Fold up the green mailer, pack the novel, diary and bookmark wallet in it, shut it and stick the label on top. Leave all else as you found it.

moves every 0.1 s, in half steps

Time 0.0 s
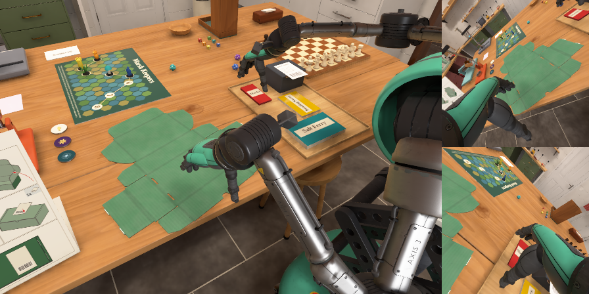C543 R525624466501600500437500578096t515488623i521606624m504606625r487607622l472604602e625580463 L495616351500600500564500423096t515512623i521394624m504394625r487393622l472396602e558619287

hold
B500501500
B499505499
B498511498
B497516497
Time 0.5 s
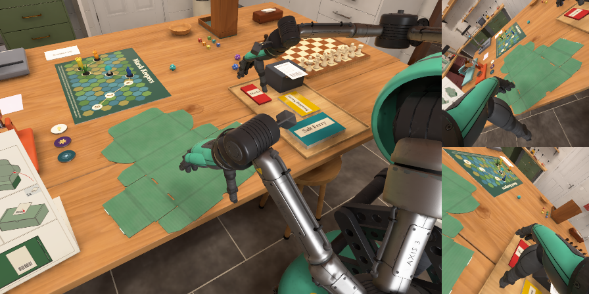C543 R525625465500600500437500578096t515488623i521606624m504606625r487607622l472604602e624580461 L494615350500600499564500423096t515512623i521394624m504394625r487393622l472396602e556619286

B496521496
B495526494
B494531493
B493535493
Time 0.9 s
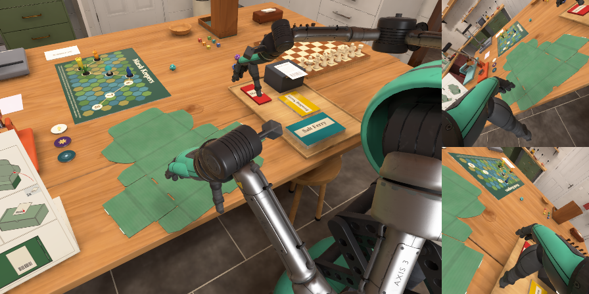C543 R519625458500600500438500579096t515488623i521606624m504606625r487607622l472604602e619580453 L487615343500600499562500422096t515512623i521394624m504394625r487393622l472396602e548619279

B492539492
B491543491
L499500498 B491546491
B491549490
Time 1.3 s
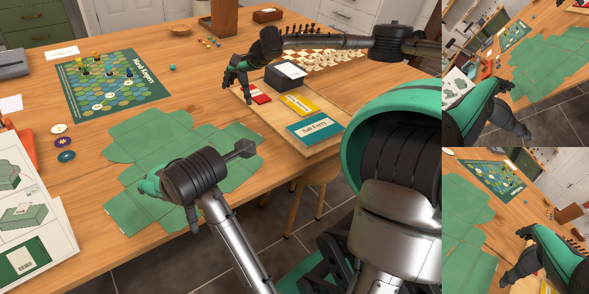C543 R510624446501600500440500580096t515488623i521606624m504606625r487607622l472604602e609580439 L475615332500600500561500420096t515512623i521394624m504394625r487393622l472396602e535619267

B491551490
B490553489
B490553489
B489554489
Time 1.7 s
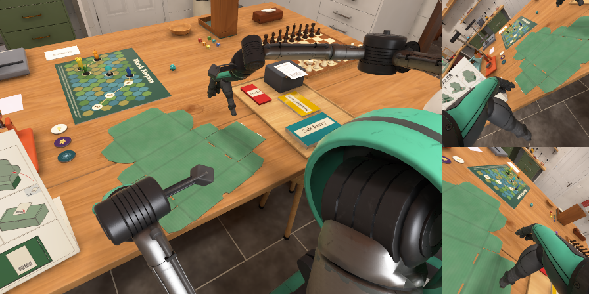C543 R498625433501600500443500582096t515488623i521606624m504606625r487607622l472604602e597580422 L459616320500600500558500418096t515512623i521394624m504394625r487393622l472396602e517619252

B489554489
B490554489
B490552489
B490551490
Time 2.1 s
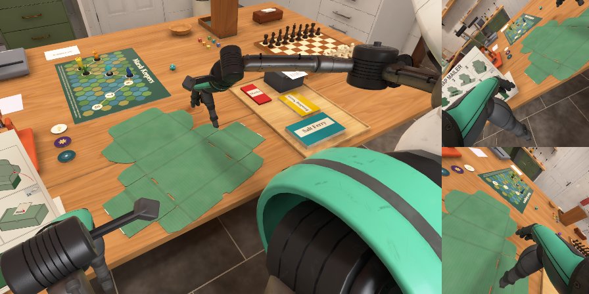C543 R486625419501600500446500584096t515488623i521606624m504606625r487607622l472604602e585580405 L443616308500600500555500417096t515512623i521394624m504394625r487393622l472396602e499619238

B491548490
B492546491
B492543491
B492539492
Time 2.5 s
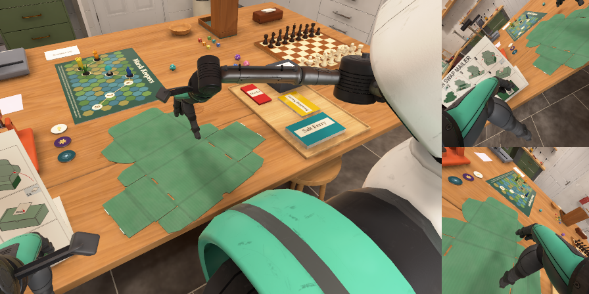C543 R474625408501600500448500585096t515488623i521606624m504606625r487607622l472604602e573580391 L429616298500600500553500415096t515512623i521394624m504394625r487393622l472396602e483619227

B493534493
B494530494
B495526495
B496521496
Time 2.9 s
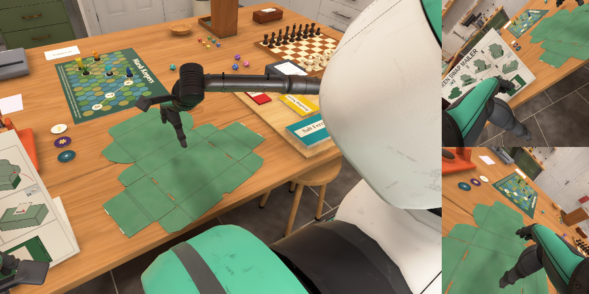C543 R467625400501600500449500586096t515488623i521606624m504606625r487607622l472604602e565580382 L419616291500600500551500414096t515512623i521394624m504394625r487393622l472396602e472619219

B497516497
B498510498
hold
hold
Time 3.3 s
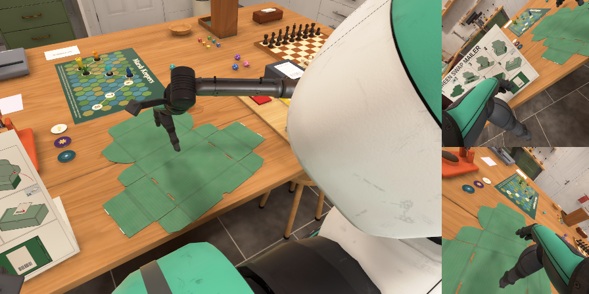C543 R464625397501600500450500587096t515488623i521606624m504606625r487607622l472604602e562580378 L416616288500600500551500414096t515512623i521394624m504394625r487393622l472396602e468619216

hold
hold
R499498498
hold
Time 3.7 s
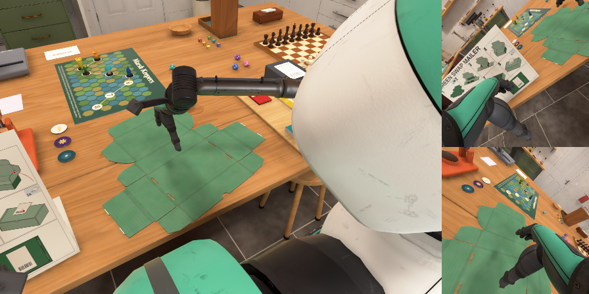C543 R464625398501600500450500587096t515488623i521606624m504606625r487607622l472604602e562580379 L416616289500600500551500414096t515512623i521394624m504394625r487393622l472396602e468619216

hold
hold
E494500
E473501
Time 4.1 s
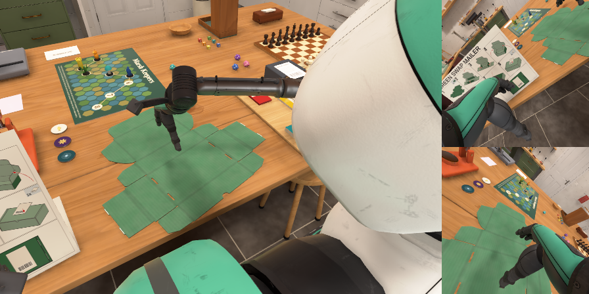C543 R464624398501600500450500587096t515488623i521606624m504606625r487607622l472604602e562580379 L416616289500600500551500414096t515512623i521394624m504394625r487393622l472396602e468619216

E441502
E411503
E395503
E401503
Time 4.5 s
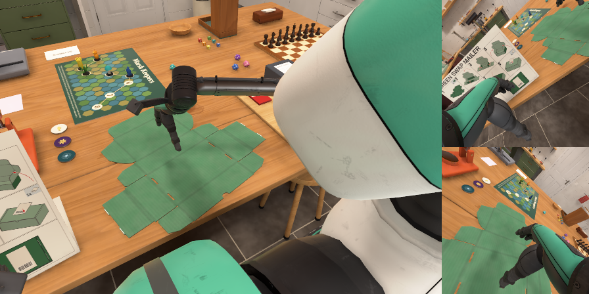C543 R464624398501600500450500587096t515488623i521606624m504606625r487607622l472604602e562580379 L416616289500600500551500414096t515512623i521394624m504394625r487393622l472396602e468619216

E428502
hold
hold
hold
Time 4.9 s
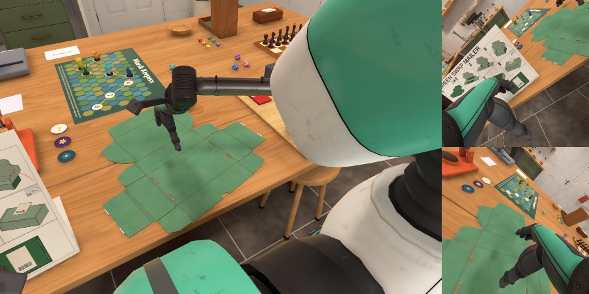C543 R464624398501600500450500587096t515488623i521606624m504606625r487607622l472604602e562580379 L416616289500600500551500414096t515512623i521394624m504394625r487393622l472396602e468619216

hold
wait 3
L502500501
L502500508501502498500
L505500519505504496500
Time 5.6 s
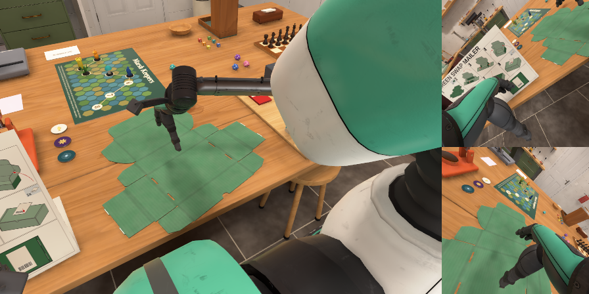C543 R464624398501600500450500587096t515488623i521606624m504606625r487607622l472604602e562580379 L416616289500600500551500414096t515512623i521394624m504394625r487393622l472396602e468619217

L508500530506506494500e489508519
L515500543508508491500e485510526
L519498555509512489500e479510532
L525496565510514487500e474510538
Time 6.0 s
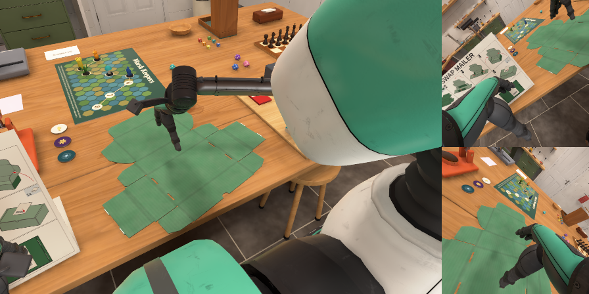C543 R464624398501600500450500587096t515488623i521606624m504606625r487607622l472604602e562580379 L419616297506600504546501411096t515512623i521394624m504394625r487393622l472396602e464621222

L532494573511516485500e471510543
L540490580512518484500e468508548
L546486586512522484500e464504555
L553484590509524484500e461500561
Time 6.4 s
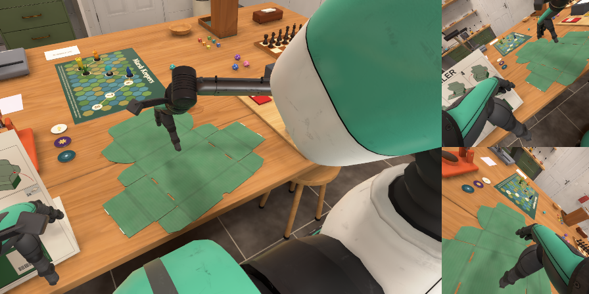C543 R464625398501600500450500587096t515488623i521606624m504606625r487607622l472604602e562580379 L428614316519598510533503406096t515512623i521394624m504394625r487393622l472396602e457622232

L557480590505524482500e460494567
L564478589503526483500
L569476585501526487500
L571478577497526489500e457478568
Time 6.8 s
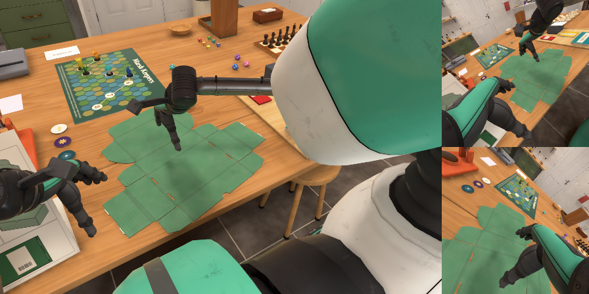C543 R464624398501600500450500587096t515488623i521606624m504606625r487607622l472604602e562580378 L441610334531595506515501401096t515512623i521394624m504394625r487393622l472396602e447619246

L573478569492524491500e455470567
L571482561488522493500e456462565
L564486553486520497500e460456562
L558492544482518499500e463450557
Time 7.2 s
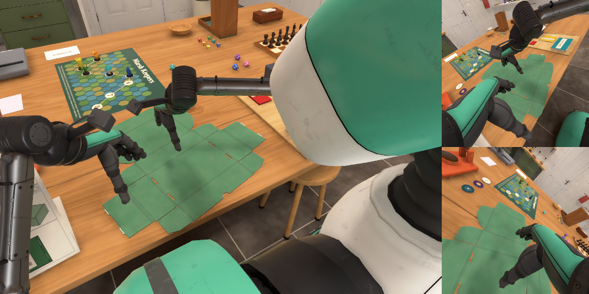C543 R464625398501600500450500587096t515488623i521606624m504606625r487607622l472604602e562580379 L456607347536593492498492400096t515512623i521394624m504394625r487393622l472396602e438611260

L548498537478514502500e464442551
L537504528476508505500e465438545
L525508521475504507500e469436538
L513510514475498511500e472436533
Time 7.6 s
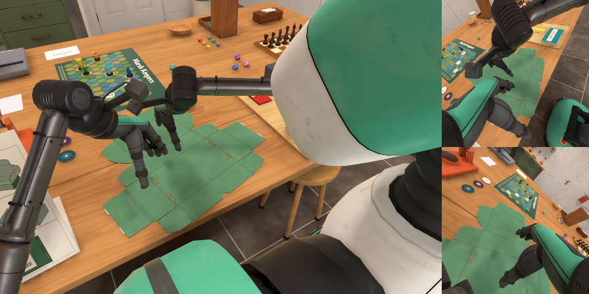C543 R464625398501600500450500587096t515488623i521606624m504606625r487607622l472604602e562580379 L463608353532591473492474404096t515512623i521394624m504394625r487393622l472396602e431599271

L500510512474494513500e474434526
L490514506474490513500e476434518
L477512503477488512500e480436511
L469510498479484513500e484440507
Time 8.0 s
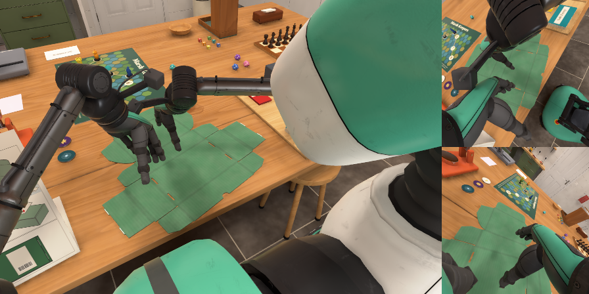C543 R464624398501600500450500587096t515488623i521606624m504606625r487607622l472604602e562580379 L461610354526587458501456410096t515512623i521394624m504394625r487393622l472396602e426585276

L464508495480482514500e486444504
L460506493483482513500e489446503
L457506494484482512500e491452500
L457502494487482511500e494456499
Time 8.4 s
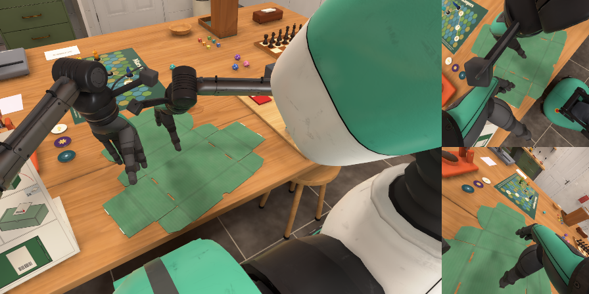C543 R464625398501600500450500587096t515488623i521606624m504606625r487607622l472604602e562580379 L453612352525583450516446417096t515512623i521394624m504394625r487393622l472396602e423573276

L461500492489482512500e495462497
L464498491490484510500e496468495
L468498491493486508500e497474494
L474498492494490506500e498480495
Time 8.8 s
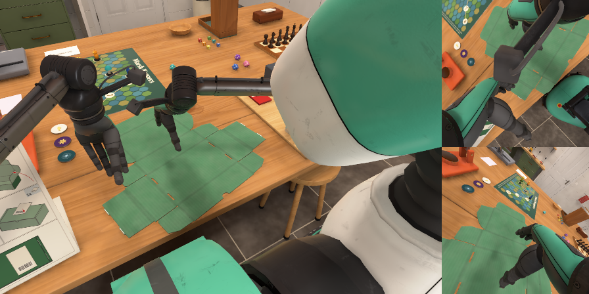C543 R464624398501600500450500587096t515488623i521606624m504606625r487607622l472604602e562580379 L444612350526580446531441426096t515512623i521394624m504394625r487393622l472396602e422566275

L482498495495492504500e499486497
L490498497e499492497
L496500500
hold
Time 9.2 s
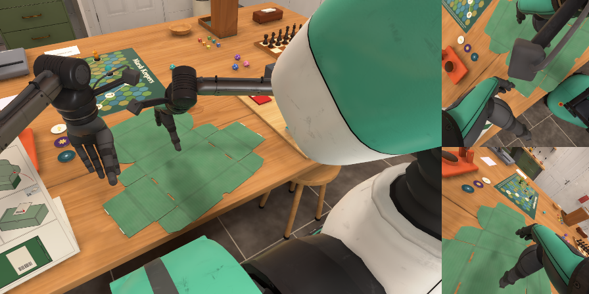C543 R464624398501600500450500587096t515488623i521606624m504606625r487607622l472604602e562580378 L441612349526580446535440428096t515512623i521394624m504394625r487393622l472396602e422564275

hold
hold
Lt502499500i500499499
Lt527482502i501494497m500494499r500498500
Lt554452492i503477488m500480496r499489496l498497498
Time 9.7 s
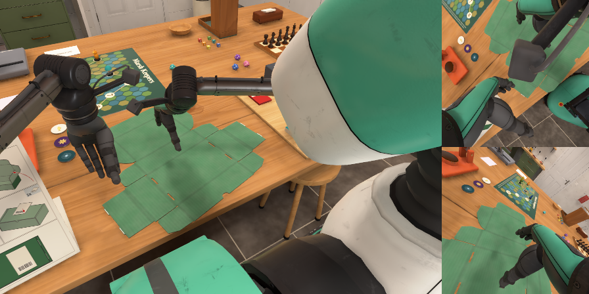C543 R464624398501600500450500587096t515488623i521606624m504606625r487607622l472604602e562580378 L441612349526580446535440428096t521509624i521393624m504393625r487393622l472396602e422564275

Lt558424473i504470481m500466487r497475488l495493495
Lt527410455i504472479m500466484r496471483l491486488
Lt491425457m500477485l490485486
Lm501488490r498489491l493487488
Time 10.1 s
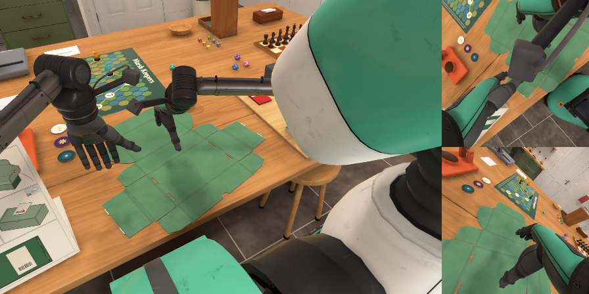C543 R464624398501600500450500587096t515488623i521606624m504606625r487607622l472604602e562580378 L441612349526580446535440428035t570406579i526360601m504353608r484362605l463384593e422564275

Lt482481489i501496495m501492492r499493493l496494493
Lt490495499r499494493l498496496
Rt502501500i500502499 Lt496498500m500497497l499500499
Rt527518502i501506497m500506499r500502499 Ll499497497
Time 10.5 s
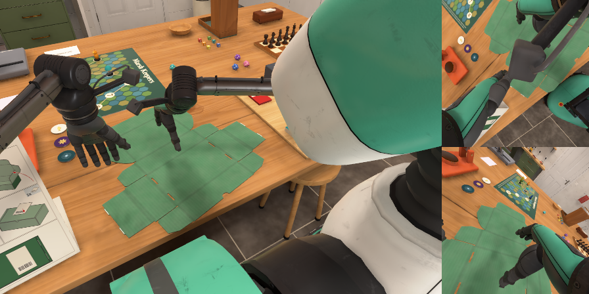C543 R464624398501600500450500587096t516489623i521605624m504606625r487607622l472604602e562580378 L441612349526580446535440428029t556396575i527357597m505347602r483356598l461381590e422564275

Rt554548492i503523487m500519496r499511496l498503498 Ll500499499
Rt558576473i505533478m500534487r497525488l495508495
Rt527590455i505534474m500534484r496529483l491514488
Rt491575457i503523480m501527482l490515486 Ll500500499
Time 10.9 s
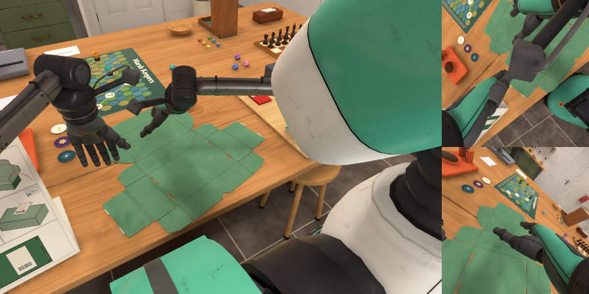C543 R464624398501600500450500587051t579573593i526636605m504643612r484633608l466613596e562580378 L441612349526580446535440428029t556396574i527357597m505347602r482355597l461380589e422564275

Ri501510490r498510492
Rt482519489i501504495m500507493r499508492
Rt491505499i500502498r499507493 Ll499497497
R514502508497498498500t496502500i501502497l499503496 L498514503l499496495
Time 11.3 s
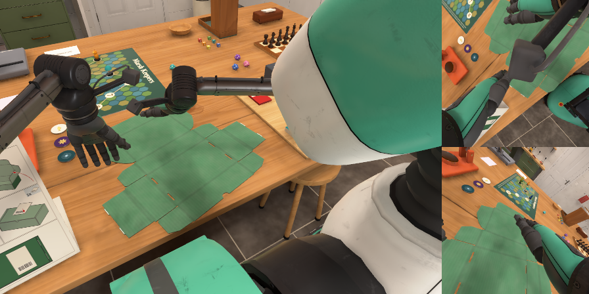C543 R464624398501600500450500587029t557603575i526643598m504653603r483644598l461618591e562580378 L441612349526580446535440428029t556396574i527357597m505347602r482355597l461380590e422564275

R546508524491494492500i500502498m500501499 L491550511l499496495
R575514542484490488500t501500500i500502498 L485584519500498500500
R586516551480488486500 L484596521
R586514551480486486500i500501498 L485592519
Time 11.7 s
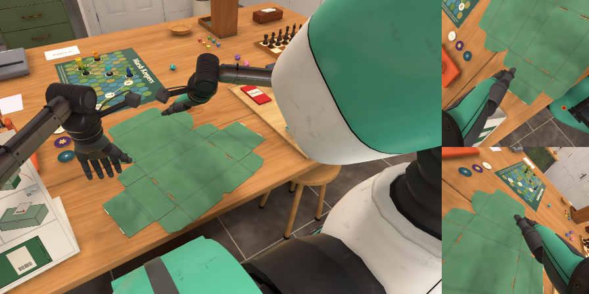C543 R480628406510599489444515582031t558603575i527644597m504654602r482645597l461619590e573581381 L438629353527579445535439429029t556396574i527357597m505347602r482355597l461380589e423570277

R584514550481486485500t499500500 L489584512502500501500e506524510
R584514550481488485500e543492509 L494570506
R583514552481488485500t498501500i500501498e537490507 L497552501
R583514556481488485500i500501498 L500534500
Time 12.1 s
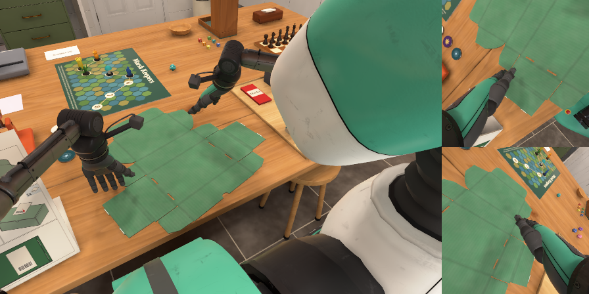C543 R498631417522595477439532573029t556604575i526642599m504654602r482645597l461619590e583579383 L436642354526580446535440428029t556396574i527357597m505347602r482355597l461380589e424575279

R581516555480488486500 L502516501
R578518553480488486500
R573524550483488486500t501500500
R554534542488490489500
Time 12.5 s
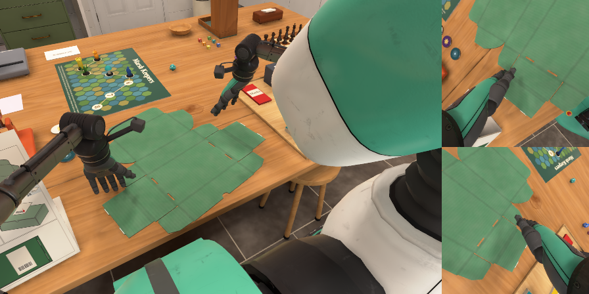C543 R514635428534588466438548562028t556604575i526641600m504654602r482645597l461619590e585579384 L437643354526580446536440428029t556396574i527357597m504347602r482355597l461380589e425575279

R529548526494496494500 Lm501499499
R507556511t497501500l499504495
R498550503
R497534501
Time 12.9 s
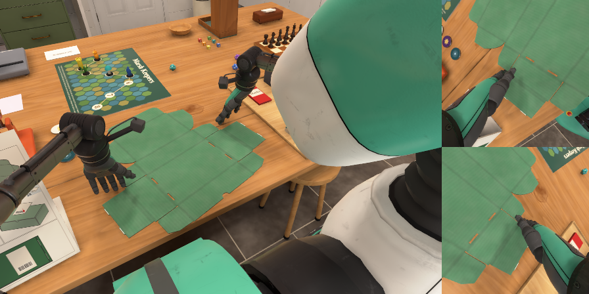C543 R517645430536587465438550560028t554604575i526641600m504654602r482645597l460621588e582583383 L437643354526580446536441428029t556396574i527357597m504347602r482355597l461380589e424575279

R500516500t501500500
R500504500500500500500
hold
Rt501500500
hold
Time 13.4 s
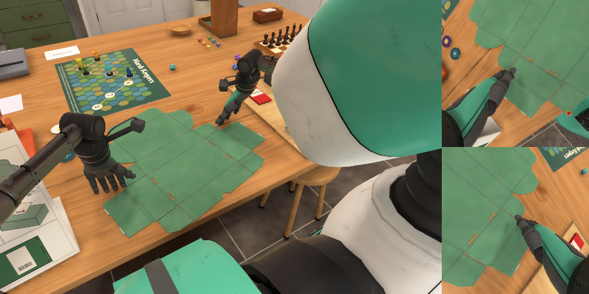C543 R516646430535587466437549561028t556604574i526641600m504653602r482645597l460621588e582584382 L437643354526580446535440428029t556396574i527357597m504346601r482355597l461380589e425575279

Re493512496
Rt497501500e490526490
Re486534488 Lm500500501
Re485534487
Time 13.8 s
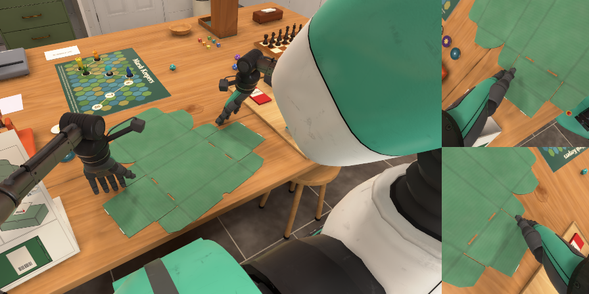C543 R516646430535587466437549561028t554604574i526641600m504654602r482645597l460621588e581588381 L437643354526580446535440428029t556396574i527357597m504346602r482355597l461380589e425575279

Rt501500500e483534486
Re479532484
Rm500499501e478530483 Lm500500499
R503502499t501500500e476530482
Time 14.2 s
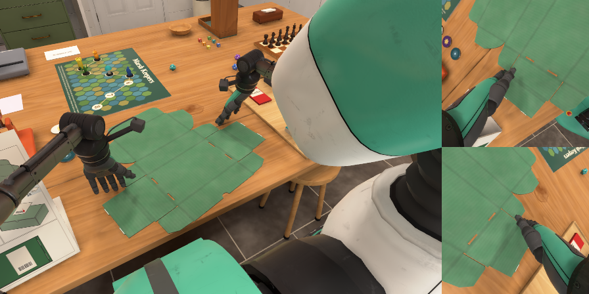C543 R516646430535587466437549561028t556604574i526641600m504654602r482645597l460621588e578595377 L437643354526580446535440428029t556396574i527357597m504346602r482355597l461380589e425575279

R509504492e493528484 L507504492m500499498
R520502481m500499501 L516504484m501500500
R532500463498502496500t497501500 L521504475
R544498442494504494500 L521502471498504499500
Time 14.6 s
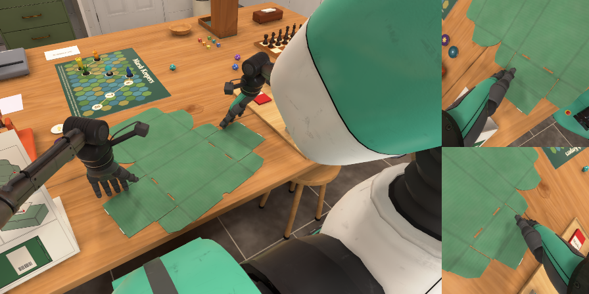C543 R521646425535587465438549561029t555604574i526641600m504655600r482645597l460621588e582601375 L440644351525581447535441427031t556396574i527357597m505344598r482355597l461380589e424575277

R551496430492506493500t501500500m500497503 L520502470498506499500m501504504
R552496428492506493500t501500500m501497504 L520502470498506499500m500504505
R550496427492506493500m501496504 L520502470498506499500m500504505
R550496427491506492500t501500500 L517502470497506498500m500503504
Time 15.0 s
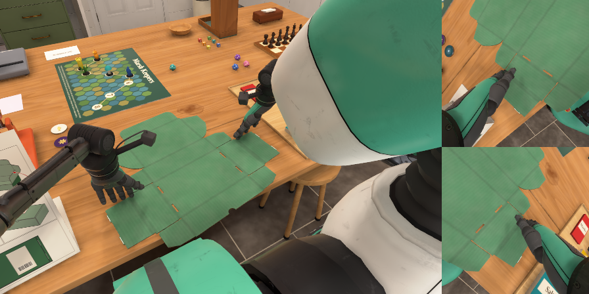C543 R530645412536585462441552562029t556604574i526641600m505655600r482645597l460621588e596607370 L443644346523581446533441426030t556396574i527357597m504345600r482355597l461380589e423575272

R550496427491506492500m500496504 L517502470497506498500m500504505
R550496427491506492500m500496505e561506482 L520502470497506498500m501505505
R550496427491506492500l500499500e563498483 L520502470497506498500
R548498431491506492500t499500500 L520502470497506498500m501505505
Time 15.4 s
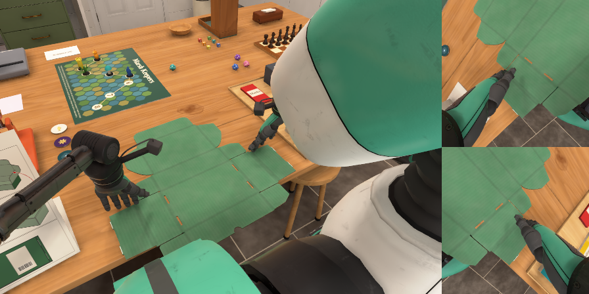C543 R540644397537582457446557562029t557604574i526641600m505654601r482645597l460621588e609609366 L447644340521581445529441424029t556396574i527357597m504346601r482355597l461380588e422575267

R540498442m500496504 L517502470
R529500457l499504495 L514502471497502498500m501505505
R524480474497500498500 L510490483497502498500
R524452491497496501500m499497504 L505472498m500505506
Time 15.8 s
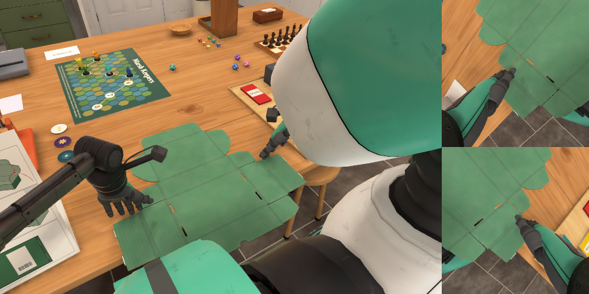C543 R548641387537581455447558562027t556604574i526641600m505651604r482645597l460620588e618609362 L450642335520581444527441424027t556396574i527357597m505351606r482355597l461380588e421575263

R532454493502486508500m499500500 L505462512m500501501
R543482485506476513500m500502498 L509462517498500496500m499497497e501484519
R551502479509470517500m500503497l500502497 L517472519498500492500m499495495
R550506480510470519500 L524480523498500487500
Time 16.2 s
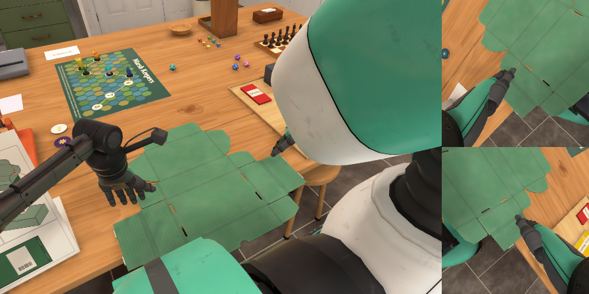C543 R555637385536586465434550555028t556604574i526641600m504652603r482645597l460621588e630603358 L452636338522579443525439425028t556396574i527357597m504349604r482355597l461379588e421572267

R548508481510470519500 L527490525496500486500m500498498
R547508483511470518500 L529494526497500485500
R542508483511470518500e565456443 L528496527497500485500
R541508484510470519500e543494428 L528494527497500485500
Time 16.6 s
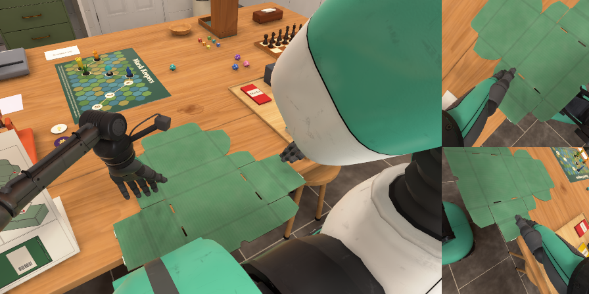C543 R565639382530593479416536542028t556604574i526641600m504654602r482645597l461621588e647592347 L458634344531575442519435426029t556396574i527357597m504347602r482355597l461379588e423574273

R542510487510470519500e528524415 L531496527497500485500
R543512490511470518500 L531496527497500485500
R541514489511472518500 L528496527497498485500
R537518487510474519500 L528496527497498485500
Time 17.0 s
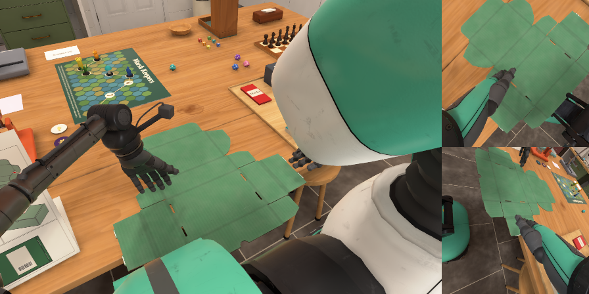C543 R573641380518598492405520524028t556604574i526641600m504654602r482645597l461621588e651598328 L465633350539570440511432428029t556396574i527357597m504347602r482355597l461379588e425576280

R532524484509476521500 L528496527498500483500
R528532479507478525500 L528496527498500483500
R525540473507484529500 L528496527497500485500
R522548466505488532500 L528496527497500485500
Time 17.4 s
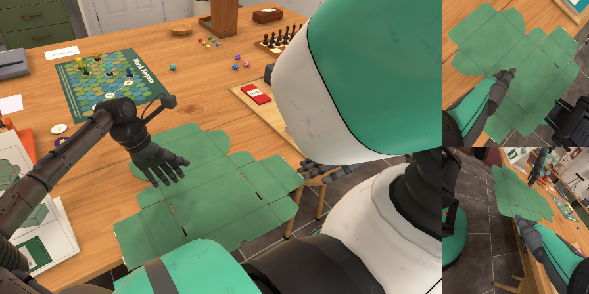C543 R579649375497600500400497508029t556604574i526641600m504654602r482645597l461621588e650603309 L472632357548563439502430429029t556396574i527357597m504347602r482355597l461379588e428579286

R519554462504490534500 L528498527497498485500
R516556461504490534500 L528498527497498485500
R510560462502490533500 L528498527497500485500e518506529
R504566468502492533500 L528498527497500485500e518506529
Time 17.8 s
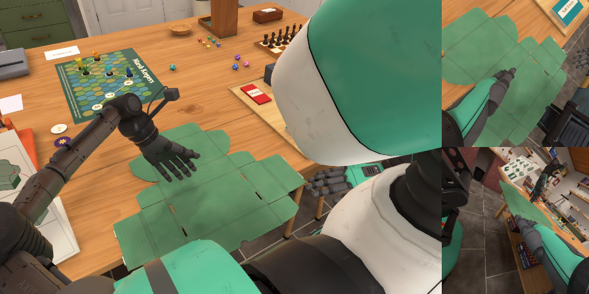C543 R580661367471596500404471501029t556604574i526641600m504654602r482645597l461621588e644608294 L478632362555556438494428431029t556396574i527357597m504347602r482355597l461379588e432581292

R494578474502494529500 L528500527497500485500e521510528
R482588478501498523500 L528500527497500485500
R463580479501498519500 L527498529497498485500
R445562476499500513500 L528500527497498485500
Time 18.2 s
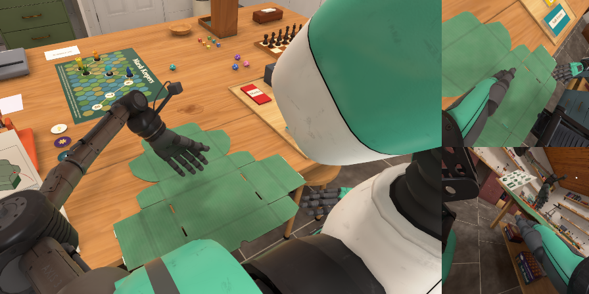C543 R574678362455589500411455499029t556604574i526641600m504654602r482645597l461621588e636615291 L484632369561548437486428432029t556396574i527357597m504347602r482355597l461379588e437583299

R427536470500500509500 L526504524497500485500
R411514466 L520506521498500487500
R402500463 L516508516499498490500
R398496461 L514512512499498493500
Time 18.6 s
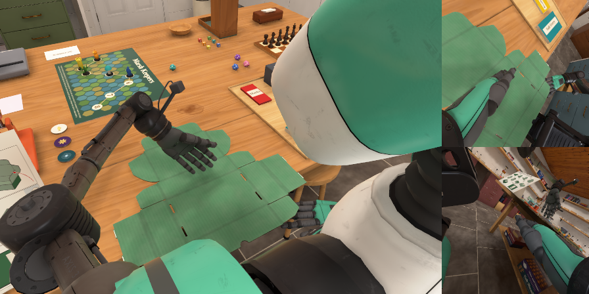C543 R555681355453588499412453499029t556604574i526641600m504654602r482645597l461621588e630619288 L488633373565542436480428433029t556396574i527357597m504347602r482355597l461379588e442586303

R398496461 L508516509500500496500
R397494462 L504518505499500497500
R397494462e474514497 L502522501
R400496462e485514510 L500522500
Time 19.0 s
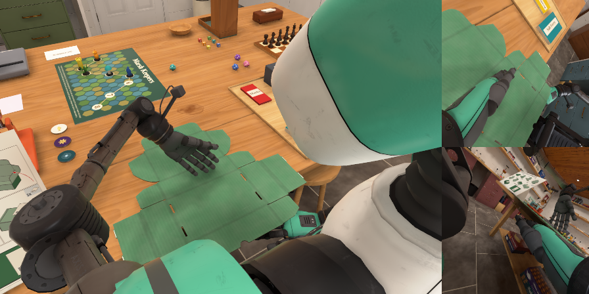C543 R533680346453588500412453499029t556604574i526641600m504654602r482645597l461621588e624622286 L489636374566541437479429433029t556396574i527357597m504347602r485357599l461379588e444588305

R429498471e493510512 L501520498
R469498489 Lr496499499
Lr495496496
hold
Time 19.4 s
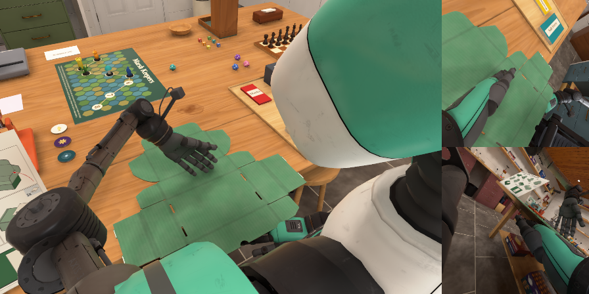C543 R526680344453588500412453499029t556604574i526641600m504654602r482645597l461621588e623624288 L488637374566543438481430431029t556396574i527357597m504347602r488359601l461379588e443588304

Rl500499500 Lr494494494
hold
L504512498r493495495
R502502504l499504495 Lr492494492
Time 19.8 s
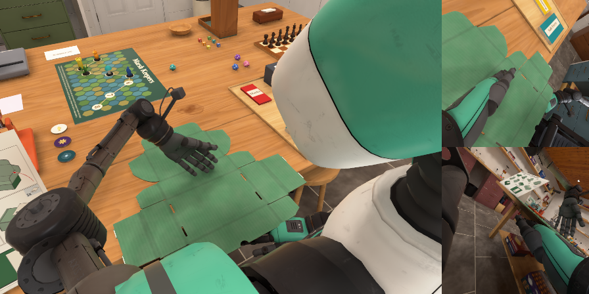C543 R527680344453588500412453499029t556604574i526641600m504654602r482645597l461618591e623624288 L489637374566543438481430431029t556396574i527357597m504347602r488358601l461379588e443588304

Lr491494491
Lr490492490
Lr490493491
Lr489493491
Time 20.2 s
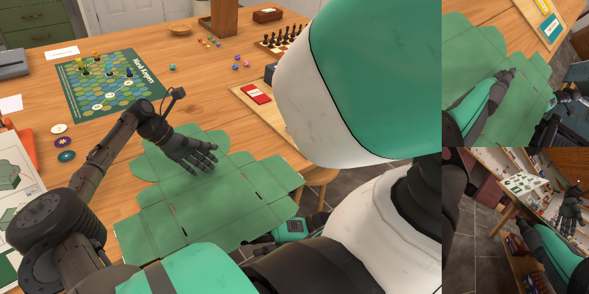C543 R527680344453588500412453499029t556604574i526642600m504654602r482645597l461621588e623624288 L489637374566543438480431431029t556396574i527357597m504347602r487357601l461379588e443588304

R499488502 Lr489494491
R499448506498498499500 Lr488493490
R498412512498496499500 Lr487493489
R493396521500496500500e514498515
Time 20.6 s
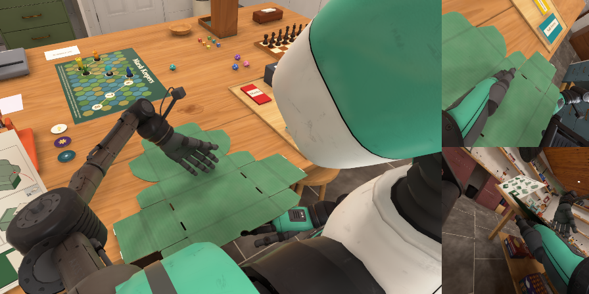C543 R527670345453588499412453498029t556604574i526642600m504654602r482645597l461621588e625622289 L489637374566543438480431431029t556396574i527357597m504347602r486358601l460379588e443588304

R486396529e501508523 Lr486493488
R477402540e490520538 Lr486493488
R471410550e479528557 Lr485493487
R466418564e466534575 Lr485493487
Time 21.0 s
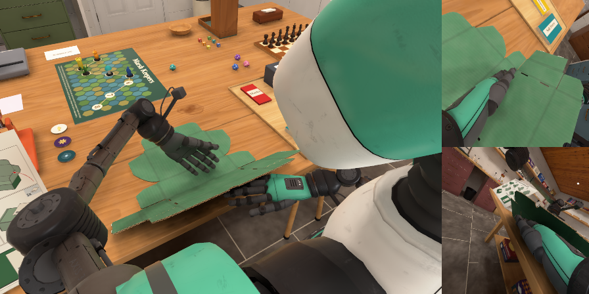C543 R522648353454589499411454497029t556604574i526642599m504654602r482645597l461619590e624626297 L489637374566543438480431431029t556396574i527357597m504347602r484357601l460379588e443588304

R460428574l499504495e457534588 Lr485493486
R456442581l498504494e447530597 Lr485493486
R458454575l498504493e451522587 Lr485493485
R474476545l498504493 Lr485493485
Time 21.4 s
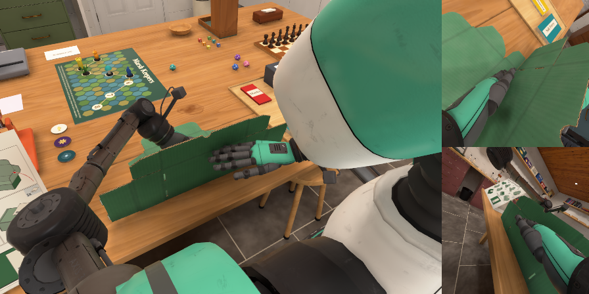C543 R513637368454589499411454497029t556604574i526642599m504654602r482645597l461620589e613632316 L489637374566543438479431430029t556396574i527357597m504347602r483357599l460379588e443588304

R495498509l498503494
R519516471l498504493 Lr485493486
R531530449l498504493 Ll500501500
R535540439i501502497l498503494 Lr485493488
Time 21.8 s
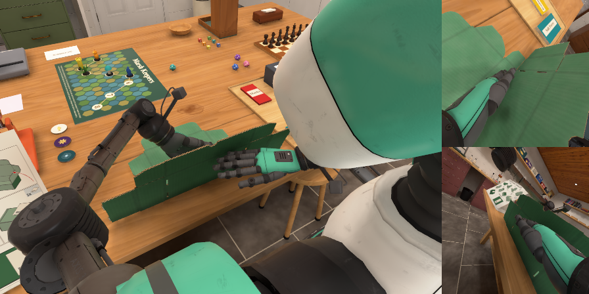C543 R517639363453588499412453497029t556604574i526642599m504654602r482645597l461623585e617631311 L490637374566543438479431431029t556396574i527357597m504347602r483357595l461379588e444589304

R533548443l499499499e538474421
R531556446l498499499e532472424 Ll499496495
R528560451l497501495 L497502498r485493491
R520556461l498502495 L498466492l499496495
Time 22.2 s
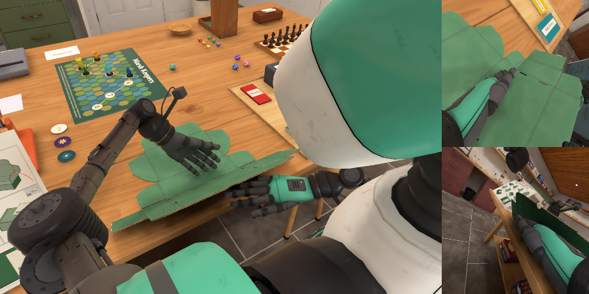C543 R524650351453588499412453497029t556604574i527641600m504654602r482645597l459623585e625625295 L490636374565542437478431431029t556396574i527357597m504347602r482355593l461380589e444589304

R518548469l500501498 L503432479e472470484
R516544472498498499500l501499503 L521420455495500502500r501499501e458468465
R517544475500494500500 L534436427r509502507e453480450
R514548483500490500500l501498503 L535468414497498501500r511503508
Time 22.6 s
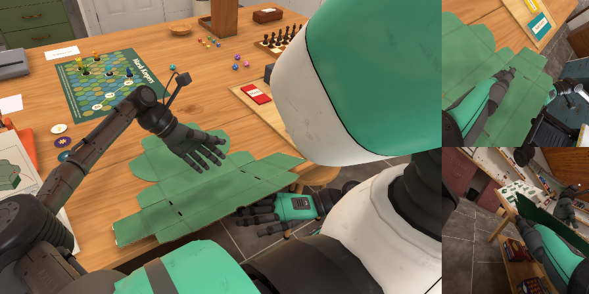C543 R528661345453588497412453495029t556604574i527641600m504654602r482645597l459624584e628622290 L495622363566541437480429433029t556396574i527357597m504347602r475350590l461380589e435584297

R511548488500486500500l501499501 L528498419r509503506
R507550488499488497500 L518528439498498499500r506504506
R506550485499490497500 L511546460498498499500
R502548480500492500500 L507552476
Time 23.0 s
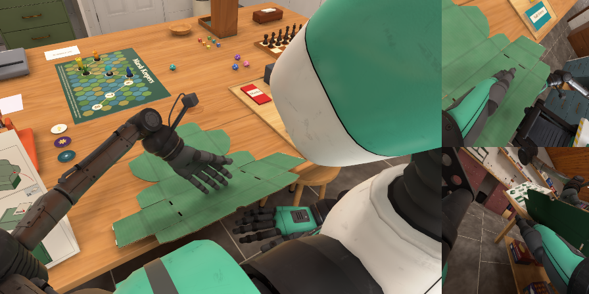C543 R529671341454589493412453488029t556604574i527641600m504654602r482645597l460623585e628622292 L499628351567541438481428433029t556396574i527357597m504347602r483355597l461380589e430586287

R501548478 L505554487
R499548477500496500500 L504554493
R498542478e487504490 L506546494
R498524487 L504526498
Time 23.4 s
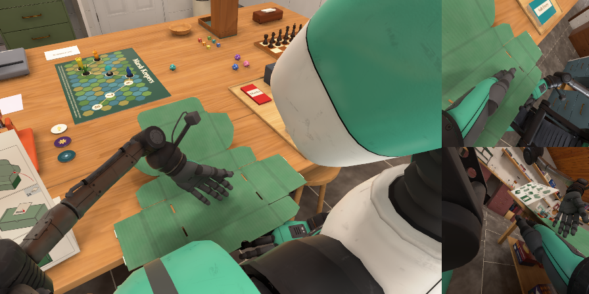C543 R529680337454588492413453485029t556604574i527641600m504654602r482645597l460623585e626623291 L499637350567541438481429432029t556396574i527357597m504347602r487357599l461380589e431590285

L503516495498500499500
Lr493497497
Lr491497496
R502500501
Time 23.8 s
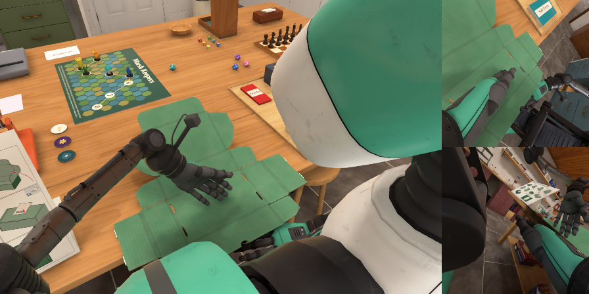C543 R529681336454588492413453485029t556604574i527641600m504654602r482645597l460623585e626623291 L499637350567544440482431430029t556396574i527357597m504347602r489358600l461380589e431590284

R502498501 Lr490496495
R504482505 Lr489495495
R507458511 Lr488495495
R512436507500498491500 Lr490495494
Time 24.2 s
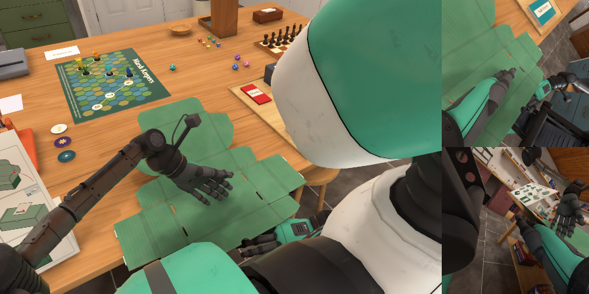C543 R530675337455589492412454485029t556604574i527641600m504654602r482645597l460623585e628622291 L500637350567544440482431430029t556396574i527357597m504347602r488356599l460380588e431590284

R515424502502500480500 Lr489495493
R510418503504500477500e522486506
R500418512505500480500e506500517
R490424526505500480500e492518539 Lr487500499
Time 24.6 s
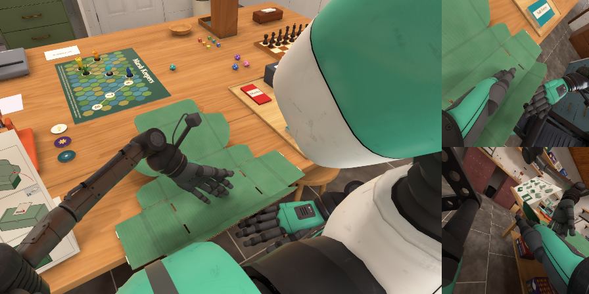C543 R533662338468594493407467484029t556604574i527641600m504654602r482645597l462621588e632619293 L500637350567544440482432429029t556396574i527357597m504347602r489354597l460380588e431590284

R483434541505500480500l498502497e479532562 Lr486498495
R478444552506500478500l496505494e464542580 Lr485501499
R473456556504500477500l495504496e450542591 Lr484498495
R475472552504504477500l495505494 Lr484502499
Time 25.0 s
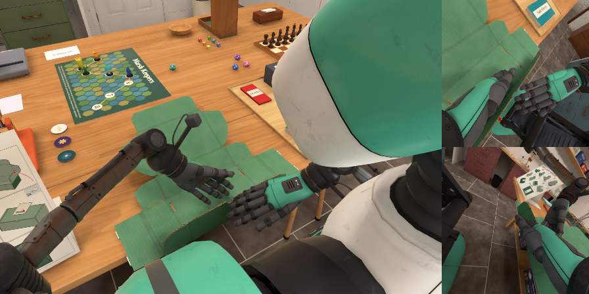C543 R530650347484599497403484483029t556604574i527641600m504654602r482645597l463622587e625627308 L500637350567544440481432429029t556396574i527357597m504347602r487354596l460380588e431591284

R481488546504510477500l495503496 Lr483500496
R487502534502516476500l498502497 Lr483503499
R491510527499520477500m500501499l500501499 Lr482501496
R498518524499520477500m497499501r497497503 Lr482503497
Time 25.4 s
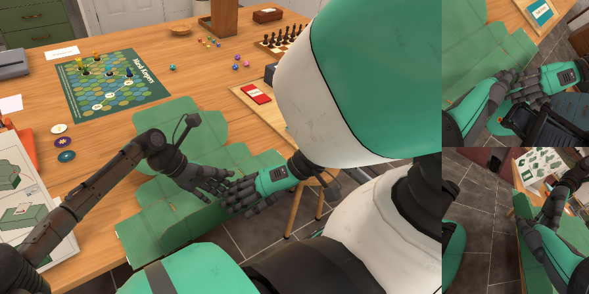C543 R527649354501600500400501494030t556604574i527641600m509657598r483649592l459625583e617630319 L500637350567544440481432429029t556396574i527357597m504347602r484353593l460379588e431590284

R505526524499518477500
R508524518499512481500m495495505r498496506 Lr482503499
Rm494494507r500493509l501500500 Lr481502501
R506506501498498499500m494494507r503492511 Lr481502501
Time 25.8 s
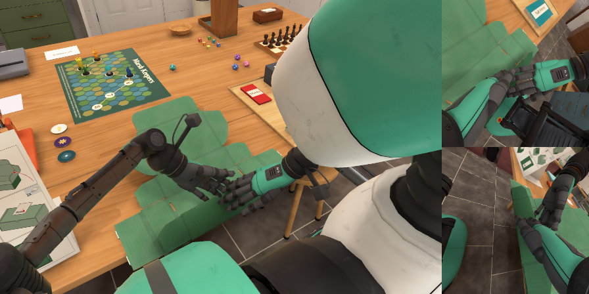C543 R527651357508600501400508499031t556604574i527641600m511658595r478652587l459625583e615631322 L500637350567544440480433429029t556396574i527357597m504347602r483353592l460379588e431590284

R506496497498490508500m493495507r504491513 Lr481503502
R507490488497482514500m492496506r505489514
R509488480496480516500m492495506r505489514 Lr481504502
R510490471496478516500m493496504r506489512
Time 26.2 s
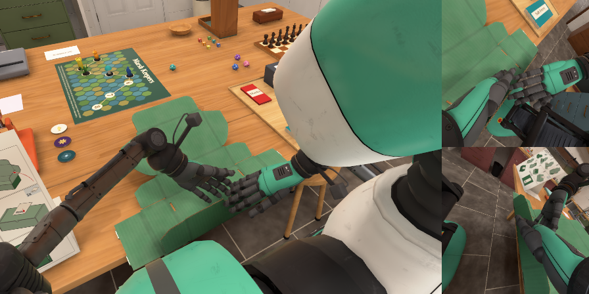C543 R528647353494600499401494486027t556604574i527641600m505650605r480644599l460624585e619630319 L500637350566545440481433428029t556396574i527357597m504347602r482354594l460379588e431590284

R512492467497478514500m494497502r506492508e523490476 Lr482504502
R530480487497486510500r506493506e527488481
R556464518498498503500m496502498e532482493 Lr482504502
R572458543499506497500m500503497r500503497e531482502
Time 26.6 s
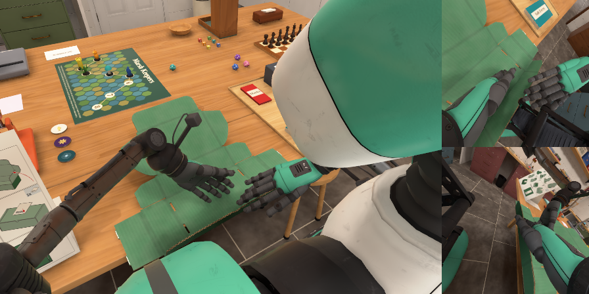C543 R535643352488599498403488478026t556604574i527641600m499649606r486636606l460624585e626627315 L500637350566545440480433428029t556396574i527357597m504347602r482354595l460379588e431590284

R573462553499510497500m504504496r497507493
R563472563498508499500m505503497r497508492 L499520486495500502500r482505502
R552484575497506501500m504502498r498505495 L498530476510502503500r482505503
R540494587499506502500 L498536471518504505500
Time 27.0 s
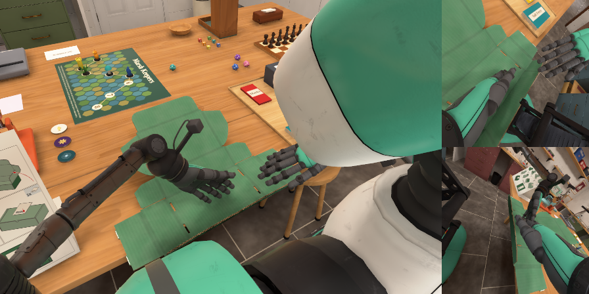C543 R549636367487599497402487484028t556604574i527642600m504653602r483644598l460624585e629624318 L500639348564552444480441422029t556396574i527357597m504347602r482354596l460379588e430590281

R534502593500506504500 L496536470520504505500r483506503e487500463
R530506597499506506500 L497538473522504506500r483507504
R530508597500506504500 L495538476522504506500
R530508597502506505500 L495538476521504507500r484506503
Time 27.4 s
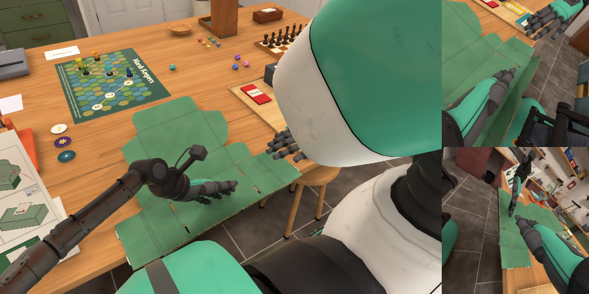C543 R556637387483599497402483489028t556604574i527642600m504653602r483645598l460624584e628623328 L500645344559568456478461411029t556396574i527357597m504347602r480354596l460379588e427590271

R531508596502506505500e484496548 L494540478521504507500r485506503
R525510594499506506500 L493540480522504506500
R513514590499504506500 L491540483523504504500r486506504
R496520588502504505500 L490540485524502507500r487506504l500498497
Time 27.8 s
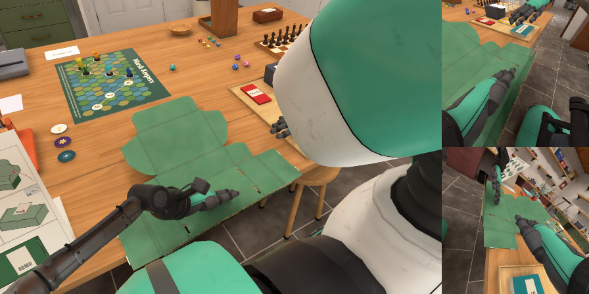C543 R560639405478598497403478492028t556604574i527642599m504653602r483645598l460624584e624622339 L500650342554578469475479405029t556396574i527357597m504347602r479354595l461379588e426591262

R483526582502502505500 L491540488524502507500r488506505
R465534577501500507500 L492540491525502505500l499498497
R450542573501500507500 L490542494525502505500l498498496
R439548571502500508500 L489534496516502504500r490507506l497498496
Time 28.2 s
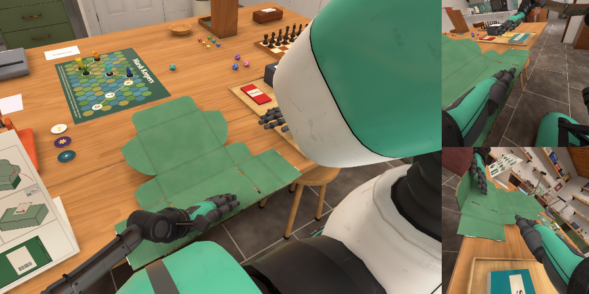C543 R552647423473596496404472492028t556604574i527642599m504653602r483645598l460624584e615620351 L498658340548587489470504405029t556396574i527357597m504347602r476354595l463378587e426592255

R434550568502498508500 Lr491507506l496498496
R432550567501498510500 Lr495507507l496499496
R434550568501498510500 Lr497507507l496499496
R450536548 Lr497507507l496499496
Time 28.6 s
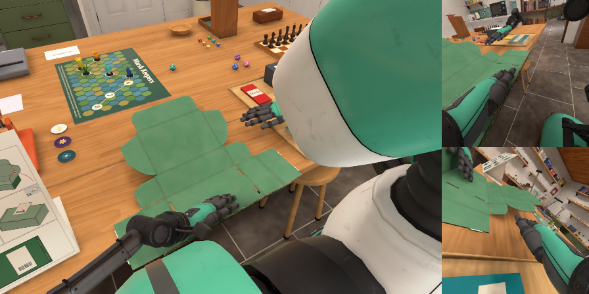C543 R538657437466594495407465491028t556604574i527642599m504653602r483645598l460624584e599615364 L498658340547588491470506405029t556396574i527357597m504347602r477354596l462377586e426593254

R475516520 Lr498507507l496499495
R494504503 Lr496508508l495499495
Lr496508508l496500497
R500500500500500500500 Lr497508508l497499496
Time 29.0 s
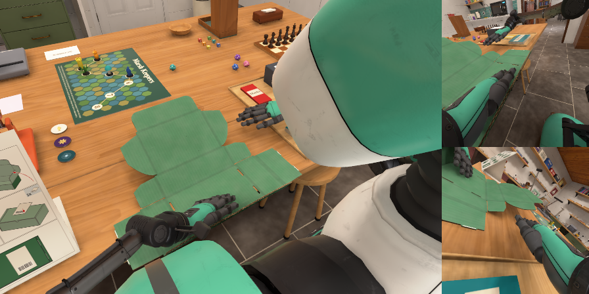C543 R537658438466594496406466491029t556604574i527642599m504653602r483645598l460624584e595613366 L498658340547588491470506405029t556396574i527357597m504347602r479354596l458376581e426593254

Lr498509509l499499498
R486502501500498500500 Lr498509509
R444510501501494503500 Lr498509509l502501503
R406516499500492504500 Ll503501504
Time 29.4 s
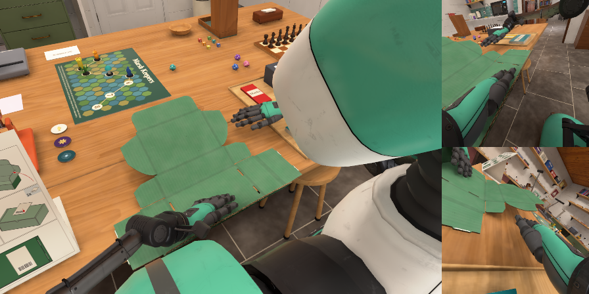C543 R532659438465594496407465489029t556604574i527642599m504653602r483645598l460624584e592611368 L497658341547588490471505405029t556396574i527357597m504347602r480354596l457375579e426593254

R390516499500490504500 Lr498509510l503502504
R402504495500490504500 Lr498510510l502501503
R434472486500490509500 Lr498510510l501502503
R466444474496488511500
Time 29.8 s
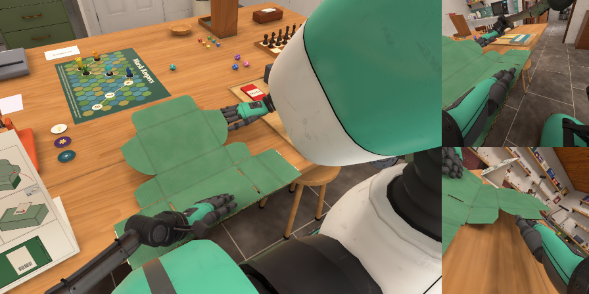C543 R512657436461592491410460482029t556603574i527642599m504653602r483645598l460624584e578604372 L497658341547588491471506404029t556396574i527357597m504347602r483355597l460376583e426592254

R484430459493484512500i500503496 Ll500502503
R491424447492480509500i500501498 Ll500502503
R507424444491476504500t499501500i500502497
R525426443492476498500 Ll499503504
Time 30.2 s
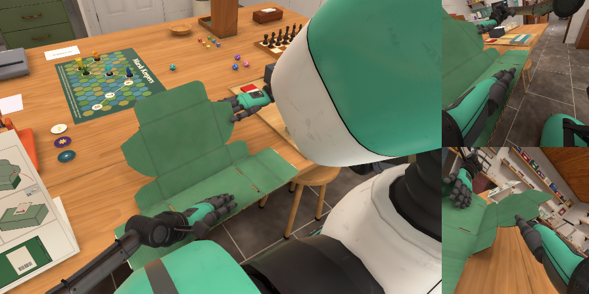C543 R511641424458589480416454471028t556604574i526641601m504653602r483645598l460624584e581610368 L497658341547588491471506404029t556396574i527357597m504347602r482355598l461376584e426592253

R543430441495476488500i501503495
R553434436496476479500i501503495 Ll499502503
R559442432497478473500t501500500i501504494e557502498 L503510495l499505505
R562454427499482469500i501503494e580492502 Lr497508508l498503503
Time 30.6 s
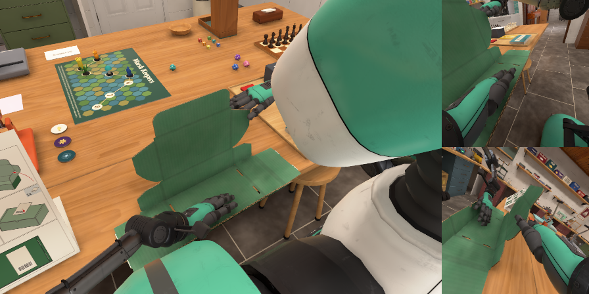C543 R523628410476594475415467458028t557604574i526641600m504653602r483645598l460624584e590612367 L497658341547588491471506404029t556396574i527357597m504347602r482357599l461378586e426592253

R565468422500484468500i501503493e597482503 Ll499505505
R565480417501490466500t498501500i502503493e604472499 Lr497506506l498501501
R565496417501496466500t499500500e599474487 Ll497501500
R564510416503500467500i503501496e585482477 Lr497505505
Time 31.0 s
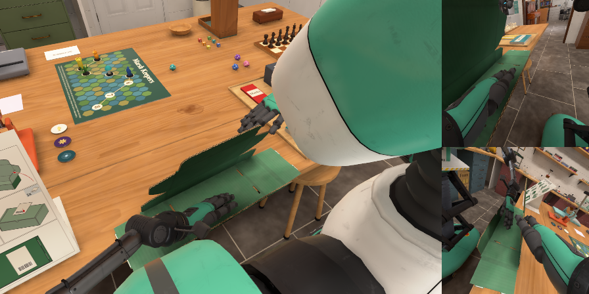C543 R538625393501597477412490453030t556604574i526645593m504653602r483645598l460624584e611608366 L497658341547588492471506404029t556396574i527357597m504347602r482357599l461378587e426592253

R561524417503502467500 Ll497501500
R549528429502504471500 Lr497505505l497501499
R529518461501502482500i502500501 Lr497505505l497501499
R503502499498500499500i502500502 Lr497504504l497501499
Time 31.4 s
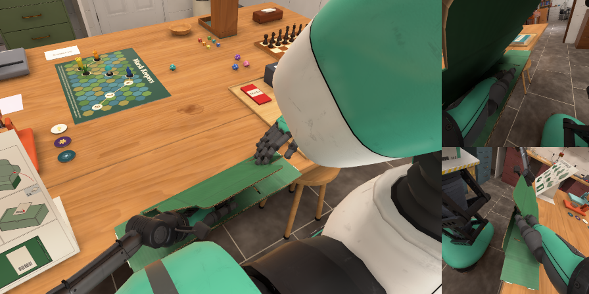C543 R547629382517596479411506455031t556604574i527646591m504654601r483645598l460624584e624606360 L497658340547588491471506405029t556396574i527357597m504347602r482356599l461378586e426592253

R474486542496496516500i502499503 Ll497501499
R453478575495494529500i502499503 Ll497501498
R444480590495496534500i501498503 Lr497504504l497500497
R443488592495500534500i500498503 Lr497504504l497502500
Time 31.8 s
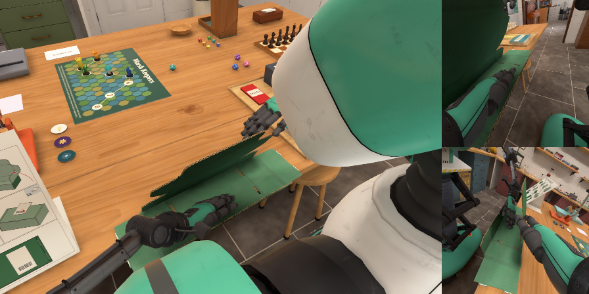C543 R538625394500597475413488453030t556604574i529645593m504653602r483645598l460624584e613607365 L497658340547588491471506405029t556396574i527357597m504347602r482356598l460377584e426592253

R445504593497506533500 Lr497504504l497499496
R448520595499510534500i499498503 Ll497500499
R461536597500514532500i499498503 Ll498501500
R475544596502518529500i499498503 Lr496505505l499501502
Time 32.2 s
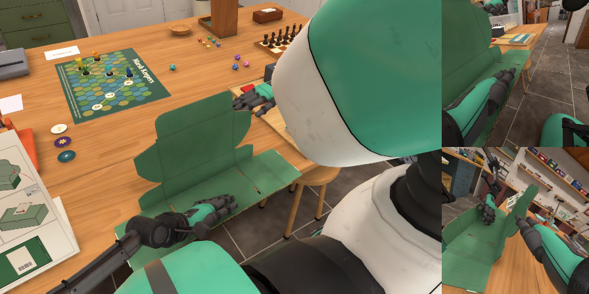C543 R526630416473592473416464460029t556604574i528643597m504653602r483645598l460624584e599606371 L497659340547588491471506404029t556396574i527357597m504347602r483355597l459376581e426592253

R492550595502518524500i499500501 Ll499501503
R508548587503518520500
R522538570505514512500 Ll500502503
R535526556504510505500
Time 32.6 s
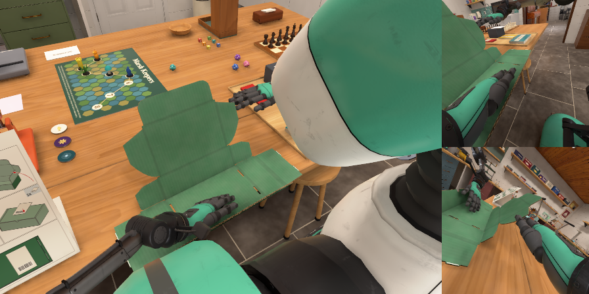C543 R527637431459588477417454469029t556604574i527643597m504653602r483645598l460624584e590600375 L497659340547588491471506404029t556396574i527357597m504347602r483355597l459376582e426592253

R540520551503506502500 Lr495505505l500503504
R538512531500506488500 L500500500483500502500
R534504505497506473500 L500490500469502506500
R534502492495506465500 L502484501462502511500
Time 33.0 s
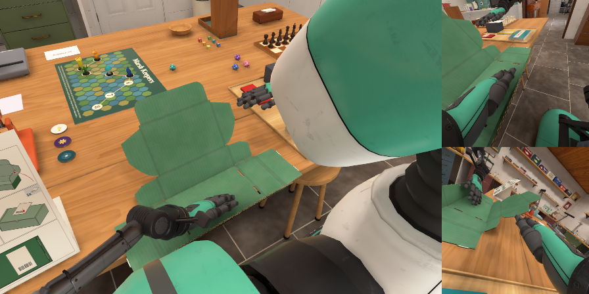C543 R536640437468592478411463473029t556604574i527643597m504653602r483645598l460624584e589594379 L497656340544588482471495404029t556396574i527357597m504347602r483355597l459377584e426592256

R532498488493506464500 L502482501461502512500l500503503
R528496488493506464500 L502482504462504511500
R525496489493506464500 L502482505460504510500r494506506
R523496488491506463500 L503482506459502511500l501499500
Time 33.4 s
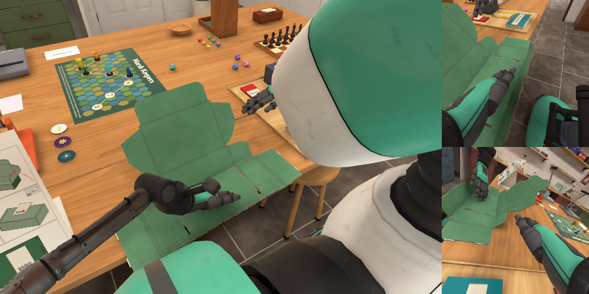C543 R542639434490596475404484478029t556604574i527643597m504653602r483645598l460624584e595597377 L497651341539586465471476407029t556396574i527357597m504347602r483354596l459379587e426591266

R522496490491506463500 L502484508459502511500r494506507l501498499e511490573
R518496489492506466500 L504486509459504511500r494507507
R514496487492508466500 L504488509459504511500r494507508l500500499
R508496486491512467500 L503494506468502507500r493506506l500499499
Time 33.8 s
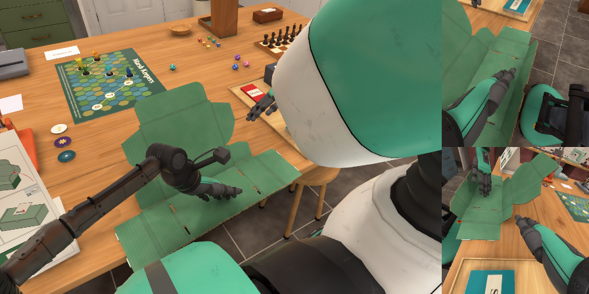C543 R548638431516594469402512484029t556604574i527643597m504653602r483645598l460624584e596595378 L498645344531578446474453416029t556396574i527357597m504347602r483354597l460378586e428588278

R502498485491514467500 Lr493507507l500500499
R493500480490516469500 Lr493508507
R488500477492518470500 Lr493507506
R486502476491520472500
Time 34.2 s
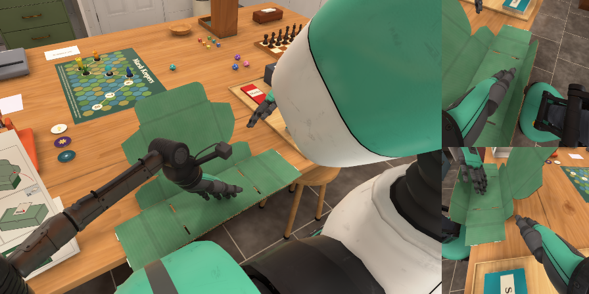C543 R547638426532586460406533495029t556604574i527643597m504653602r483645598l460624584e595595378 L498645344531578445474451417029t556396574i527357597m504347602r483355597l460378585e429588281

R484502475491520472500
R481502477491522472500 Lr493507507
R478502478491520472500
R485502487493514480500
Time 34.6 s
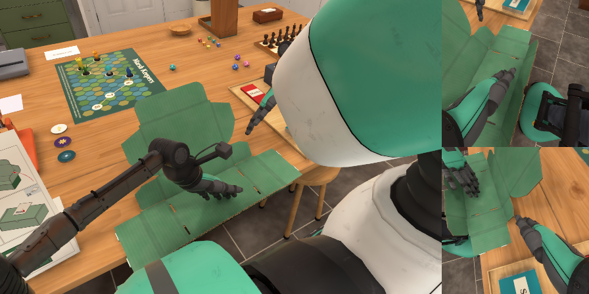C543 R544638421541576450414550506029t556604574i527643597m504653602r483645598l460624584e592595378 L498645344531578445474451417029t556396574i527357597m504347602r482355597l460377585e429588281

hold
hold
hold
R478508485e501504498
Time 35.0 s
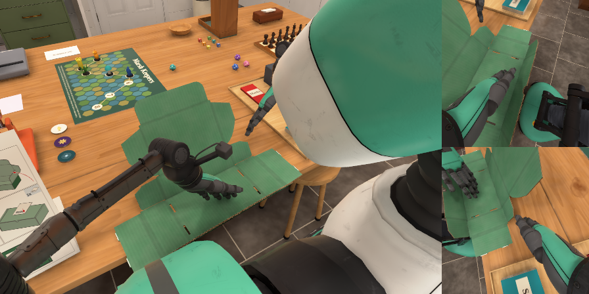C543 R543638420542574448416553507029t556604574i527643597m504653602r483645598l460624584e591595378 L498645344531578445474451417029t556396574i527357597m504347602r482355597l460377585e429588281

R456514468500498500500 Lr494508507
R450514458
R462508458 Lr494508508
R490494457
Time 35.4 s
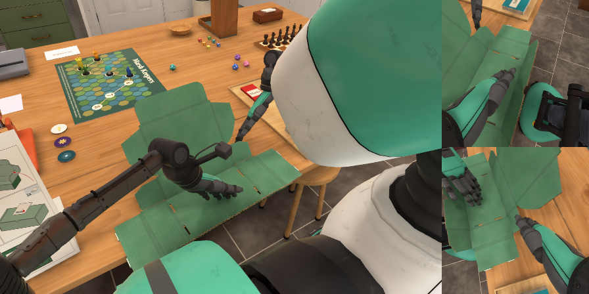C543 R535640411543574449416553506029t556604574i527643597m504653602r483645598l460624584e590599376 L498645344531578445473451417029t556396574i527357597m504347602r482355597l460377585e429588281

R518478455e559502494
R532472452500500500500e578486496
R531474446i501500500e573488493
R517474441e556492490
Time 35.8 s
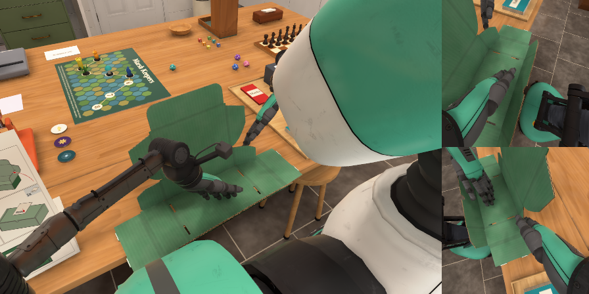C543 R540635400543575450416553507030t556604574i525644596m504653602r483645598l460624584e604598375 L498645344531578445474451417029t556396574i527357597m504347602r482355598l460377585e429588281

R501476441e542488494
R480478447e516490500
R462484453i503499501e492502502
R445492464e469508506
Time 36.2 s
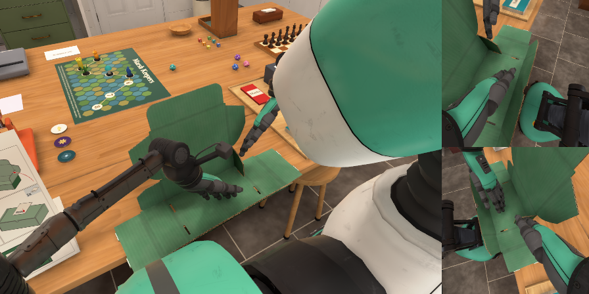C543 R536631389543575449416553507029t556604574i526643597m504653602r483645598l460624584e608597375 L498645344531578445474451417029t556396574i527357597m504347602r482355597l460377585e429588281

R440498475i503500500
R460502489i502500499
R493500501i500500499
R543494513499500502500i499500500
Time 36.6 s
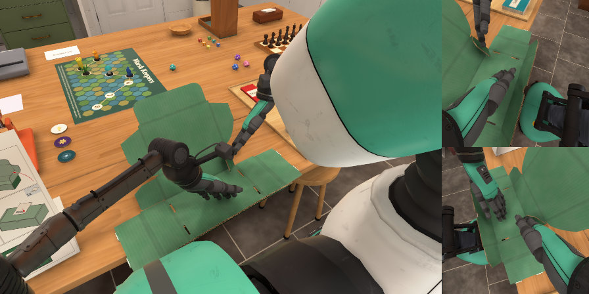C543 R530630387543574449416553506029t556604574i528643597m504653603r483645598l460624584e602598376 L498645344531578445473451417029t556396574i527357597m504347602r482355597l460377585e429588281

R585486521m500501499
R607480515
R607474501
R603478485 Lr494508507
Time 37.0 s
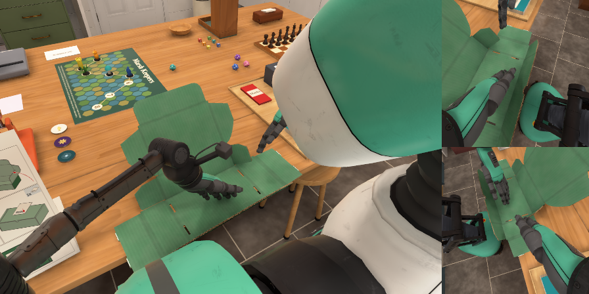C543 R552626389543575449415553506029t556604574i527643597m504653602r483645598l460624584e619593372 L498645344531578445474451417029t556396574i527357597m504347602r482355598l460377585e429588281

R597488470
R589504452
R578516436
R564532424
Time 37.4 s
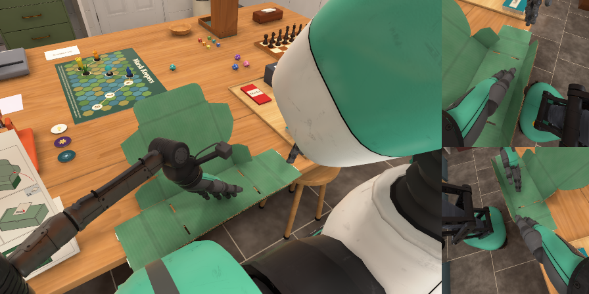C543 R570627378543575449415553506029t556604574i527643597m504653602r483645598l460624584e640582362 L498645344531578445474451417029t556396574i527357597m504347602r482355597l460377585e429588281

R547544421
R520546429 Lr494508508
R495540444
R465526469
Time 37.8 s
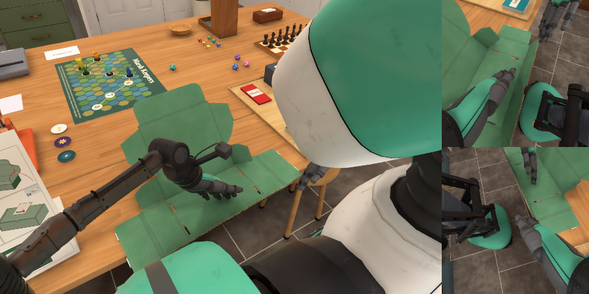C543 R573636364543574449416553506029t556604574i527643597m504653602r483645598l460624584e648568356 L498645344531578445473451417029t556396574i527357597m504347602r482355597l460377585e429588281

R445512492
R440498517e460582526
R445492536
R447488548
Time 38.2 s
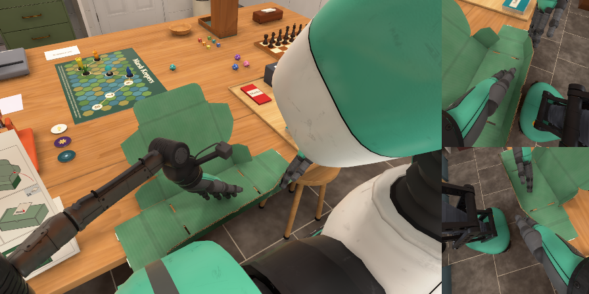C543 R563636367543574449415553506029t556604574i527643597m504653603r483645598l460624584e640584360 L498645344531578445474451417029t556396574i527357597m504347602r482355597l460377585e429588281

R447488548
R442488534
R435488514
R435488489i500503497
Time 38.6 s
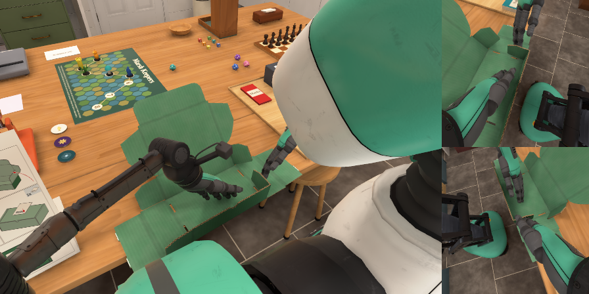C543 R549633373543574449416553506028t556604574i526641599m504653602r483645598l460624584e627595367 L498645344530578445474451417029t556396574i527357597m504347602r482355597l460377585e429588281

R443488470
R466492474i501503497
R492498493i501502498
R532496521i501501499
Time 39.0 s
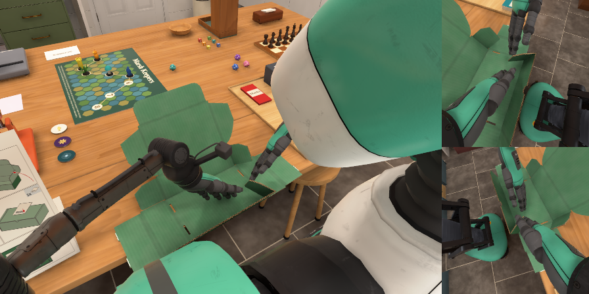C543 R544632370543574449415553506030t556604574i526645595m504653602r483645598l460624584e622598368 L498645344531578445473451417029t556396574i527357597m504347602r482355597l460377585e429588281

R569492541i501499501
R588496548i501499501
R592504545i500499501
R591508542
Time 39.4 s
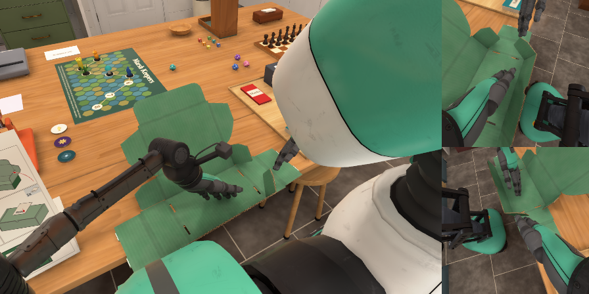C543 R562632379543575449415553506030t556604574i527644596m504653602r483645598l460624584e633589364 L498645344531578445474451417029t556396574i527357597m504347602r482355597l460377585e429588281

R584510539
R553506523
hold
R501500503
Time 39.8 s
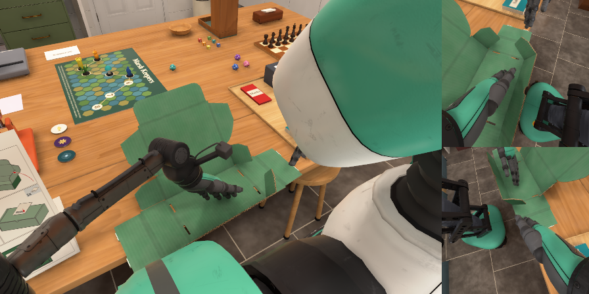C543 R571633383543575449415553506030t556604574i527644596m504653602r483645598l460624584e640583361 L498645344531578445474451417029t556396574i527357597m504347602r482355597l460377585e429588281

hold
R497500505503498499500
R483500525515494497500 L499506493
R466500547529492498500 L499502493
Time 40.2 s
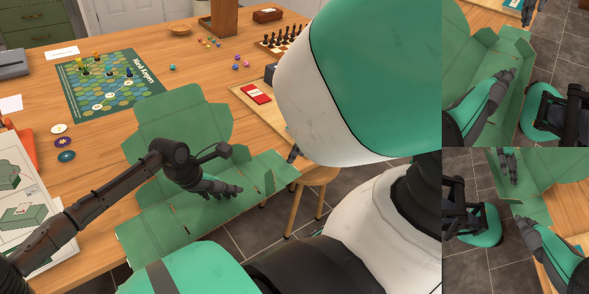C543 R569633387545578456416553508030t556604574i527644596m504653602r483645598l460624584e639584362 L498644344530577444473451417029t556396574i527357597m504347602r481355597l460377585e429588281

R457500559536490497500 L498502495
R456500560538488498500
R458502561538486498500 Lr496508508
R458508561536488497500
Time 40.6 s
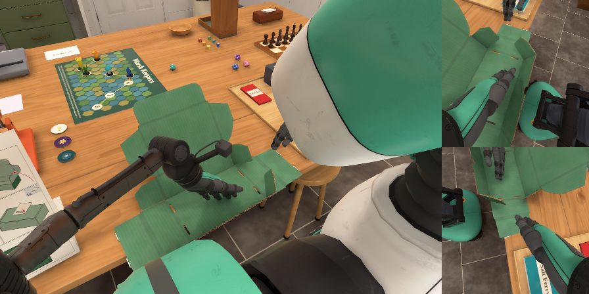C543 R561633399548585478415551514030t556604574i527644596m504653602r483645598l460624584e630590367 L498644344531577443473450418029t556396574i527357597m504347602r481355598l460377585e429588281

R458526561524492498500 Lr497508508
R460546558514496499500
R474556538 Lr497508507
R492554514
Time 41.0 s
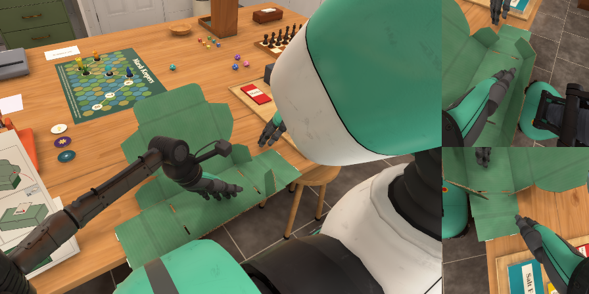C543 R554643411550586490415551517030t556604574i527644596m504653602r483645598l460624584e621595370 L498644344531577443473450418029t556396574i527357597m504347602r482356598l460377585e429588281

R506540494 Lr497507507
R512524479
R518510473e530488487
R521508468m502498503 Lr498507507
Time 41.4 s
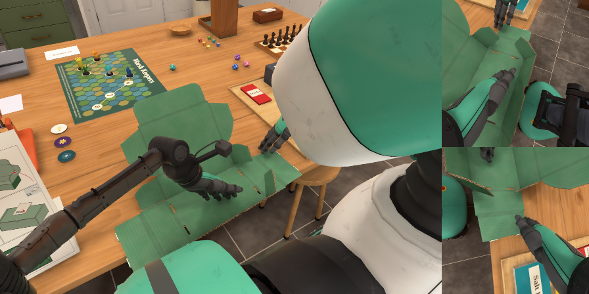C543 R556647407548587491415549518031t556604574i527644596m502656598r483645598l460624584e625595368 L498644344531576443473450418029t556396574i527357597m504347602r482356598l460377585e429588281

R523506467m503497504
R522506469m503496505 Lr498507506
R516504479m504495506
R508498491m504494507 Lr497505504
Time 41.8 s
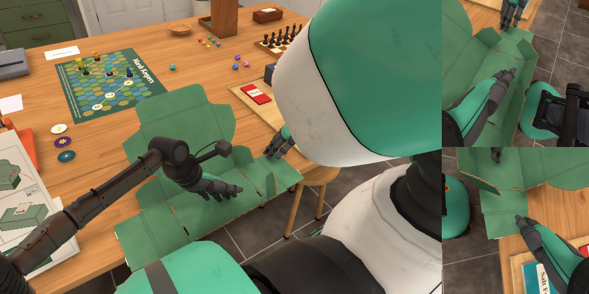C543 R559647403548587492414549518032t556604574i527644596m502657597r483645598l460624584e630592365 L498644344531577443473450418029t556396574i527357597m504347602r483358601l460377585e429588281

R501466498495500497500m505494508 L499512497r496505504
R502436497490500497500m504493508 L499516497
R517442475480504498500m501497503 L500518496r495503503
R534468448468510500500m498501498 Lr494502502
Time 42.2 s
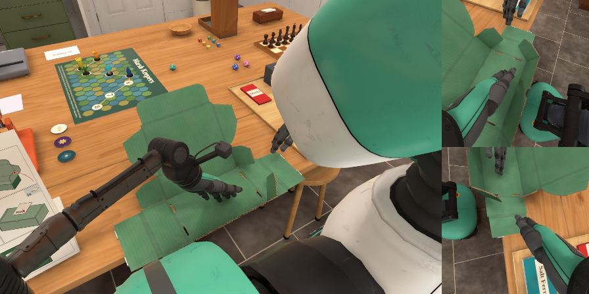C543 R562637398548586482415551514028t556604574i527644596m506650606r483645598l460624584e631590366 L498644344531578445474451417029t556396574i527357597m504347602r485360602l460377585e429588281

R546482434462512502500 Lr494501501
R550486432462512502500m498503497 Lr493500501
R548488431461512501500 L500514496487502499500r492500500
R544490435463512500500 Lr492499499
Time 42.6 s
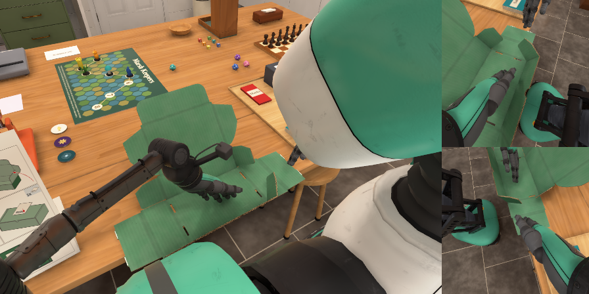C543 R572633382545578456416553507030t556604574i527644596m504653602r483645598l460624584e641582361 L498644343530578445474451417029t556396574i527357597m504347602r485360602l460377585e428588280

R527494460477508501500 Lr491498498
R510498487 Lr491498497
R502502501 Lr491497497
Lr490498497
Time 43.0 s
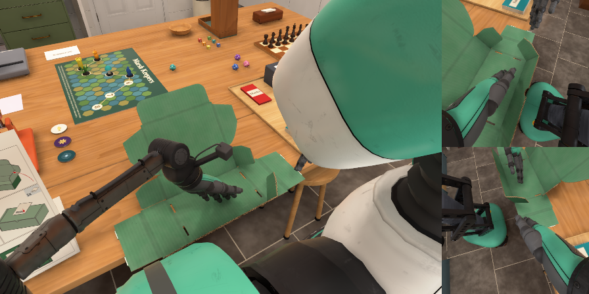C543 R574632378544575450416553506030t556604574i527644596m504653602r483645598l460624584e644577359 L498644343530578445474451417029t556396574i527357597m504347602r484359602l460377585e428588280

Lr490497496
Lr490498496
Re498522496 Lr489497495
Re496540491
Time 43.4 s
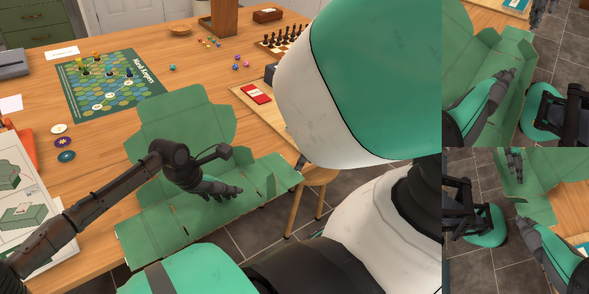C543 R574632378544575450416553506030t556604574i527644596m504653602r483645598l460624584e644579358 L498644343530578445474451417029t556396574i527357597m504347602r484358601l460377585e428588280

R501502503498500499500e495546488 Lr489495493
Re491548488 L499514502r489495492
Re486556488 Lr489495492
R499502502e481562485
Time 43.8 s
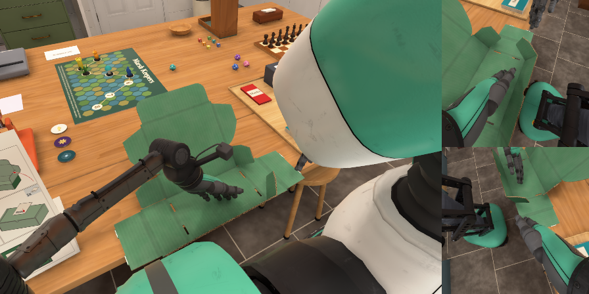C543 R575632378543575449416553506030t556604574i527644596m504653602r483645598l460624584e642589356 L498645343530577444473451417029t556396574i527357597m504347602r482354596l460377585e429588281

R507512495503502506500e503540470 Lr490497495
R515524486511504518500e533514443 Lr490497495
R524534479517504526500e543516416 Lr490499498
R525536475520506530500e534534395 Lr491501501
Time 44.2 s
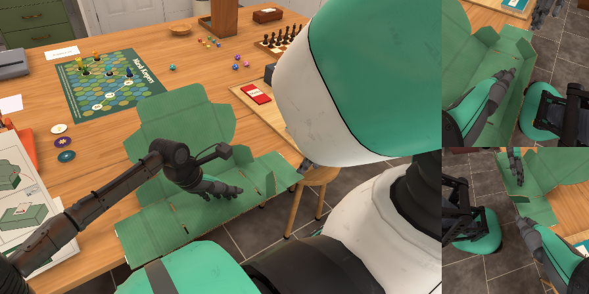C543 R577638375530584456409539513030t556604574i527644596m504653602r483645598l460624584e647595344 L498645343530577444473451417029t556396574i527357597m505346601r479351591l460377585e429588281

R527540476520508530500e519548382
R526542478518506529500e505550378 Lr494503503
R524544479518506529500e495540380 Lm499501501r494504504
R522544478518506529500 Lr495504505
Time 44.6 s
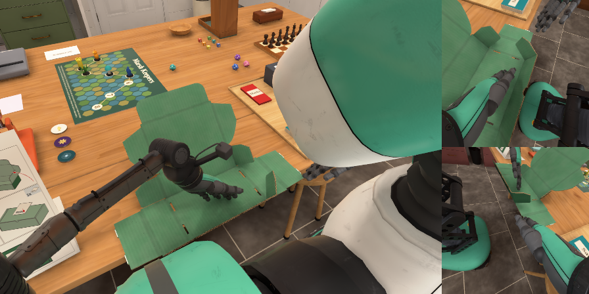C543 R582647371508594467404515522030t556604574i527644596m504653602r483645598l460624584e649605319 L498645343530577444473451417029t556396574i527357597m505347602r480351592l460377585e429588281

R519544479520506530500
R515544481520506530500 Lr496505506
R509548484520508530500 Lr497506506
R505552487522508526500 Lm498500501r497506506
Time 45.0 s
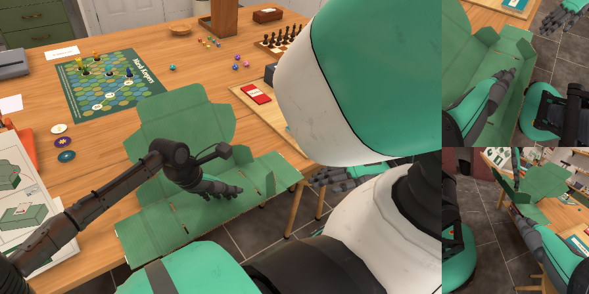C543 R584657367484597482404490527030t556604574i527644596m504653602r483645598l460624584e643610296 L498645344530577444473451417029t556396574i527357597m505347602r480352593l460377585e429588281

R500558488523510525500 Lr497506507
R493562492527512522500 Lr497505506
R489566496527512522500 Lm498502502
R484568500528512520500e456516461 Lm498504503r498507508
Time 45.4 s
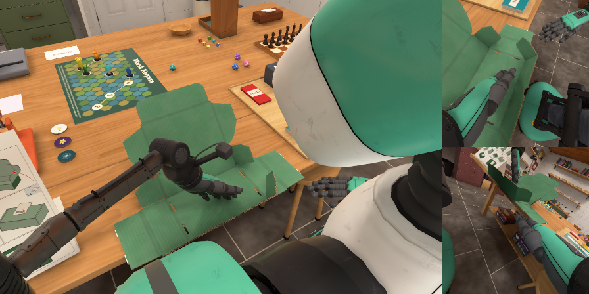C543 R582670366467594502411468531030t556604574i527644596m504653602r483645598l460624584e632614282 L498645344530577444473451417029t556396574i527357597m505347603r481352593l460377585e429588281

R471558511523512516500e480508486 Lm498503503
R454536529517508510500e492516514 Lm498500499r498508509
R448504539509502505500e497520530 Lr499508509
R456468537503494499500 Lr499509510
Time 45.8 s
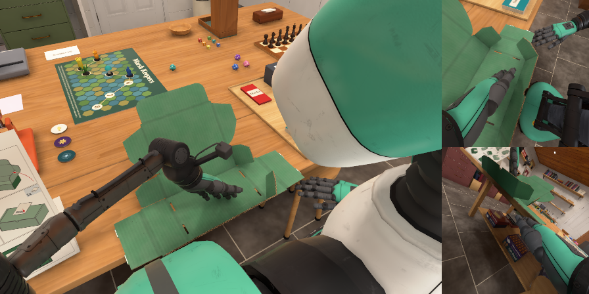C543 R572675372461591513414459531030t556604574i527644596m504653602r483645598l460624584e629617283 L498645344530577445474451417029t556396574i527357597m505347602r481352594l460377585e429588281

R470436533500484496500 Lm497500500r499510510
R480416530498474492500 Lr499510510
R481408526497470489500 Lr499511511
R472410516497470489500 Lr499510511
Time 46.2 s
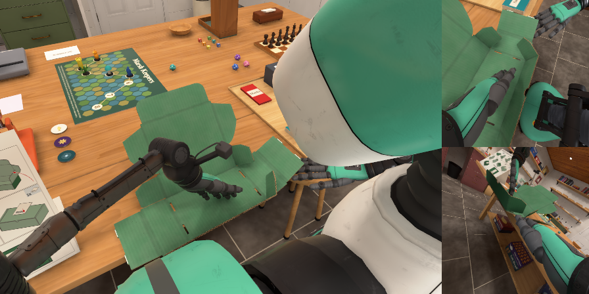C543 R568660377465593506408464517029t556604574i527642599m504653602r483644598l460624584e637616296 L498645344530578445474451417029t556396574i527357597m504347602r482353595l460377585e429588281

R459418507499470490500i499501498
R448428498499470490500 Lr499510511
R441442490499472490500 Lr499512512
R435454484499472490500 Lm497499500
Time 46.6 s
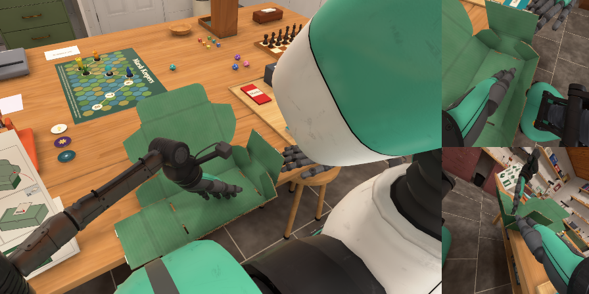C543 R557644376474596498404473494029t556604574i526642598m504653603r483644598l460624584e642614314 L498645344530578445474451417029t556396574i527357597m504347602r482353595l460377585e429588281

R430468481499472490500 Lr500513513
R425484478501472489500i501502498m501501499 Lm498499499
R439496482502478492500i500501499 Lm499501501
R468498491i501500500m502502498 Lm499502501r499513513
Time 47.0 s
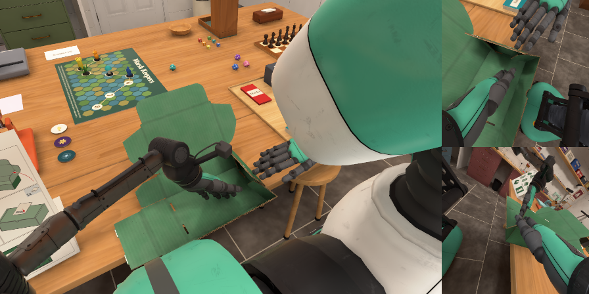C543 R545641372481598495404480478029t556604574i527644596m503653603r483644598l460624584e639613331 L497645344530578445474451417029t556396574i527357597m503347602r483354596l460377585e429588281

R507496499500500500500i500499501m502502497 Lm499500499
R550488505499506502500m502502497 Lm499499498
R577478502495508497500m503502497 Lr499513512
R584470486491506488500m503500500 Lm500499500
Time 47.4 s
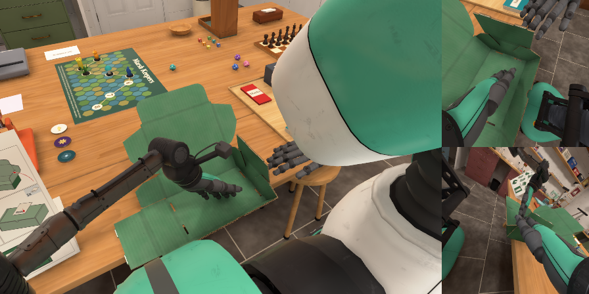C543 R553638373481598494404480481030t556604574i527643597m504655600r483644598l460624584e643611326 L497645344530578445474451417029t556396574i527357597m503346601r483355597l460377585e429588281

R580466469487504479500 Lm501500501
R576462460484502472500m501499501 Lr498513512
R562464468483502474500m499499501 L500494488m501501500
R539474492486508480500 L495458488m501500500r497512511
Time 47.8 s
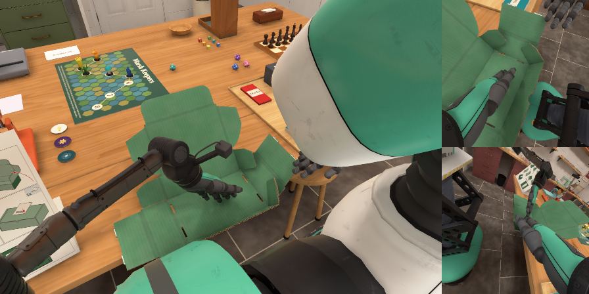C543 R570630365498599483401495486030t556604574i527643597m506654601r483644598l460624584e649605321 L497643343530577443474450418029t556396574i527357597m504347602r483364606l460377585e429588281

R521482512490512485500m498500501 L480432486491498500500m501500500r496510508
R513484517492514486500 L459430483497492498500r500495496
R512484516493514489500 L440440475500490496500r501490491
R512484516494514490500m500500499e509478521 L432446470502488497500r502489490
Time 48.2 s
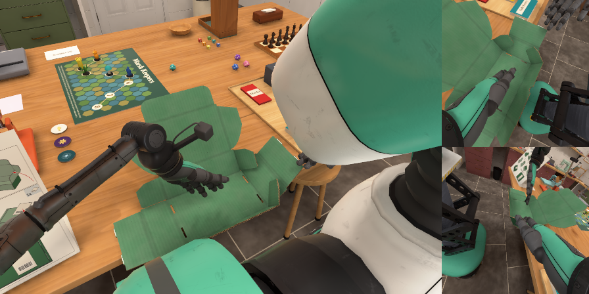C543 R573627368504597478400503495030t556604574i527643597m504654602r483644598l460624584e650602325 L490631340534576444477449417029t556396574i527357597m505346602r482363605l460377585e424582273

R511486518494514490500m500501498e510474522 L430448469502488497500r501493493
R511486518493514489500 L431450472502488497500r500496496
R509486517493514489500m500501498 L431450475503488495500
R509486517493514489500m500502497 L431450472503488495500
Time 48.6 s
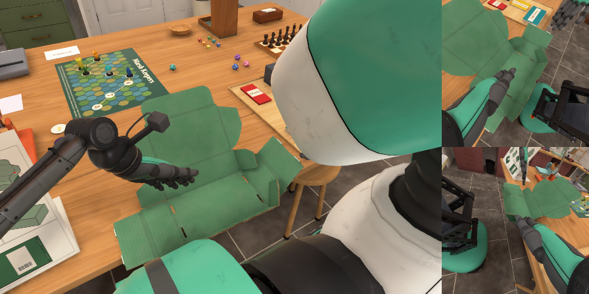C543 R575624372509596472401511505029t556604574i527643597m504652604r483644598l460624584e651597330 L476620334542576450484453413029t556396574i527357597m505346602r482355597l460377585e421576258

R507488516495512493500 L444458477502490497500e497470445
R502492508498506496500m500503497 L470478488
hold
Rm500503496
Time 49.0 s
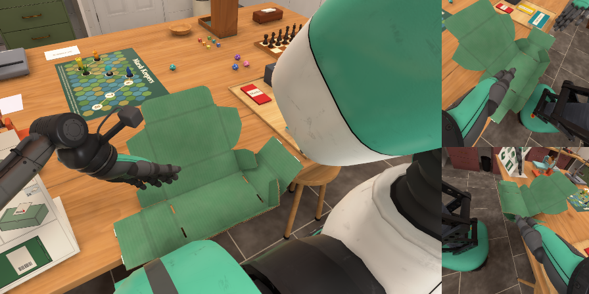C543 R576623374511594469402515510029t556604574i527643597m504653602r483644598l460624584e652595332 L468614331545576453487454412029t556396574i527357597m505346602r482355597l460377585e421572251

R502500501m500502497
Rm500500499 Lt503501500
Rm500499501 Lt522518508i499503503m500502501r500501501
Rm500499501 Lt529550524i497508507m499508505r502502501l501499500
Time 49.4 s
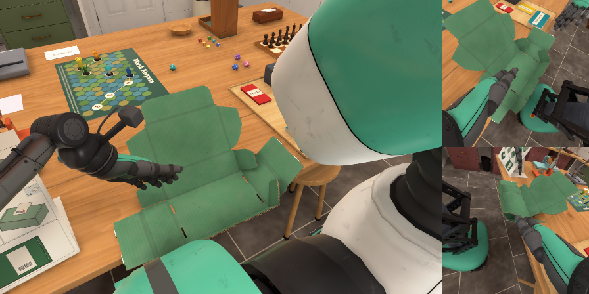C543 R576622374511595469402515510030t556604574i527643597m504654601r483644598l460624584e652596332 L468614331545576453487454412031t561399575i526357598m505347602r482355597l460377585e421572251

Lt513583538i495509508m499517506r504507505l504499500
Lt471603535i496509507m499517504r505512506l507498499
Lt434592515i497506504r503508504l508499499
Lt443560498i499504502m500504499
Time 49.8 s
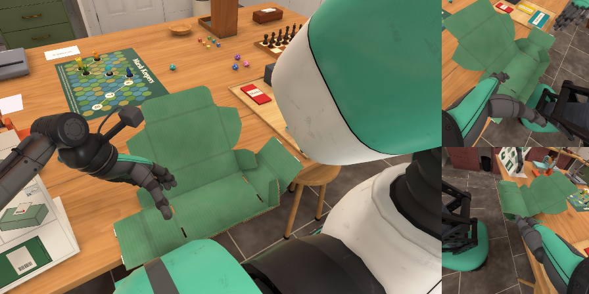C543 R576623374511595469402515510029t556604574i527643597m504653602r483644598l460624584e652596332 L468614331545576453487454412096t538515618i521369607m504366608r487366604l468375584e421572251

Lt465532488m500504499r501503500
Lt487514491m500503500
Lt495506494
hold
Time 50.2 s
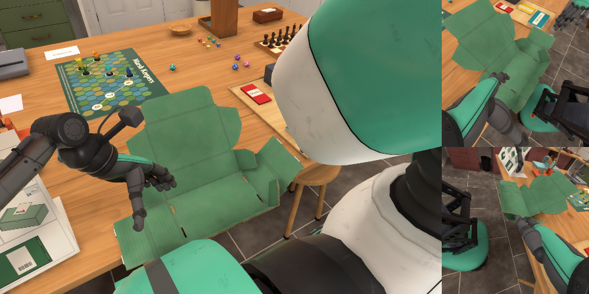C543 R576623374511595469402515510029t556604574i527643597m504653602r483644598l460624584e652596332 L468614331545576453487454412096t516536607i521370607m504369608r488369604l469375584e421572251

Rt502499500
Rt522482508i498497503m500497502
Rt530450524i496492507m500493504r501497502l501501499
Rt513416538i495489509m500483506r503493504l504501500
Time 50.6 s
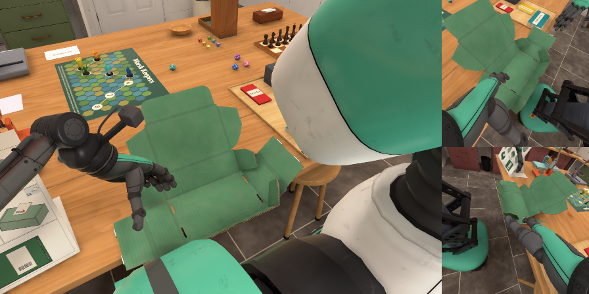C543 R576623374511595469402515510052t581576589i524638601m504648605r483643599l461624584e652596332 L468614331545576453487454412096t516536607i521370607m504369608r488369604l469375584e421572251

Rt471397535i496490508m500484504r504488506l507501499
Rt437405512i498494504m500489501r504493503l508501499
Rt442441498m500494500r502496501
Rt464468488m500496500r501497500
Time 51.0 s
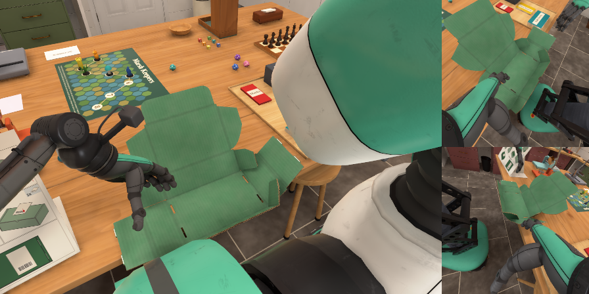C543 R576623374511595469402515510096t524472612i521630607m504633608r487633604l468625583e652596332 L468614331545576453487454412096t516536607i521370607m504369608r488369604l469375584e421572251

Rt486488492
Rt495494495
hold
Rt499500499 B496500500
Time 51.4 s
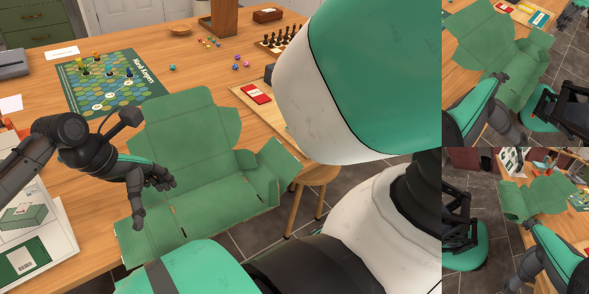C543 R576623374511595469402515510096t516463607i521630607m504630608r487630604l469625583e652596332 L468614331545576453487454412096t516536607i521370607m504369608r488369604l469375584e421572251

B485499501
B470497502
B459495503
B458495503
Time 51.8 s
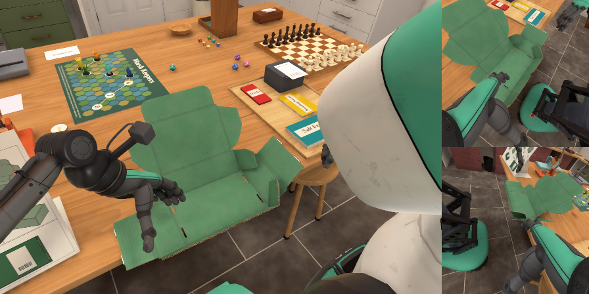C543 R583622363511595469402515509096t515464606i521630607m504630608r487630604l469625583e658595324 L476614319545576453487454412096t516536607i521370607m504369608r488369604l469375584e427572241

B466496503
B481498502
hold
hold
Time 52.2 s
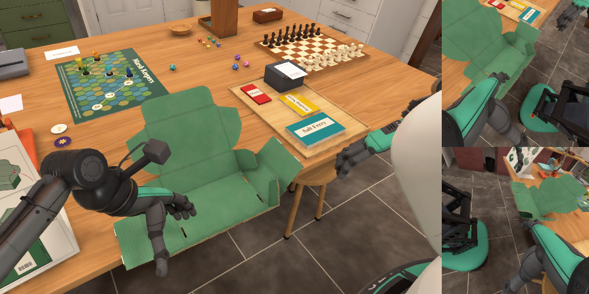C543 R587623358511595470401515509096t515464606i521630607m504630608r487630604l469625583e663596317 L480614314545576454488454412096t516536607i521370607m504369608r488369604l469375584e433572233

L497502505500500500500
hold
hold
L501498498
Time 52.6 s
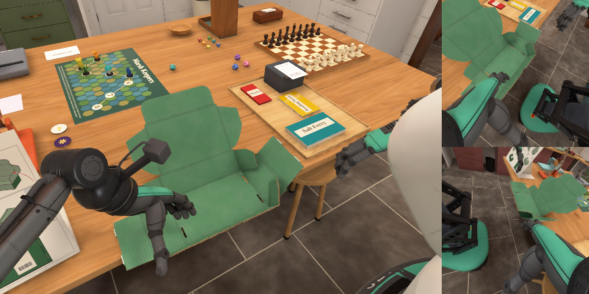C543 R587622357511595470401515509096t515464606i521630607m504630608r487630604l469625583e663596317 L480614313545576454488454412096t516536607i521370607m504369608r488369604l469375584e433572233

hold
hold
hold
hold
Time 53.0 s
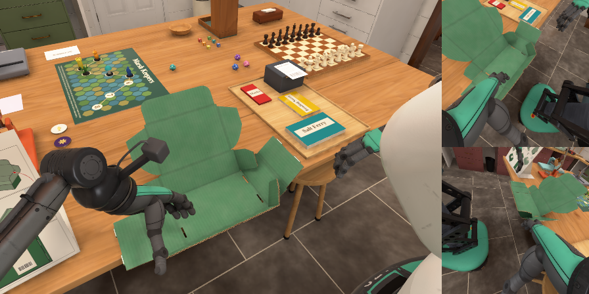C543 R587623358511595469402515509096t515464606i521630607m504630608r487630604l469625583e663596317 L480614314545576454488454412096t516536607i521370607m504369608r488369604l469375584e433572233

R495502504499506502500t500501501i500499501m500499501r500499502l500499502 L487506522497492498500t499497504i500505504m500504504r500504504l501503503
R487504511500512504500t500504503i500497502m500498501r500497503l501498503 L470516547493484496500t499497503i500503502m500502501r500506506l502505506
R482506515500516504500t500502502m500497502r500498502 L464520558491480495500t500487509i500508505m500505502r500506506
R482506515500516504500t500505504i500496502m500498501r500497503l501497503 L464520558493480496500t500497502i500504503m500504503r500502502l500501502
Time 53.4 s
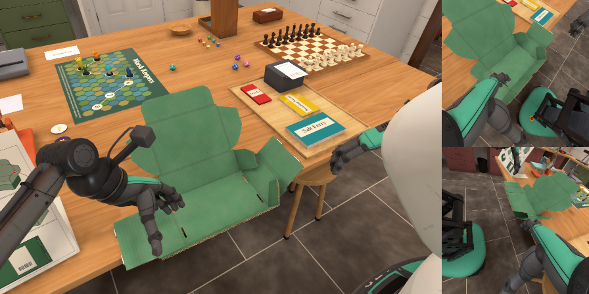C543 R584624360506595468402512517096t515466608i521627609m504628610r487628606l470623586e663596317 L474617323553573456497450414096t515529612i521376611m504373610r488375610l471380589e433574239

R484506512500516504500t500514509i500492505m500495502 L465518556493480496500t500493505i500508507m500509508r500505504l501503503
R484504512500516504500t500502503i500497503m500497503r500497503l501498502 L464518553493480496500t500494505i500509508m500510509r500508506l501506506
R484504512500514504500t500503502i500499501m500498501 L463518555493478496500t500493505i500511508m500512509r500512508l501510509
R483506513501514503500t500509505i500495503m500496503r500497502l501498502 L464518558495478497500t500494504i500506504m500506504r500507504l501510508
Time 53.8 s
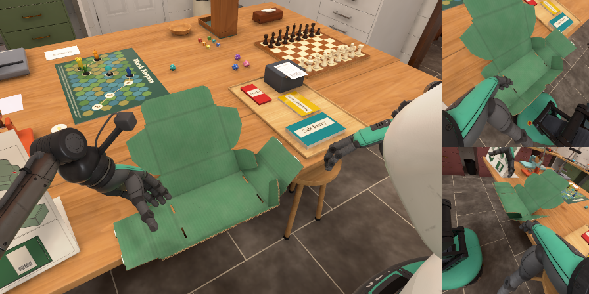C543 R580625362500595467405510528096t515472613i521623612m504625612r488625609l471621588e662597317 L466621335561568460508445417096t515522618i521386620m504385621r488384617l472387596e434577248

R483506513501516503500t500499499i500499501m500498502l500499501 L465518556495480497500t500496502i500507504m500506503r500506503l500509507
R484504512500516504500t500503502i500497502m500499501r500497502l501498503 L465518556493480496500t500496502i500506503m500508504r499507504e509502544
R484504512500516504500t500492496i500503500m500500501l500501500 L465518556493480496500t500495503i500506504m500510504r499510504l500505503
R484506512501516505500t500498499i500501500r500497503l501497503 L465518556493480496500t500493503i500508503m500506502r500511503l500505503
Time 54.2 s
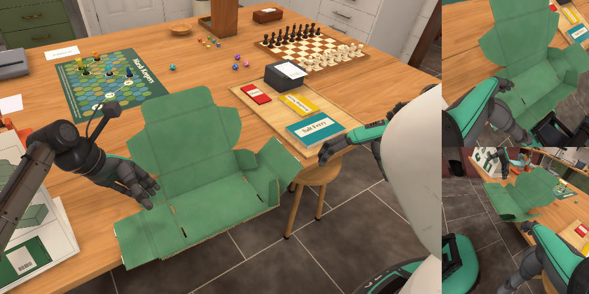C543 R576626365494594468408507539096t515474614i521622614m504623614r488622611l471620590e662598317 L458625347569564466518440422096t515517621i521392623m504394625r487394621l472395602e436578258

R484506512501514505500t500510505i500494503m500496502r500498502 L465518556493478496500t500490504i500508503m500504501r500509501
R484506512500514504500t500502501i500496503m500496503r500497502l501497503 L465520556493478496500i500507501m500507500r500507501l500504502
R485504514500516504500 L465520556493480496500t500490502i500507500m500506501r500506500l501506503
R483504513500516504500t500497499i500499502m500497504r500497502l499500500 L466520554493480496500t500492501i500507499m500507500r500506500
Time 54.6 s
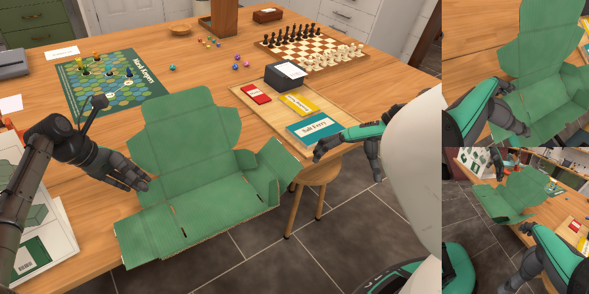C543 R573627368487594469413504549096t515476616i521618617m504619617r488619614l472616594e661599317 L451629359576560474527435429087t515505625i521405627m504401626r487403622l472401605e441580270

R484506512500516504500t500501501i500499501m499500500 L470520552495480497500t500489500m500509500r500505500l500502501
R484506512500516504500t500511505i500492503m500496501r500497502l500498502 L472520548495482497500t500490500i500507499m500511500r500507500l500501501
R484506512500514504500t500501501i500498501m500497502 L480522542497486498500t500490500i500503500m500511500
R484506512500514504500t500504502i500497502m500499501r500497502l500497502e499498502 L490526533498490499500t500491500i500506500m500506500r500507500
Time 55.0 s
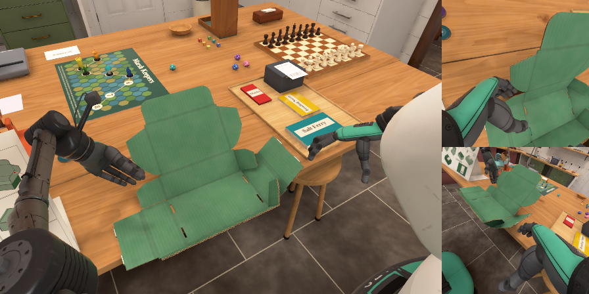C543 R569629371481593470419502558096t515481619i521614619m504616619r488616616l472614595e660600317 L446634368580557481533432435066t515493625i521412626m504413625r488410621l472403606e449580283

R484504512500516504500t500513504i500493503m500496501 L498530524t500492500i500504500m500505500r500505500l500505502
R484504512501516505500t500499500i500498502m500497502r500497502l500497502 L507532516500496500500t500496500i500506500m500505500r500507500l500509503
R484506512501516505500t500504501i500497501m500498501 L518534508501496498500t500493500i500509500m500505500l500510503
R484506512501516503500t500512502i500494502m500496502r500497502l500498502 L525534501502496497500t500496500i500507500m500507500r500507500l500509501
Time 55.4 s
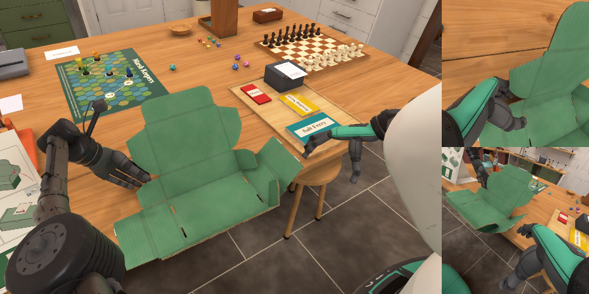C543 R566630373475593472425500567096t515485621i521611621m504613621r488614618l472611597e660601317 L447640371581557483534432435054t515487625i521418626m504418626r488417621l472411609e455582289

R484504512501514503500t500498500i500500501m500498502 L530530497503494495500t500492500i500510500r500506500l500511500
R482504511500514504500t500503501i500498501m500499500r500497502l500497502 L529526494503494495500t500491500m500507500r500507500l500512500
R483506513500516504500t500490498i500504499m500501501l500498501 L518516497502496497500t500491500m500505500r500510500l500512500
R483506513500516504500t500499500i500497501m500500501r500497501l500497502 Lt500495500i500506500m500507500r500507500l500507500
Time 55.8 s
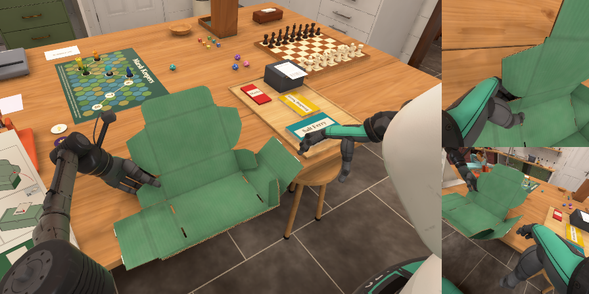C543 R562631376470592475433498574096t515489622i521608623m504612621r488611620l472608600e659602318 L453645370583555486534432435036t515477625i521428626m504426626r488425622l472425609e452587284

R484506512500516504500t500512503i500491503m500496502 L499502502501498498500t500495500i500506500m500511500r500510500l500505500
R484506512500516504500t500501501i500497502m500496502r500497501l500498502 L499504502t500493500i500508500m500507500l500507500
R484506512501516503500t500503501i500499500m500498500 L499504502i500506500m500510500r500510500l500510500
R484506512501514503500t500493499i500504499m500498502 L498502503t500494500i500506500r500505500l500505500
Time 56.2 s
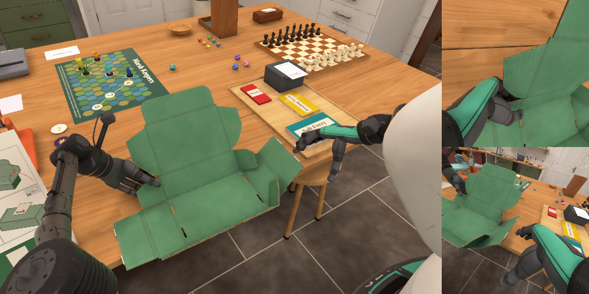C543 R558632379464591479444497582096t515491623i521605624m504609623r488607621l472606601e657604319 L453646371583554487534432435018t515470625i521436626m504437626r488437622l472436609e452587284

R490502506501508503500 Lt500495500i500506500m500506500r500505500l500505500
Ri500501500 Lt501488496i500507498m500502498
Lt500498500i500502500m500501500
Lt500498500i500503500m500503500r500502500l501503500
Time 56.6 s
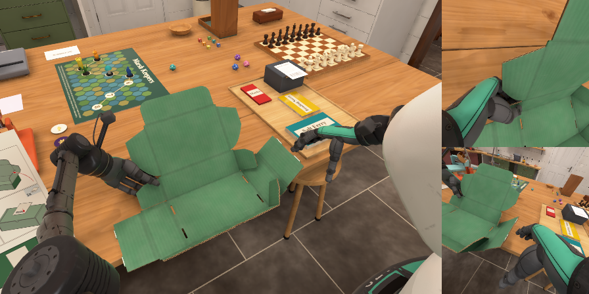C543 R557633379463591480446496584096t515487623i521606624m504607625r488607621l472605602e656605319 L452646371583554487534432435005t516461623i521442625m504441625r488440622l472438609e453587285

Lt499500502i500503501m500504501r500505500l501505500
Lt500496500i500505500m500505500r500505500l500505500
Lt500495500i500506500m500505500r500505500l500505500
Lr500505500l500505500
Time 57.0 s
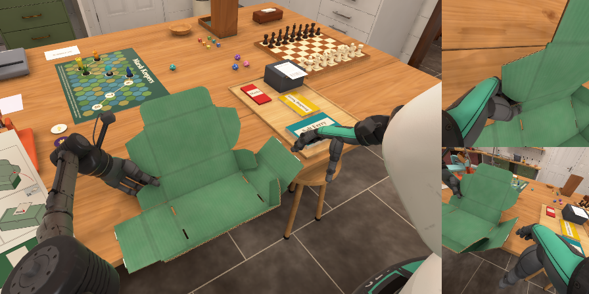C543 R557633379463591480445496584096t515487623i521606624m504607625r488607621l472605602e656605319 L452646371583554487534432435001t515461625i521445626m504445626r487445622l472444609e453587285

Lt501483493i500510496m500504498r500506500l500505500
Lt504467483i499517491m501508495
Lt507456472i498523487m501511493r501507497
Lt506458474r502508496
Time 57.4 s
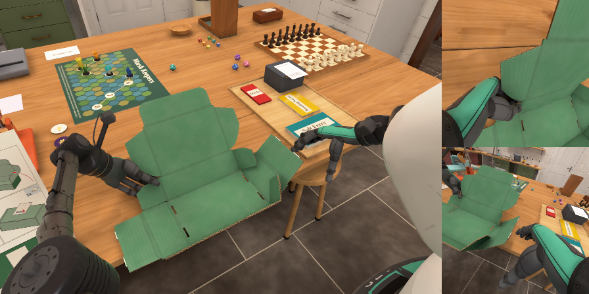C543 R557633379463591480445496584096t515487623i521606624m504607625r488607621l472605602e656605319 L452646371583554487534432435000t516458624i522446626m505447625r487449622l472449609e453587285

Li496525487m500511494l500501500
Li497526486r501506497
hold
R498498499
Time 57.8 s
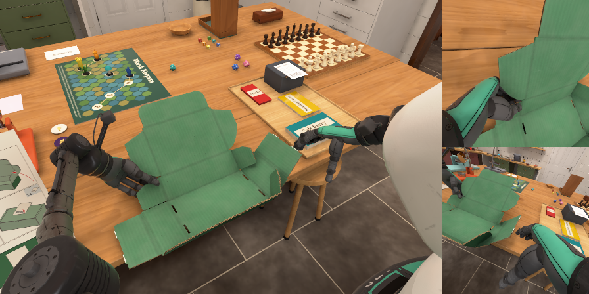C543 R557633379463591480445496584096t515487623i521606624m504607625r488607621l472605602e656605319 L452646371583554488534432435000t516458624i521445626m504448625r487451621l472450609e453587285

hold
hold
hold
L502498497510498511500e468500463
L507496492521498519500
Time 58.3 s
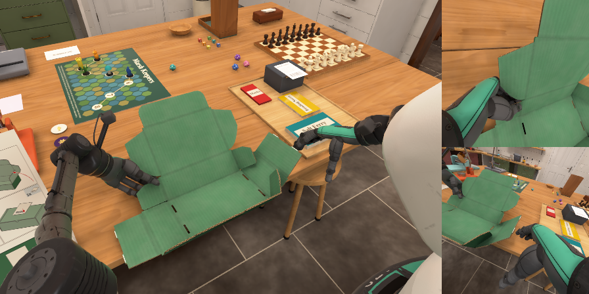C543 R556633379463591480445496584096t515487623i521606624m504607625r488607621l472605602e656605319 L452646372582557489537435434000t516457624i521445626m504448624r487451621l472450609e451587282

R501498498 L510494487526500522500
L509492489528500523500t504461475i498527485
L509494489529500522500
L507494488531500518500
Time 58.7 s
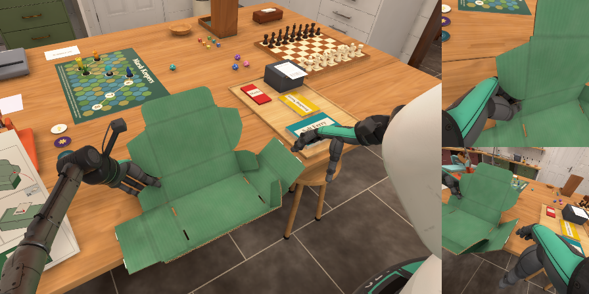C543 R557632379463591480445496584096t515487623i521606624m504607625r488607621l472605602e656605319 L454646370571570502546457422000t516457623i521445626m504448625r487451621l472450609e442588267

L505494487530500515500
L505494487529500517500
L505496487531500518500
L506498485532500516500e487498451
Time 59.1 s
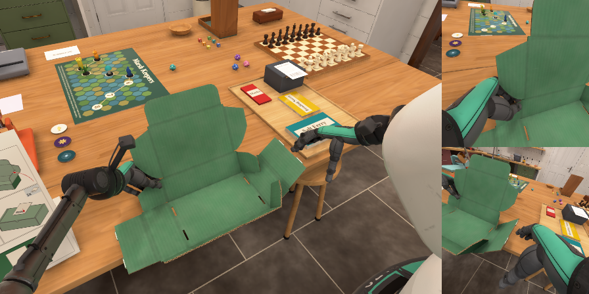C543 R557633379463591480445496584096t515487623i521606624m504607625r488607621l472605602e656605319 L455645368563576516549478416000t517457623i521445626m504448625r487451621l472450609e438588255

L505498487532500516500t503462477i498529485
L504500486531502518500
L504502486531500518500
L504502486531500518500
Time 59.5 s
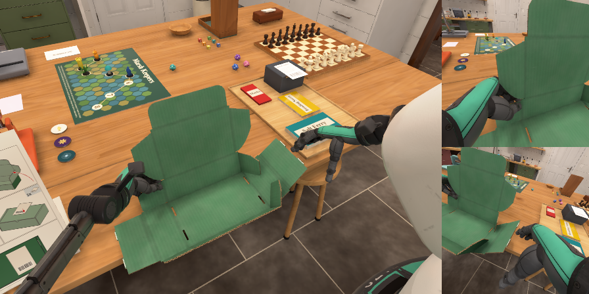C543 R557632379463591480445496584096t515487623i521606624m504607625r488607621l472605602e656606319 L456643366553577536548507413000t517456623i521444626m504447625r487451621l472450609e437589246

L504504486531500518500t502464477i498531483r501505497
L504504486533500519500
L503504488533500519500
L500504488529500517500
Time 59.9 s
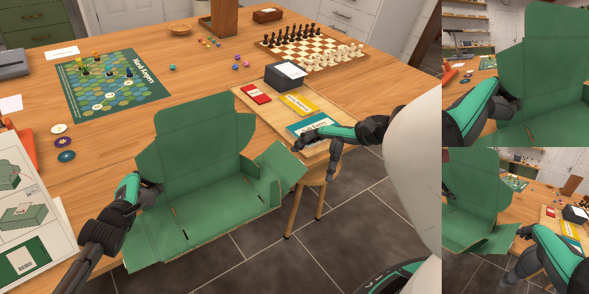C543 R557632379463591480445496584096t515487623i521606624m504607625r488607621l472605602e656606319 L458643363544573552544533417000t517456623i520443626m504448625r488452621l472450609e440596237

L495504493519498511500
Lt501464478i498532483r501504498
hold
hold
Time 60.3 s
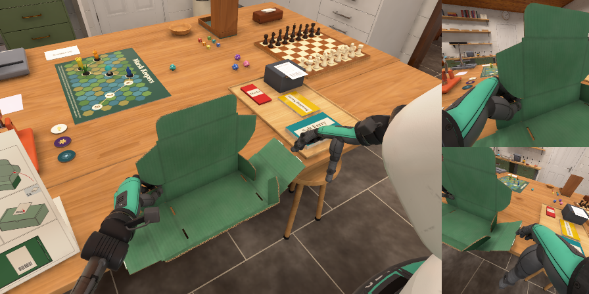C543 R557632379463591480445496584096t515487623i521606624m504607625r488607621l472605602e656605319 L458643362541570558542542420000t517456623i521443627m504448625r488452621l472450609e443601233

R494536510500496500500 L497504501
R487568518499492502500
R481570510 Lt500465478i498532482r501503498
R474548497503496502500
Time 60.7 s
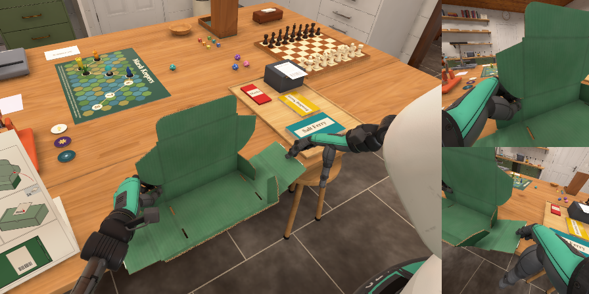C543 R555643382463590479443496582096t515487623i522607624m501606625r488607621l472605602e654608320 L458643362540570558543542420000t517455623i521443627m504448625r488452621l472450609e443601233

R464500482507498504500
R456456472509498505500i499499500m503501499r500501500
R442438461509496505500m504501500
R433440456510496506500i499501500m504501500r500501500
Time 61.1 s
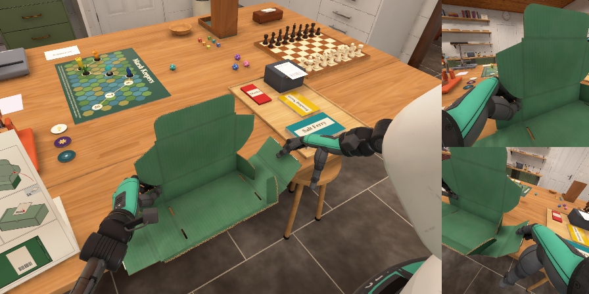C543 R548638378460590484443489582096t515487623i522607624m501608624r487607621l472605602e651611320 L458643362541570559543542420000t517455623i520443626m504448625r488451620l472450609e443601233

R428454453513498505500m505501500 Lt499465479i498533482r500502499
R426470452511500504500t500499500m504500500
R428484456508500502500
R436492463505498499500i498498501
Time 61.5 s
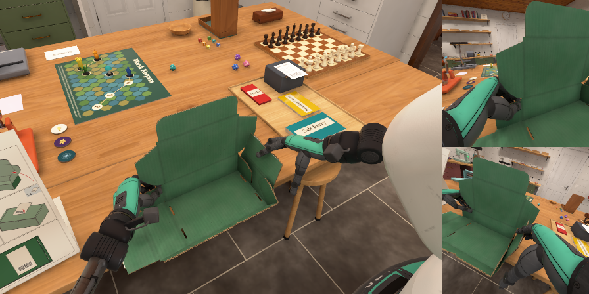C543 R531630368457590492444480580096t515486622i523609623m503608625r487608621l472605602e641619322 L458643362541570558543542420000t517456623i521443626m504448625r488451621l472450609e443601233

R460496477503498499500
R482500487i496497501m506501500
Rm510502500
Ri495497501m512502500 L505504503
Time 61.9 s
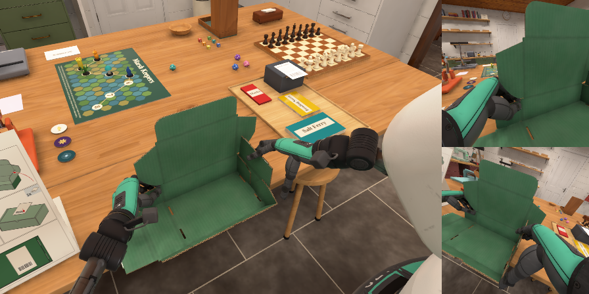C543 R527629365458591495445479581096t515486622i524608623m498606624r486608621l472605602e636622323 L458643362541570559543542420000t517456623i521443626m504447625r488451621l472450609e443601233

R498498496
R503472499i494497501m513503501 Lt498466479
R513446505m514503500
R536450521495494501500i493497500m514504500
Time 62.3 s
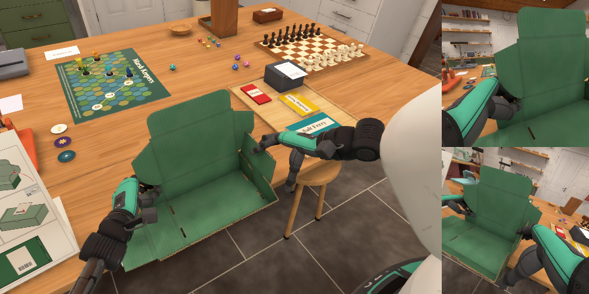C543 R528624366459591494444480581096t515486622i522607624m500604625r487608621l472605602e636621325 L458643362541570559543542420000t517455623i521443627m504447625r488451621l472450609e443601233

R559472534490494501500m512506499
R573496545488496500500m512506499 Lt497466480i497534481
R578512548489496498500t500501500
R577530547489496498500i495500499
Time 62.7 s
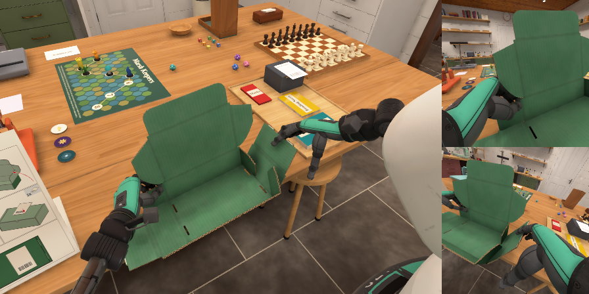C543 R544624375461591484442489581096t515487622i523606624m506609625r487608621l472605602e646613325 L459642363542569559543542420000t518455623i521443627m504448625r488451620l472450609e443601233

R572544544491498499500i496500500m503500499r500499500
R565558543492500498500i495501500
R558562539493500496500i494501500m502499499 Lt494467480i497535480
R539542525i494497501m502500500
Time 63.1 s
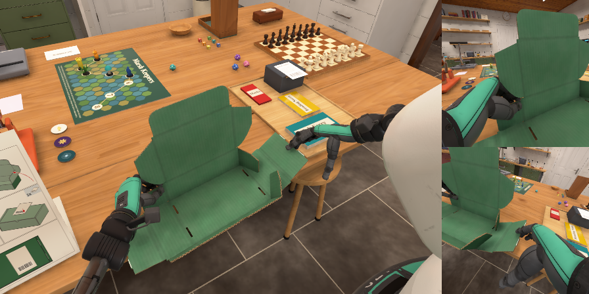C543 R557635383462590477441495580096t515487622i521609623m507608625r487607621l472605602e652610320 L459643363541570559543542420000t518456623i521443627m504448624r488452620l472450609e444602234

R516516509498502499500i493495502m501500500
Ri500497501
Ri501500500m498499500
Rm498500500
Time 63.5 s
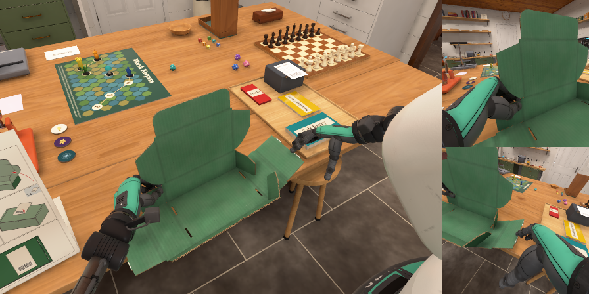C543 R557636383462590477441496581096t515487622i520604625m506607625r487607621l472605602e652610319 L458643362541570558543542420000t518456623i521443627m504448624r488452620l472450609e443601233

Ri502503499m498500500
Lr500500501
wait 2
Li497535479r500502499
hold
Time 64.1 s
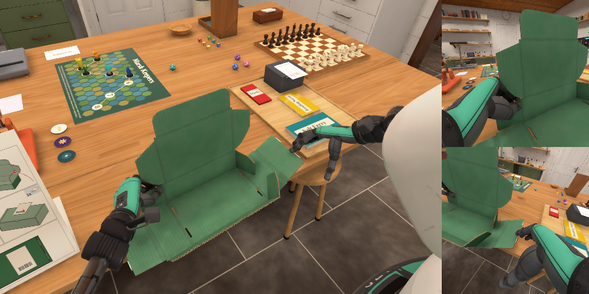C543 R557636383462590477441496581096t515487622i521604625m505607625r487607621l472605602e652610319 L458643362540570558543542420000t517456623i521443627m504448625r488452621l472450609e443601233

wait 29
Lt494466479i497536479
hold
hold
hold
hold
hold
hold
hold
hold
hold
hold
hold
hold
hold
hold
hold
hold
hold
hold
hold
hold
hold
hold
hold
hold
hold
hold
R520500514
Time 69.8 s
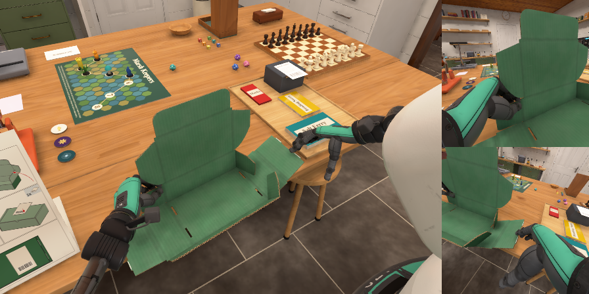C543 R557636383462590477441496581096t515487622i521605625m505607625r487607621l472605602e652610319 L458643362540570558543542420000t517456623i521443627m504448625r488452621l472450609e443601233

R537504528
R521522531501496498500
R493542524502494497500
R475552515502494497500
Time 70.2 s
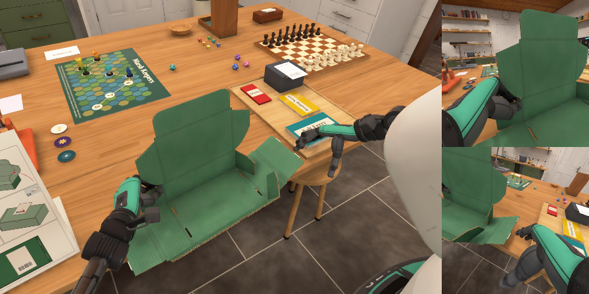C543 R561641389464590477439496579096t515487622i521605625m505607625r487607621l472605602e652610321 L458643362540571558543542420000t517456623i521443627m504448625r488452621l472450609e443601233

R468550507501494498500
R463534492
R459514479502500501500
R461482472505500503500
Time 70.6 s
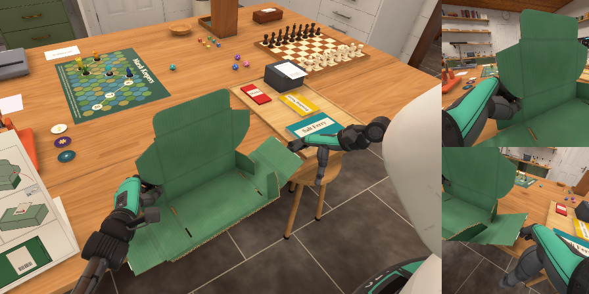C543 R553648387465591476437496578096t515487622i521605625m505607625r487607621l472605602e647613323 L458643362540571558543542420000t517456623i521443627m504448625r488452621l472450609e443601233

R464454474507500504500
R462440473509500505500
R455440469510500506500t500501501i500501500m499498501r500499501l500499501
R448446463510500506500t500499500i500502499m499500500r500501500l500501500
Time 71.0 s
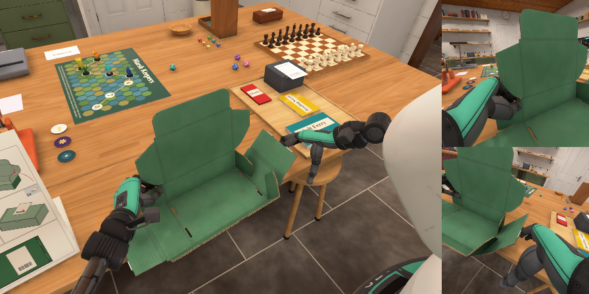C543 R545637381462591482437489577096t515487622i521605625m504607625r487607621l472605602e646614323 L458643362540571558543542420000t517456623i521443627m504448625r488452621l472450609e443601233

R443454460510500506500t500501501i500501500m500499501r500499500l500499501
R441468459510500506500t500499500i500503499m500502499r500502499l500501499
R441480459510500506500e460532493
R444490461508500502500
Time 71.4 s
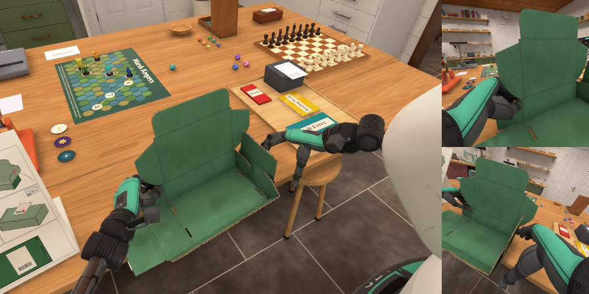C543 R533630373458590489438481576096t515487623i521607624m504608625r487608621l472605602e640619323 L458643362540570558543542420000t517456623i521443627m504448625r488452621l472450609e443601233

R450494466505500499500
R468498479i501501499
hold
hold
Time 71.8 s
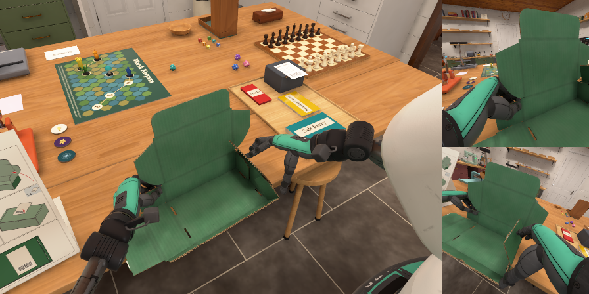C543 R526629368459591492439479576096t515486622i519606624m504608624r487608621l472606601e634623323 L458643362541570558543542420000t517456623i521443627m504448625r488452621l472450609e443601233

Ri503503499
Ri503504498
Ri503504498 L502504497505500503500m501510495r500501500
Ri503504497 L505506491508500507500
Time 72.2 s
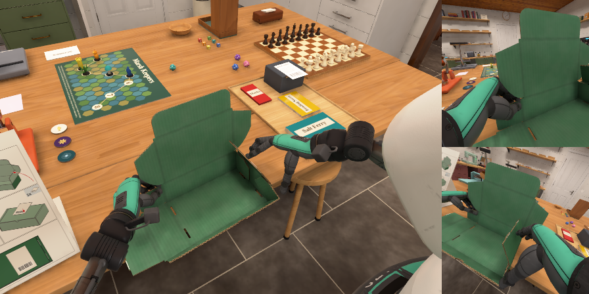C543 R526629368459591491438479576096t515486622i520605624m504608624r487608621l472606601e634623323 L458643362540570559542543420000t517456623i521443627m504448625r488452621l472450609e444602233

Ri503505497
Ri503507496 L502506497
Ri503508495
Ri503509495
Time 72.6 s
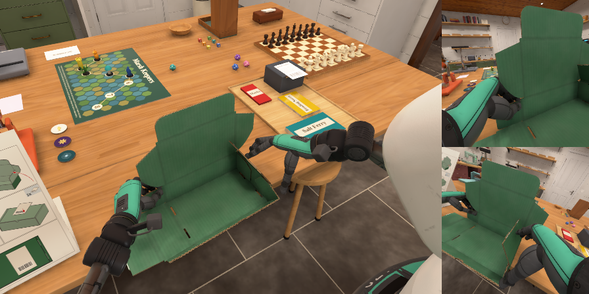C543 R526629368458591491438479576096t515486622i521607624m504608624r487608621l472606601e634623323 L459643361539569561541546421000t517455623i521443627m504448625r487451622l472450609e445604231

Ri503507495 Li498535479r501503499
R497502498500502500500t500497499i502507495m500503499r500503499l500503498
R487508483504514498500t500496498i501505496m500504498r500504498l500504497
R478514471507526495500t500495497m500504498r500504498
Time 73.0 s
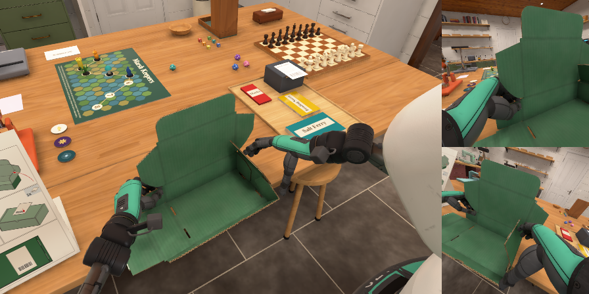C543 R525630367459591494442478578096t515484622i522617617m504610624r487611620l472608599e633624321 L459643361539569561541546421000t517455623i521443626m504448625r488452622l472450609e445604231

R478516471515526502500t500494496i501503497m500505497r500505497l500504497
R484520479521518508500t500496497i501501499
R494524487527508513500t499496497i501501499m500504497r500504497l500504497
R499526495529500517500t500500499i500502499m500500499r500500499l500501500
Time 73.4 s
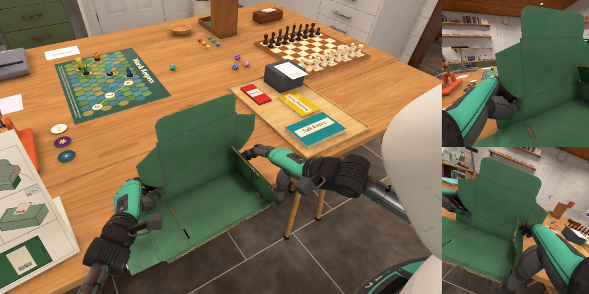C543 R522634364454588513455464582096t515479618i521621614m504615620r487616617l472612596e631629309 L459643361539569561541546421000t517455623i521443626m504448625r488452622l472450609e445604231

R498522499526498515500i500498502
R495512501519500511500t500504503i500494505m500496503r500496502l500496503
R492504502512502507500t500499500i501489508m500496503r500497503l500495503
R492500502509502505500i501487508m500496503r500494504l500496503
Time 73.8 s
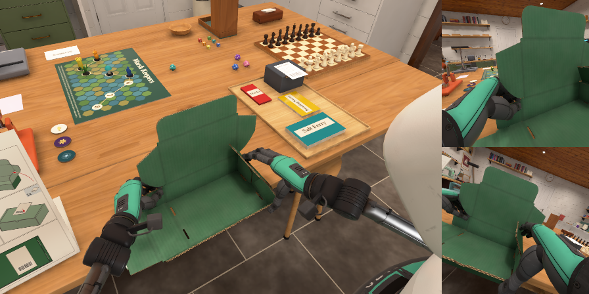C543 R521636364447581526459449576096t515479619i520619616m504613622r487613618l472610598e633629300 L459643361539569561541546421000t517455623i521443626m504448625r488452622l472450609e445604231

R491500504508504502500i501486508m500495503r500496503l500495504
R493500505506504501500i501491505m500495502r500494503l500495504
R493500505506504501500i501492504m500494502r500495502
R493500508506506501500i501490504m500492501r500492501l501494503
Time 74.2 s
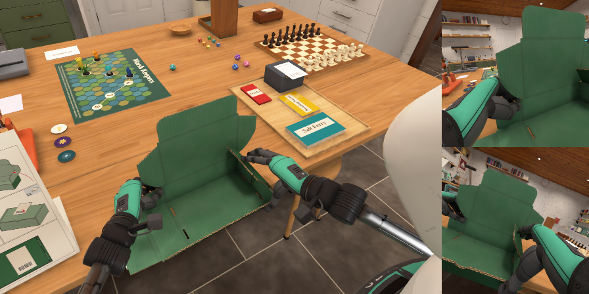C543 R520635365446578531462444574096t515478617i520610623m504607625r487607622l472604602e630630296 L459643361539569561541546421000t517455623i521443626m504448625r488452622l472450609e445604231

R493498508505506503500i501489502m500496500r500495500l501497502
R494498506505504503500t500508503i500495502m500501500
R495500504504502500500t500515505i500493502m500501500
Rt501521506i500491503m500498501
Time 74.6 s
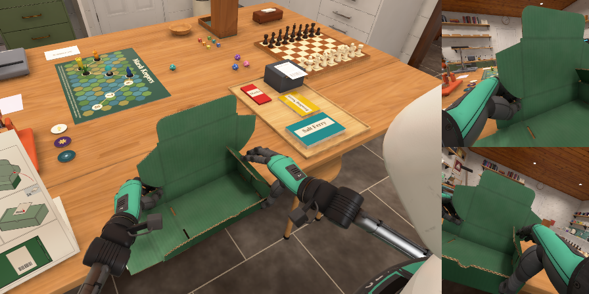C543 R519635367446576536466441573096t514483620i520605625m504604625r487602622l472601604e627631293 L459643361539569561541546421000t517455623i521443626m504448625r488452622l472450609e445604231

Rt501517504
Rt501512503i500490502m500494500r500496500l500497502
Rt501502501i500496501m500498500
Rt501497500i501499500r500495500
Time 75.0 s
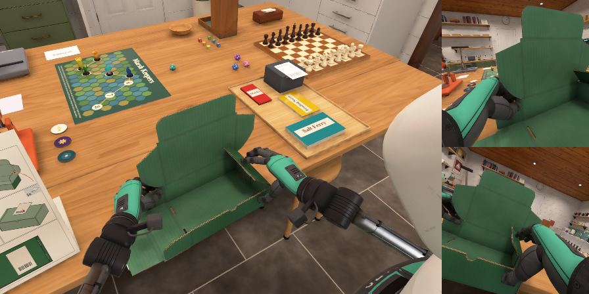C543 R519635367446576536466440573089t514495623i520598626m504599626r487599622l472598606e627632293 L459643361539569561541546421000t517455623i521443626m504448625r488452622l472450609e445604231

R497502501t501505503i501491500m500492500r500493500l500495502
R489506503492490493500r500490500l500493503
R482510503487482483500i501491500
R481510505485484475500t501507502i500496500e500492595
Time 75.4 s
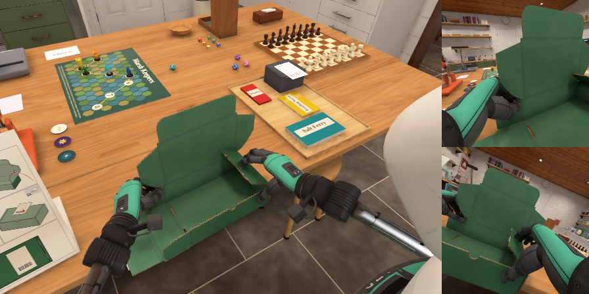C543 R517636367448580530458446573082t514495625i520592626m504591626r487589622l473590609e628631302 L459643361539569561541546421000t517456623i521443626m504448625r488452622l472450609e445604231

R478512501482494471500t501505501i501497500e473500574
R477510500483504469500
R478510499487510467500
R479510500487514467500t501504501i500499500r500499500l500499500
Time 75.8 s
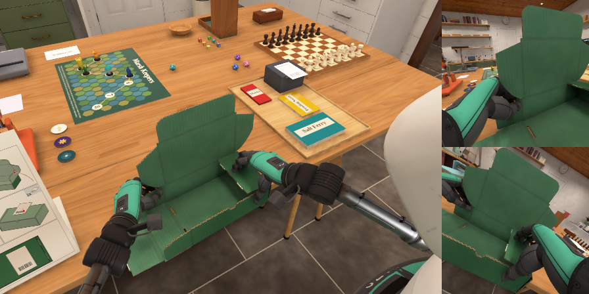C543 R514638367464591521449462577079t514497625i521590626m504592625r487588622l473590609e619632313 L459643361539569561541546421000t517456623i521443626m504448625r488452622l472450609e445604231

R479512500485516466500i500499500m500498500
R480514498485518466500
R483516497486516469500t502502500m500499500e427496529
R488514500490510481500t502501500i500501500e457492526
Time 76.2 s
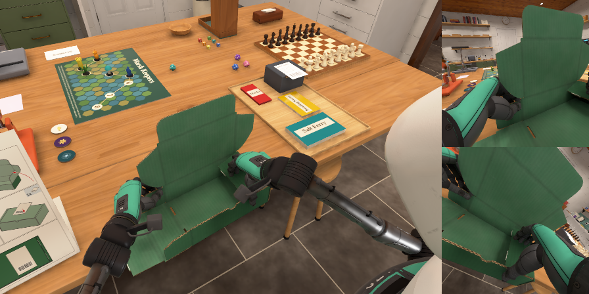C543 R512640366492598516453482587077t513497626i521589626m504590625r487590621l473589609e602633318 L459643361539569561541546421000t517456623i521443626m504448625r488452622l472450609e445604231

R495510501t502499500m500501500
Ri500502500
R500506500496500500500r500497501
Rt501500500l500499500
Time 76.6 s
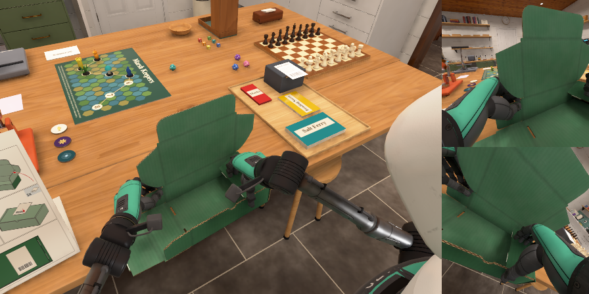C543 R511640366495599515454485587080t514495625i521590626m504591625r487590621l473589609e600632320 L459643361539569561541546421000t517456623i521443626m504448625r488452622l472450609e445604231

Rt501502500
Rt501503501i500499500m500499500
hold
R502506501496500500500i500498500
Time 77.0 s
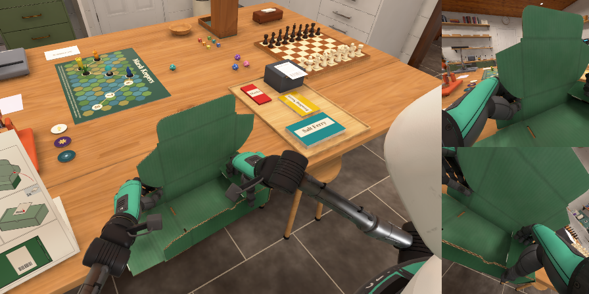C543 R511640366496599514454485587079t515496625i521590626m504590625r487590621l473588609e600632320 L459643361539569561541546421000t517456623i521443626m504448625r488452622l472450609e445604231

R505502503489490496500t500506501i500498500
R510498506483478490500
R515496506479472488500i500498500m500499500
R515494506479470488500t500504500r500497500
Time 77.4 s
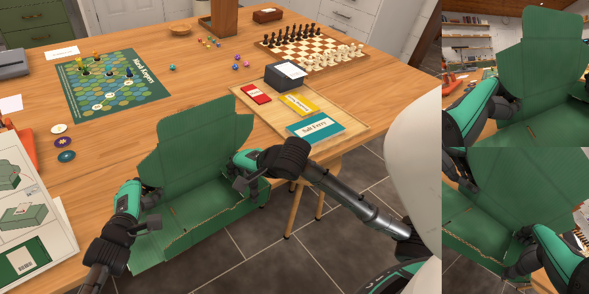C543 R513639366500600505442496581074t515500626i521588626m504590625r488589622l473588609e600631324 L459643361539569561541546421000t517456623i521443626m504448625r488452622l472450609e445604231

R516494505479470488500t500505500i500498500m500498500
R513492505480470486500t500506500i500497500m500498500r500497500
R509494508482470487500t500507500i500496500m500497500r500496500l500499500
R506496510486470487500t499507500i500495500m500497500l500498500
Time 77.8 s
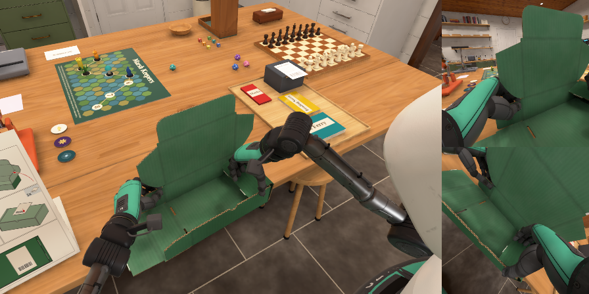C543 R516638367510599493426512566065t516505626i521585626m504588625r488587621l473587609e598628330 L459643361539569561541546421000t517456623i521443626m504448625r488452622l472450609e445604231

R502498513489468487500t499502500i500498500r500496500l500497500
R498500515491466488500t499500499i500499499m500497499r500498500l500499500
R497500517493466489500t500501499i500498499m500497499
R499500518494466487500t500503499m500497500r500499501l500498500
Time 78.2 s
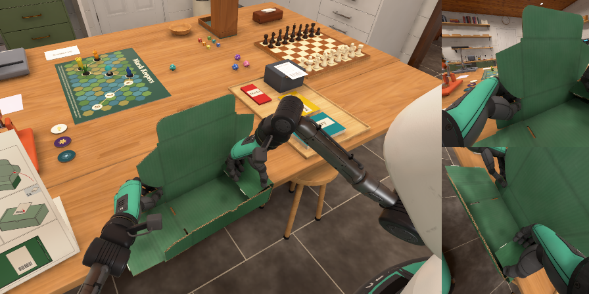C543 R516637369522597491414523545059t515508625i521582625m504584625r488581621l473585609e595624336 L459643361539569561541546421000t517456623i521443626m504448625r488452622l472450609e445604231

R499500518494466487500t500507499i500495500m500495500
R498500515493466489500t500509499i500493500m500494500r499498501l500495500
R497502512494466490500t500511499i500491500m500492500
R497502512496466491500t501512498i500490499m500491499r499498500l500495500 Lt496466479r501504498
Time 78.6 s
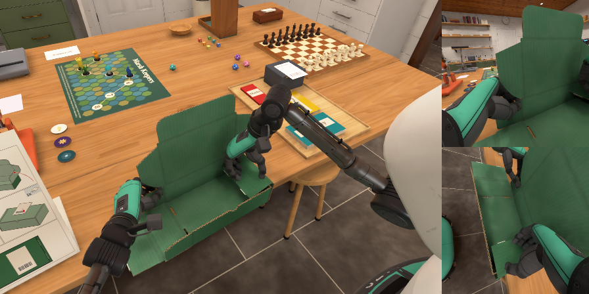C543 R516636372532594494408533520043t515518624i521574625m504578625r488576621l473581609e592619342 L459643361539569561541546421000t517456623i521443626m504448625r488452622l472450609e445604231

R497504510498466492500t501512498i500492499
R498504508500464493500t501511498i500492499m500493500r500498500l500495500
R496504507501464494500t500510498m500496500r500499501l500497500
R496504507501464494500t499495502i500504501m500500501r500499501
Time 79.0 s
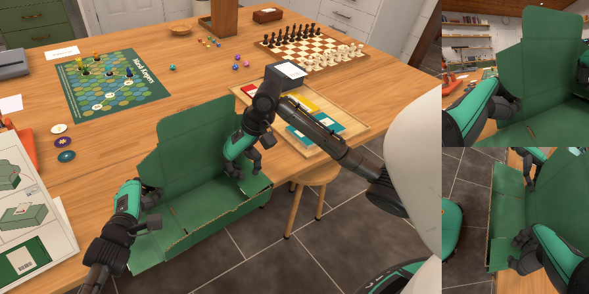C543 R516637374538592503408538496020t516531622i521564624m504569624r488573621l473576609e589616346 L459643361539569561541546421000t517456623i521443626m504448625r488452622l472450609e445604231

R496504507500464496500r500498501l500497500
R499502506499464495500t499492502i500505501m500502502r500498501l500497500
R499502506500464496500m500502502
R499502506499464497500
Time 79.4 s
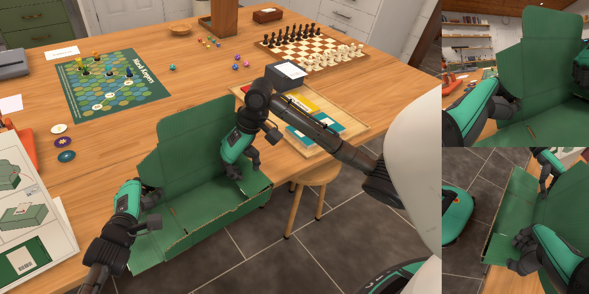C543 R516637376540591512413542474030t515524624i521570625m504568624r488570622l472573609e587612349 L459643361539569561541546421000t517456623i521443626m504448625r488452622l472450609e445604231

R501504505501464498500
R501502505500466500500m500504501e505486515
R502502504500478500500m500504501
Rm500504501
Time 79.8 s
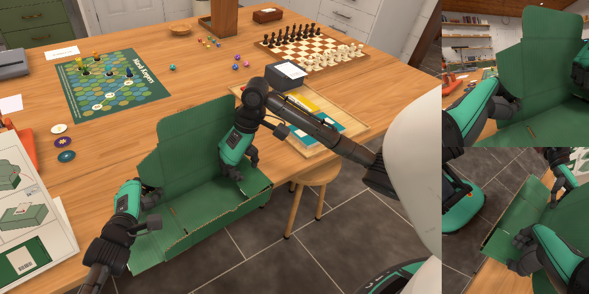C543 R515637377536591522422542453031t515524624i521570625m504569625r488570622l472572609e587610351 L459643361539569561541546421000t517456623i521443626m504448625r488452622l472450609e445604231

Ri500499500
Rm500502501
R501504503499500502500
R507516511496498507500i500499500m500501501
R513528517489494515500
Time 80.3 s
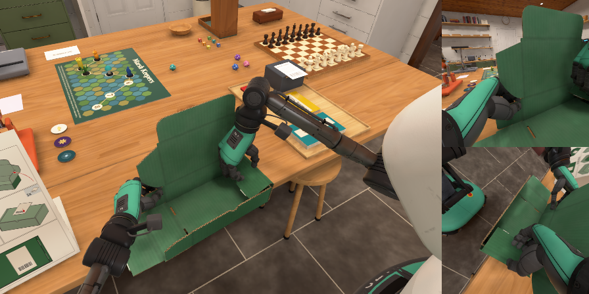C543 R516638377533592522423540451031t515524624i521569625m504571626r488570622l472572609e589610351 L459643361539569561541546421000t517456623i521443626m504448625r488452622l472450609e445604231

R517530519484496523500
R519534518481500528500r500499499l500498500
R517536515477502531500t500510499i500497500m500496499r500495499l500494500
R510520511478500534500
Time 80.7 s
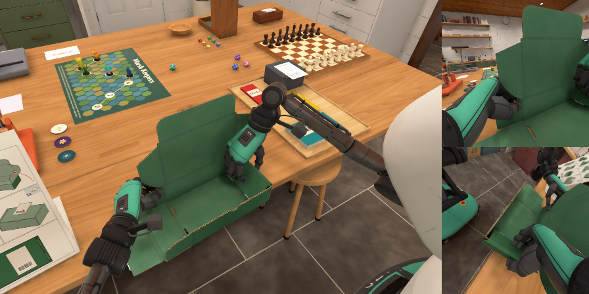C543 R518642380517598512419521446033t515523624i521569625m504572626r488569622l472572609e596614349 L459643361539569561541546421000t517456623i521443626m504448625r488452622l472450609e445604231

R510518506478498534500t500500501i500501500m500498499r500502500l500502500
R509522505477496531500t500497501i500501500m500497500r500499500l500498500
R505528503477492531500r500496500l500495500
R501530503480490530500t500507498i500495499m500498499r500495500l500496500
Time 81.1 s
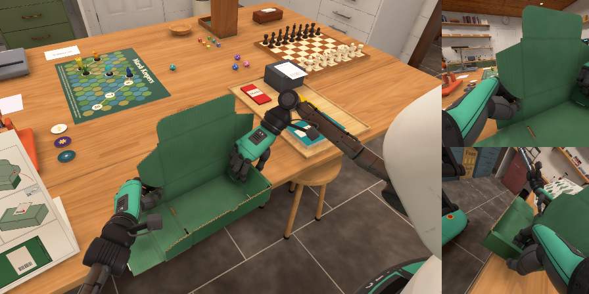C543 R518647380491599494420489442029t515525625i521569625m504568626r488566621l472567609e599618345 L459643361539569561541546421000t517456623i521443626m504448625r488452621l472450609e445604231

R502522504487492518500t500508498i500494499m500498499r500499500l500498500
R502510504494494506500t500509498r500499500
R503504502498496499500i500495500m500499500r500498500
R503502502500496500500t501507499i499495499m500499500r500499500
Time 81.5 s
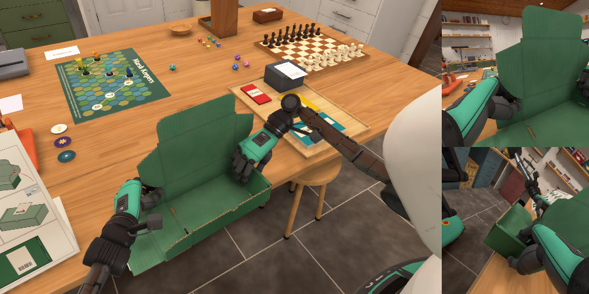C543 R519649380483598487424479438021t515530623i521566625m504567625r488564622l472565609e598618345 L459643361539569561541546421000t517456623i521443626m504448625r488452621l472450609e445604231

R503502502500496500500t501508499i499493499m500498500r500499500l500499500
R503502502500496500500t501509498i500492498m500497500r500498499l500498500
R503502502500496500500t501510497i500490497m500496499
R503502502500494500500t501511497i500488497m500495499r500497499l500498500
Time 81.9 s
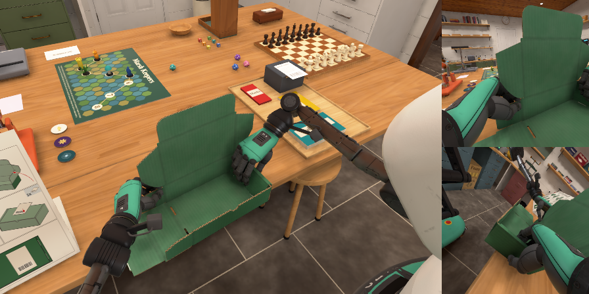C543 R519649380483598487426479436019t515532623i521567626m504566625r488564621l472564609e598618345 L459643361539569561541546421000t517456623i521443626m504448625r488452622l472450609e445604231

Rt501512497
R502502504t501512496i500487496
Rt501514496i500486496m500495498
Rt500514495
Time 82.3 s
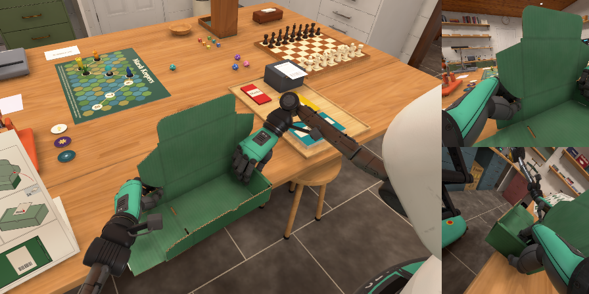C543 R519649381484598486427479435018t516533623i521566625m504565625r487563621l472562609e598617346 L459643361539569561541546421000t517456623i521443626m504448625r488452621l472450609e445604231

Rt500515495i499485496
Rt500516494m500495498
Rt501517494i499484495m500494498r500497499
Rt501518494
R502502501t501519493i500483494
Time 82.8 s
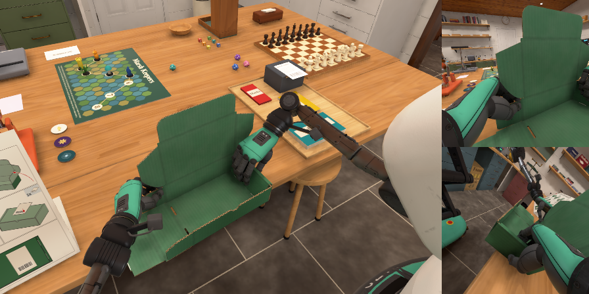C543 R519649381484598486427479435017t516533623i521566626m504565625r487563621l472562609e598617346 L459643361539569561541546421000t517456623i521443626m504448625r488452621l472450609e445604231

hold
Rt501521492i499482494m501493497
Rt501522491
Rt501524491i499481494m501493498r501497499l501499500
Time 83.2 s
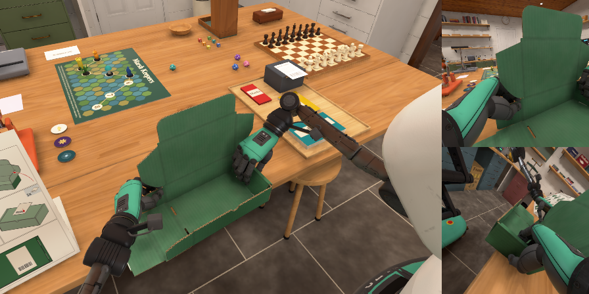C543 R519650381484598486427479435015t516534623i521565625m504563624r487562621l472562609e598617346 L459643361539569561541546421000t517456623i521443626m504448625r488452621l472450609e445604231

hold
Rt502525489i500481493m500492497
Rt502527489i499480493m500492497l500498500
Rt502528488i499479492m500492497
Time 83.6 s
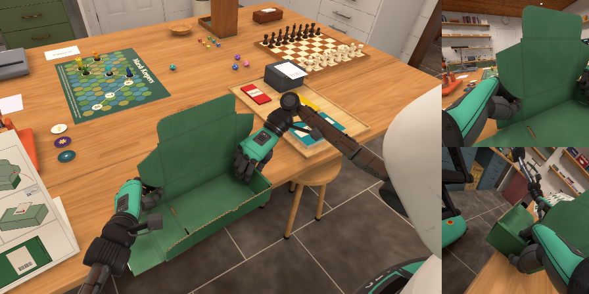C543 R520650381484598486427479435012t515535623i521562625m504561624r488560620l473561609e598617346 L459643361539569561541546421000t517456623i521443626m504448625r488452621l472450609e445604231

Rt502528487r500498500
Rt503530486i500480492m500492497l500499500
Rt504530485i500480492l500499500
R497500501500500500500t504531485r500498500l500498500
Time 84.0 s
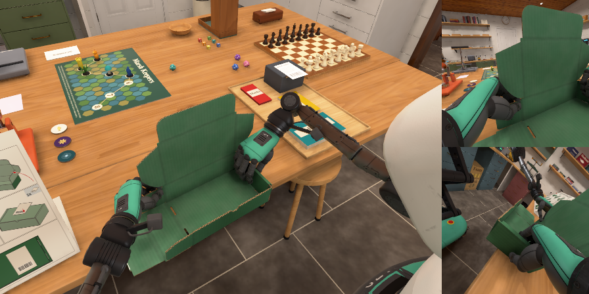C543 R520650381484598487427479435004t515539622i522558624m504557623r488558620l472559609e598617346 L459643361539569561541546421000t517456623i520443626m504448625r488452621l472450609e445604231

Ri498481492m500494498
R497498498t502531484i497480491m500493497 Lt498467481i498531483r500503498
Ri497479491m500492497r500498499l500499500 L500504500t497483492i499517493m501505497r500502499
Rt503533482i496478490m501491496r500498499l500499500 L500502500t500501500i499500500m500500501r500499500
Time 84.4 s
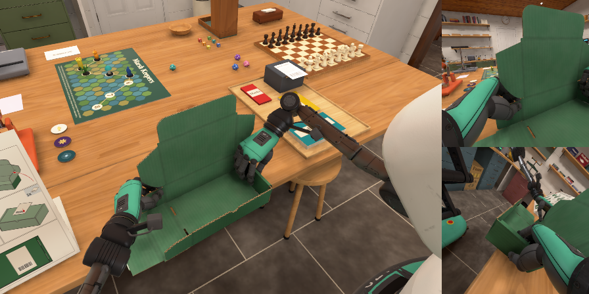C543 R520650381484598487427479435003t518539623i524558625m504556623r488556620l472557609e598617346 L459643361539570560541546421000t517456623i520443626m504448625r488452621l472450609e445604231

Rt501535481i493478490m501492497 L499500502i500499500m500499500l500499500
Ri496477489m501491496l500499500 Lt500502500i501499500m500498500r500498500l500498500
Rt502536480i496476489r500498500 Li501499499m500498499r500497500l500497500
Li500500499m500499499r500499500
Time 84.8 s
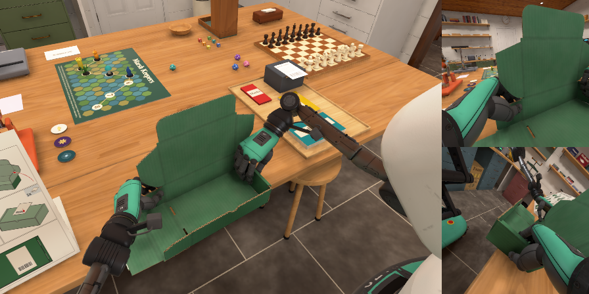C543 R520650381484598486427479435003t517540623i521558625m504557624r488556620l472556609e598617346 L459643361539570560541546421001t517459623i521440626m504445625r488449621l472447609e445604231

L494482483t499507500i500495499m500494500r500491500l500494500
Rt503535480i499475488m500490495r500497499 L486454457498500503500t498512500i500493499m500492500r500491500l499489500
Rr500496499l501498499 L496442440493502508500i500495499r500489500l500492500
L527448434486504513500t498508501i500494499m500494500r500493500l500491500
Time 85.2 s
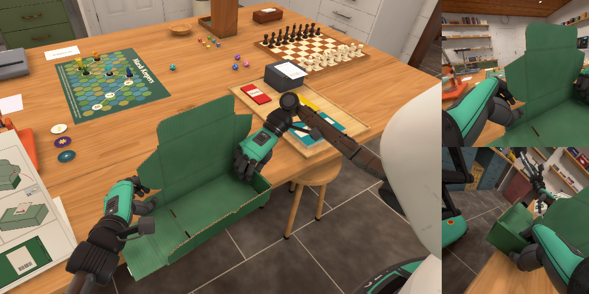C543 R519650381484598486427479435003t515539623i521557625m503557624r487557621l472557609e598617346 L458634352536573558539544419018t516469623i521433625m504438625r488439621l472438609e442597224

L552458438482504515500t499505501i500495499m500495500r500492500l501492500
Ri498478489m501489494r501494498 L562462441481504517500t500505501i501494499m500494501r500492500l501494500
L567470453483506518500t500506500i501494499m500493500r500492500l501492500
Ri498481491m501490495r501493497 L572476468483506518500t500506500i501494499m500493500r500493500l500494500
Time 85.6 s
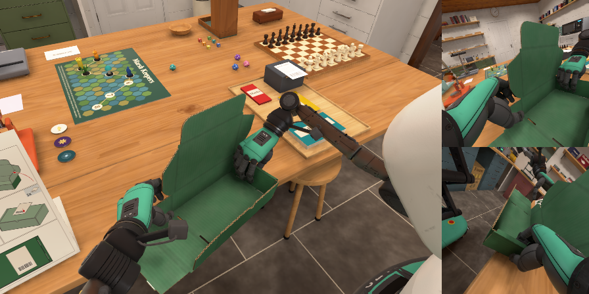C543 R520650381484598487428479434003t513536624i521554624m503556623r488558622l472559610e598617346 L469628342529583548533539414031t515474624i521425624m504432625r488431621l473431609e441588216

Rt506539478i498484491 L579486488486506515500t500506500i501496500m500494500r500495500l500493500
Rt507540478i499486493 L587494509489506515500t500505500i501497500m500495500r500495500l500495500
R497502505t508541477i497489494m501492496l500494498 L594504529490508513500t500507500i501497501m500494500r500494500l500493500
R493502512t510543477i494495497l499493498 L598510546493508512500t500505500i501498501m500494500r500494500l500494500
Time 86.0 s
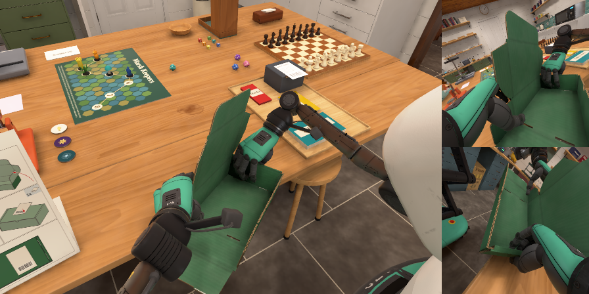C543 R520649381484598487429479433004t510532624i523547621m504555623r488560622l473563610e598617346 L487626344520589540526535410048t515482624i520415624m504423625r488423621l472421609e443599225

R488502516 L602514555496508511500t500507500i502499501m500494500r500494500l500494500
R485504517t513545477i498497499m500493497r500491496l497492498 L607516558496508511500m500495500r500495500l500493500e552572609
R484506516t513546475i499491495r500493497l498492499 L612516558496510511500t500507500i503501501m500495500r500494500
R479506513 L619524558493512512500t500507500i507508502m501495500l501496500
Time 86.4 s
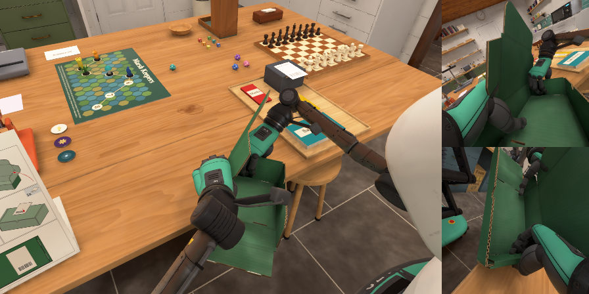C543 R521649385482597484430476433005t505530622i521543619m504557624r488564622l478566610e595614348 L503625355513590542523538411065t515490624i515403623m502416625r488416621l472413609e452613245

R498502499501500498500t514547476r500493497l496492499 L497502501500500500500t500504500i508512502m502499500r500499500l500501500
R496500495503502495500t517546479i499496498l494492499 L473508491i510516502l500501500
Li509519502m502503500
R490500497507508492500m501490495 L491504499t501498500i505519501m501502500
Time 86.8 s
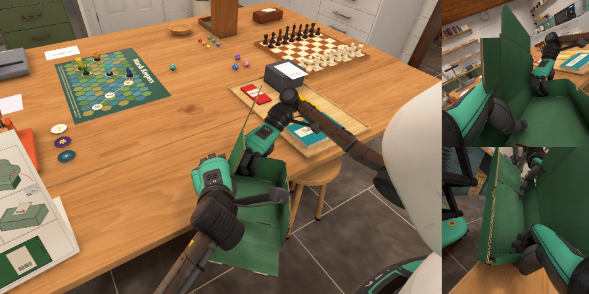C543 R521649386481596482433474431003t504533622i521544620m504558624r488564622l478566610e595614349 L501625354514589544526539412066t515493624i522407625m504415625r488416621l472414609e453614243

Ri499492496l495492499 Li503518501m500501500
Ri499491495 L508506502496506502500t501503500i503514501m500495500r500494500l500496499
L496516502501512498500t500510500i503508502m499489500r500489500l500493498
L481528505507520492500t500506500i502513501m500496500r500496500l501499500
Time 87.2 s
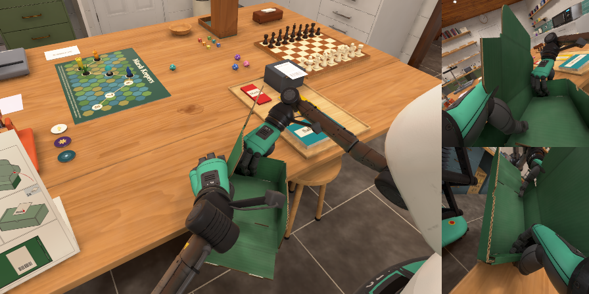C543 R521649386481597483432475432003t504533622i520545620m504557624r488564622l477566610e595614349 L499626354516588546522542412075t515498624i523408626m504409625r488409622l472409608e452613242

L473534507511524490500t500508500i502508502m500494500r500494500l501497499
R493500496i500489494m500492496r500494498l496493499 L472536509513526489500t500510499i502502502m500493500r500493500l500494498
L473536510515526490500t500510499i502500502
L472536512516526488500i502499501l499494498
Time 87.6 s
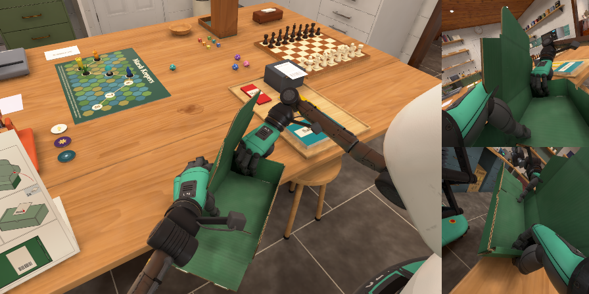C543 R521650386483597485430477432002t505533622i520546621m504554623r488561621l475564610e596614349 L493632356530581551511550414090t515509623i522406627m504402625r488402622l472403606e448607233

Rt515543478i500487492l499495499 L474536517516524488500i502499500l500497499
L475538520516524488500t499500500i502499500
Rt514543478i500484490m501495497r500498500l500496499 L477538524516524488500i502498499
L476538525516522488500t499499501i502498500
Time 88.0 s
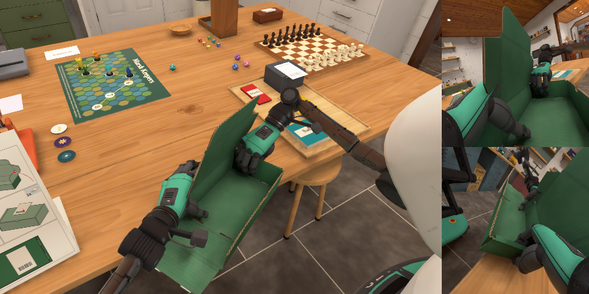C543 R522650386483598486429478433002t506534623i520549622m504554623r488559621l475562609e596614349 L486638359545571554503560420091t515509624i522403627m504401625r488401622l473401605e442599235

Rt512542478i499482489l500499499 L477538528516522488500t499498501i502498499
Ri499480488 L478536529517522491500
Ri499479487m500495498r500496499l501501500 L490526522509516496500t500493501i499502500m500502500r500504500l500501501
Rt510541479i499478486l501502500 Lt500479502i498509501m500506500l500503502
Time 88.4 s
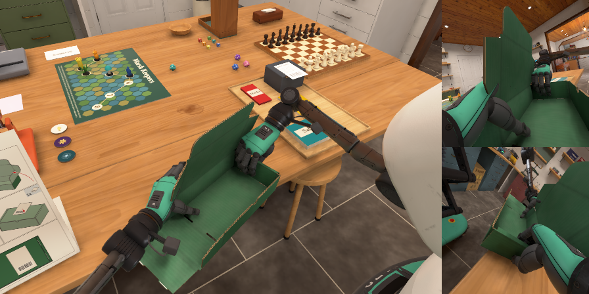C543 R521650386483598486429478433003t507535623i521551623m505555623r488558621l476562608e596614349 L482642362556562555498567426090t515507625i523402627m504402625r488402622l472401605e439593246

Rm500496498l497501500 L508508507t501464501i498517502m500510500
Lt502466500i499518502m500509500
Rl497501500 Lt501487500i501509501m500504500
L510508503498502503500t499509501i502502500m500498500
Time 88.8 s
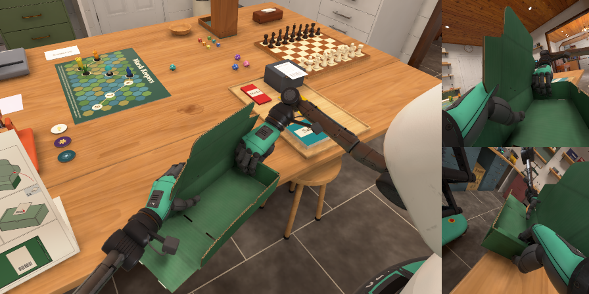C543 R521650386483597486429478433003t507535623i520552623m504555624r487557621l473563608e596614348 L482642362556561555498568426051t516476626i519409628m504411625r488405622l473405607e439593246

Lt497519500i502497499m500494500
Rt509540479i499476485m500497499l500499500 L504508498t497519499i502495499m500494500
L496506491t498513499i502494499m500495500
R494500494 L487502486t499509499m500497500
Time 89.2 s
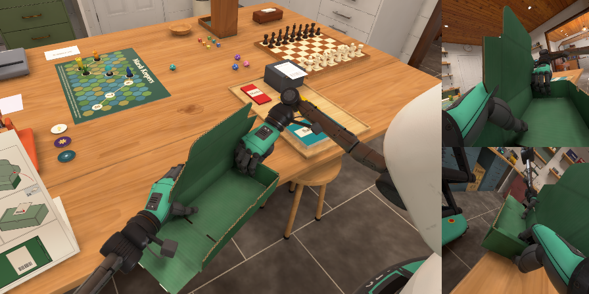C543 R521650386482597486429477433003t507536622i521552623m504556624r487558621l473563609e596614348 L481643360556562554498567426079t513499626i520405627m504405625r488405622l472405607e439593245

L481498484t500503500i502498499
L477496484t502492501i500502500m500501500
L474496480t502482501i499507501m500504500r500496500l500497499
Rt508538480i498475484m500495498l501498500 L473496479t502479500i499508501m500505500
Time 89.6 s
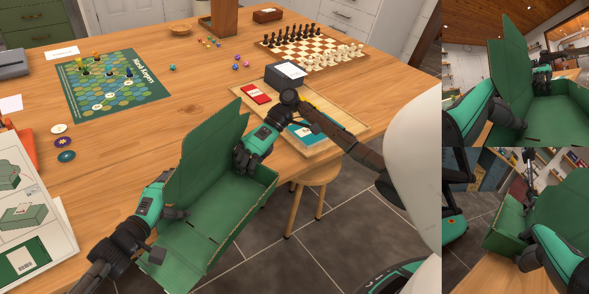C543 R521650386482597485430477433002t506537622i521552623m504556625r487559621l473564609e596614348 L476642356556563554497567426067t515490627i521408628m504406625r488403622l472403606e438590242

L474496480t501512498i500495498m500496500l500497499
L482498487t500522497
Lt500527496
Lt500512497i500497499
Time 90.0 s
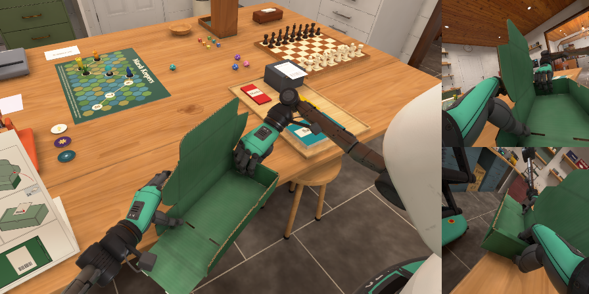C543 R521650386482597485430477433002t506537622i521552623m504556625r487560622l473565609e596614348 L473642354556563554497567426091t515508624i521402625m504401625r488401622l472401605e437588240

Lt500503499
Lt500496501
R502498501498496503500 L496498500502498497500t500495501
R504498500495494504500 L492496498503498495500t500495501
Rt507537480i498475483l500498500 L494496499502498497500
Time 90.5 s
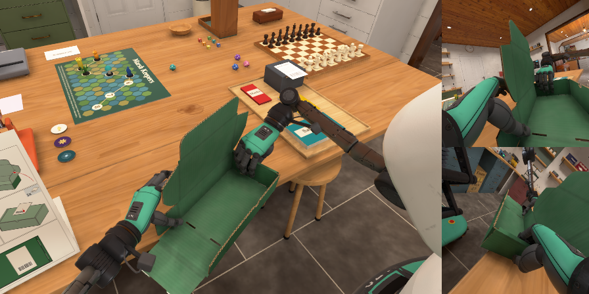C543 R521649386481597484431476432002t506537622i521552623m504556625r487560622l473565609e595614349 L472642354557562555498567426089t516506624i521402625m504401625r488401622l472401605e437589240

hold
R500498500499498502500 Lt499499500
hold
hold
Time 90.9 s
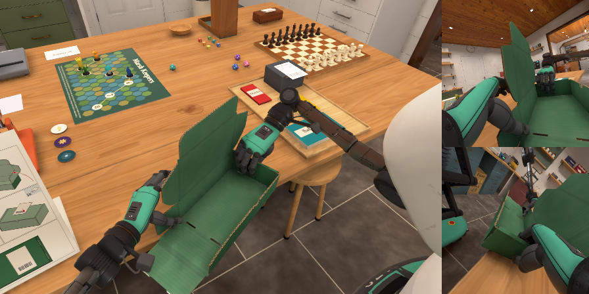C543 R521649386481597483432474431002t506537622i521553623m504556625r487560622l473565610e595614349 L472641354557561555499568427087t515504624i521402625m504401625r488401622l472401605e437589240

Rt506537481i498474483l501497499 L483494478
L465486457m500501500
R501498498 L455482446t499500500
L456482444t499497500i500504500m500503500r500503500l500501500
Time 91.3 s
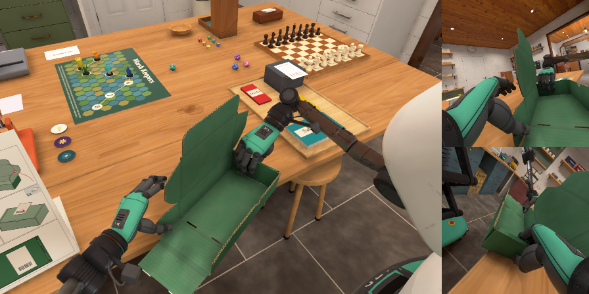C543 R521649386481597483432474431002t506537622i521552623m504556625r487560622l473564609e595614349 L467640348557561556499568426087t515503624i521402625m504402625r488401622l472401605e436585233

L458480445t500495501i500503501m500501500r500504500l500503501
L458478445t500484501i500508501m500504500r500506500l500505502
L459476444t501469499i500515501m500508500r500506500l500505502
L464474442500500500500t502466497i499518501m500510500
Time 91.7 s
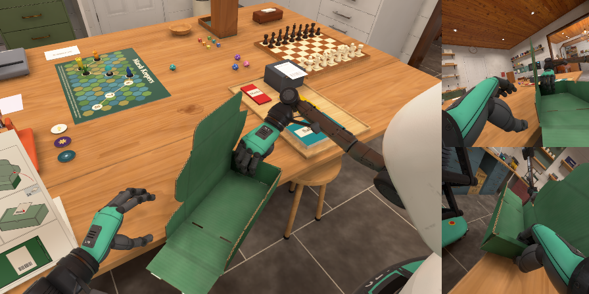C543 R521649386481597483432474431002t505536622i521551622m504556625r487560622l473565609e595614349 L457635335557561555499568426065t515488625i521411626m504406625r488407622l472406607e436578223

L489472443496494500500t500508499i500496499m500501500r500502500l500503502
R500500500500502500500 L516472445488486500500t499518500i500495499m500501500r500502500
R500500500500508500500 L546470446483480502500t499520501i501496499m500503500r500505500l500504502
R502498501500516500500t506537481i498477485m500496499r501494498l500498500 L561472450480476502500t500507499i500501499m500503500r500503500l500502501
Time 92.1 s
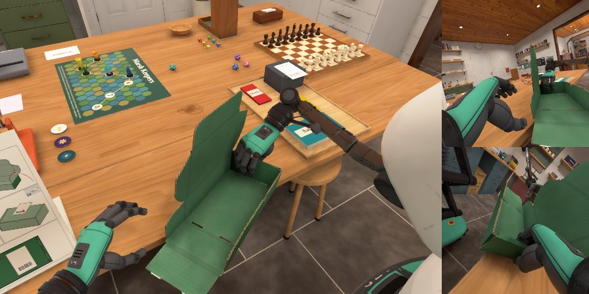C543 R521649386480597483431474433002t504536622i521550622m504556625r487560622l473565609e595614348 L459629323551565556507562422065t515491625i521412626m504411625r488411622l472409609e439569209

R502498501498520499500 L547480479481482505500t500504500i500498500m500499500r500499500l500499500
R500500500498520499500 L522488513483492506500t500504500
R497500501499520502500 L509490533483496506500i500497500
R498500503499518502500 L504492533485498505500
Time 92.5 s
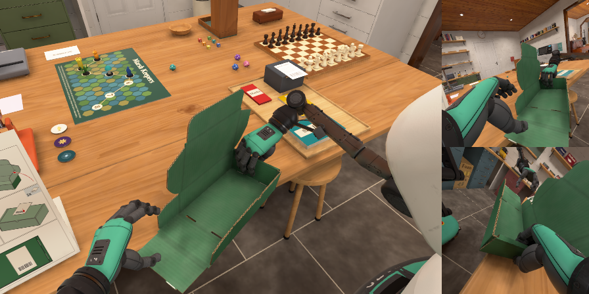C543 R521649386479597486423475442002t504536622i521550622m504556625r488561622l473567610e599617345 L465626322544573553512553416070t515496625i521411626m504410625r488410622l472409609e441565205

R500500500500512500500 L502494520493498505500
L500496507
hold
hold
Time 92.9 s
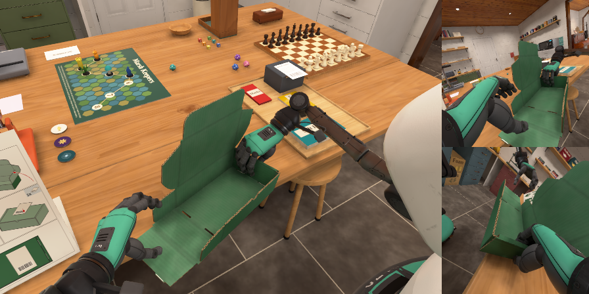C543 R521649386478597488419475448001t504536622i521550622m504556625r488561622l473567610e601618344 L465625326541577549512549414071t515496625i521410625m504410625r488410622l472409609e440566207

hold
hold
hold
L498500499e498498499
Le498498499
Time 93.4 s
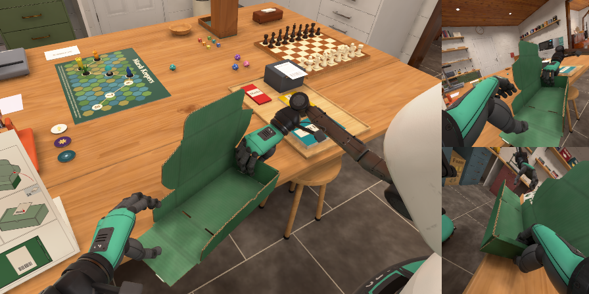C543 R521649386478597488419474448001t504536622i521550622m504556625r488561622l473567610e601618344 L465625326541577549512549414071t515496625i521410625m504410625r488410622l472409609e440566207

Le498498499
R500500500 L501500498499498497500e498500499
Le498498499
L500500500500500500500e498498499
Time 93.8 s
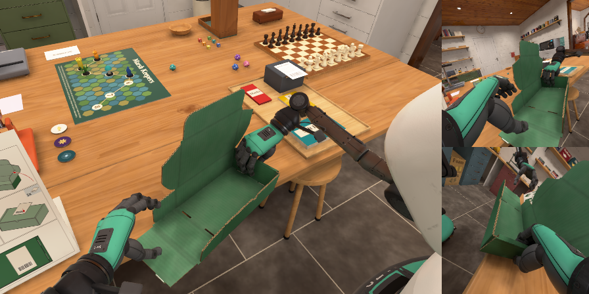C543 R521649386478597488419474448001t504536622i521550622m504556625r488561622l473567610e601618344 L465625326541576550513549414071t515496625i521410625m504410625r488410622l472409609e440565207

Le498498499
Rt508537481m501497498l499496499 Le498500499
L498500499e498498499
Le498498499
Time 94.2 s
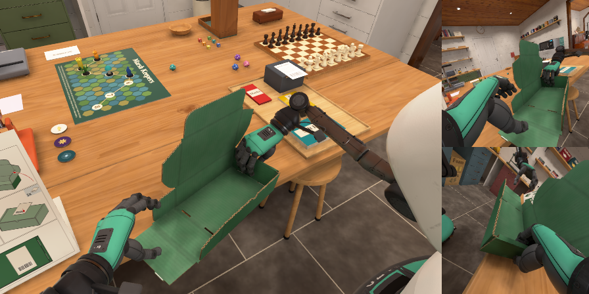C543 R521649386478597488419474448002t504536622i521550622m504556624r488561622l472566609e601618344 L465625326541577550513549414071t515496625i521410625m504410625r488410622l472409609e440565207

Le490458522
Le487450530
Le484442539
Le482440547
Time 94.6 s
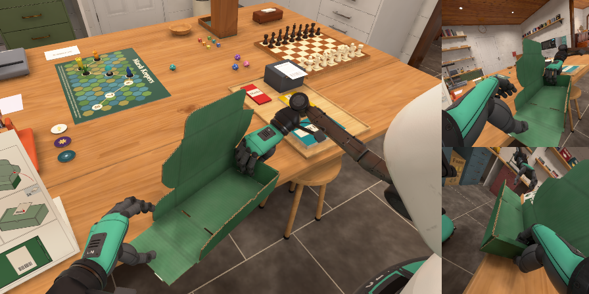C543 R521649386478597488419475448002t504536622i521550622m504556624r488561622l472566609e601618344 L462625324540577550514549414071t515496625i521410625m504410625r488410622l472409609e440562207

R500498500500502500500 L520494517497504501500t500501500i500499500m500499500r500499500l500498499e481446552
R499498502500510500500 L526494531492502502500e481474544
R499500502499516502500 L523494536488500505500t500502500m500498500r500498500l500497499
R500500500499516502500 L509492528488498505500t500501500i500499500m500499500
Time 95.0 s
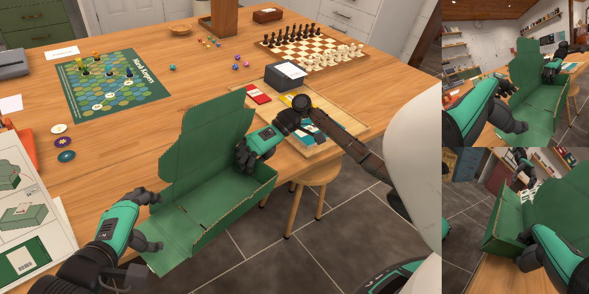C543 R520649386476597489415474454002t504536622i521550622m504556624r488561622l472566609e602620343 L466624330538581545512544411073t515498625i521409625m504409625r488409622l473409609e437557214

R501498498500512500500 L502492517491498504500
R500498500500510500500e504504498 L501494514491498504500t500501500i500499500m500499500r500499500e499532497
R499500502499512502500 L498494520490496506500i500499500
R500500500499516502500 L498492527487494506500
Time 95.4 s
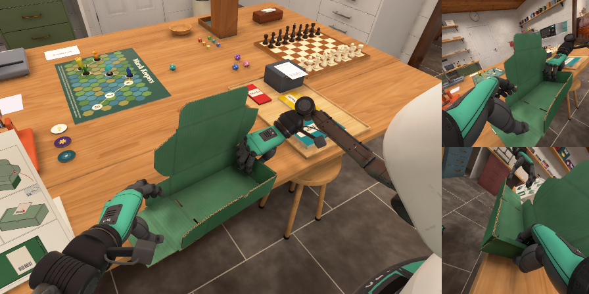C543 R520649386475597491411474462002t504536622i521550622m504556624r488561622l472566609e604621341 L466624334535585539513537408075t515499625i521408626m504408625r488408622l472406608e437562215

R500498500500514500500 L501490526490494506500
R500498500500508500500t509537481m500498500l500496500
L499498502
hold
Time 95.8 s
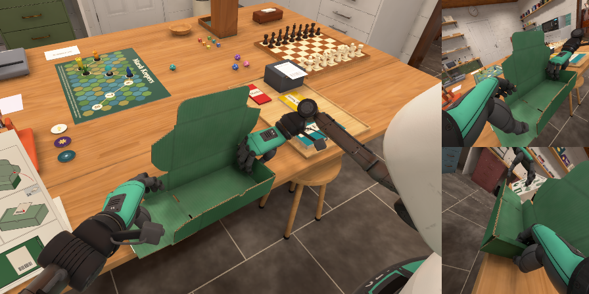C543 R520649386475597493409474467002t504536622i521550622m504557625r488561622l473566610e605622339 L466623337533587537514534407076t515499625i521408626m504408625r488407622l472406608e435561219

hold
hold
L497500498499500502500
L490498497499498502500
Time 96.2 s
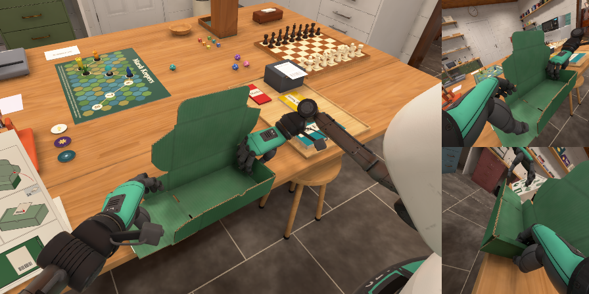C543 R520649386475597493409474467002t504536622i521550622m504557625r488561622l473566610e605622339 L466623336532587536514534407076t515499625i521408626m504408625r488407622l472406608e435561218

L484498495500496504500
L477498491499494506500
L474498489497492505500e503500483
L470498487496492507500e504498481
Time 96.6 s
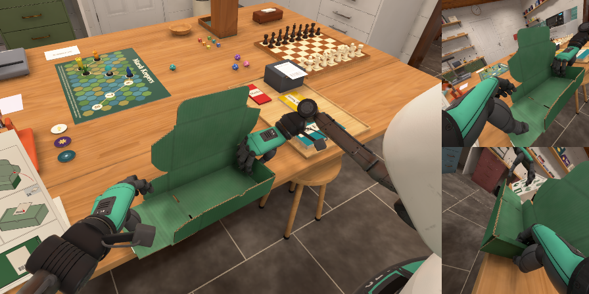C543 R520649386475597493409474466002t504536622i521550622m504557625r488561622l473566610e605622339 L461623335528589537517533407076t515499625i521408626m504408625r488407622l472406608e436561216

L467498485498492508500e506504478
L465498484498490508500e507508476
L465498484496490507500e508512475
L468498484496490507500e510516476
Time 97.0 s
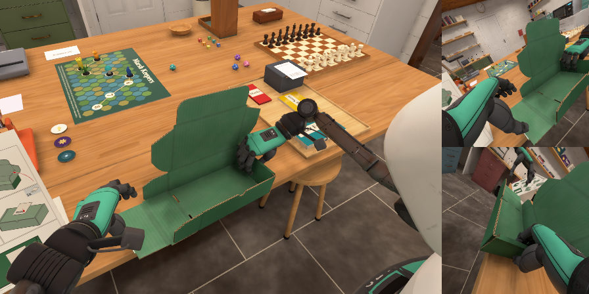C543 R520649386475597493409474466002t504536622i521550622m504557625r488561622l473566610e605622339 L453622331520591536522532408076t515499625i521408626m504408625r488407622l472406608e438563211

L472498484496490507500e511522477
L478498487495490504500e510524478
L484500488496492502500e508518486
L492500493496496502500e506508494
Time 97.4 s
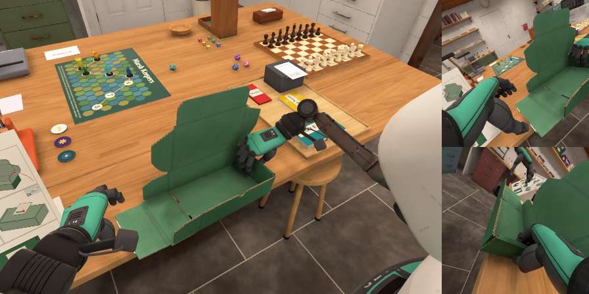C543 R520649386475597493409474466002t504536622i521550622m504557625r488561622l473566610e605623339 L448622328515592535527530409076t515499625i521408626m504408625r488407622l472406608e440568207

L503498499496498502500e502500501
L513498505497500501500e511566497
R500500500 L523496511498504499500e513586501
L542496522499510497500e510592515
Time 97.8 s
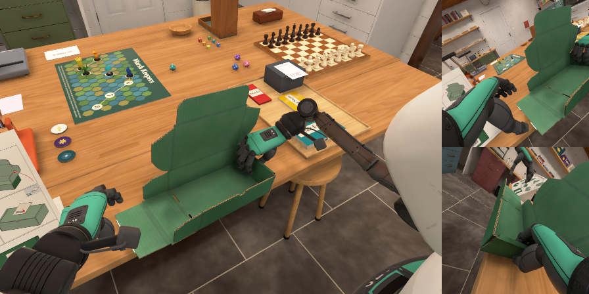C543 R520649386475597493409474466002t504536622i521550622m504557625r488561622l473566610e605622339 L449622328514593533528529408076t515499625i521408626m504408625r488407622l472406608e442573205

L561496531498516499500e502580536
L561488534497518501500e496554539
L557486529499518502500e496538542
L560484528498518503500e494532543
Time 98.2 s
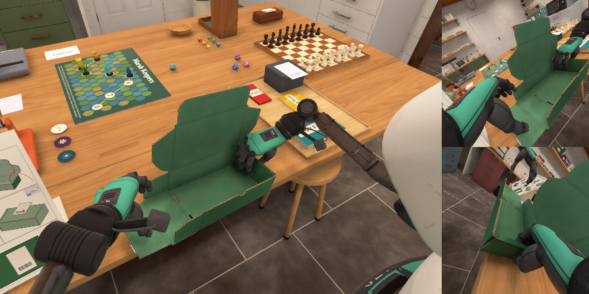C543 R520649387475597493409474466002t504536622i521550622m504557625r488561622l473566610e605622339 L462620335518594530516527405076t515499625i521408626m504408625r488407622l472406608e441587213

L564482526499520506500e492526549
L565480524499522506500e491520551
L564480521500524507500e493514552
L561480519499524509500e493508552
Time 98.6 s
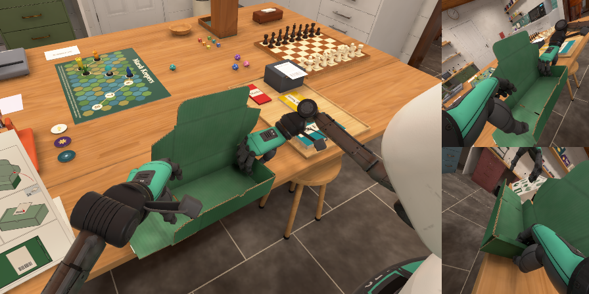C543 R520649386475597493409474466002t504536622i521550622m504557625r488561622l473566610e605622339 L474617340517595526501526404076t515499625i521408626m504408625r488407622l472406608e440591224

L558482515498522511500e493502552
L554482511497522512500e492498549
L549484508499520513500e494496543
L541488505500518512500e495494536
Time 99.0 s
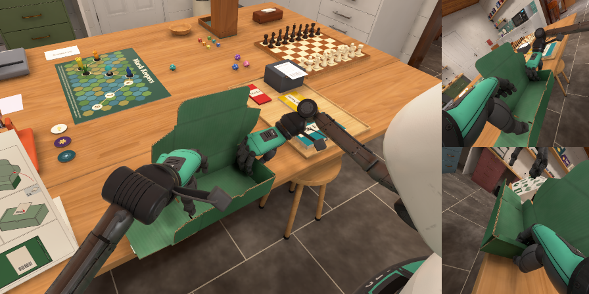C543 R520649386475597493409474466002t504536622i521550622m504557625r488561622l473566610e605622339 L485614343512597522484524404076t515499625i521408626m504408625r488407622l472406608e438591235

L535490504499516509500e495492532
L529492503499512509500e496492530
L522492501498510508500e498492524
Rt509537481i498478486r501494498l501496499 L516494500499508506500e499494518
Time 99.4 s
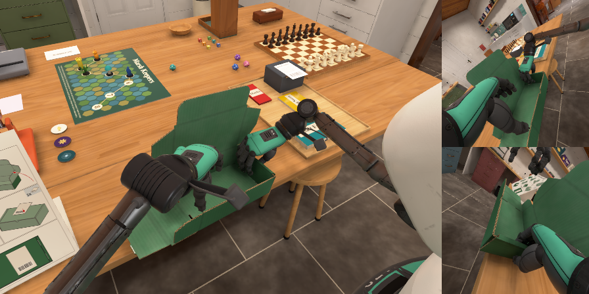C543 R520649386475597493409474466002t504536622i521550622m504557625r488561622l473566610e605622339 L491612343507598520473521406076t515499625i521408626m504408625r488407622l472406608e437590241

L509496501e499496509
hold
hold
Rr500495498l500497500
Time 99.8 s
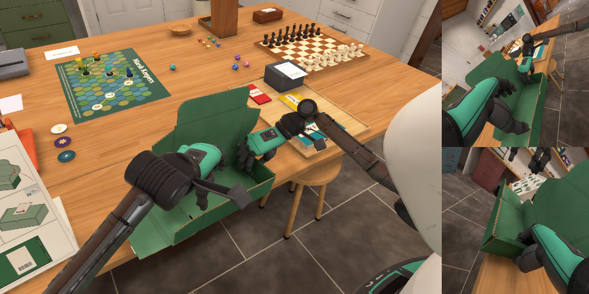C543 R520649386475597493409474466002t504536622i521550622m504557625r488561622l473566609e605622339 L492612344506598520471521407076t515499625i521408626m504408625r488407622l472406608e437589242

hold
Lm500501500r500501500l500501500
R500500500501502498500 L512506503503496499500t500497500i500504500m500504500r500504500l500503501
R497500501502504497500 L526514506507490500500t500495500m500505500r500505500l500503501
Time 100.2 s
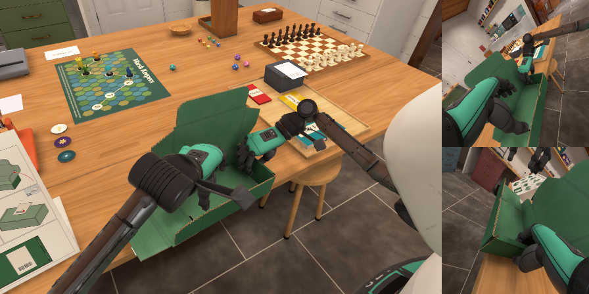C543 R520649386476597493409475467002t504537622i521550622m504557625r488561622l473567610e605622339 L493612344506598521472522406075t515499625i521409626m504409625r488409622l473408608e438590242

R497500501505504496500 L537518508510486499500t500497500i500504500m500505500r500505500l500506501
R496500502505504496500 L539518509510484499500t500496500i500505500m500505500r500505500l500506501
R498502503505506496500 L541518510510484499500t500492500m500505500r500505500l500506500
R498502503505506496500 L539520509510484499500t500490500i500505500m500506500r500506500l500505500
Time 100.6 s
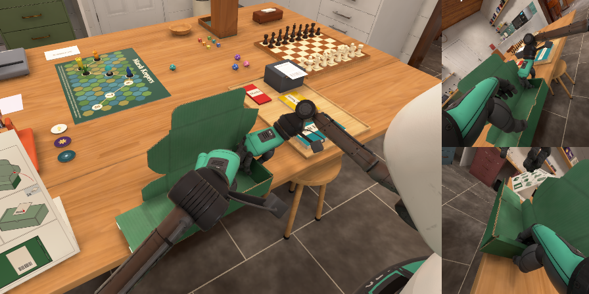C543 R519650387479598498407480470002t504537622i521550622m504557625r488561622l473567610e606622339 L502616346504596529484529406060t515491625i521415625m504416625r488416622l473416609e441597246

R497502501505506496500 L538518510512484500500t500490500i500509500m500505500r500505500l500505500
R496502502505506496500 L538520510511484497500t500492500i500506500m500506500r500506500l500506500
R496502502505506496500t510537481l499496499 L540522512511484497500t500491500i500509500m500510500r500505500l500505500
R497502501505504496500 L539524513510482499500t500496500i500506500m500506500r500506500l500506500
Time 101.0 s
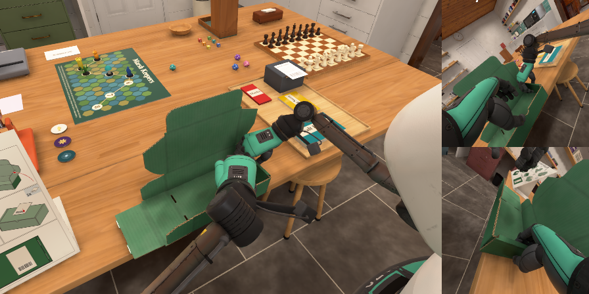C543 R519650388482598503405484473002t504537622i521550622m504557625r488561622l473567610e606623338 L510621349502593537495537407040t515480625i521424626m504425625r488423622l473422609e448607250

R497502501505506496500 L539528516512480500500t500497500i500510500m500505500r500509500l500505500
R496504502505506496500 L540534519511480502500t500495500i500506500m500506500r500506500l500506500
L538542522509478501500t500490500i500506500m500511500r500509500l500505500
L538548527509476501500t500494500i500506500m500506500l500506500
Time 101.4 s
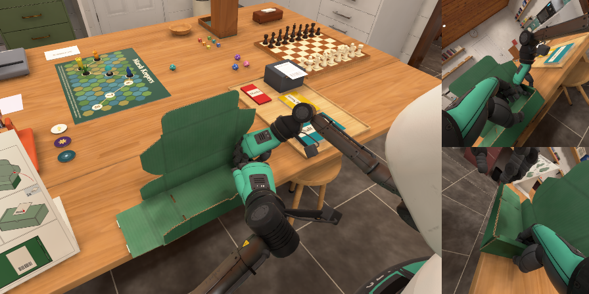C543 R518650388485599507404487475002t504537622i521550622m504557625r488562622l473567609e606623338 L519629353495590543509544410025t515473625i521432626m504434626r488432622l472429609e459617255

L538552529511474502500t500492500i500506500m500505500r500510500l500510500e567542525
L540554530511472502500i500506500m500505500r500505500l500505500e568538526
L540556530511472502500t500495500i500506500r500505500l500505500
L541556529510474503500t500494500i500506500m500506500r500505500l500505500
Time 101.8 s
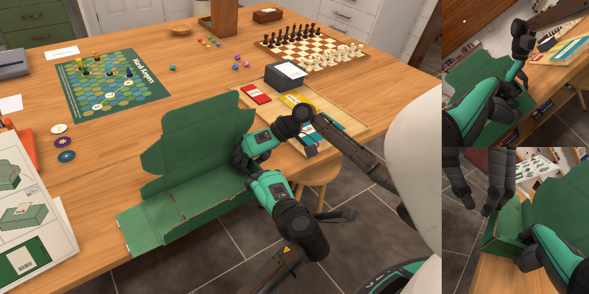C543 R518650388485599507404487475002t504537622i521550622m504557625r488562622l473567609e606623338 L527640360485586548525551417012t515467625i521440626m504439626r488439622l472437609e474626261

L530538520508482502500t500494500i500506500m500506500r500505500
L513516510t500494500i500506500m500506500r500505500l500505500
L499504502500498500500t500494500i500506500m500506500r500505500l500505500
Lt500494499i500505499m500506499r500505500l500505500
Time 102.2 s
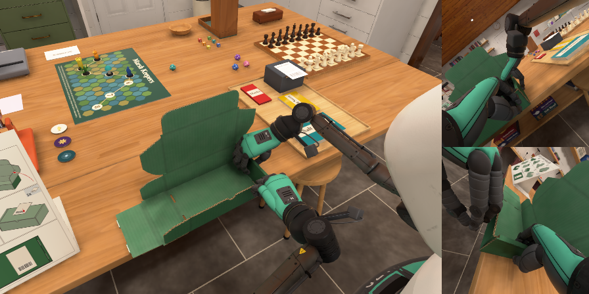C543 R518650388485599507404487475002t504537622i521550622m504557625r488561622l473567609e606623338 L529644362481585550529553420000t515460625i521447626m504447626r488446622l472443609e481628263

Rt510536482i498480488l499497500 Lt501490497i500507498m500503499r500504500l500505500
Rt509530487i499484490m499499499r500496499 L498498503t502479491i499512495m500506497
Rt508525491i499486492m499501500r500497499 L496500507t502481492i499511496m500504498
Rt508521493i499489494l499497500 L495500509t501492497i499506498m500501499
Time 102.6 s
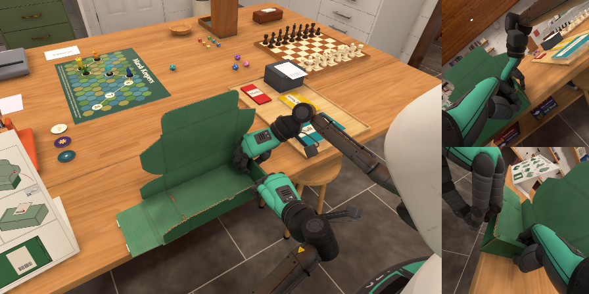C543 R518650388485599507404487475002t504536622i520551622m504557625r488562622l473567610e606623338 L529644362481585550529553420000t514455623i521448626m504450624r488449622l472447609e481628263

Rt508519494i500490495m500501500l498497500 L495500509t501499500i500503499m500499501
Rt508517495i501491496r500498499 L495502509
Rt507516495l499496499 L495502509
Rt506515496i500492496m501496498r500499500l498496499 L496500507m500501500
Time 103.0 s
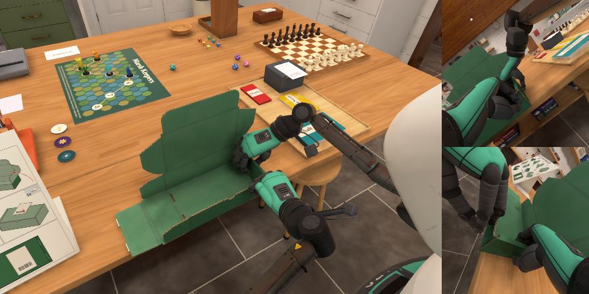C543 R518650388485599507404487475004t505536623i521551622m504558625r488562622l472567610e606623338 L528644364481585549529553420000t515457624i522448626m504449625r488449622l472447609e481628264

Rt506514496i499492497 L496500507
Rm500497498l498497500 L496500507
Rt506514496m500499499r500498500l499497500
Ri499493496l500497500
Rr500497499
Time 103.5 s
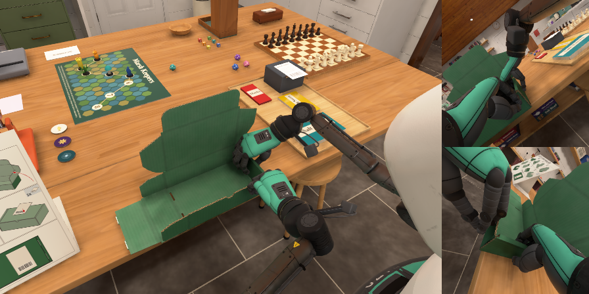C543 R518650388485599507404487475003t505535623i521551623m504557624r488562622l472566610e606623338 L527644365481585550529553420000t515458624i522448626m504450625r488449622l472447609e481627264

Ri499493497m500499500
Rt506513496m500500501
hold
hold
Rm500498499r500498500
hold
hold
hold
hold
Rt505513497m500499499r500497499
hold
hold
hold
Rt505514496m500501500
hold
hold
Rt505513496m500498499
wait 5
Lt500497498
hold
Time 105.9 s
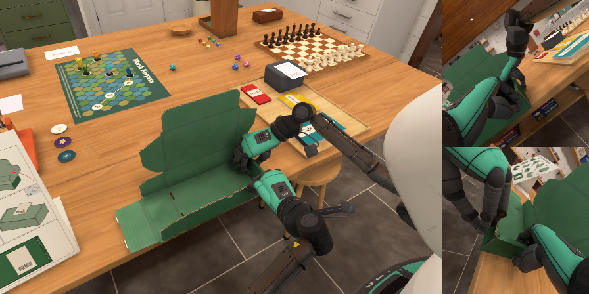C543 R518650388485599507404487475004t505535623i520551623m504557624r488561622l472566610e606623338 L527644365481585550529553420000t515458624i522448626m504450625r488449622l472447609e481627264

hold
Rm500500501 L500500504t500497499
L499500506
L496500507
Rm500498499l500497500 L495500509
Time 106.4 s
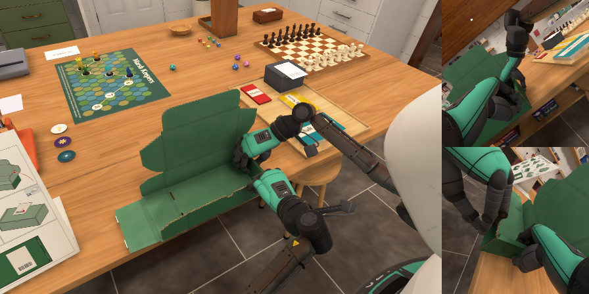C543 R518650388485599507404487475004t505535623i520551623m504557625r488561622l472566610e606623338 L527644366481585550529553420000t515458624i522448626m504451625r488449622l472447609e481627264

hold
L498500503m500499500
hold
hold
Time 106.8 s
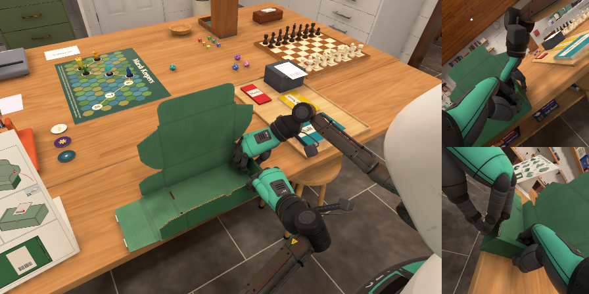C543 R518650388485599507404487475004t505535623i520551623m504557624r488561622l472566610e606623338 L527644366481585550529553420000t515458624i522448626m504451624r488449622l472447609e481627265

Rt506520493i499487493m500498498r501496499l500496499 Lt501496499
Rt508534485i499481488m501494497r501494498l500495499 Le517512482
Rt510539480i500477485m501493496 Le539526465
Rt511540479i502477485 L497502501e550530458
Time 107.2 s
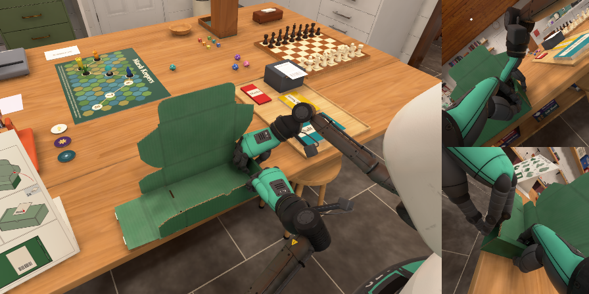C543 R518650388485599507404487475002t504535623i519550622m504556623r488560622l472564610e606623338 L527644367481585549529553420000t515458624i522448626m504451624r488449622l472447609e485630261

Rm500494498r500495498l501496499 Le555526458
Rt511539480 Le559522458
R501502498m500495498 L497500501e547514467
R501500498 L498498499
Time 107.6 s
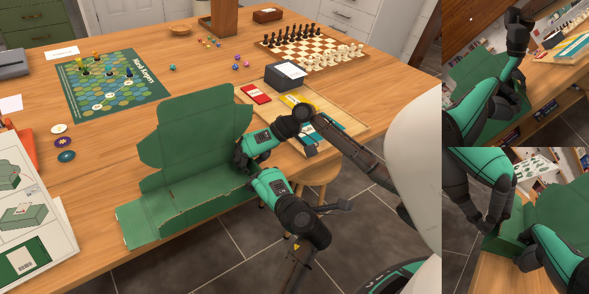C543 R518650388485599507404487475002t504536622i520550622m504555624r488560622l472565610e606623338 L527644366482585549529553420000t515458624i522448626m504451624r488449622l472447609e496634253

R500498496 L499496497
R501496494500500500500 L501496494
R509496480i499476484m500495498 L510496478502502501500
R520496458 L521496457502504501500
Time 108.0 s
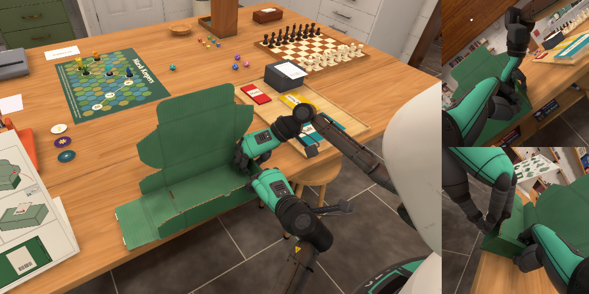C543 R519650387485599507404488475002t504536623i520550622m505555624r488560622l472565610e607623337 L527643365482585550528553420000t515458624i522448626m504450624r488449622l472447609e496635251

R528496440 L527498437502508501500
R531498430 L531500428503508499500
R532498429i499477485m500496499 L532500426502508501500
R531498428 L532500426502508501500e484498449
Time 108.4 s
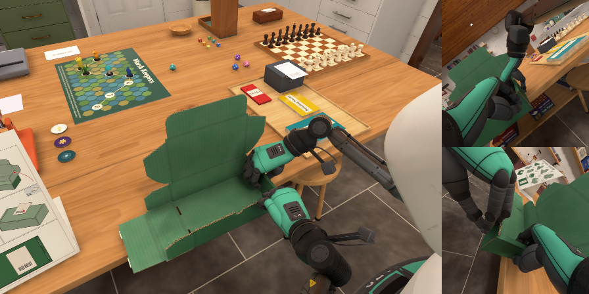C543 R525649373485599507404487475002t504536623i520550622m505555624r488560622l472565610e618626329 L534643350484584552523555420000t515458624i522448626m504450625r488449622l472447609e495635240

R531500428 L532500426502510501500
R532500429e545506447 L532502426502510501500
R530502432 L530506429500508500500e499494442
R526508439 L526512439500506500500
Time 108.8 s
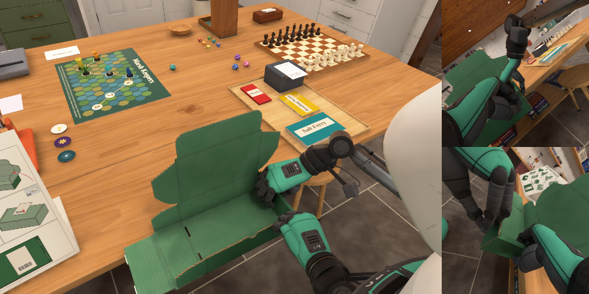C543 R532649358485599507404487475002t504536623i520550622m504555624r488560622l472565610e628627318 L541643335487583554518556419000t515458624i522448626m504450625r488449622l472447609e492634229

R520522458 L521524457500506500500
R509540480m500497499l501497499 L509540480
R503552495 L502554497
R500556500 L499556502500500500500
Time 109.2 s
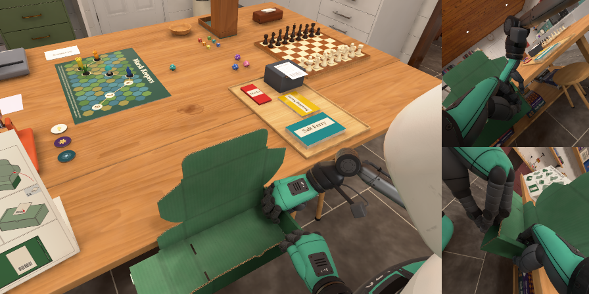C543 R535657352485599507404487475002t504536623i520550622m504556624r488560622l473565609e632627312 L544651329489583555516556418000t515458624i522448626m504450625r488450621l472447609e491633223

R500542500 L499544502
R500520500 Lt500497499
Ri499477485m500498499l501498500 L500504500
hold
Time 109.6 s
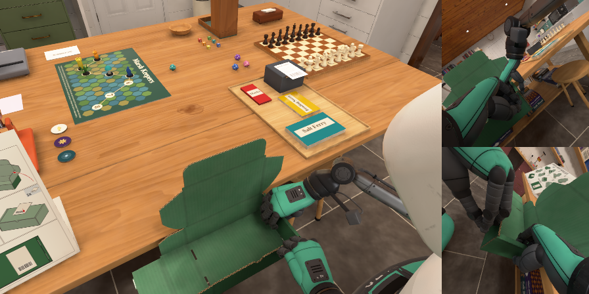C543 R535663352485599506404487475002t504536623i520550622m504556625r488560622l473565609e632628311 L544656329489583555515556419000t515458624i522448626m504450625r488450621l472447609e491633223

L500500500
R499500502t509534484i499482489m500499500 L498500503
R496498507500496500500t508530487i499484491m500501501r500495498l500497499 L493500512
R494498510t507527489i499485492m499502501 L491498516
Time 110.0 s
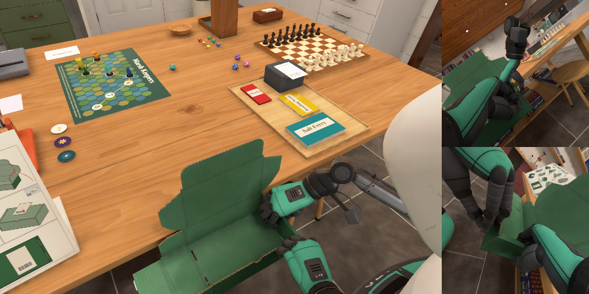C543 R535663353485599507404487475002t504536622i521550622m504556625r488560622l473566610e631628312 L543657329489583555516556418000t515458624i522448626m504450625r488450621l472447609e491633223

R492498509t507525491r500496499l500498500 L493500517
R494498506499498502500t506523491i499485492l500499500 L495500513
R495498504t505520493i499486492m501494496 L494500510
R497498505i499486493m501494497 L494500510
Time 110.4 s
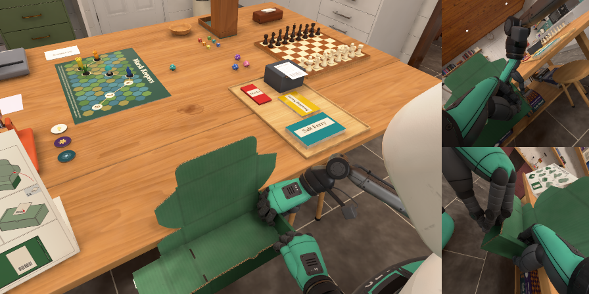C543 R533663355485599506405487473003t504536623i520551622m504557625r487561623l473566610e630628314 L542656332489583555516556419000t515458624i522448626m504450625r488451621l472447609e491633225

R497498505t505519494i500486493m501496498 L494500510
R497498505t506519494m500498499 L494500510
Ri500487494m500499499 L494500506r499498501
Ri497490495r501495498
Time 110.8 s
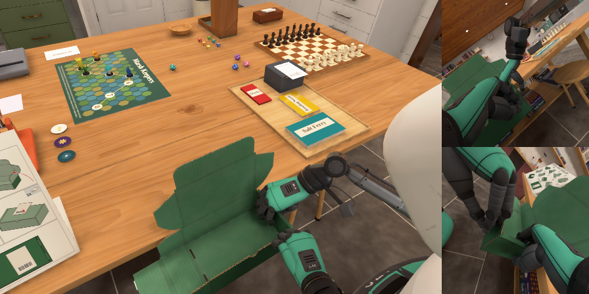C543 R532663356485599506405487473002t504535623i523550622m504556624r487561623l473566610e629628315 L541656334489583555516556419000t515458624i522448626m504450624r488452621l472447609e491633226

hold
hold
Rt507519494i501488494m500499500r500496499
hold
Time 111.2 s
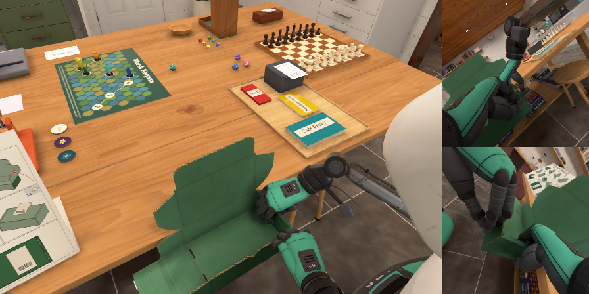C543 R532663356485599506405487473003t503535623i520551622m504557624r488560622l472566610e629628315 L541656334489583555515556419000t515458624i522448626m504450625r488452621l472447609e491633226

Rt507517495i500490495m500500501
R499500502t507516495i497493496 L496502502
R498500503t507515496m500501500 L495504504
R497498505t507514496
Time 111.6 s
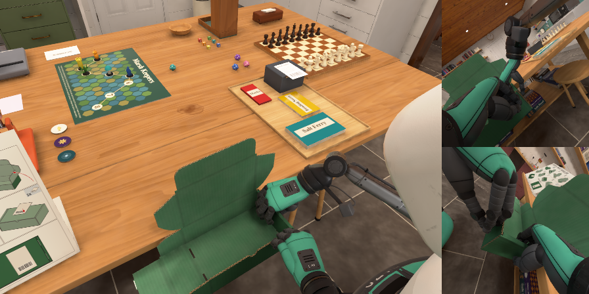C543 R532663356485599506405487473003t504536623i521551622m504557625r487561623l473567610e629628315 L541656334489583555515556419000t515458624i522448626m504450625r488452621l472447609e491633226

R496498507i499493497m500501500 L497502505
R496498507t507513497m500497499l499499500 L497502505e495500509
R497498505
Rt507513497
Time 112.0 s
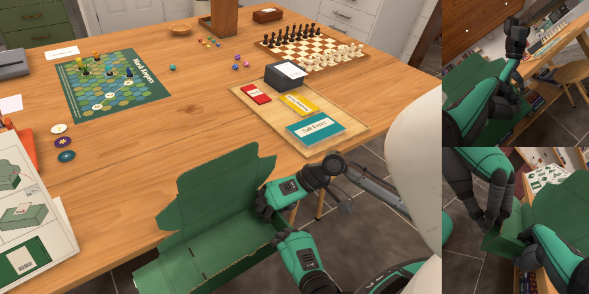C543 R532663357485599506405487473004t504535623i521551623m504557624r488560623l473566610e628628316 L540657335489583555516556419000t515458624i522448626m504450625r488451621l472447609e490633227

Rm500499500l499498500
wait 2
Rt506512497i499494498m500500499l499497500 L498500503t501496499
R497498505i499495498m500501500
R498498508t506511497
Ri499496498m500499500l499497499
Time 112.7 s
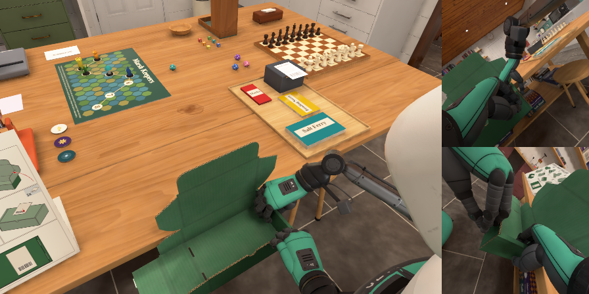C543 R532663358485599505405487472005t506534624i521551623m504557625r488560623l473565610e628628316 L540657335489583555516556418000t515458624i522448626m504450625r488452621l472447609e490633227

hold
Rt505511498
R499498506
Ri500496498m500500499l498499500
Rt505515496i500492496m500499499l498498500
Rt507528489i499485492m500496498r501494498
Rt509541478i499478486m500492496r501492497l498496500
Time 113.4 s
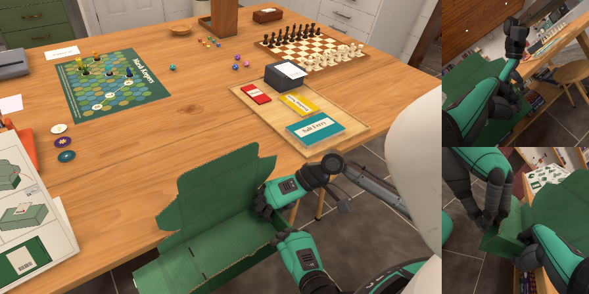C543 R531663358485599506405487472003t506535624i522550622m504556624r488560623l473566610e627628317 L540657335489583555516556419000t515458624i522448626m504450624r488452621l472447609e490633227

Rt509541478
Rt510542478i497478487m501492497
Rt510541478i498477486m501492497l498494499
Lt500497499
Rm500493497
R500498504
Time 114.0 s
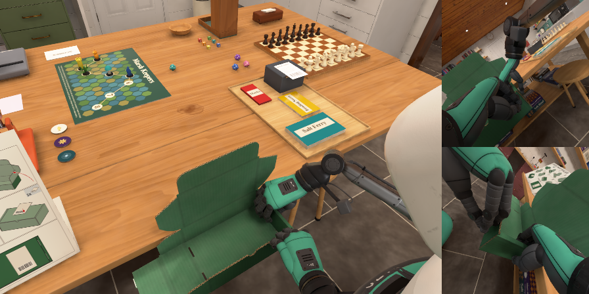C543 R531663358485599506405487472002t506535623i521550622m504555624r488560623l473565610e627628316 L540657335489583555516556418000t515458624i522448626m504450624r488452621l472447609e490633227

R505498496 L503500495
R508496486 L506500485
R511490481 L511500481
R510478483501500503500t510541478i498476485m500494498 L512496479
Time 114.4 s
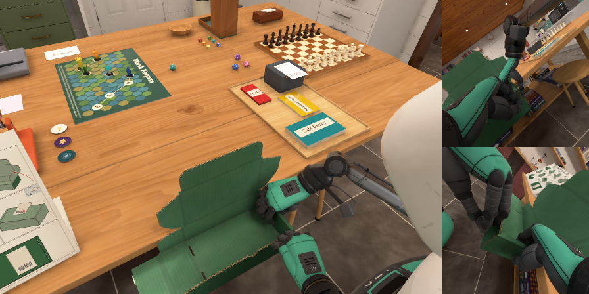C543 R533662356485599506405487473002t505535623i521550623m504555624r488559622l472564610e630628315 L541657333489583555515556418000t514458624i522448626m504450625r487450621l472447609e490633225

R506460490501500505500e508498493 L508482486
R502444497500498507500e502498501 L504470493
R499438502499498506500 L501462498
R498444511500498504500t509541478i498476484m501495498l500496499 L499460502
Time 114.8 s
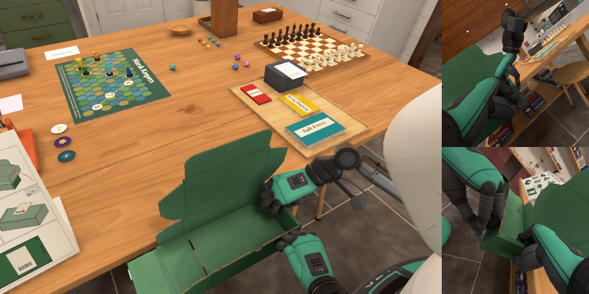C543 R533652354481598506405484472002t505535623i521550623m504555625r488559622l472564610e631627315 L543652330489583555516556419000t514458624i522448626m504450625r487450622l472447609e491633224

R485464533 L494460510t500499499i499501499m500499500r500498500l500499500
R472482560499500502500 L489462519t500502500i500498500m500497500r500497500l500497500
R465494577 L480464535t500508500i500492500m500491500r500491500l500492500
R463500583 L473466547t500504500i500496500m500496500r500496500l500495500e493506540
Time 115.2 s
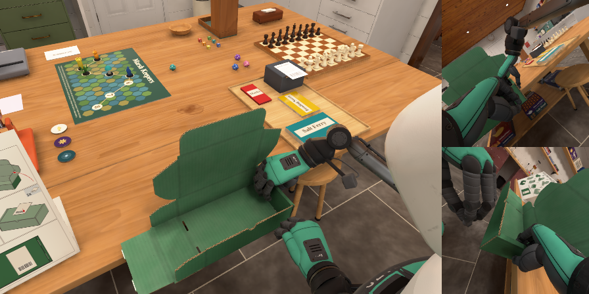C543 R529647365480598506406483471002t505535623i521549622m505555625r488559622l473564609e624626325 L540644335489583555516556419000t514460624i522446626m504446625r487446622l472444609e492634227

R462502585 L470468552t501508501i499493500m500492501r500492500l500493500
R463502580501500503500 L471468550t501503501i499498500m500497501r500497500l500497500
R468502571i498476484m500496499l500497500 L475472548t501508501i500493500m500492501r500492500l500492500
R473504558 L481476544499502497500t500502500i500498500m500498500r500498500l500498500
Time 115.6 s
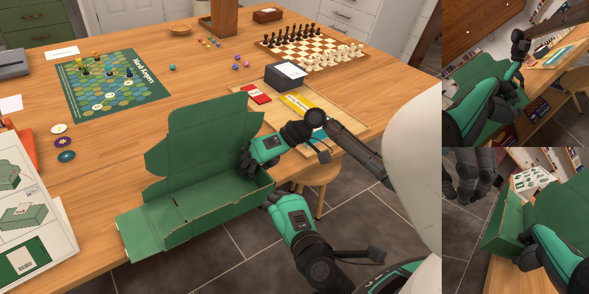C543 R521647382480598505406482471002t505535623i521549622m505555625r488559622l473564610e612624335 L534637346489583554516556418012t515467625i521440626m504439626r487439622l472437609e491635236

R482510538 L487482539499502495500t500507500i500493500m500494500r500494500l500493500
R488512521 L494488531500502493500t500501500i500499500m500500499r500499500l500499500
R495508509 L496492527501502491500t500506500i500494500m500494500r500494500l501494500
L498492527499500490500t500501500i500499500m500499500r500499500l501499500
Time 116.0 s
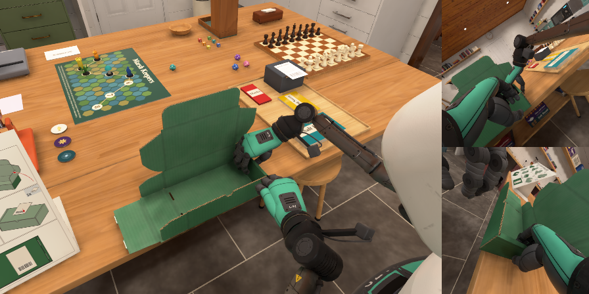C543 R518650388479598506406482471002t505535623i521549622m505555625r488559622l473564610e608623338 L532635353493584554517554418021t515471625i521435626m504435625r487435622l472433609e491635242

L498492527498500492500t500507500i500493500m500493500r500493500l500494500
L498494527498502492500t500501500i500499500m500499500r500499500l500499500e497496526
L497494529499502490500t500506500i500494500m500494500r500494500l500494500
Rt508541478m500497499l499496499 L496496527501502491500t500501500i500499500m500499500r500499500l500499500
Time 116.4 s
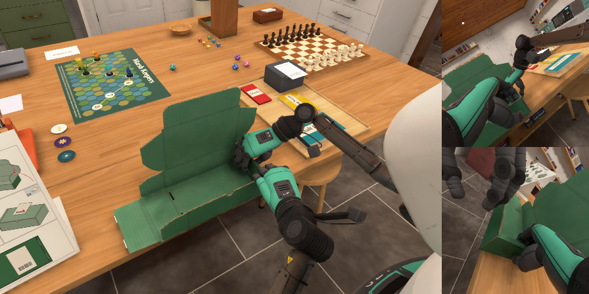C543 R518650388479598506406482471002t505535623i521549622m505555625r488559622l473564610e608622338 L532634358498585553520552417029t515475625i521431626m504431625r487430622l472429609e491634247

L494502526499500495500t500507500i500494500m500494500r500494500l500493500
L490506529499500497500t500501500i500499500m500499500r500499500l500499500
L487512530t500506500i500494500m500494500r500494500l500494500
L484516528t500510500i500490500m500490500r500490500l500491500
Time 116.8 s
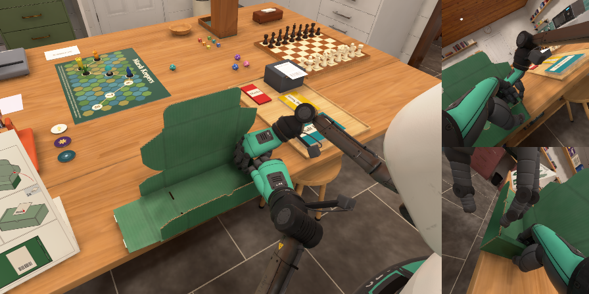C543 R518650388479598506406482471002t504535623i521549622m505555625r488559622l472564610e608622338 L530635365502585552522550416038t515480625i521426626m504426625r487426622l472424609e491634251

L490510517t500515500i500485500m500485500r500485500l500488500
Lt500517500i500483500m500483500r500483500l500487498
L500500500
Ll500494498
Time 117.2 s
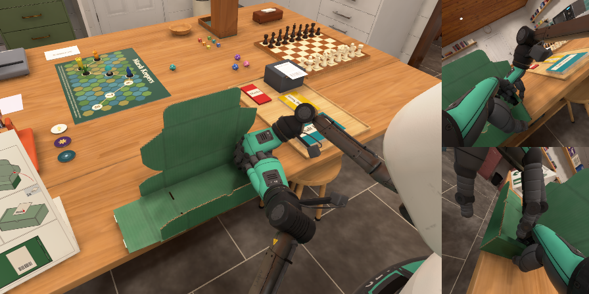C543 R518650388479598506406482471002t504535623i521549622m505555625r488559622l472564610e608622338 L528636367502585552522551417075t515498625i521408626m504408626r487407622l472409608e491634252

hold
R498500499501500498500 L501510498
R498500499502500497500 L503518499l500499500
R498500499503500495500m500498499l501496499 L503522499501498498500
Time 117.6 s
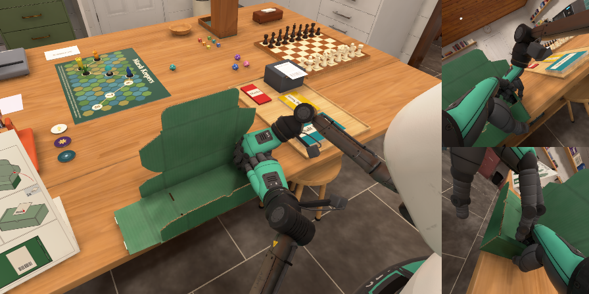C543 R518650388481598507406484471002t504535623i521549622m505555625r488559622l472564610e608622339 L529639367502585552522551416079t515500625i521406626m504406626r487405622l472405607e491634251

R498500499503500495500 L503522499
L502520501
Rl500497500 L500516500
L500514500e494500499
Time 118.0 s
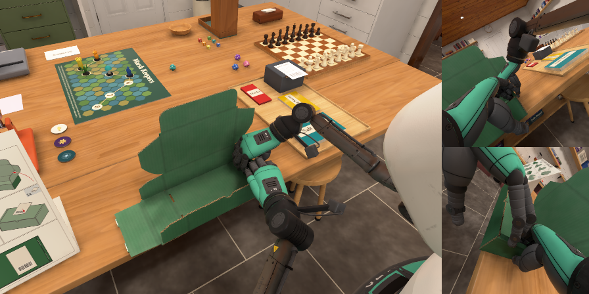C543 R518650388483598508405486471002t504535623i521549622m505555625r488559622l473564610e607622339 L529642367502585553522551417079t515500625i521406626m504405625r487405622l472406607e492634250

L500518500
hold
L499514502m500504501
Lm500505501
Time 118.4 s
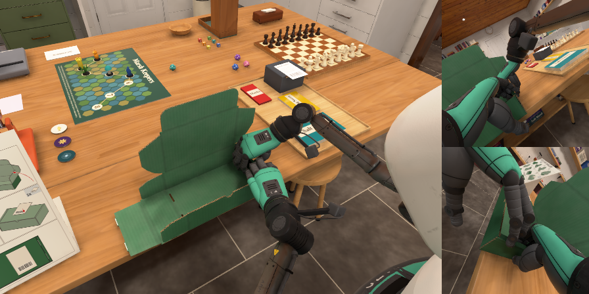C543 R518650388483598509405486471002t504535623i521549622m505555625r488559622l473564610e607622339 L529643367502584554522553418080t515500625i521406626m504403625r487405622l472406607e491634249

hold
Rt508539480i498480487m499500500 Lm500506501
Rt505532486i499483490m499502501r500494498 L499514502m500507502
Rt504524491i499488494r500495498 L499516502
Rt504520493i499492496l500498499 L499518502m500508502
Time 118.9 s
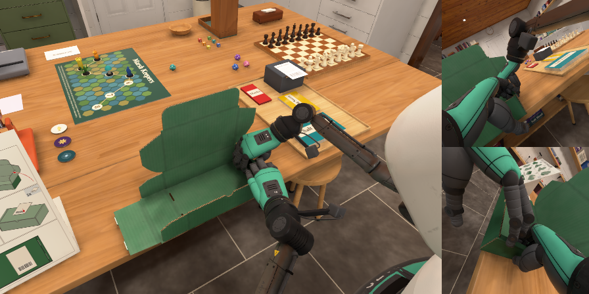C543 R518650388483598509405486471003t504535623i521550622m504557626r487559623l473564610e607622339 L529643367502584555522553418080t515500625i521406626m505403625r487405622l472406607e491634249

Rt504516495i500494497m501496497r501496499 Lm499509501
Rt505515496i500495498m501497497 L496520502
Rt505513497i500495498r501497499l500499500 L496522502m499510501
Rt505513497m499500500r500496499 L499524502m499511501
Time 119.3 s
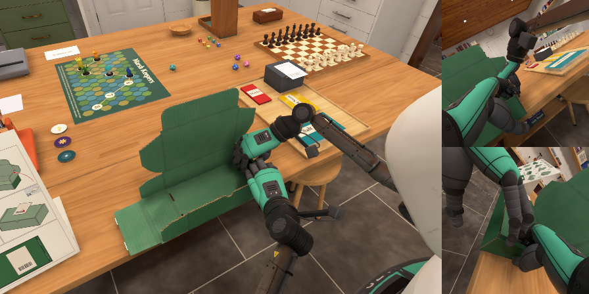C543 R518650388483598509405486471004t505534624i521550623m505556624r488559623l473565609e607622339 L529643367502583556522554419080t515500625i521406626m505403625r487405622l472406607e491634248

Rt504510497i499496498m500501500r500497499l500499500 L499524502
Rt501504499i500499499m500500501r500499500l500499500 L498526503m499513502
Rt500500499i500501500m501500500r500501500l500501500 L498526503
Rt500499500i501501500m500501500r500502500 L496528502m499514502
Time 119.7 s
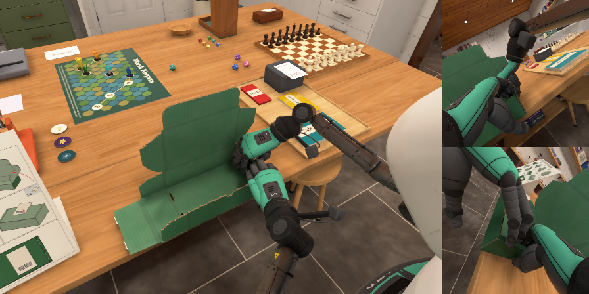C543 R518650388483598508405486471006t504532623i521551623m505556625r488560623l473565610e607622339 L529644367501583556522555419081t515500625i521406626m505402625r487405622l472406607e491634248

Rt501499500i500502500m500502499r500502500l500503500 L496528502m498515502
Rt501498500i500503500m500503500r500503500l500503500 Lm498517501
Rt503496500i500506501m500505500r500505500l500504500
Rt507497501i500507502r500503499l500501500 Lm499519501
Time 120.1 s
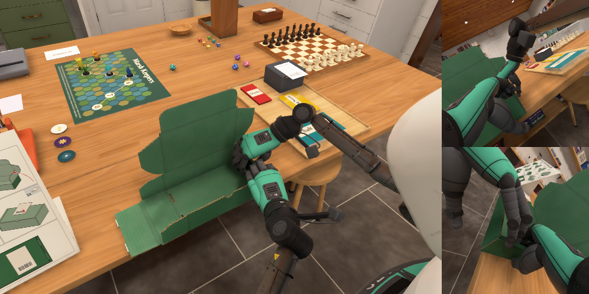C543 R518649387483598508405486471013t506529624i521556623m505560624r488564623l473569610e607622339 L529644367501582557522555419081t515500625i521406626m503402625r487405622l472406607e491634248

Rt508499501i500507502m500504501l500499500 Lm500519501
Rt507501501i500505502r500499499l500497500 Lm500520501
Rt504502500i500504501 Lm500521501
R500502504t503502500
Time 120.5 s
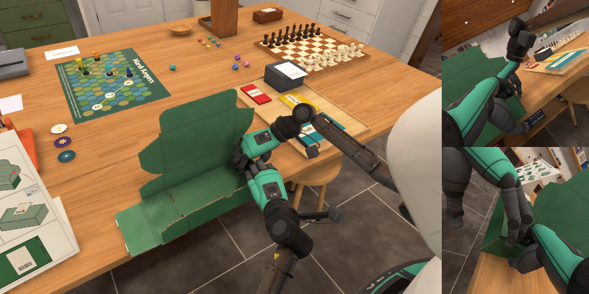C543 R518650387483598508405486471018t513529625i521562625m505563625r488564622l473566610e607622339 L529644367501582557522555419080t515500625i521406626m504403625r487405622l472406607e491634248

R499504506 Lm500522501
Rt502502500 Lm500522500
hold
Rt502502500 Lm500523500
Lm500523500
R500502504498496499500i500501500l500500499 Lm500524499
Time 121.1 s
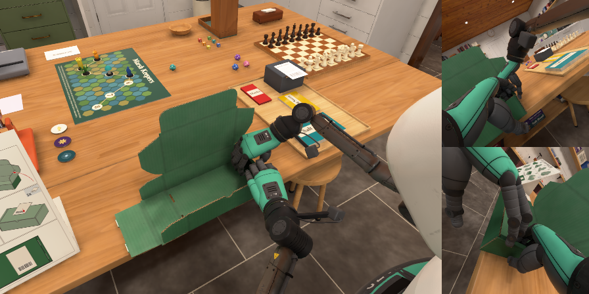C543 R518650388483598509405486471018t515530625i521563625m505563625r488564622l473566610e607622339 L529644367501582557522555420080t515500625i521406626m504403625r487405622l472406607e491634248

R501500505494486499500t501501499
R501498505488476500500 L499522502m500524499
R501500505486472501500 L499506502m500525499
R503498506486472501500t500505500i500496500m499496500r500495500l500496500 L496488500486502496500t500501500m500521500l500498499
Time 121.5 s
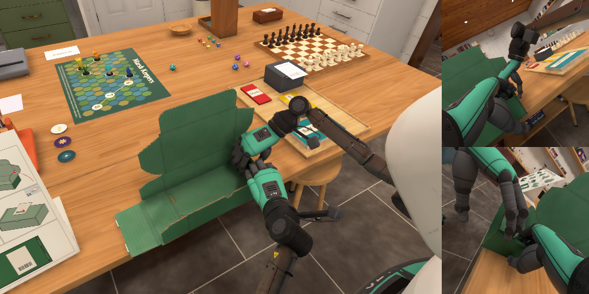C543 R518650388483598499411484458017t516531624i521564625m505563625r488564622l473566609e603619343 L529643367501583556522554419079t515500625i521406626m504406626r487405622l472406607e491634249

R504498505486474501500t499504500i500495500m499495500 L488474493484506495500m500520499
R502496504490478501500i500495500m500495500r500494500 L472470484483512493500t500503500i500497500m500511499r500497500l500496498
R500496500495488501500t499504500i500495500m500495500r500494500l500496500 L455462478482520492500m500489501
R500498500498496499500i500495500m500494500r500494500 L443462474478528490500t500501500i500499500m500482501r500499500l499497499e404462506
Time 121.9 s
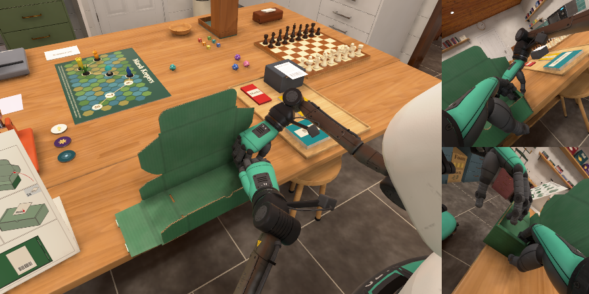C543 R519649389483598489418480447009t515534624i521559626m504558626r488558622l473562609e598615348 L523638365509588546517544412075t515503625i521404626m504422625r487403622l473406607e483632250

Rt500499500i500494500m500494500r500494500l500496500 L440462472477530489500t500502500i500498500m500480500r500498500l499495498
Rt500503499i500498499m500499499r500498499l500494500 L438464471477530489500i500499500m500489499l499496498
Rt501510497i500497498m500499498r500497499l500494500 L438466471474528489500t500504500i500496500m500492499r500496500l500496498
R502502497500500500500t501516495i499496498 L438466471474528489500t500504500i500496500m500494500r500495500l500496498
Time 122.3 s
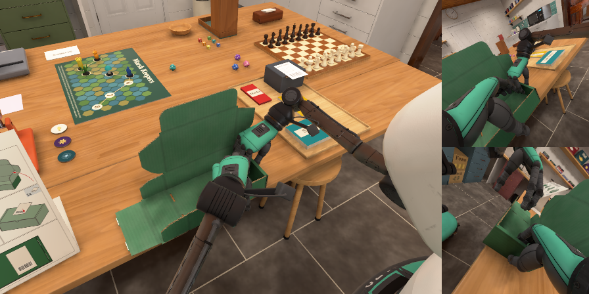C543 R519649389483598489418480446007t515533625i521555626m504555626r487554622l473556609e598615348 L512632359522593529503529404087t515504625i521402626m504403626r487402622l472402605e463622250

R508502491500498500500t501517495i499495498m500498499r500498499l500500501 L435466472477528489500t500504500
R513500486i499492497m501497499l501500500 L432470470477526489500t501503499i500498499m500496500r500497500l500498499
R514500485500498500500m501496499r501498499l500499500 L428474465477522491500
R514500485500496500500t500513495i500490496 L423480462476518493500
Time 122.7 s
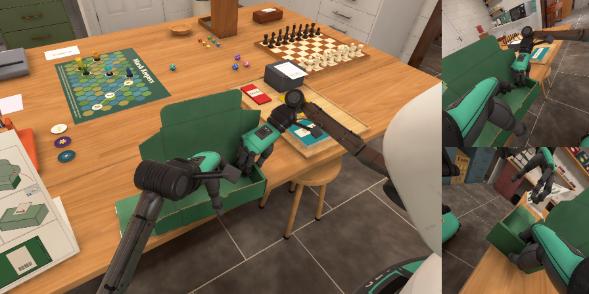C543 R521649386483598489419480445005t516537624i521558626m504556625r487554622l473555609e600616347 L497625350533594505486510402095t515509624i521400626m504397626r487397622l472398604e452612249

R514500485m500496498r500499500l499500500 L415488460477512496500
R510500487500496500500l500499500 L410494457479508497500
L407498453478506499500
Ri499491497m500498499r500498499 L405502452478506499500t500501500i500494498m500499500r500499500l500499499
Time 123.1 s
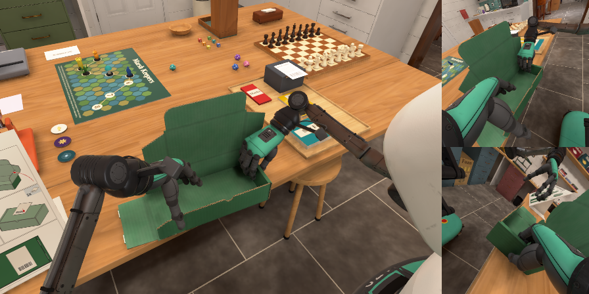C543 R523649384484598489420480443004t516536624i521557625m504555625r487553622l473554609e603617346 L481623342536593490480497402096t515510624i521401626m504396625r487396622l472398604e446605244

L404504454478506499500
L406510459478504499500t500503500i500492498m500497500r500496499l500497498
L407516464477504500500t500502499
L406524471477504500500t500505498i500492497m500495498r500494498l499493495
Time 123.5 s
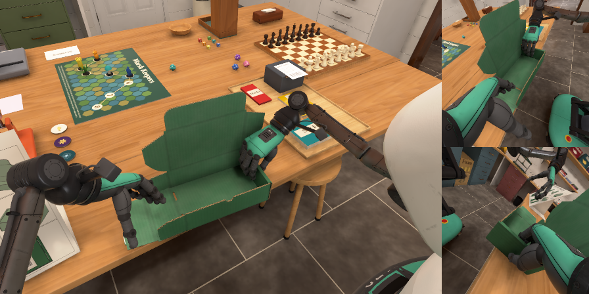C543 R523649384484598489420480443005t516537624i521557626m504555625r487553621l473553609e602617346 L461624331537589474477482404096t515511623i521396625m504394625r487394622l473399604e442600241

L406530478479506500500t500505497i500495497m500495497r500495498l499492495
Rt498513496m500497499 L408536483479506500500t500501500i500499500m500499500r501500500l499497498
L410540487479504500500t500504497i500496497m500495497r501496497l500496497
L424536491483504502500t500505497i500495497m500495497r500495497l500496497
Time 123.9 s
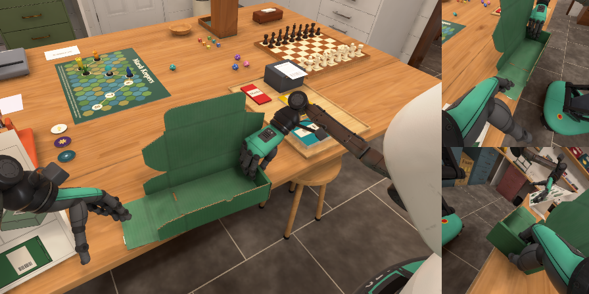C543 R523649384484598489420480443005t516536624i521557626m504555625r487553621l473553609e602617346 L441630325537583459473467409096t515516621i521391623m504390624r487390620l472394601e441597247

L459520495490502501500t500506496i500496496
Lt500503498
L500500500t500501499i500497497l499496497
Ll499496497
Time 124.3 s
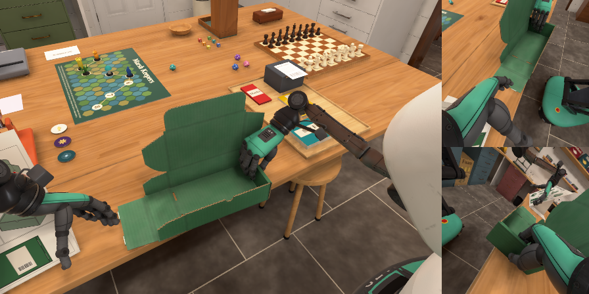C543 R522649384484598489420480443005t516536624i521557626m504555625r487553621l473553609e602617346 L433634324537580453472461412096t515521618i521387620m503385620r487385617l473391599e441596251

hold
hold
R501500498
R502498497
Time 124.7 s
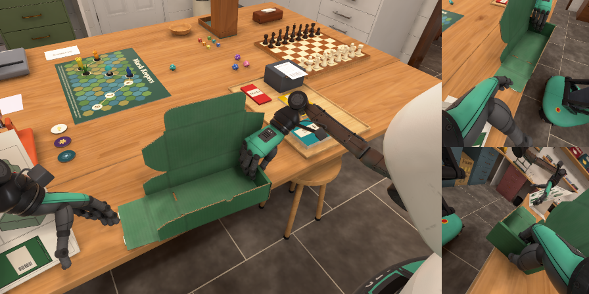C543 R523649384484598489420480443005t516536624i521557626m504555625r487553621l473553609e602617346 L433634324537580453472461412096t515521618i521385619m503385620r487385617l472389598e441596251

hold
hold
hold
Lt502499501i500499500
Lt525485505i501492496m501495499r500498499
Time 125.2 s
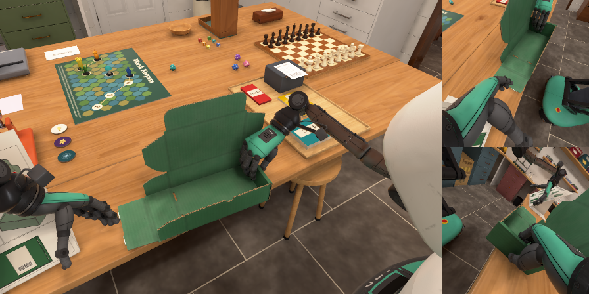C543 R523649384484598489420480443005t516536624i521557626m504555625r487553621l473553609e603617345 L433634324537580453472461412096t517520618i521385619m503385620r487385617l472389597e441596251

Rt497513496i500490497 Lt554452498i503484490m501482496r499491496l498497498
Lt560419479i504480486m501472490r497483491l494494494
Lt531402459i505480484m500473487r496479488l491492492
Lt492417457i503487488m500479485r497484489l491491490
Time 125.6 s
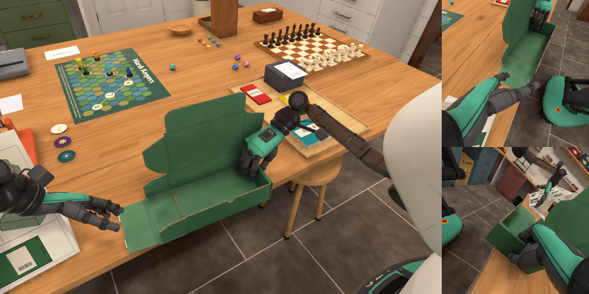C543 R523649384484598489420480443005t515536625i522557626m504555625r487553621l473553609e603617345 L433634324536580453472461412058t582432594i526362603m504355609r484365607l466384594e441596251

Lt476449472r498489491
Lt485481488i501497496r499493492l496495493
Lt490493497r499495495
R500500500500498500500 Lt494497500
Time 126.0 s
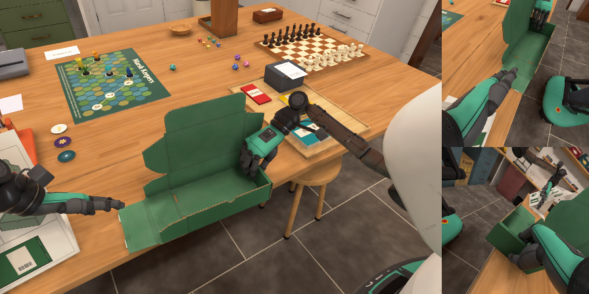C543 R523649384484598489420480443005t515536625i522557626m504555625r487553621l473553609e603617345 L433634324537580453472461412031t559398575i527357597m504347602r483356598l461380589e441596251

R499500502500494500500
R497498501499488502500
R497498501499486502500
R498500503500486500500 Lt501500500
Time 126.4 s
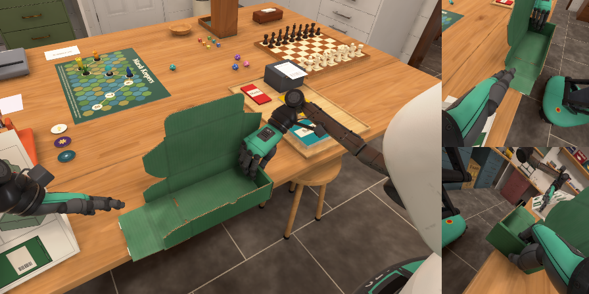C543 R522649384484598487425479437005t515536625i522557626m504555625r487553621l473553609e600616347 L433634324536580453472461412029t555396575i527357597m504347602r482355598l461380589e441596251

R498500503500486500500
R499498502500488500500
hold
Lt498499500
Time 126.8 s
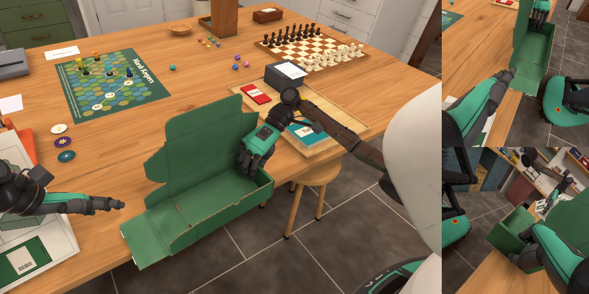C543 R522649384485598486429480432005t515536625i522557626m504555625r487553621l473553609e598614349 L433634324536580453472461412030t557397575i527357597m504347602r482355598l461380589e441596251

R500500500
hold
Rt498508497i499494498m500499500r501499500 Lt500500499
Rt500501500i500499500m500499500r500499500 Lt501500500
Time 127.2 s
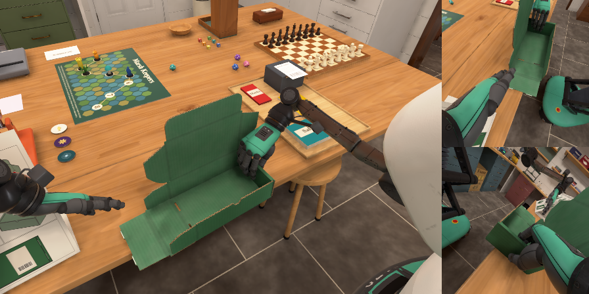C543 R522649384486598486429480432005t515536625i521557626m504555626r487553622l473553609e598614349 L433634324537580453472461412029t555396574i527357597m504347602r482355598l461380589e441596251

Rt500499500i500501500m500501500r500501500l500501500
Rt500499500i500502500m500502500r500502500l500502500
Rt500498500i500502500m500503500r500503500l500503500 Lt499500500
Rt500498500i500503500m500503500r500503500l500503500
Rt499493499i500507499m500508499r500509499l500509500
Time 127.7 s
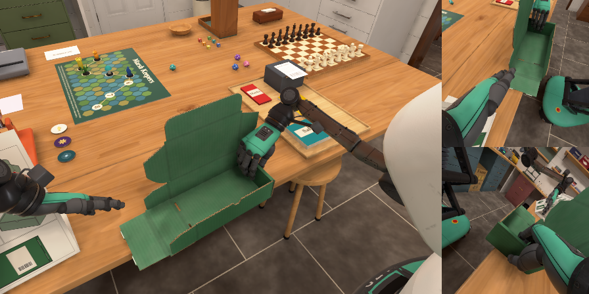C543 R522649385485598486429480432011t516533625i521560626m504558626r487556622l473556609e598614349 L433634324537580453472461412029t555396574i527357597m504347602r482355598l461380589e441596251

Rt500490499i500510499m500512499r500511499l500512500
Rt500492500m500510500
Rr500508501l500509500
Rl500506500
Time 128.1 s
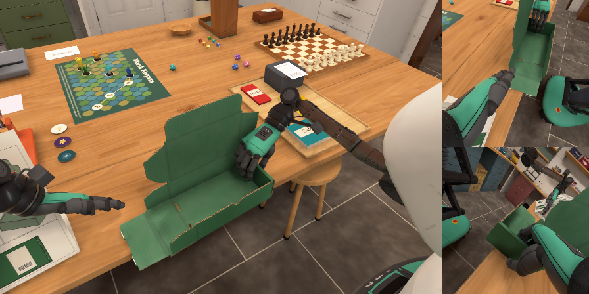C543 R522649384485598486429480432030t515524624i522570625m504569625r487567621l473568609e598614349 L433634324537580453472461412029t555396574i527357597m504347602r482355598l461380589e441596251

hold
hold
hold
R501488498501502498500
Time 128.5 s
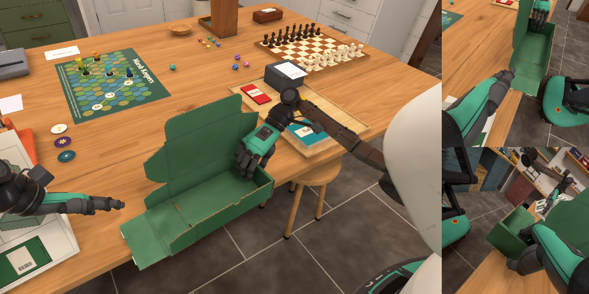C543 R522649384486598486429480432031t515524625i522570625m504569625r487570622l473572609e598614349 L433634324537580453472461412029t555396574i527357597m504347602r482355598l461380589e441596251

R503458495503512495500
R505434491507520492500
R506424490507524492500
R489434482505524491500t500502500r500498500l499498500
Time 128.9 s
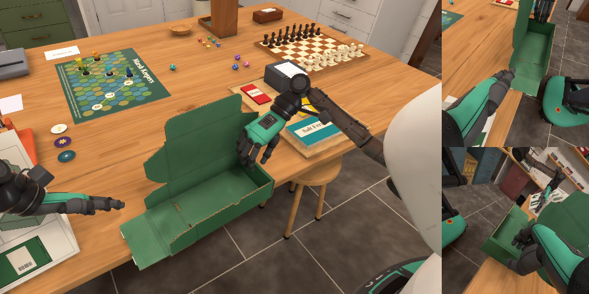C543 R523637383489599491421486441031t515524625i522570625m504569625r487570622l473572609e602614349 L433634324537580453472461412029t555396574i527357597m504347602r482355598l461380588e441596251

R449464464504526489500t500508499i499497500m501498500
R417494447506526490500t500503500i499499500m500499500l500499500e462518482
R416520449505522491500t500504499i500499500m500499500r500498500l500498500
R433544461503516495500t501514496i500493498m500495499
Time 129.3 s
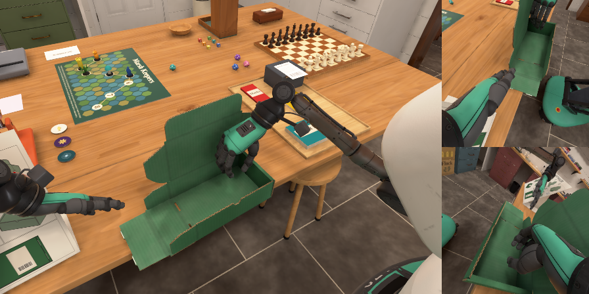C543 R508636373496600497410495457024t515529624i521568625m504568625r487567622l473570609e596617346 L433634324537580453472461412029t555396574i527357597m504347602r482355598l461379588e441596251

R456572477501510498500t499500500i500499500m500499500l500498500 Ll499498497
R475584488t500508498i500495499m500497499
R489574496502500501500t499492502i500501501m500500501
R497552498t500494501
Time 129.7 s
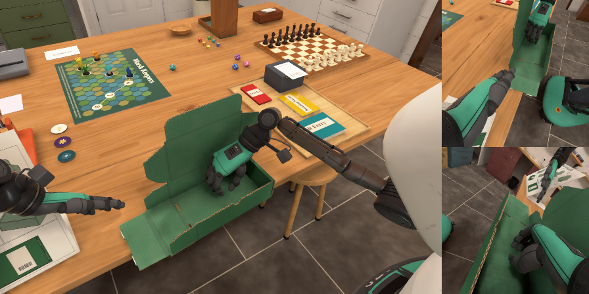C543 R503650371496600498409496460015t515535623i521564625m504565625r487566622l473569609e594620341 L433634324536580453472461412029t555396574i527357597m504347602r482355598l460380588e441596251

R500526500
hold
Rt500496501m500500499
hold
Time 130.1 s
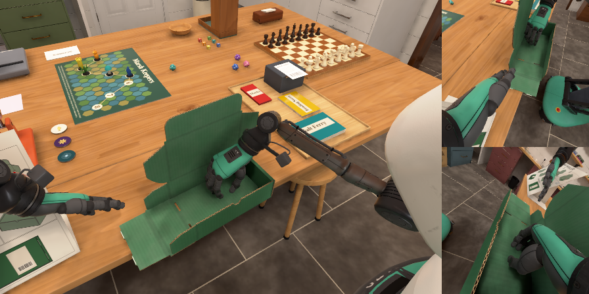C543 R503652371496600498409495460020t515531623i521565625m504565625r487566622l473569609e594621341 L433634324536581453472461412029t555396574i527357597m504347602r482355598l460380588e441596251

Rt500495501 L508504514
L527512548500496500500
Rt500494501 L547518571499494502500
L556518567
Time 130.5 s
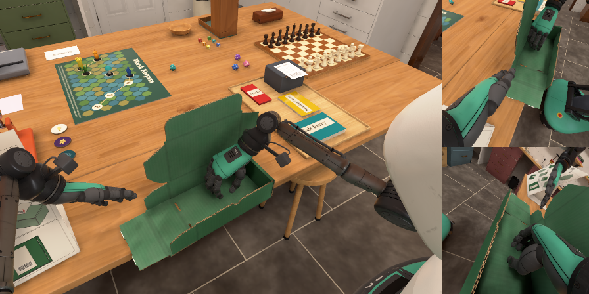C543 R502652371496600499409495460020t515530623i521565625m504566625r487566622l473569609e594621341 L440637334537580454475461412029t555396574i527357597m504347602r482355598l460380588e443597257

Rt500494502 L557512545502498501500
Rt499493502 L555508521502498501500
L553504496
R503508499t499492502 L544500472
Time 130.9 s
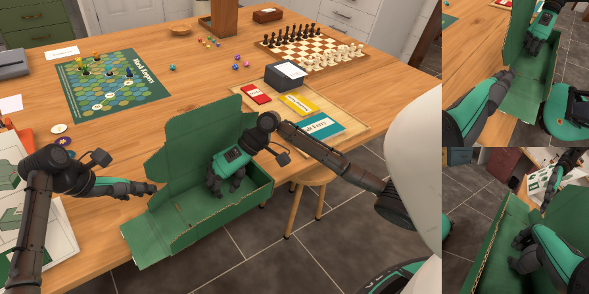C543 R502652371496600499409495460021t515530624i521565625m504566625r487566622l473569609e594621341 L451638337537581455476461411029t555396574i526356596m504347602r482355598l460380588e446600259

L541498461
L544498463e492506454
Rt498493501 L554496476497498498500
L560492493494490494500i502502502
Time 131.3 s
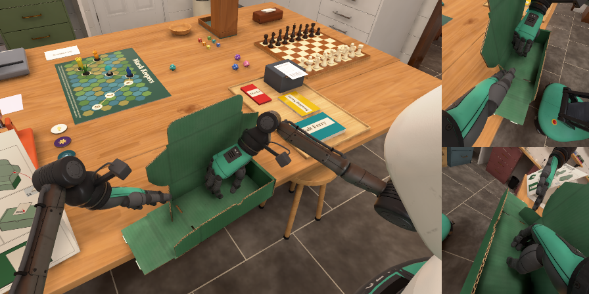C543 R502652371496600499409496460023t516528625i521565625m504566625r487566622l473569609e594621341 L461638331539581455478461411030t555396574i527356596m504347602r482355598l460379588e445602250

Rt498494501 L564488509493484492500
L567486525493478489500m502501501
Rt497495500 L565488536494476487500i500499500
L554492546494474487500m503499500
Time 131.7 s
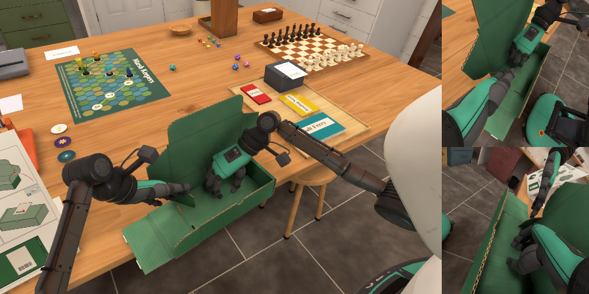C543 R502652371496600499409496460024t516527625i521565625m504566625r487566622l473569609e594621341 L474635335550576459488459410028t555396574i528357597m503348603r482355598l460379588e447606251

L542494555494474487500i499500500m503498499
Rt497496501 L529496561494474487500i499500499
L517498554494480490500m502499498
L507498532i500500499
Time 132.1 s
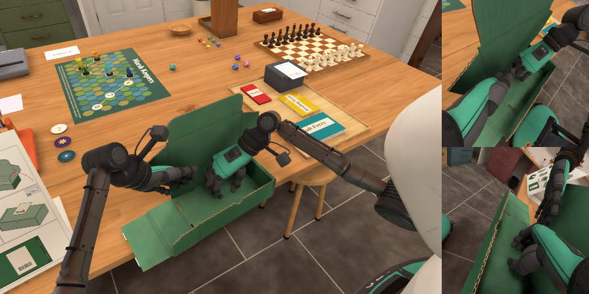C543 R503652371496600499409496460024t514527625i521565625m504566625r487566622l473569609e594621341 L481634348564569466501455411029t555396574i527356596m506348604r482355598l460379588e451608259

L500496496502500501500m500500499
L494486450505514507500i500500501m500497497
Rt499497500 L491474416506520510500m499498498
L491466400503514506500m499498498
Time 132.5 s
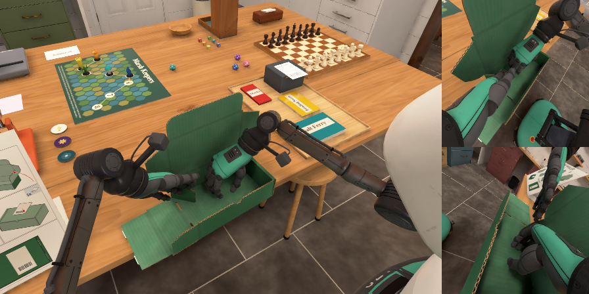C543 R503652371496600499409496460023t514527625i521565625m504566625r487566622l473569609e594621341 L480631339558573463496457410030t555396574i527356596m506346602r482355598l460379588e448607253

L490464394501508503500m499500500l500498497
Rt500497501 L490468390
L490476390
L492486391497502498500e482440383
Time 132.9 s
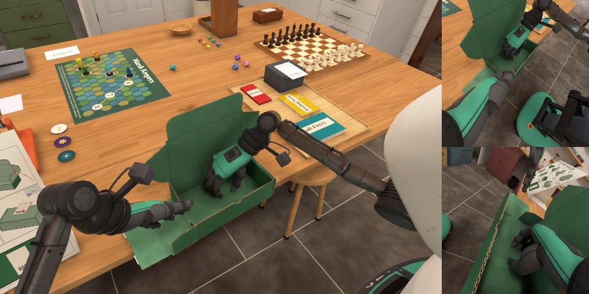C543 R503652371496600499409496460023t514527625i521565625m504566625r487566622l473569609e594621341 L478624313556574462494458409030t555396574i527356597m505346601r482355598l461379588e443601231

Rt501498501 L497504406496504495500
L504536442493510492500
L503556483492512491500
L488550521494512494500
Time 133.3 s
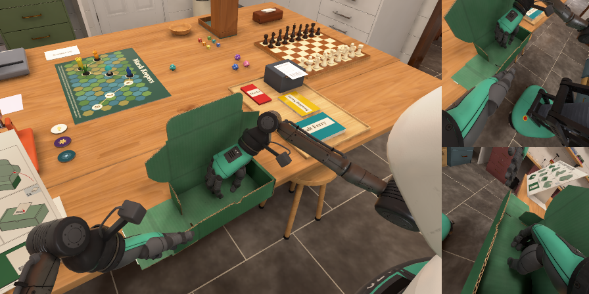C543 R503652371496600499409496460023t514527625i521565625m504566625r487566622l473569609e594621341 L479630303557570457487456411030t555396574i527356597m505346601r482355598l461379588e443595219

Rt502498500 L472532544498510496500
L470512556498508496500
L477500563495504493500
Rt502498500 L490492568488500488500m499499499
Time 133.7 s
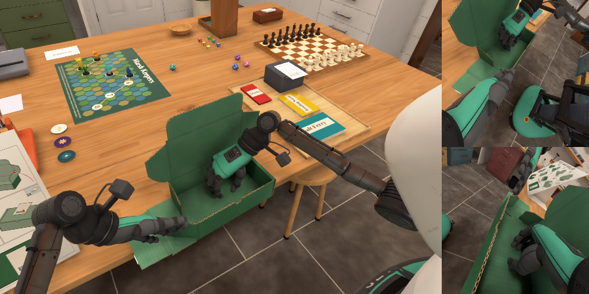C543 R503652371496600499409496460023t514527624i521565625m504566625r487566622l473569609e594620341 L473634313558566452480453414029t555396574i527356597m505348604r482355598l461379588e445603233

L507490567486496485500
L525488561484494484500m499498497
Rt502499501 L538488550482494483500m500498497
Rt502499501 L549488535480494483500m501498497
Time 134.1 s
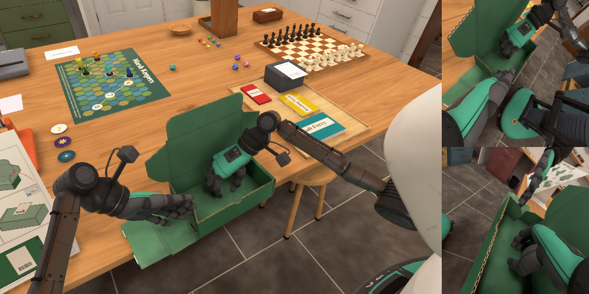C543 R503652371496600499409496460023t514527624i521565625m504566625r487566622l473569609e594620341 L478631326567552447477446419029t555396574i527356597m503348603r482355598l461379588e448607249

L555490521481496484500
Rt503499501 L555492502487502490500m502499499
L543496490494506494500
L522498490m502500500
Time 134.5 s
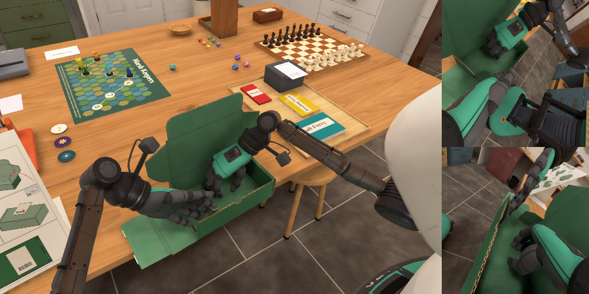C543 R503652371496600499409496460023t515528624i521565625m504566625r487566622l473569609e594620341 L489629327570541442473440425030t555396574i527356597m504345600r482355598l461379588e451609254

L496492500502500501500
L462472510509498505500m502501501
L440458507516498509500
L437460484520500514500m500501502
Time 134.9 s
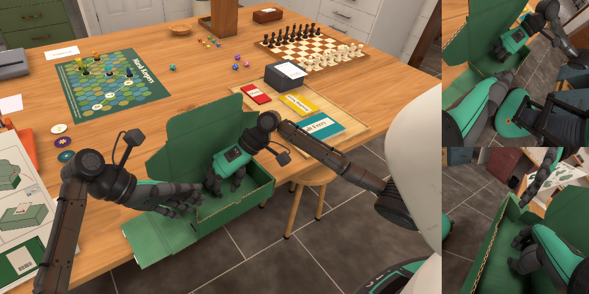C543 R503652371496600499409496460023t515528625i521565625m504566625r487566622l473569609e594620341 L483625328569546445475443421030t555396574i527356597m506346600r482355598l461379588e448607253

L447474460525504517500
L461496440529508517500
Rt503499500 L470514429532510516500m499501501
L473522427532508516500
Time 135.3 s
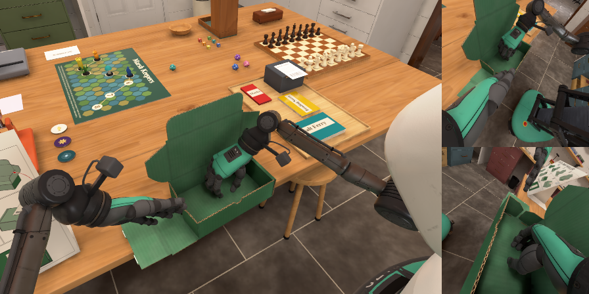C543 R503652371496600499409496460023t515528625i521565625m504566625r487566622l473569609e594620341 L473623317560565454478458412030t555396574i527356597m505346602r482355598l461379588e444603237

L472524428532508516500
L470524429532508516500e497440382
L476520442526508515500e495424402
L488510470514504508500e495448449
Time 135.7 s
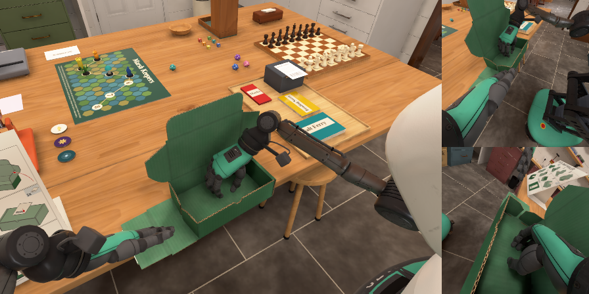C543 R503652371496600499409496460023t515527624i521565625m504566625r487566622l473569609e594620341 L467629302547582468476477406029t555396574i527356597m504347602r482355598l461379587e443591213

hold
Ll499498497
hold
L502496508501496498500
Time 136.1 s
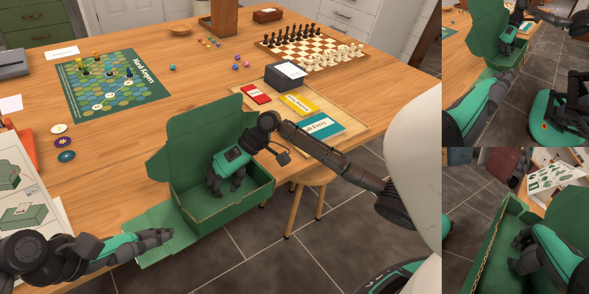C543 R503652371496600499409496460023t515528624i521565625m504566625r487566622l473569609e594621341 L467629302547582469476477406029t555396574i527356597m504347602r482355598l460379588e443589211

Rt503500501 L508490526506482497500
L514484543510472494500
L516480551511468493500
L517480554512466491500
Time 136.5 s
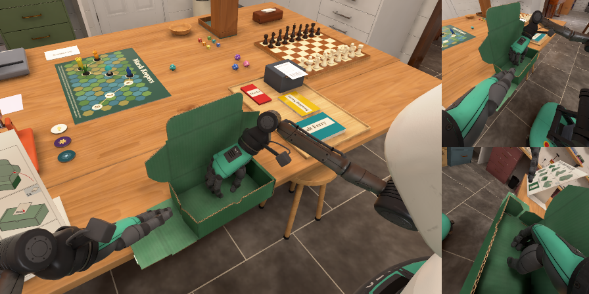C543 R503652371496600499409496460022t515528625i521565625m504566625r487566622l473569609e594621341 L469626310554582482492484402029t555396574i527356597m504347602r482355598l460379588e444591212

L519480555512466491500
L518480557512466491500
L518478561512466491500
L515480562512468491500
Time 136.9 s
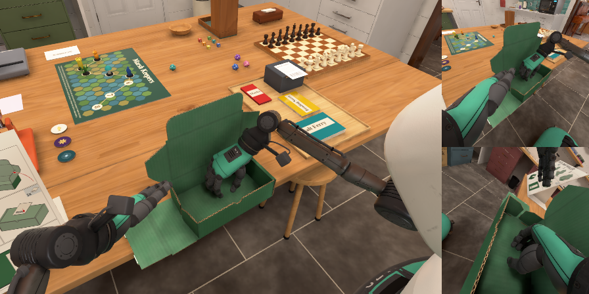C543 R503652371496600499409496460022t515528625i521565625m504566625r487566622l473569609e594621341 L474621325561579507518494402029t555396574i527356597m504347602r482355598l460379588e445595214

L510482559510474494500
Rt502499500 L500488556507480495500
L488494549
L480498542
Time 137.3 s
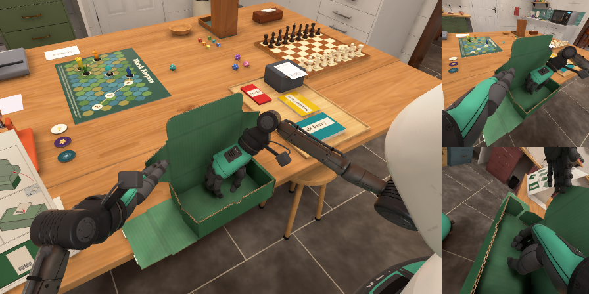C543 R503652371496600499409496460022t515528624i521565625m504566625r487566622l473569609e594621341 L473619337562576517529497404029t555396574i527356597m504347602r482355598l460379587e445600221

L480498535
L480500530
L480500530m500499499
L483500525
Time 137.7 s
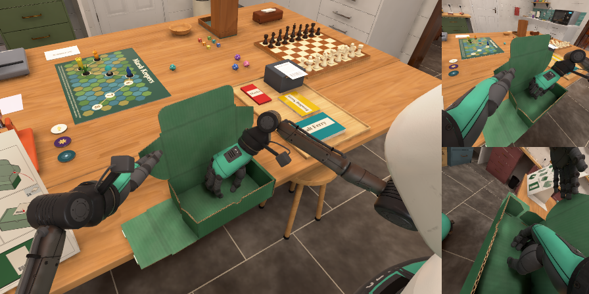C543 R503652371496600499409496460022t515528624i521565625m504566625r487566622l473569609e594621341 L469619343562576517529497404029t555396574i527356597m504348604r482355598l460379587e445603229

L491500516m500498497
Rt503499500
Lm500497496
Lm500496496
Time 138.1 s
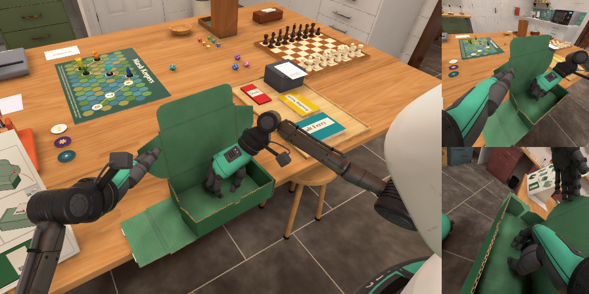C543 R503652371496600499409496460022t515528624i521565625m504566625r487566622l473569609e594621341 L468619344562577517529497404029t555396574i527356597m504348603r482355598l460379587e445604231

L505500487
Rt503498501 L520504454m500498498
L532512426501500503500m500499498
L528520417501504505500m500501500l500498497
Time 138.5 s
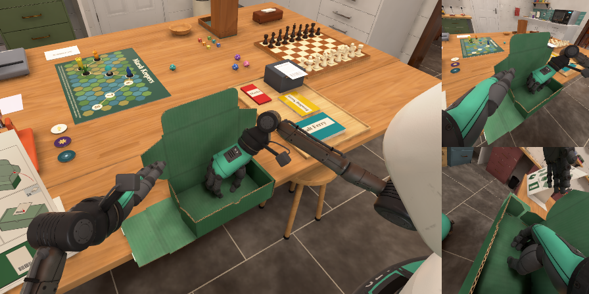C543 R503652371496600499409496460022t515529624i521565625m504566625r487566622l473569609e594621341 L472620333561577518529499404030t555396574i527356597m505345600r482355598l460378587e445600221

Rt502497501 L518528422503512511500m500501501
L502536429504518516500
L489542436504522521500
L481544438503524523500
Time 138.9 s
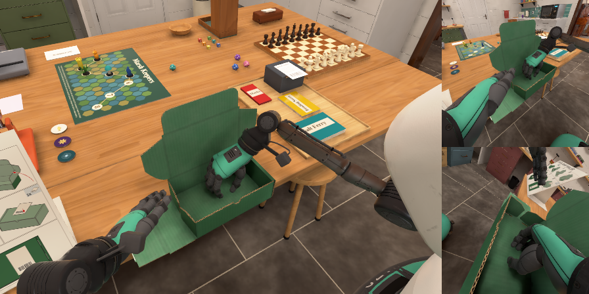C543 R503652371496600499409495460022t515528624i521565625m504566625r487566622l473569609e594621341 L472628318552584513516505401030t555396574i527356597m505346601r482355598l461379587e447590205

L478544439505524524500m500500501
L475544439505524524500
L479538448504520521500
Rt503497501 L488520472
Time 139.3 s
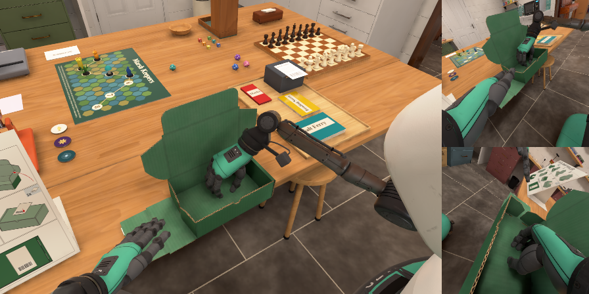C543 R503652371496600499409496460022t515528624i521565625m504566625r487566622l473569609e594621341 L468637306540591509500510400030t555396574i527356597m505346602r482355598l461379587e455592195

L495506493500504504500
hold
Rt503496501
L496514491501502503500
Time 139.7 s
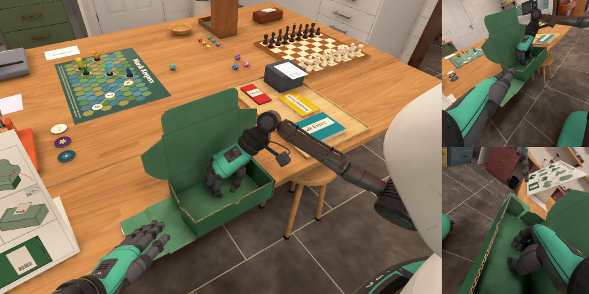C543 R503652371496600499409496460022t515528624i521565625m504566625r487566622l473569609e594621341 L467637306539592508499509400030t555396574i527356597m505346602r482355598l461379587e456592195

L485544466506508510500
L477570445511512518500e557520457
Rt502496501 L477580440513512521500e563516456
L480582447513508521500
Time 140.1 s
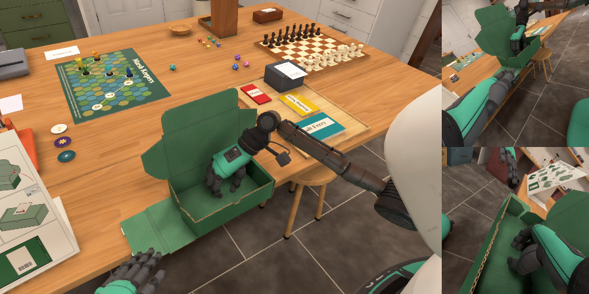C543 R502652371496600499409496460022t515528624i521565625m504566625r487566622l473569609e594620341 L463649296530595512490515402030t555396574i527356597m505346602r482355598l460379587e466596188

L485580461516504521500
L493578477520498521500
L499574495526492520500
Rt502496501 L502570508528488519500
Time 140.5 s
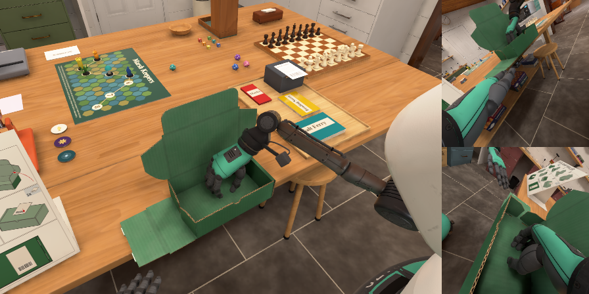C543 R502652371496600499409496460022t515528624i521565625m504566625r487566622l473569609e594620341 L461668292514595528488530405030t555396574i527356597m505346602r482355598l460378587e480603184

L501564522528488516500
L498548538522490513500
L491522567514494508500
L486488575504502505500
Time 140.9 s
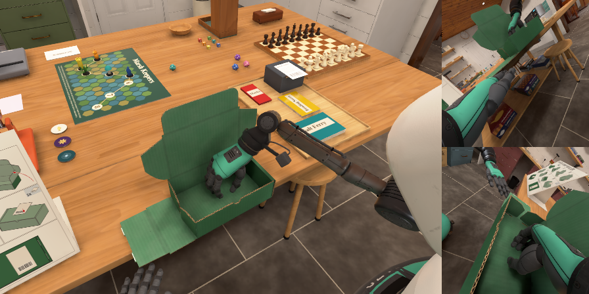C543 R503652371496600499409496460022t515528624i521565625m504566625r487566622l473569609e594620341 L460676303505591541490542410030t555396574i527356597m505346602r482355598l460378587e490614190

Rt503495501 L483448553496512502500
L486420529492522502500
L491406523490530501500
L498406527489532503500i500501500
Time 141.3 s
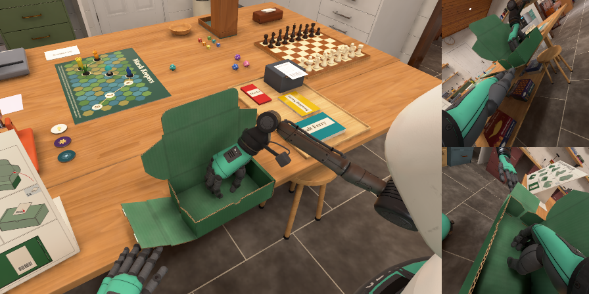C543 R502652371496600499409496460023t515528624i521565625m504566625r487566622l473569609e594620341 L457660309510593534475536410029t555396574i527358599m505346602r482355598l460378587e474611194

L511412532489532503500i500498497e416464532
Rt502496501 L526422538489532503500i500497496
L537434544491530504500m500503502
L545448550491530504500m500500499
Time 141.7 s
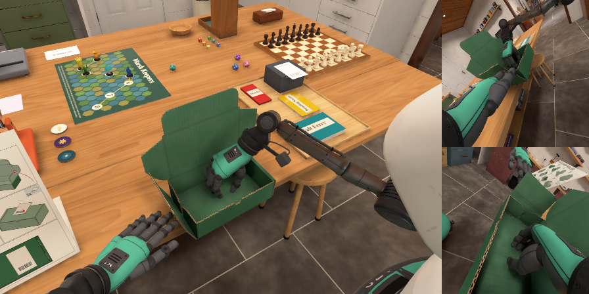C543 R502652371496600499409496460023t515527624i521565625m504566625r487566622l473569609e594621341 L463645318513596524454527415028t555396574i526358598m505348604r482355598l460378587e458604203

L550462553490530506500i501497497
L544474547493524505500
L525488528498514503500i501500500m500499499
hold
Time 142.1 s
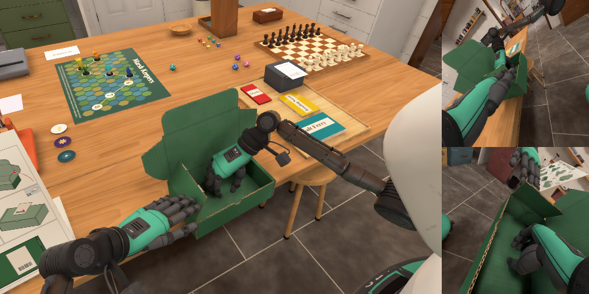C543 R502652371496600499409496460023t516527624i521565625m504566625r487566622l473569609e594620341 L469640325513598517442522422029t555396574i527356596m503348603r482355598l460378586e451606217

hold
Li500501501m502498498l500499498
Rt501497501
Lt502501500i499501501m501499499
Lt521516507i498503503m501501501
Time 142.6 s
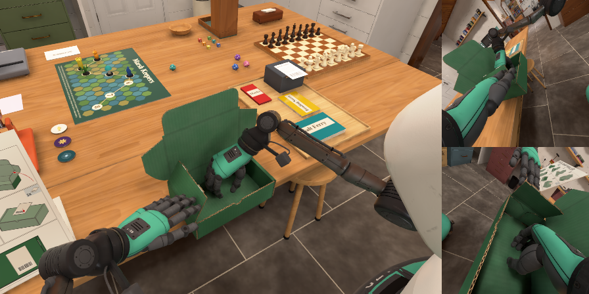C543 R502652371496600499409496460023t515527625i521565625m504566625r487566622l473569609e594621341 L470640325514597518442522422029t555396574i527357597m503347603r482355598l461379588e451606216

Lt531547522i496507506m501508504r501502502l501498497
Lt516580537i495511508m501514505r503505503l503497496
Rt501497500 Lt476601536i496511507m501520505r505511506l506496496
Lt434599513m501513502r504511504l507496495
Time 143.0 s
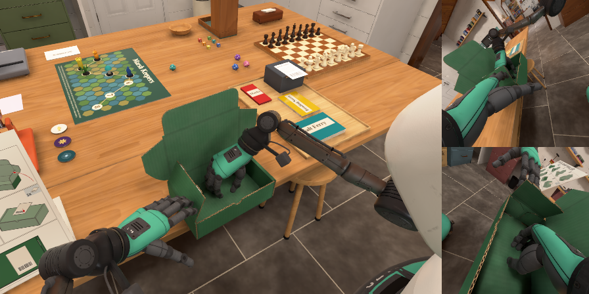C543 R503652371496600499409496460023t515527625i521565625m504566625r487566622l473569609e594621341 L470640325514597518442523422075t583452603i523366604m503357607r484359601l463379588e451606216

Lt441566498l505497496
Lt461534488m500503500r501503501
Lt490512492i500500501
Rt500498501 Lt495504495
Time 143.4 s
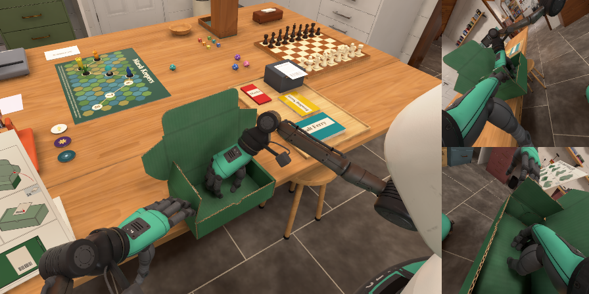C543 R503652371496600499409496460023t515527624i521565625m504566625r487566622l473569609e594621341 L470640325514597518442523422096t518535609i521370607m504369608r488369604l469377586e451606217

Lt496501498
Lt497500499
L502498504t499496504i500504504m500505504r500505504l500501501
L505492512497502501500t500495504i500504503m500502501
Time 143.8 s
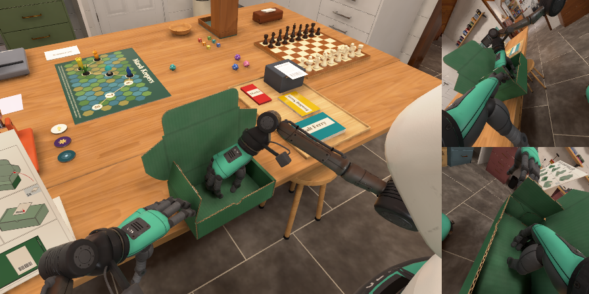C543 R503652371496600499409496460023t515527624i521565625m504566625r487566622l473569609e594621341 L470640325514597518442523422096t515536607i521371608m504370609r488370605l470378587e451606217

L508486518497504501500t500487509i500509505m500505502r500507505l501503503
L510484519499504502500t501474513i500515507m500508503r500506504l501502502
L510484519499504502500t501474512i500513506m500509504l501501501
L510484519t502470510i500513505m500509504r500503502
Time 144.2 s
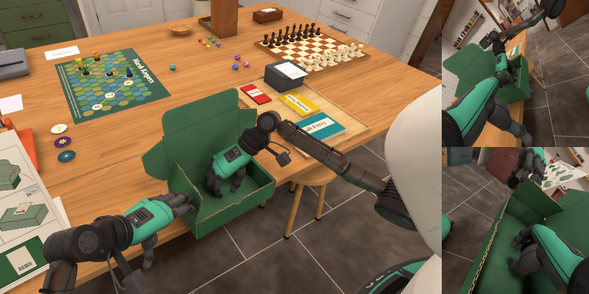C543 R503652371496600499409496460023t515528624i521565625m504566625r487566622l473569609e594621341 L471637329514598517439522424096t515513620i520387616m504379613r488377611l472383592e450607222

L509484521499504502500t501482505i500507503r500502502l500501500
L509484521500504500500t501480504i500508503m500505503r500503503l500501501
L510482519500504500500t500491501i500504502m500503502r500504503l500503502
Rt501499500 L510482519499504502500t501485500i500508504m500506504r500505504l500503503
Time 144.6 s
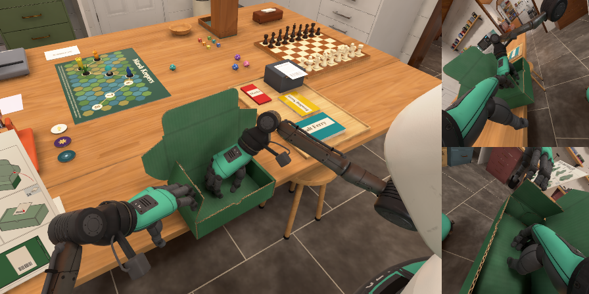C543 R503652371496600499409496460023t515527625i521565625m504566625r487566622l473569609e594621341 L473634332514598516438521425084t517491626i521396620m504387616r488381614l472385594e449608227

L510482519499504502500t500494499i500505503r500505504l500504503
L510486519497504501500t500481498i500519507m500515508r500508505l499506505
L510488519497506501500t499488500i500514506m500512507r500511504l500510507
L510492519496506502500t498525499i500497501m500507505r499511503l500511507
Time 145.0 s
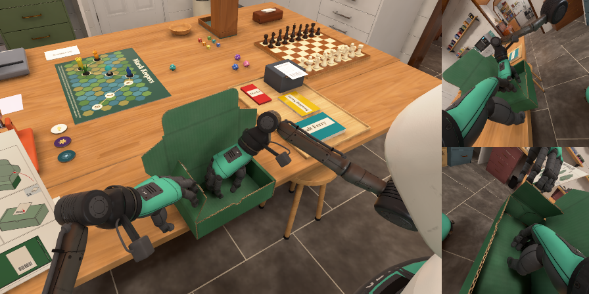C543 R503652371496600499409496460023t515528624i521565625m504566625r487566622l473569609e594621341 L475630337513598514435520427052t517473625i521412627m504400624r488393621l472393600e449609234

L510498519494504506500t498528499i500494498m500490499r499501501l500502501
Rt501499501 L510502519494504506500i500492497m500493500r500502500l500502501
L510500519494504506500t500506498i500497498m500501500r500507500l500504502
L511500520494504506500t500499499i500503499m500509500r500512500
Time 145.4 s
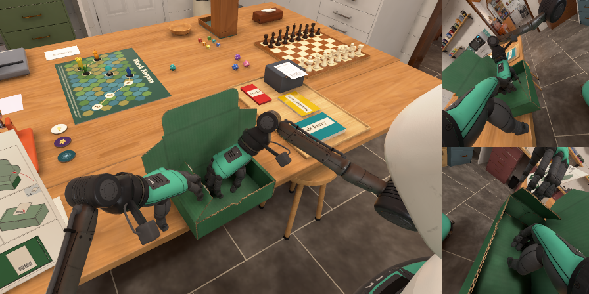C543 R503652371496600499409496460023t515528624i521565625m504566625r487566622l473569609e594621341 L477630340510599510432514428082t515500625i521405625m505400625r488399621l472399604e448609241

L510500519494504506500t500496500i500505500m499512500r500512500
L510502519494504506500t500495500i500506500m499511500r500510500l500503501
L510502519493504508500t500492500i500506500m500512500l500506503
L510502519493504508500t500495500i500505500m500505500r500505500l500507503
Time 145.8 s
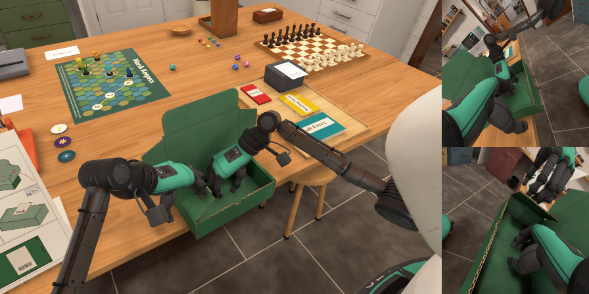C543 R503652371496600499409496460022t515528625i521565625m504566625r487566622l473569609e594621341 L479630344506600505429508430065t515495624i521415625m504414625r488412622l472405607e449608248

L509502521493504508500t500493500i500506500m500505500r500508500l501511502
Rt500498500 L509504524491506511500t500491500i500505500m500505500r500505500l501510501
L510508527485506517500t500492500i500505500m500509500r500508500l500512500
L511514529481508524500t500490500i500505500m500505500l500510500
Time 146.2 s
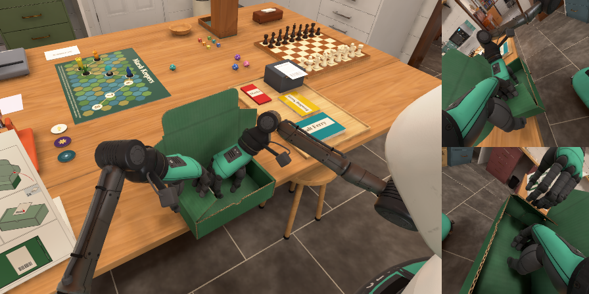C543 R503652371496600499409496460023t515528624i521565625m504566625r487566622l473569609e594621341 L480630348498600498426497433047t515485624i521424625m504421625r488419622l473418609e450607258

L510516531479512527500t500491500i500504501m500505500r500509500l500505500
L508520530478512529500t500497500i500503501m500505500r500505500l500505500
L505524526478510529500t500497500i500503500m500505500r500505500l500504500
L505528519477510531500i500501500m500501500r500503500
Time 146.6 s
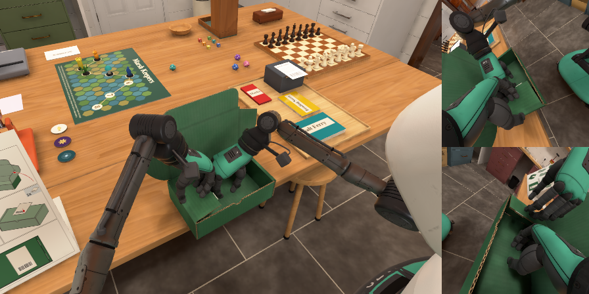C543 R503652371496600499409496460022t515528624i521565625m504566625r487566622l473569609e594621341 L481634353480597484424474440035t515479624i521430625m504427625r488427622l473425609e453602273

L502524513482508527500t501486497i500507499m500502499r500503500
L500514507491504516500t502473492i499513497m500505498
L498504503498502503500t503471490i499514496m500507498
Rt500498501 Lt499509502i500493501m500499502
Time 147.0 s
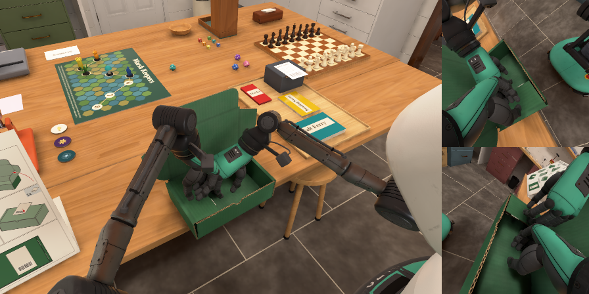C543 R503652371496600499409496460022t515528624i521565625m504566625r487566622l473569609e594621341 L481637355465590475427457448009t516461620i521440623m504433623r488430622l473428609e456600279

Li501488503m500496503
L500502500m500494503
hold
Li500497501m500497501
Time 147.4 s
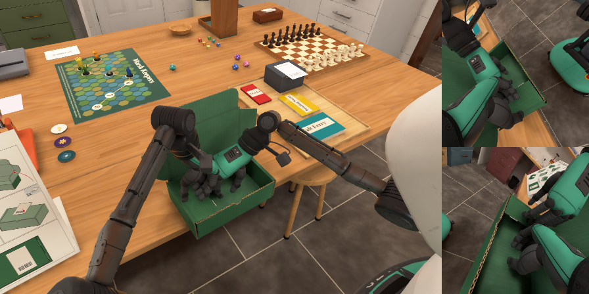C543 R503652371496600499409496460022t515528624i521565625m504566625r487566622l473569609e594621341 L481637355465591476426458448029t515475624i521431625m504431626r488430622l473428609e456600279

hold
hold
hold
L488516500504504493500m500499500
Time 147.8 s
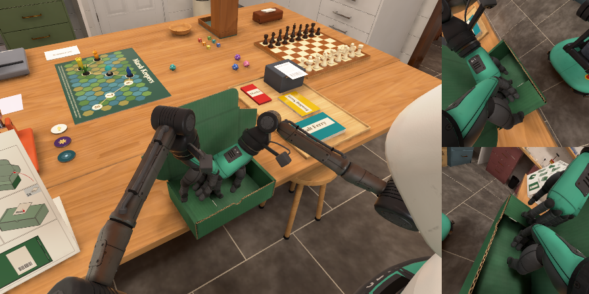C543 R503652371496600499409496460022t515528624i521565625m504566625r487566622l473569609e594621341 L481637355465591476426458448031t515476624i521430626m504429626r488430622l473428609e456600279

L480528498509506484500i500499499
L477528496516504477500
L478522494520502470500i500500499
Rt501497501 L479528492519500467500m500501500r500501500l500502500
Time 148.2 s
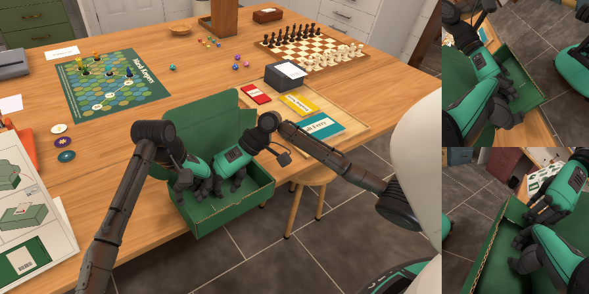C543 R503652371496600499409495460022t514529624i521565625m504566625r487566622l473569609e594620341 L478640354479597487419475447033t516477624i521429625m504428626r488430622l473428609e453603271

L482534494520500465500t500493499i500504500m500503499r500504500l500505500
L488524497522502466500t501491499r500499500l500499500
L490522497522504466500t500494499r500503500l500503500
L496526500519508467500m500502500
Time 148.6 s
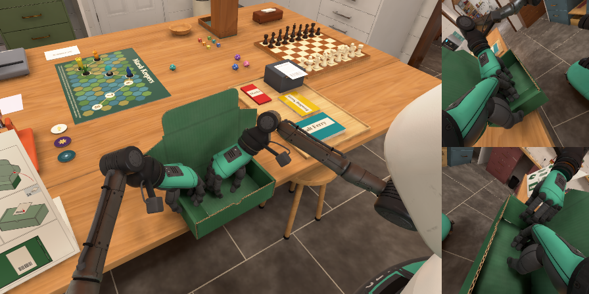C543 R503652371496600499409496460023t515528625i521565625m504566625r487566622l473569609e594621341 L477645354500600500416500446028t515474624i521431625m504430625r488432622l472430609e453609261

R502502501 L497532501518510469500
R505464503t501498500 L497524501512510479500t500494499i500503500m500502500r500503500l500503500
R509420505t501497500i500501500m500501500r500501500l500501500 Lt501492498i500504499
R509398501499502502500t500500499 L500502500500506500500t501491499i500505499m500503500
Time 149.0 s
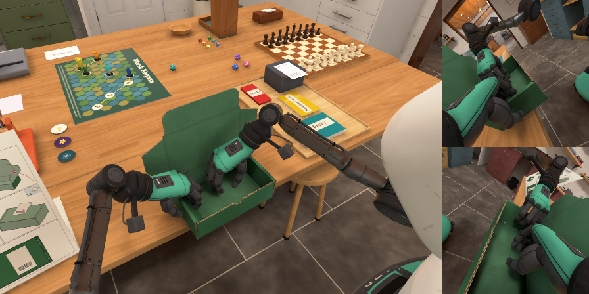C543 R503647371496600498409496460024t515526625i521565625m504566625r487566622l473569609e594619343 L476649354518598510414521453026t515473624i521432625m504432625r488435622l472433609e455613259

R508408493499508502500t500499499i500503500m500503500r500502500l500502500 L498502499t500491498i499506498r500502499l500501500
R503438479500520504500t499497499i500505500m500505500r500504500l500504500 L498502499500504500500t500491498i499507498m500503499l500501500
R501466463498530508500t499498500i500503500m500503500r500503500l500503500 L497502498500506500500t500490497i499509498m500504499l500502500
R499480453497536510500t500494500i500507500m500506500r500507500l500507500 L497500498500506500500t501490498
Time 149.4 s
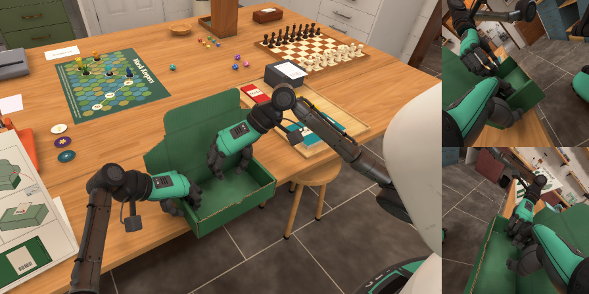C543 R504630367492600499404492472031t515524624i521570625m504570625r487570622l473572609e597619343 L476650353518598509412520456019t515468623i521434625m504435625r488437621l472435609e455612260

R499480453499536509500t500497500i500503500m500503500r500503500l500503500 L497498498500504500500t501490497i500509498m500503499
R498482452499536509500t500492500i500508500m500508500r500508500l500508500 Lt501489497i500510498m500504499l500501500
R496484451498536508500t500498500i500502500m500502500r500502500l500502500 Lt501487496i500511497l500501500
R495486453497536510500t500493500i500506500m500507500r500507500l500507500e507528453 Lt501486496i500512497m500505499
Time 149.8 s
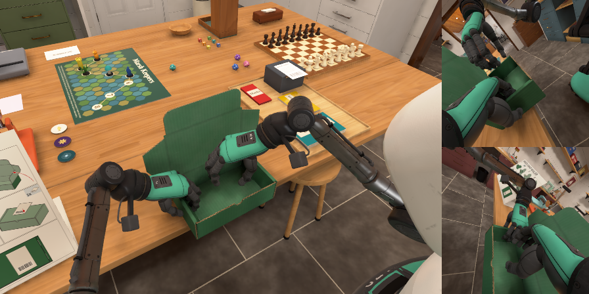C543 R504626357485599501401485499044t515518624i521576625m504576625r487577622l473579609e601625335 L476650353518598508412520458017t516468623i521435625m504436625r488437621l472437609e455612260

R491490456498536511500t500498500i500502500m500502500r500502500l500502500 L500500500t501485495i500512496r500501500l500501500
R481498461498534511500t500493500i500507500m500507500r500507500l500505500 Lt501483495i500513496m500506498l500501500
R471506467496534511500t500498500i500502500m500501500r500501500l500501500 L499500502t501482494i499514496l500502500
R461514472494532515500t500493500i500506500m500506500r500506500l500506500e489518455 L494500510t501481494m500506498r500501500
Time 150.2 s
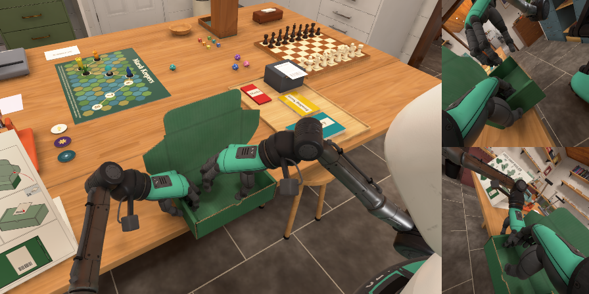C543 R500625349478597503406478525054t515513624i521582625m504581625r487582622l473583609e600631324 L475650353518598508412520458017t515467623i521435625m504436625r488437621l472438609e455612261

R453522477494532518500t500498500i500501500m500502500r500502500l500502500e498512471 L489500519t501479492i499515495m500507497r500502500
R449530480494532518500t500493500i500507500m500507500r500507500l500504500e500506488 L489500523
R450530482494528518500t500489500i500511500m500511500r500511500l500506498e497504494 L489500523t503477492i500516495m501508497r500503499
R468518488496516511500t500488500i500512500m500512500r500512500l500508497e496500495 L486500524t503476491i500517495
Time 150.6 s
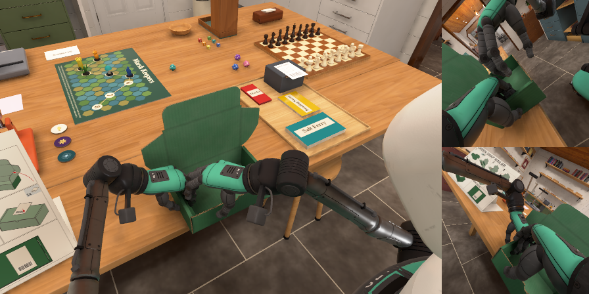C543 R489630345467594505417468547067t515506624i521588626m504588625r487589622l473589609e599632320 L473650357518598508412520458016t515467623i521436625m504436625r487437621l472439609e456610266

R489506496498506503500l500508497e498498499 L487500522t503475490i500517494m501509497r500503499
L494502515
Lt503473488i499518493
hold
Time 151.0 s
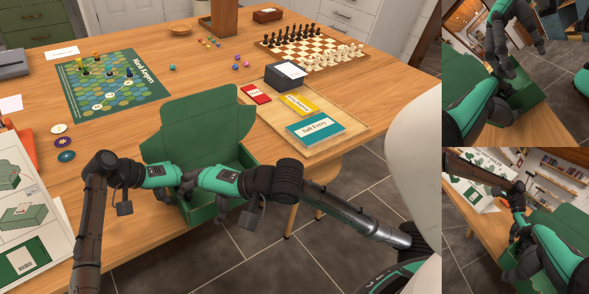C543 R487631344465594506419467549083t515498624i521596625m504596625r487597622l473596607e599632320 L471650361518598508411520458016t515467623i522436625m504437625r487438621l472439609e457608269

Lt503471487i498519493m500509496r501503499
R500500500
R498504499502502501500 Lt504469486i499520492m500510495r500504499
R498510499502504501500
R497512498500506500500 Lt504468485i499521492r500504499
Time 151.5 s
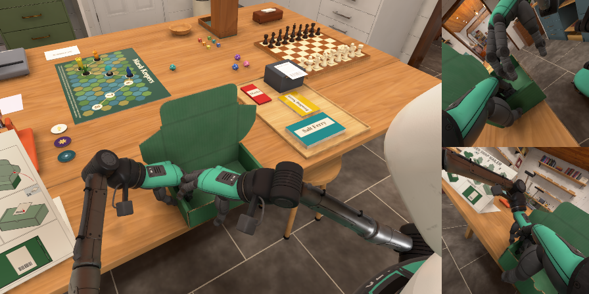C543 R487633344465593507420467550083t515497624i521596625m504596625r487597622l473597606e599632319 L471650361518598508411520458015t515467623i522436625m504437625r487438621l472439609e457609269

R498510499500506500500 Lt504467484i498522491m500511496
R497510498500504500500e501502498 Lt504466483r501504499
R496512500500504500500e503498506
R497512501500506500500e506496510 Lt505464482i499523490m501512495r501505498
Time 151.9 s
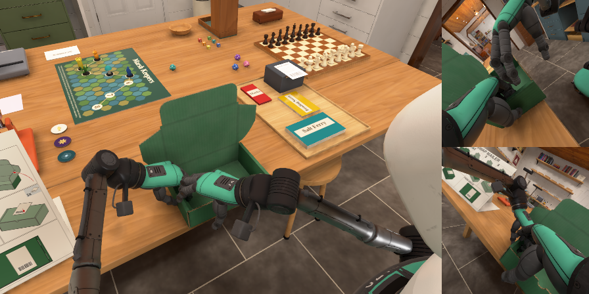C543 R486635344465593508422467553083t515497624i521596625m504596625r487597622l473597606e599633319 L471650361518598508411520458015t515467623i521436625m503437625r488438621l472439609e457609269

R498508499e506496510
R498506499500502500500e504500505 Lt505463481i499525490
R500502500500502500500e502500501 Lt506462480
R500500500
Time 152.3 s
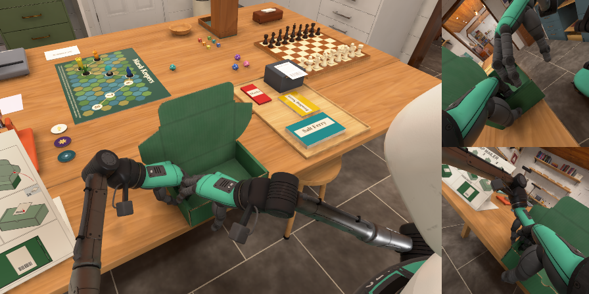C543 R486636344465593509423466555083t515497624i521596625m504596625r487597622l473597606e600632320 L471650361518598508411520458014t514466623i515437625m504438625r488439620l472439609e457609269

hold
hold
hold
Li504524490r500502500
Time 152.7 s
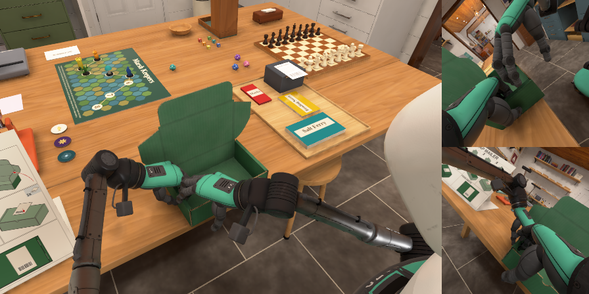C543 R486636344465593509423466555083t515497624i521596625m504596625r487597622l473597606e600632320 L471650361518598508411520458011t515465623i516439624m504439624r488441620l472439609e457609269

hold
L500500500
Lt501465481i494519492r500504499
Rr500500499 Lt502466482i492517493m500510497r500505498l501505499
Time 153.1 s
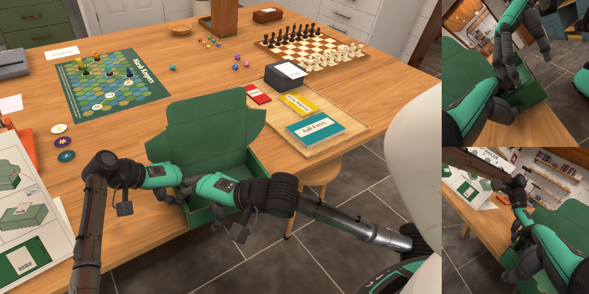C543 R486636344465593509423466555083t515497624i521596625m504596625r487597622l473597606e600632320 L471650361518598508411520458003t517460622i524442624m504442623r488441621l472438609e457609269

hold
Li498523489m501512495r500505498l501503499
Li500527487m501513494l500501500
hold
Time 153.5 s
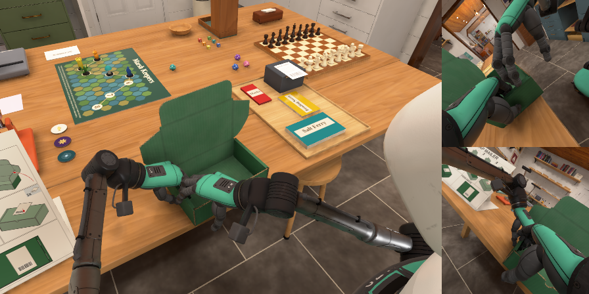C543 R486636344465593509423466555083t515497624i521596625m504596625r487596621l473597606e600632320 L471650361518598508412520458002t517459622i521440625m504443624r488444620l473442609e457609269

hold
hold
Lt502467482m501511495r500502500l500501500
hold
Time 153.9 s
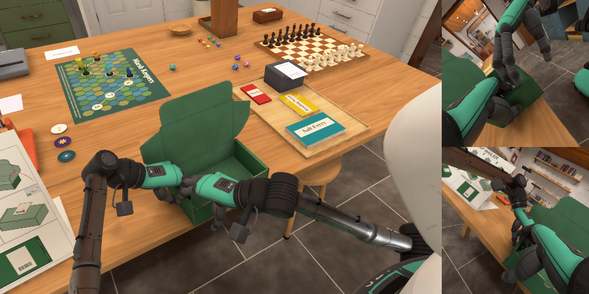C543 R486636344465593509423466555083t515497624i521596625m504596625r487596621l473597606e600632320 L471650361518598508412520458002t517460622i522441625m503443624r488444620l473443609e457609269

hold
Lr501503499l500501500
hold
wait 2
R507506504500494500500
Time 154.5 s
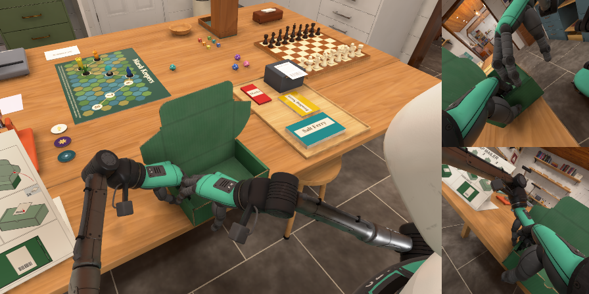C543 R486636344465593509423466555083t515497624i521596625m504596625r487596621l473597606e600632320 L471650361518598508412520458002t517460622i522441625m503443624r488444620l473444609e457609269

R514510508500488500500
R516512512500486500500
R513512510499488502500
R508514507
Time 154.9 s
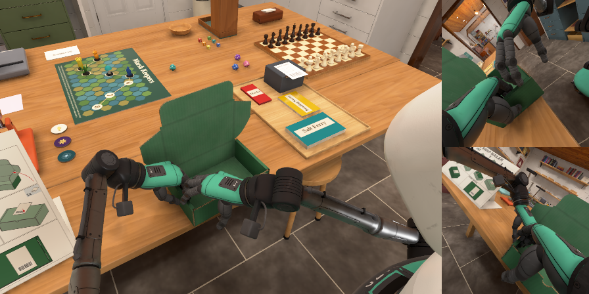C543 R489639346464593506419466548083t515497624i521596625m504596625r487596621l473597606e605631323 L471650361518598508412520458002t517460622i522441625m503443624r488444620l473444609e457609269

R503516502500498500500 Lt501467482m501512494l500501500
R501516498
R501520498
R500520500
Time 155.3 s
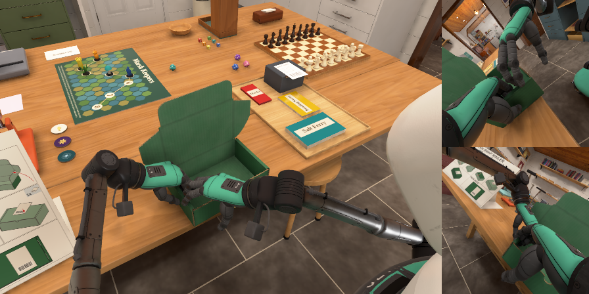C543 R489640346463593506419464547084t515497624i521596625m504598624r487596621l473597606e607631323 L471650361518598508412520458003t516460623i522441625m503444624r488444620l473444609e457608269

Rm500497502
hold
Rm499496503
Rm499495502 Lt500469483i498523489m502510495l500501500
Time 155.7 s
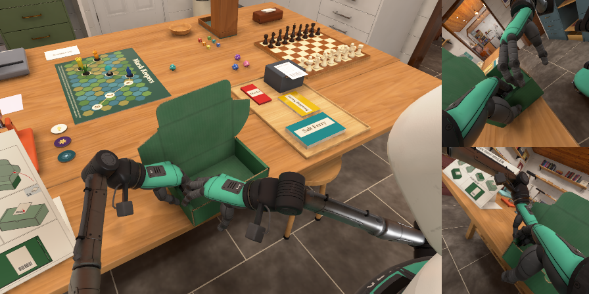C543 R489640345462592507419463547085t515497624i521596625m505599624r487596621l473597606e608631322 L471650360518598508412520458003t516460623i522441625m503444624r488445620l473444609e457608269

R499518502m499494502 Lt498476489i498519492m502508496r500501500
R499520502 Lt497484493i499515494m501506497r499500500
R499522502m498494502 Lt496488496i500513495m500505498
Rm498493502 Lt497490497i500512496m500504499
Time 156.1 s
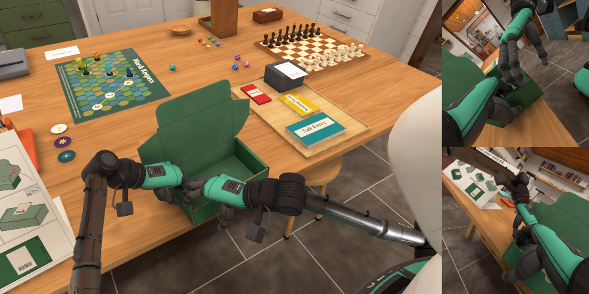C543 R489640345461592507420463546085t515497624i521596625m505599625r487596621l473597606e608631322 L471650360518598508412520458004t515461623i521441625m504443624r488444620l472445609e457608269

R501524503 Lt497491497i499510496m500503498r500499501
R501526503m498492502 Lt498492497i499509497m500502499
hold
R499528502m498491503 Lt499495498i500506498m500501499
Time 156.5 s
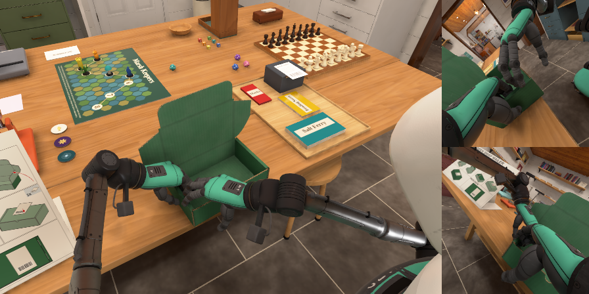C543 R489640345461592507420462546085t515497624i521596625m504599625r487596621l473597606e608631322 L471650360518598508412520458005t515462623i521441625m504443625r487443621l472445609e457609269

R499530502 Lt500498500i500502500m500501500
Rm498490503 Lt500501500i500499500m500499500l500499500
R500532504 Lt500501500i500499500r500499500l500498500
R498532503m499489502 Lt500502500i500498500m500498500r500498500l500497500
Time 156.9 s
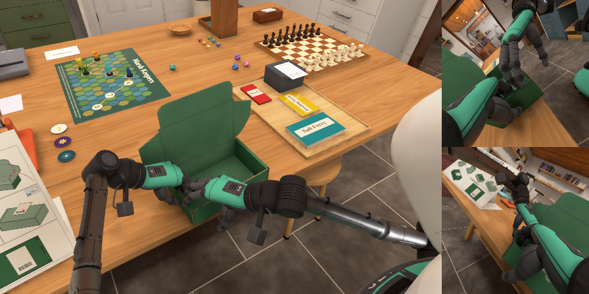C543 R489641345460591508420461546085t515497624i521596625m504599625r487596621l473597606e609631322 L471649360518598508412520458008t515464624i521440626m504442625r487443621l472444609e457609269

R498532503m499489502 Lt500502500i500498500m500497500r500497500l500497500
R498532503493500489500m499489502 Lt500503500i500497500m500497500r500496500l500497500
Rm499488502 Li500499500
Lt500503500i500499500m500498500r500497500l500493500
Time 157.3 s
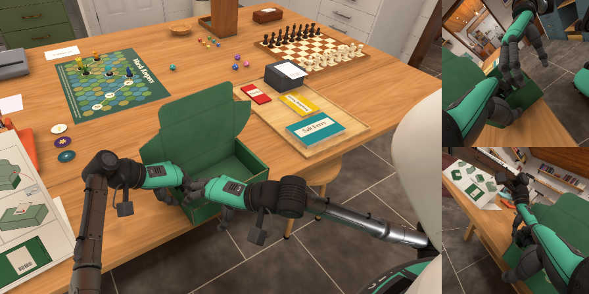C543 R489641346460591508420461546084t515497624i521596625m504598625r487596621l473597606e609631322 L471649360518598508411520458013t515466624i521438626m504439625r487440621l473441609e457609269

Rm499488502 Lm500498500r500498500
Rm499487502 Lr500498500
R499532502 L497504505l500498500
Lt501501501
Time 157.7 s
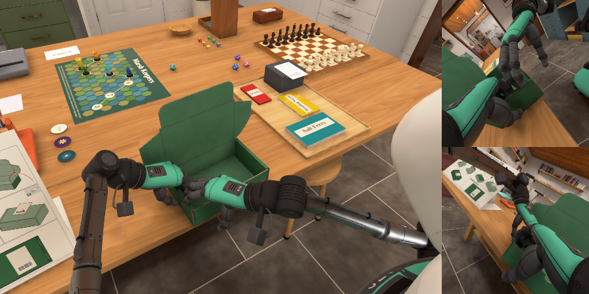C543 R489641346460591508420460546084t515497624i521596625m504598625r487596621l473597606e609631322 L471649360518598508411520458016t514469624i521437626m504437625r487437621l472435609e457609269

L495502504
Rm499486501
L496502502
hold
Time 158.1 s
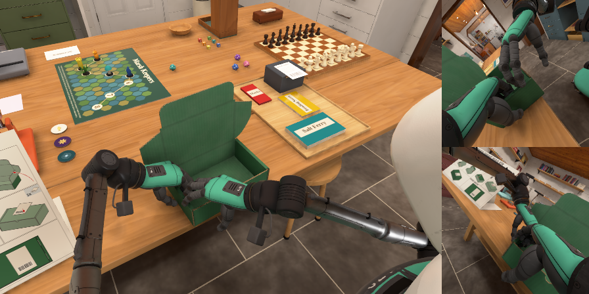C543 R489641346460591508420460546084t515497624i521596625m504598625r487596621l473597606e609631322 L471650361518598508411520458017t515470625i521437626m504437625r487436621l472435609e457608270

Rm500486502
hold
R500520500m500486502 Lt500494500i500506500m500504501r500505500l500505500
R500494500
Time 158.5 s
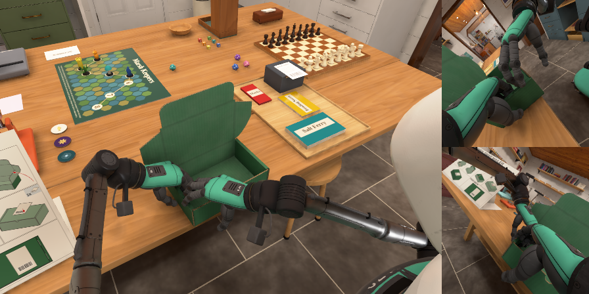C543 R489641346460591508420461546084t515497624i521596625m504598625r487596621l473597606e608631322 L471650361518598508411520458016t515469625i521438626m504438625r487437621l472435609e457608270

R501468503m500485501 Lt500494500i500506500m500505501
R509448508496498491500 Lt500494499i500501499m500506499r500505500l500505500
R526436520500498488500m500504500 Lt500499499m500506499r500505500
R550438538502496480500m500511499 Lm500506499r500505500l500505500
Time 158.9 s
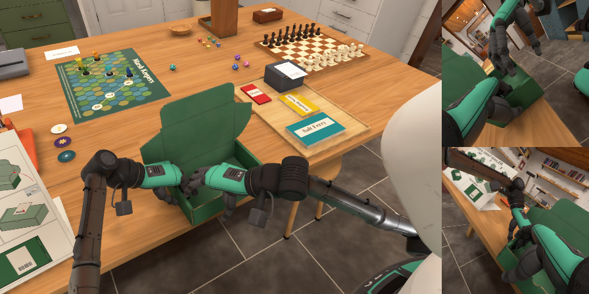C543 R491633347465594506418466546077t515497624i521596625m504583626r487596621l473597606e606629327 L471650361518598508412520458007t515464625i521441626m504443626r487443622l472441609e457608270

R568444554504498477500t500499500i500501500m500513499r500501500l500501500 L502500501501502498500t500495498i500506499m500501499r500505500l500505500
R578456561503500479500i500502500r500502500 L501500503t501487496i500508498m500501498
R585468561503506483500t500497500i500503500m500506499r500503500l500502499 L498500503500502500500t501482494i500509497m500502498
R590480560502512489500t500496500i500504500m500505500r500504500l499504498 L498500503500504500500t501483495r501503499
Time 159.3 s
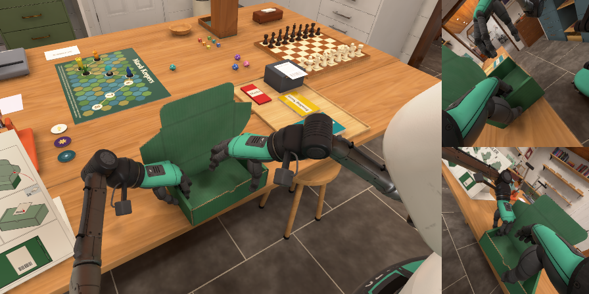C543 R508622360480598509414478546086t514496624i521598625m504597625r487598621l473597606e612623337 L470650361519598508411520459005t516464624i521443625m504444625r487447622l472447609e457608270

R596490558499516495500m500504500r500504500
R597496559498518496500t501495499i500505499m500505500r500505500l499505497 L499500502500502500500t501485495
R597496559498520496500i500503500 L499500502500502500500i499509497
R597498559498520496500t500494498i500506498m500506499r500506500l500505497
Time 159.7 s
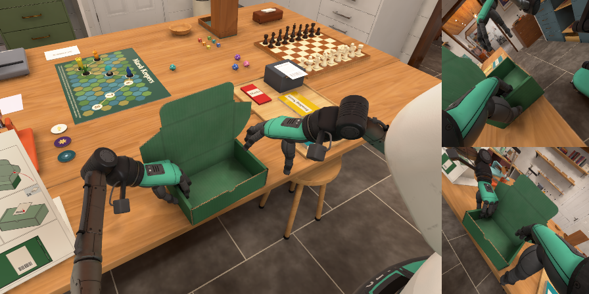C543 R528620373484598510420481557096t515491624i521604625m504603625r487604621l472599605e628618336 L470650362519598508410520461005t516463624i521442625m504444625r488447622l472447609e457607272

R596498558498520496500t500498500i500501500m500503500r500503500
R597496556499520497500t500494497i500506497m500507498r500507498l500506497
R598496557499520497500t500499500i500502499m500501500r501500500l499505498
R597496559498518496500t500495497i500508496m501506497r501505497l499508495
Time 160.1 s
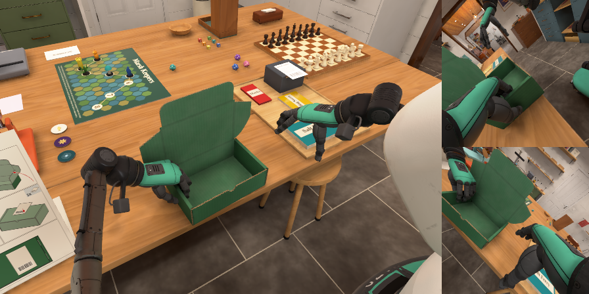C543 R549620385487599511429483568096t515486622i521605624m503609624r487609620l473603603e642612331 L470650362519598508410521461005t516463624i521442626m504444625r488447622l472447609e457607272

R597498559498518496500t500496498i500507496l500504497
R597498559498520496500t500492495i500513493m500509495r500509495l500508494
R579498546499516497500t497493496i500510494l500507494
R541498524499508497500t499495497i500508494
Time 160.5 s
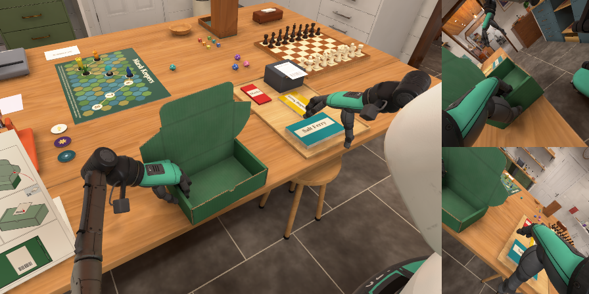C543 R569619397490599511438485577096t515479618i521612622m504616620r488616616l472612597e649609326 L470650362519598508410521461005t516463624i521442626m503444625r488447622l472447609e457607272

Rt501498499i500505496
Rl500501500
Lt499486495i499510497r500504498
hold
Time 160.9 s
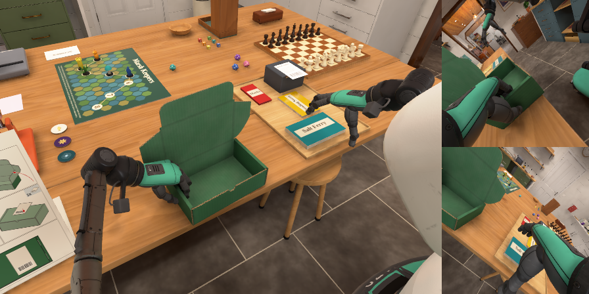C543 R570619398491599511438486577096t515477617i521616618m504618619r488618615l472615594e649609326 L470650362519598508410521461005t516463624i521442626m503444625r488447622l472447609e457607272

hold
L501498498
L502498497
hold
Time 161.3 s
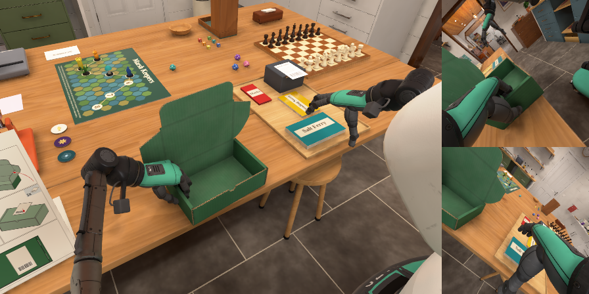C543 R570619398491599511438486577096t516477617i521617618m504618619r488618615l472614595e649609326 L471650361519598508410521461005t515463624i520442626m503444625r487448622l472447609e457607272

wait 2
B501500500
Li500510496m501502499 B506498500
B513495500
B521492500
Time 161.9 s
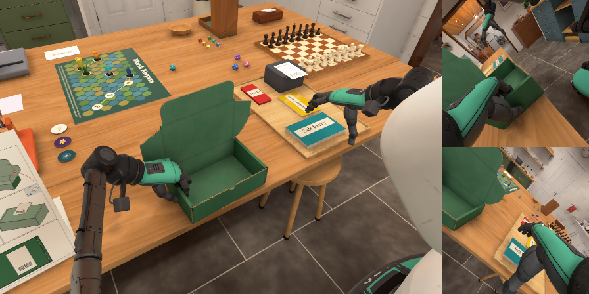C543 R569618400491599511438486577096t516477617i521617618m504618619r488618615l472614595e649609328 L470649363519598508410521461005t516463624i521442626m504444625r487448622l472447609e457608274

B527490499
B532488499
B536487500
L500498500 B538486500
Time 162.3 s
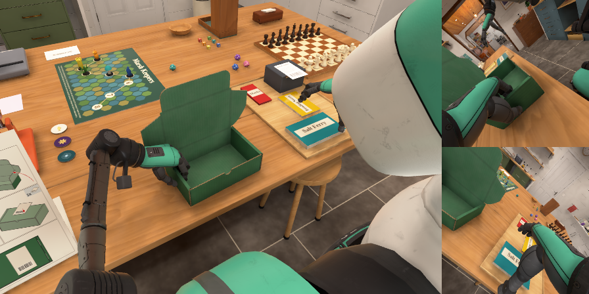C543 R567619415491599511438486577096t516477617i521617618m504618619r488618615l472614595e646609342 L468650378519598508410521461005t516463624i521442625m504444625r487448622l472447609e454608288

B537487499
B535487499
Lm500501500r501504498 B532488500
B527490500
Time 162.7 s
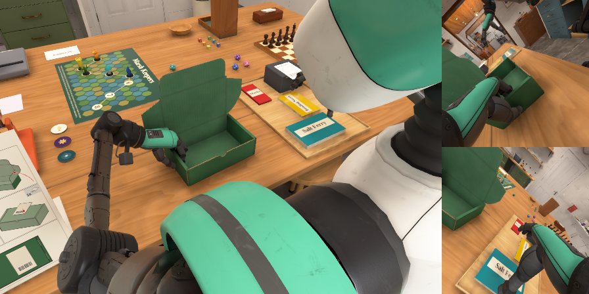C543 R564619429491599511438486578096t516477617i521617618m504618619r488618615l472614595e644609358 L465650392519598507410521461005t516463624i521442625m504444625r487448622l472447609e451608304

B520493500
B512496500
hold
hold
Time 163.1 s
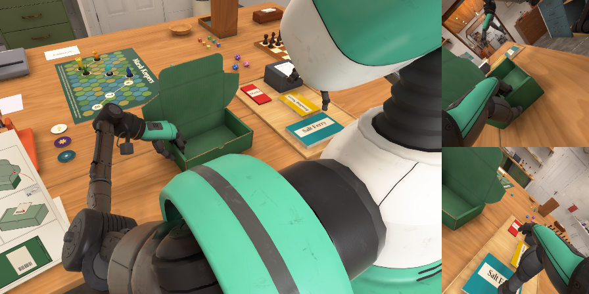C543 R563619437491599510438486578096t516477617i521617618m504618619r488618615l472614595e642609364 L464650400519598507410520461005t516463624i521442625m504444625r487448622l472447609e450607310

hold
hold
hold
R506506501498502499500 Lt499491497i500507498r501502499
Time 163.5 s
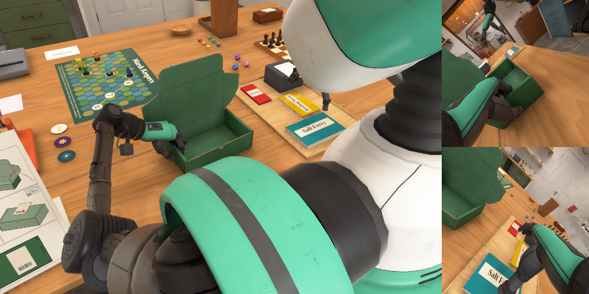C543 R563619436491599511438486578096t516477617i521617618m504618619r488618615l472614595e642609363 L464650400519598508410521461005t516463624i521442625m504444625r487448622l472447609e450608310

R514512499497504498500 Lt500498500i500502500m500501500r500501500
R519516499495506497500 Lt500501500i500499500m500499500r500499500l500499500
R520516502495506497500 L501492498t500501500i500499500m500498500r500499500l500498500
R519516504496506495500 L503464495t500501500i500498500m500497500r500498500l500497500
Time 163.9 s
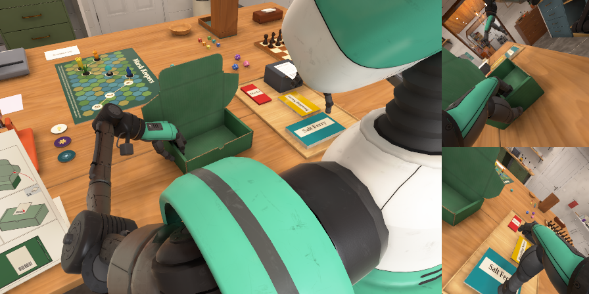C543 R567622436493599508441490580096t516477617i521617618m504618619r488618615l472614595e643609362 L464649400519598508410521461008t516465625i521440626m504443626r487447622l472446609e450607310

R518516501496504495500 L503434490t500499500i500501500m500501500r500501500l500501500
R518516501495504497500 L497426477500494500500t500503499i500497499m500497500r500497500l500497500
R518516501495506497500 L490438462501488498500t500502499i500498499r500497500l500497500
R518516501497506498500 L477462440505478496500t499507499i499492499m500491500r500492499l500488500
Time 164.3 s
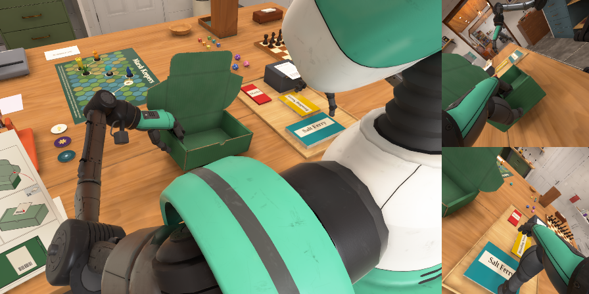C543 R570625437496600505443494582096t516477617i521617618m504618619r488618615l472614595e644609361 L464637397519598509411521459012t516467625i521439626m504442626r487445622l472444609e446607304

R518516501498506496500 L465482424506468494500t499503500i499496500m500497500r500493500l500491500
R516516500496506495500 L459492416506464494500t499507500i500492500m500493500r500490500l500491500
R514516499 L459494416506464494500t500502500i500498500m500497500l500495500
R513518501497504498500 L459494416504464493500t500507500i500493500m500492500r500490500l500491500e488484368
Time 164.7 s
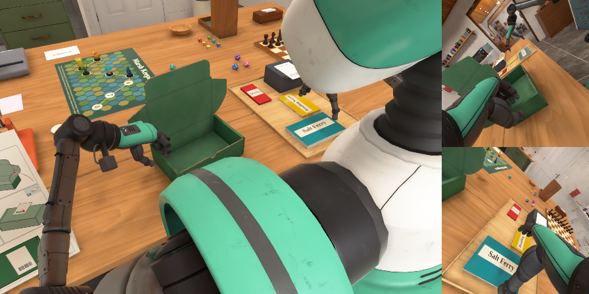C543 R574629437498600502447497585096t516477617i521617618m504618619r488618615l472614595e644609359 L456633379519596519426527438026t515474624i521431625m504434626r487434622l472432609e442609278

R511518502497504498500 L459494416504464493500t500502500i500499500m500497500r500496500l500496500
R509518501 L460494417506464494500t500507500i500494500m500493500r500493500l500493500
R507518500498502499500 L462494418506464494500t500502500i500499500m500498500r500498500l500498500
R504518500 L460492417506464494500t500507500i500493500m500493500r500493500l500493500e550496393
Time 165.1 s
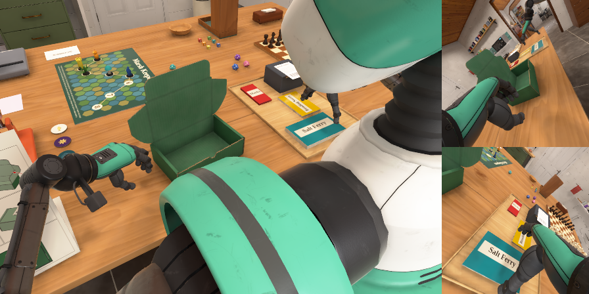C543 R576633437499600500449499586096t516477617i521617618m504618619r488618615l472614595e644610357 L448631364517595528443532424035t515478624i521427625m504428626r487428622l472426609e443602250

R502518501 L459492416506464494500t500502500i500499500m500498500r500498500l500498500e575522410
R502520501 L457496415506464494500t500507500i500494500m500494500r500493500l500493500e587524418
R500520500 L459496416506464494500t500502500i500499500m500498500r500498500l500498500
R501520498 L457496415503462495500t500505500i500496500m500495499r500495500l500495500
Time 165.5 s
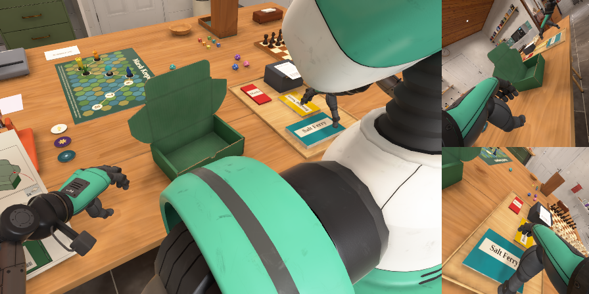C543 R576638437499600500449500586096t516477617i521617618m504618619r488618615l472614595e644611356 L440628345512592538469540414047t515484624i521422625m504422626r487421622l472419609e461606232

R501518498 L460496421503464495500
R500510500 L474498448502478497500m500497500
hold
R499500502 L497504498i500499500
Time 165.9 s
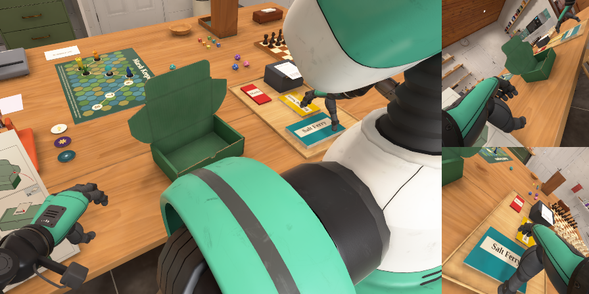C543 R577640437499600500449500586096t516477617i521617618m504618619r488618615l472614595e644611355 L434627334507591542485543411052t515487624i521420625m504419625r487419622l472417609e473608226

hold
hold
hold
R499526497
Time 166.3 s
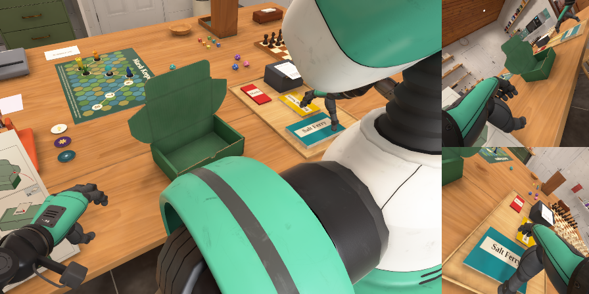C543 R576640437499600500449500586096t516477617i521617618m504618619r488618615l472614595e644611355 L434628334507591541485542411053t515487624i521419625m504419625r487419622l472417609e473608226

R499552495499500497500t500501500i500499500m500499500r500499500l500499501
R500552496
R499536497t500503501i500497502m500497502r500496502l500497502
R500520500i500499500m500499500l499497502
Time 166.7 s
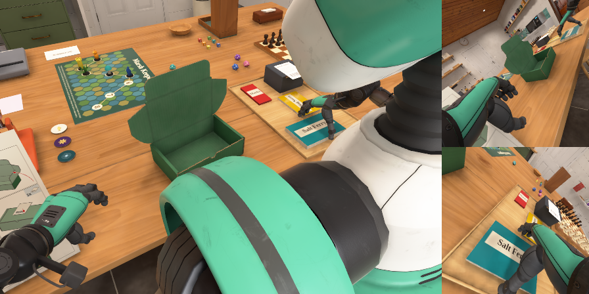C543 R576650436501600500449501586096t516478617i521615618m504616619r488616616l472613596e643613352 L434628334507591541485542411053t515487624i521419625m504419625r487419622l472417609e473608226

R500512500t500509504i500496502m500498501r500495503l499496503
R500510500t500503502i500497502m500496503r500497502l500497503
R500510500i500498502r500497502
R500508500t500499500i500498502m500496503l500498501
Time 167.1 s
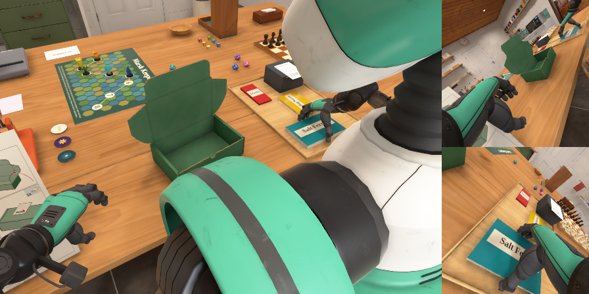C543 R576652436501600500449501586096t515483620i521612620m504613622r488612619l472609599e643614352 L434628334507591541485542411053t515487624i521419625m504419625r487419622l472417609e473608226

R500506500t500501501i500498502
R500504500t500507502i500496501m500497500
Rt500518504i500490503m500493501
Rt500499500i500499500m500499500l500502499
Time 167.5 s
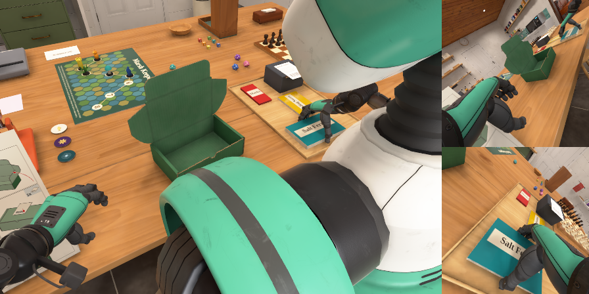C543 R576653436500600500449500586096t515487621i521608622m504611622r488611619l473605602e643614351 L434628334507591541485542411053t515487624i521419625m504419625r487419622l472417609e473608226

Rt500495499i500503499m500497502r500498501l500497502
Rm500496503r500496502l500495503
Rm500495503r500496502l499496502
Rm500494502r500496501l500496502
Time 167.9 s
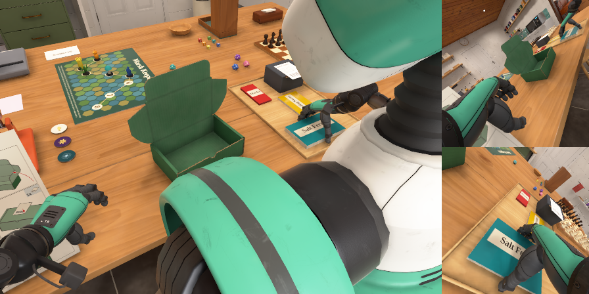C543 R576653437500600501449499586096t515482621i521611621m504610624r488608621l473601604e643614351 L434628334507591541485542411053t515487624i521419625m504419625r487419622l472417609e473608226

Rm500493501r500501500l500496502
Rm500493501r500501500l500495502
Rl499495502
Rm500494501l500495502
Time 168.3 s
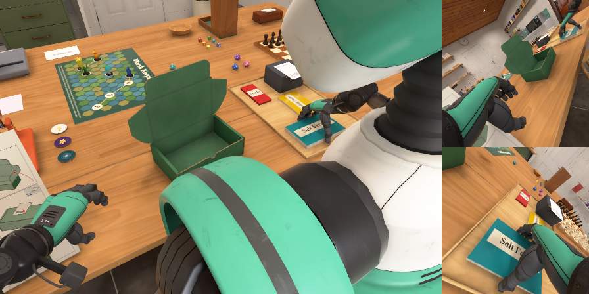C543 R576653437500600501449499586096t516482620i521611621m504609624r488608621l473592608e643614351 L434628334507591541485542411053t515487624i521419625m504419625r487419622l472417609e473608226

Rl499494501
Rl500496500
Rt500502500m500499500r500499500l499501499
Rt500513504i500495502m500496501r500498501l499518493
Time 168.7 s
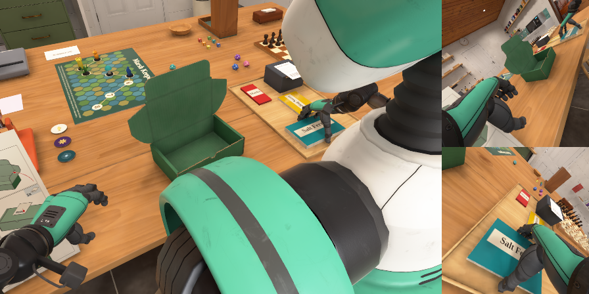C543 R576653437500600501449499586096t516482620i521611621m504609624r488608621l473585610e643614351 L434628334507591541485542411053t515487624i521419625m504419625r487419622l472417609e473608226

Rt500523505i500489503m500493501r500497501
Rt500530505i500485504m500490502r500496501
Rm500489502r500494501
Ri500486504
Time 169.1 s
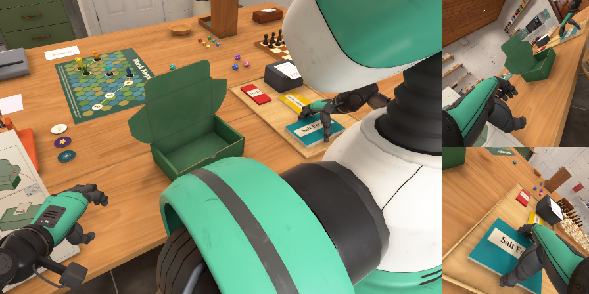C543 R576653437500600501449500586096t515490623i521609622m504609624r488608621l472602604e643614351 L434628334507591541485542411053t515487624i521419625m504419625r487419622l472417609e473608226

hold
Rr500495501
hold
R501504498
R501496498
R500486500
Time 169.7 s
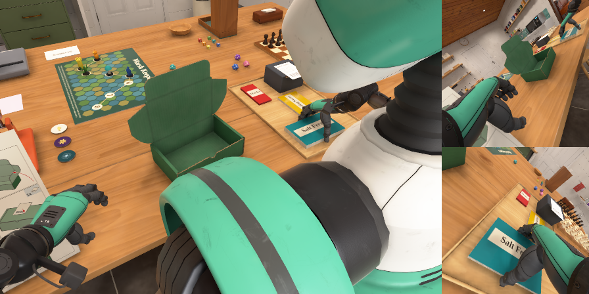C543 R576652436501600500449501586096t516489623i521609622m504609624r488608621l472602604e643614352 L434628334507591541485542411053t515487624i521419625m504419625r487419622l472417609e473608226

R496464500
R486444496502500501500
R461436487502498501500
R435436481502498501500
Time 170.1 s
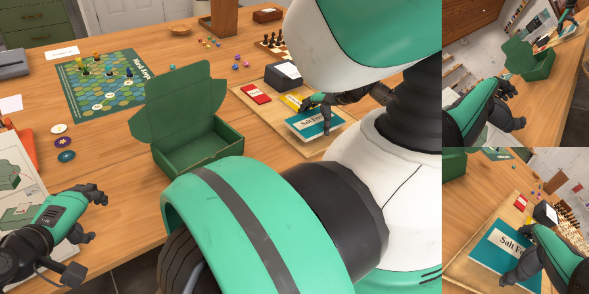C543 R574645436500600500449500586096t516489623i521609622m503608624r487608621l472602604e643613355 L434628334507591541485542411053t515487624i521419625m504419625r487419622l472417609e473608226

R419440476503498502500
R413446475505496503500
R408454472504494505500t498525503m501491501
R406460471504494505500
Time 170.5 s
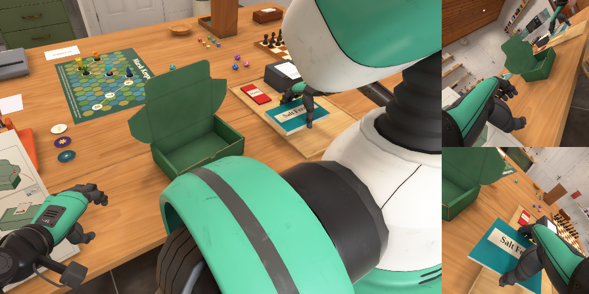C543 R557633431499600503447497585096t516489623i521609622m503608624r487608621l472602604e635614365 L434628334507591541485542411053t515487624i521419625m504419625r487419622l472417609e473608226

R404470470506492506500
R401478468508492507500
R399484467509492508500
R399488467509492508500
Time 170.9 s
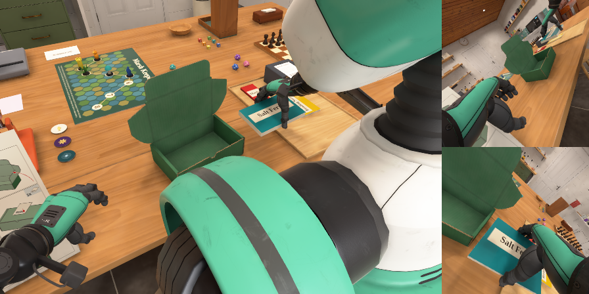C543 R536627424495600508443491582096t516489623i521609622m504608624r488608621l472602604e622619372 L434628334507591541485542411053t515487624i521419625m504419625r487419622l472417609e473608226

R400494465506492506500
R400496461503492502500
R401500459
R403506456500498500500t497524503i499485504r501494502
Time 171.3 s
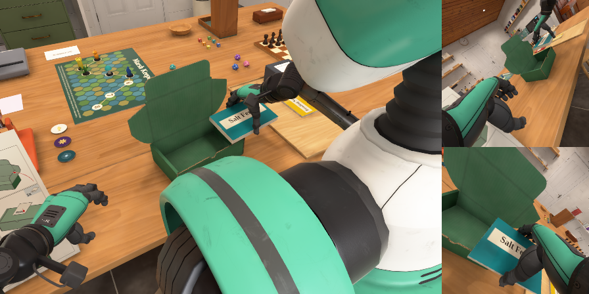C543 R512626415492599511439486578096t516489623i521609622m504608624r488608621l472602604e604622375 L434628334507591541485542411053t515487624i521419625m504419625r487419622l472417609e473608226

R405510452497498498500
R406510450495498497500
R406510450495500497500i500485504r501493502
R411510453495500497500e426484512
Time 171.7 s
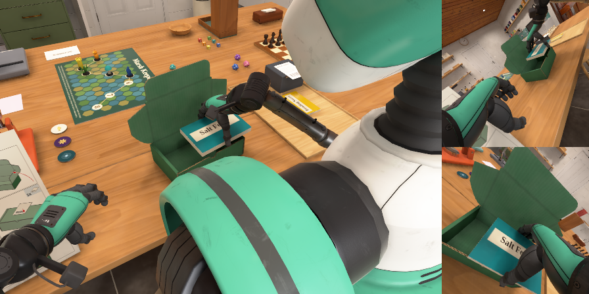C543 R492629405494599508438490578096t515489623i521609622m504608624r488608621l472602604e585623374 L434628334507591541485542411053t515487624i521419625m504419625r487419622l472417609e473608226

R444506470e459482518
Re490490510
hold
hold
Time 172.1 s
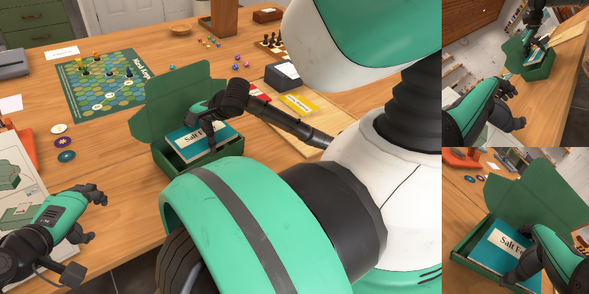C543 R485630401495600507438492578096t515489623i521609622m504608624r488608621l472602604e580621376 L434628334507591541485542411053t515487624i521419625m504419625r487419622l472417609e473608226

Rt499524503m500492501r500492502
hold
R497498505506500506500
R491498511517500514500
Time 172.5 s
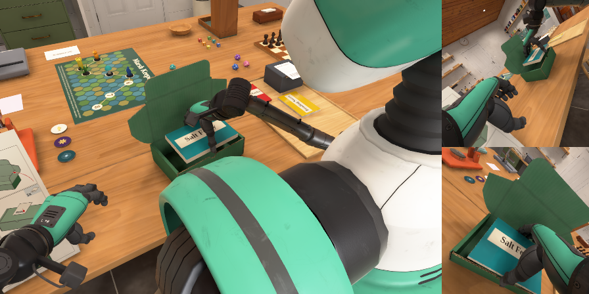C543 R485630402493599508438489578096t515489623i521609622m504608624r488608621l472602604e580621376 L434628334507591541485542411053t515487624i521419625m504419625r487419622l472417609e473608226

R489498515526500519500
R488500514527500520500
R491512511520500516500
R495528504513500510500
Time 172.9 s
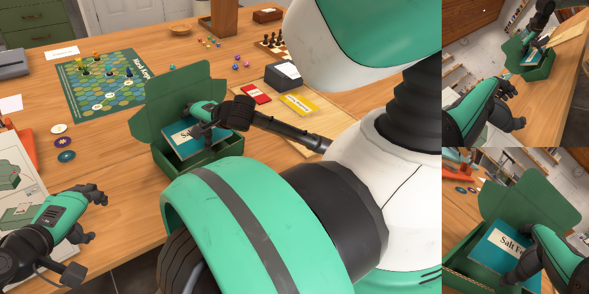C543 R482631405480595525441468574096t515489623i521609622m504608624r488608621l472602604e586623375 L434628334507591541485542411053t515487624i521419625m504419625r487419622l472417609e473608226

R499538502500500500500
R500540500487500490500
R498542503479500485500
R495544504474500481500
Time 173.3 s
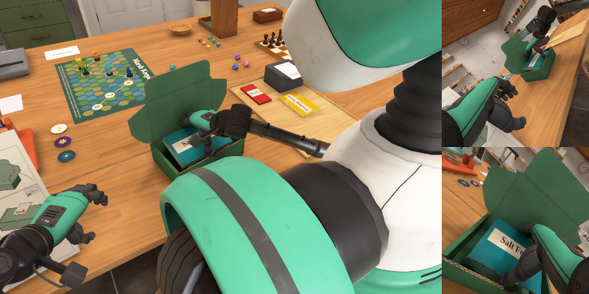C543 R481640405485597519440476576096t515489623i521609622m504608624r488608621l472602604e586624373 L434628334507591541485542411053t515487624i521419625m504419625r487419622l472417609e473608226

R498548503473500480500
R499548502476500482500e474492508
R499544502485500487500
R500534500492500493500
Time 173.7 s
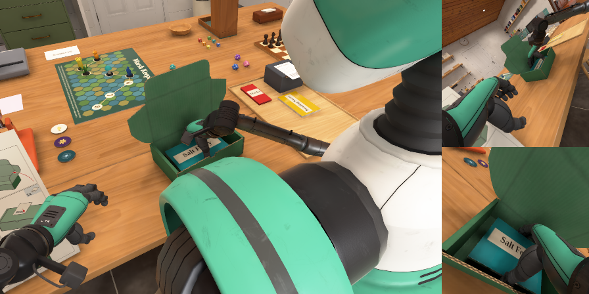C543 R482650405498600503438497578096t515489623i521609622m504608624r488608621l472602604e580623374 L434628334507591541485542411053t515487624i521419625m504419625r487419622l472417609e473608226

R500522500t499511502i500492502m500496500r500496501l500501500
Rt500499500i500499500m500501500r500499500
Ri500501499m500501499r500501499
Rt500498500i500502499m500502499r500502499l500501499
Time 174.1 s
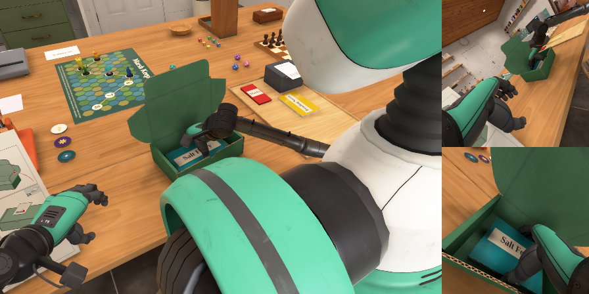C543 R481652405499600501438498578096t515489623i521610621m504609624r488609621l472602603e580623374 L434628334507591541485542411053t515487624i521419625m504419625r487419622l472417609e473608226

R501506498t500497499i500502499m500503498r500502499l500502499
Rt500496499i500502499m500504498r500503499
Rt500494498i500504498m500506496r500503498l500503498
Rt501493497i500503498m500507496
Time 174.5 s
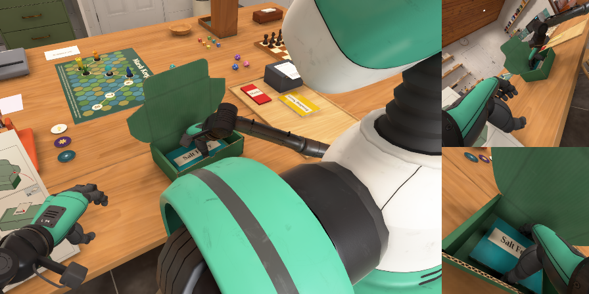C543 R481653405499600501438499579096t515489623i521613620m504609623r488612619l472605602e580623374 L434628334507591541485542411053t515487624i521419625m504419625r487419622l472417609e473608226

Rt501492497i500500499m500507496r500499500
Rt501490496i500497501m500508495
Ri500496502m500509495
Rt500493498i500499502m500506499l499505496
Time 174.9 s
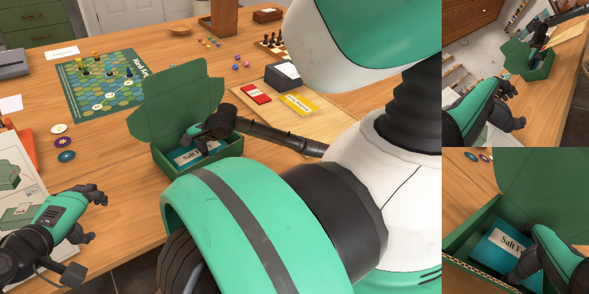C543 R481653405499600501438499579096t515489623i521612620m504609621r488611619l473603603e580623374 L434628334507591541485542411053t515487624i521419625m504419625r487419622l472417609e473608226

Rt500494498i500499502m500506499
Rt500499499i500501499m500505499r500499501l499504497
Rt500507501i500496501m500502499
Rt500510502i500495501m500501499
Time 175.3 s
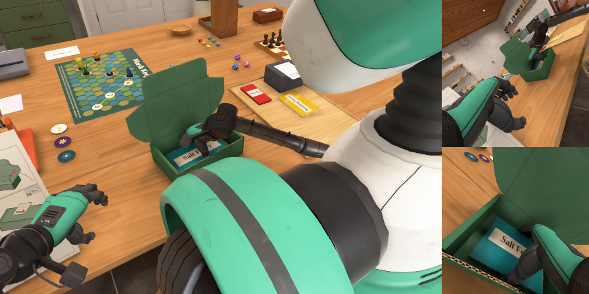C543 R481653405499600501438499579096t515490623i521612620m504610622r488611619l473605602e580623374 L434628334507591541485542411053t515487624i521419625m504419625r487419622l472417609e473608226

R502498501503500502500t500507502i500496501
R500490500507500504500t500508502m500500499r500497501
R500482500509498508500t500508502i500495502m500498500r500496501
R501478498509498508500l499502499
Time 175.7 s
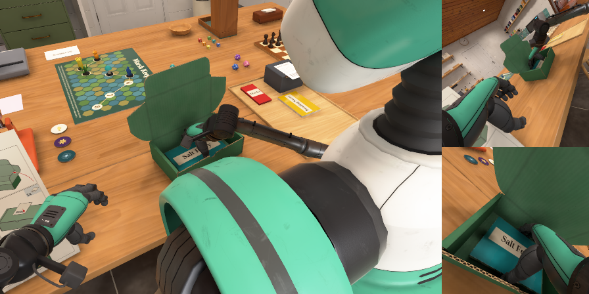C543 R481651405497600505438494578096t515492623i521612620m504611622r488611620l473604602e581623374 L434628334507591541485542411053t515487624i521419625m504419625r487419622l472417609e473608226

R503476499509500508500t500510502i500493503m500497501
R500472500508500507500i500494502r500498501
R500476500507500504500t500519503i500490503m500496501r500497501
R500484500t500524503i500488504m501494501r500496501
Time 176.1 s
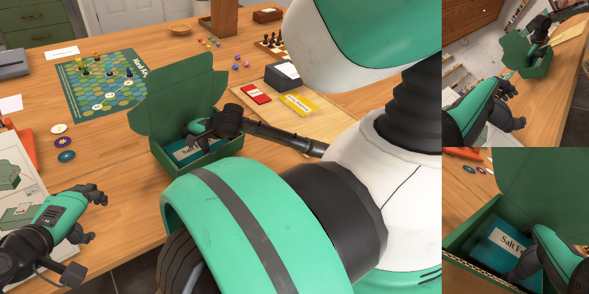C543 R481647405492599510438487577096t516491623i521611621m504610622r488611620l472606601e583624374 L434628334507591541485542411053t515487624i521419625m504419625r487419622l472417609e473608226

R500490500500500500500t500525503i500487504r500495501
R500492500t500526503m501493501
R500492500498500499500m500493501r500496501
R500494500
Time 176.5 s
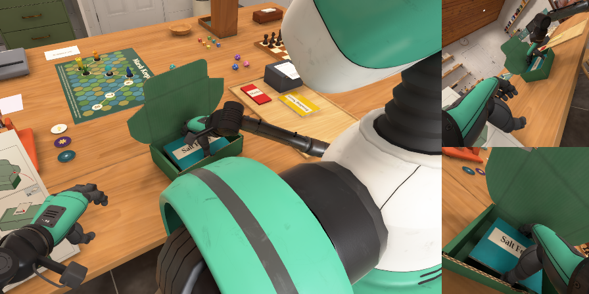C543 R481645405492599510438488578096t516492624i521611621m504610622r488610620l472606601e583623374 L434628334507591541485542411053t515487624i521419625m504419625r487419622l472417609e473608226

R500494500
hold
hold
hold
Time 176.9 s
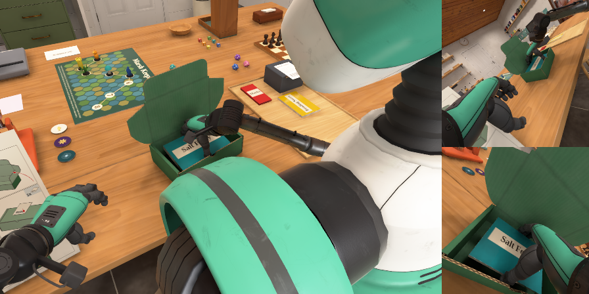C543 R481645406493599510438488578096t516492624i521611621m504610622r487610620l472606601e582623374 L434628334507591541485542411053t515487624i521419625m504419625r487419622l472417609e473608226

R500508500497498498500 L515500530494510503500t500505500i500496500m500496500r500495500l500496500
R499518502494498494500 L530500559487522506500t500503500i500497500m500498500r500497500l500497500
R498522503492498493500 L536502574485528510500t500508500i500493500m500493500r500492500l500494499
R499522502492496493500 L536502574485528510500t500502500i500498500m500498500r500499500l500499500
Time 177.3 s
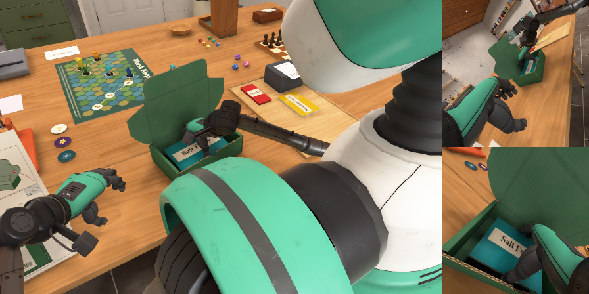C543 R481648406496600505437494577096t516492624i521611621m504610622r487610620l472606601e581623374 L440629345508594532469533411063t515492624i521414625m504414626r487413622l472412609e460605231

R500520500491496495500 L539500573486526508500t500507500i500494500m500493500r500494500l501497500
R500518500493498496500t499525503m501493501 L538500570486526508500t500502500i500498500m500498500r500499500l500498500
R500516500 L535500567486526508500t500507500i500493500m500493500r500493500l500493498e426462580
R499514502t499523503i499488504m501494501 L531500562488524509500t500504500i500497500m500499500r500499500l500497499e458504589
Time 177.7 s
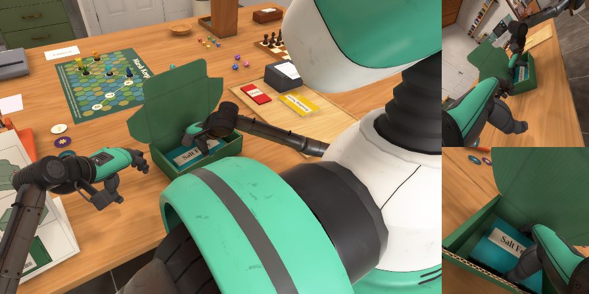C543 R481652406499600501435498576096t516492624i521611621m504610622r487610620l472606601e580623374 L446629359507598519451520415073t515497624i521409625m504409626r487409622l472407608e441595246

R500510500t499510502i500495502m500497500r500498501 L533500563488524509500t500506500i500494500m500495500r500494500l500495498e481538600
Rt501500500i500501500m500501500r500501500 L539502569486526508500i500497500m500499500r500499500l500499499e491546615
Rt501499500i500501499m500501499r500501499l500501499 L544502576486526508500t500505500i500494500m500493500r500493500l500495498
Rt501498500i500501499m500502499r500502499l500502498 L552504581486526508500t501509500i500491500m500490500r500490500l500492496
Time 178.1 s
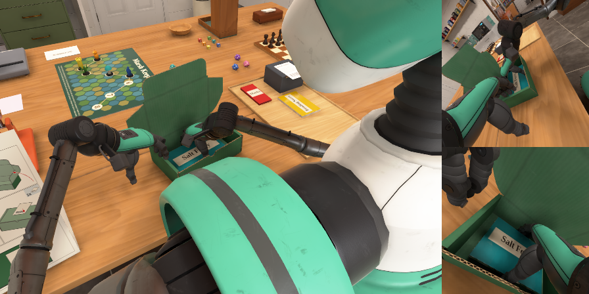C543 R481653406498600501435498576096t515491624i521613620m504611622r487612619l472606601e580623374 L455630374504600507435508424085t514503624i521403625m504404626r487404622l472403606e438603270

Rt501497500i500502499m500503498r500502498l500504497 L553514572488524509500l500493497
Rt501496499i500503498m500504497r500503498l500503498 L548526560491520508500l500496498
Rt501495499m500505497 L531542539495512504500t500501500
R502506501501500498500t501494498i500501499m500505496r500501500l499504497 L512558519
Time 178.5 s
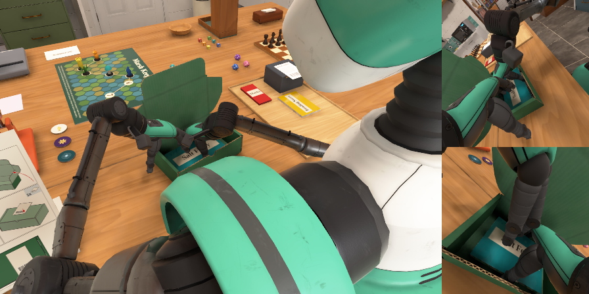C543 R481653406499600501435499576096t515491624i521616618m504612621r487615617l473607600e580623374 L463637384500600499426500433096t515510624i521396625m504397626r487396622l472398603e441606290

Ri500498501m500506497r500498501 L502562504
Rt501493497i500497502m499506496r500496502 L500558500
Rt500493498i500498501m500505498r500497502l499501500 L499546502
Rt500494498i500497502m500504499 L501536503
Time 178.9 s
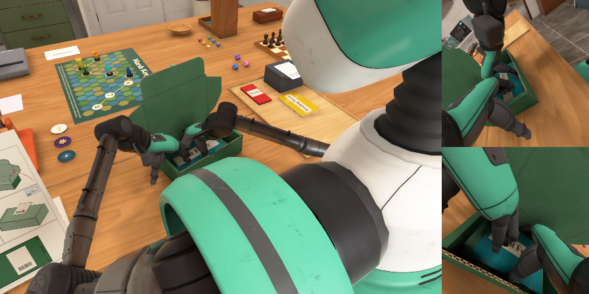C543 R481653406499600501435499576096t516491624i521614619m504611620r487612619l472609599e580623374 L463649385500600500426500433096t515510624i521397625m504397626r487396622l472398603e443610289

R503504499t499498499i500499500r500499501l499499500 L500522500
R501504498500500500500t500508501i500495502m500501500
Rt500515502i500492503m500499500r500496501 Lm500499500
Rt500515502m500498500 L500506500
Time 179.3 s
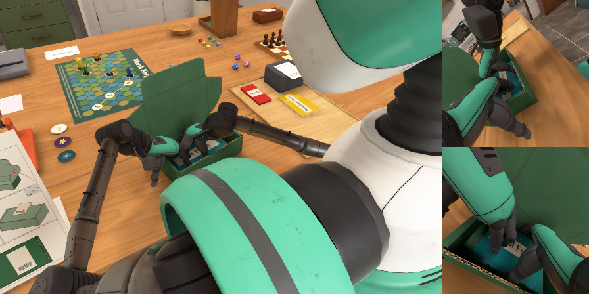C543 R481653405499600501435499576096t515492624i521612620m504612621r487612619l472607599e580623374 L463650385500600501426501433096t515510624i521397625m504396625r487396622l472398603e444611288

Rt500518502i500491503m500497500
hold
Rm500497501l500500501
hold
L500508500m500499501
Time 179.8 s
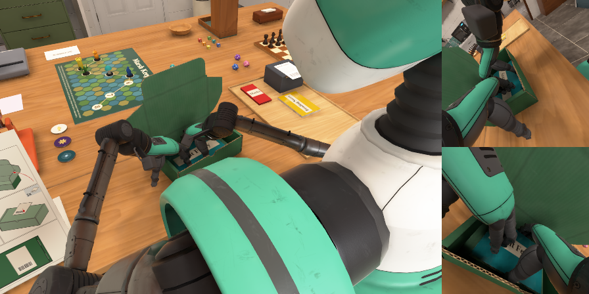C543 R481653405499600501435499576096t515493624i521612620m504612621r487612619l471608600e580623374 L463650385501600501426501433096t515510624i521397625m504397625r487396622l472398603e444611288

Rt500516503i500492503r501498501 L500512500
R500498500503500502500t500514502 L500514500
R500488500506498506500i500493502
R500478500508498507500t500511502i500493502m500497500r500497501 Lm499499501
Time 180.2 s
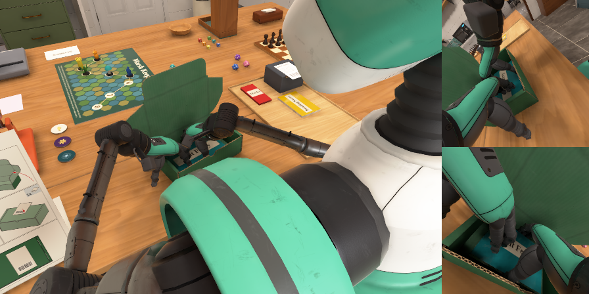C543 R481652405498600502435497576096t516493624i521612620m504612621r488612619l472607600e581623374 L463651385501600502426503433096t515510624i521397625m505397625r487396622l472398603e444611288

R500468500508498507500t500511502r500496501
R500466500506500506500t501521502i500490503m500494500r500496501
R498474503505500503500t500520502i500493503m500497501r500497501
R498484503t500514502i500490504m500494503r500499500l500498502
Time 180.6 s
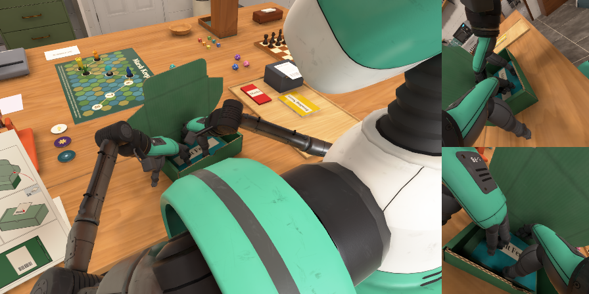C543 R481647405494600507435491576084t516507626i521604622m504608621r488608620l472607600e582623374 L463651385501600503426503433096t515510624i521397625m503395625r487396622l472398603e444611288

R499488502t499483498i500498502m500493504r500493501l500493504 Lm500501502
R499492502498500499500i500500501
R499492502
Rl501498501
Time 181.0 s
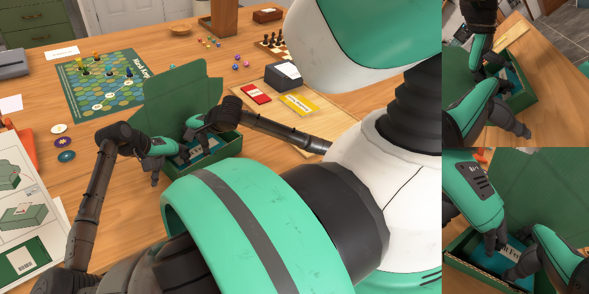C543 R481644406494600507435491575089t515496625i521600625m504601625r488601621l472601604e581622375 L463651385501600503426503433096t515510624i521397625m504395625r487396622l472398603e444611288

Lm500501501
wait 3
Lm500502501
hold
R500500504 Lm501502501
hold
R499500502
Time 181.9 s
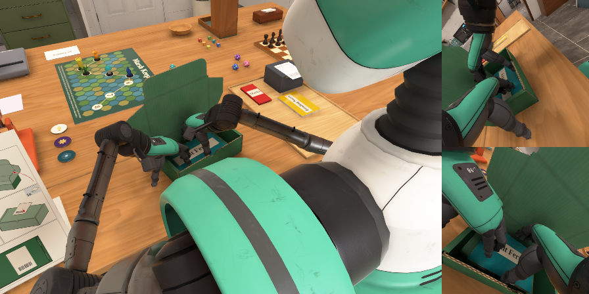C543 R481644406494600507435491575091t515494624i521600625m504600625r488601621l473600604e581622375 L463651385501600503426503433096t515510624i521397625m504396625r487396622l472398603e444611288

hold
hold
R500478500498498499500e497490512
R502446501498494499500
R510432506500490500500 Lm500503501
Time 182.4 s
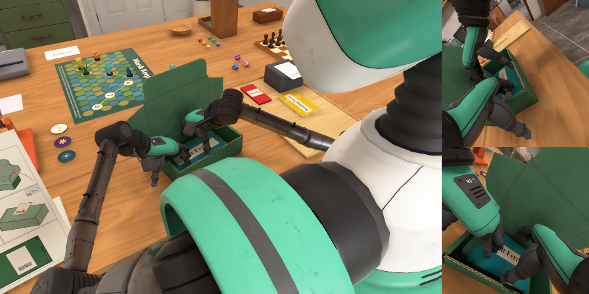C543 R481638406495600506433492574091t515494624i521600625m504600625r488601621l473600604e580620377 L463651385501600503426503433096t515510624i521397625m504396625r487396622l472398603e444611288

R524436511500486500500
R549452524500480500500 L502490497
R574466536502472501500 L500460496
R591476543502468501500 L501432498m501501501
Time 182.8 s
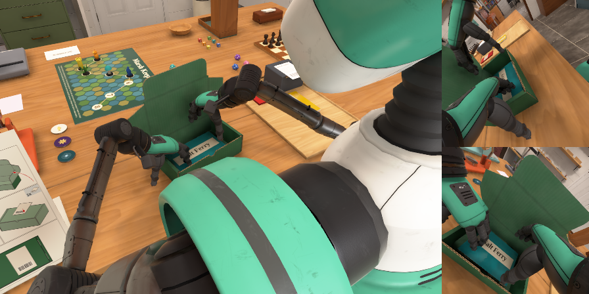C543 R490628411493600506423491564091t515494624i521600625m504600625r488601621l473600604e589618382 L463647385501600501426501433096t515510624i521397625m504398626r487396622l472398603e443610288

R596480542499468502500t500499500 L502422497m500499499
R592484537500468500500 L499426490m500499499
R586488531501466498500i500501500 L493434484501498498500t500497500i500502500m500499499l500501500
R578494524501466498500t500499500m500501500r500501500l499501500 L482454464506492494500t500497501i500503501r501503500l500502501
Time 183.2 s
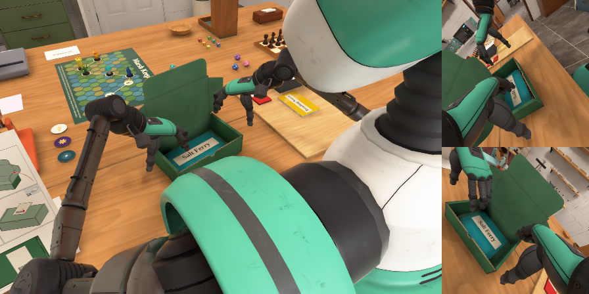C543 R510624419492600505410490543092t515493624i521600625m504600625r488601621l473600604e609613384 L462632383500600501427501432096t515509624i521397625m504397625r487396622l472398604e440606289

R571500518501466498500 L466478439511486493500t500492502i500505501m500502500r501506500l500504502
R566506510502466497500t500498500i500502500m500503500r500503500l499502499 L458492420515484490500t500496500i500504500m500504500r500502500l499498499
R561510506502466497500t501500500i500501500m500501500r500501500l500501500 L455496414516482488500t500496500i500504500m500505500r500504500l500501501
R556512503502466497500t500498500i500503500m500503500r500503500l500502499 L458498420514482487500i500503499m500505500r500504500l500503502
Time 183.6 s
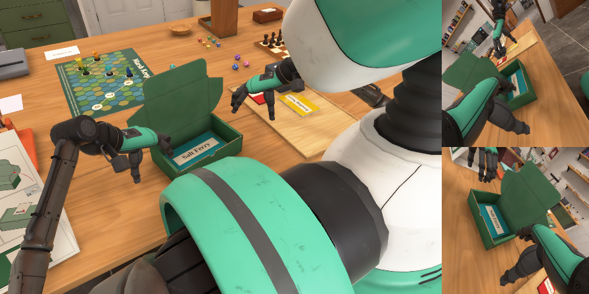C543 R522625421492600505403491522096t515491624i521603625m504602625r488603621l472601604e623608383 L456628371505599511434512426086t515503625i521403626m504400625r488400622l472399604e438602266

R549512503502468497500 L461500427511484488500t500497500i500504500m500505500r500503499e502448388
R546512504503472495500t500497499i500503499m500504500r500504500l500503498 L463500432512486491500t500498500i500501500m500501500r500506500l500506503e518464402
R547510502503472495500r500502500 L463498432512486491500t500501500i500501500m500501500r500500499l500502501e548512417
R550512501503470495500t500499500i500501500m500501500l500501500 L461500427513484489500t500497500i500505500m500505500r500505500l500504502e573544426
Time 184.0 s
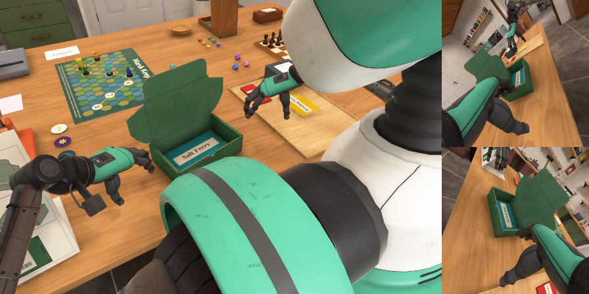C543 R534627422494600506400494496096t515489623i521605625m504606625r488607621l472603603e630605382 L448627354512597523445526420081t515501625i521405625m504404625r488406622l472405607e443597244

R554512503502468497500t500498499i500503499m500502499r500502500l500503498 L457500419513484489500i500505500r500505500l500504502
R557514501503466495500t500500501i501500500m500499500r500499500l500502499 L453500413515482490500t500494500i500505500m500507500
R558512504505464496500t500497498i500503498m500503498r500503499l500504498 L452500412515482490500t500491500i500505500m500505500r500505500l500504501
R559514502503464495500t500499500i500501500m500501500r500501500l500501499 L453502413513482489500t500495500i500505500m500505500r500505500l500504500
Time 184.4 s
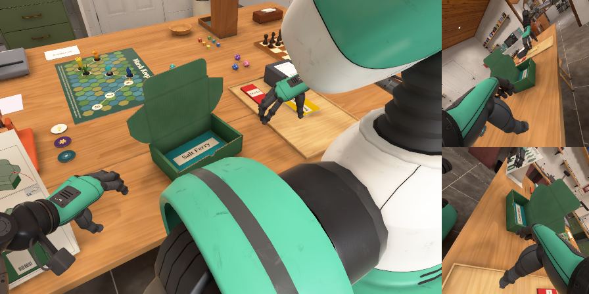C543 R546630422495600507404497472096t515487623i521606624m504606625r488607621l472605602e635601380 L439627337515592537458540418069t515496625i521412625m504411625r488411622l473411609e462607232

R556514503503464495500t500496498i500505498m500504498r500504498l500503498 L455500414513482489500t500492500i500505500m500505500r500505500l500503500
R555512502503466495500m500503499l499504497 L458500418513482489500t500498500i500505500m500505500r500505500l499500499e564516477
R536508502502478497500l499504497 L472502445509488492500t500497500i500504500m500505500r500504500l499498499e538506487
Rl499503498 Lt500502500i501500500m499500500l499497498
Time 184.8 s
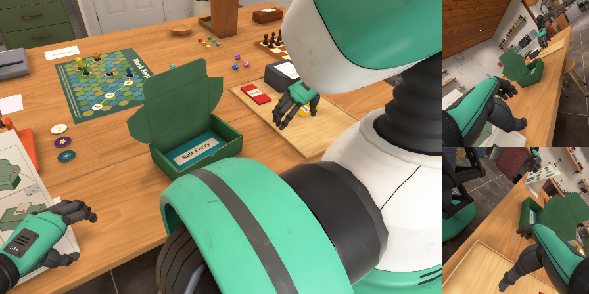C543 R557632423495600508413500451096t515483621i521610622m504610623r488611619l472607601e639598380 L431626322516587547471550419057t515490625i521418625m504417625r488417622l473418611e475610227

Rl499503498 L497502498t500496500i500502500m500501500l499499498
R500500500 Lt500500499i500501500m500501500l499495498
Lm500501500l499499498
Rl500501499 L501500498t500494500i500504500m500503500
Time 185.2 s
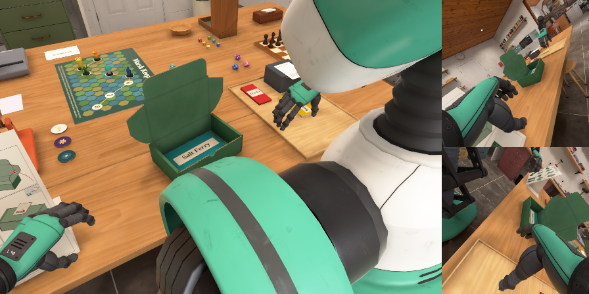C543 R557632423496600508413500450096t515484621i521610622m504610623r488611619l472608600e639598380 L431626322517587547471550418055t515489624i521419625m504418625r488418622l473415609e475610227

Lt500498500i500501500m500501500l500502500
R499500497l500500499 Li500499500
Li500498500
R501498498
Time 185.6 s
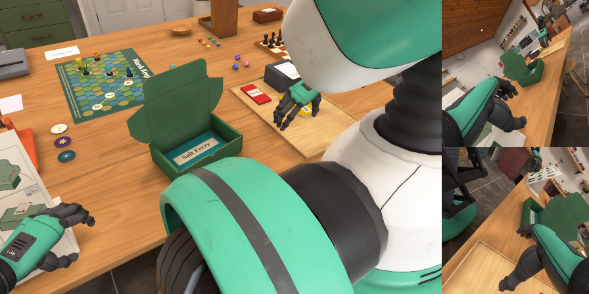C543 R557632423496600508413500450096t515484621i521610622m504610623r488611619l473606601e639598380 L431626321517587547471550418052t515487624i521419625m504419625r488418622l473417609e475610227

hold
Rl499502499
L500500500 B502498500
Rl499502498 B507490500
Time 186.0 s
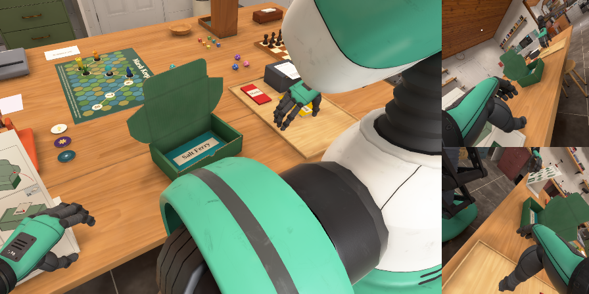C543 R557632423496600508413500450096t515484621i521610622m504610623r488611619l472607601e639598380 L431626321517586547471550418052t515487624i521419625m504419625r488418622l473417609e475610227

R501502503l500502498 B516479500
B524468500
Rl499504497 B531459499
B534453499
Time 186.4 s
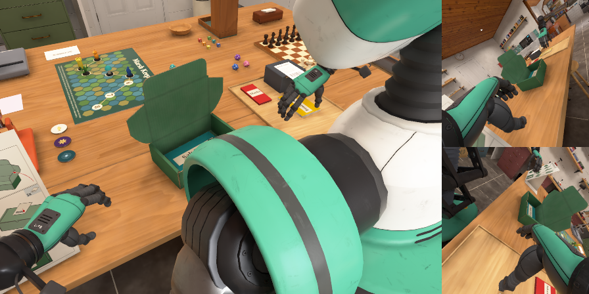C543 R563632437496600508413500451096t515484621i521610622m504611623r488611619l473606601e645598394 L437627336517586547471550419052t515487624i521419625m504419625r488418622l473417609e481610242

B536452500
B535454500
B532458499
B526465499
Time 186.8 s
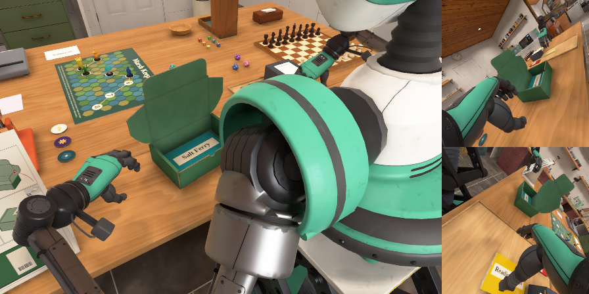C543 R573633460496600508413500451096t515484621i521610622m504611623r488611619l472607601e655598416 L446627359517587547471550418052t515487624i521419625m504419625r488418622l473417609e490610264

B518475500
B509487500
hold
hold
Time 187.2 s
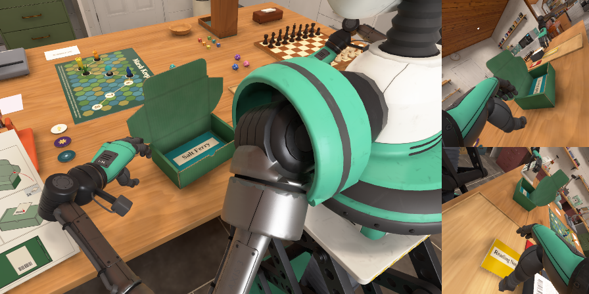C543 R577633468496600507413500451096t515484621i521610622m504611623r488611619l472607601e658598424 L450626367517587547471550418052t515487624i521419625m504419625r488418622l473417609e494610272

hold
hold
hold
hold
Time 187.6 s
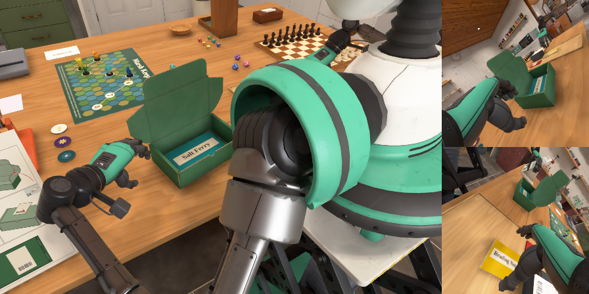C543 R576633468496600508413500451096t515484621i521610622m504611623r488611619l472607601e658598424 L450627367517587547471550418052t515487624i521419625m504419625r488418622l473417609e494610272

hold
hold
hold
hold
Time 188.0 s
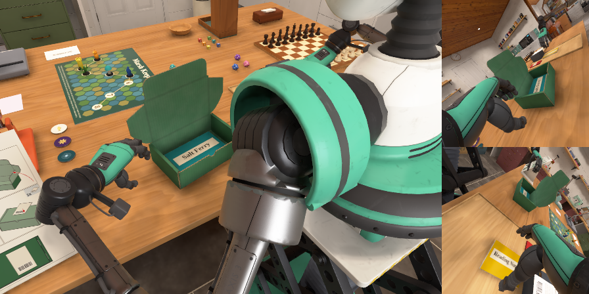C543 R576632467496600508413500451096t515484621i521610622m504611623r488611619l472607601e658598424 L450627366517587547471550418052t515487624i521419625m504419625r488418622l473417609e494610272

R496520511497500498500
R489538519495498497500
R487548523493498496500
R488546525493498496500
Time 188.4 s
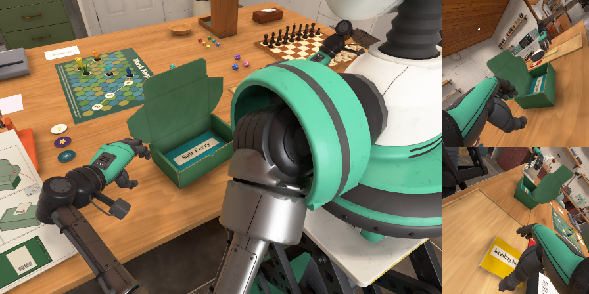C543 R575638470497600505413500450096t515484621i521610622m504611623r488611619l472607601e653601426 L450627366517587547471550418052t515487624i521419625m504419625r488418622l473417609e494610272

R489546524493498496500
R488546521495498497500t500501500i500498501m500499500r500499501l499500500
R492540514t500502501m500499501l499502499
R499530506t500503501i500494502m500497501r500498501l500497502
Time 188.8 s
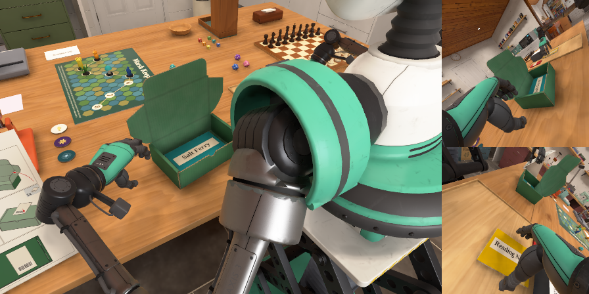C543 R572649475500600500414500449096t515484621i521609623m504610623r488610620l472606601e646605428 L450627366517587547471550418052t515487624i521419625m504419625r488418622l473417609e494610272

R500518500t500504502m500495502r500494502
R501512498t500504502i500494502m500495501l500495503
R501510498i500498501m500496501
R500510500t500503501i500497501m500495500r500495500l500497502
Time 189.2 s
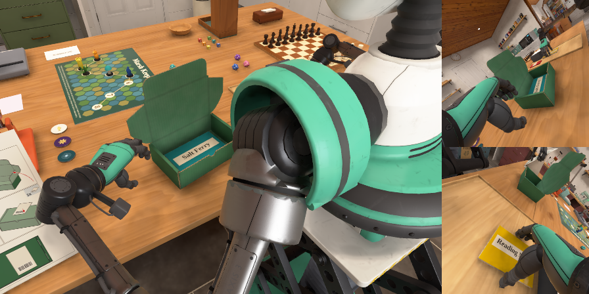C543 R572652475500600500414500449096t515488623i521604625m504605625r488605622l472603603e646606428 L450627366517587547471550418052t515487624i521419625m504419625r488418622l473417609e494610272

R500510500t500504501
R502510501i500498500
Rt500503501m500498501
R502508501499500497500t500509502i500497501m500496501
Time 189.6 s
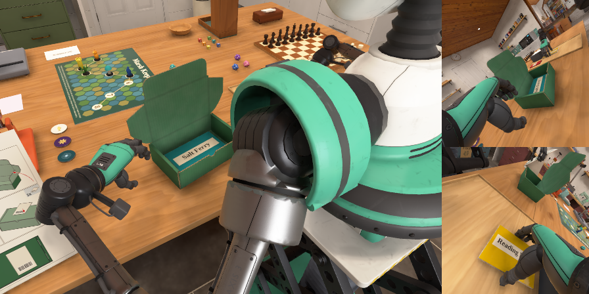C543 R572653475499600500414499449096t515490624i521601625m504604624r488601622l472600605e645606428 L450627366517587547471550419052t515487624i521419625m504419625r488418622l473417609e494610272

Rt500514503i500494502m500494502r500495500l500497502
Rt500518503i500492502m500493501
hold
Rm500492501r500498500
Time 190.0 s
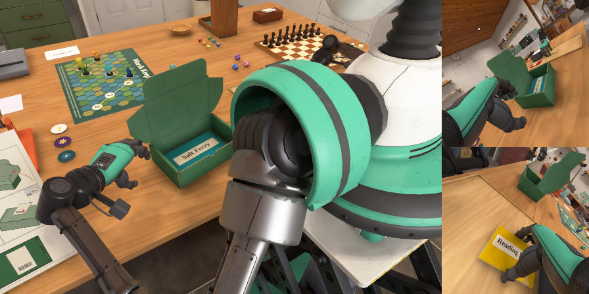C543 R572652475499600500414500449090t515495625i521598626m504604625r488597621l472597606e645606428 L450627366517587547471550419052t515487624i521419625m504419625r488418622l473417609e494610272

Rr500497500
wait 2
R504500498
R504488493
R508470482500502500500i500494501m500497500r500496501
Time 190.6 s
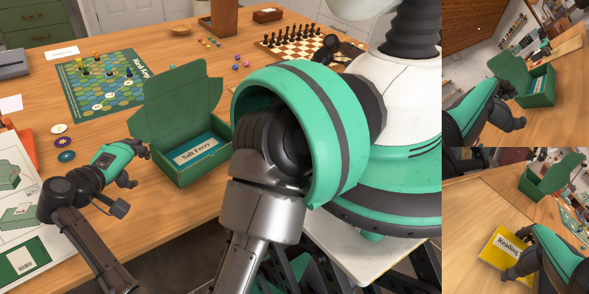C543 R573651474500600500414500449086t515497625i521599626m504599625r488597621l472597606e646606428 L450627367517587547471550418052t515487624i521419625m504419625r488418622l473417609e494610272

R506452469500506500500i500492501
R486444455500516500500
R464444447499526502500
R445448443499532502500
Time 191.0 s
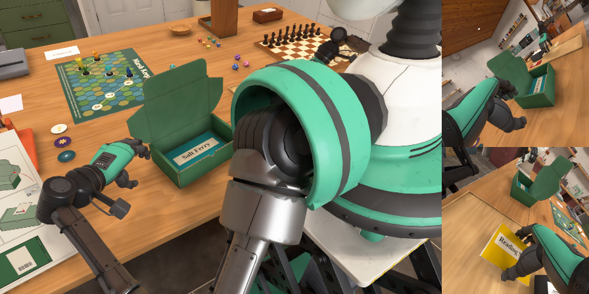C543 R569640464500600500408500461086t515498626i521599626m504600625r488594622l472597606e653603425 L450626366517587547471550418052t515487624i521419625m504419625r488418622l473417609e494610272

R436452443499536502500
R434460446501538503500
R435466449500540504500
R433478452498540503500
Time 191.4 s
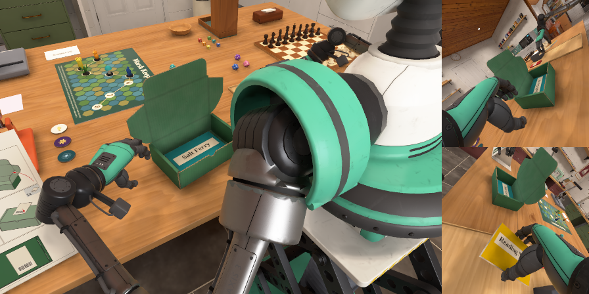C543 R555632453498600501401498489086t515498626i521599626m504600625r488594622l472597606e653604424 L450627366517587547471550418052t515487624i521419625m504419625r488418622l473417609e494610272

R432486458498538503500
R432490461501538503500
R432492461501540503500t501512501i499491501m500497500r500501500l500499500
R432492461500540504500
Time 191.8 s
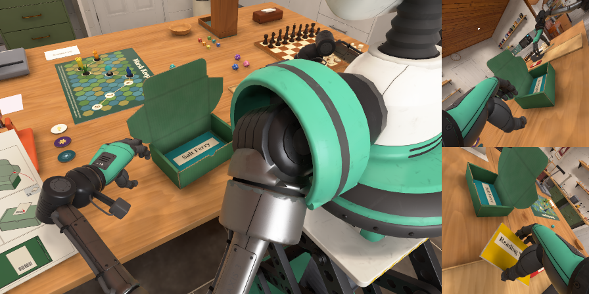C543 R540630444497600502402497518086t515498625i521599626m504600625r488594622l472596606e644611424 L450627366517587547471550418052t515487624i521419625m504419625r488418622l473417609e494610272

R430492462500538504500
R431494463501538503500
R432494461501538503500
R432494461501538503500
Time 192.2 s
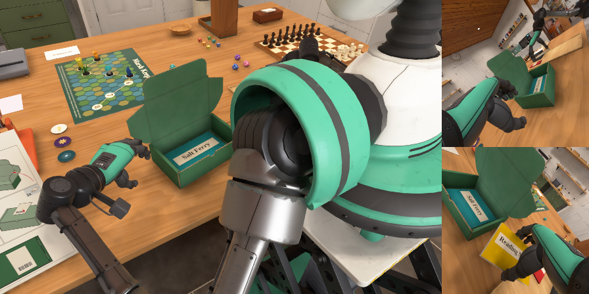C543 R527629437496600503409495541086t515498625i521599625m504599625r488594622l472596606e628619423 L450627366517587547471550418052t515487624i521419625m504419625r488418622l473417609e494610272

R431494460501538503500
R426496455501534503500
R424500452502530501500
R419504444500524500500e401500487
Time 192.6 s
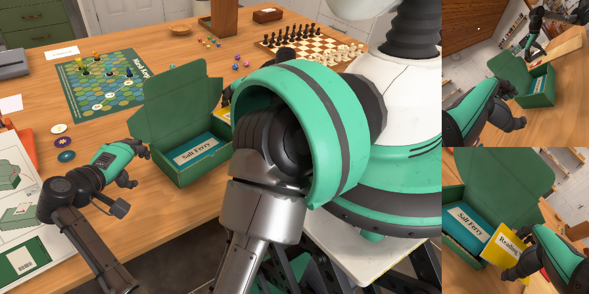C543 R510629426495600504424494565086t515498625i521598625m504599625r488594622l472596606e607623419 L450627366517587547471550418052t515487624i521419625m504419625r488418622l473417609e494610272

R415506440500518500500e405488494
R411508438500514500500e406486483
R411510435498512499500e406488467
R410512432498512499500e407478470
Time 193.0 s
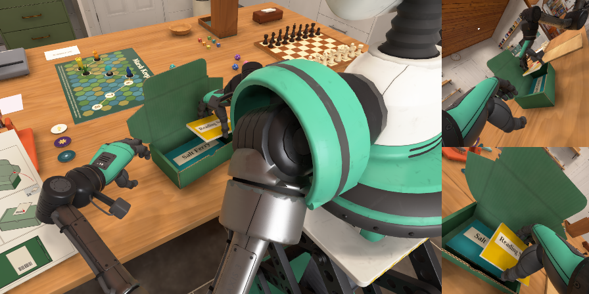C543 R491631413497600504432495573086t515498625i521598625m504599625r488594622l472596606e587621415 L450627366517587547471550418052t515487624i521419625m504419625r488418622l473417609e494610272

R415512435500510500500e416464486
R447506460500506500500e448470498
R482500487499502502500e483488502
Rt499511501i500490502r500499500e503500502
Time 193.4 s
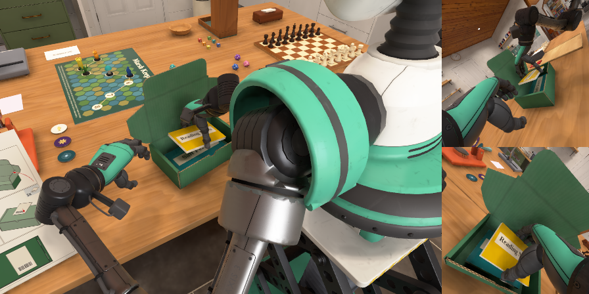C543 R482632405497600504435495576086t515498625i521598625m504599625r488594622l472596606e574615413 L449627366517587547471550418052t515487624i521419625m504419625r488418622l473417609e494610272

hold
R502502501
R493518508497500498500e498492511
R487532515494500494500e497484521
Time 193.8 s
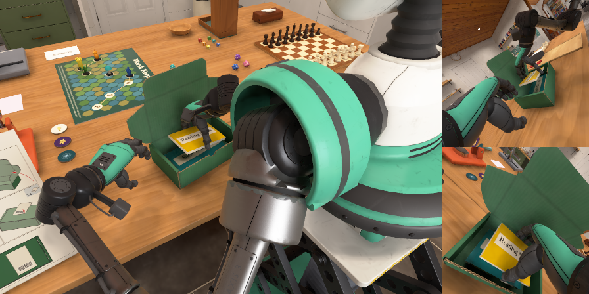C543 R481635406498600503435496576086t514497625i521598626m504599625r488594622l472596606e575615414 L450627366517587547471550418052t515487624i521419625m504419625r488418622l473417609e494610272

R490544513e500484523
R495548504e507490520
R500546500t501512502m500499501e510490519
R502542501e508490518
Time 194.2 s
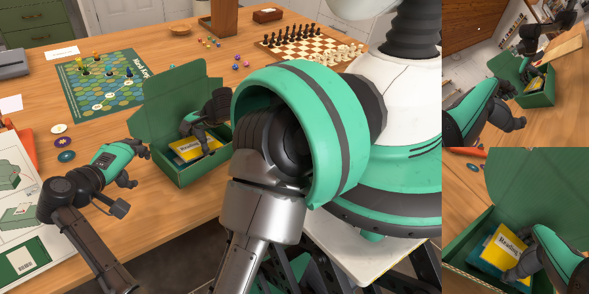C543 R480644408499600502435498576086t514497625i521598626m504599625r488594622l472596606e575612418 L450627366517587547471550418052t515487624i521419625m504419625r488418622l473417609e494610272

R500534500e504490514
R500528500t501510501i499492501m500498500r500499500l500498501e503494511
Rt500503500i500497500m500499499r500499500l500500501e501496505
Rt500499500i500501500m500501500r500501500l500501500
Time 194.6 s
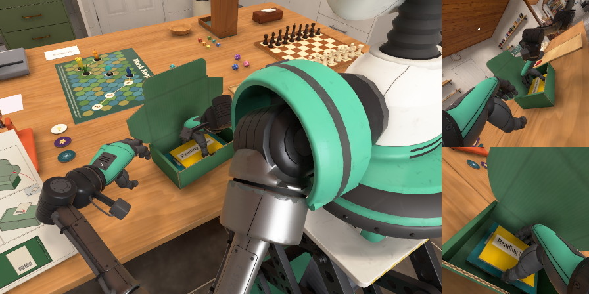C543 R480648408498600503435497576087t514497625i521598625m504599625r488594621l472595607e576610421 L450626366517587547471550418052t515487624i521419625m504419625r488418622l473417609e494610272

R502510501t500498500i500502500m500502500r500502501l500502499
Rt500498500m500503500r500503501l500503499
Rt500498500i500502500m500503500r500503501l500503499
Rt500498500m500503500r500504500l500501500
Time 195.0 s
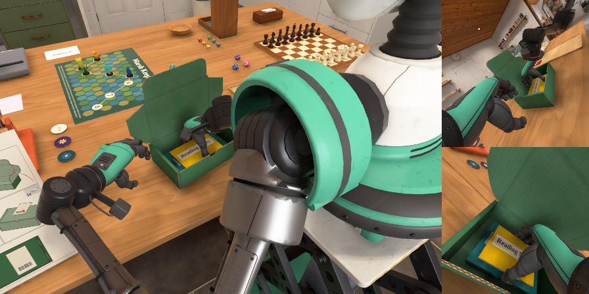C543 R480648408498600503435496576091t514495625i521601626m504601625r488595622l472599605e576610421 L450626366517587547471550418052t515487624i521419625m504419625r488418622l473417609e494610272

Rt500498499m500503500r500504500l500501500
Rr500505500
Rt500498500
Rm500503500r500502501
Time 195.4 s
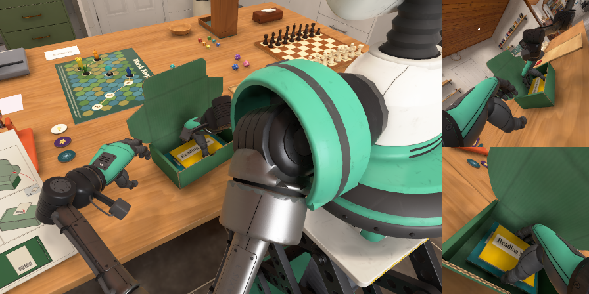C543 R480649408499600502435497576094t514493624i521602626m504602626r488600622l473598606e576610421 L450627366517587547471550418052t515487624i521419625m504419625r488418622l473417609e494610272

hold
Rm500504499r500498500
hold
hold
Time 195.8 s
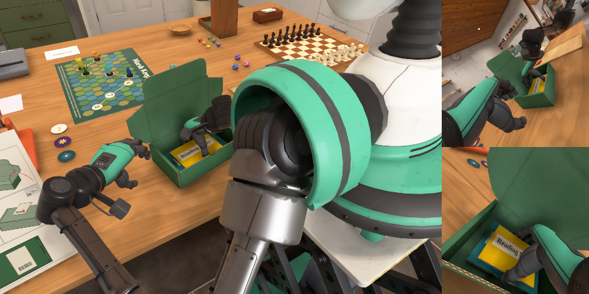C543 R480649408499600502435498576093t514493625i521602626m504602626r488599622l473598606e576610421 L450626366517587547471550418052t515487624i521419625m504419625r488418622l473417609e494610272

Rm500504499
Rt500499499
hold
Rm500505499
R502502501
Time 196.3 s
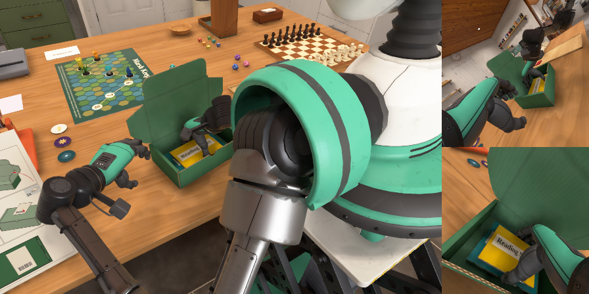C543 R480649407499600502435498576094t514493624i521602625m505603626r488599622l473598606e576610421 L450626366517587547471550418052t515487624i521419625m504419625r488418622l473417609e494610272

R503492499t500501500e498490511
R506476497t501502500e496476523
R509454496t501503501e496474523
R510440494t501501501i500498500m499498500r500502500
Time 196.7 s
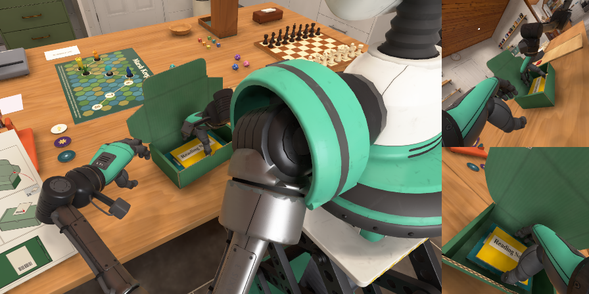C543 R482642407499600502435498576094t515495624i521602626m505607625r488598622l473598606e575607424 L449627367517587547471550418052t515487624i521419625m504419625r488418622l473417609e494610272

R505442496502496501500t500499501m499496501
R500450500503492502500t500502500i500496500m500493501r500498500l499500500
R506458510503490502500i500497500
R522464522502488504500i500497500m500495500
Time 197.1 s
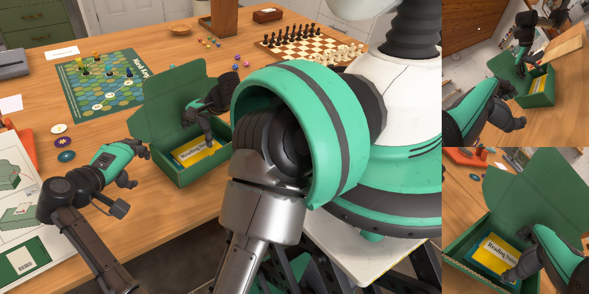C543 R483632408497600504431495572086t515497625i521597626m504600626r488597622l472596606e575604427 L449627366517587547471550418052t515487624i521419625m504419625r488418622l473417609e494610272

R551472541501482503500m500496500l500501500
R576478557502478501500t500503501i500499500m500499500e593492556
R588482564502476501500t500509501i500496500m500499500e613488556
R589482565500474500500t500500499i500500499m500498500e621484546
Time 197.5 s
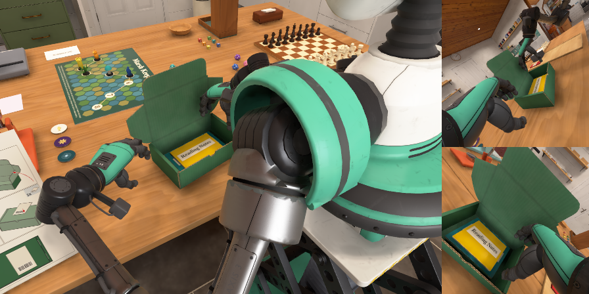C543 R496628418495600504421493561081t515500625i521595626m504598626r488597622l472597606e593602437 L450627366517587547471550418052t515487624i521419625m504419625r488418622l473417609e494610272

R585486565500472500500t500501500i499500500m500499500e622480536
R577488567500472500500t500495499i500502500m500498500r500499500l500499500e617474526
R566492566499470497500e606470517
R557494565499466497500m500498500l500501500e592466509
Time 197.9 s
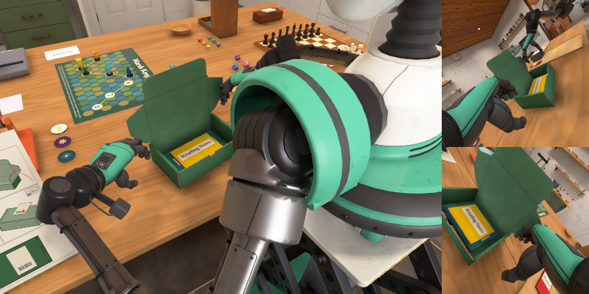C543 R514625434495600503409494540082t515499624i521596626m504596626r488596622l472596606e617597443 L450626366517587547471550419052t515487624i521419625m504419625r488418622l473417609e494610272

R547498566499464497500l500498501
R541500565499462497500t500501500m500501500r500499500l500499501
R538498563501460498500i500499500m500499500
R537498565501462498500i500498500r500498500
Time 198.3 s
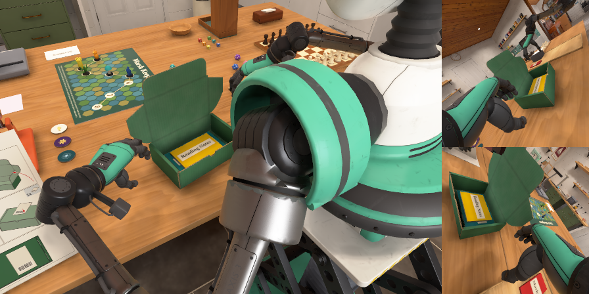C543 R522625447496600502401496513081t515499624i521595626m504595626r488595622l472596607e631591444 L450627366517587547471550418052t515487624i521419625m504419625r488418622l473417609e494610272

R536502569499462497500t500505501
R533504575499462497500t500501500m500498500l500499500
R528506580501460498500t500504500i500499500m500499500
R525510586501460498500t500507501i500497501m500498500r500499500l500499501
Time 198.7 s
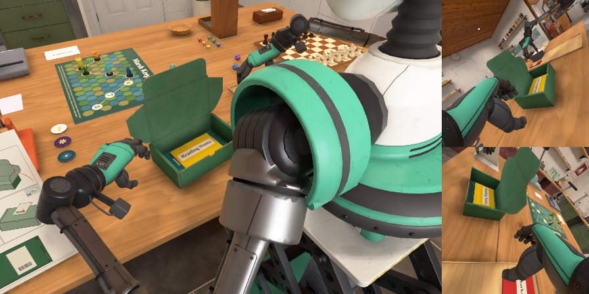C543 R528626461497600501401497488077t515502625i521594626m504594626r488594622l473595607e633588444 L450627366517587547471550418052t515487624i521419625m504419625r488418622l473417609e494610272

R519514596500460496500t500501500i500499500m500499500
R515518603500462496500t500505500i500497500m500498500r500498500l500499501
R512520604501462498500t500496499i500503499m500500499
R511528597501464498500t500503500i500499500m500498500
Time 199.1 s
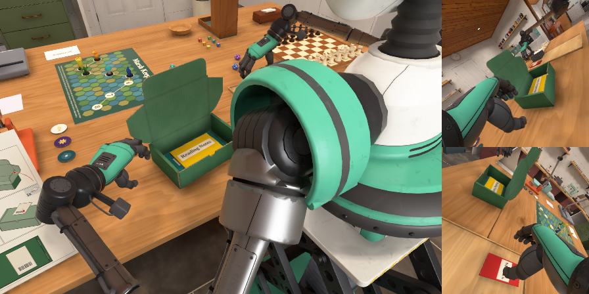C543 R532630485499600499409499458072t515505625i521592625m504592625r488592622l472594607e620587447 L450627366517587547471550418052t515487624i521419625m504419625r488418622l473417609e494610272

R508548567501476498500t500496500i500501500m500499500
R503564534504488498500i500499500
R505548512
hold
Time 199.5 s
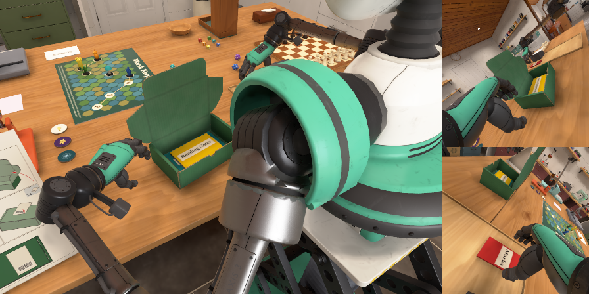C543 R533640492500600500413500450074t515503625i521592625m504591625r488592622l472594608e608588447 L450627366517587547471550418052t515487624i521419625m504419625r488418622l473417609e494610272

R502502501m500501500
R500500500500500500500
hold
hold
hold
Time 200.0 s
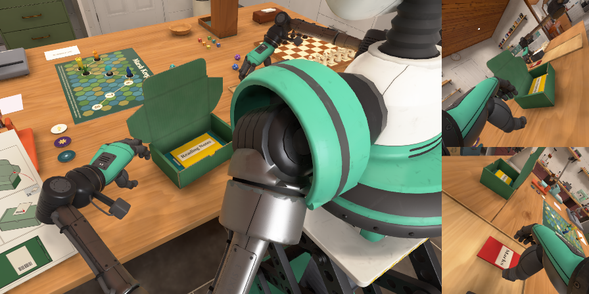C543 R533640492500600500413500450074t515502625i521592625m504592625r488592622l472594608e608588447 L450627366517587547471550418052t515487624i521419625m504419625r488418622l473417609e494610272

hold
R502528497500496500500
R506552494501494498500t500501500i500498500m500498500r500498500l500498501
R504552493t500502500m500499500
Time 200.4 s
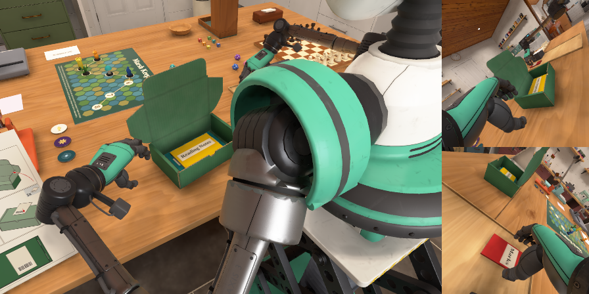C543 R534647491501600500415501448073t515503625i521591625m504591625r488591622l473593608e607590446 L450627366517587547471550418052t515487624i521419625m504419625r488418622l473417609e494610272

R501534498t500506500i500496500m500498500r500494500l500495501
R500520500t500502500i500496500m500496500r500496500l500496501
R500512500t500503500i500495500m500495500r500495500l500495501
R500510500t500503500i500495500m500495500r500496500l500497500
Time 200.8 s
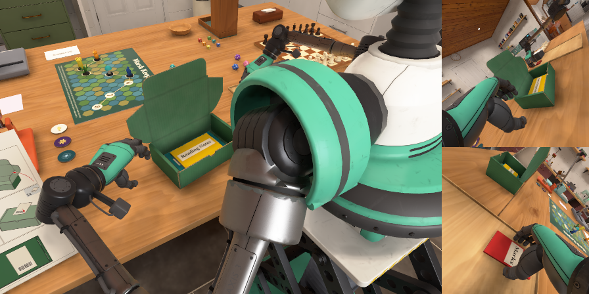C543 R533651491501600500415501448066t515506625i521587625m504588625r488587622l473588609e606592446 L450627366517587547471550418052t515487624i521419625m504419625r488418622l473417609e494610272

R500510500m500495500
R500510500
R500508500t500500499m500499500
R503508499500500500500t500505500i500497500m500498500
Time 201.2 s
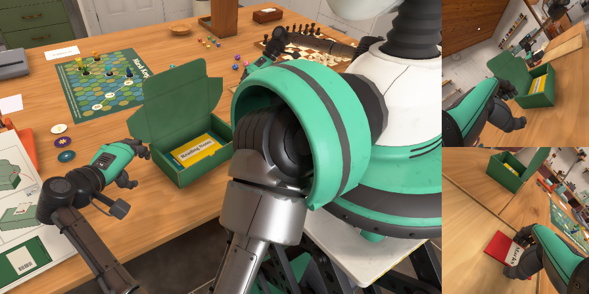C543 R533652491500600500415500447061t515508624i521583625m504584625r488584622l473586609e605592445 L450626366517587547471550419052t515487624i521419625m504419625r488418622l473417609e494610272

Rt500510500i500494500m500497500
Rt500511500m500496500
Ri500494500r500494500l500494500
Ri500494499r500493500l500493500
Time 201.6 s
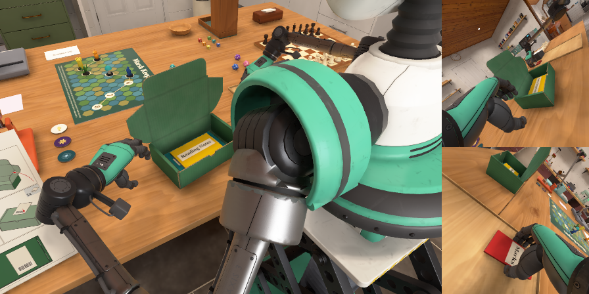C543 R533652491500600500415500448057t515510625i521582625m504582625r488583622l473584609e606592445 L450627366517587547471550418052t515487624i521419625m504419625r488418622l473417609e494610272

Rt501510499i500493499
Rt501511499m500497499r500499500
hold
Rm500497500l500498500
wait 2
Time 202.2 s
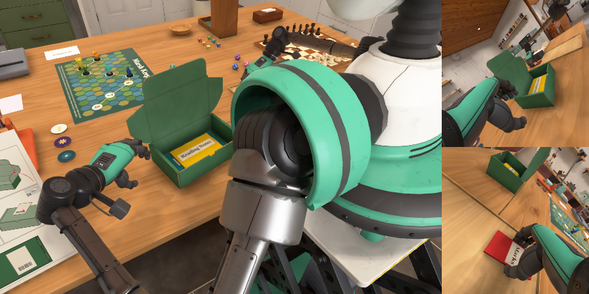C543 R533652491500600501415500447056t515510624i521581625m504581625r488580622l473577609e606592445 L450627366517587547471550418052t515487624i521419625m504419625r488418622l473417609e494610272

R500504500e503496502
R500502500e505494503
R502500501e503498502
Re501500498
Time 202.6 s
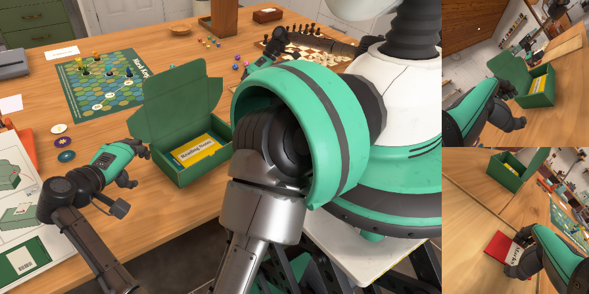C543 R533652491500600500415500447056t515510624i521581625m504581625r488580622l473577609e606591446 L450627366517587547471550418052t515487624i521419625m504419625r488418622l473417609e494611272

R500490500
R501476498
R500456493500502500500
R497444482500508500500
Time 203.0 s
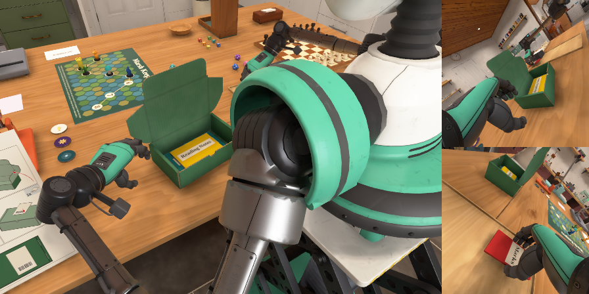C543 R533646490500600500414500449056t515510624i521581625m504581625r488580622l473577609e609590446 L450627367517587547471550418052t515487624i521419625m504419625r488418622l473417609e494610272

R495444456499520502500
R492450429499530502500
R490454413501536503500e587496490
R486458411501538503500
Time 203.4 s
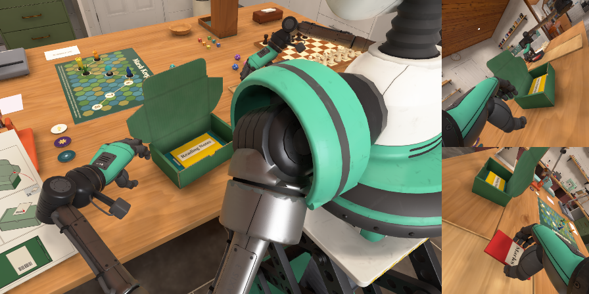C543 R532637478500600501406500466056t515510624i521581625m504581625r488580622l473577609e624590446 L450626366517587547471550418052t515487624i521419625m504419625r488418622l473417609e494610272

R483468417498538503500
R479476424498538503500
R476482433498538503500
R475488439498538503500
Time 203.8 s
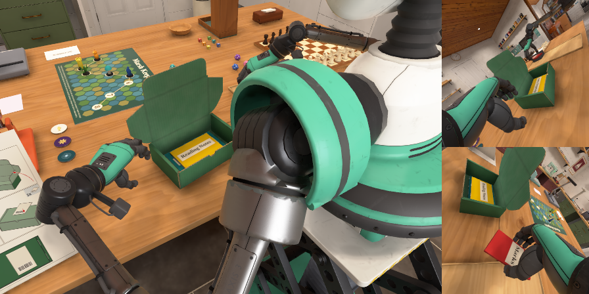C543 R527631460498600502400498497056t515510624i521581625m504581625r488580622l473577609e633589444 L450627366517587547471550418052t515487624i521419625m504419625r488418622l473417609e494610272

R473492443498538503500
R472494445499538502500
R472494445499538502500
R472494445499538502500
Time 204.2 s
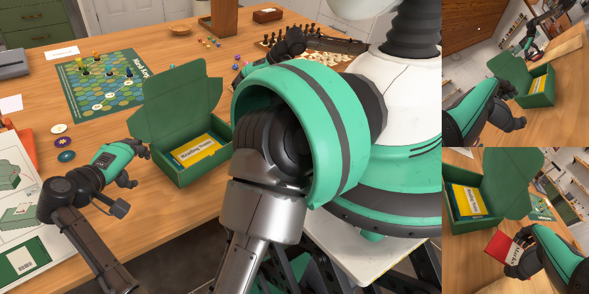C543 R521630448496600502403496525056t515510624i521581625m504581625r488580622l473577609e631591443 L450627366517587547471550418052t515487624i521419625m504419625r488418622l473417609e494610272

R473494447499540502500
R471494446499540502500
R471494446499538502500
R467496444501536503500
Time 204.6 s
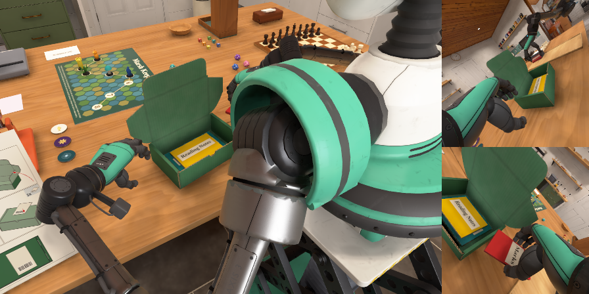C543 R516628438496600503412495548056t515510624i521581625m504581625r488580622l473577609e622597443 L450627366517587547471550418052t515487624i521419625m504419625r488418622l473417609e494610272

R459498442501534503500e422522495
R451500442500530500500
R437504441498524499500
R426508437498518499500
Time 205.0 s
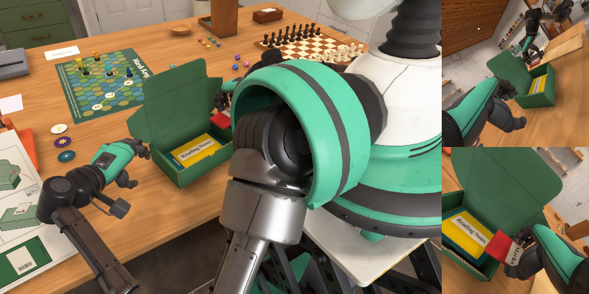C543 R504629424496600504426494568056t515510624i521581625m504581625r488580622l473577609e604602440 L450627366517587547471550418052t515487624i521419625m504419625r488418622l473417609e494610272

R418510434498514499500
R412512433498512496500e389502457
R409512434498510496500e390496451
R415510440498510499500e402484453
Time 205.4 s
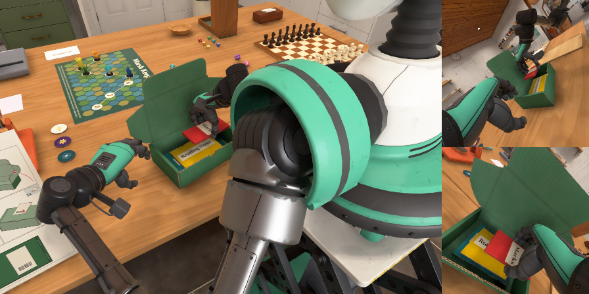C543 R485632410498600502433497574056t515510624i521581625m504581625r488580622l473577609e580603430 L450627366517587547471550418052t515487624i521419625m504419625r488418622l473417609e494610272

R448506461e441484471
R483500486t500511499i500493500
hold
hold
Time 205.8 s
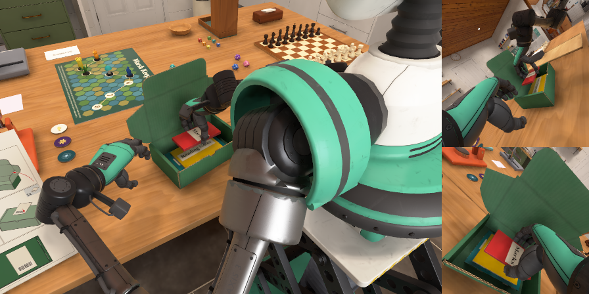C543 R481632407498600502434497575056t515510624i521581625m504581625r488580622l473577609e573601427 L450627366517587547471550418052t515487624i521419625m504419625r488418622l473417609e494610272

R499500502500500500500
hold
R496510502e498496503
R492530509498500499500e499488509
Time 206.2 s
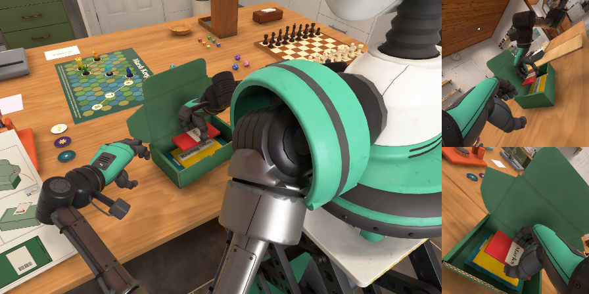C543 R480633407498600502434497575056t515510624i521581625m504581625r488580622l473577609e572601427 L449627366517587547471550418052t515487624i521419625m504419625r488418622l473417609e494610272

R492546514e500492507
R495552509498502499500e503504499
R499548502
R501538498
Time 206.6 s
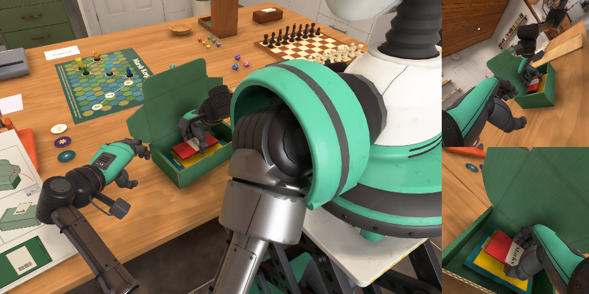C543 R479644409499600501435499576056t515510624i521581625m504581625r488580622l473577609e573601427 L450627366517587547471550418052t515487624i521419625m504419625r488418622l473417609e494610272

R500524500t500505500i500496500m500498500
Rt499500500i500499500m500499500r500499500
Rt500499500i500501500m500501500r500501500l500501500
Rt500499500i500502500m500502500r500502500l500502500
R503502499t500498500i500503500m500503500r500503500l500503500
Rt500497500i500503500m500504500r500504500l500504500
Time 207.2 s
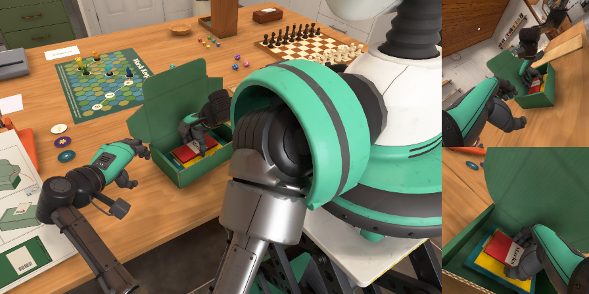C543 R479646409499600501435499576059t515509624i521583626m504583625r488582622l473579609e573602427 L450627366517587547471550418052t515487624i521419625m504419625r488418622l473417609e494610272

Rt500491500i500508500m500510500r500510500l500512500
Rt500490500m500508500l500513499
Rt500491500m500507500
Rt500494500m500505500l500503499
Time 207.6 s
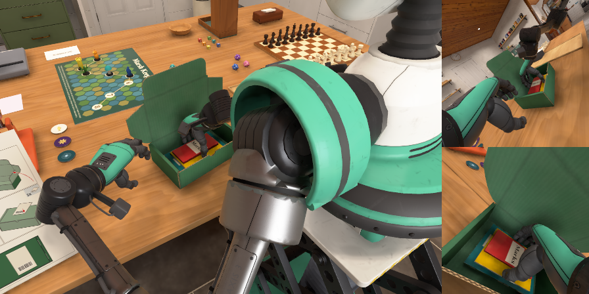C543 R479646408499600501435499576075t515500624i521591626m504590626r488591622l473592608e573602427 L450627366517587547471550418052t515487624i521419625m504419625r488418622l473417609e494610272

Rm500504499
Rt500499500
Rt501501500
Rt501502500
hold
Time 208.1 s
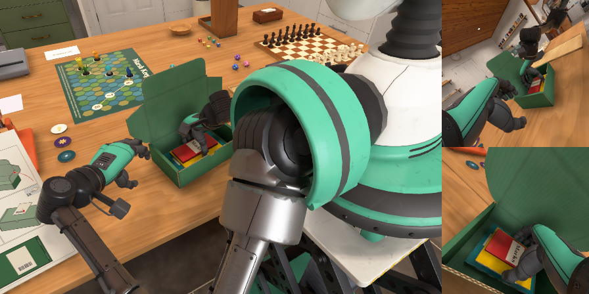C543 R479646409499600501435499576077t515500624i521591626m504593625r488592622l473593608e573602427 L450627366517587547471550418052t515487624i521419625m504419625r488418622l473417609e494610272

Rt500502500m499501500
R503494499t500502500
R509482496t500503500
R511466493m500499500
R510450494t500501500
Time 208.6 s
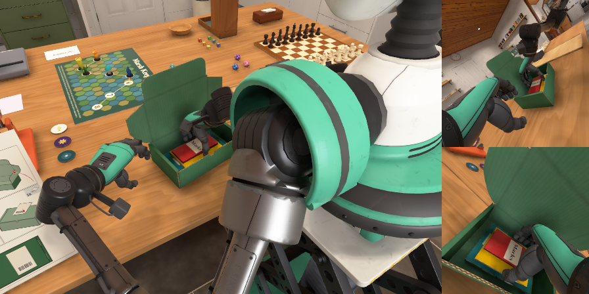C543 R480644408499600501435498576075t515502624i521591626m503593625r488592622l473593608e574602427 L450627366517587547471550418052t515487624i521419625m504419625r488418622l473417609e494610272

R509438501502496501500t500503500i500497500m501495500r500497500l500498501
R510434510504490505500t500505500i500498500m501499500e511474525
R528444528504492509500t500503500m500498500r500499500e536480537
R557466549500496512500r500497500l500497501e573496546
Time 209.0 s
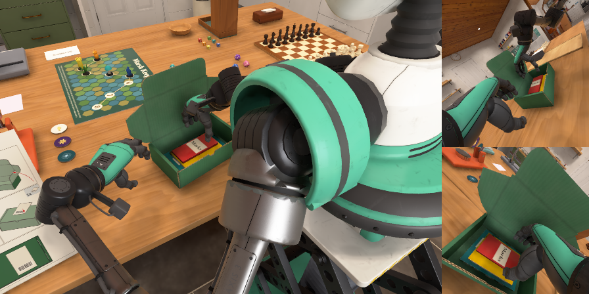C543 R483631409496600503432495573069t515505624i521589626m504590625r488589622l473591608e577597433 L449627366517587547471550418052t515487624i521419625m504419625r488418622l473417609e494610272

R581480560496500511500t500505500i500497500m500497500r500496500l500496501e599506548
R590484561496502511500t500502500i500498500m500498500r500498500l500498500e612504541
R592482560497502510500t500505500i500496500m500495500r500496500l500497500e618498531
R593484558497502510500i500496500m500495500e625494523
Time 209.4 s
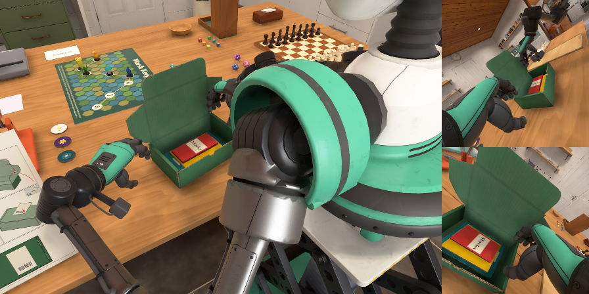C543 R501626423486599501433490573063t515509624i521587626m504588625r488586622l473587609e600598442 L450626367517587547471550418052t515487624i521419625m504419625r488418622l473417609e494610272

R593484558496504511500t500504500i500495500m500495500r500495500l499496500e630486515
R593486558496504511500i500496500m500495500e631480504
R573486546498502508500t500504500i500498500m500499500
R535494523t500501500i500499500m500498500
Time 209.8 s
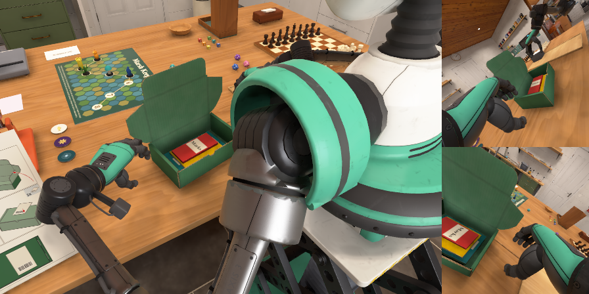C543 R520623435479598499435487575054t515513624i521582626m504582625r488582622l472583609e626595443 L450626367517587547471550418052t515487624i521419625m504419625r488418622l473417609e494610272

R506498506t500503500i500498500
R497502501500500500500t500499500i500499500
R498500499
hold
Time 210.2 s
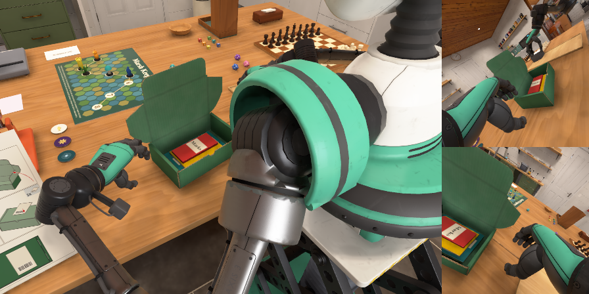C543 R520623436478598499435486575052t515514624i521580626m504581625r488581622l472583609e628594443 L449627366517587547471550418052t515487624i521419625m504419625r488418622l473417609e494610272

B498501502
R500500500 B490505507
B480511514
B470517521
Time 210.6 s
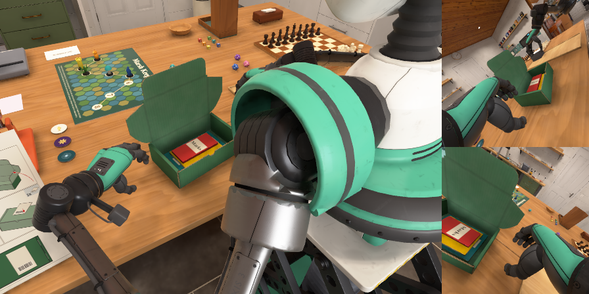C543 R518623431478598498433487573053t515513624i521580626m504581625r488581622l472583609e626594439 L449627360516587547473549418052t515487624i521419625m504419625r488418622l473417609e495610266

B463521527
B458523530
B457523531
B459522531
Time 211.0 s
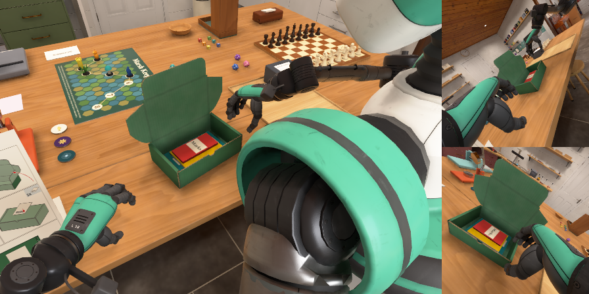C543 R512623405478598497427486567053t515513624i521580626m504581625r488581622l472583609e618594424 L449627329512587549480550416052t515487624i521419625m504419625r488418622l473417609e503610240

B463520528
B470517522
B479512515
B489506508
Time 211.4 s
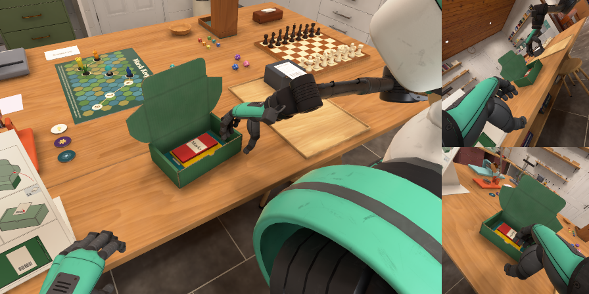C543 R508622386479598496423486562053t515513624i521580626m504581625r488581622l472583609e613594413 L450626306509586550485551415052t515487624i521419625m504419625r488418622l473417609e510610221

hold
hold
hold
hold
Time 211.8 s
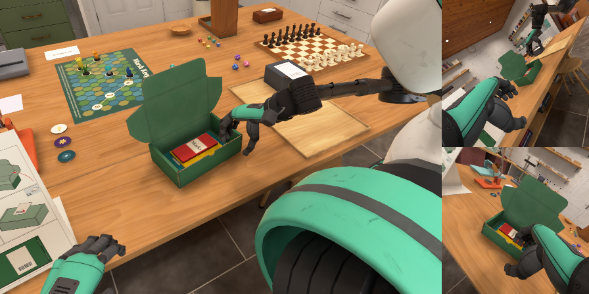C543 R508623386479598495423486562053t515513624i521580626m504581625r488581622l472583609e612594412 L451627306508587549486550415052t515487624i521419625m504419625r488418622l473417609e511610220

hold
hold
hold
R509490539495504512500 L492488543499490489500
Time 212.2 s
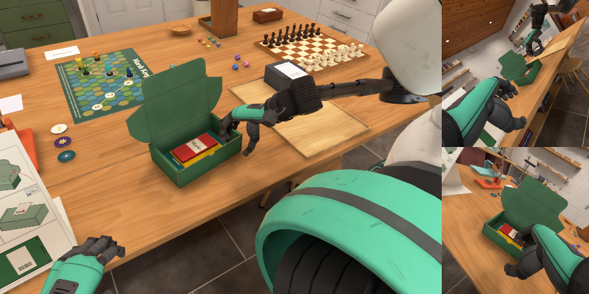C543 R508623386479598495423486562053t515513624i521580626m504581625r488581622l472583609e613594412 L451627305508587549486550415052t515487624i521419625m504419625r488418622l473417609e511610220

R518480575492508525500 L486478582498478477500
R524476593491510529500 L483472601499474473500
R525476594491510529500 L485472602499472473500
R524476593490510531500 L483474601499472473500
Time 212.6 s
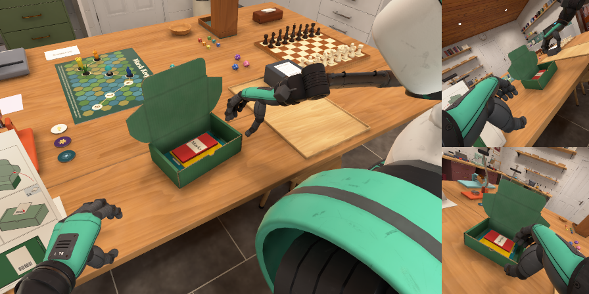C543 R511618403460591491431477568053t515513624i521580626m504581625r488581622l472583609e631589411 L447622324515585550510549414052t515487624i521419625m504419625r488418622l473417609e499609223

R521476590491510529500 L482474600499472473500
R516476589491510526500e549468489 L482474600499472473500
R509478591489510525500e529474493 L483474601501472474500
R499478591489510519500 L485474602501472474500
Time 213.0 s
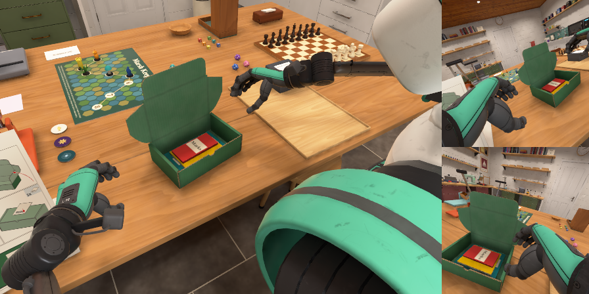C543 R514613420445582489440470574053t515513624i521580626m504581625r488581622l472583609e641583408 L444617343521582553532545417052t515487624i521419625m504419625r488418622l473417609e483603229

R491478589486508514500 L485474602499472473500
R479476587485506508500 L482472600499470473500e439488569
R472478586485504506500 L480472598501470474500e460524589
R467480580485502503500 L482474600501472474500e475544604
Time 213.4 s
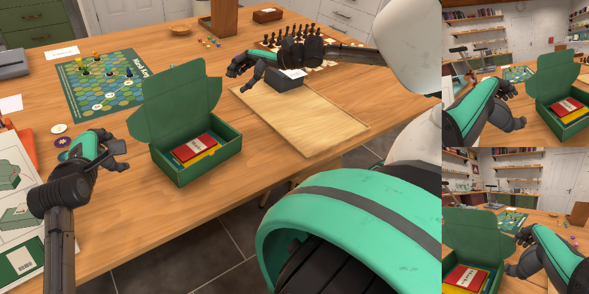C543 R509608441436575482446474580053t515513624i521580626m504581625r488581622l472583609e636582411 L440611367526578558559535427052t515487624i521419625m504419625r488418622l473417609e470600243

R465488570486502501500t500502500i500498500m500498500r500498500l500498500 L483474601499472473500
R466504544492502501500t500506500i500497500m500499500 L486476598499474476500
R467522517496502502500t500502500i500498500m500498500l500498500 L492486590500476479500t500498500i500502500m500502500r500503500l500502500
R467532499t500503500i500498500r500497500l500497500 L502506572500484487500t500493500i500503500
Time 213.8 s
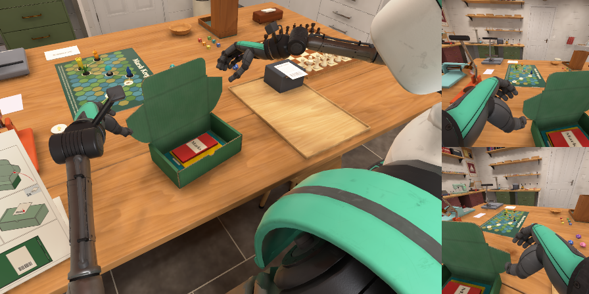C543 R502608450436573477447479582047t516517624i521578626m504580625r488580622l472581609e626584414 L437607387529573562576522439052t515487624i521419625m504419625r488419622l473417609e467607266

R468534491500502500500t500509499i500494499m500496500r500495500l500495500 L509524555501490493500t500498500i500502500r500502500
R473530488t500504500i500496500m500496500 L512534542t500497500i500502500r500503500l500504500
R481522492t499504500i500495500m500495500r500495500l500495500 L513536534t500491499i500506500m500504500r500506500l500507500
R488514495t499502500i500496500m500495500r500495500l500495500 L512528526t500496500i500505500m500505500r500505500l500504500
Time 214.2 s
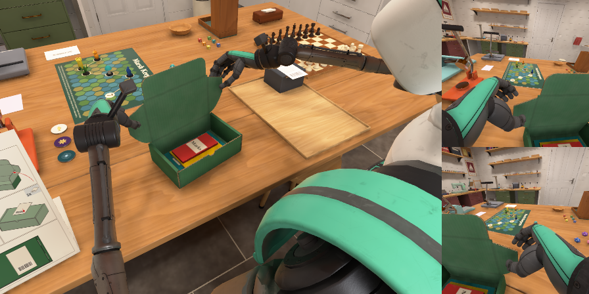C543 R497614449435573477448480583038t516522624i521574625m504576625r488575622l472577609e621588414 L438612396528572563579520442046t515483624i521422625m504421625r488422622l473420609e469611275

R493508496m500495500 L509518518t500497500i500505500m500505500r500504500l500504500
Rt500501500i500499500m500499500l500498500 Li500501500m500501500
Rt501509498i500495499m500498499 L502502501t500490498i500506499m500502499
Rt500501500i500499500m500499500 Lt499500500i500501500m500502500
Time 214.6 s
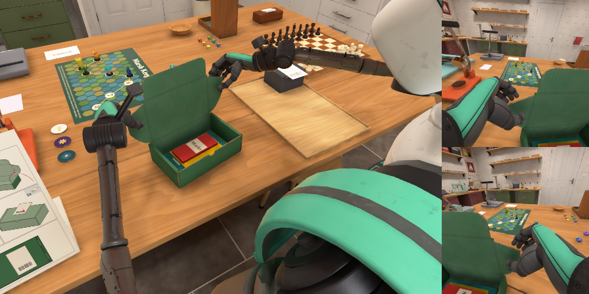C543 R495616448435573477448479583032t515524624i521570625m504572625r488571622l472573609e620589414 L440616399528572564579520442035t515477624i521428625m504426625r488427622l473426609e470612277

Rt501507499i500496500m500497500r500496500l500496500 Lt500497500i500504500m500505500r500505500l500504500
Rt500497501i500500501m500499501r500497500l500498500
Ri500500501m500499501r500497500l500497500 L500500500t500501500i500501500m500502500
Rt500507499i500496499m500498500 Lt500494499i500504499m500501500
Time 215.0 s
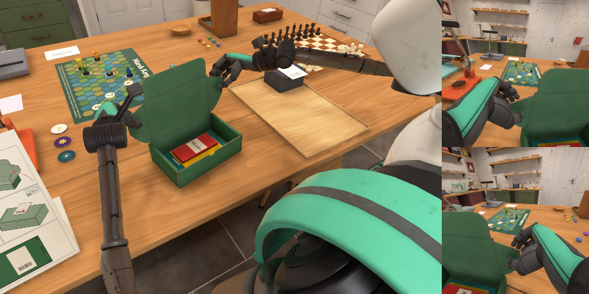C543 R495616448435573477448479583027t515526624i521568626m504570625r488568622l472570609e620589414 L440616399528572564579520442028t515474624i521432625m504430625r488432622l473429609e470612277

Rt501518495i500490497m500495498 Lt500500501i500501500m500502500
Rt500500501i500499500m500497500 Lt500495499i500503499
Rt500501500i500499500m500499500r500495500l500495500 Lt501487497i500507499m500505499
Rt499489503i500505502r499500500l500499500 Lt500501500i500499500m500501500
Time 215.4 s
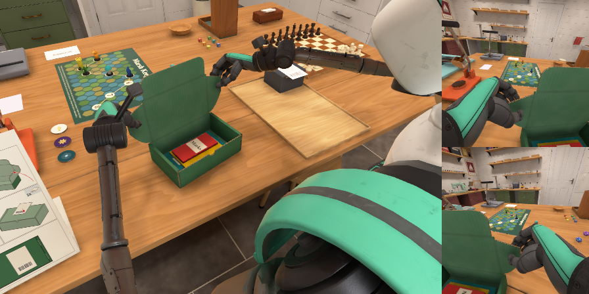C543 R495616448435573477448479583018t515532623i521564625m504566625r488566622l472568609e620589413 L440616399528572564579520442020t515469623i521435624m504433625r488432622l473429609e470612277

Rt500498501i500499500m500496500r500497500l500497500 Lt500500501i500502501m500504500r500504500l500505500
Rt500502500m500499500 Lt500502501i500498501m500500501r500506500l500506500
Rt500502500i500498500m500499500r500498500 Lt501489497i500506499m500503499r500504500l500504500
Rt500504499m500499500 Lt500501500i500501500m500501500
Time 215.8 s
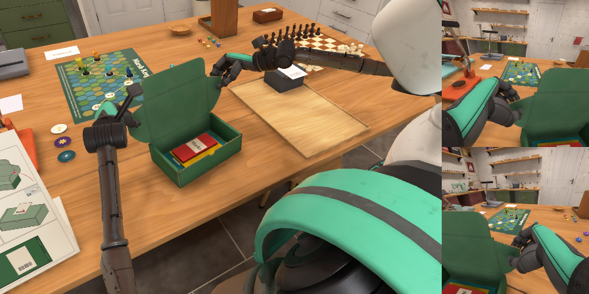C543 R495616448435573477448479583017t515532624i521563625m504565625r488564622l472566609e620589413 L440616399528572564579520442016t516467623i521436625m504435625r488437622l473434609e470612277

Rt501509497i500495499m500497499r500496500l500496500 Lt499504501i500504500m500505500r500504500l500504500
Rt500503500i500496500m500496500 Lt499507502i500502501m500503501
Rt500496501m500496500 Li500503500m500504500
Rt499495502i500501501m500499501r500498500l500498500 Lt501494499i500502499m500500499
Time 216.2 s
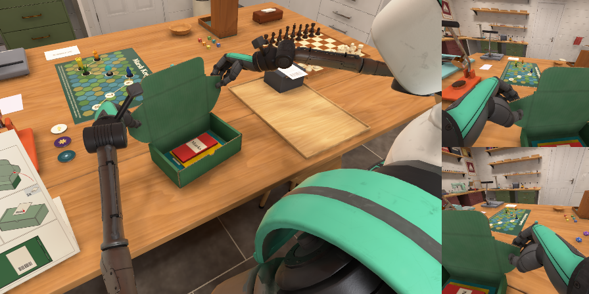C543 R495616448435573477448479583010t516536623i521559625m504562625r488560622l472562609e620589413 L440616399528572564579520442016t515471624i521440625m504439625r488440622l473438609e470612277

Rt500507498i500496499m500498499l500499500 Lt500497500i500501500m500502500
Rt502519494i499491497m500496498 Lt500495500
Rt500501500i500499500m500498500 Lt501493498i500503499m500502500r500504500l500505500
Rt500501500i500499500r500496500l500496500 Lt502483494i500510497m500505498r499500500l499500500
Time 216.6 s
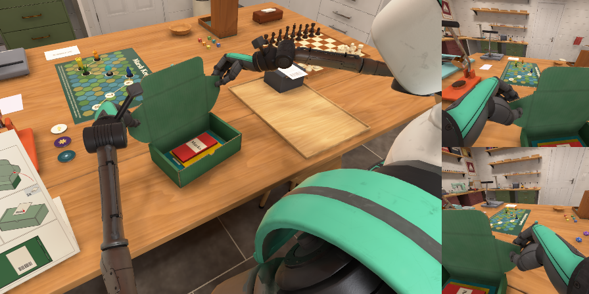C543 R495616448435573477448480583001t516541622i521556624m504558624r488559622l472561609e620589413 L440616399528572564579520442009t515466624i521442625m504441625r488441622l473439609e470612277

Rt501507497i500495498m500499500 Lt500499500i500502500m500502500r500502500l500502500
Rt502521491i499488495m500495497r500495500l500495500 Lt499506502m500504501r500505500l500506500
Li500496501r500505500l500506500
Rt502517493m500496499 Lm500504500r500505500l500506500
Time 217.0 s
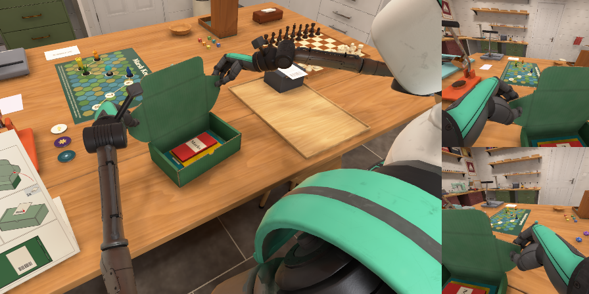C543 R495616448435573477448480583000t515542622i520555624m504556623r488555622l472556609e620589413 L440616399528572564579520442007t515466624i521443625m504445626r488446622l472445610e470612277

Ri500489496r500496498 Lt500496499i500501500m500501499r500503500
Rm500496499r500495498l500499500 Lt501485496i499508498m500503498
Ri500488495m500495498 Lt500494500i500505500m500503500
Rt502517493i499487495r500498499l500499500 Lt500502501i500504501
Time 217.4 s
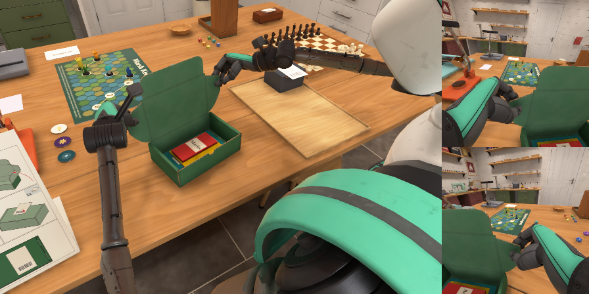C543 R495616448435573477448479583000t515542622i521555624m504556624r487552621l472555609e620589413 L440616399528572564579520442000t515462623i521446625m504447624r487448622l472447610e470612277

Lt500497499i500501500m500500499r500502499
Lt502485494i500506497m500502498r500503499
Lt503476489i499509494m500504497r501504498
Rt502518492i500486494m501495498l500499500 Li499510495
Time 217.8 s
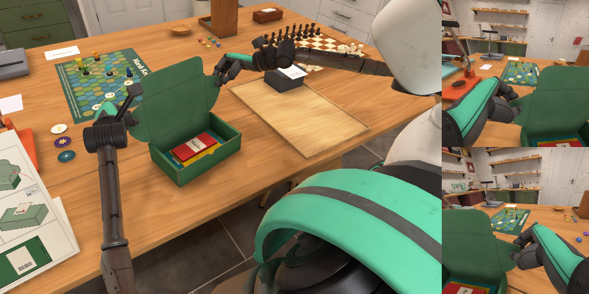C543 R495616448435573477448479583000t515542622i520555625m504555624r487552621l472555609e620589413 L440616399528572563579520442000t516460623i521447625m504448624r487449622l472447610e470612277

Lt502478491i499511495m500506497r501504498l500502500
hold
hold
Rm500494498r500500501l500499500
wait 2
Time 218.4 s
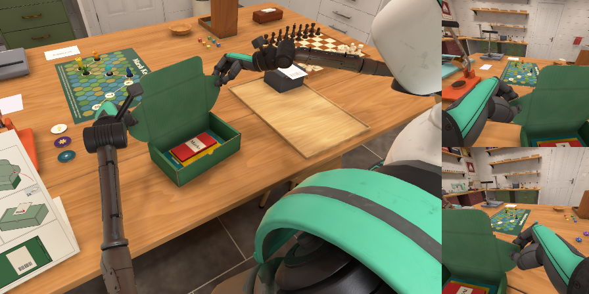C543 R495616448435573477448480583000t516542622i521555625m504555624r488551622l472553609e620589413 L440616399528572563579520442000t516459623i521446625m503448624r488449621l472449610e470612277

Rr501499500
L500498497
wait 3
R505502491497516503500 L506498492501486498500
R508502481496530505500 L513500487504470495500
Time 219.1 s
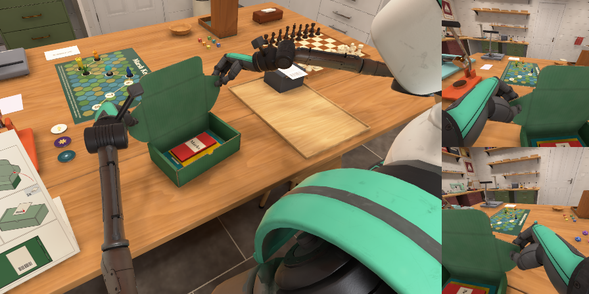C543 R495616448435573478449480583000t516542622i521555625m504555624r488551622l472553609e621590413 L440616399527572564580520443000t516459623i521446625m503448624r488449621l472449610e471613276

R512502476495538506500 L518502484505462494500
R509502476495540509500 L518502484505462494500t501479491i499511496m501507497
R506504477495540509500e495540481 L519502487507464495500
R505504475495538509500 L517504489507464495500
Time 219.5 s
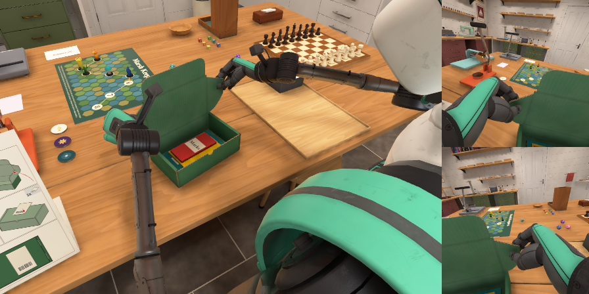C543 R498616444427568498478480596000t515542622i521554624m504556625r488553622l473553609e622598409 L444616396510568573593520469000t515460623i520447625m504448625r487448622l472449610e480621276

R503504471495538509500m501493496 L523504491506462492500
R500504466494538508500 L530506492506462492500t502478490i500508496
R495504459494536510500 L537506497508466494500
R492506454495534512500 L541508501508468496500
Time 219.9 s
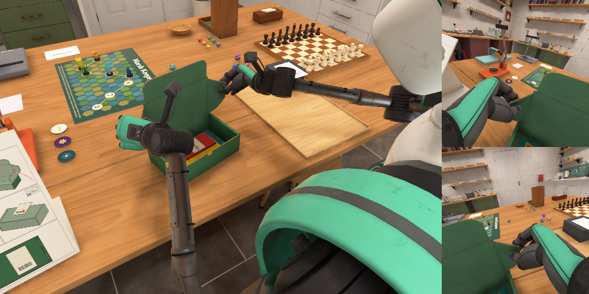C543 R499616439425564516507483598000t515542622i521554624m505556624r488553622l473553609e617606404 L449616394492563577598517495000t515459623i520446625m504448625r488449621l472449610e492628281

R487508450500530513500 L543510505510472498500
R484510450503524513500 L546512507511476499500i500512495r500501499e538512514
R485514453506516515500 L545516509513484503500e517506499
R485518459510510516500i499485494m499497499r500497499 L542520509515490507500t500480491i500515494e516506487
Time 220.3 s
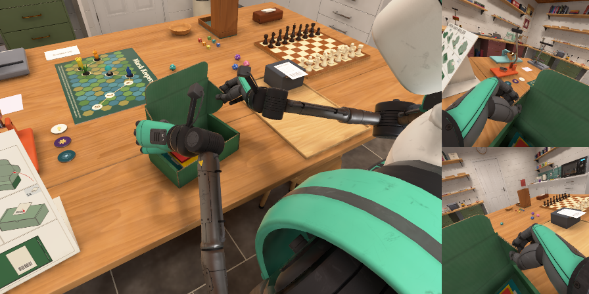C543 R497618431424557532527482595000t517541623i521557625m505552623r488551621l473553609e610614398 L456617394477556579597518515000t517459623i521443625m504448624r488452620l472449610e500631283

R492524462516504516500 L539526504517496511500i499513495
R498530465517500517500t498519492i499484494m500499500e511516483 L538532498517500514500
R504536467517496517500 L535538496518504515500t497482491m501508495
R504540470518494515500t496518492 L529544493518506515500e530510458
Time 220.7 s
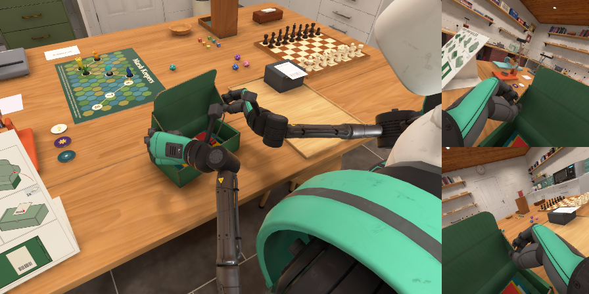C543 R499621425419542542534474591000t519542623i520559626m504553623r488548621l473553609e612618394 L461620392468542585594526523000t518457623i521440626m504446625r488452620l472449610e505634277

R503544474518494515500 L525548495518506515500t500481491i499518494m501507497
R504546477517494514500 L522550495518504515500
R504548480517494514500t495517492r500501500 L518552497517504514500
R503546484515496513500 L514550499515506513500
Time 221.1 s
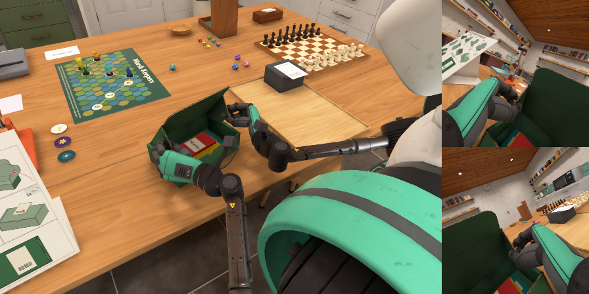C543 R502628422415525546537466586000t518542623i520560626m505554624r488548621l473553609e616621390 L465627389464525590590535527000t518457622i520440626m504445626r488452620l472449610e510635269

R497532487509496508500 L510534503509506508500
Rr500499500 L508518506m500509495
hold
R491506495500494497500
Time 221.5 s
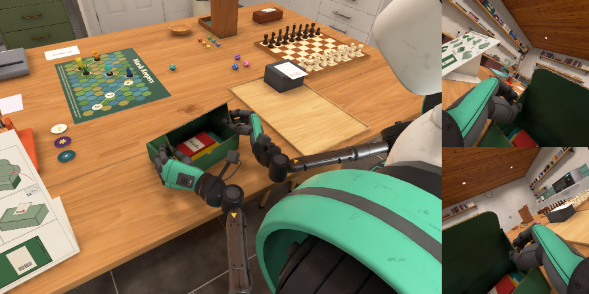C543 R503631421414519548539463585000t517542623i520560626m505554624r488549621l473553609e616622388 L466630388464518591589537528000t518457622i520440626m504446626r488452620l472449610e510635268

hold
Rt495516492r500501500
Rt496512495i500485495m500498499
Rt499504499i500495499m500499500r500501500
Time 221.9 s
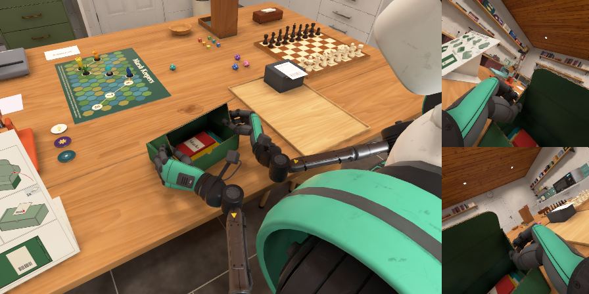C543 R503631421414518547539463585000t517542623i520560626m505554624r488549621l473553609e616622388 L466631388464518591589537528000t518457622i520440626m503446625r488452620l472449610e510635268

Rt500499500i500501500m500501500l500501500
Ri500501500m500502500r500501500l500502500 Lt499482492m501508497
Rt499499500i500501500m500503500r500502500l500502500
Rt499498500i500500499m500503500r500502500l500502500
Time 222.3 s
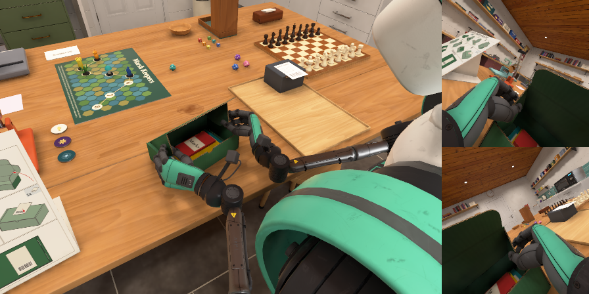C543 R502632420413519546537463585005t518540623i520564627m505556624r488550621l472556610e616622388 L466631388464518591589537528000t518457623i520441626m503447625r488452620l472449610e510635268

R496502499t499493500i500502499m500506500r500508501l500507500
Rt498487501i500506498m500510501r499515501l501517499
Ri501505498m500509501r500516500l501517499
Rt499492501m500507501l501510499
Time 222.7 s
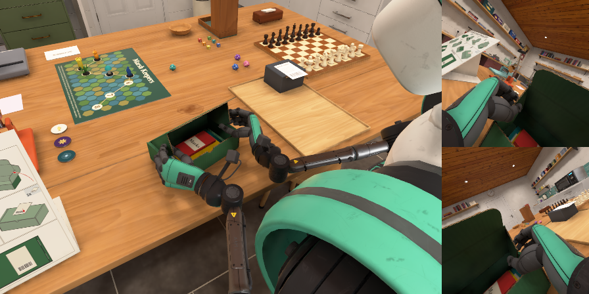C543 R502632420413520546536463585025t516528624i520571625m505566625r488565621l473572609e616622389 L466631389464519592589537527000t518458623i520441626m503447625r488452620l472449610e510635268

Rt499496500r500506500l500501500
hold
Ri501498500r500501501
hold
R503498497i501497500
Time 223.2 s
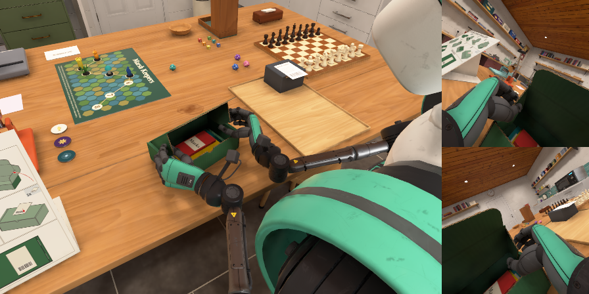C543 R502632420413520545536463586029t515526624i521571625m504568625r488569622l473571609e616622389 L466631389464519592589537527000t518458623i520441626m503447626r488452620l472449610e510635268

R521496478i501497500
R540494458i501496500e534498497
R548492449498498499500e542494496
R546486458497496495500t500498500i500498500m500502500r500502500l500501500e544488500
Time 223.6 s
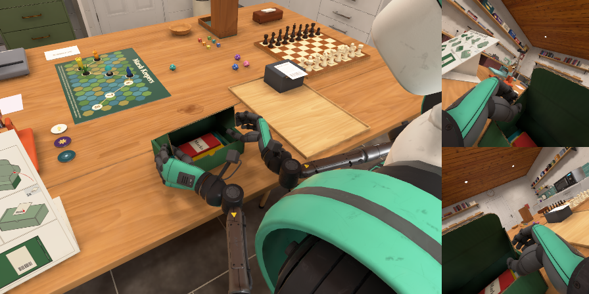C543 R508631415413520545536463586028t515526624i522571625m504568625r488569622l473571609e622621388 L466631389465519592589537527000t518457623i520442626m503448625r488452620l472449610e510635268

R538478482492490488500
R530468504488484480500t500496500i499501500m500503500r500503500l500503500
R526462516487480476500
R523462519485478474500t500497500i499503500m500503500r500503500l500503500 Lt498482491i500515494
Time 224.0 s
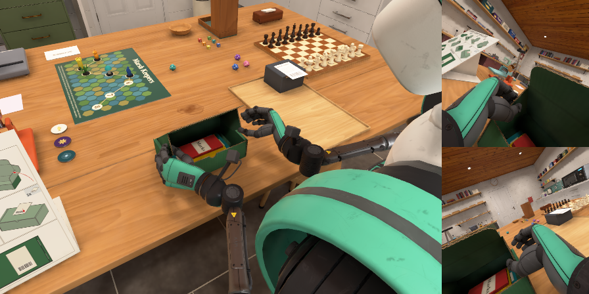C543 R516625412413535534523467592033t515522624i521570625m504571625r488572622l473573609e633613393 L466631389465519592589537526000t518457623i520442626m503448625r488452620l472449610e510635268

R520460522484478476500i500503500l500502500
R520460522484478476500t500498500i500503500m500503500r500503500l500503500
R520460522483476473500t500497500i500503500
R520460522483476473500i500503500m500503500r500502500l500503500
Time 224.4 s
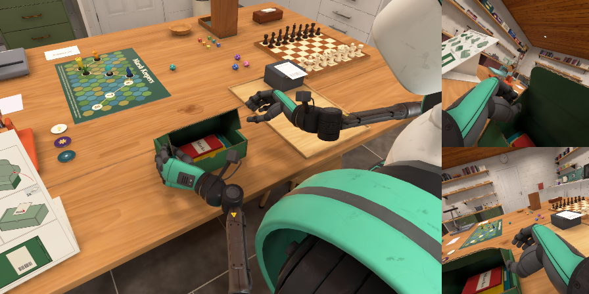C543 R520618416417554515501476597038t515520624i521574625m504574625r488575622l473576609e643597401 L466631389465519592589536526000t518457622i521442626m503448625r488452620l472449610e510635268

R516462521483478473500t500497500i500503500r500502500l500503500
R509464518483478473500t500497500m500503500r500503500
R497468513482478475500t500497500i500503500m500503500r500503500l500503500
R485470508482478475500
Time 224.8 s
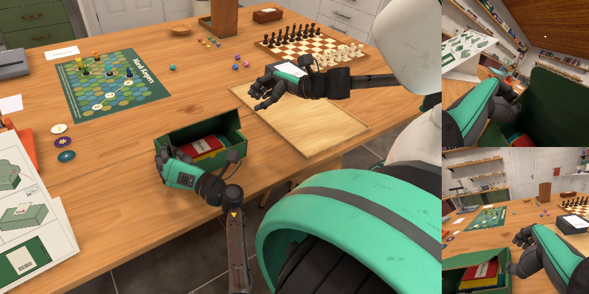C543 R523611419426568497484487598044t515517624i521576625m504577625r488577622l473579609e646584405 L466631389465519592589536526000t518457622i521442626m503448625r488452620l472449610e510635268

R469474503482478475500t500496500i500504500m500503500r500504500l500504500
R459476497483478473500t500497500i500502500r500502500l500502500e436504533
R450480492483478473500t501495500i500504500m500504500r500504500l500504500e422506534
R445480491483478473500t501498500i500502500m500502500r500502500l500502500
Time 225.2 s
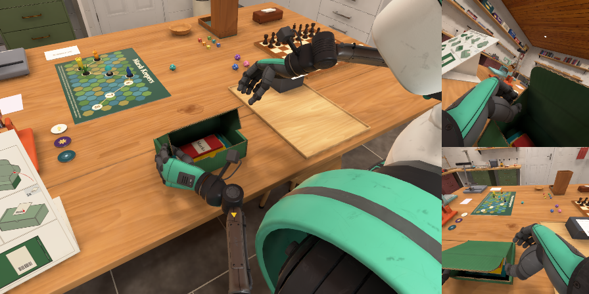C543 R515606418445580475466506594052t515513624i521580625m504580625r488581622l473583609e634584411 L466631389465519592589536526000t518457622i521442626m503448625r488452620l472449610e510635268

R445480491484478476500t500496500i500505500m500504500r500505500l500503500 L502506501497502500500
R445482491484478476500t500498500i500502500m500502500r500502500
R445482491485478474500t500495500i500505500m500505500r500505500l500504500
R445482491485478474500t500498500i500501500m500502500r500501500l500502500
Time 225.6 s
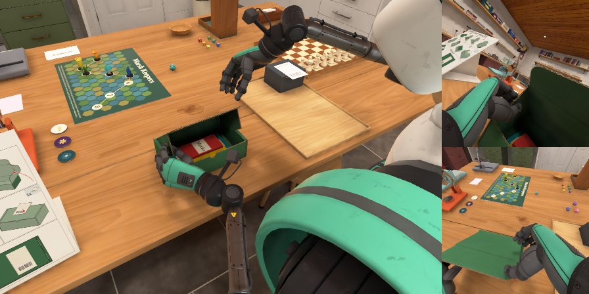C543 R505603416463584460456522587058t515510624i521584625m504583625r488584622l473586609e613584416 L466631389465519592589537526000t518457622i521442626m503448625r488452620l472449610e510634268

R445484491485478474500t500495500i500505500m500505500r500505500
R444490489485480474500t500498500i500501500m500502500r500502500l500501500
R442498485484480476500t500496500i500504500m500504500r500504500l500504499
R440510481485480477500
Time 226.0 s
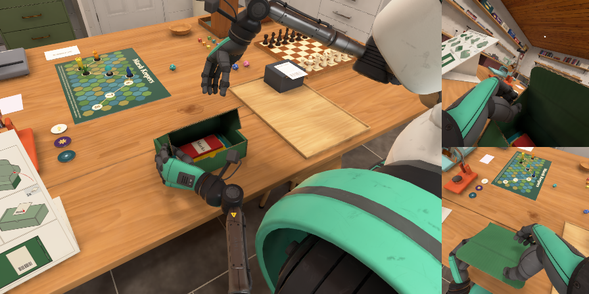C543 R493600412490582444448543574067t515506624i521588625m504588625r488589622l473590609e592579415 L466631389465519592589537526000t518457622i521442626m503448625r488452620l472449610e510634268

R437522479487482478500
R435532474488482480500
R434540473488484480500
R438542474490484481500
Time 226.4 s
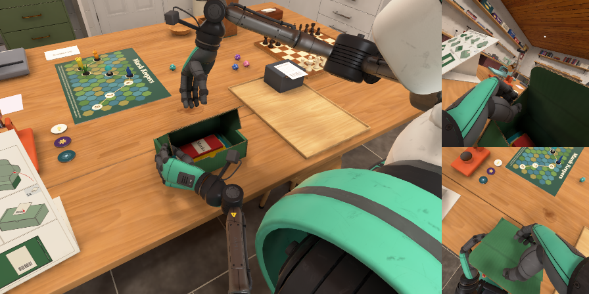C543 R481606406511576436447559561070t515504624i521590625m504590625r488590622l473592608e570575407 L466631389465519592589537526000t518457622i521442626m503448625r488452620l472449610e510634268

R462526483493490489500
hold
R502502504
hold
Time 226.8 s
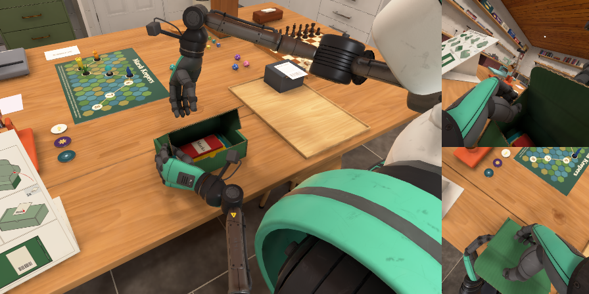C543 R476609404518573435447563557070t515504624i521590625m504590625r488590622l473592608e562573401 L466631389465519592589537526000t517457622i521442626m503448625r488452620l472449610e510634268

hold
hold
R497500500
hold
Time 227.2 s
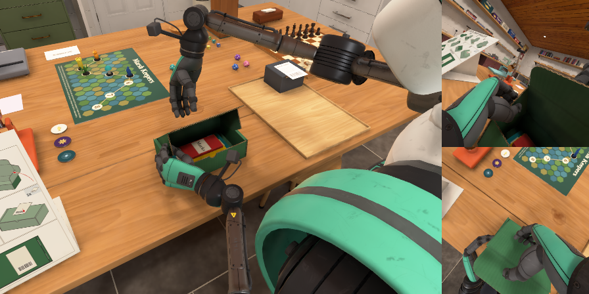C543 R476610404518574435447563557070t515504624i521590625m504590625r488590622l473592608e562573401 L466631389465519592589537526000t518457622i521442626m503448625r488452620l472449610e510634268

hold
hold
R517502499504516501500t500498500i500502500m500502500r500502500l500502499
R535506496509530502500
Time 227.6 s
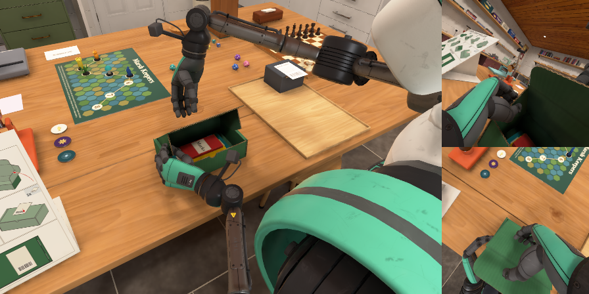C543 R478610404512575435451561562072t515503624i521591625m504591625r488591622l473592608e564574403 L466631389466519592589537526000t518457622i521442626m503448625r488452620l472449610e510634268

R539508491516526506500t500496500i500504500m500504500r500504500l499504499e569526539
R528508485522514508500t500498500i500502500m500502500r500502500l499503499e554514529
R517510480528504510500t500496500i500504500m500504500r500504500l499505498
R510514482532498511500t500498500i500502500m500502500r500502500l500502499
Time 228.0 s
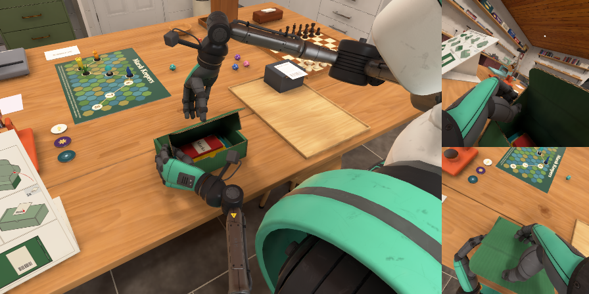C543 R483613401501586449454545576079t515500624i521594625m504594625r488595622l472596607e577579410 L466631389466519592589537526000t517458622i521443626m503448625r488452620l472449610e510635268

R509514484535496511500i500501500m500501500
R509518484537498512500t500503500i500497500m500497500r500498499l500498501
R506520487538498514500t500507501m500499500r500497499
R505522488534498513500t500521501i500491501m500496500
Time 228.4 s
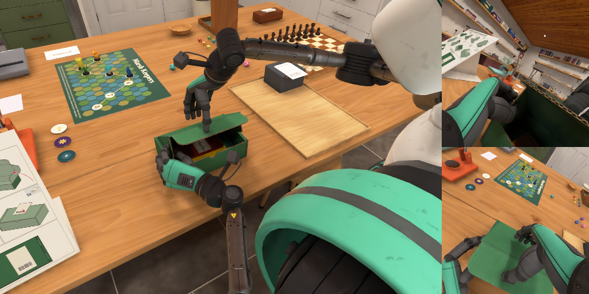C543 R484615400494595470450523583081t516497624i521593625m504593625r488594621l473593608e581580412 L467632389466520592589537525000t516458623i521443626m503449625r488452620l472449610e510635268

R502518494522498508500t501535499i499485501m500492500
Rt501536497i499485500
Rt499495499i500505499m500501500
Rt499484499
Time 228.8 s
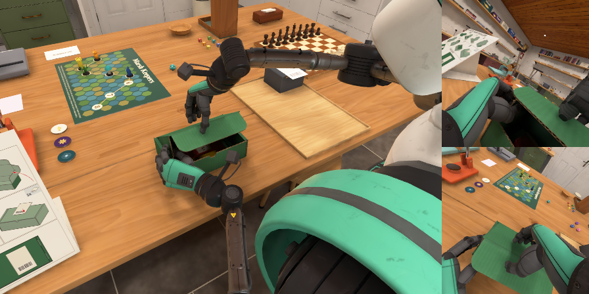C543 R484617399490597479448513585055t516515625i521583626m504588625r488593621l472594608e583581412 L466632389466520592589537525000t516458623i521443626m503449625r488452620l472449610e510635268

Rt498478499 Lt501480491m501506496
Rt498484499
hold
Ri500501500
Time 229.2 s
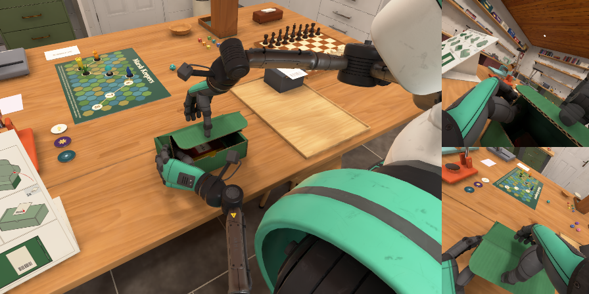C543 R484617399490597479448513585081t515495624i521591625m504591625r488593621l472594608e583581412 L467632389466520592589537525000t517458623i521443626m504449624r488452620l472449610e510635268

Rt499499500 L500500500
Rt499502500
Rt499503500
R502504501502500501500t500504500i500497500m500497500r500497500l500497501
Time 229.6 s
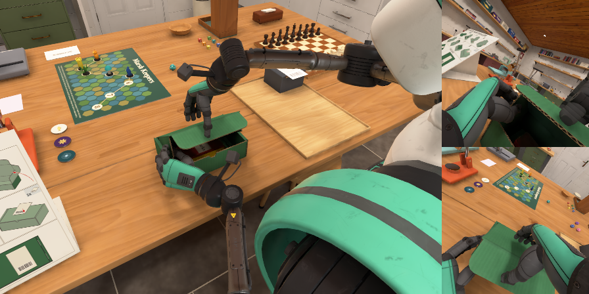C543 R484617399490597479448513585081t515495624i521591625m504591625r488593621l472593608e583581412 L466632389466520592589537525000t517458623i521443626m504449624r488452620l472449610e510635268

R503512500512502505500t500508501 Lt501480491m501505497r500499501
R504518498524504509500t500508501i500495500m500495500r500494500l500496501
R504520498528504510500t500508501i500496500m500496500l500497501
R503520500528502510500t500510501i500494500m500495500r500494500l500495500e504502501
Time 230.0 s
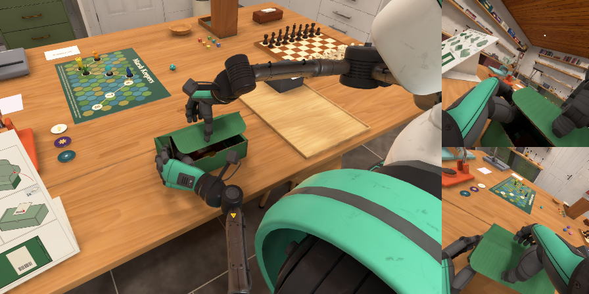C543 R484620399483598494450497586071t516500624i521586625m504586625r488587621l472589609e584582412 L466632389466520592589537525000t517458623i521443626m504449624r488451621l472449610e510635268

R499518502526502509500t499506501i500499500m499500500r500495500l500495500 Lr500501500
R497516503526502509500t500512501i500494500m500497500r500494500l500494500
R496514505528502510500t500508500i500497500
R499514504526500509500m500498500
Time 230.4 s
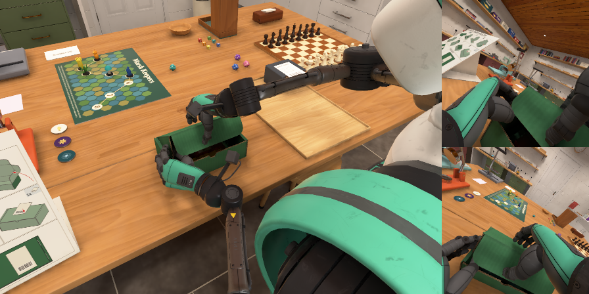C543 R483622400476596512451477584062t515505624i521581625m504583625r488581621l473582609e584583412 L466632389466520592589537525000t517458623i521443626m504449624r488451621l472449610e510635268

R499512504518500507500
hold
R498512509
Lt502480491m500504498r500501500
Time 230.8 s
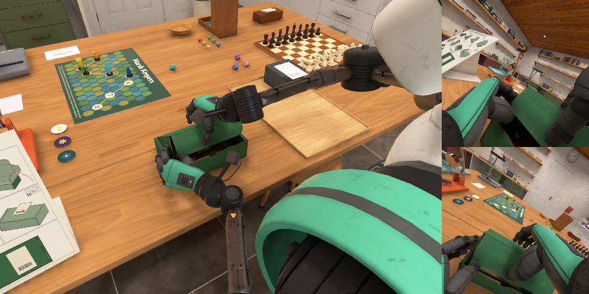C543 R483622399474595516451473583062t515505624i521581625m504583625r488580621l473582609e584584412 L466632389466519592589537526000t516458623i521443626m504449624r488451621l472449610e510635268

hold
hold
hold
hold
hold
hold
hold
Lt503480491r500502499
hold
hold
hold
hold
hold
hold
hold
hold
hold
hold
hold
Lt504480491
hold
hold
hold
hold
hold
hold
Lt504479491m501504499
hold
hold
Rt500505501
hold
hold
hold
hold
hold
hold
hold
hold
Lt505478490
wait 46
Lt505478489i499513495m500504497r501503499
hold
hold
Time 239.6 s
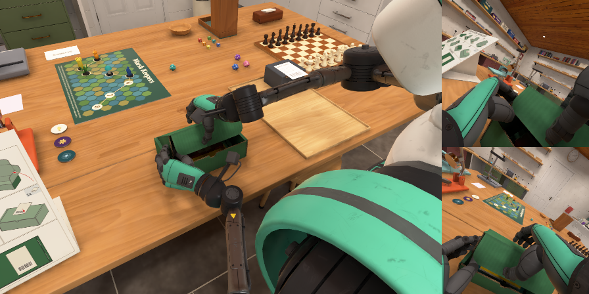C543 R483622400474595516451473583061t515506624i521581625m504583625r488580621l473582609e584584412 L466632389466519592589538525000t518458623i520443626m504448625r488453621l472449610e510635268

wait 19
Lt503488495i500507498m500502499r500501500
Lt500499500i500501500m500501500r500501500
Lt500501500i500499500m500499500r500499500l500499500
Lt501501500i500498500m500498500r500498500l500498500
Lt501501499m500497499r500497500l500497500
Lt502501500i500497500m500497500r500496500l500496500
Lt501509500i500493499m500489500r500489500l500491500
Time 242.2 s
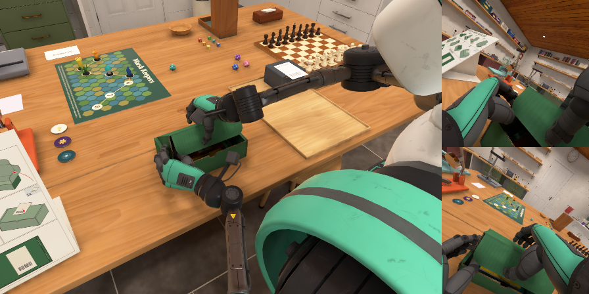C543 R483622400474595516451473583061t515506624i521581625m504583625r488580621l473582609e584584412 L466632389466519592589537525003t515461623i520440626m504446624r488451621l473447609e510635268

Lt501513501m500489501r500485501l500487500
Lt501515501i501495500r500488500
Lt501512500i501498500r500491501l500492500
Lt501508500m500498500l500495500
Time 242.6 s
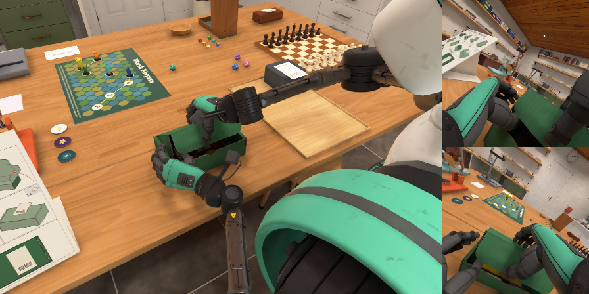C543 R483623400474595517451472583059t515508625i521581625m504583625r488580621l473582609e584584412 L467632389466520592589537525027t515476624i521434626m504434625r488436621l473434609e510635268

Lm500499500
Lt500501501
Lt500499501
L504502493t500497501
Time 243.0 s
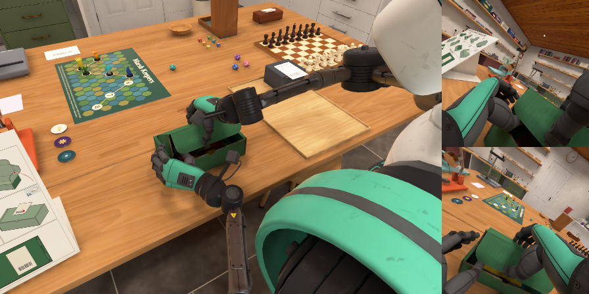C543 R483623400474595517451472583058t515508625i521581625m504583625r488580621l473582609e584584412 L467632389466520592589537525031t515480624i521434625m504434625r488433622l473431609e510635268

Rt500506500i500496500m500496500r500498500l500498500 L512502479t500496500
Rr500495500l500495500 L518504466t500496500
Rt500507500i500496500 L520504457t500496500
Rt500507500i500496500m500496500r500499500l500495500 L521502453t500496500
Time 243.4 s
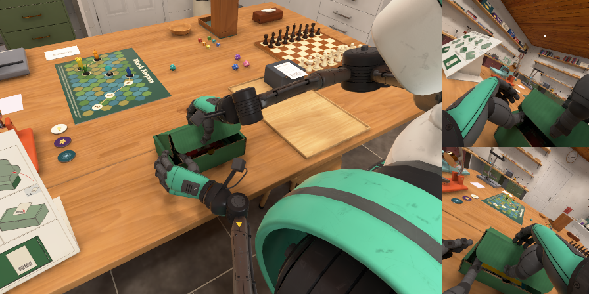C543 R483623400474595517451472583054t515510625i521578625m504580626r488578621l473579609e584584412 L469632384466520592590537525027t515476625i521434625m504434625r488433622l473431609e512634261

Rt500507499m500496499 L521500447
L518500457
Rt500507499 L508500478
Rt500508500i500495500m500496500l500498500
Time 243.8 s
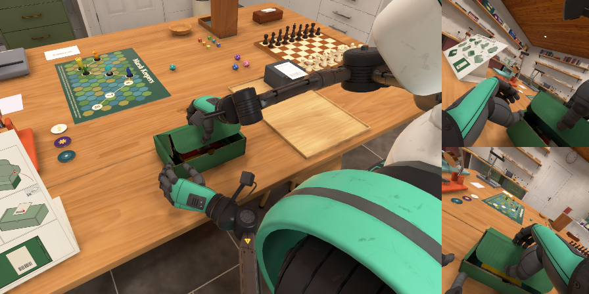C543 R483623400474595517451472583052t515511624i521577625m504579625r488578621l473575609e584584412 L474632374466520592590537525024t516473625i521434625m504434625r488433622l473431609e513632253

hold
hold
Ri500496499
hold
L500502503
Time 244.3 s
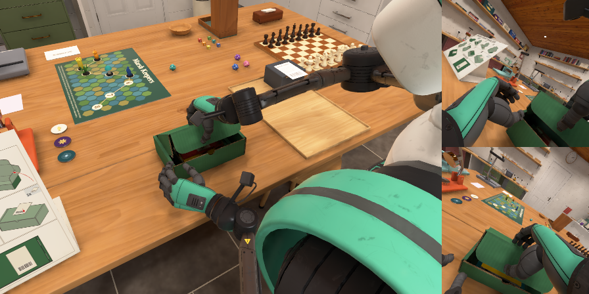C543 R483623400474595517451472583051t515511625i521576625m504579626r488578621l473573609e584584412 L474632374466520592590537525024t516473625i521434625m504434625r488433622l473431609e513632253

hold
Rm500496499
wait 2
R499504502503502500500 L490494497491510508500l500501500e470488483
R499504502507502501500 L481490492483522514500t499499500
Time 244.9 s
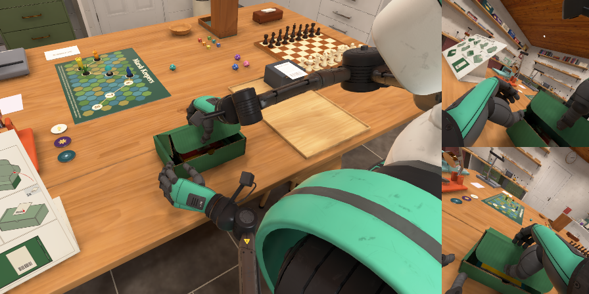C543 R483623400474595518452471583050t515512625i521576625m504578625r488578621l473573609e584584411 L473632374468522592589539522024t516473625i521434625m504434625r488433622l473431609e511632252

R499504502509502502500 L476488491477526518500i500501500m500501500
R499504502510500503500 L478490489477526518500i500499500m499500500r500501500l500501500
R499504504510500503500 L478488492479526516500i500501500m500501500
R499504504510502503500m500498500 L480488493479528516500t500499500i500501500m500501500l500501500
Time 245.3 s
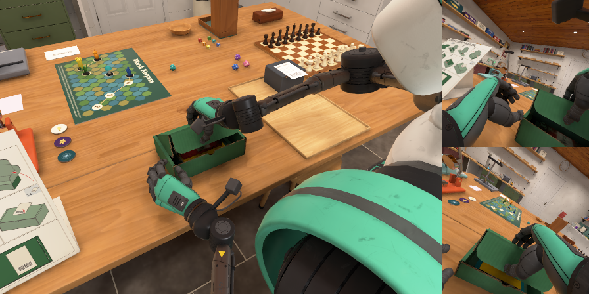C543 R483623401472593524452465581048t515513625i521575625m504577625r488578621l473573609e583585411 L469631372480532593586550501023t515472625i521434625m504434625r488434622l473432610e498624243

R497504503510502503500t501507499 L480488493477528518500i500502500
R497504503509502502500t500508499i500496500m500497500l500498500 L478490492477526518500m500501500r499501500l500501500
R497504503509500502500 L478490492479526519500i500501500m500501500e433436478
R497504503510500503500i500495500m500496500l500498500 L481488495480526517500t500499500i500499500m501500500r500501500l500501500e433430483
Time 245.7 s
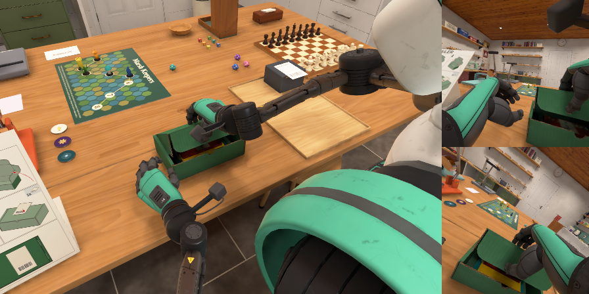C543 R483624401470590531454458578045t516515624i521574625m504576625r488578621l473572609e582585411 L464630370495547588576559473020t515471625i521435625m504435625r487435622l473433610e484612237

R497506503509500505500 L481488495479526516500i500501500m500501500e438428487
R499506504509502505500l500499500 L480490493477526518500i500499500m499500500r500501500l500501500
R500506503509502502500 L480490493477528518500t500495499i500502500m500501500
R497506503509502502500 L480490496477528518500t500499500m500501500r500501500l500501500
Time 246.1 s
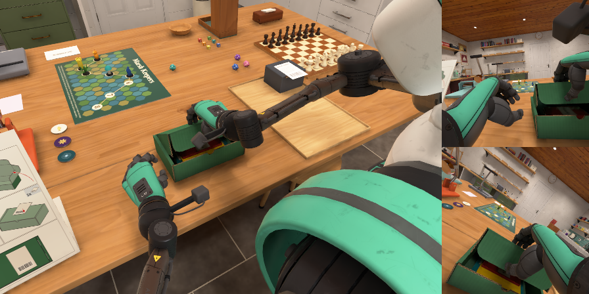C543 R482624402468587537456452576043t515516624i521573625m504574626r488578621l473571609e582586410 L460628368504561579561561449019t515470625i521435625m504436625r487436622l473434610e473597235

R497506503510502503500 L483490496477526518500t500495499
R500506503510500503500 L483490496479526516500t500501500i500501500m500501500r500501500l500501500
R500506503509500502500t500508499i500495499m500497499l500498500e494496498 L483492496480524515500i500501500m500501500
R499506502509502502500 L485492496480522515500
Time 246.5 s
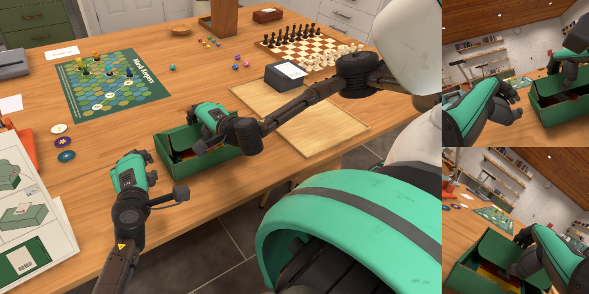C543 R482624402466584542457446573041t516517624i521572625m504574626r488578621l473571609e581586409 L456627366510572569544558432015t515467624i521437625m504437625r487437622l473434610e465583236

R499506502t500506500 L487494497484518513500t500498500l500501500
R500506503504500501500 L491496498491514508500t501493498i500503499m500501499
R500504503 L496498499493510505500t500498500i500501500m500501500
R500504503503500500500 L496498499493508505500t500502500
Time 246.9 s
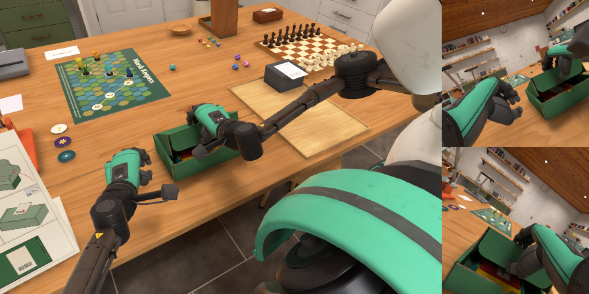C543 R482625402465582546459443571038t516518624i521571625m504572625r488578621l473569609e580586409 L454626365512580559531554422010t516464623i521439625m504438625r487437622l473436610e462575238

R500504503503502500500 L496496499493506505500i500499501
L497498500493508505500
R500504503503500500500 L497498500493508505500
L494498498493506505500
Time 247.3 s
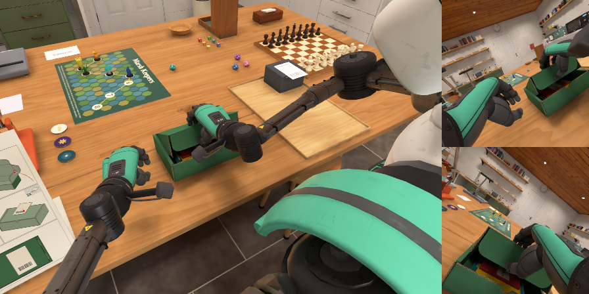C543 R482625402465581547459441570038t516519624i521571625m504572625r488578621l473569609e580587409 L453625364512582555525551418014t515468624i521438626m504438625r487437622l473436610e460569240

R500504503502500501500 L494498498
L496500499499502502500
hold
hold
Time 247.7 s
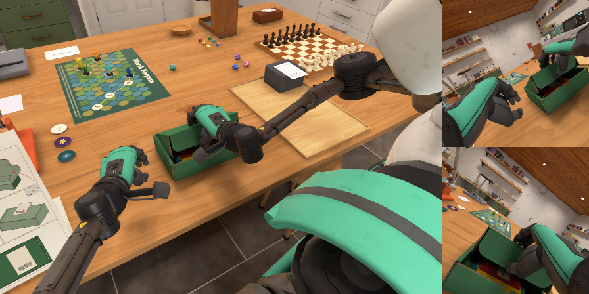C543 R482625402464580548459441569038t516519624i521571625m504572625r488578621l473569609e580587409 L452625364512584554523550417015t515468624i521438626m504438625r487437622l473436610e459567241

hold
hold
L502500501
hold
L502500501
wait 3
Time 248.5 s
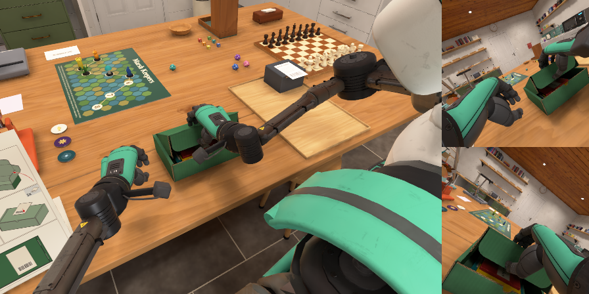C543 R482625402464580548459441569038t516519624i521571625m504572625r488578621l473569609e580587409 L452625364512583554523550417015t515468624i521438626m504438625r487437622l473436610e459567241

R501512498509502502500t499502500i500498500
R504524493516502506500t501500500i500500501m500500501
R506530490515502507500t500499500i500501500m500501500r500501500l500501500
R508526491510500506500r500499500
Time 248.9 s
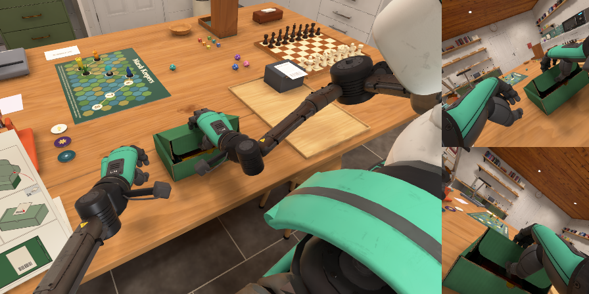C543 R483628400462575554462434565040t516517624i521572626m504573626r488578621l473569609e578589407 L452625364512583554523550417015t515468624i521438626m504438625r487437622l473436610e459567241

R504518495r500498500
Rr500497500
hold
hold
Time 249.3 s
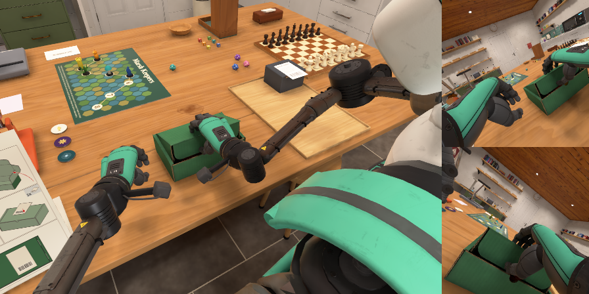C543 R483630399461573556463432563042t516516624i521573625m504574625r488576621l473570609e578591406 L452625364512583554523550417015t515468624i521438626m504438625r487437622l473436610e459567241

R501502498487500494500t500499500i500500499m500501500r500501500l500502500
R504502495473500485500t500498500i500502500m500503500r500502500l500504500e508490509
R505500494466500482500t500498500i500502500m500503500r500503500
R505500491466500482500t500498500i500502500m500503500r500503500l500503500
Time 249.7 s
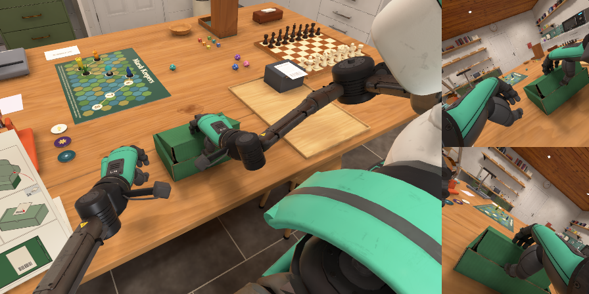C543 R484631398469586541457449575049t516514624i522577625m504579625r488578621l473573609e580589408 L452625364512583554523550417015t515468624i521438626m504438625r487437622l473436610e459567241

R505502491466500482500i499505500m500505500r500504500l500509500
R505502491466500482500t499499500i499504500m500503499l500510500
R504502493464500480500t499496500i499508500m500505499r500506500l500511500e503490505
R504502493464500480500t499498500i500505500r500504500l500505500
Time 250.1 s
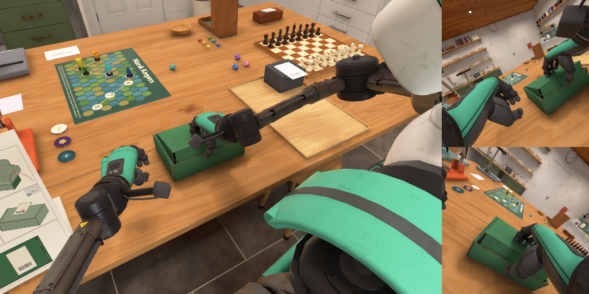C543 R486632396480596521452472583058t515512624i521583625m504586625r488582621l473584609e581588409 L452625364512583554523550417015t515468624i521438626m504438625r487437622l473436610e459567241

R504504495466500482500t500495500i500508500m501504500r500506500l500506500
R504510495467500480500i500502500m501501500r500503500
R503516497467500480500t500495500i500502500m501501500r500504500l500502500
R500518497467500483500t500497500i500499500m500499500l500502500
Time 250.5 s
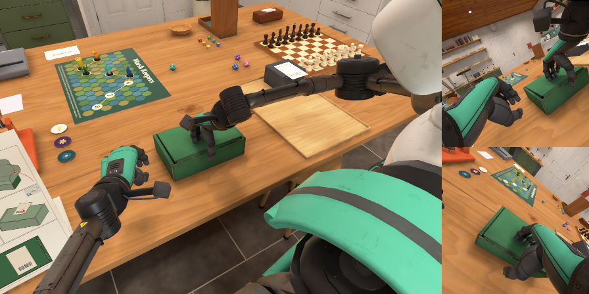C543 R487634394496600494450503587069t515506624i521589625m505593624r488588621l473589609e581588409 L452625364512584554523550417015t515468624i521438626m504438625r487437622l473436610e459567241

R500514497478500489500m500497501
hold
Rm500496501
Rm500495501
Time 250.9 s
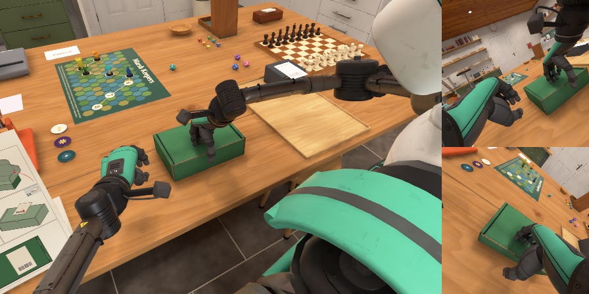C543 R487635393499599488451510586069t515505624i521588625m504591625r488589621l473589609e580589408 L452625364512583554523550417015t515468624i521438626m504438625r487437622l473436610e459567241

R502498501
R505476504m499496501e502484507
R509452511504500501500t500502500i500498500m499497500r500498500l499500500
R531452529512500505500t500504500i500497500m500499500
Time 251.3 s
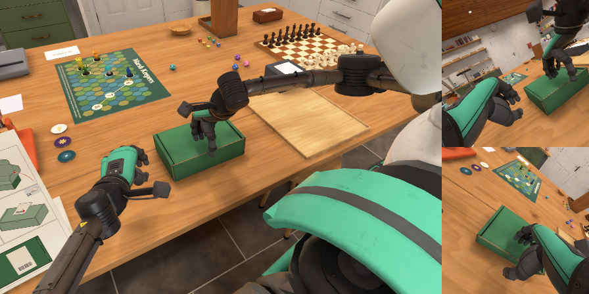C543 R488629395498599490450508586066t515506624i521588625m504587626r488588621l473588610e581586409 L452625364512583554523550417015t515468624i521438626m504438625r487437622l473436610e459567241

R554466551516500509500t500513499i500493500m500497499r500496500l500498500
R573478566522500511500t500503500i500497500 L502498501
R579484571525500513500t500511499i500493500m500495499r500496500l500498499e600484527
R580486572525502513500t500498500i500499500m500498500l499504499e607484519
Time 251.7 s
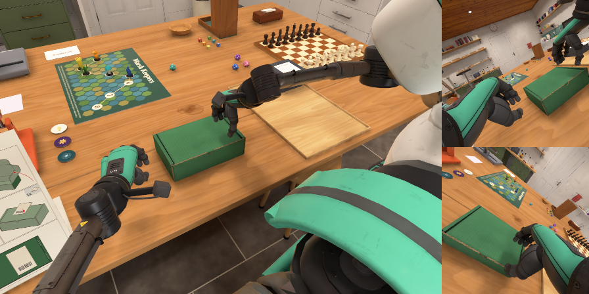C543 R501625407491599504450492587055t515513624i521583625m504584625r488584621l474583611e598584415 L452625364512583554523550417015t515468624i521438626m504438625r487437622l473436610e459567241

R580486575527502512500t500506500i500496500r500496500l499500498e607482509
R582486574527502512500t501517498i500491499m500495500l499499498e609484500
R582486574527502512500t500501500i500497500m500495500r500496500l499501499e609482492
R580490572527500512500r500497500l499498500e607480485
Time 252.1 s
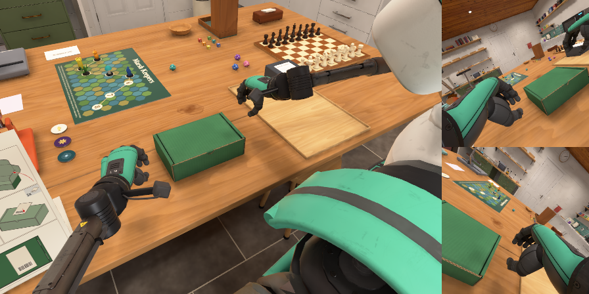C543 R520621426480595525454468583038t516523624i521575625m504578625r488580621l472584609e621580416 L452625364512583554523550417015t515468624i521438626m504438625r487437622l473436610e459567241

R579490574527500512500t499492501i500501501m500497501r500496500l500496500e606476477
R580492575524502512500
R580494575524502512500
R582500574524500512500m500499500
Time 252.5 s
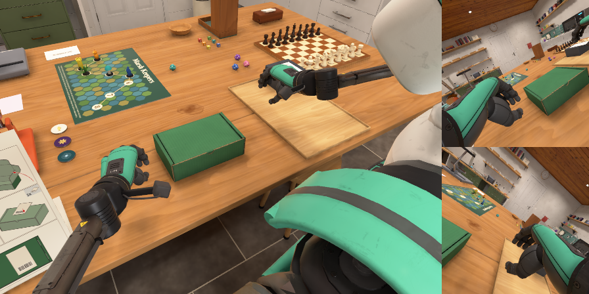C543 R536620443472586542458450575043t515517624i521576626m504576626r488577621l473579609e642575410 L452625364512583554523550417015t515468624i521438626m504438625r487437622l473436610e459567241

R580504575522500511500
R580506575522502511500
R580506575522502511500
R582506577522502511500
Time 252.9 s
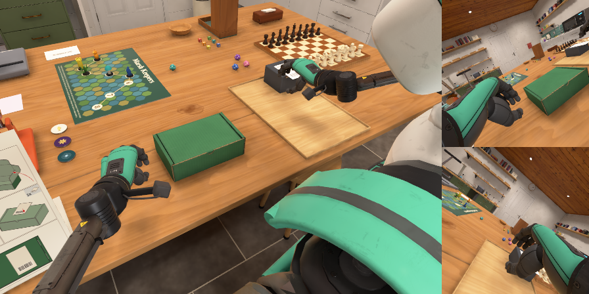C543 R553620459466576555463435566043t515517624i521576626m504576626r488577621l473579609e656570402 L452625364512583554523550417015t515468624i521438626m504438625r487437622l473436610e459567241

R582508577522502511500
R580508575522500511500
R578506576521500510500
R575508576519502511500
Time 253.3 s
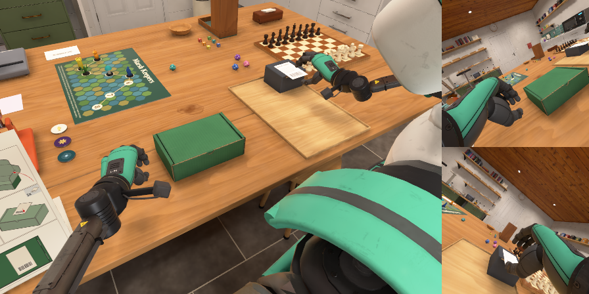C543 R568621474461565565467424557043t515517624i521576626m504576626r488577621l473579609e661566397 L452625364512583554523550417015t515468624i521438626m504438625r487437622l473436610e459567241

R567514572519502511500
R538534563515500507500
R507550550507500504500
R494536529
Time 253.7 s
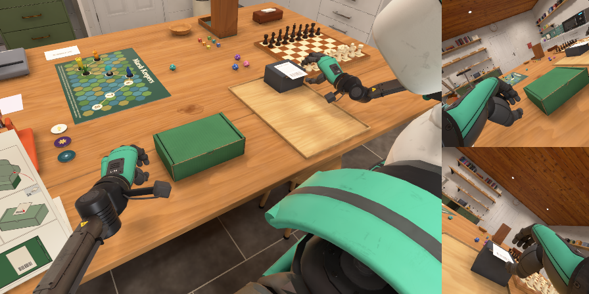C543 R576629489458556571472417549043t515517624i521576626m504576626r488577621l473579609e657571401 L452625364512584554523550417015t515468624i521438626m504438625r487437622l473436610e459567241

hold
R500498500
hold
R500502500
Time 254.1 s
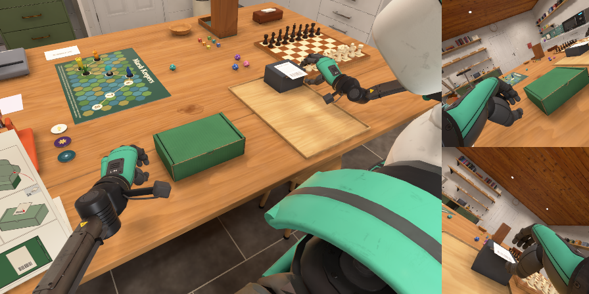C543 R576629489458556572472417548043t515517624i521576626m504576626r488577621l473579609e656573401 L452625364512583554523550417015t515468624i521438626m504438625r487437622l473436610e459567241

R494514508
R489526517e476516516
R484520526
R483506530t500501500l500499500
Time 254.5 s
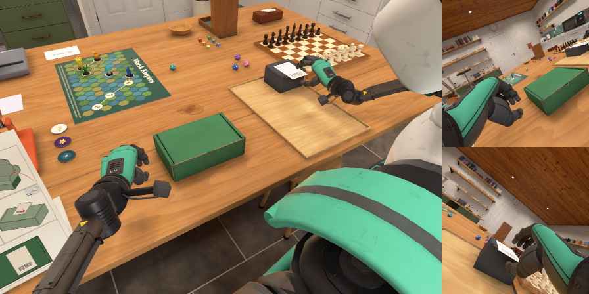C543 R573633493458556572472417548043t515517624i521576626m504576626r488577621l473579609e652575404 L452625364512584554523550417015t515468624i521438626m504438625r487437622l473436610e459567241

R484502528
R485498527t500503500i500496500m500496500r500498500l500498500
R491496516i500497500m500498500r500496500l500496500
R498492506t501507499i500495499m500497499r500492500l500493500
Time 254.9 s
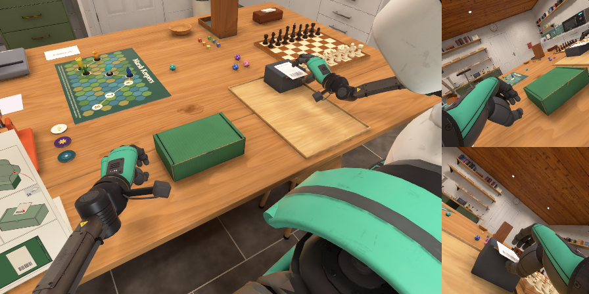C543 R571633498458556571472417549038t515520624i521573626m504573626r488574621l473576609e648578406 L452625364512584554523550417015t515468624i521438626m504438625r487437622l473436610e459567241

Rt500504500i500495500m500496500r500497500l500496500
R503496497t500506500i500494500m500495500r500496500l500495500
R504498495t500503500m500495500r500496500l500495500
Rt500505500i500494500m500493500r500493500
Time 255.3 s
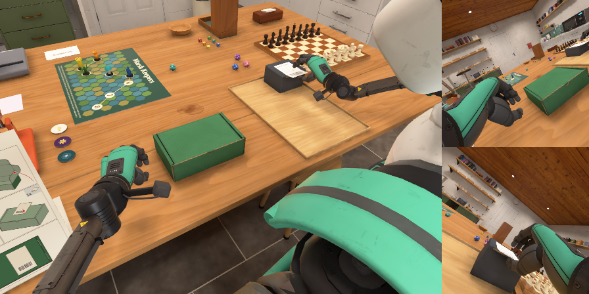C543 R571632497458556572472417549027t515525624i521567626m504569625r488569621l473570609e649577405 L452625364512583554523550417015t515468624i521438626m504438625r487437622l473436610e459567241

R503500497t500509500i500494500r500496500l500495500
R503502497t500503500i500494500m500495500r500496500l500495500
Rt500503500i500494500m500495500r500496500l500495500
Rt500503500i500494500m500495500r500496500l500495500
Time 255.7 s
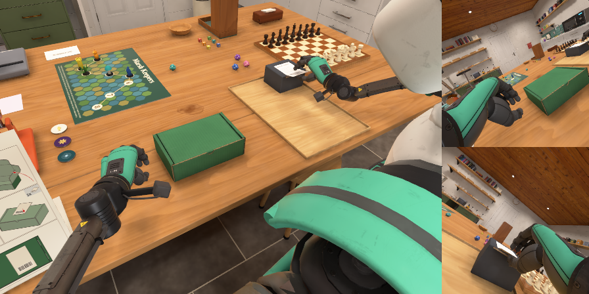C543 R571632497458556572472417549014t515531624i521560626m504561626r488562621l473563609e649577405 L452625364512584554523550417015t515468624i521438626m504438625r487437622l473436610e459567241

Ri500494500m500495500r500496500l500495500
Rt500504500i500493500m500494500r500496500l500495500
Rt500504500i500494500m500494500r500496500l500495500
Rt500504500m500494500r500495500l500495500
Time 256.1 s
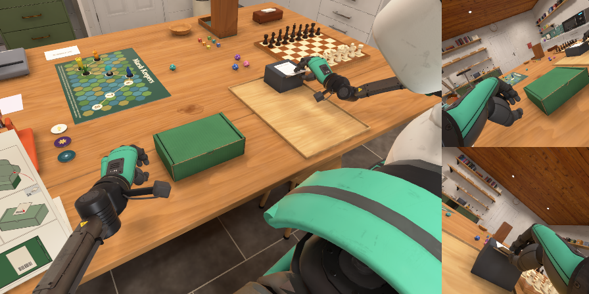C543 R571633497458556572472417549003t516536624i521552626m504554626r488558621l473557609e649577405 L452625364512584554523550417015t515468624i521438626m504438625r487437622l473436610e459567241

Rt500504500m500495500r500495500l500495500
Rt499504500r500495500
Rt500501500i500498499m500499499r500495500
R500500500t500505498i500494498m500498499r500493500l500495500
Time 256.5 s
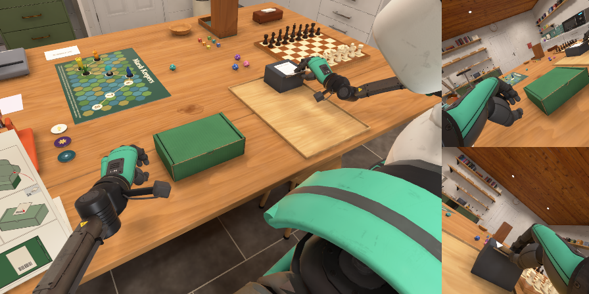C543 R571632497458556572472417549000t515538625i521551626m504551626r488552622l473553609e649577405 L452625364512584554523550417015t515468624i521438626m504438625r487437622l473436610e459567241

Rt501510496i500491497m500497498
Rt501514494i499490496m500496498
R500498500i499492497
R499486502t502515495i499492497r501497499
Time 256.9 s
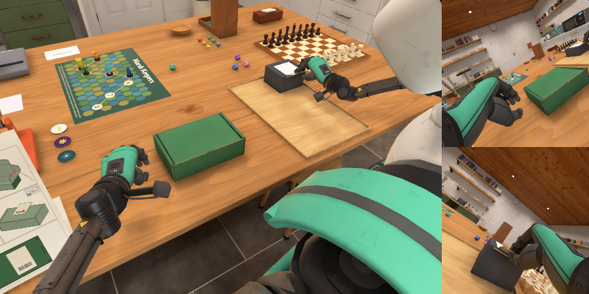C543 R571632497458556572472417549000t515538624i521549625m504550625r487549622l473549609e649577405 L452625364512584554523550417015t515468624i521438626m504438625r487437622l473436610e459567241

R496470505
R494460510
R491456514r500498499
R489454519
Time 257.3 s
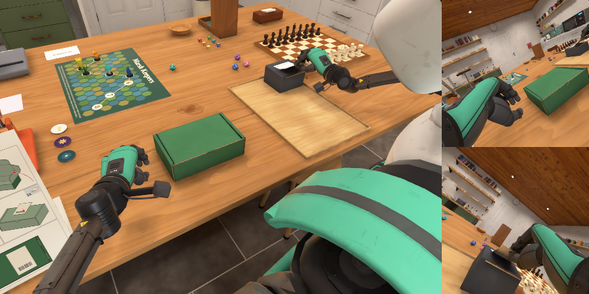C543 R570624500458556572472417549000t515539624i521549625m504551625r488546621l473548609e650575405 L452625364512584554523550417015t515468624i521438626m504438625r487437622l473436610e459567241

R488448521
R486446522
R484442523
R473452504
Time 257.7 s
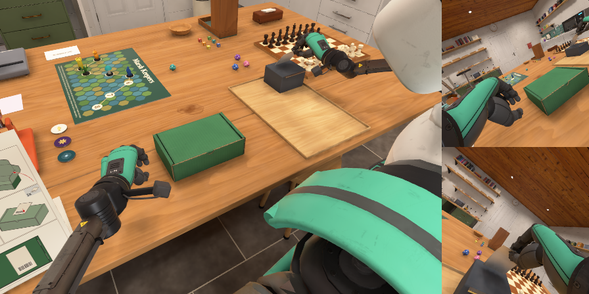C543 R567614504458556572472417549000t515539624i521549625m504551625r488545621l473548609e650573405 L452625364512584554523550417015t515468624i521438626m504438625r487437622l473436610e459567241

R461464478
R446482447
R434492426
R429498414e492500506
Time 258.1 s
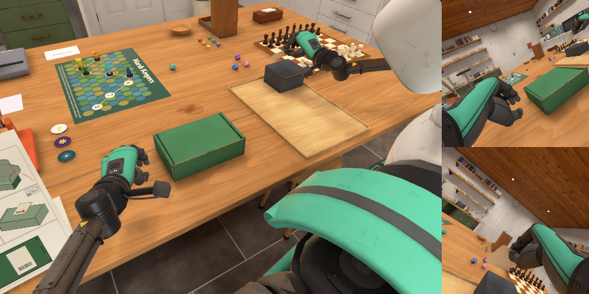C543 R554609492459556572472417549000t515539624i521549625m504551625r488545621l473549609e650573406 L452625364512584554523550417015t515468624i521438626m504438625r487437622l473436610e459567241

R429500414
R429500417
R430500415
R429500414
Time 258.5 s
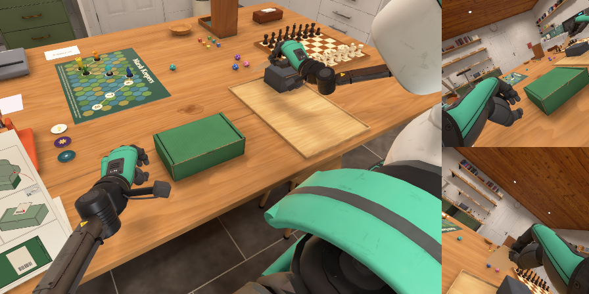C543 R540609474459556572472417549000t515539624i521549625m504551625r488545621l473548609e646575408 L452625364512584554523550417015t515468624i521438626m504438625r487437622l473436610e459567241

R429498414
R429498414e451518521
R430500415
R429498417
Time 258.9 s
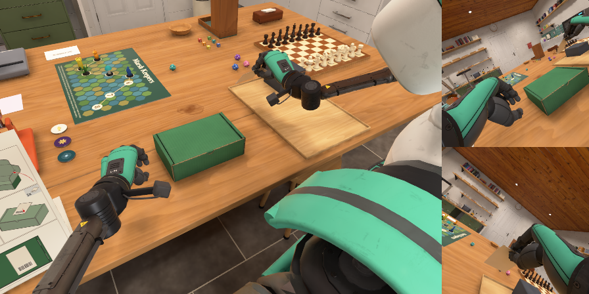C543 R525609455459556572472417549000t515539624i521549625m504551625r488545621l473548609e636579412 L452625364512584554523550417015t515468624i521438626m504438625r487437622l473436610e459567241

R429500414
R429500414
R429500414e415532507
R430500415e411530504
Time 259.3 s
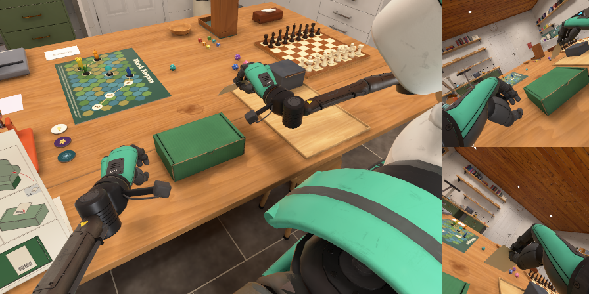C543 R510609437459556572472417549000t515539624i521549625m504551625r488545621l473548609e620587414 L452625364512584554523550417015t515468624i521438626m504438625r487437622l473436610e459567241

R430498415e406530497
R430500415e405532488
R430498415500502500500e402530480
R429500414e400528473
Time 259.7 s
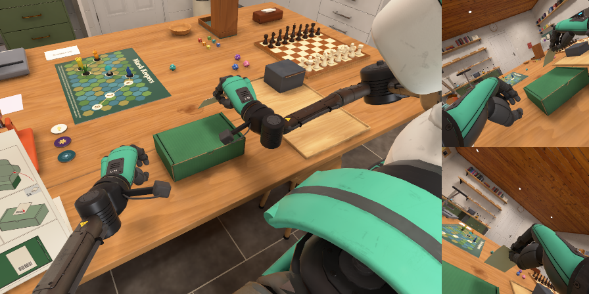C543 R497609421459556572473417549000t515539624i521549625m504551625r488545621l473548609e600593412 L452625364512584554523550417015t515468624i521438626m504438625r487437622l473436610e459567241

R435500419e408522470
R459500450
R486498483
hold
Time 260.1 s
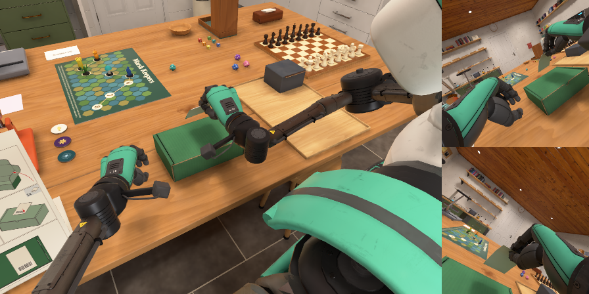C543 R488609410459556572473417549000t515539624i521549625m504551625r488545621l473548609e587596407 L452625364512583554523550417015t515468624i521438626m504438625r487437622l473436610e459567241

hold
hold
hold
R500510500 L506500515496506502500
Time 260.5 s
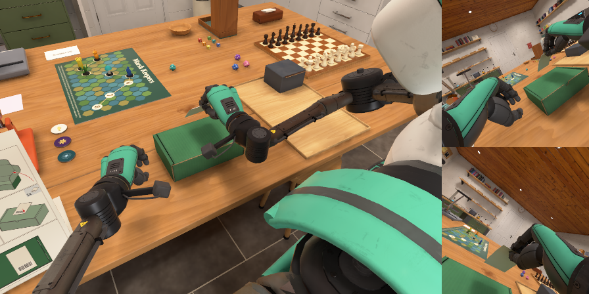C543 R488609410459556572473417549000t515539624i521549625m504551625r488545621l473548609e588596407 L452625364512584553523550416015t515468624i521438626m504438625r487437622l473436610e459567241

R500520500 L510500529493510505500
R500526503 L507498535491512508500
R499526504 L507502532489512507500
R499528502 L512498542487516510500
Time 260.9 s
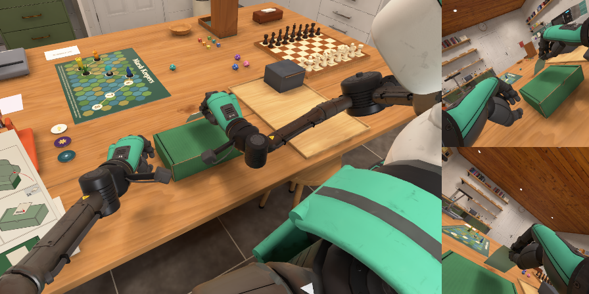C543 R488615411459556572473417549000t515539624i521549625m504551625r488545621l473548609e588598407 L454625372513588546513545412015t515468624i521438626m504438625r487437622l473436610e455560251

R500532497 L516500558483522511500
R504534495 L521500572478528513500
R506530492 L521500578477530515500
R507526488e498506496 L522498576479528516500
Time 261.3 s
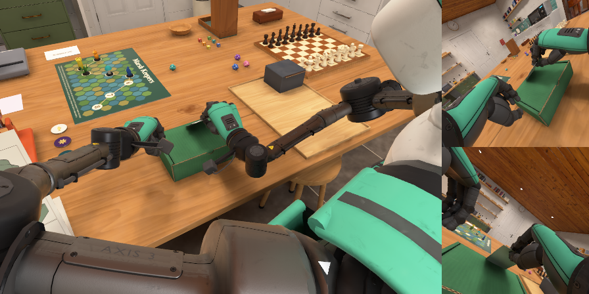C543 R488621409459556572473417549000t515539624i521549625m504551625r488545621l473548609e588601405 L457626386512595530490531405015t515468624i521438626m504438625r487437622l473436610e454545275

R509524486498500499500 L524498575479528516500
R509522486 L524500575480530515500
R509524486497500497500 L524500577480530515500e547486615
R505524488494500498500 L529502574480526515500e546504604
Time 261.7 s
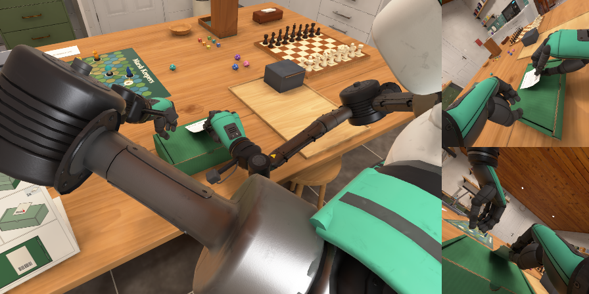C543 R490626407460557572472418550000t515539624i521549625m504551625r488545621l473548609e588603404 L460626399507599514470516406015t515468624i521438626m504438625r487437622l473436610e462538302

R503524490493500496500 L535502571483524511500e545516587
R505524491491500495500 L548508561488518508500e534526568
R505522494490500494500e501504498 L563512553493510505500e525528547
R503516497493500496500e501504498 L574512546e520524535
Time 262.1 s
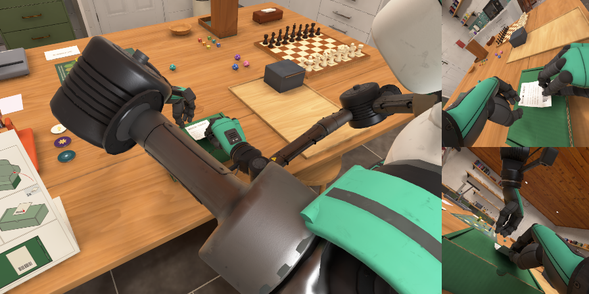C543 R491632405462563567469423555000t515539624i521549625m504551625r488546621l473548609e589604403 L472627414502600503457503410015t515468624i521438626m504438625r487437622l473436610e469542318

R501508498497500497500 L579514543e517526530
L562512531e515518523
L531506516e508508512
hold
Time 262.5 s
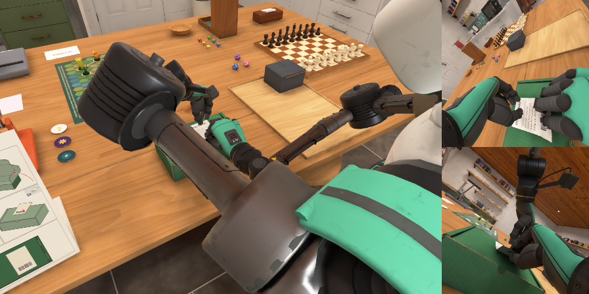C543 R491632405462564567468423556000t516539624i521549625m504551625r488547621l473548609e589605403 L482630420501600503457503410015t515468624i521438626m504438625r487437622l473436610e473546323

hold
hold
Ri499491496r501497499
hold
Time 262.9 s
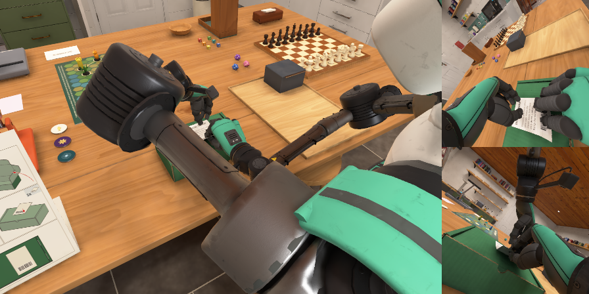C543 R491632405462564567468423556000t516539624i522549625m504551625r488546622l473548609e589605403 L482630420501600503457504410015t515468624i521438626m504438625r487437622l473436610e472546323

hold
hold
L493514496
L488530495e487532497
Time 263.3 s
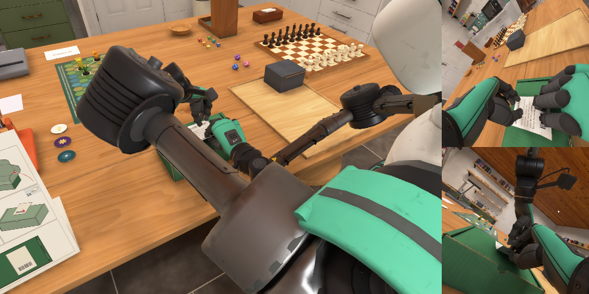C543 R491632405462564567468423556000t516539624i522549625m504551625r488546622l473548609e589605403 L481631419501600503457504410015t515468624i521438626m504438625r487437622l473436610e472547322

L490534497e487536497
L496530499e491530495
L500526500
L501526498
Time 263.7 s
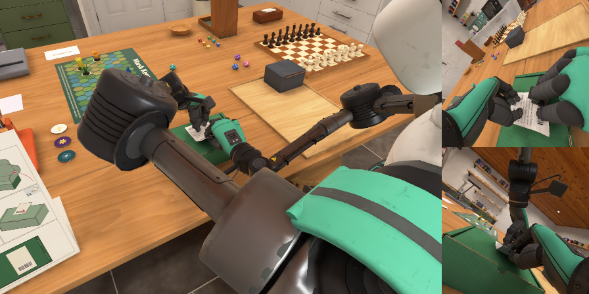C543 R491632405463564567468423556000t516539624i522549625m504551625r488546622l473548609e589605403 L480636419501600504457504410014t516468624i521438626m504438625r487437622l473436610e470553322

L501528498t499501501
hold
hold
R499496502t501507497i499495498m500498499r500499499 L501524498t498502502
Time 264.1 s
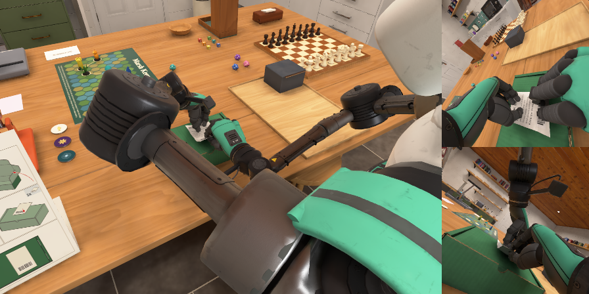C543 R491633405462564567468423556000t516539624i522550625m504551625r488546622l473548609e589605403 L480636419501600503458503410013t516467624i521438626m504438625r487437622l473436610e470553322

R497494503t499500500i500499500m500500501r500499500 L503522497
R496492505t500499500i500501500m500501500r500501500l500501500 Lt498503502
R499490502 L501522498
R503490497t500500499i500501500m500502500r500502500l500502500 Lt498504501
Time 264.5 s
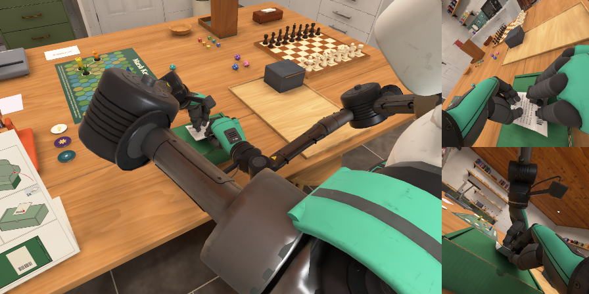C543 R491631405462564567468423556000t516535625i522548625m504551625r488547621l473549609e589604403 L480636419501600503457503410013t516467625i521438626m504438625r487437622l473436610e470553322

R505492491t500503499i500501500m500499500r500499500l500499500
R507494485t500499499i501507500m500505500r500505500l500504500
R510496479t499501500i500509500m500504500l500504500 Lt499506501
R511496475t499494499i501516499m500510500r500513500l500511500
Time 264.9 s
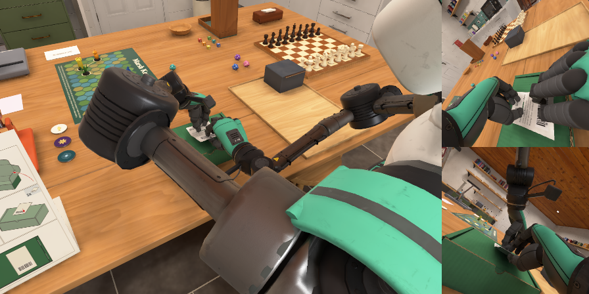C543 R492631403463564567469423556005t517534625i522554625m504555625r488551621l473553609e589605403 L480636419501600503457503410014t516468625i521438626m504438625r487437622l473436610e470553322

R512494473t498498499i500507500m500503500r500508500l500505500
R512496476t498492499i500507501m500507500r500511500l500507500
R511496478t497488499i499507501m500509500r500510500l500509500
R507496482t497487499r500510500 Lt494503500
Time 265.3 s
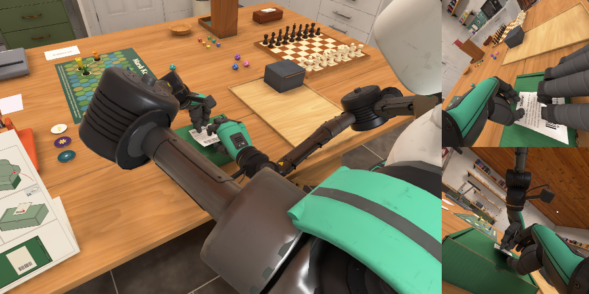C543 R494630399463564567469423556020t516528624i522563625m503563625r488562621l473561609e589606402 L480636419501600503457503410016t519470625i521438626m504438625r487437622l473436610e471553322

Rl500508500 L498522499t493502500
Rt500501501l500506500 Lt493502500
Rt501506501
Lt493502501
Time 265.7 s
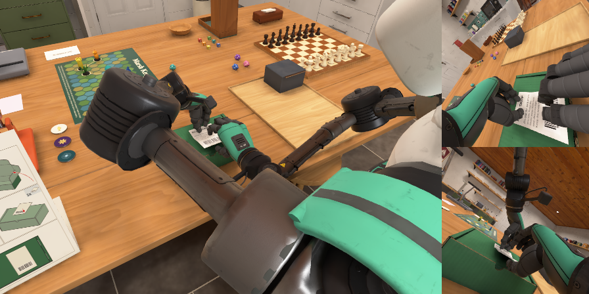C543 R495630397462564567469423556031t514522624i521568626m503568625r488569621l473570609e589606402 L480636419501600503457503410015t517469624i521438626m504438625r487437622l473436610e471553322

hold
R498502506 Lt492502500
R496504507 Lt492502500
hold
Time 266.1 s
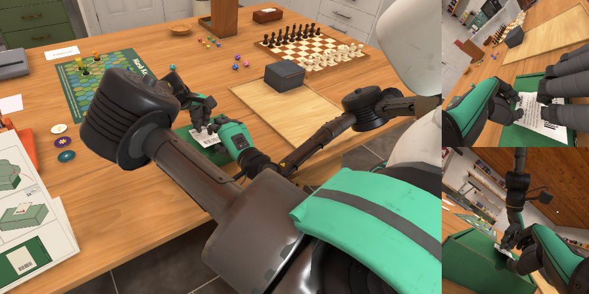C543 R495630398462564567469423556028t515525624i521568626m503568625r488569621l473571609e589606402 L480636419501600503458503410015t516469624i521438626m504438625r487437622l473436610e471553322

Lt492502500
hold
hold
R504502495 Lt491501500
R512502486
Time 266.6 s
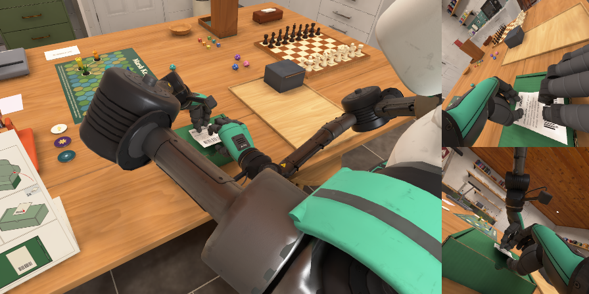C543 R495630397462564567469423556028t515525624i521568626m503568625r488569621l473571609e590606402 L481636419501600503458503410015t516469624i521438626m504438625r487437622l473436610e471553322

R514502483e500500500
R513504485
R506504492
R501502498
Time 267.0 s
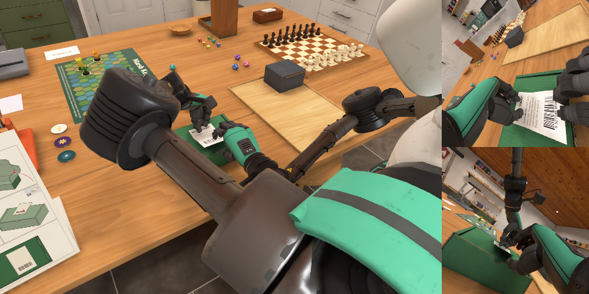C543 R499630394462564567469423556028t515525624i521568626m503568625r488569621l473571609e590607401 L481636419501600503458503410015t516469625i521438626m504438625r487437622l473436610e471553322

R497502503
Lt491501499
hold
hold
hold
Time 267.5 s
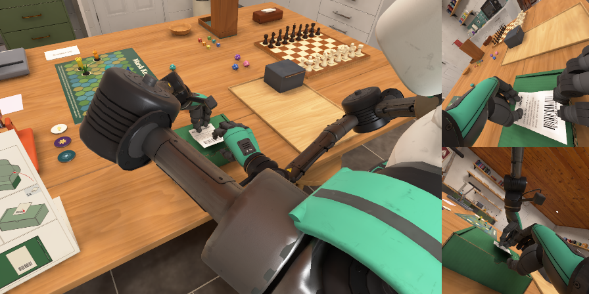C543 R498630394462564567469423556028t515525624i521568626m503568625r488569621l473571609e590607401 L481636419501600503458503410015t515469624i521438626m504438625r487437622l473436610e471553322

R523492519 Lt490501500
R550484540 L494518500
R569478558e580466538 L496500502t490501500
R574478567t500498500i500502500m501502500r500502500l500502500e590456539 L497482497
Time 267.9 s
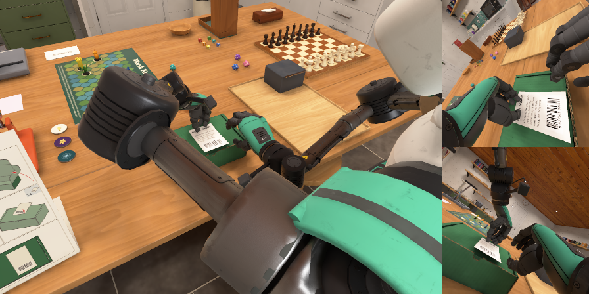C543 R510626402462564567468423556028t515525624i521568626m503568625r488569621l473571609e600603407 L480636419501600503457503410015t508469624i521438626m504438625r487437622l473436610e470552322

R570478566e592456530 L510476479t497501500
R565478557t500498500i500502500m500502500r500502500e587458518 L521480460t506500501
R556480545t500495500i500505500m500505500r500505500l499505500e570462509 L523496457t508499501
R547486537t500498500i500502500m500502500r500502500l499502500 L519510469t507499500
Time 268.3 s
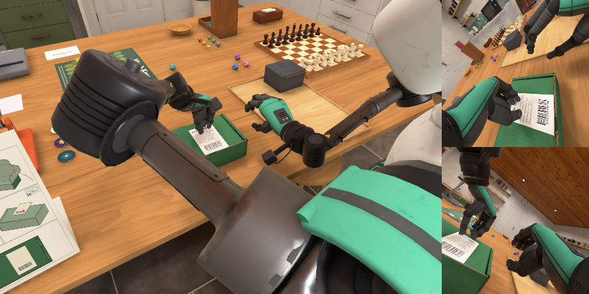C543 R521622413462564567468423556033t515523624i521571626m504571625r488571621l473573609e618594412 L483632413501600504457504410016t511469625i521438626m504438625r487437622l473436610e468545317

R540494533t500493500i500507500m500507500r500507500l500507500 L510528482
R535494532t501498500i500501500m500502500r500501500l500502500 L502530494
R535494532t501493500i500506500m500507500r500507500l500507500 L501522498t501500500
R538492529t500499500i500501500m500501500r500501500l500501500
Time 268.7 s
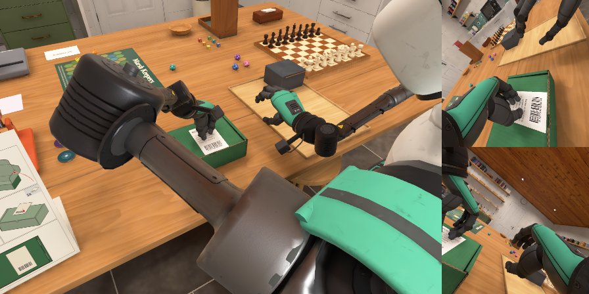C543 R530620421462564567468423556045t515517624i521577626m504577625r488578622l472580610e630588411 L485636410501600504457504410014t515468624i521438626m504438625r487437622l473436610e468546317

R538492532t500493500i500507500m500506500r500507500l500506500
R537492534t500498500i500502500m500501500r500501500l500501500 L501508498
R537492534t500493500i500507500m500506500r500507500l500506500 L503494497t501501501
R535492530t500490500i500510500m500510500r500510500l500508499 L505478491
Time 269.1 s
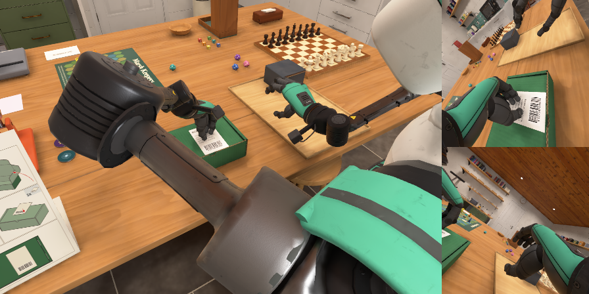C543 R538619428463564567468424556055t515512624i521582626m504582625r488583622l472585610e640583409 L485636410501600503457503410015t515468624i521438626m504438625r487437622l473436610e468546317

R521494518t500488500i500512500m500512500r500512500l500510498 L513472475
L521482460
Rl500503499 L518502463
L511516478
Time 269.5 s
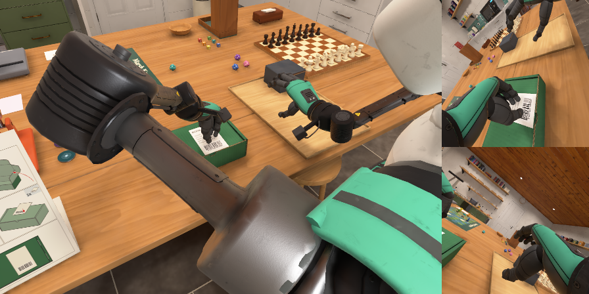C543 R540618429462564567468423556076t515501624i521592626m504592625r488593622l472594608e644580408 L489633403501600504457504410015t515469625i521438626m504438625r487437622l473436610e467539313

L506528490
L503530497
L501520498
hold
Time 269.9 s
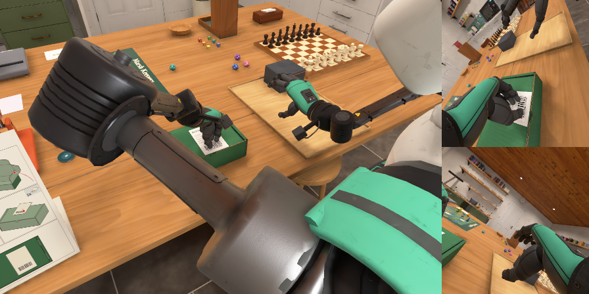C543 R540618429462564567469423556076t515501624i521593626m504592625r488593622l472594608e644580408 L489636403501600504457504410015t515468625i521438626m504438625r487437622l473436610e467541313

Lt499500500
L500508500
L500488500
L497464497
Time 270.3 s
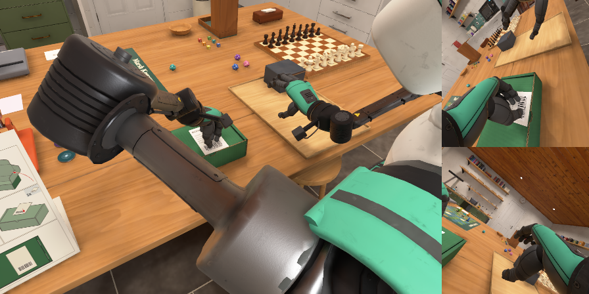C543 R540618429463564567468424556076t515501624i521593626m504592625r488593622l472594608e644580408 L489635402501600503457504410015t515468625i521438626m504438625r487437622l473436610e467540313

L485446490e493472471
Re497494503 L473444480e485478459
L477464484
R500498500
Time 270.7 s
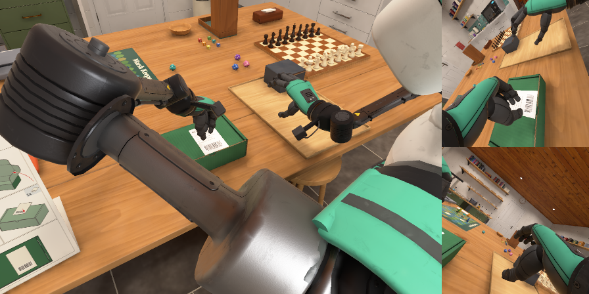C543 R540618429462564567469423556076t515501624i521593626m504592625r488593622l472594608e643580408 L485626399501600504457504410015t515468625i521438626m504438625r487437622l473436610e465535306

hold
hold
hold
hold
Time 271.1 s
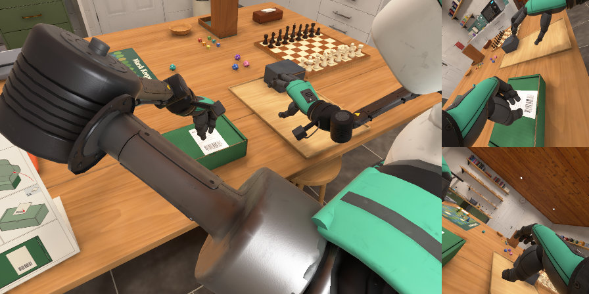C543 R540618429462564567469423556076t515501624i521593626m504592625r488593622l472594608e644580408 L485626400502600504457504410015t515468625i521438626m504438625r487437622l473436610e465535306

R500498497
R501498496
R501498496
R501498498
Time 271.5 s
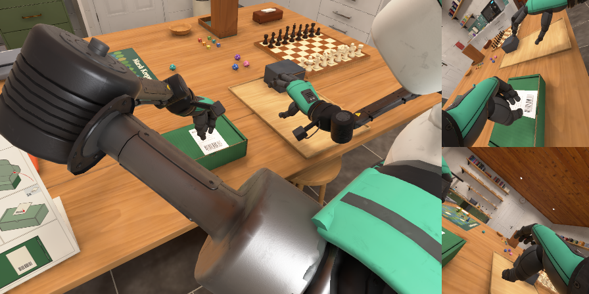C543 R540618429463564567468423556076t515501624i521593626m504592625r488593622l472594608e644580408 L485626400502600504457504410015t515468625i521438626m504438625r487437622l473436610e465535306

hold
hold
L516518500
L530534502
L530542502
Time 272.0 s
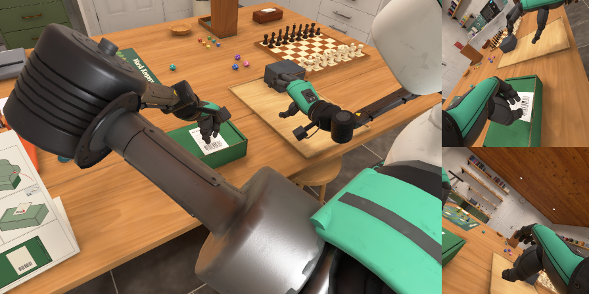C543 R540618429463564567468423556076t515501624i521593626m504592625r488593622l472594608e644580408 L489630400502600504457504410015t515468625i521438626m504438625r487437622l473436610e466536309

L522538502
L511536499
L503528500
L500516500
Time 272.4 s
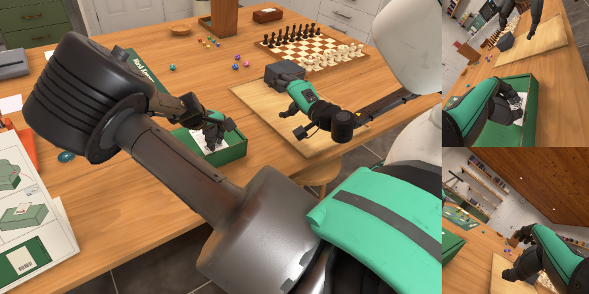C543 R540618428462564567468423556076t515501624i521593626m504592625r488593622l472594608e644580408 L491637400501600504457504410015t515469625i521438626m504438625r487437622l473436610e467539312

hold
L500510500
L500504500
L498478499
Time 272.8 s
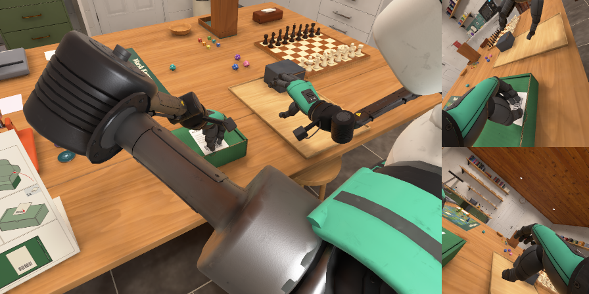C543 R540618428463564567468423556076t515501624i521593626m504592625r488593622l472594608e644580408 L491636400501600503457503410015t515468625i521438626m504438625r487437622l473436610e467539312

L495450496500500500500t500502500i500498500m500497500r500498500l500498500
L485444490t500504500i500496500m500496500r500497500l500496500
L476460482t500502500i500498500m500498500r500499500l500498500
L465474479t500506500i500494500m500494500r500494500l500494500
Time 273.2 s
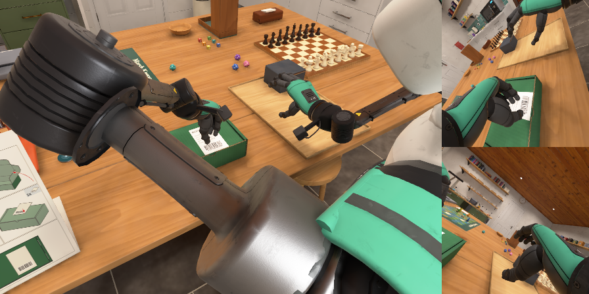C543 R540618429462564567469423556076t515501624i521593626m504592625r488593622l472594608e644580408 L488627397501600504457504410021t514471625i521435626m504435625r487435622l473433610e466533307

L460482477t501502500i500498500m500498500r500498500l500498500
L458486475t501507500i500493500m500493500r500493500l500493500
L459486474t500501500i500499500m500499500r500499500l500499500
L459484474t500506500i500494500m500494500r500494500l500494500
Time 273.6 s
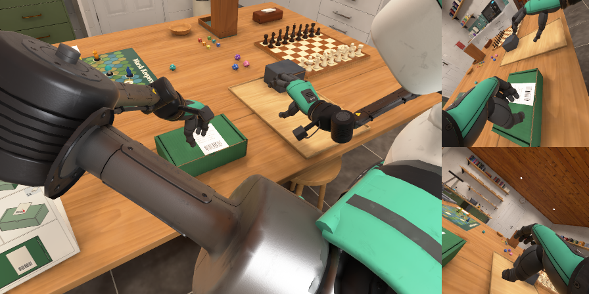C543 R540618429462564567468423556076t515501624i521593626m504592625r488593622l472594608e644580408 L479624392502600503457504410031t515476625i521430626m504430625r487430622l473428610e462534299

L458484475t500501500i500499500m500499500r500499500l500499500e481510461
L460486477t500507500i500493500m500494500r500494500l500494500e479516459
L458486475t500501500i500499500m500499500r500499500l500499500e479520456
L459486474t500506500i500494500m500494500r500494500l500494500e481522458
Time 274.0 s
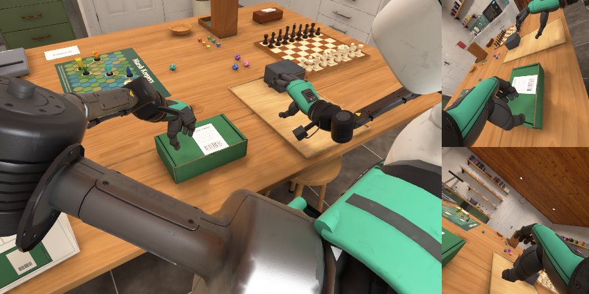C543 R540618429462564567468423556076t515501624i521593626m504592625r488593622l472594608e644579408 L470621386502600503457504410039t515480625i521426626m504426625r487425622l473423610e458536290

L459486474500502500500t500501500i500499500m500499500r500499500l500499500e482524459
L460484477t500507500i500494500m500494500r500494500l500494499e485522462
L460484477t500501500i500499500m500499500r500499500l500499499e487524463
L459486474t500506500i500494500m500494500r500494500l500494500e488526458
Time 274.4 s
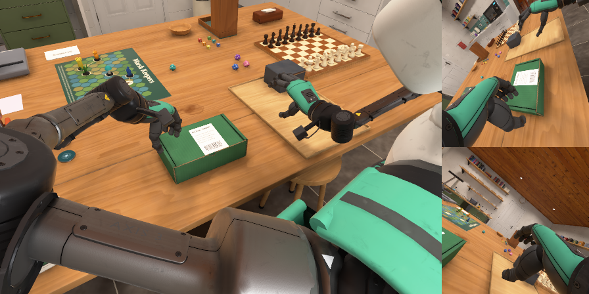C543 R540618429462564567468423556076t515501624i521593626m504592625r488593622l472594608e644579408 L463618381502600503457504410048t515485625i521422626m504421625r487421622l473419609e455541282

L461488475t500510500i500490500m500490500r500490500l500493500e490524468
L476492485t500516500i500485500m500485500r500485500l500486498e495512481
Lt500515500i500486500m500486500r500486499l500488497e498506493
hold
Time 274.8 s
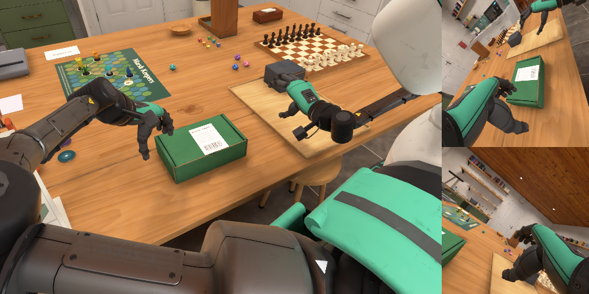C543 R540618429463564567468423556076t515501624i521593626m504592625r488593622l472594608e644580408 L458617378502600503457504410080t515501625i521406626m504406625r487406622l473405607e454545277

hold
L500500500
hold
L500498500502500501500
hold
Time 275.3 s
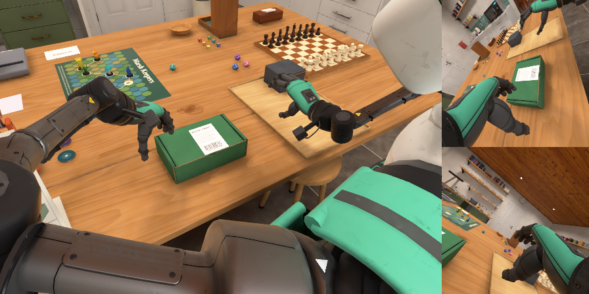C543 R540618429463564567468423556076t515501624i521593626m504592625r488593622l472594608e644579408 L458617378501600503457504410084t515503625i521404626m504404625r487403621l473403606e454545277

hold
hold
hold
hold
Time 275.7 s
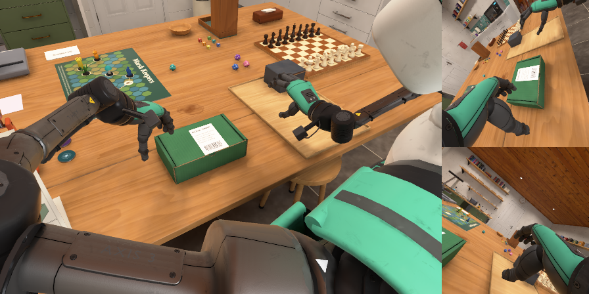C543 R540618429463564567468423556076t515501624i521593626m504592625r488593622l472594608e644579408 L458617378501600504457504410084t515503625i521404626m504404625r487403621l473403606e454545277

hold
hold
hold
hold
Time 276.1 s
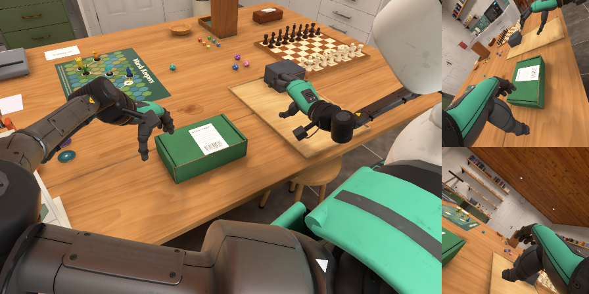C543 R540618429463564567468423556076t515501624i521593626m504592625r488593622l472594608e644579408 L458616378501600504457504410084t515503625i521404626m504404625r487403621l473403606e454545277

done
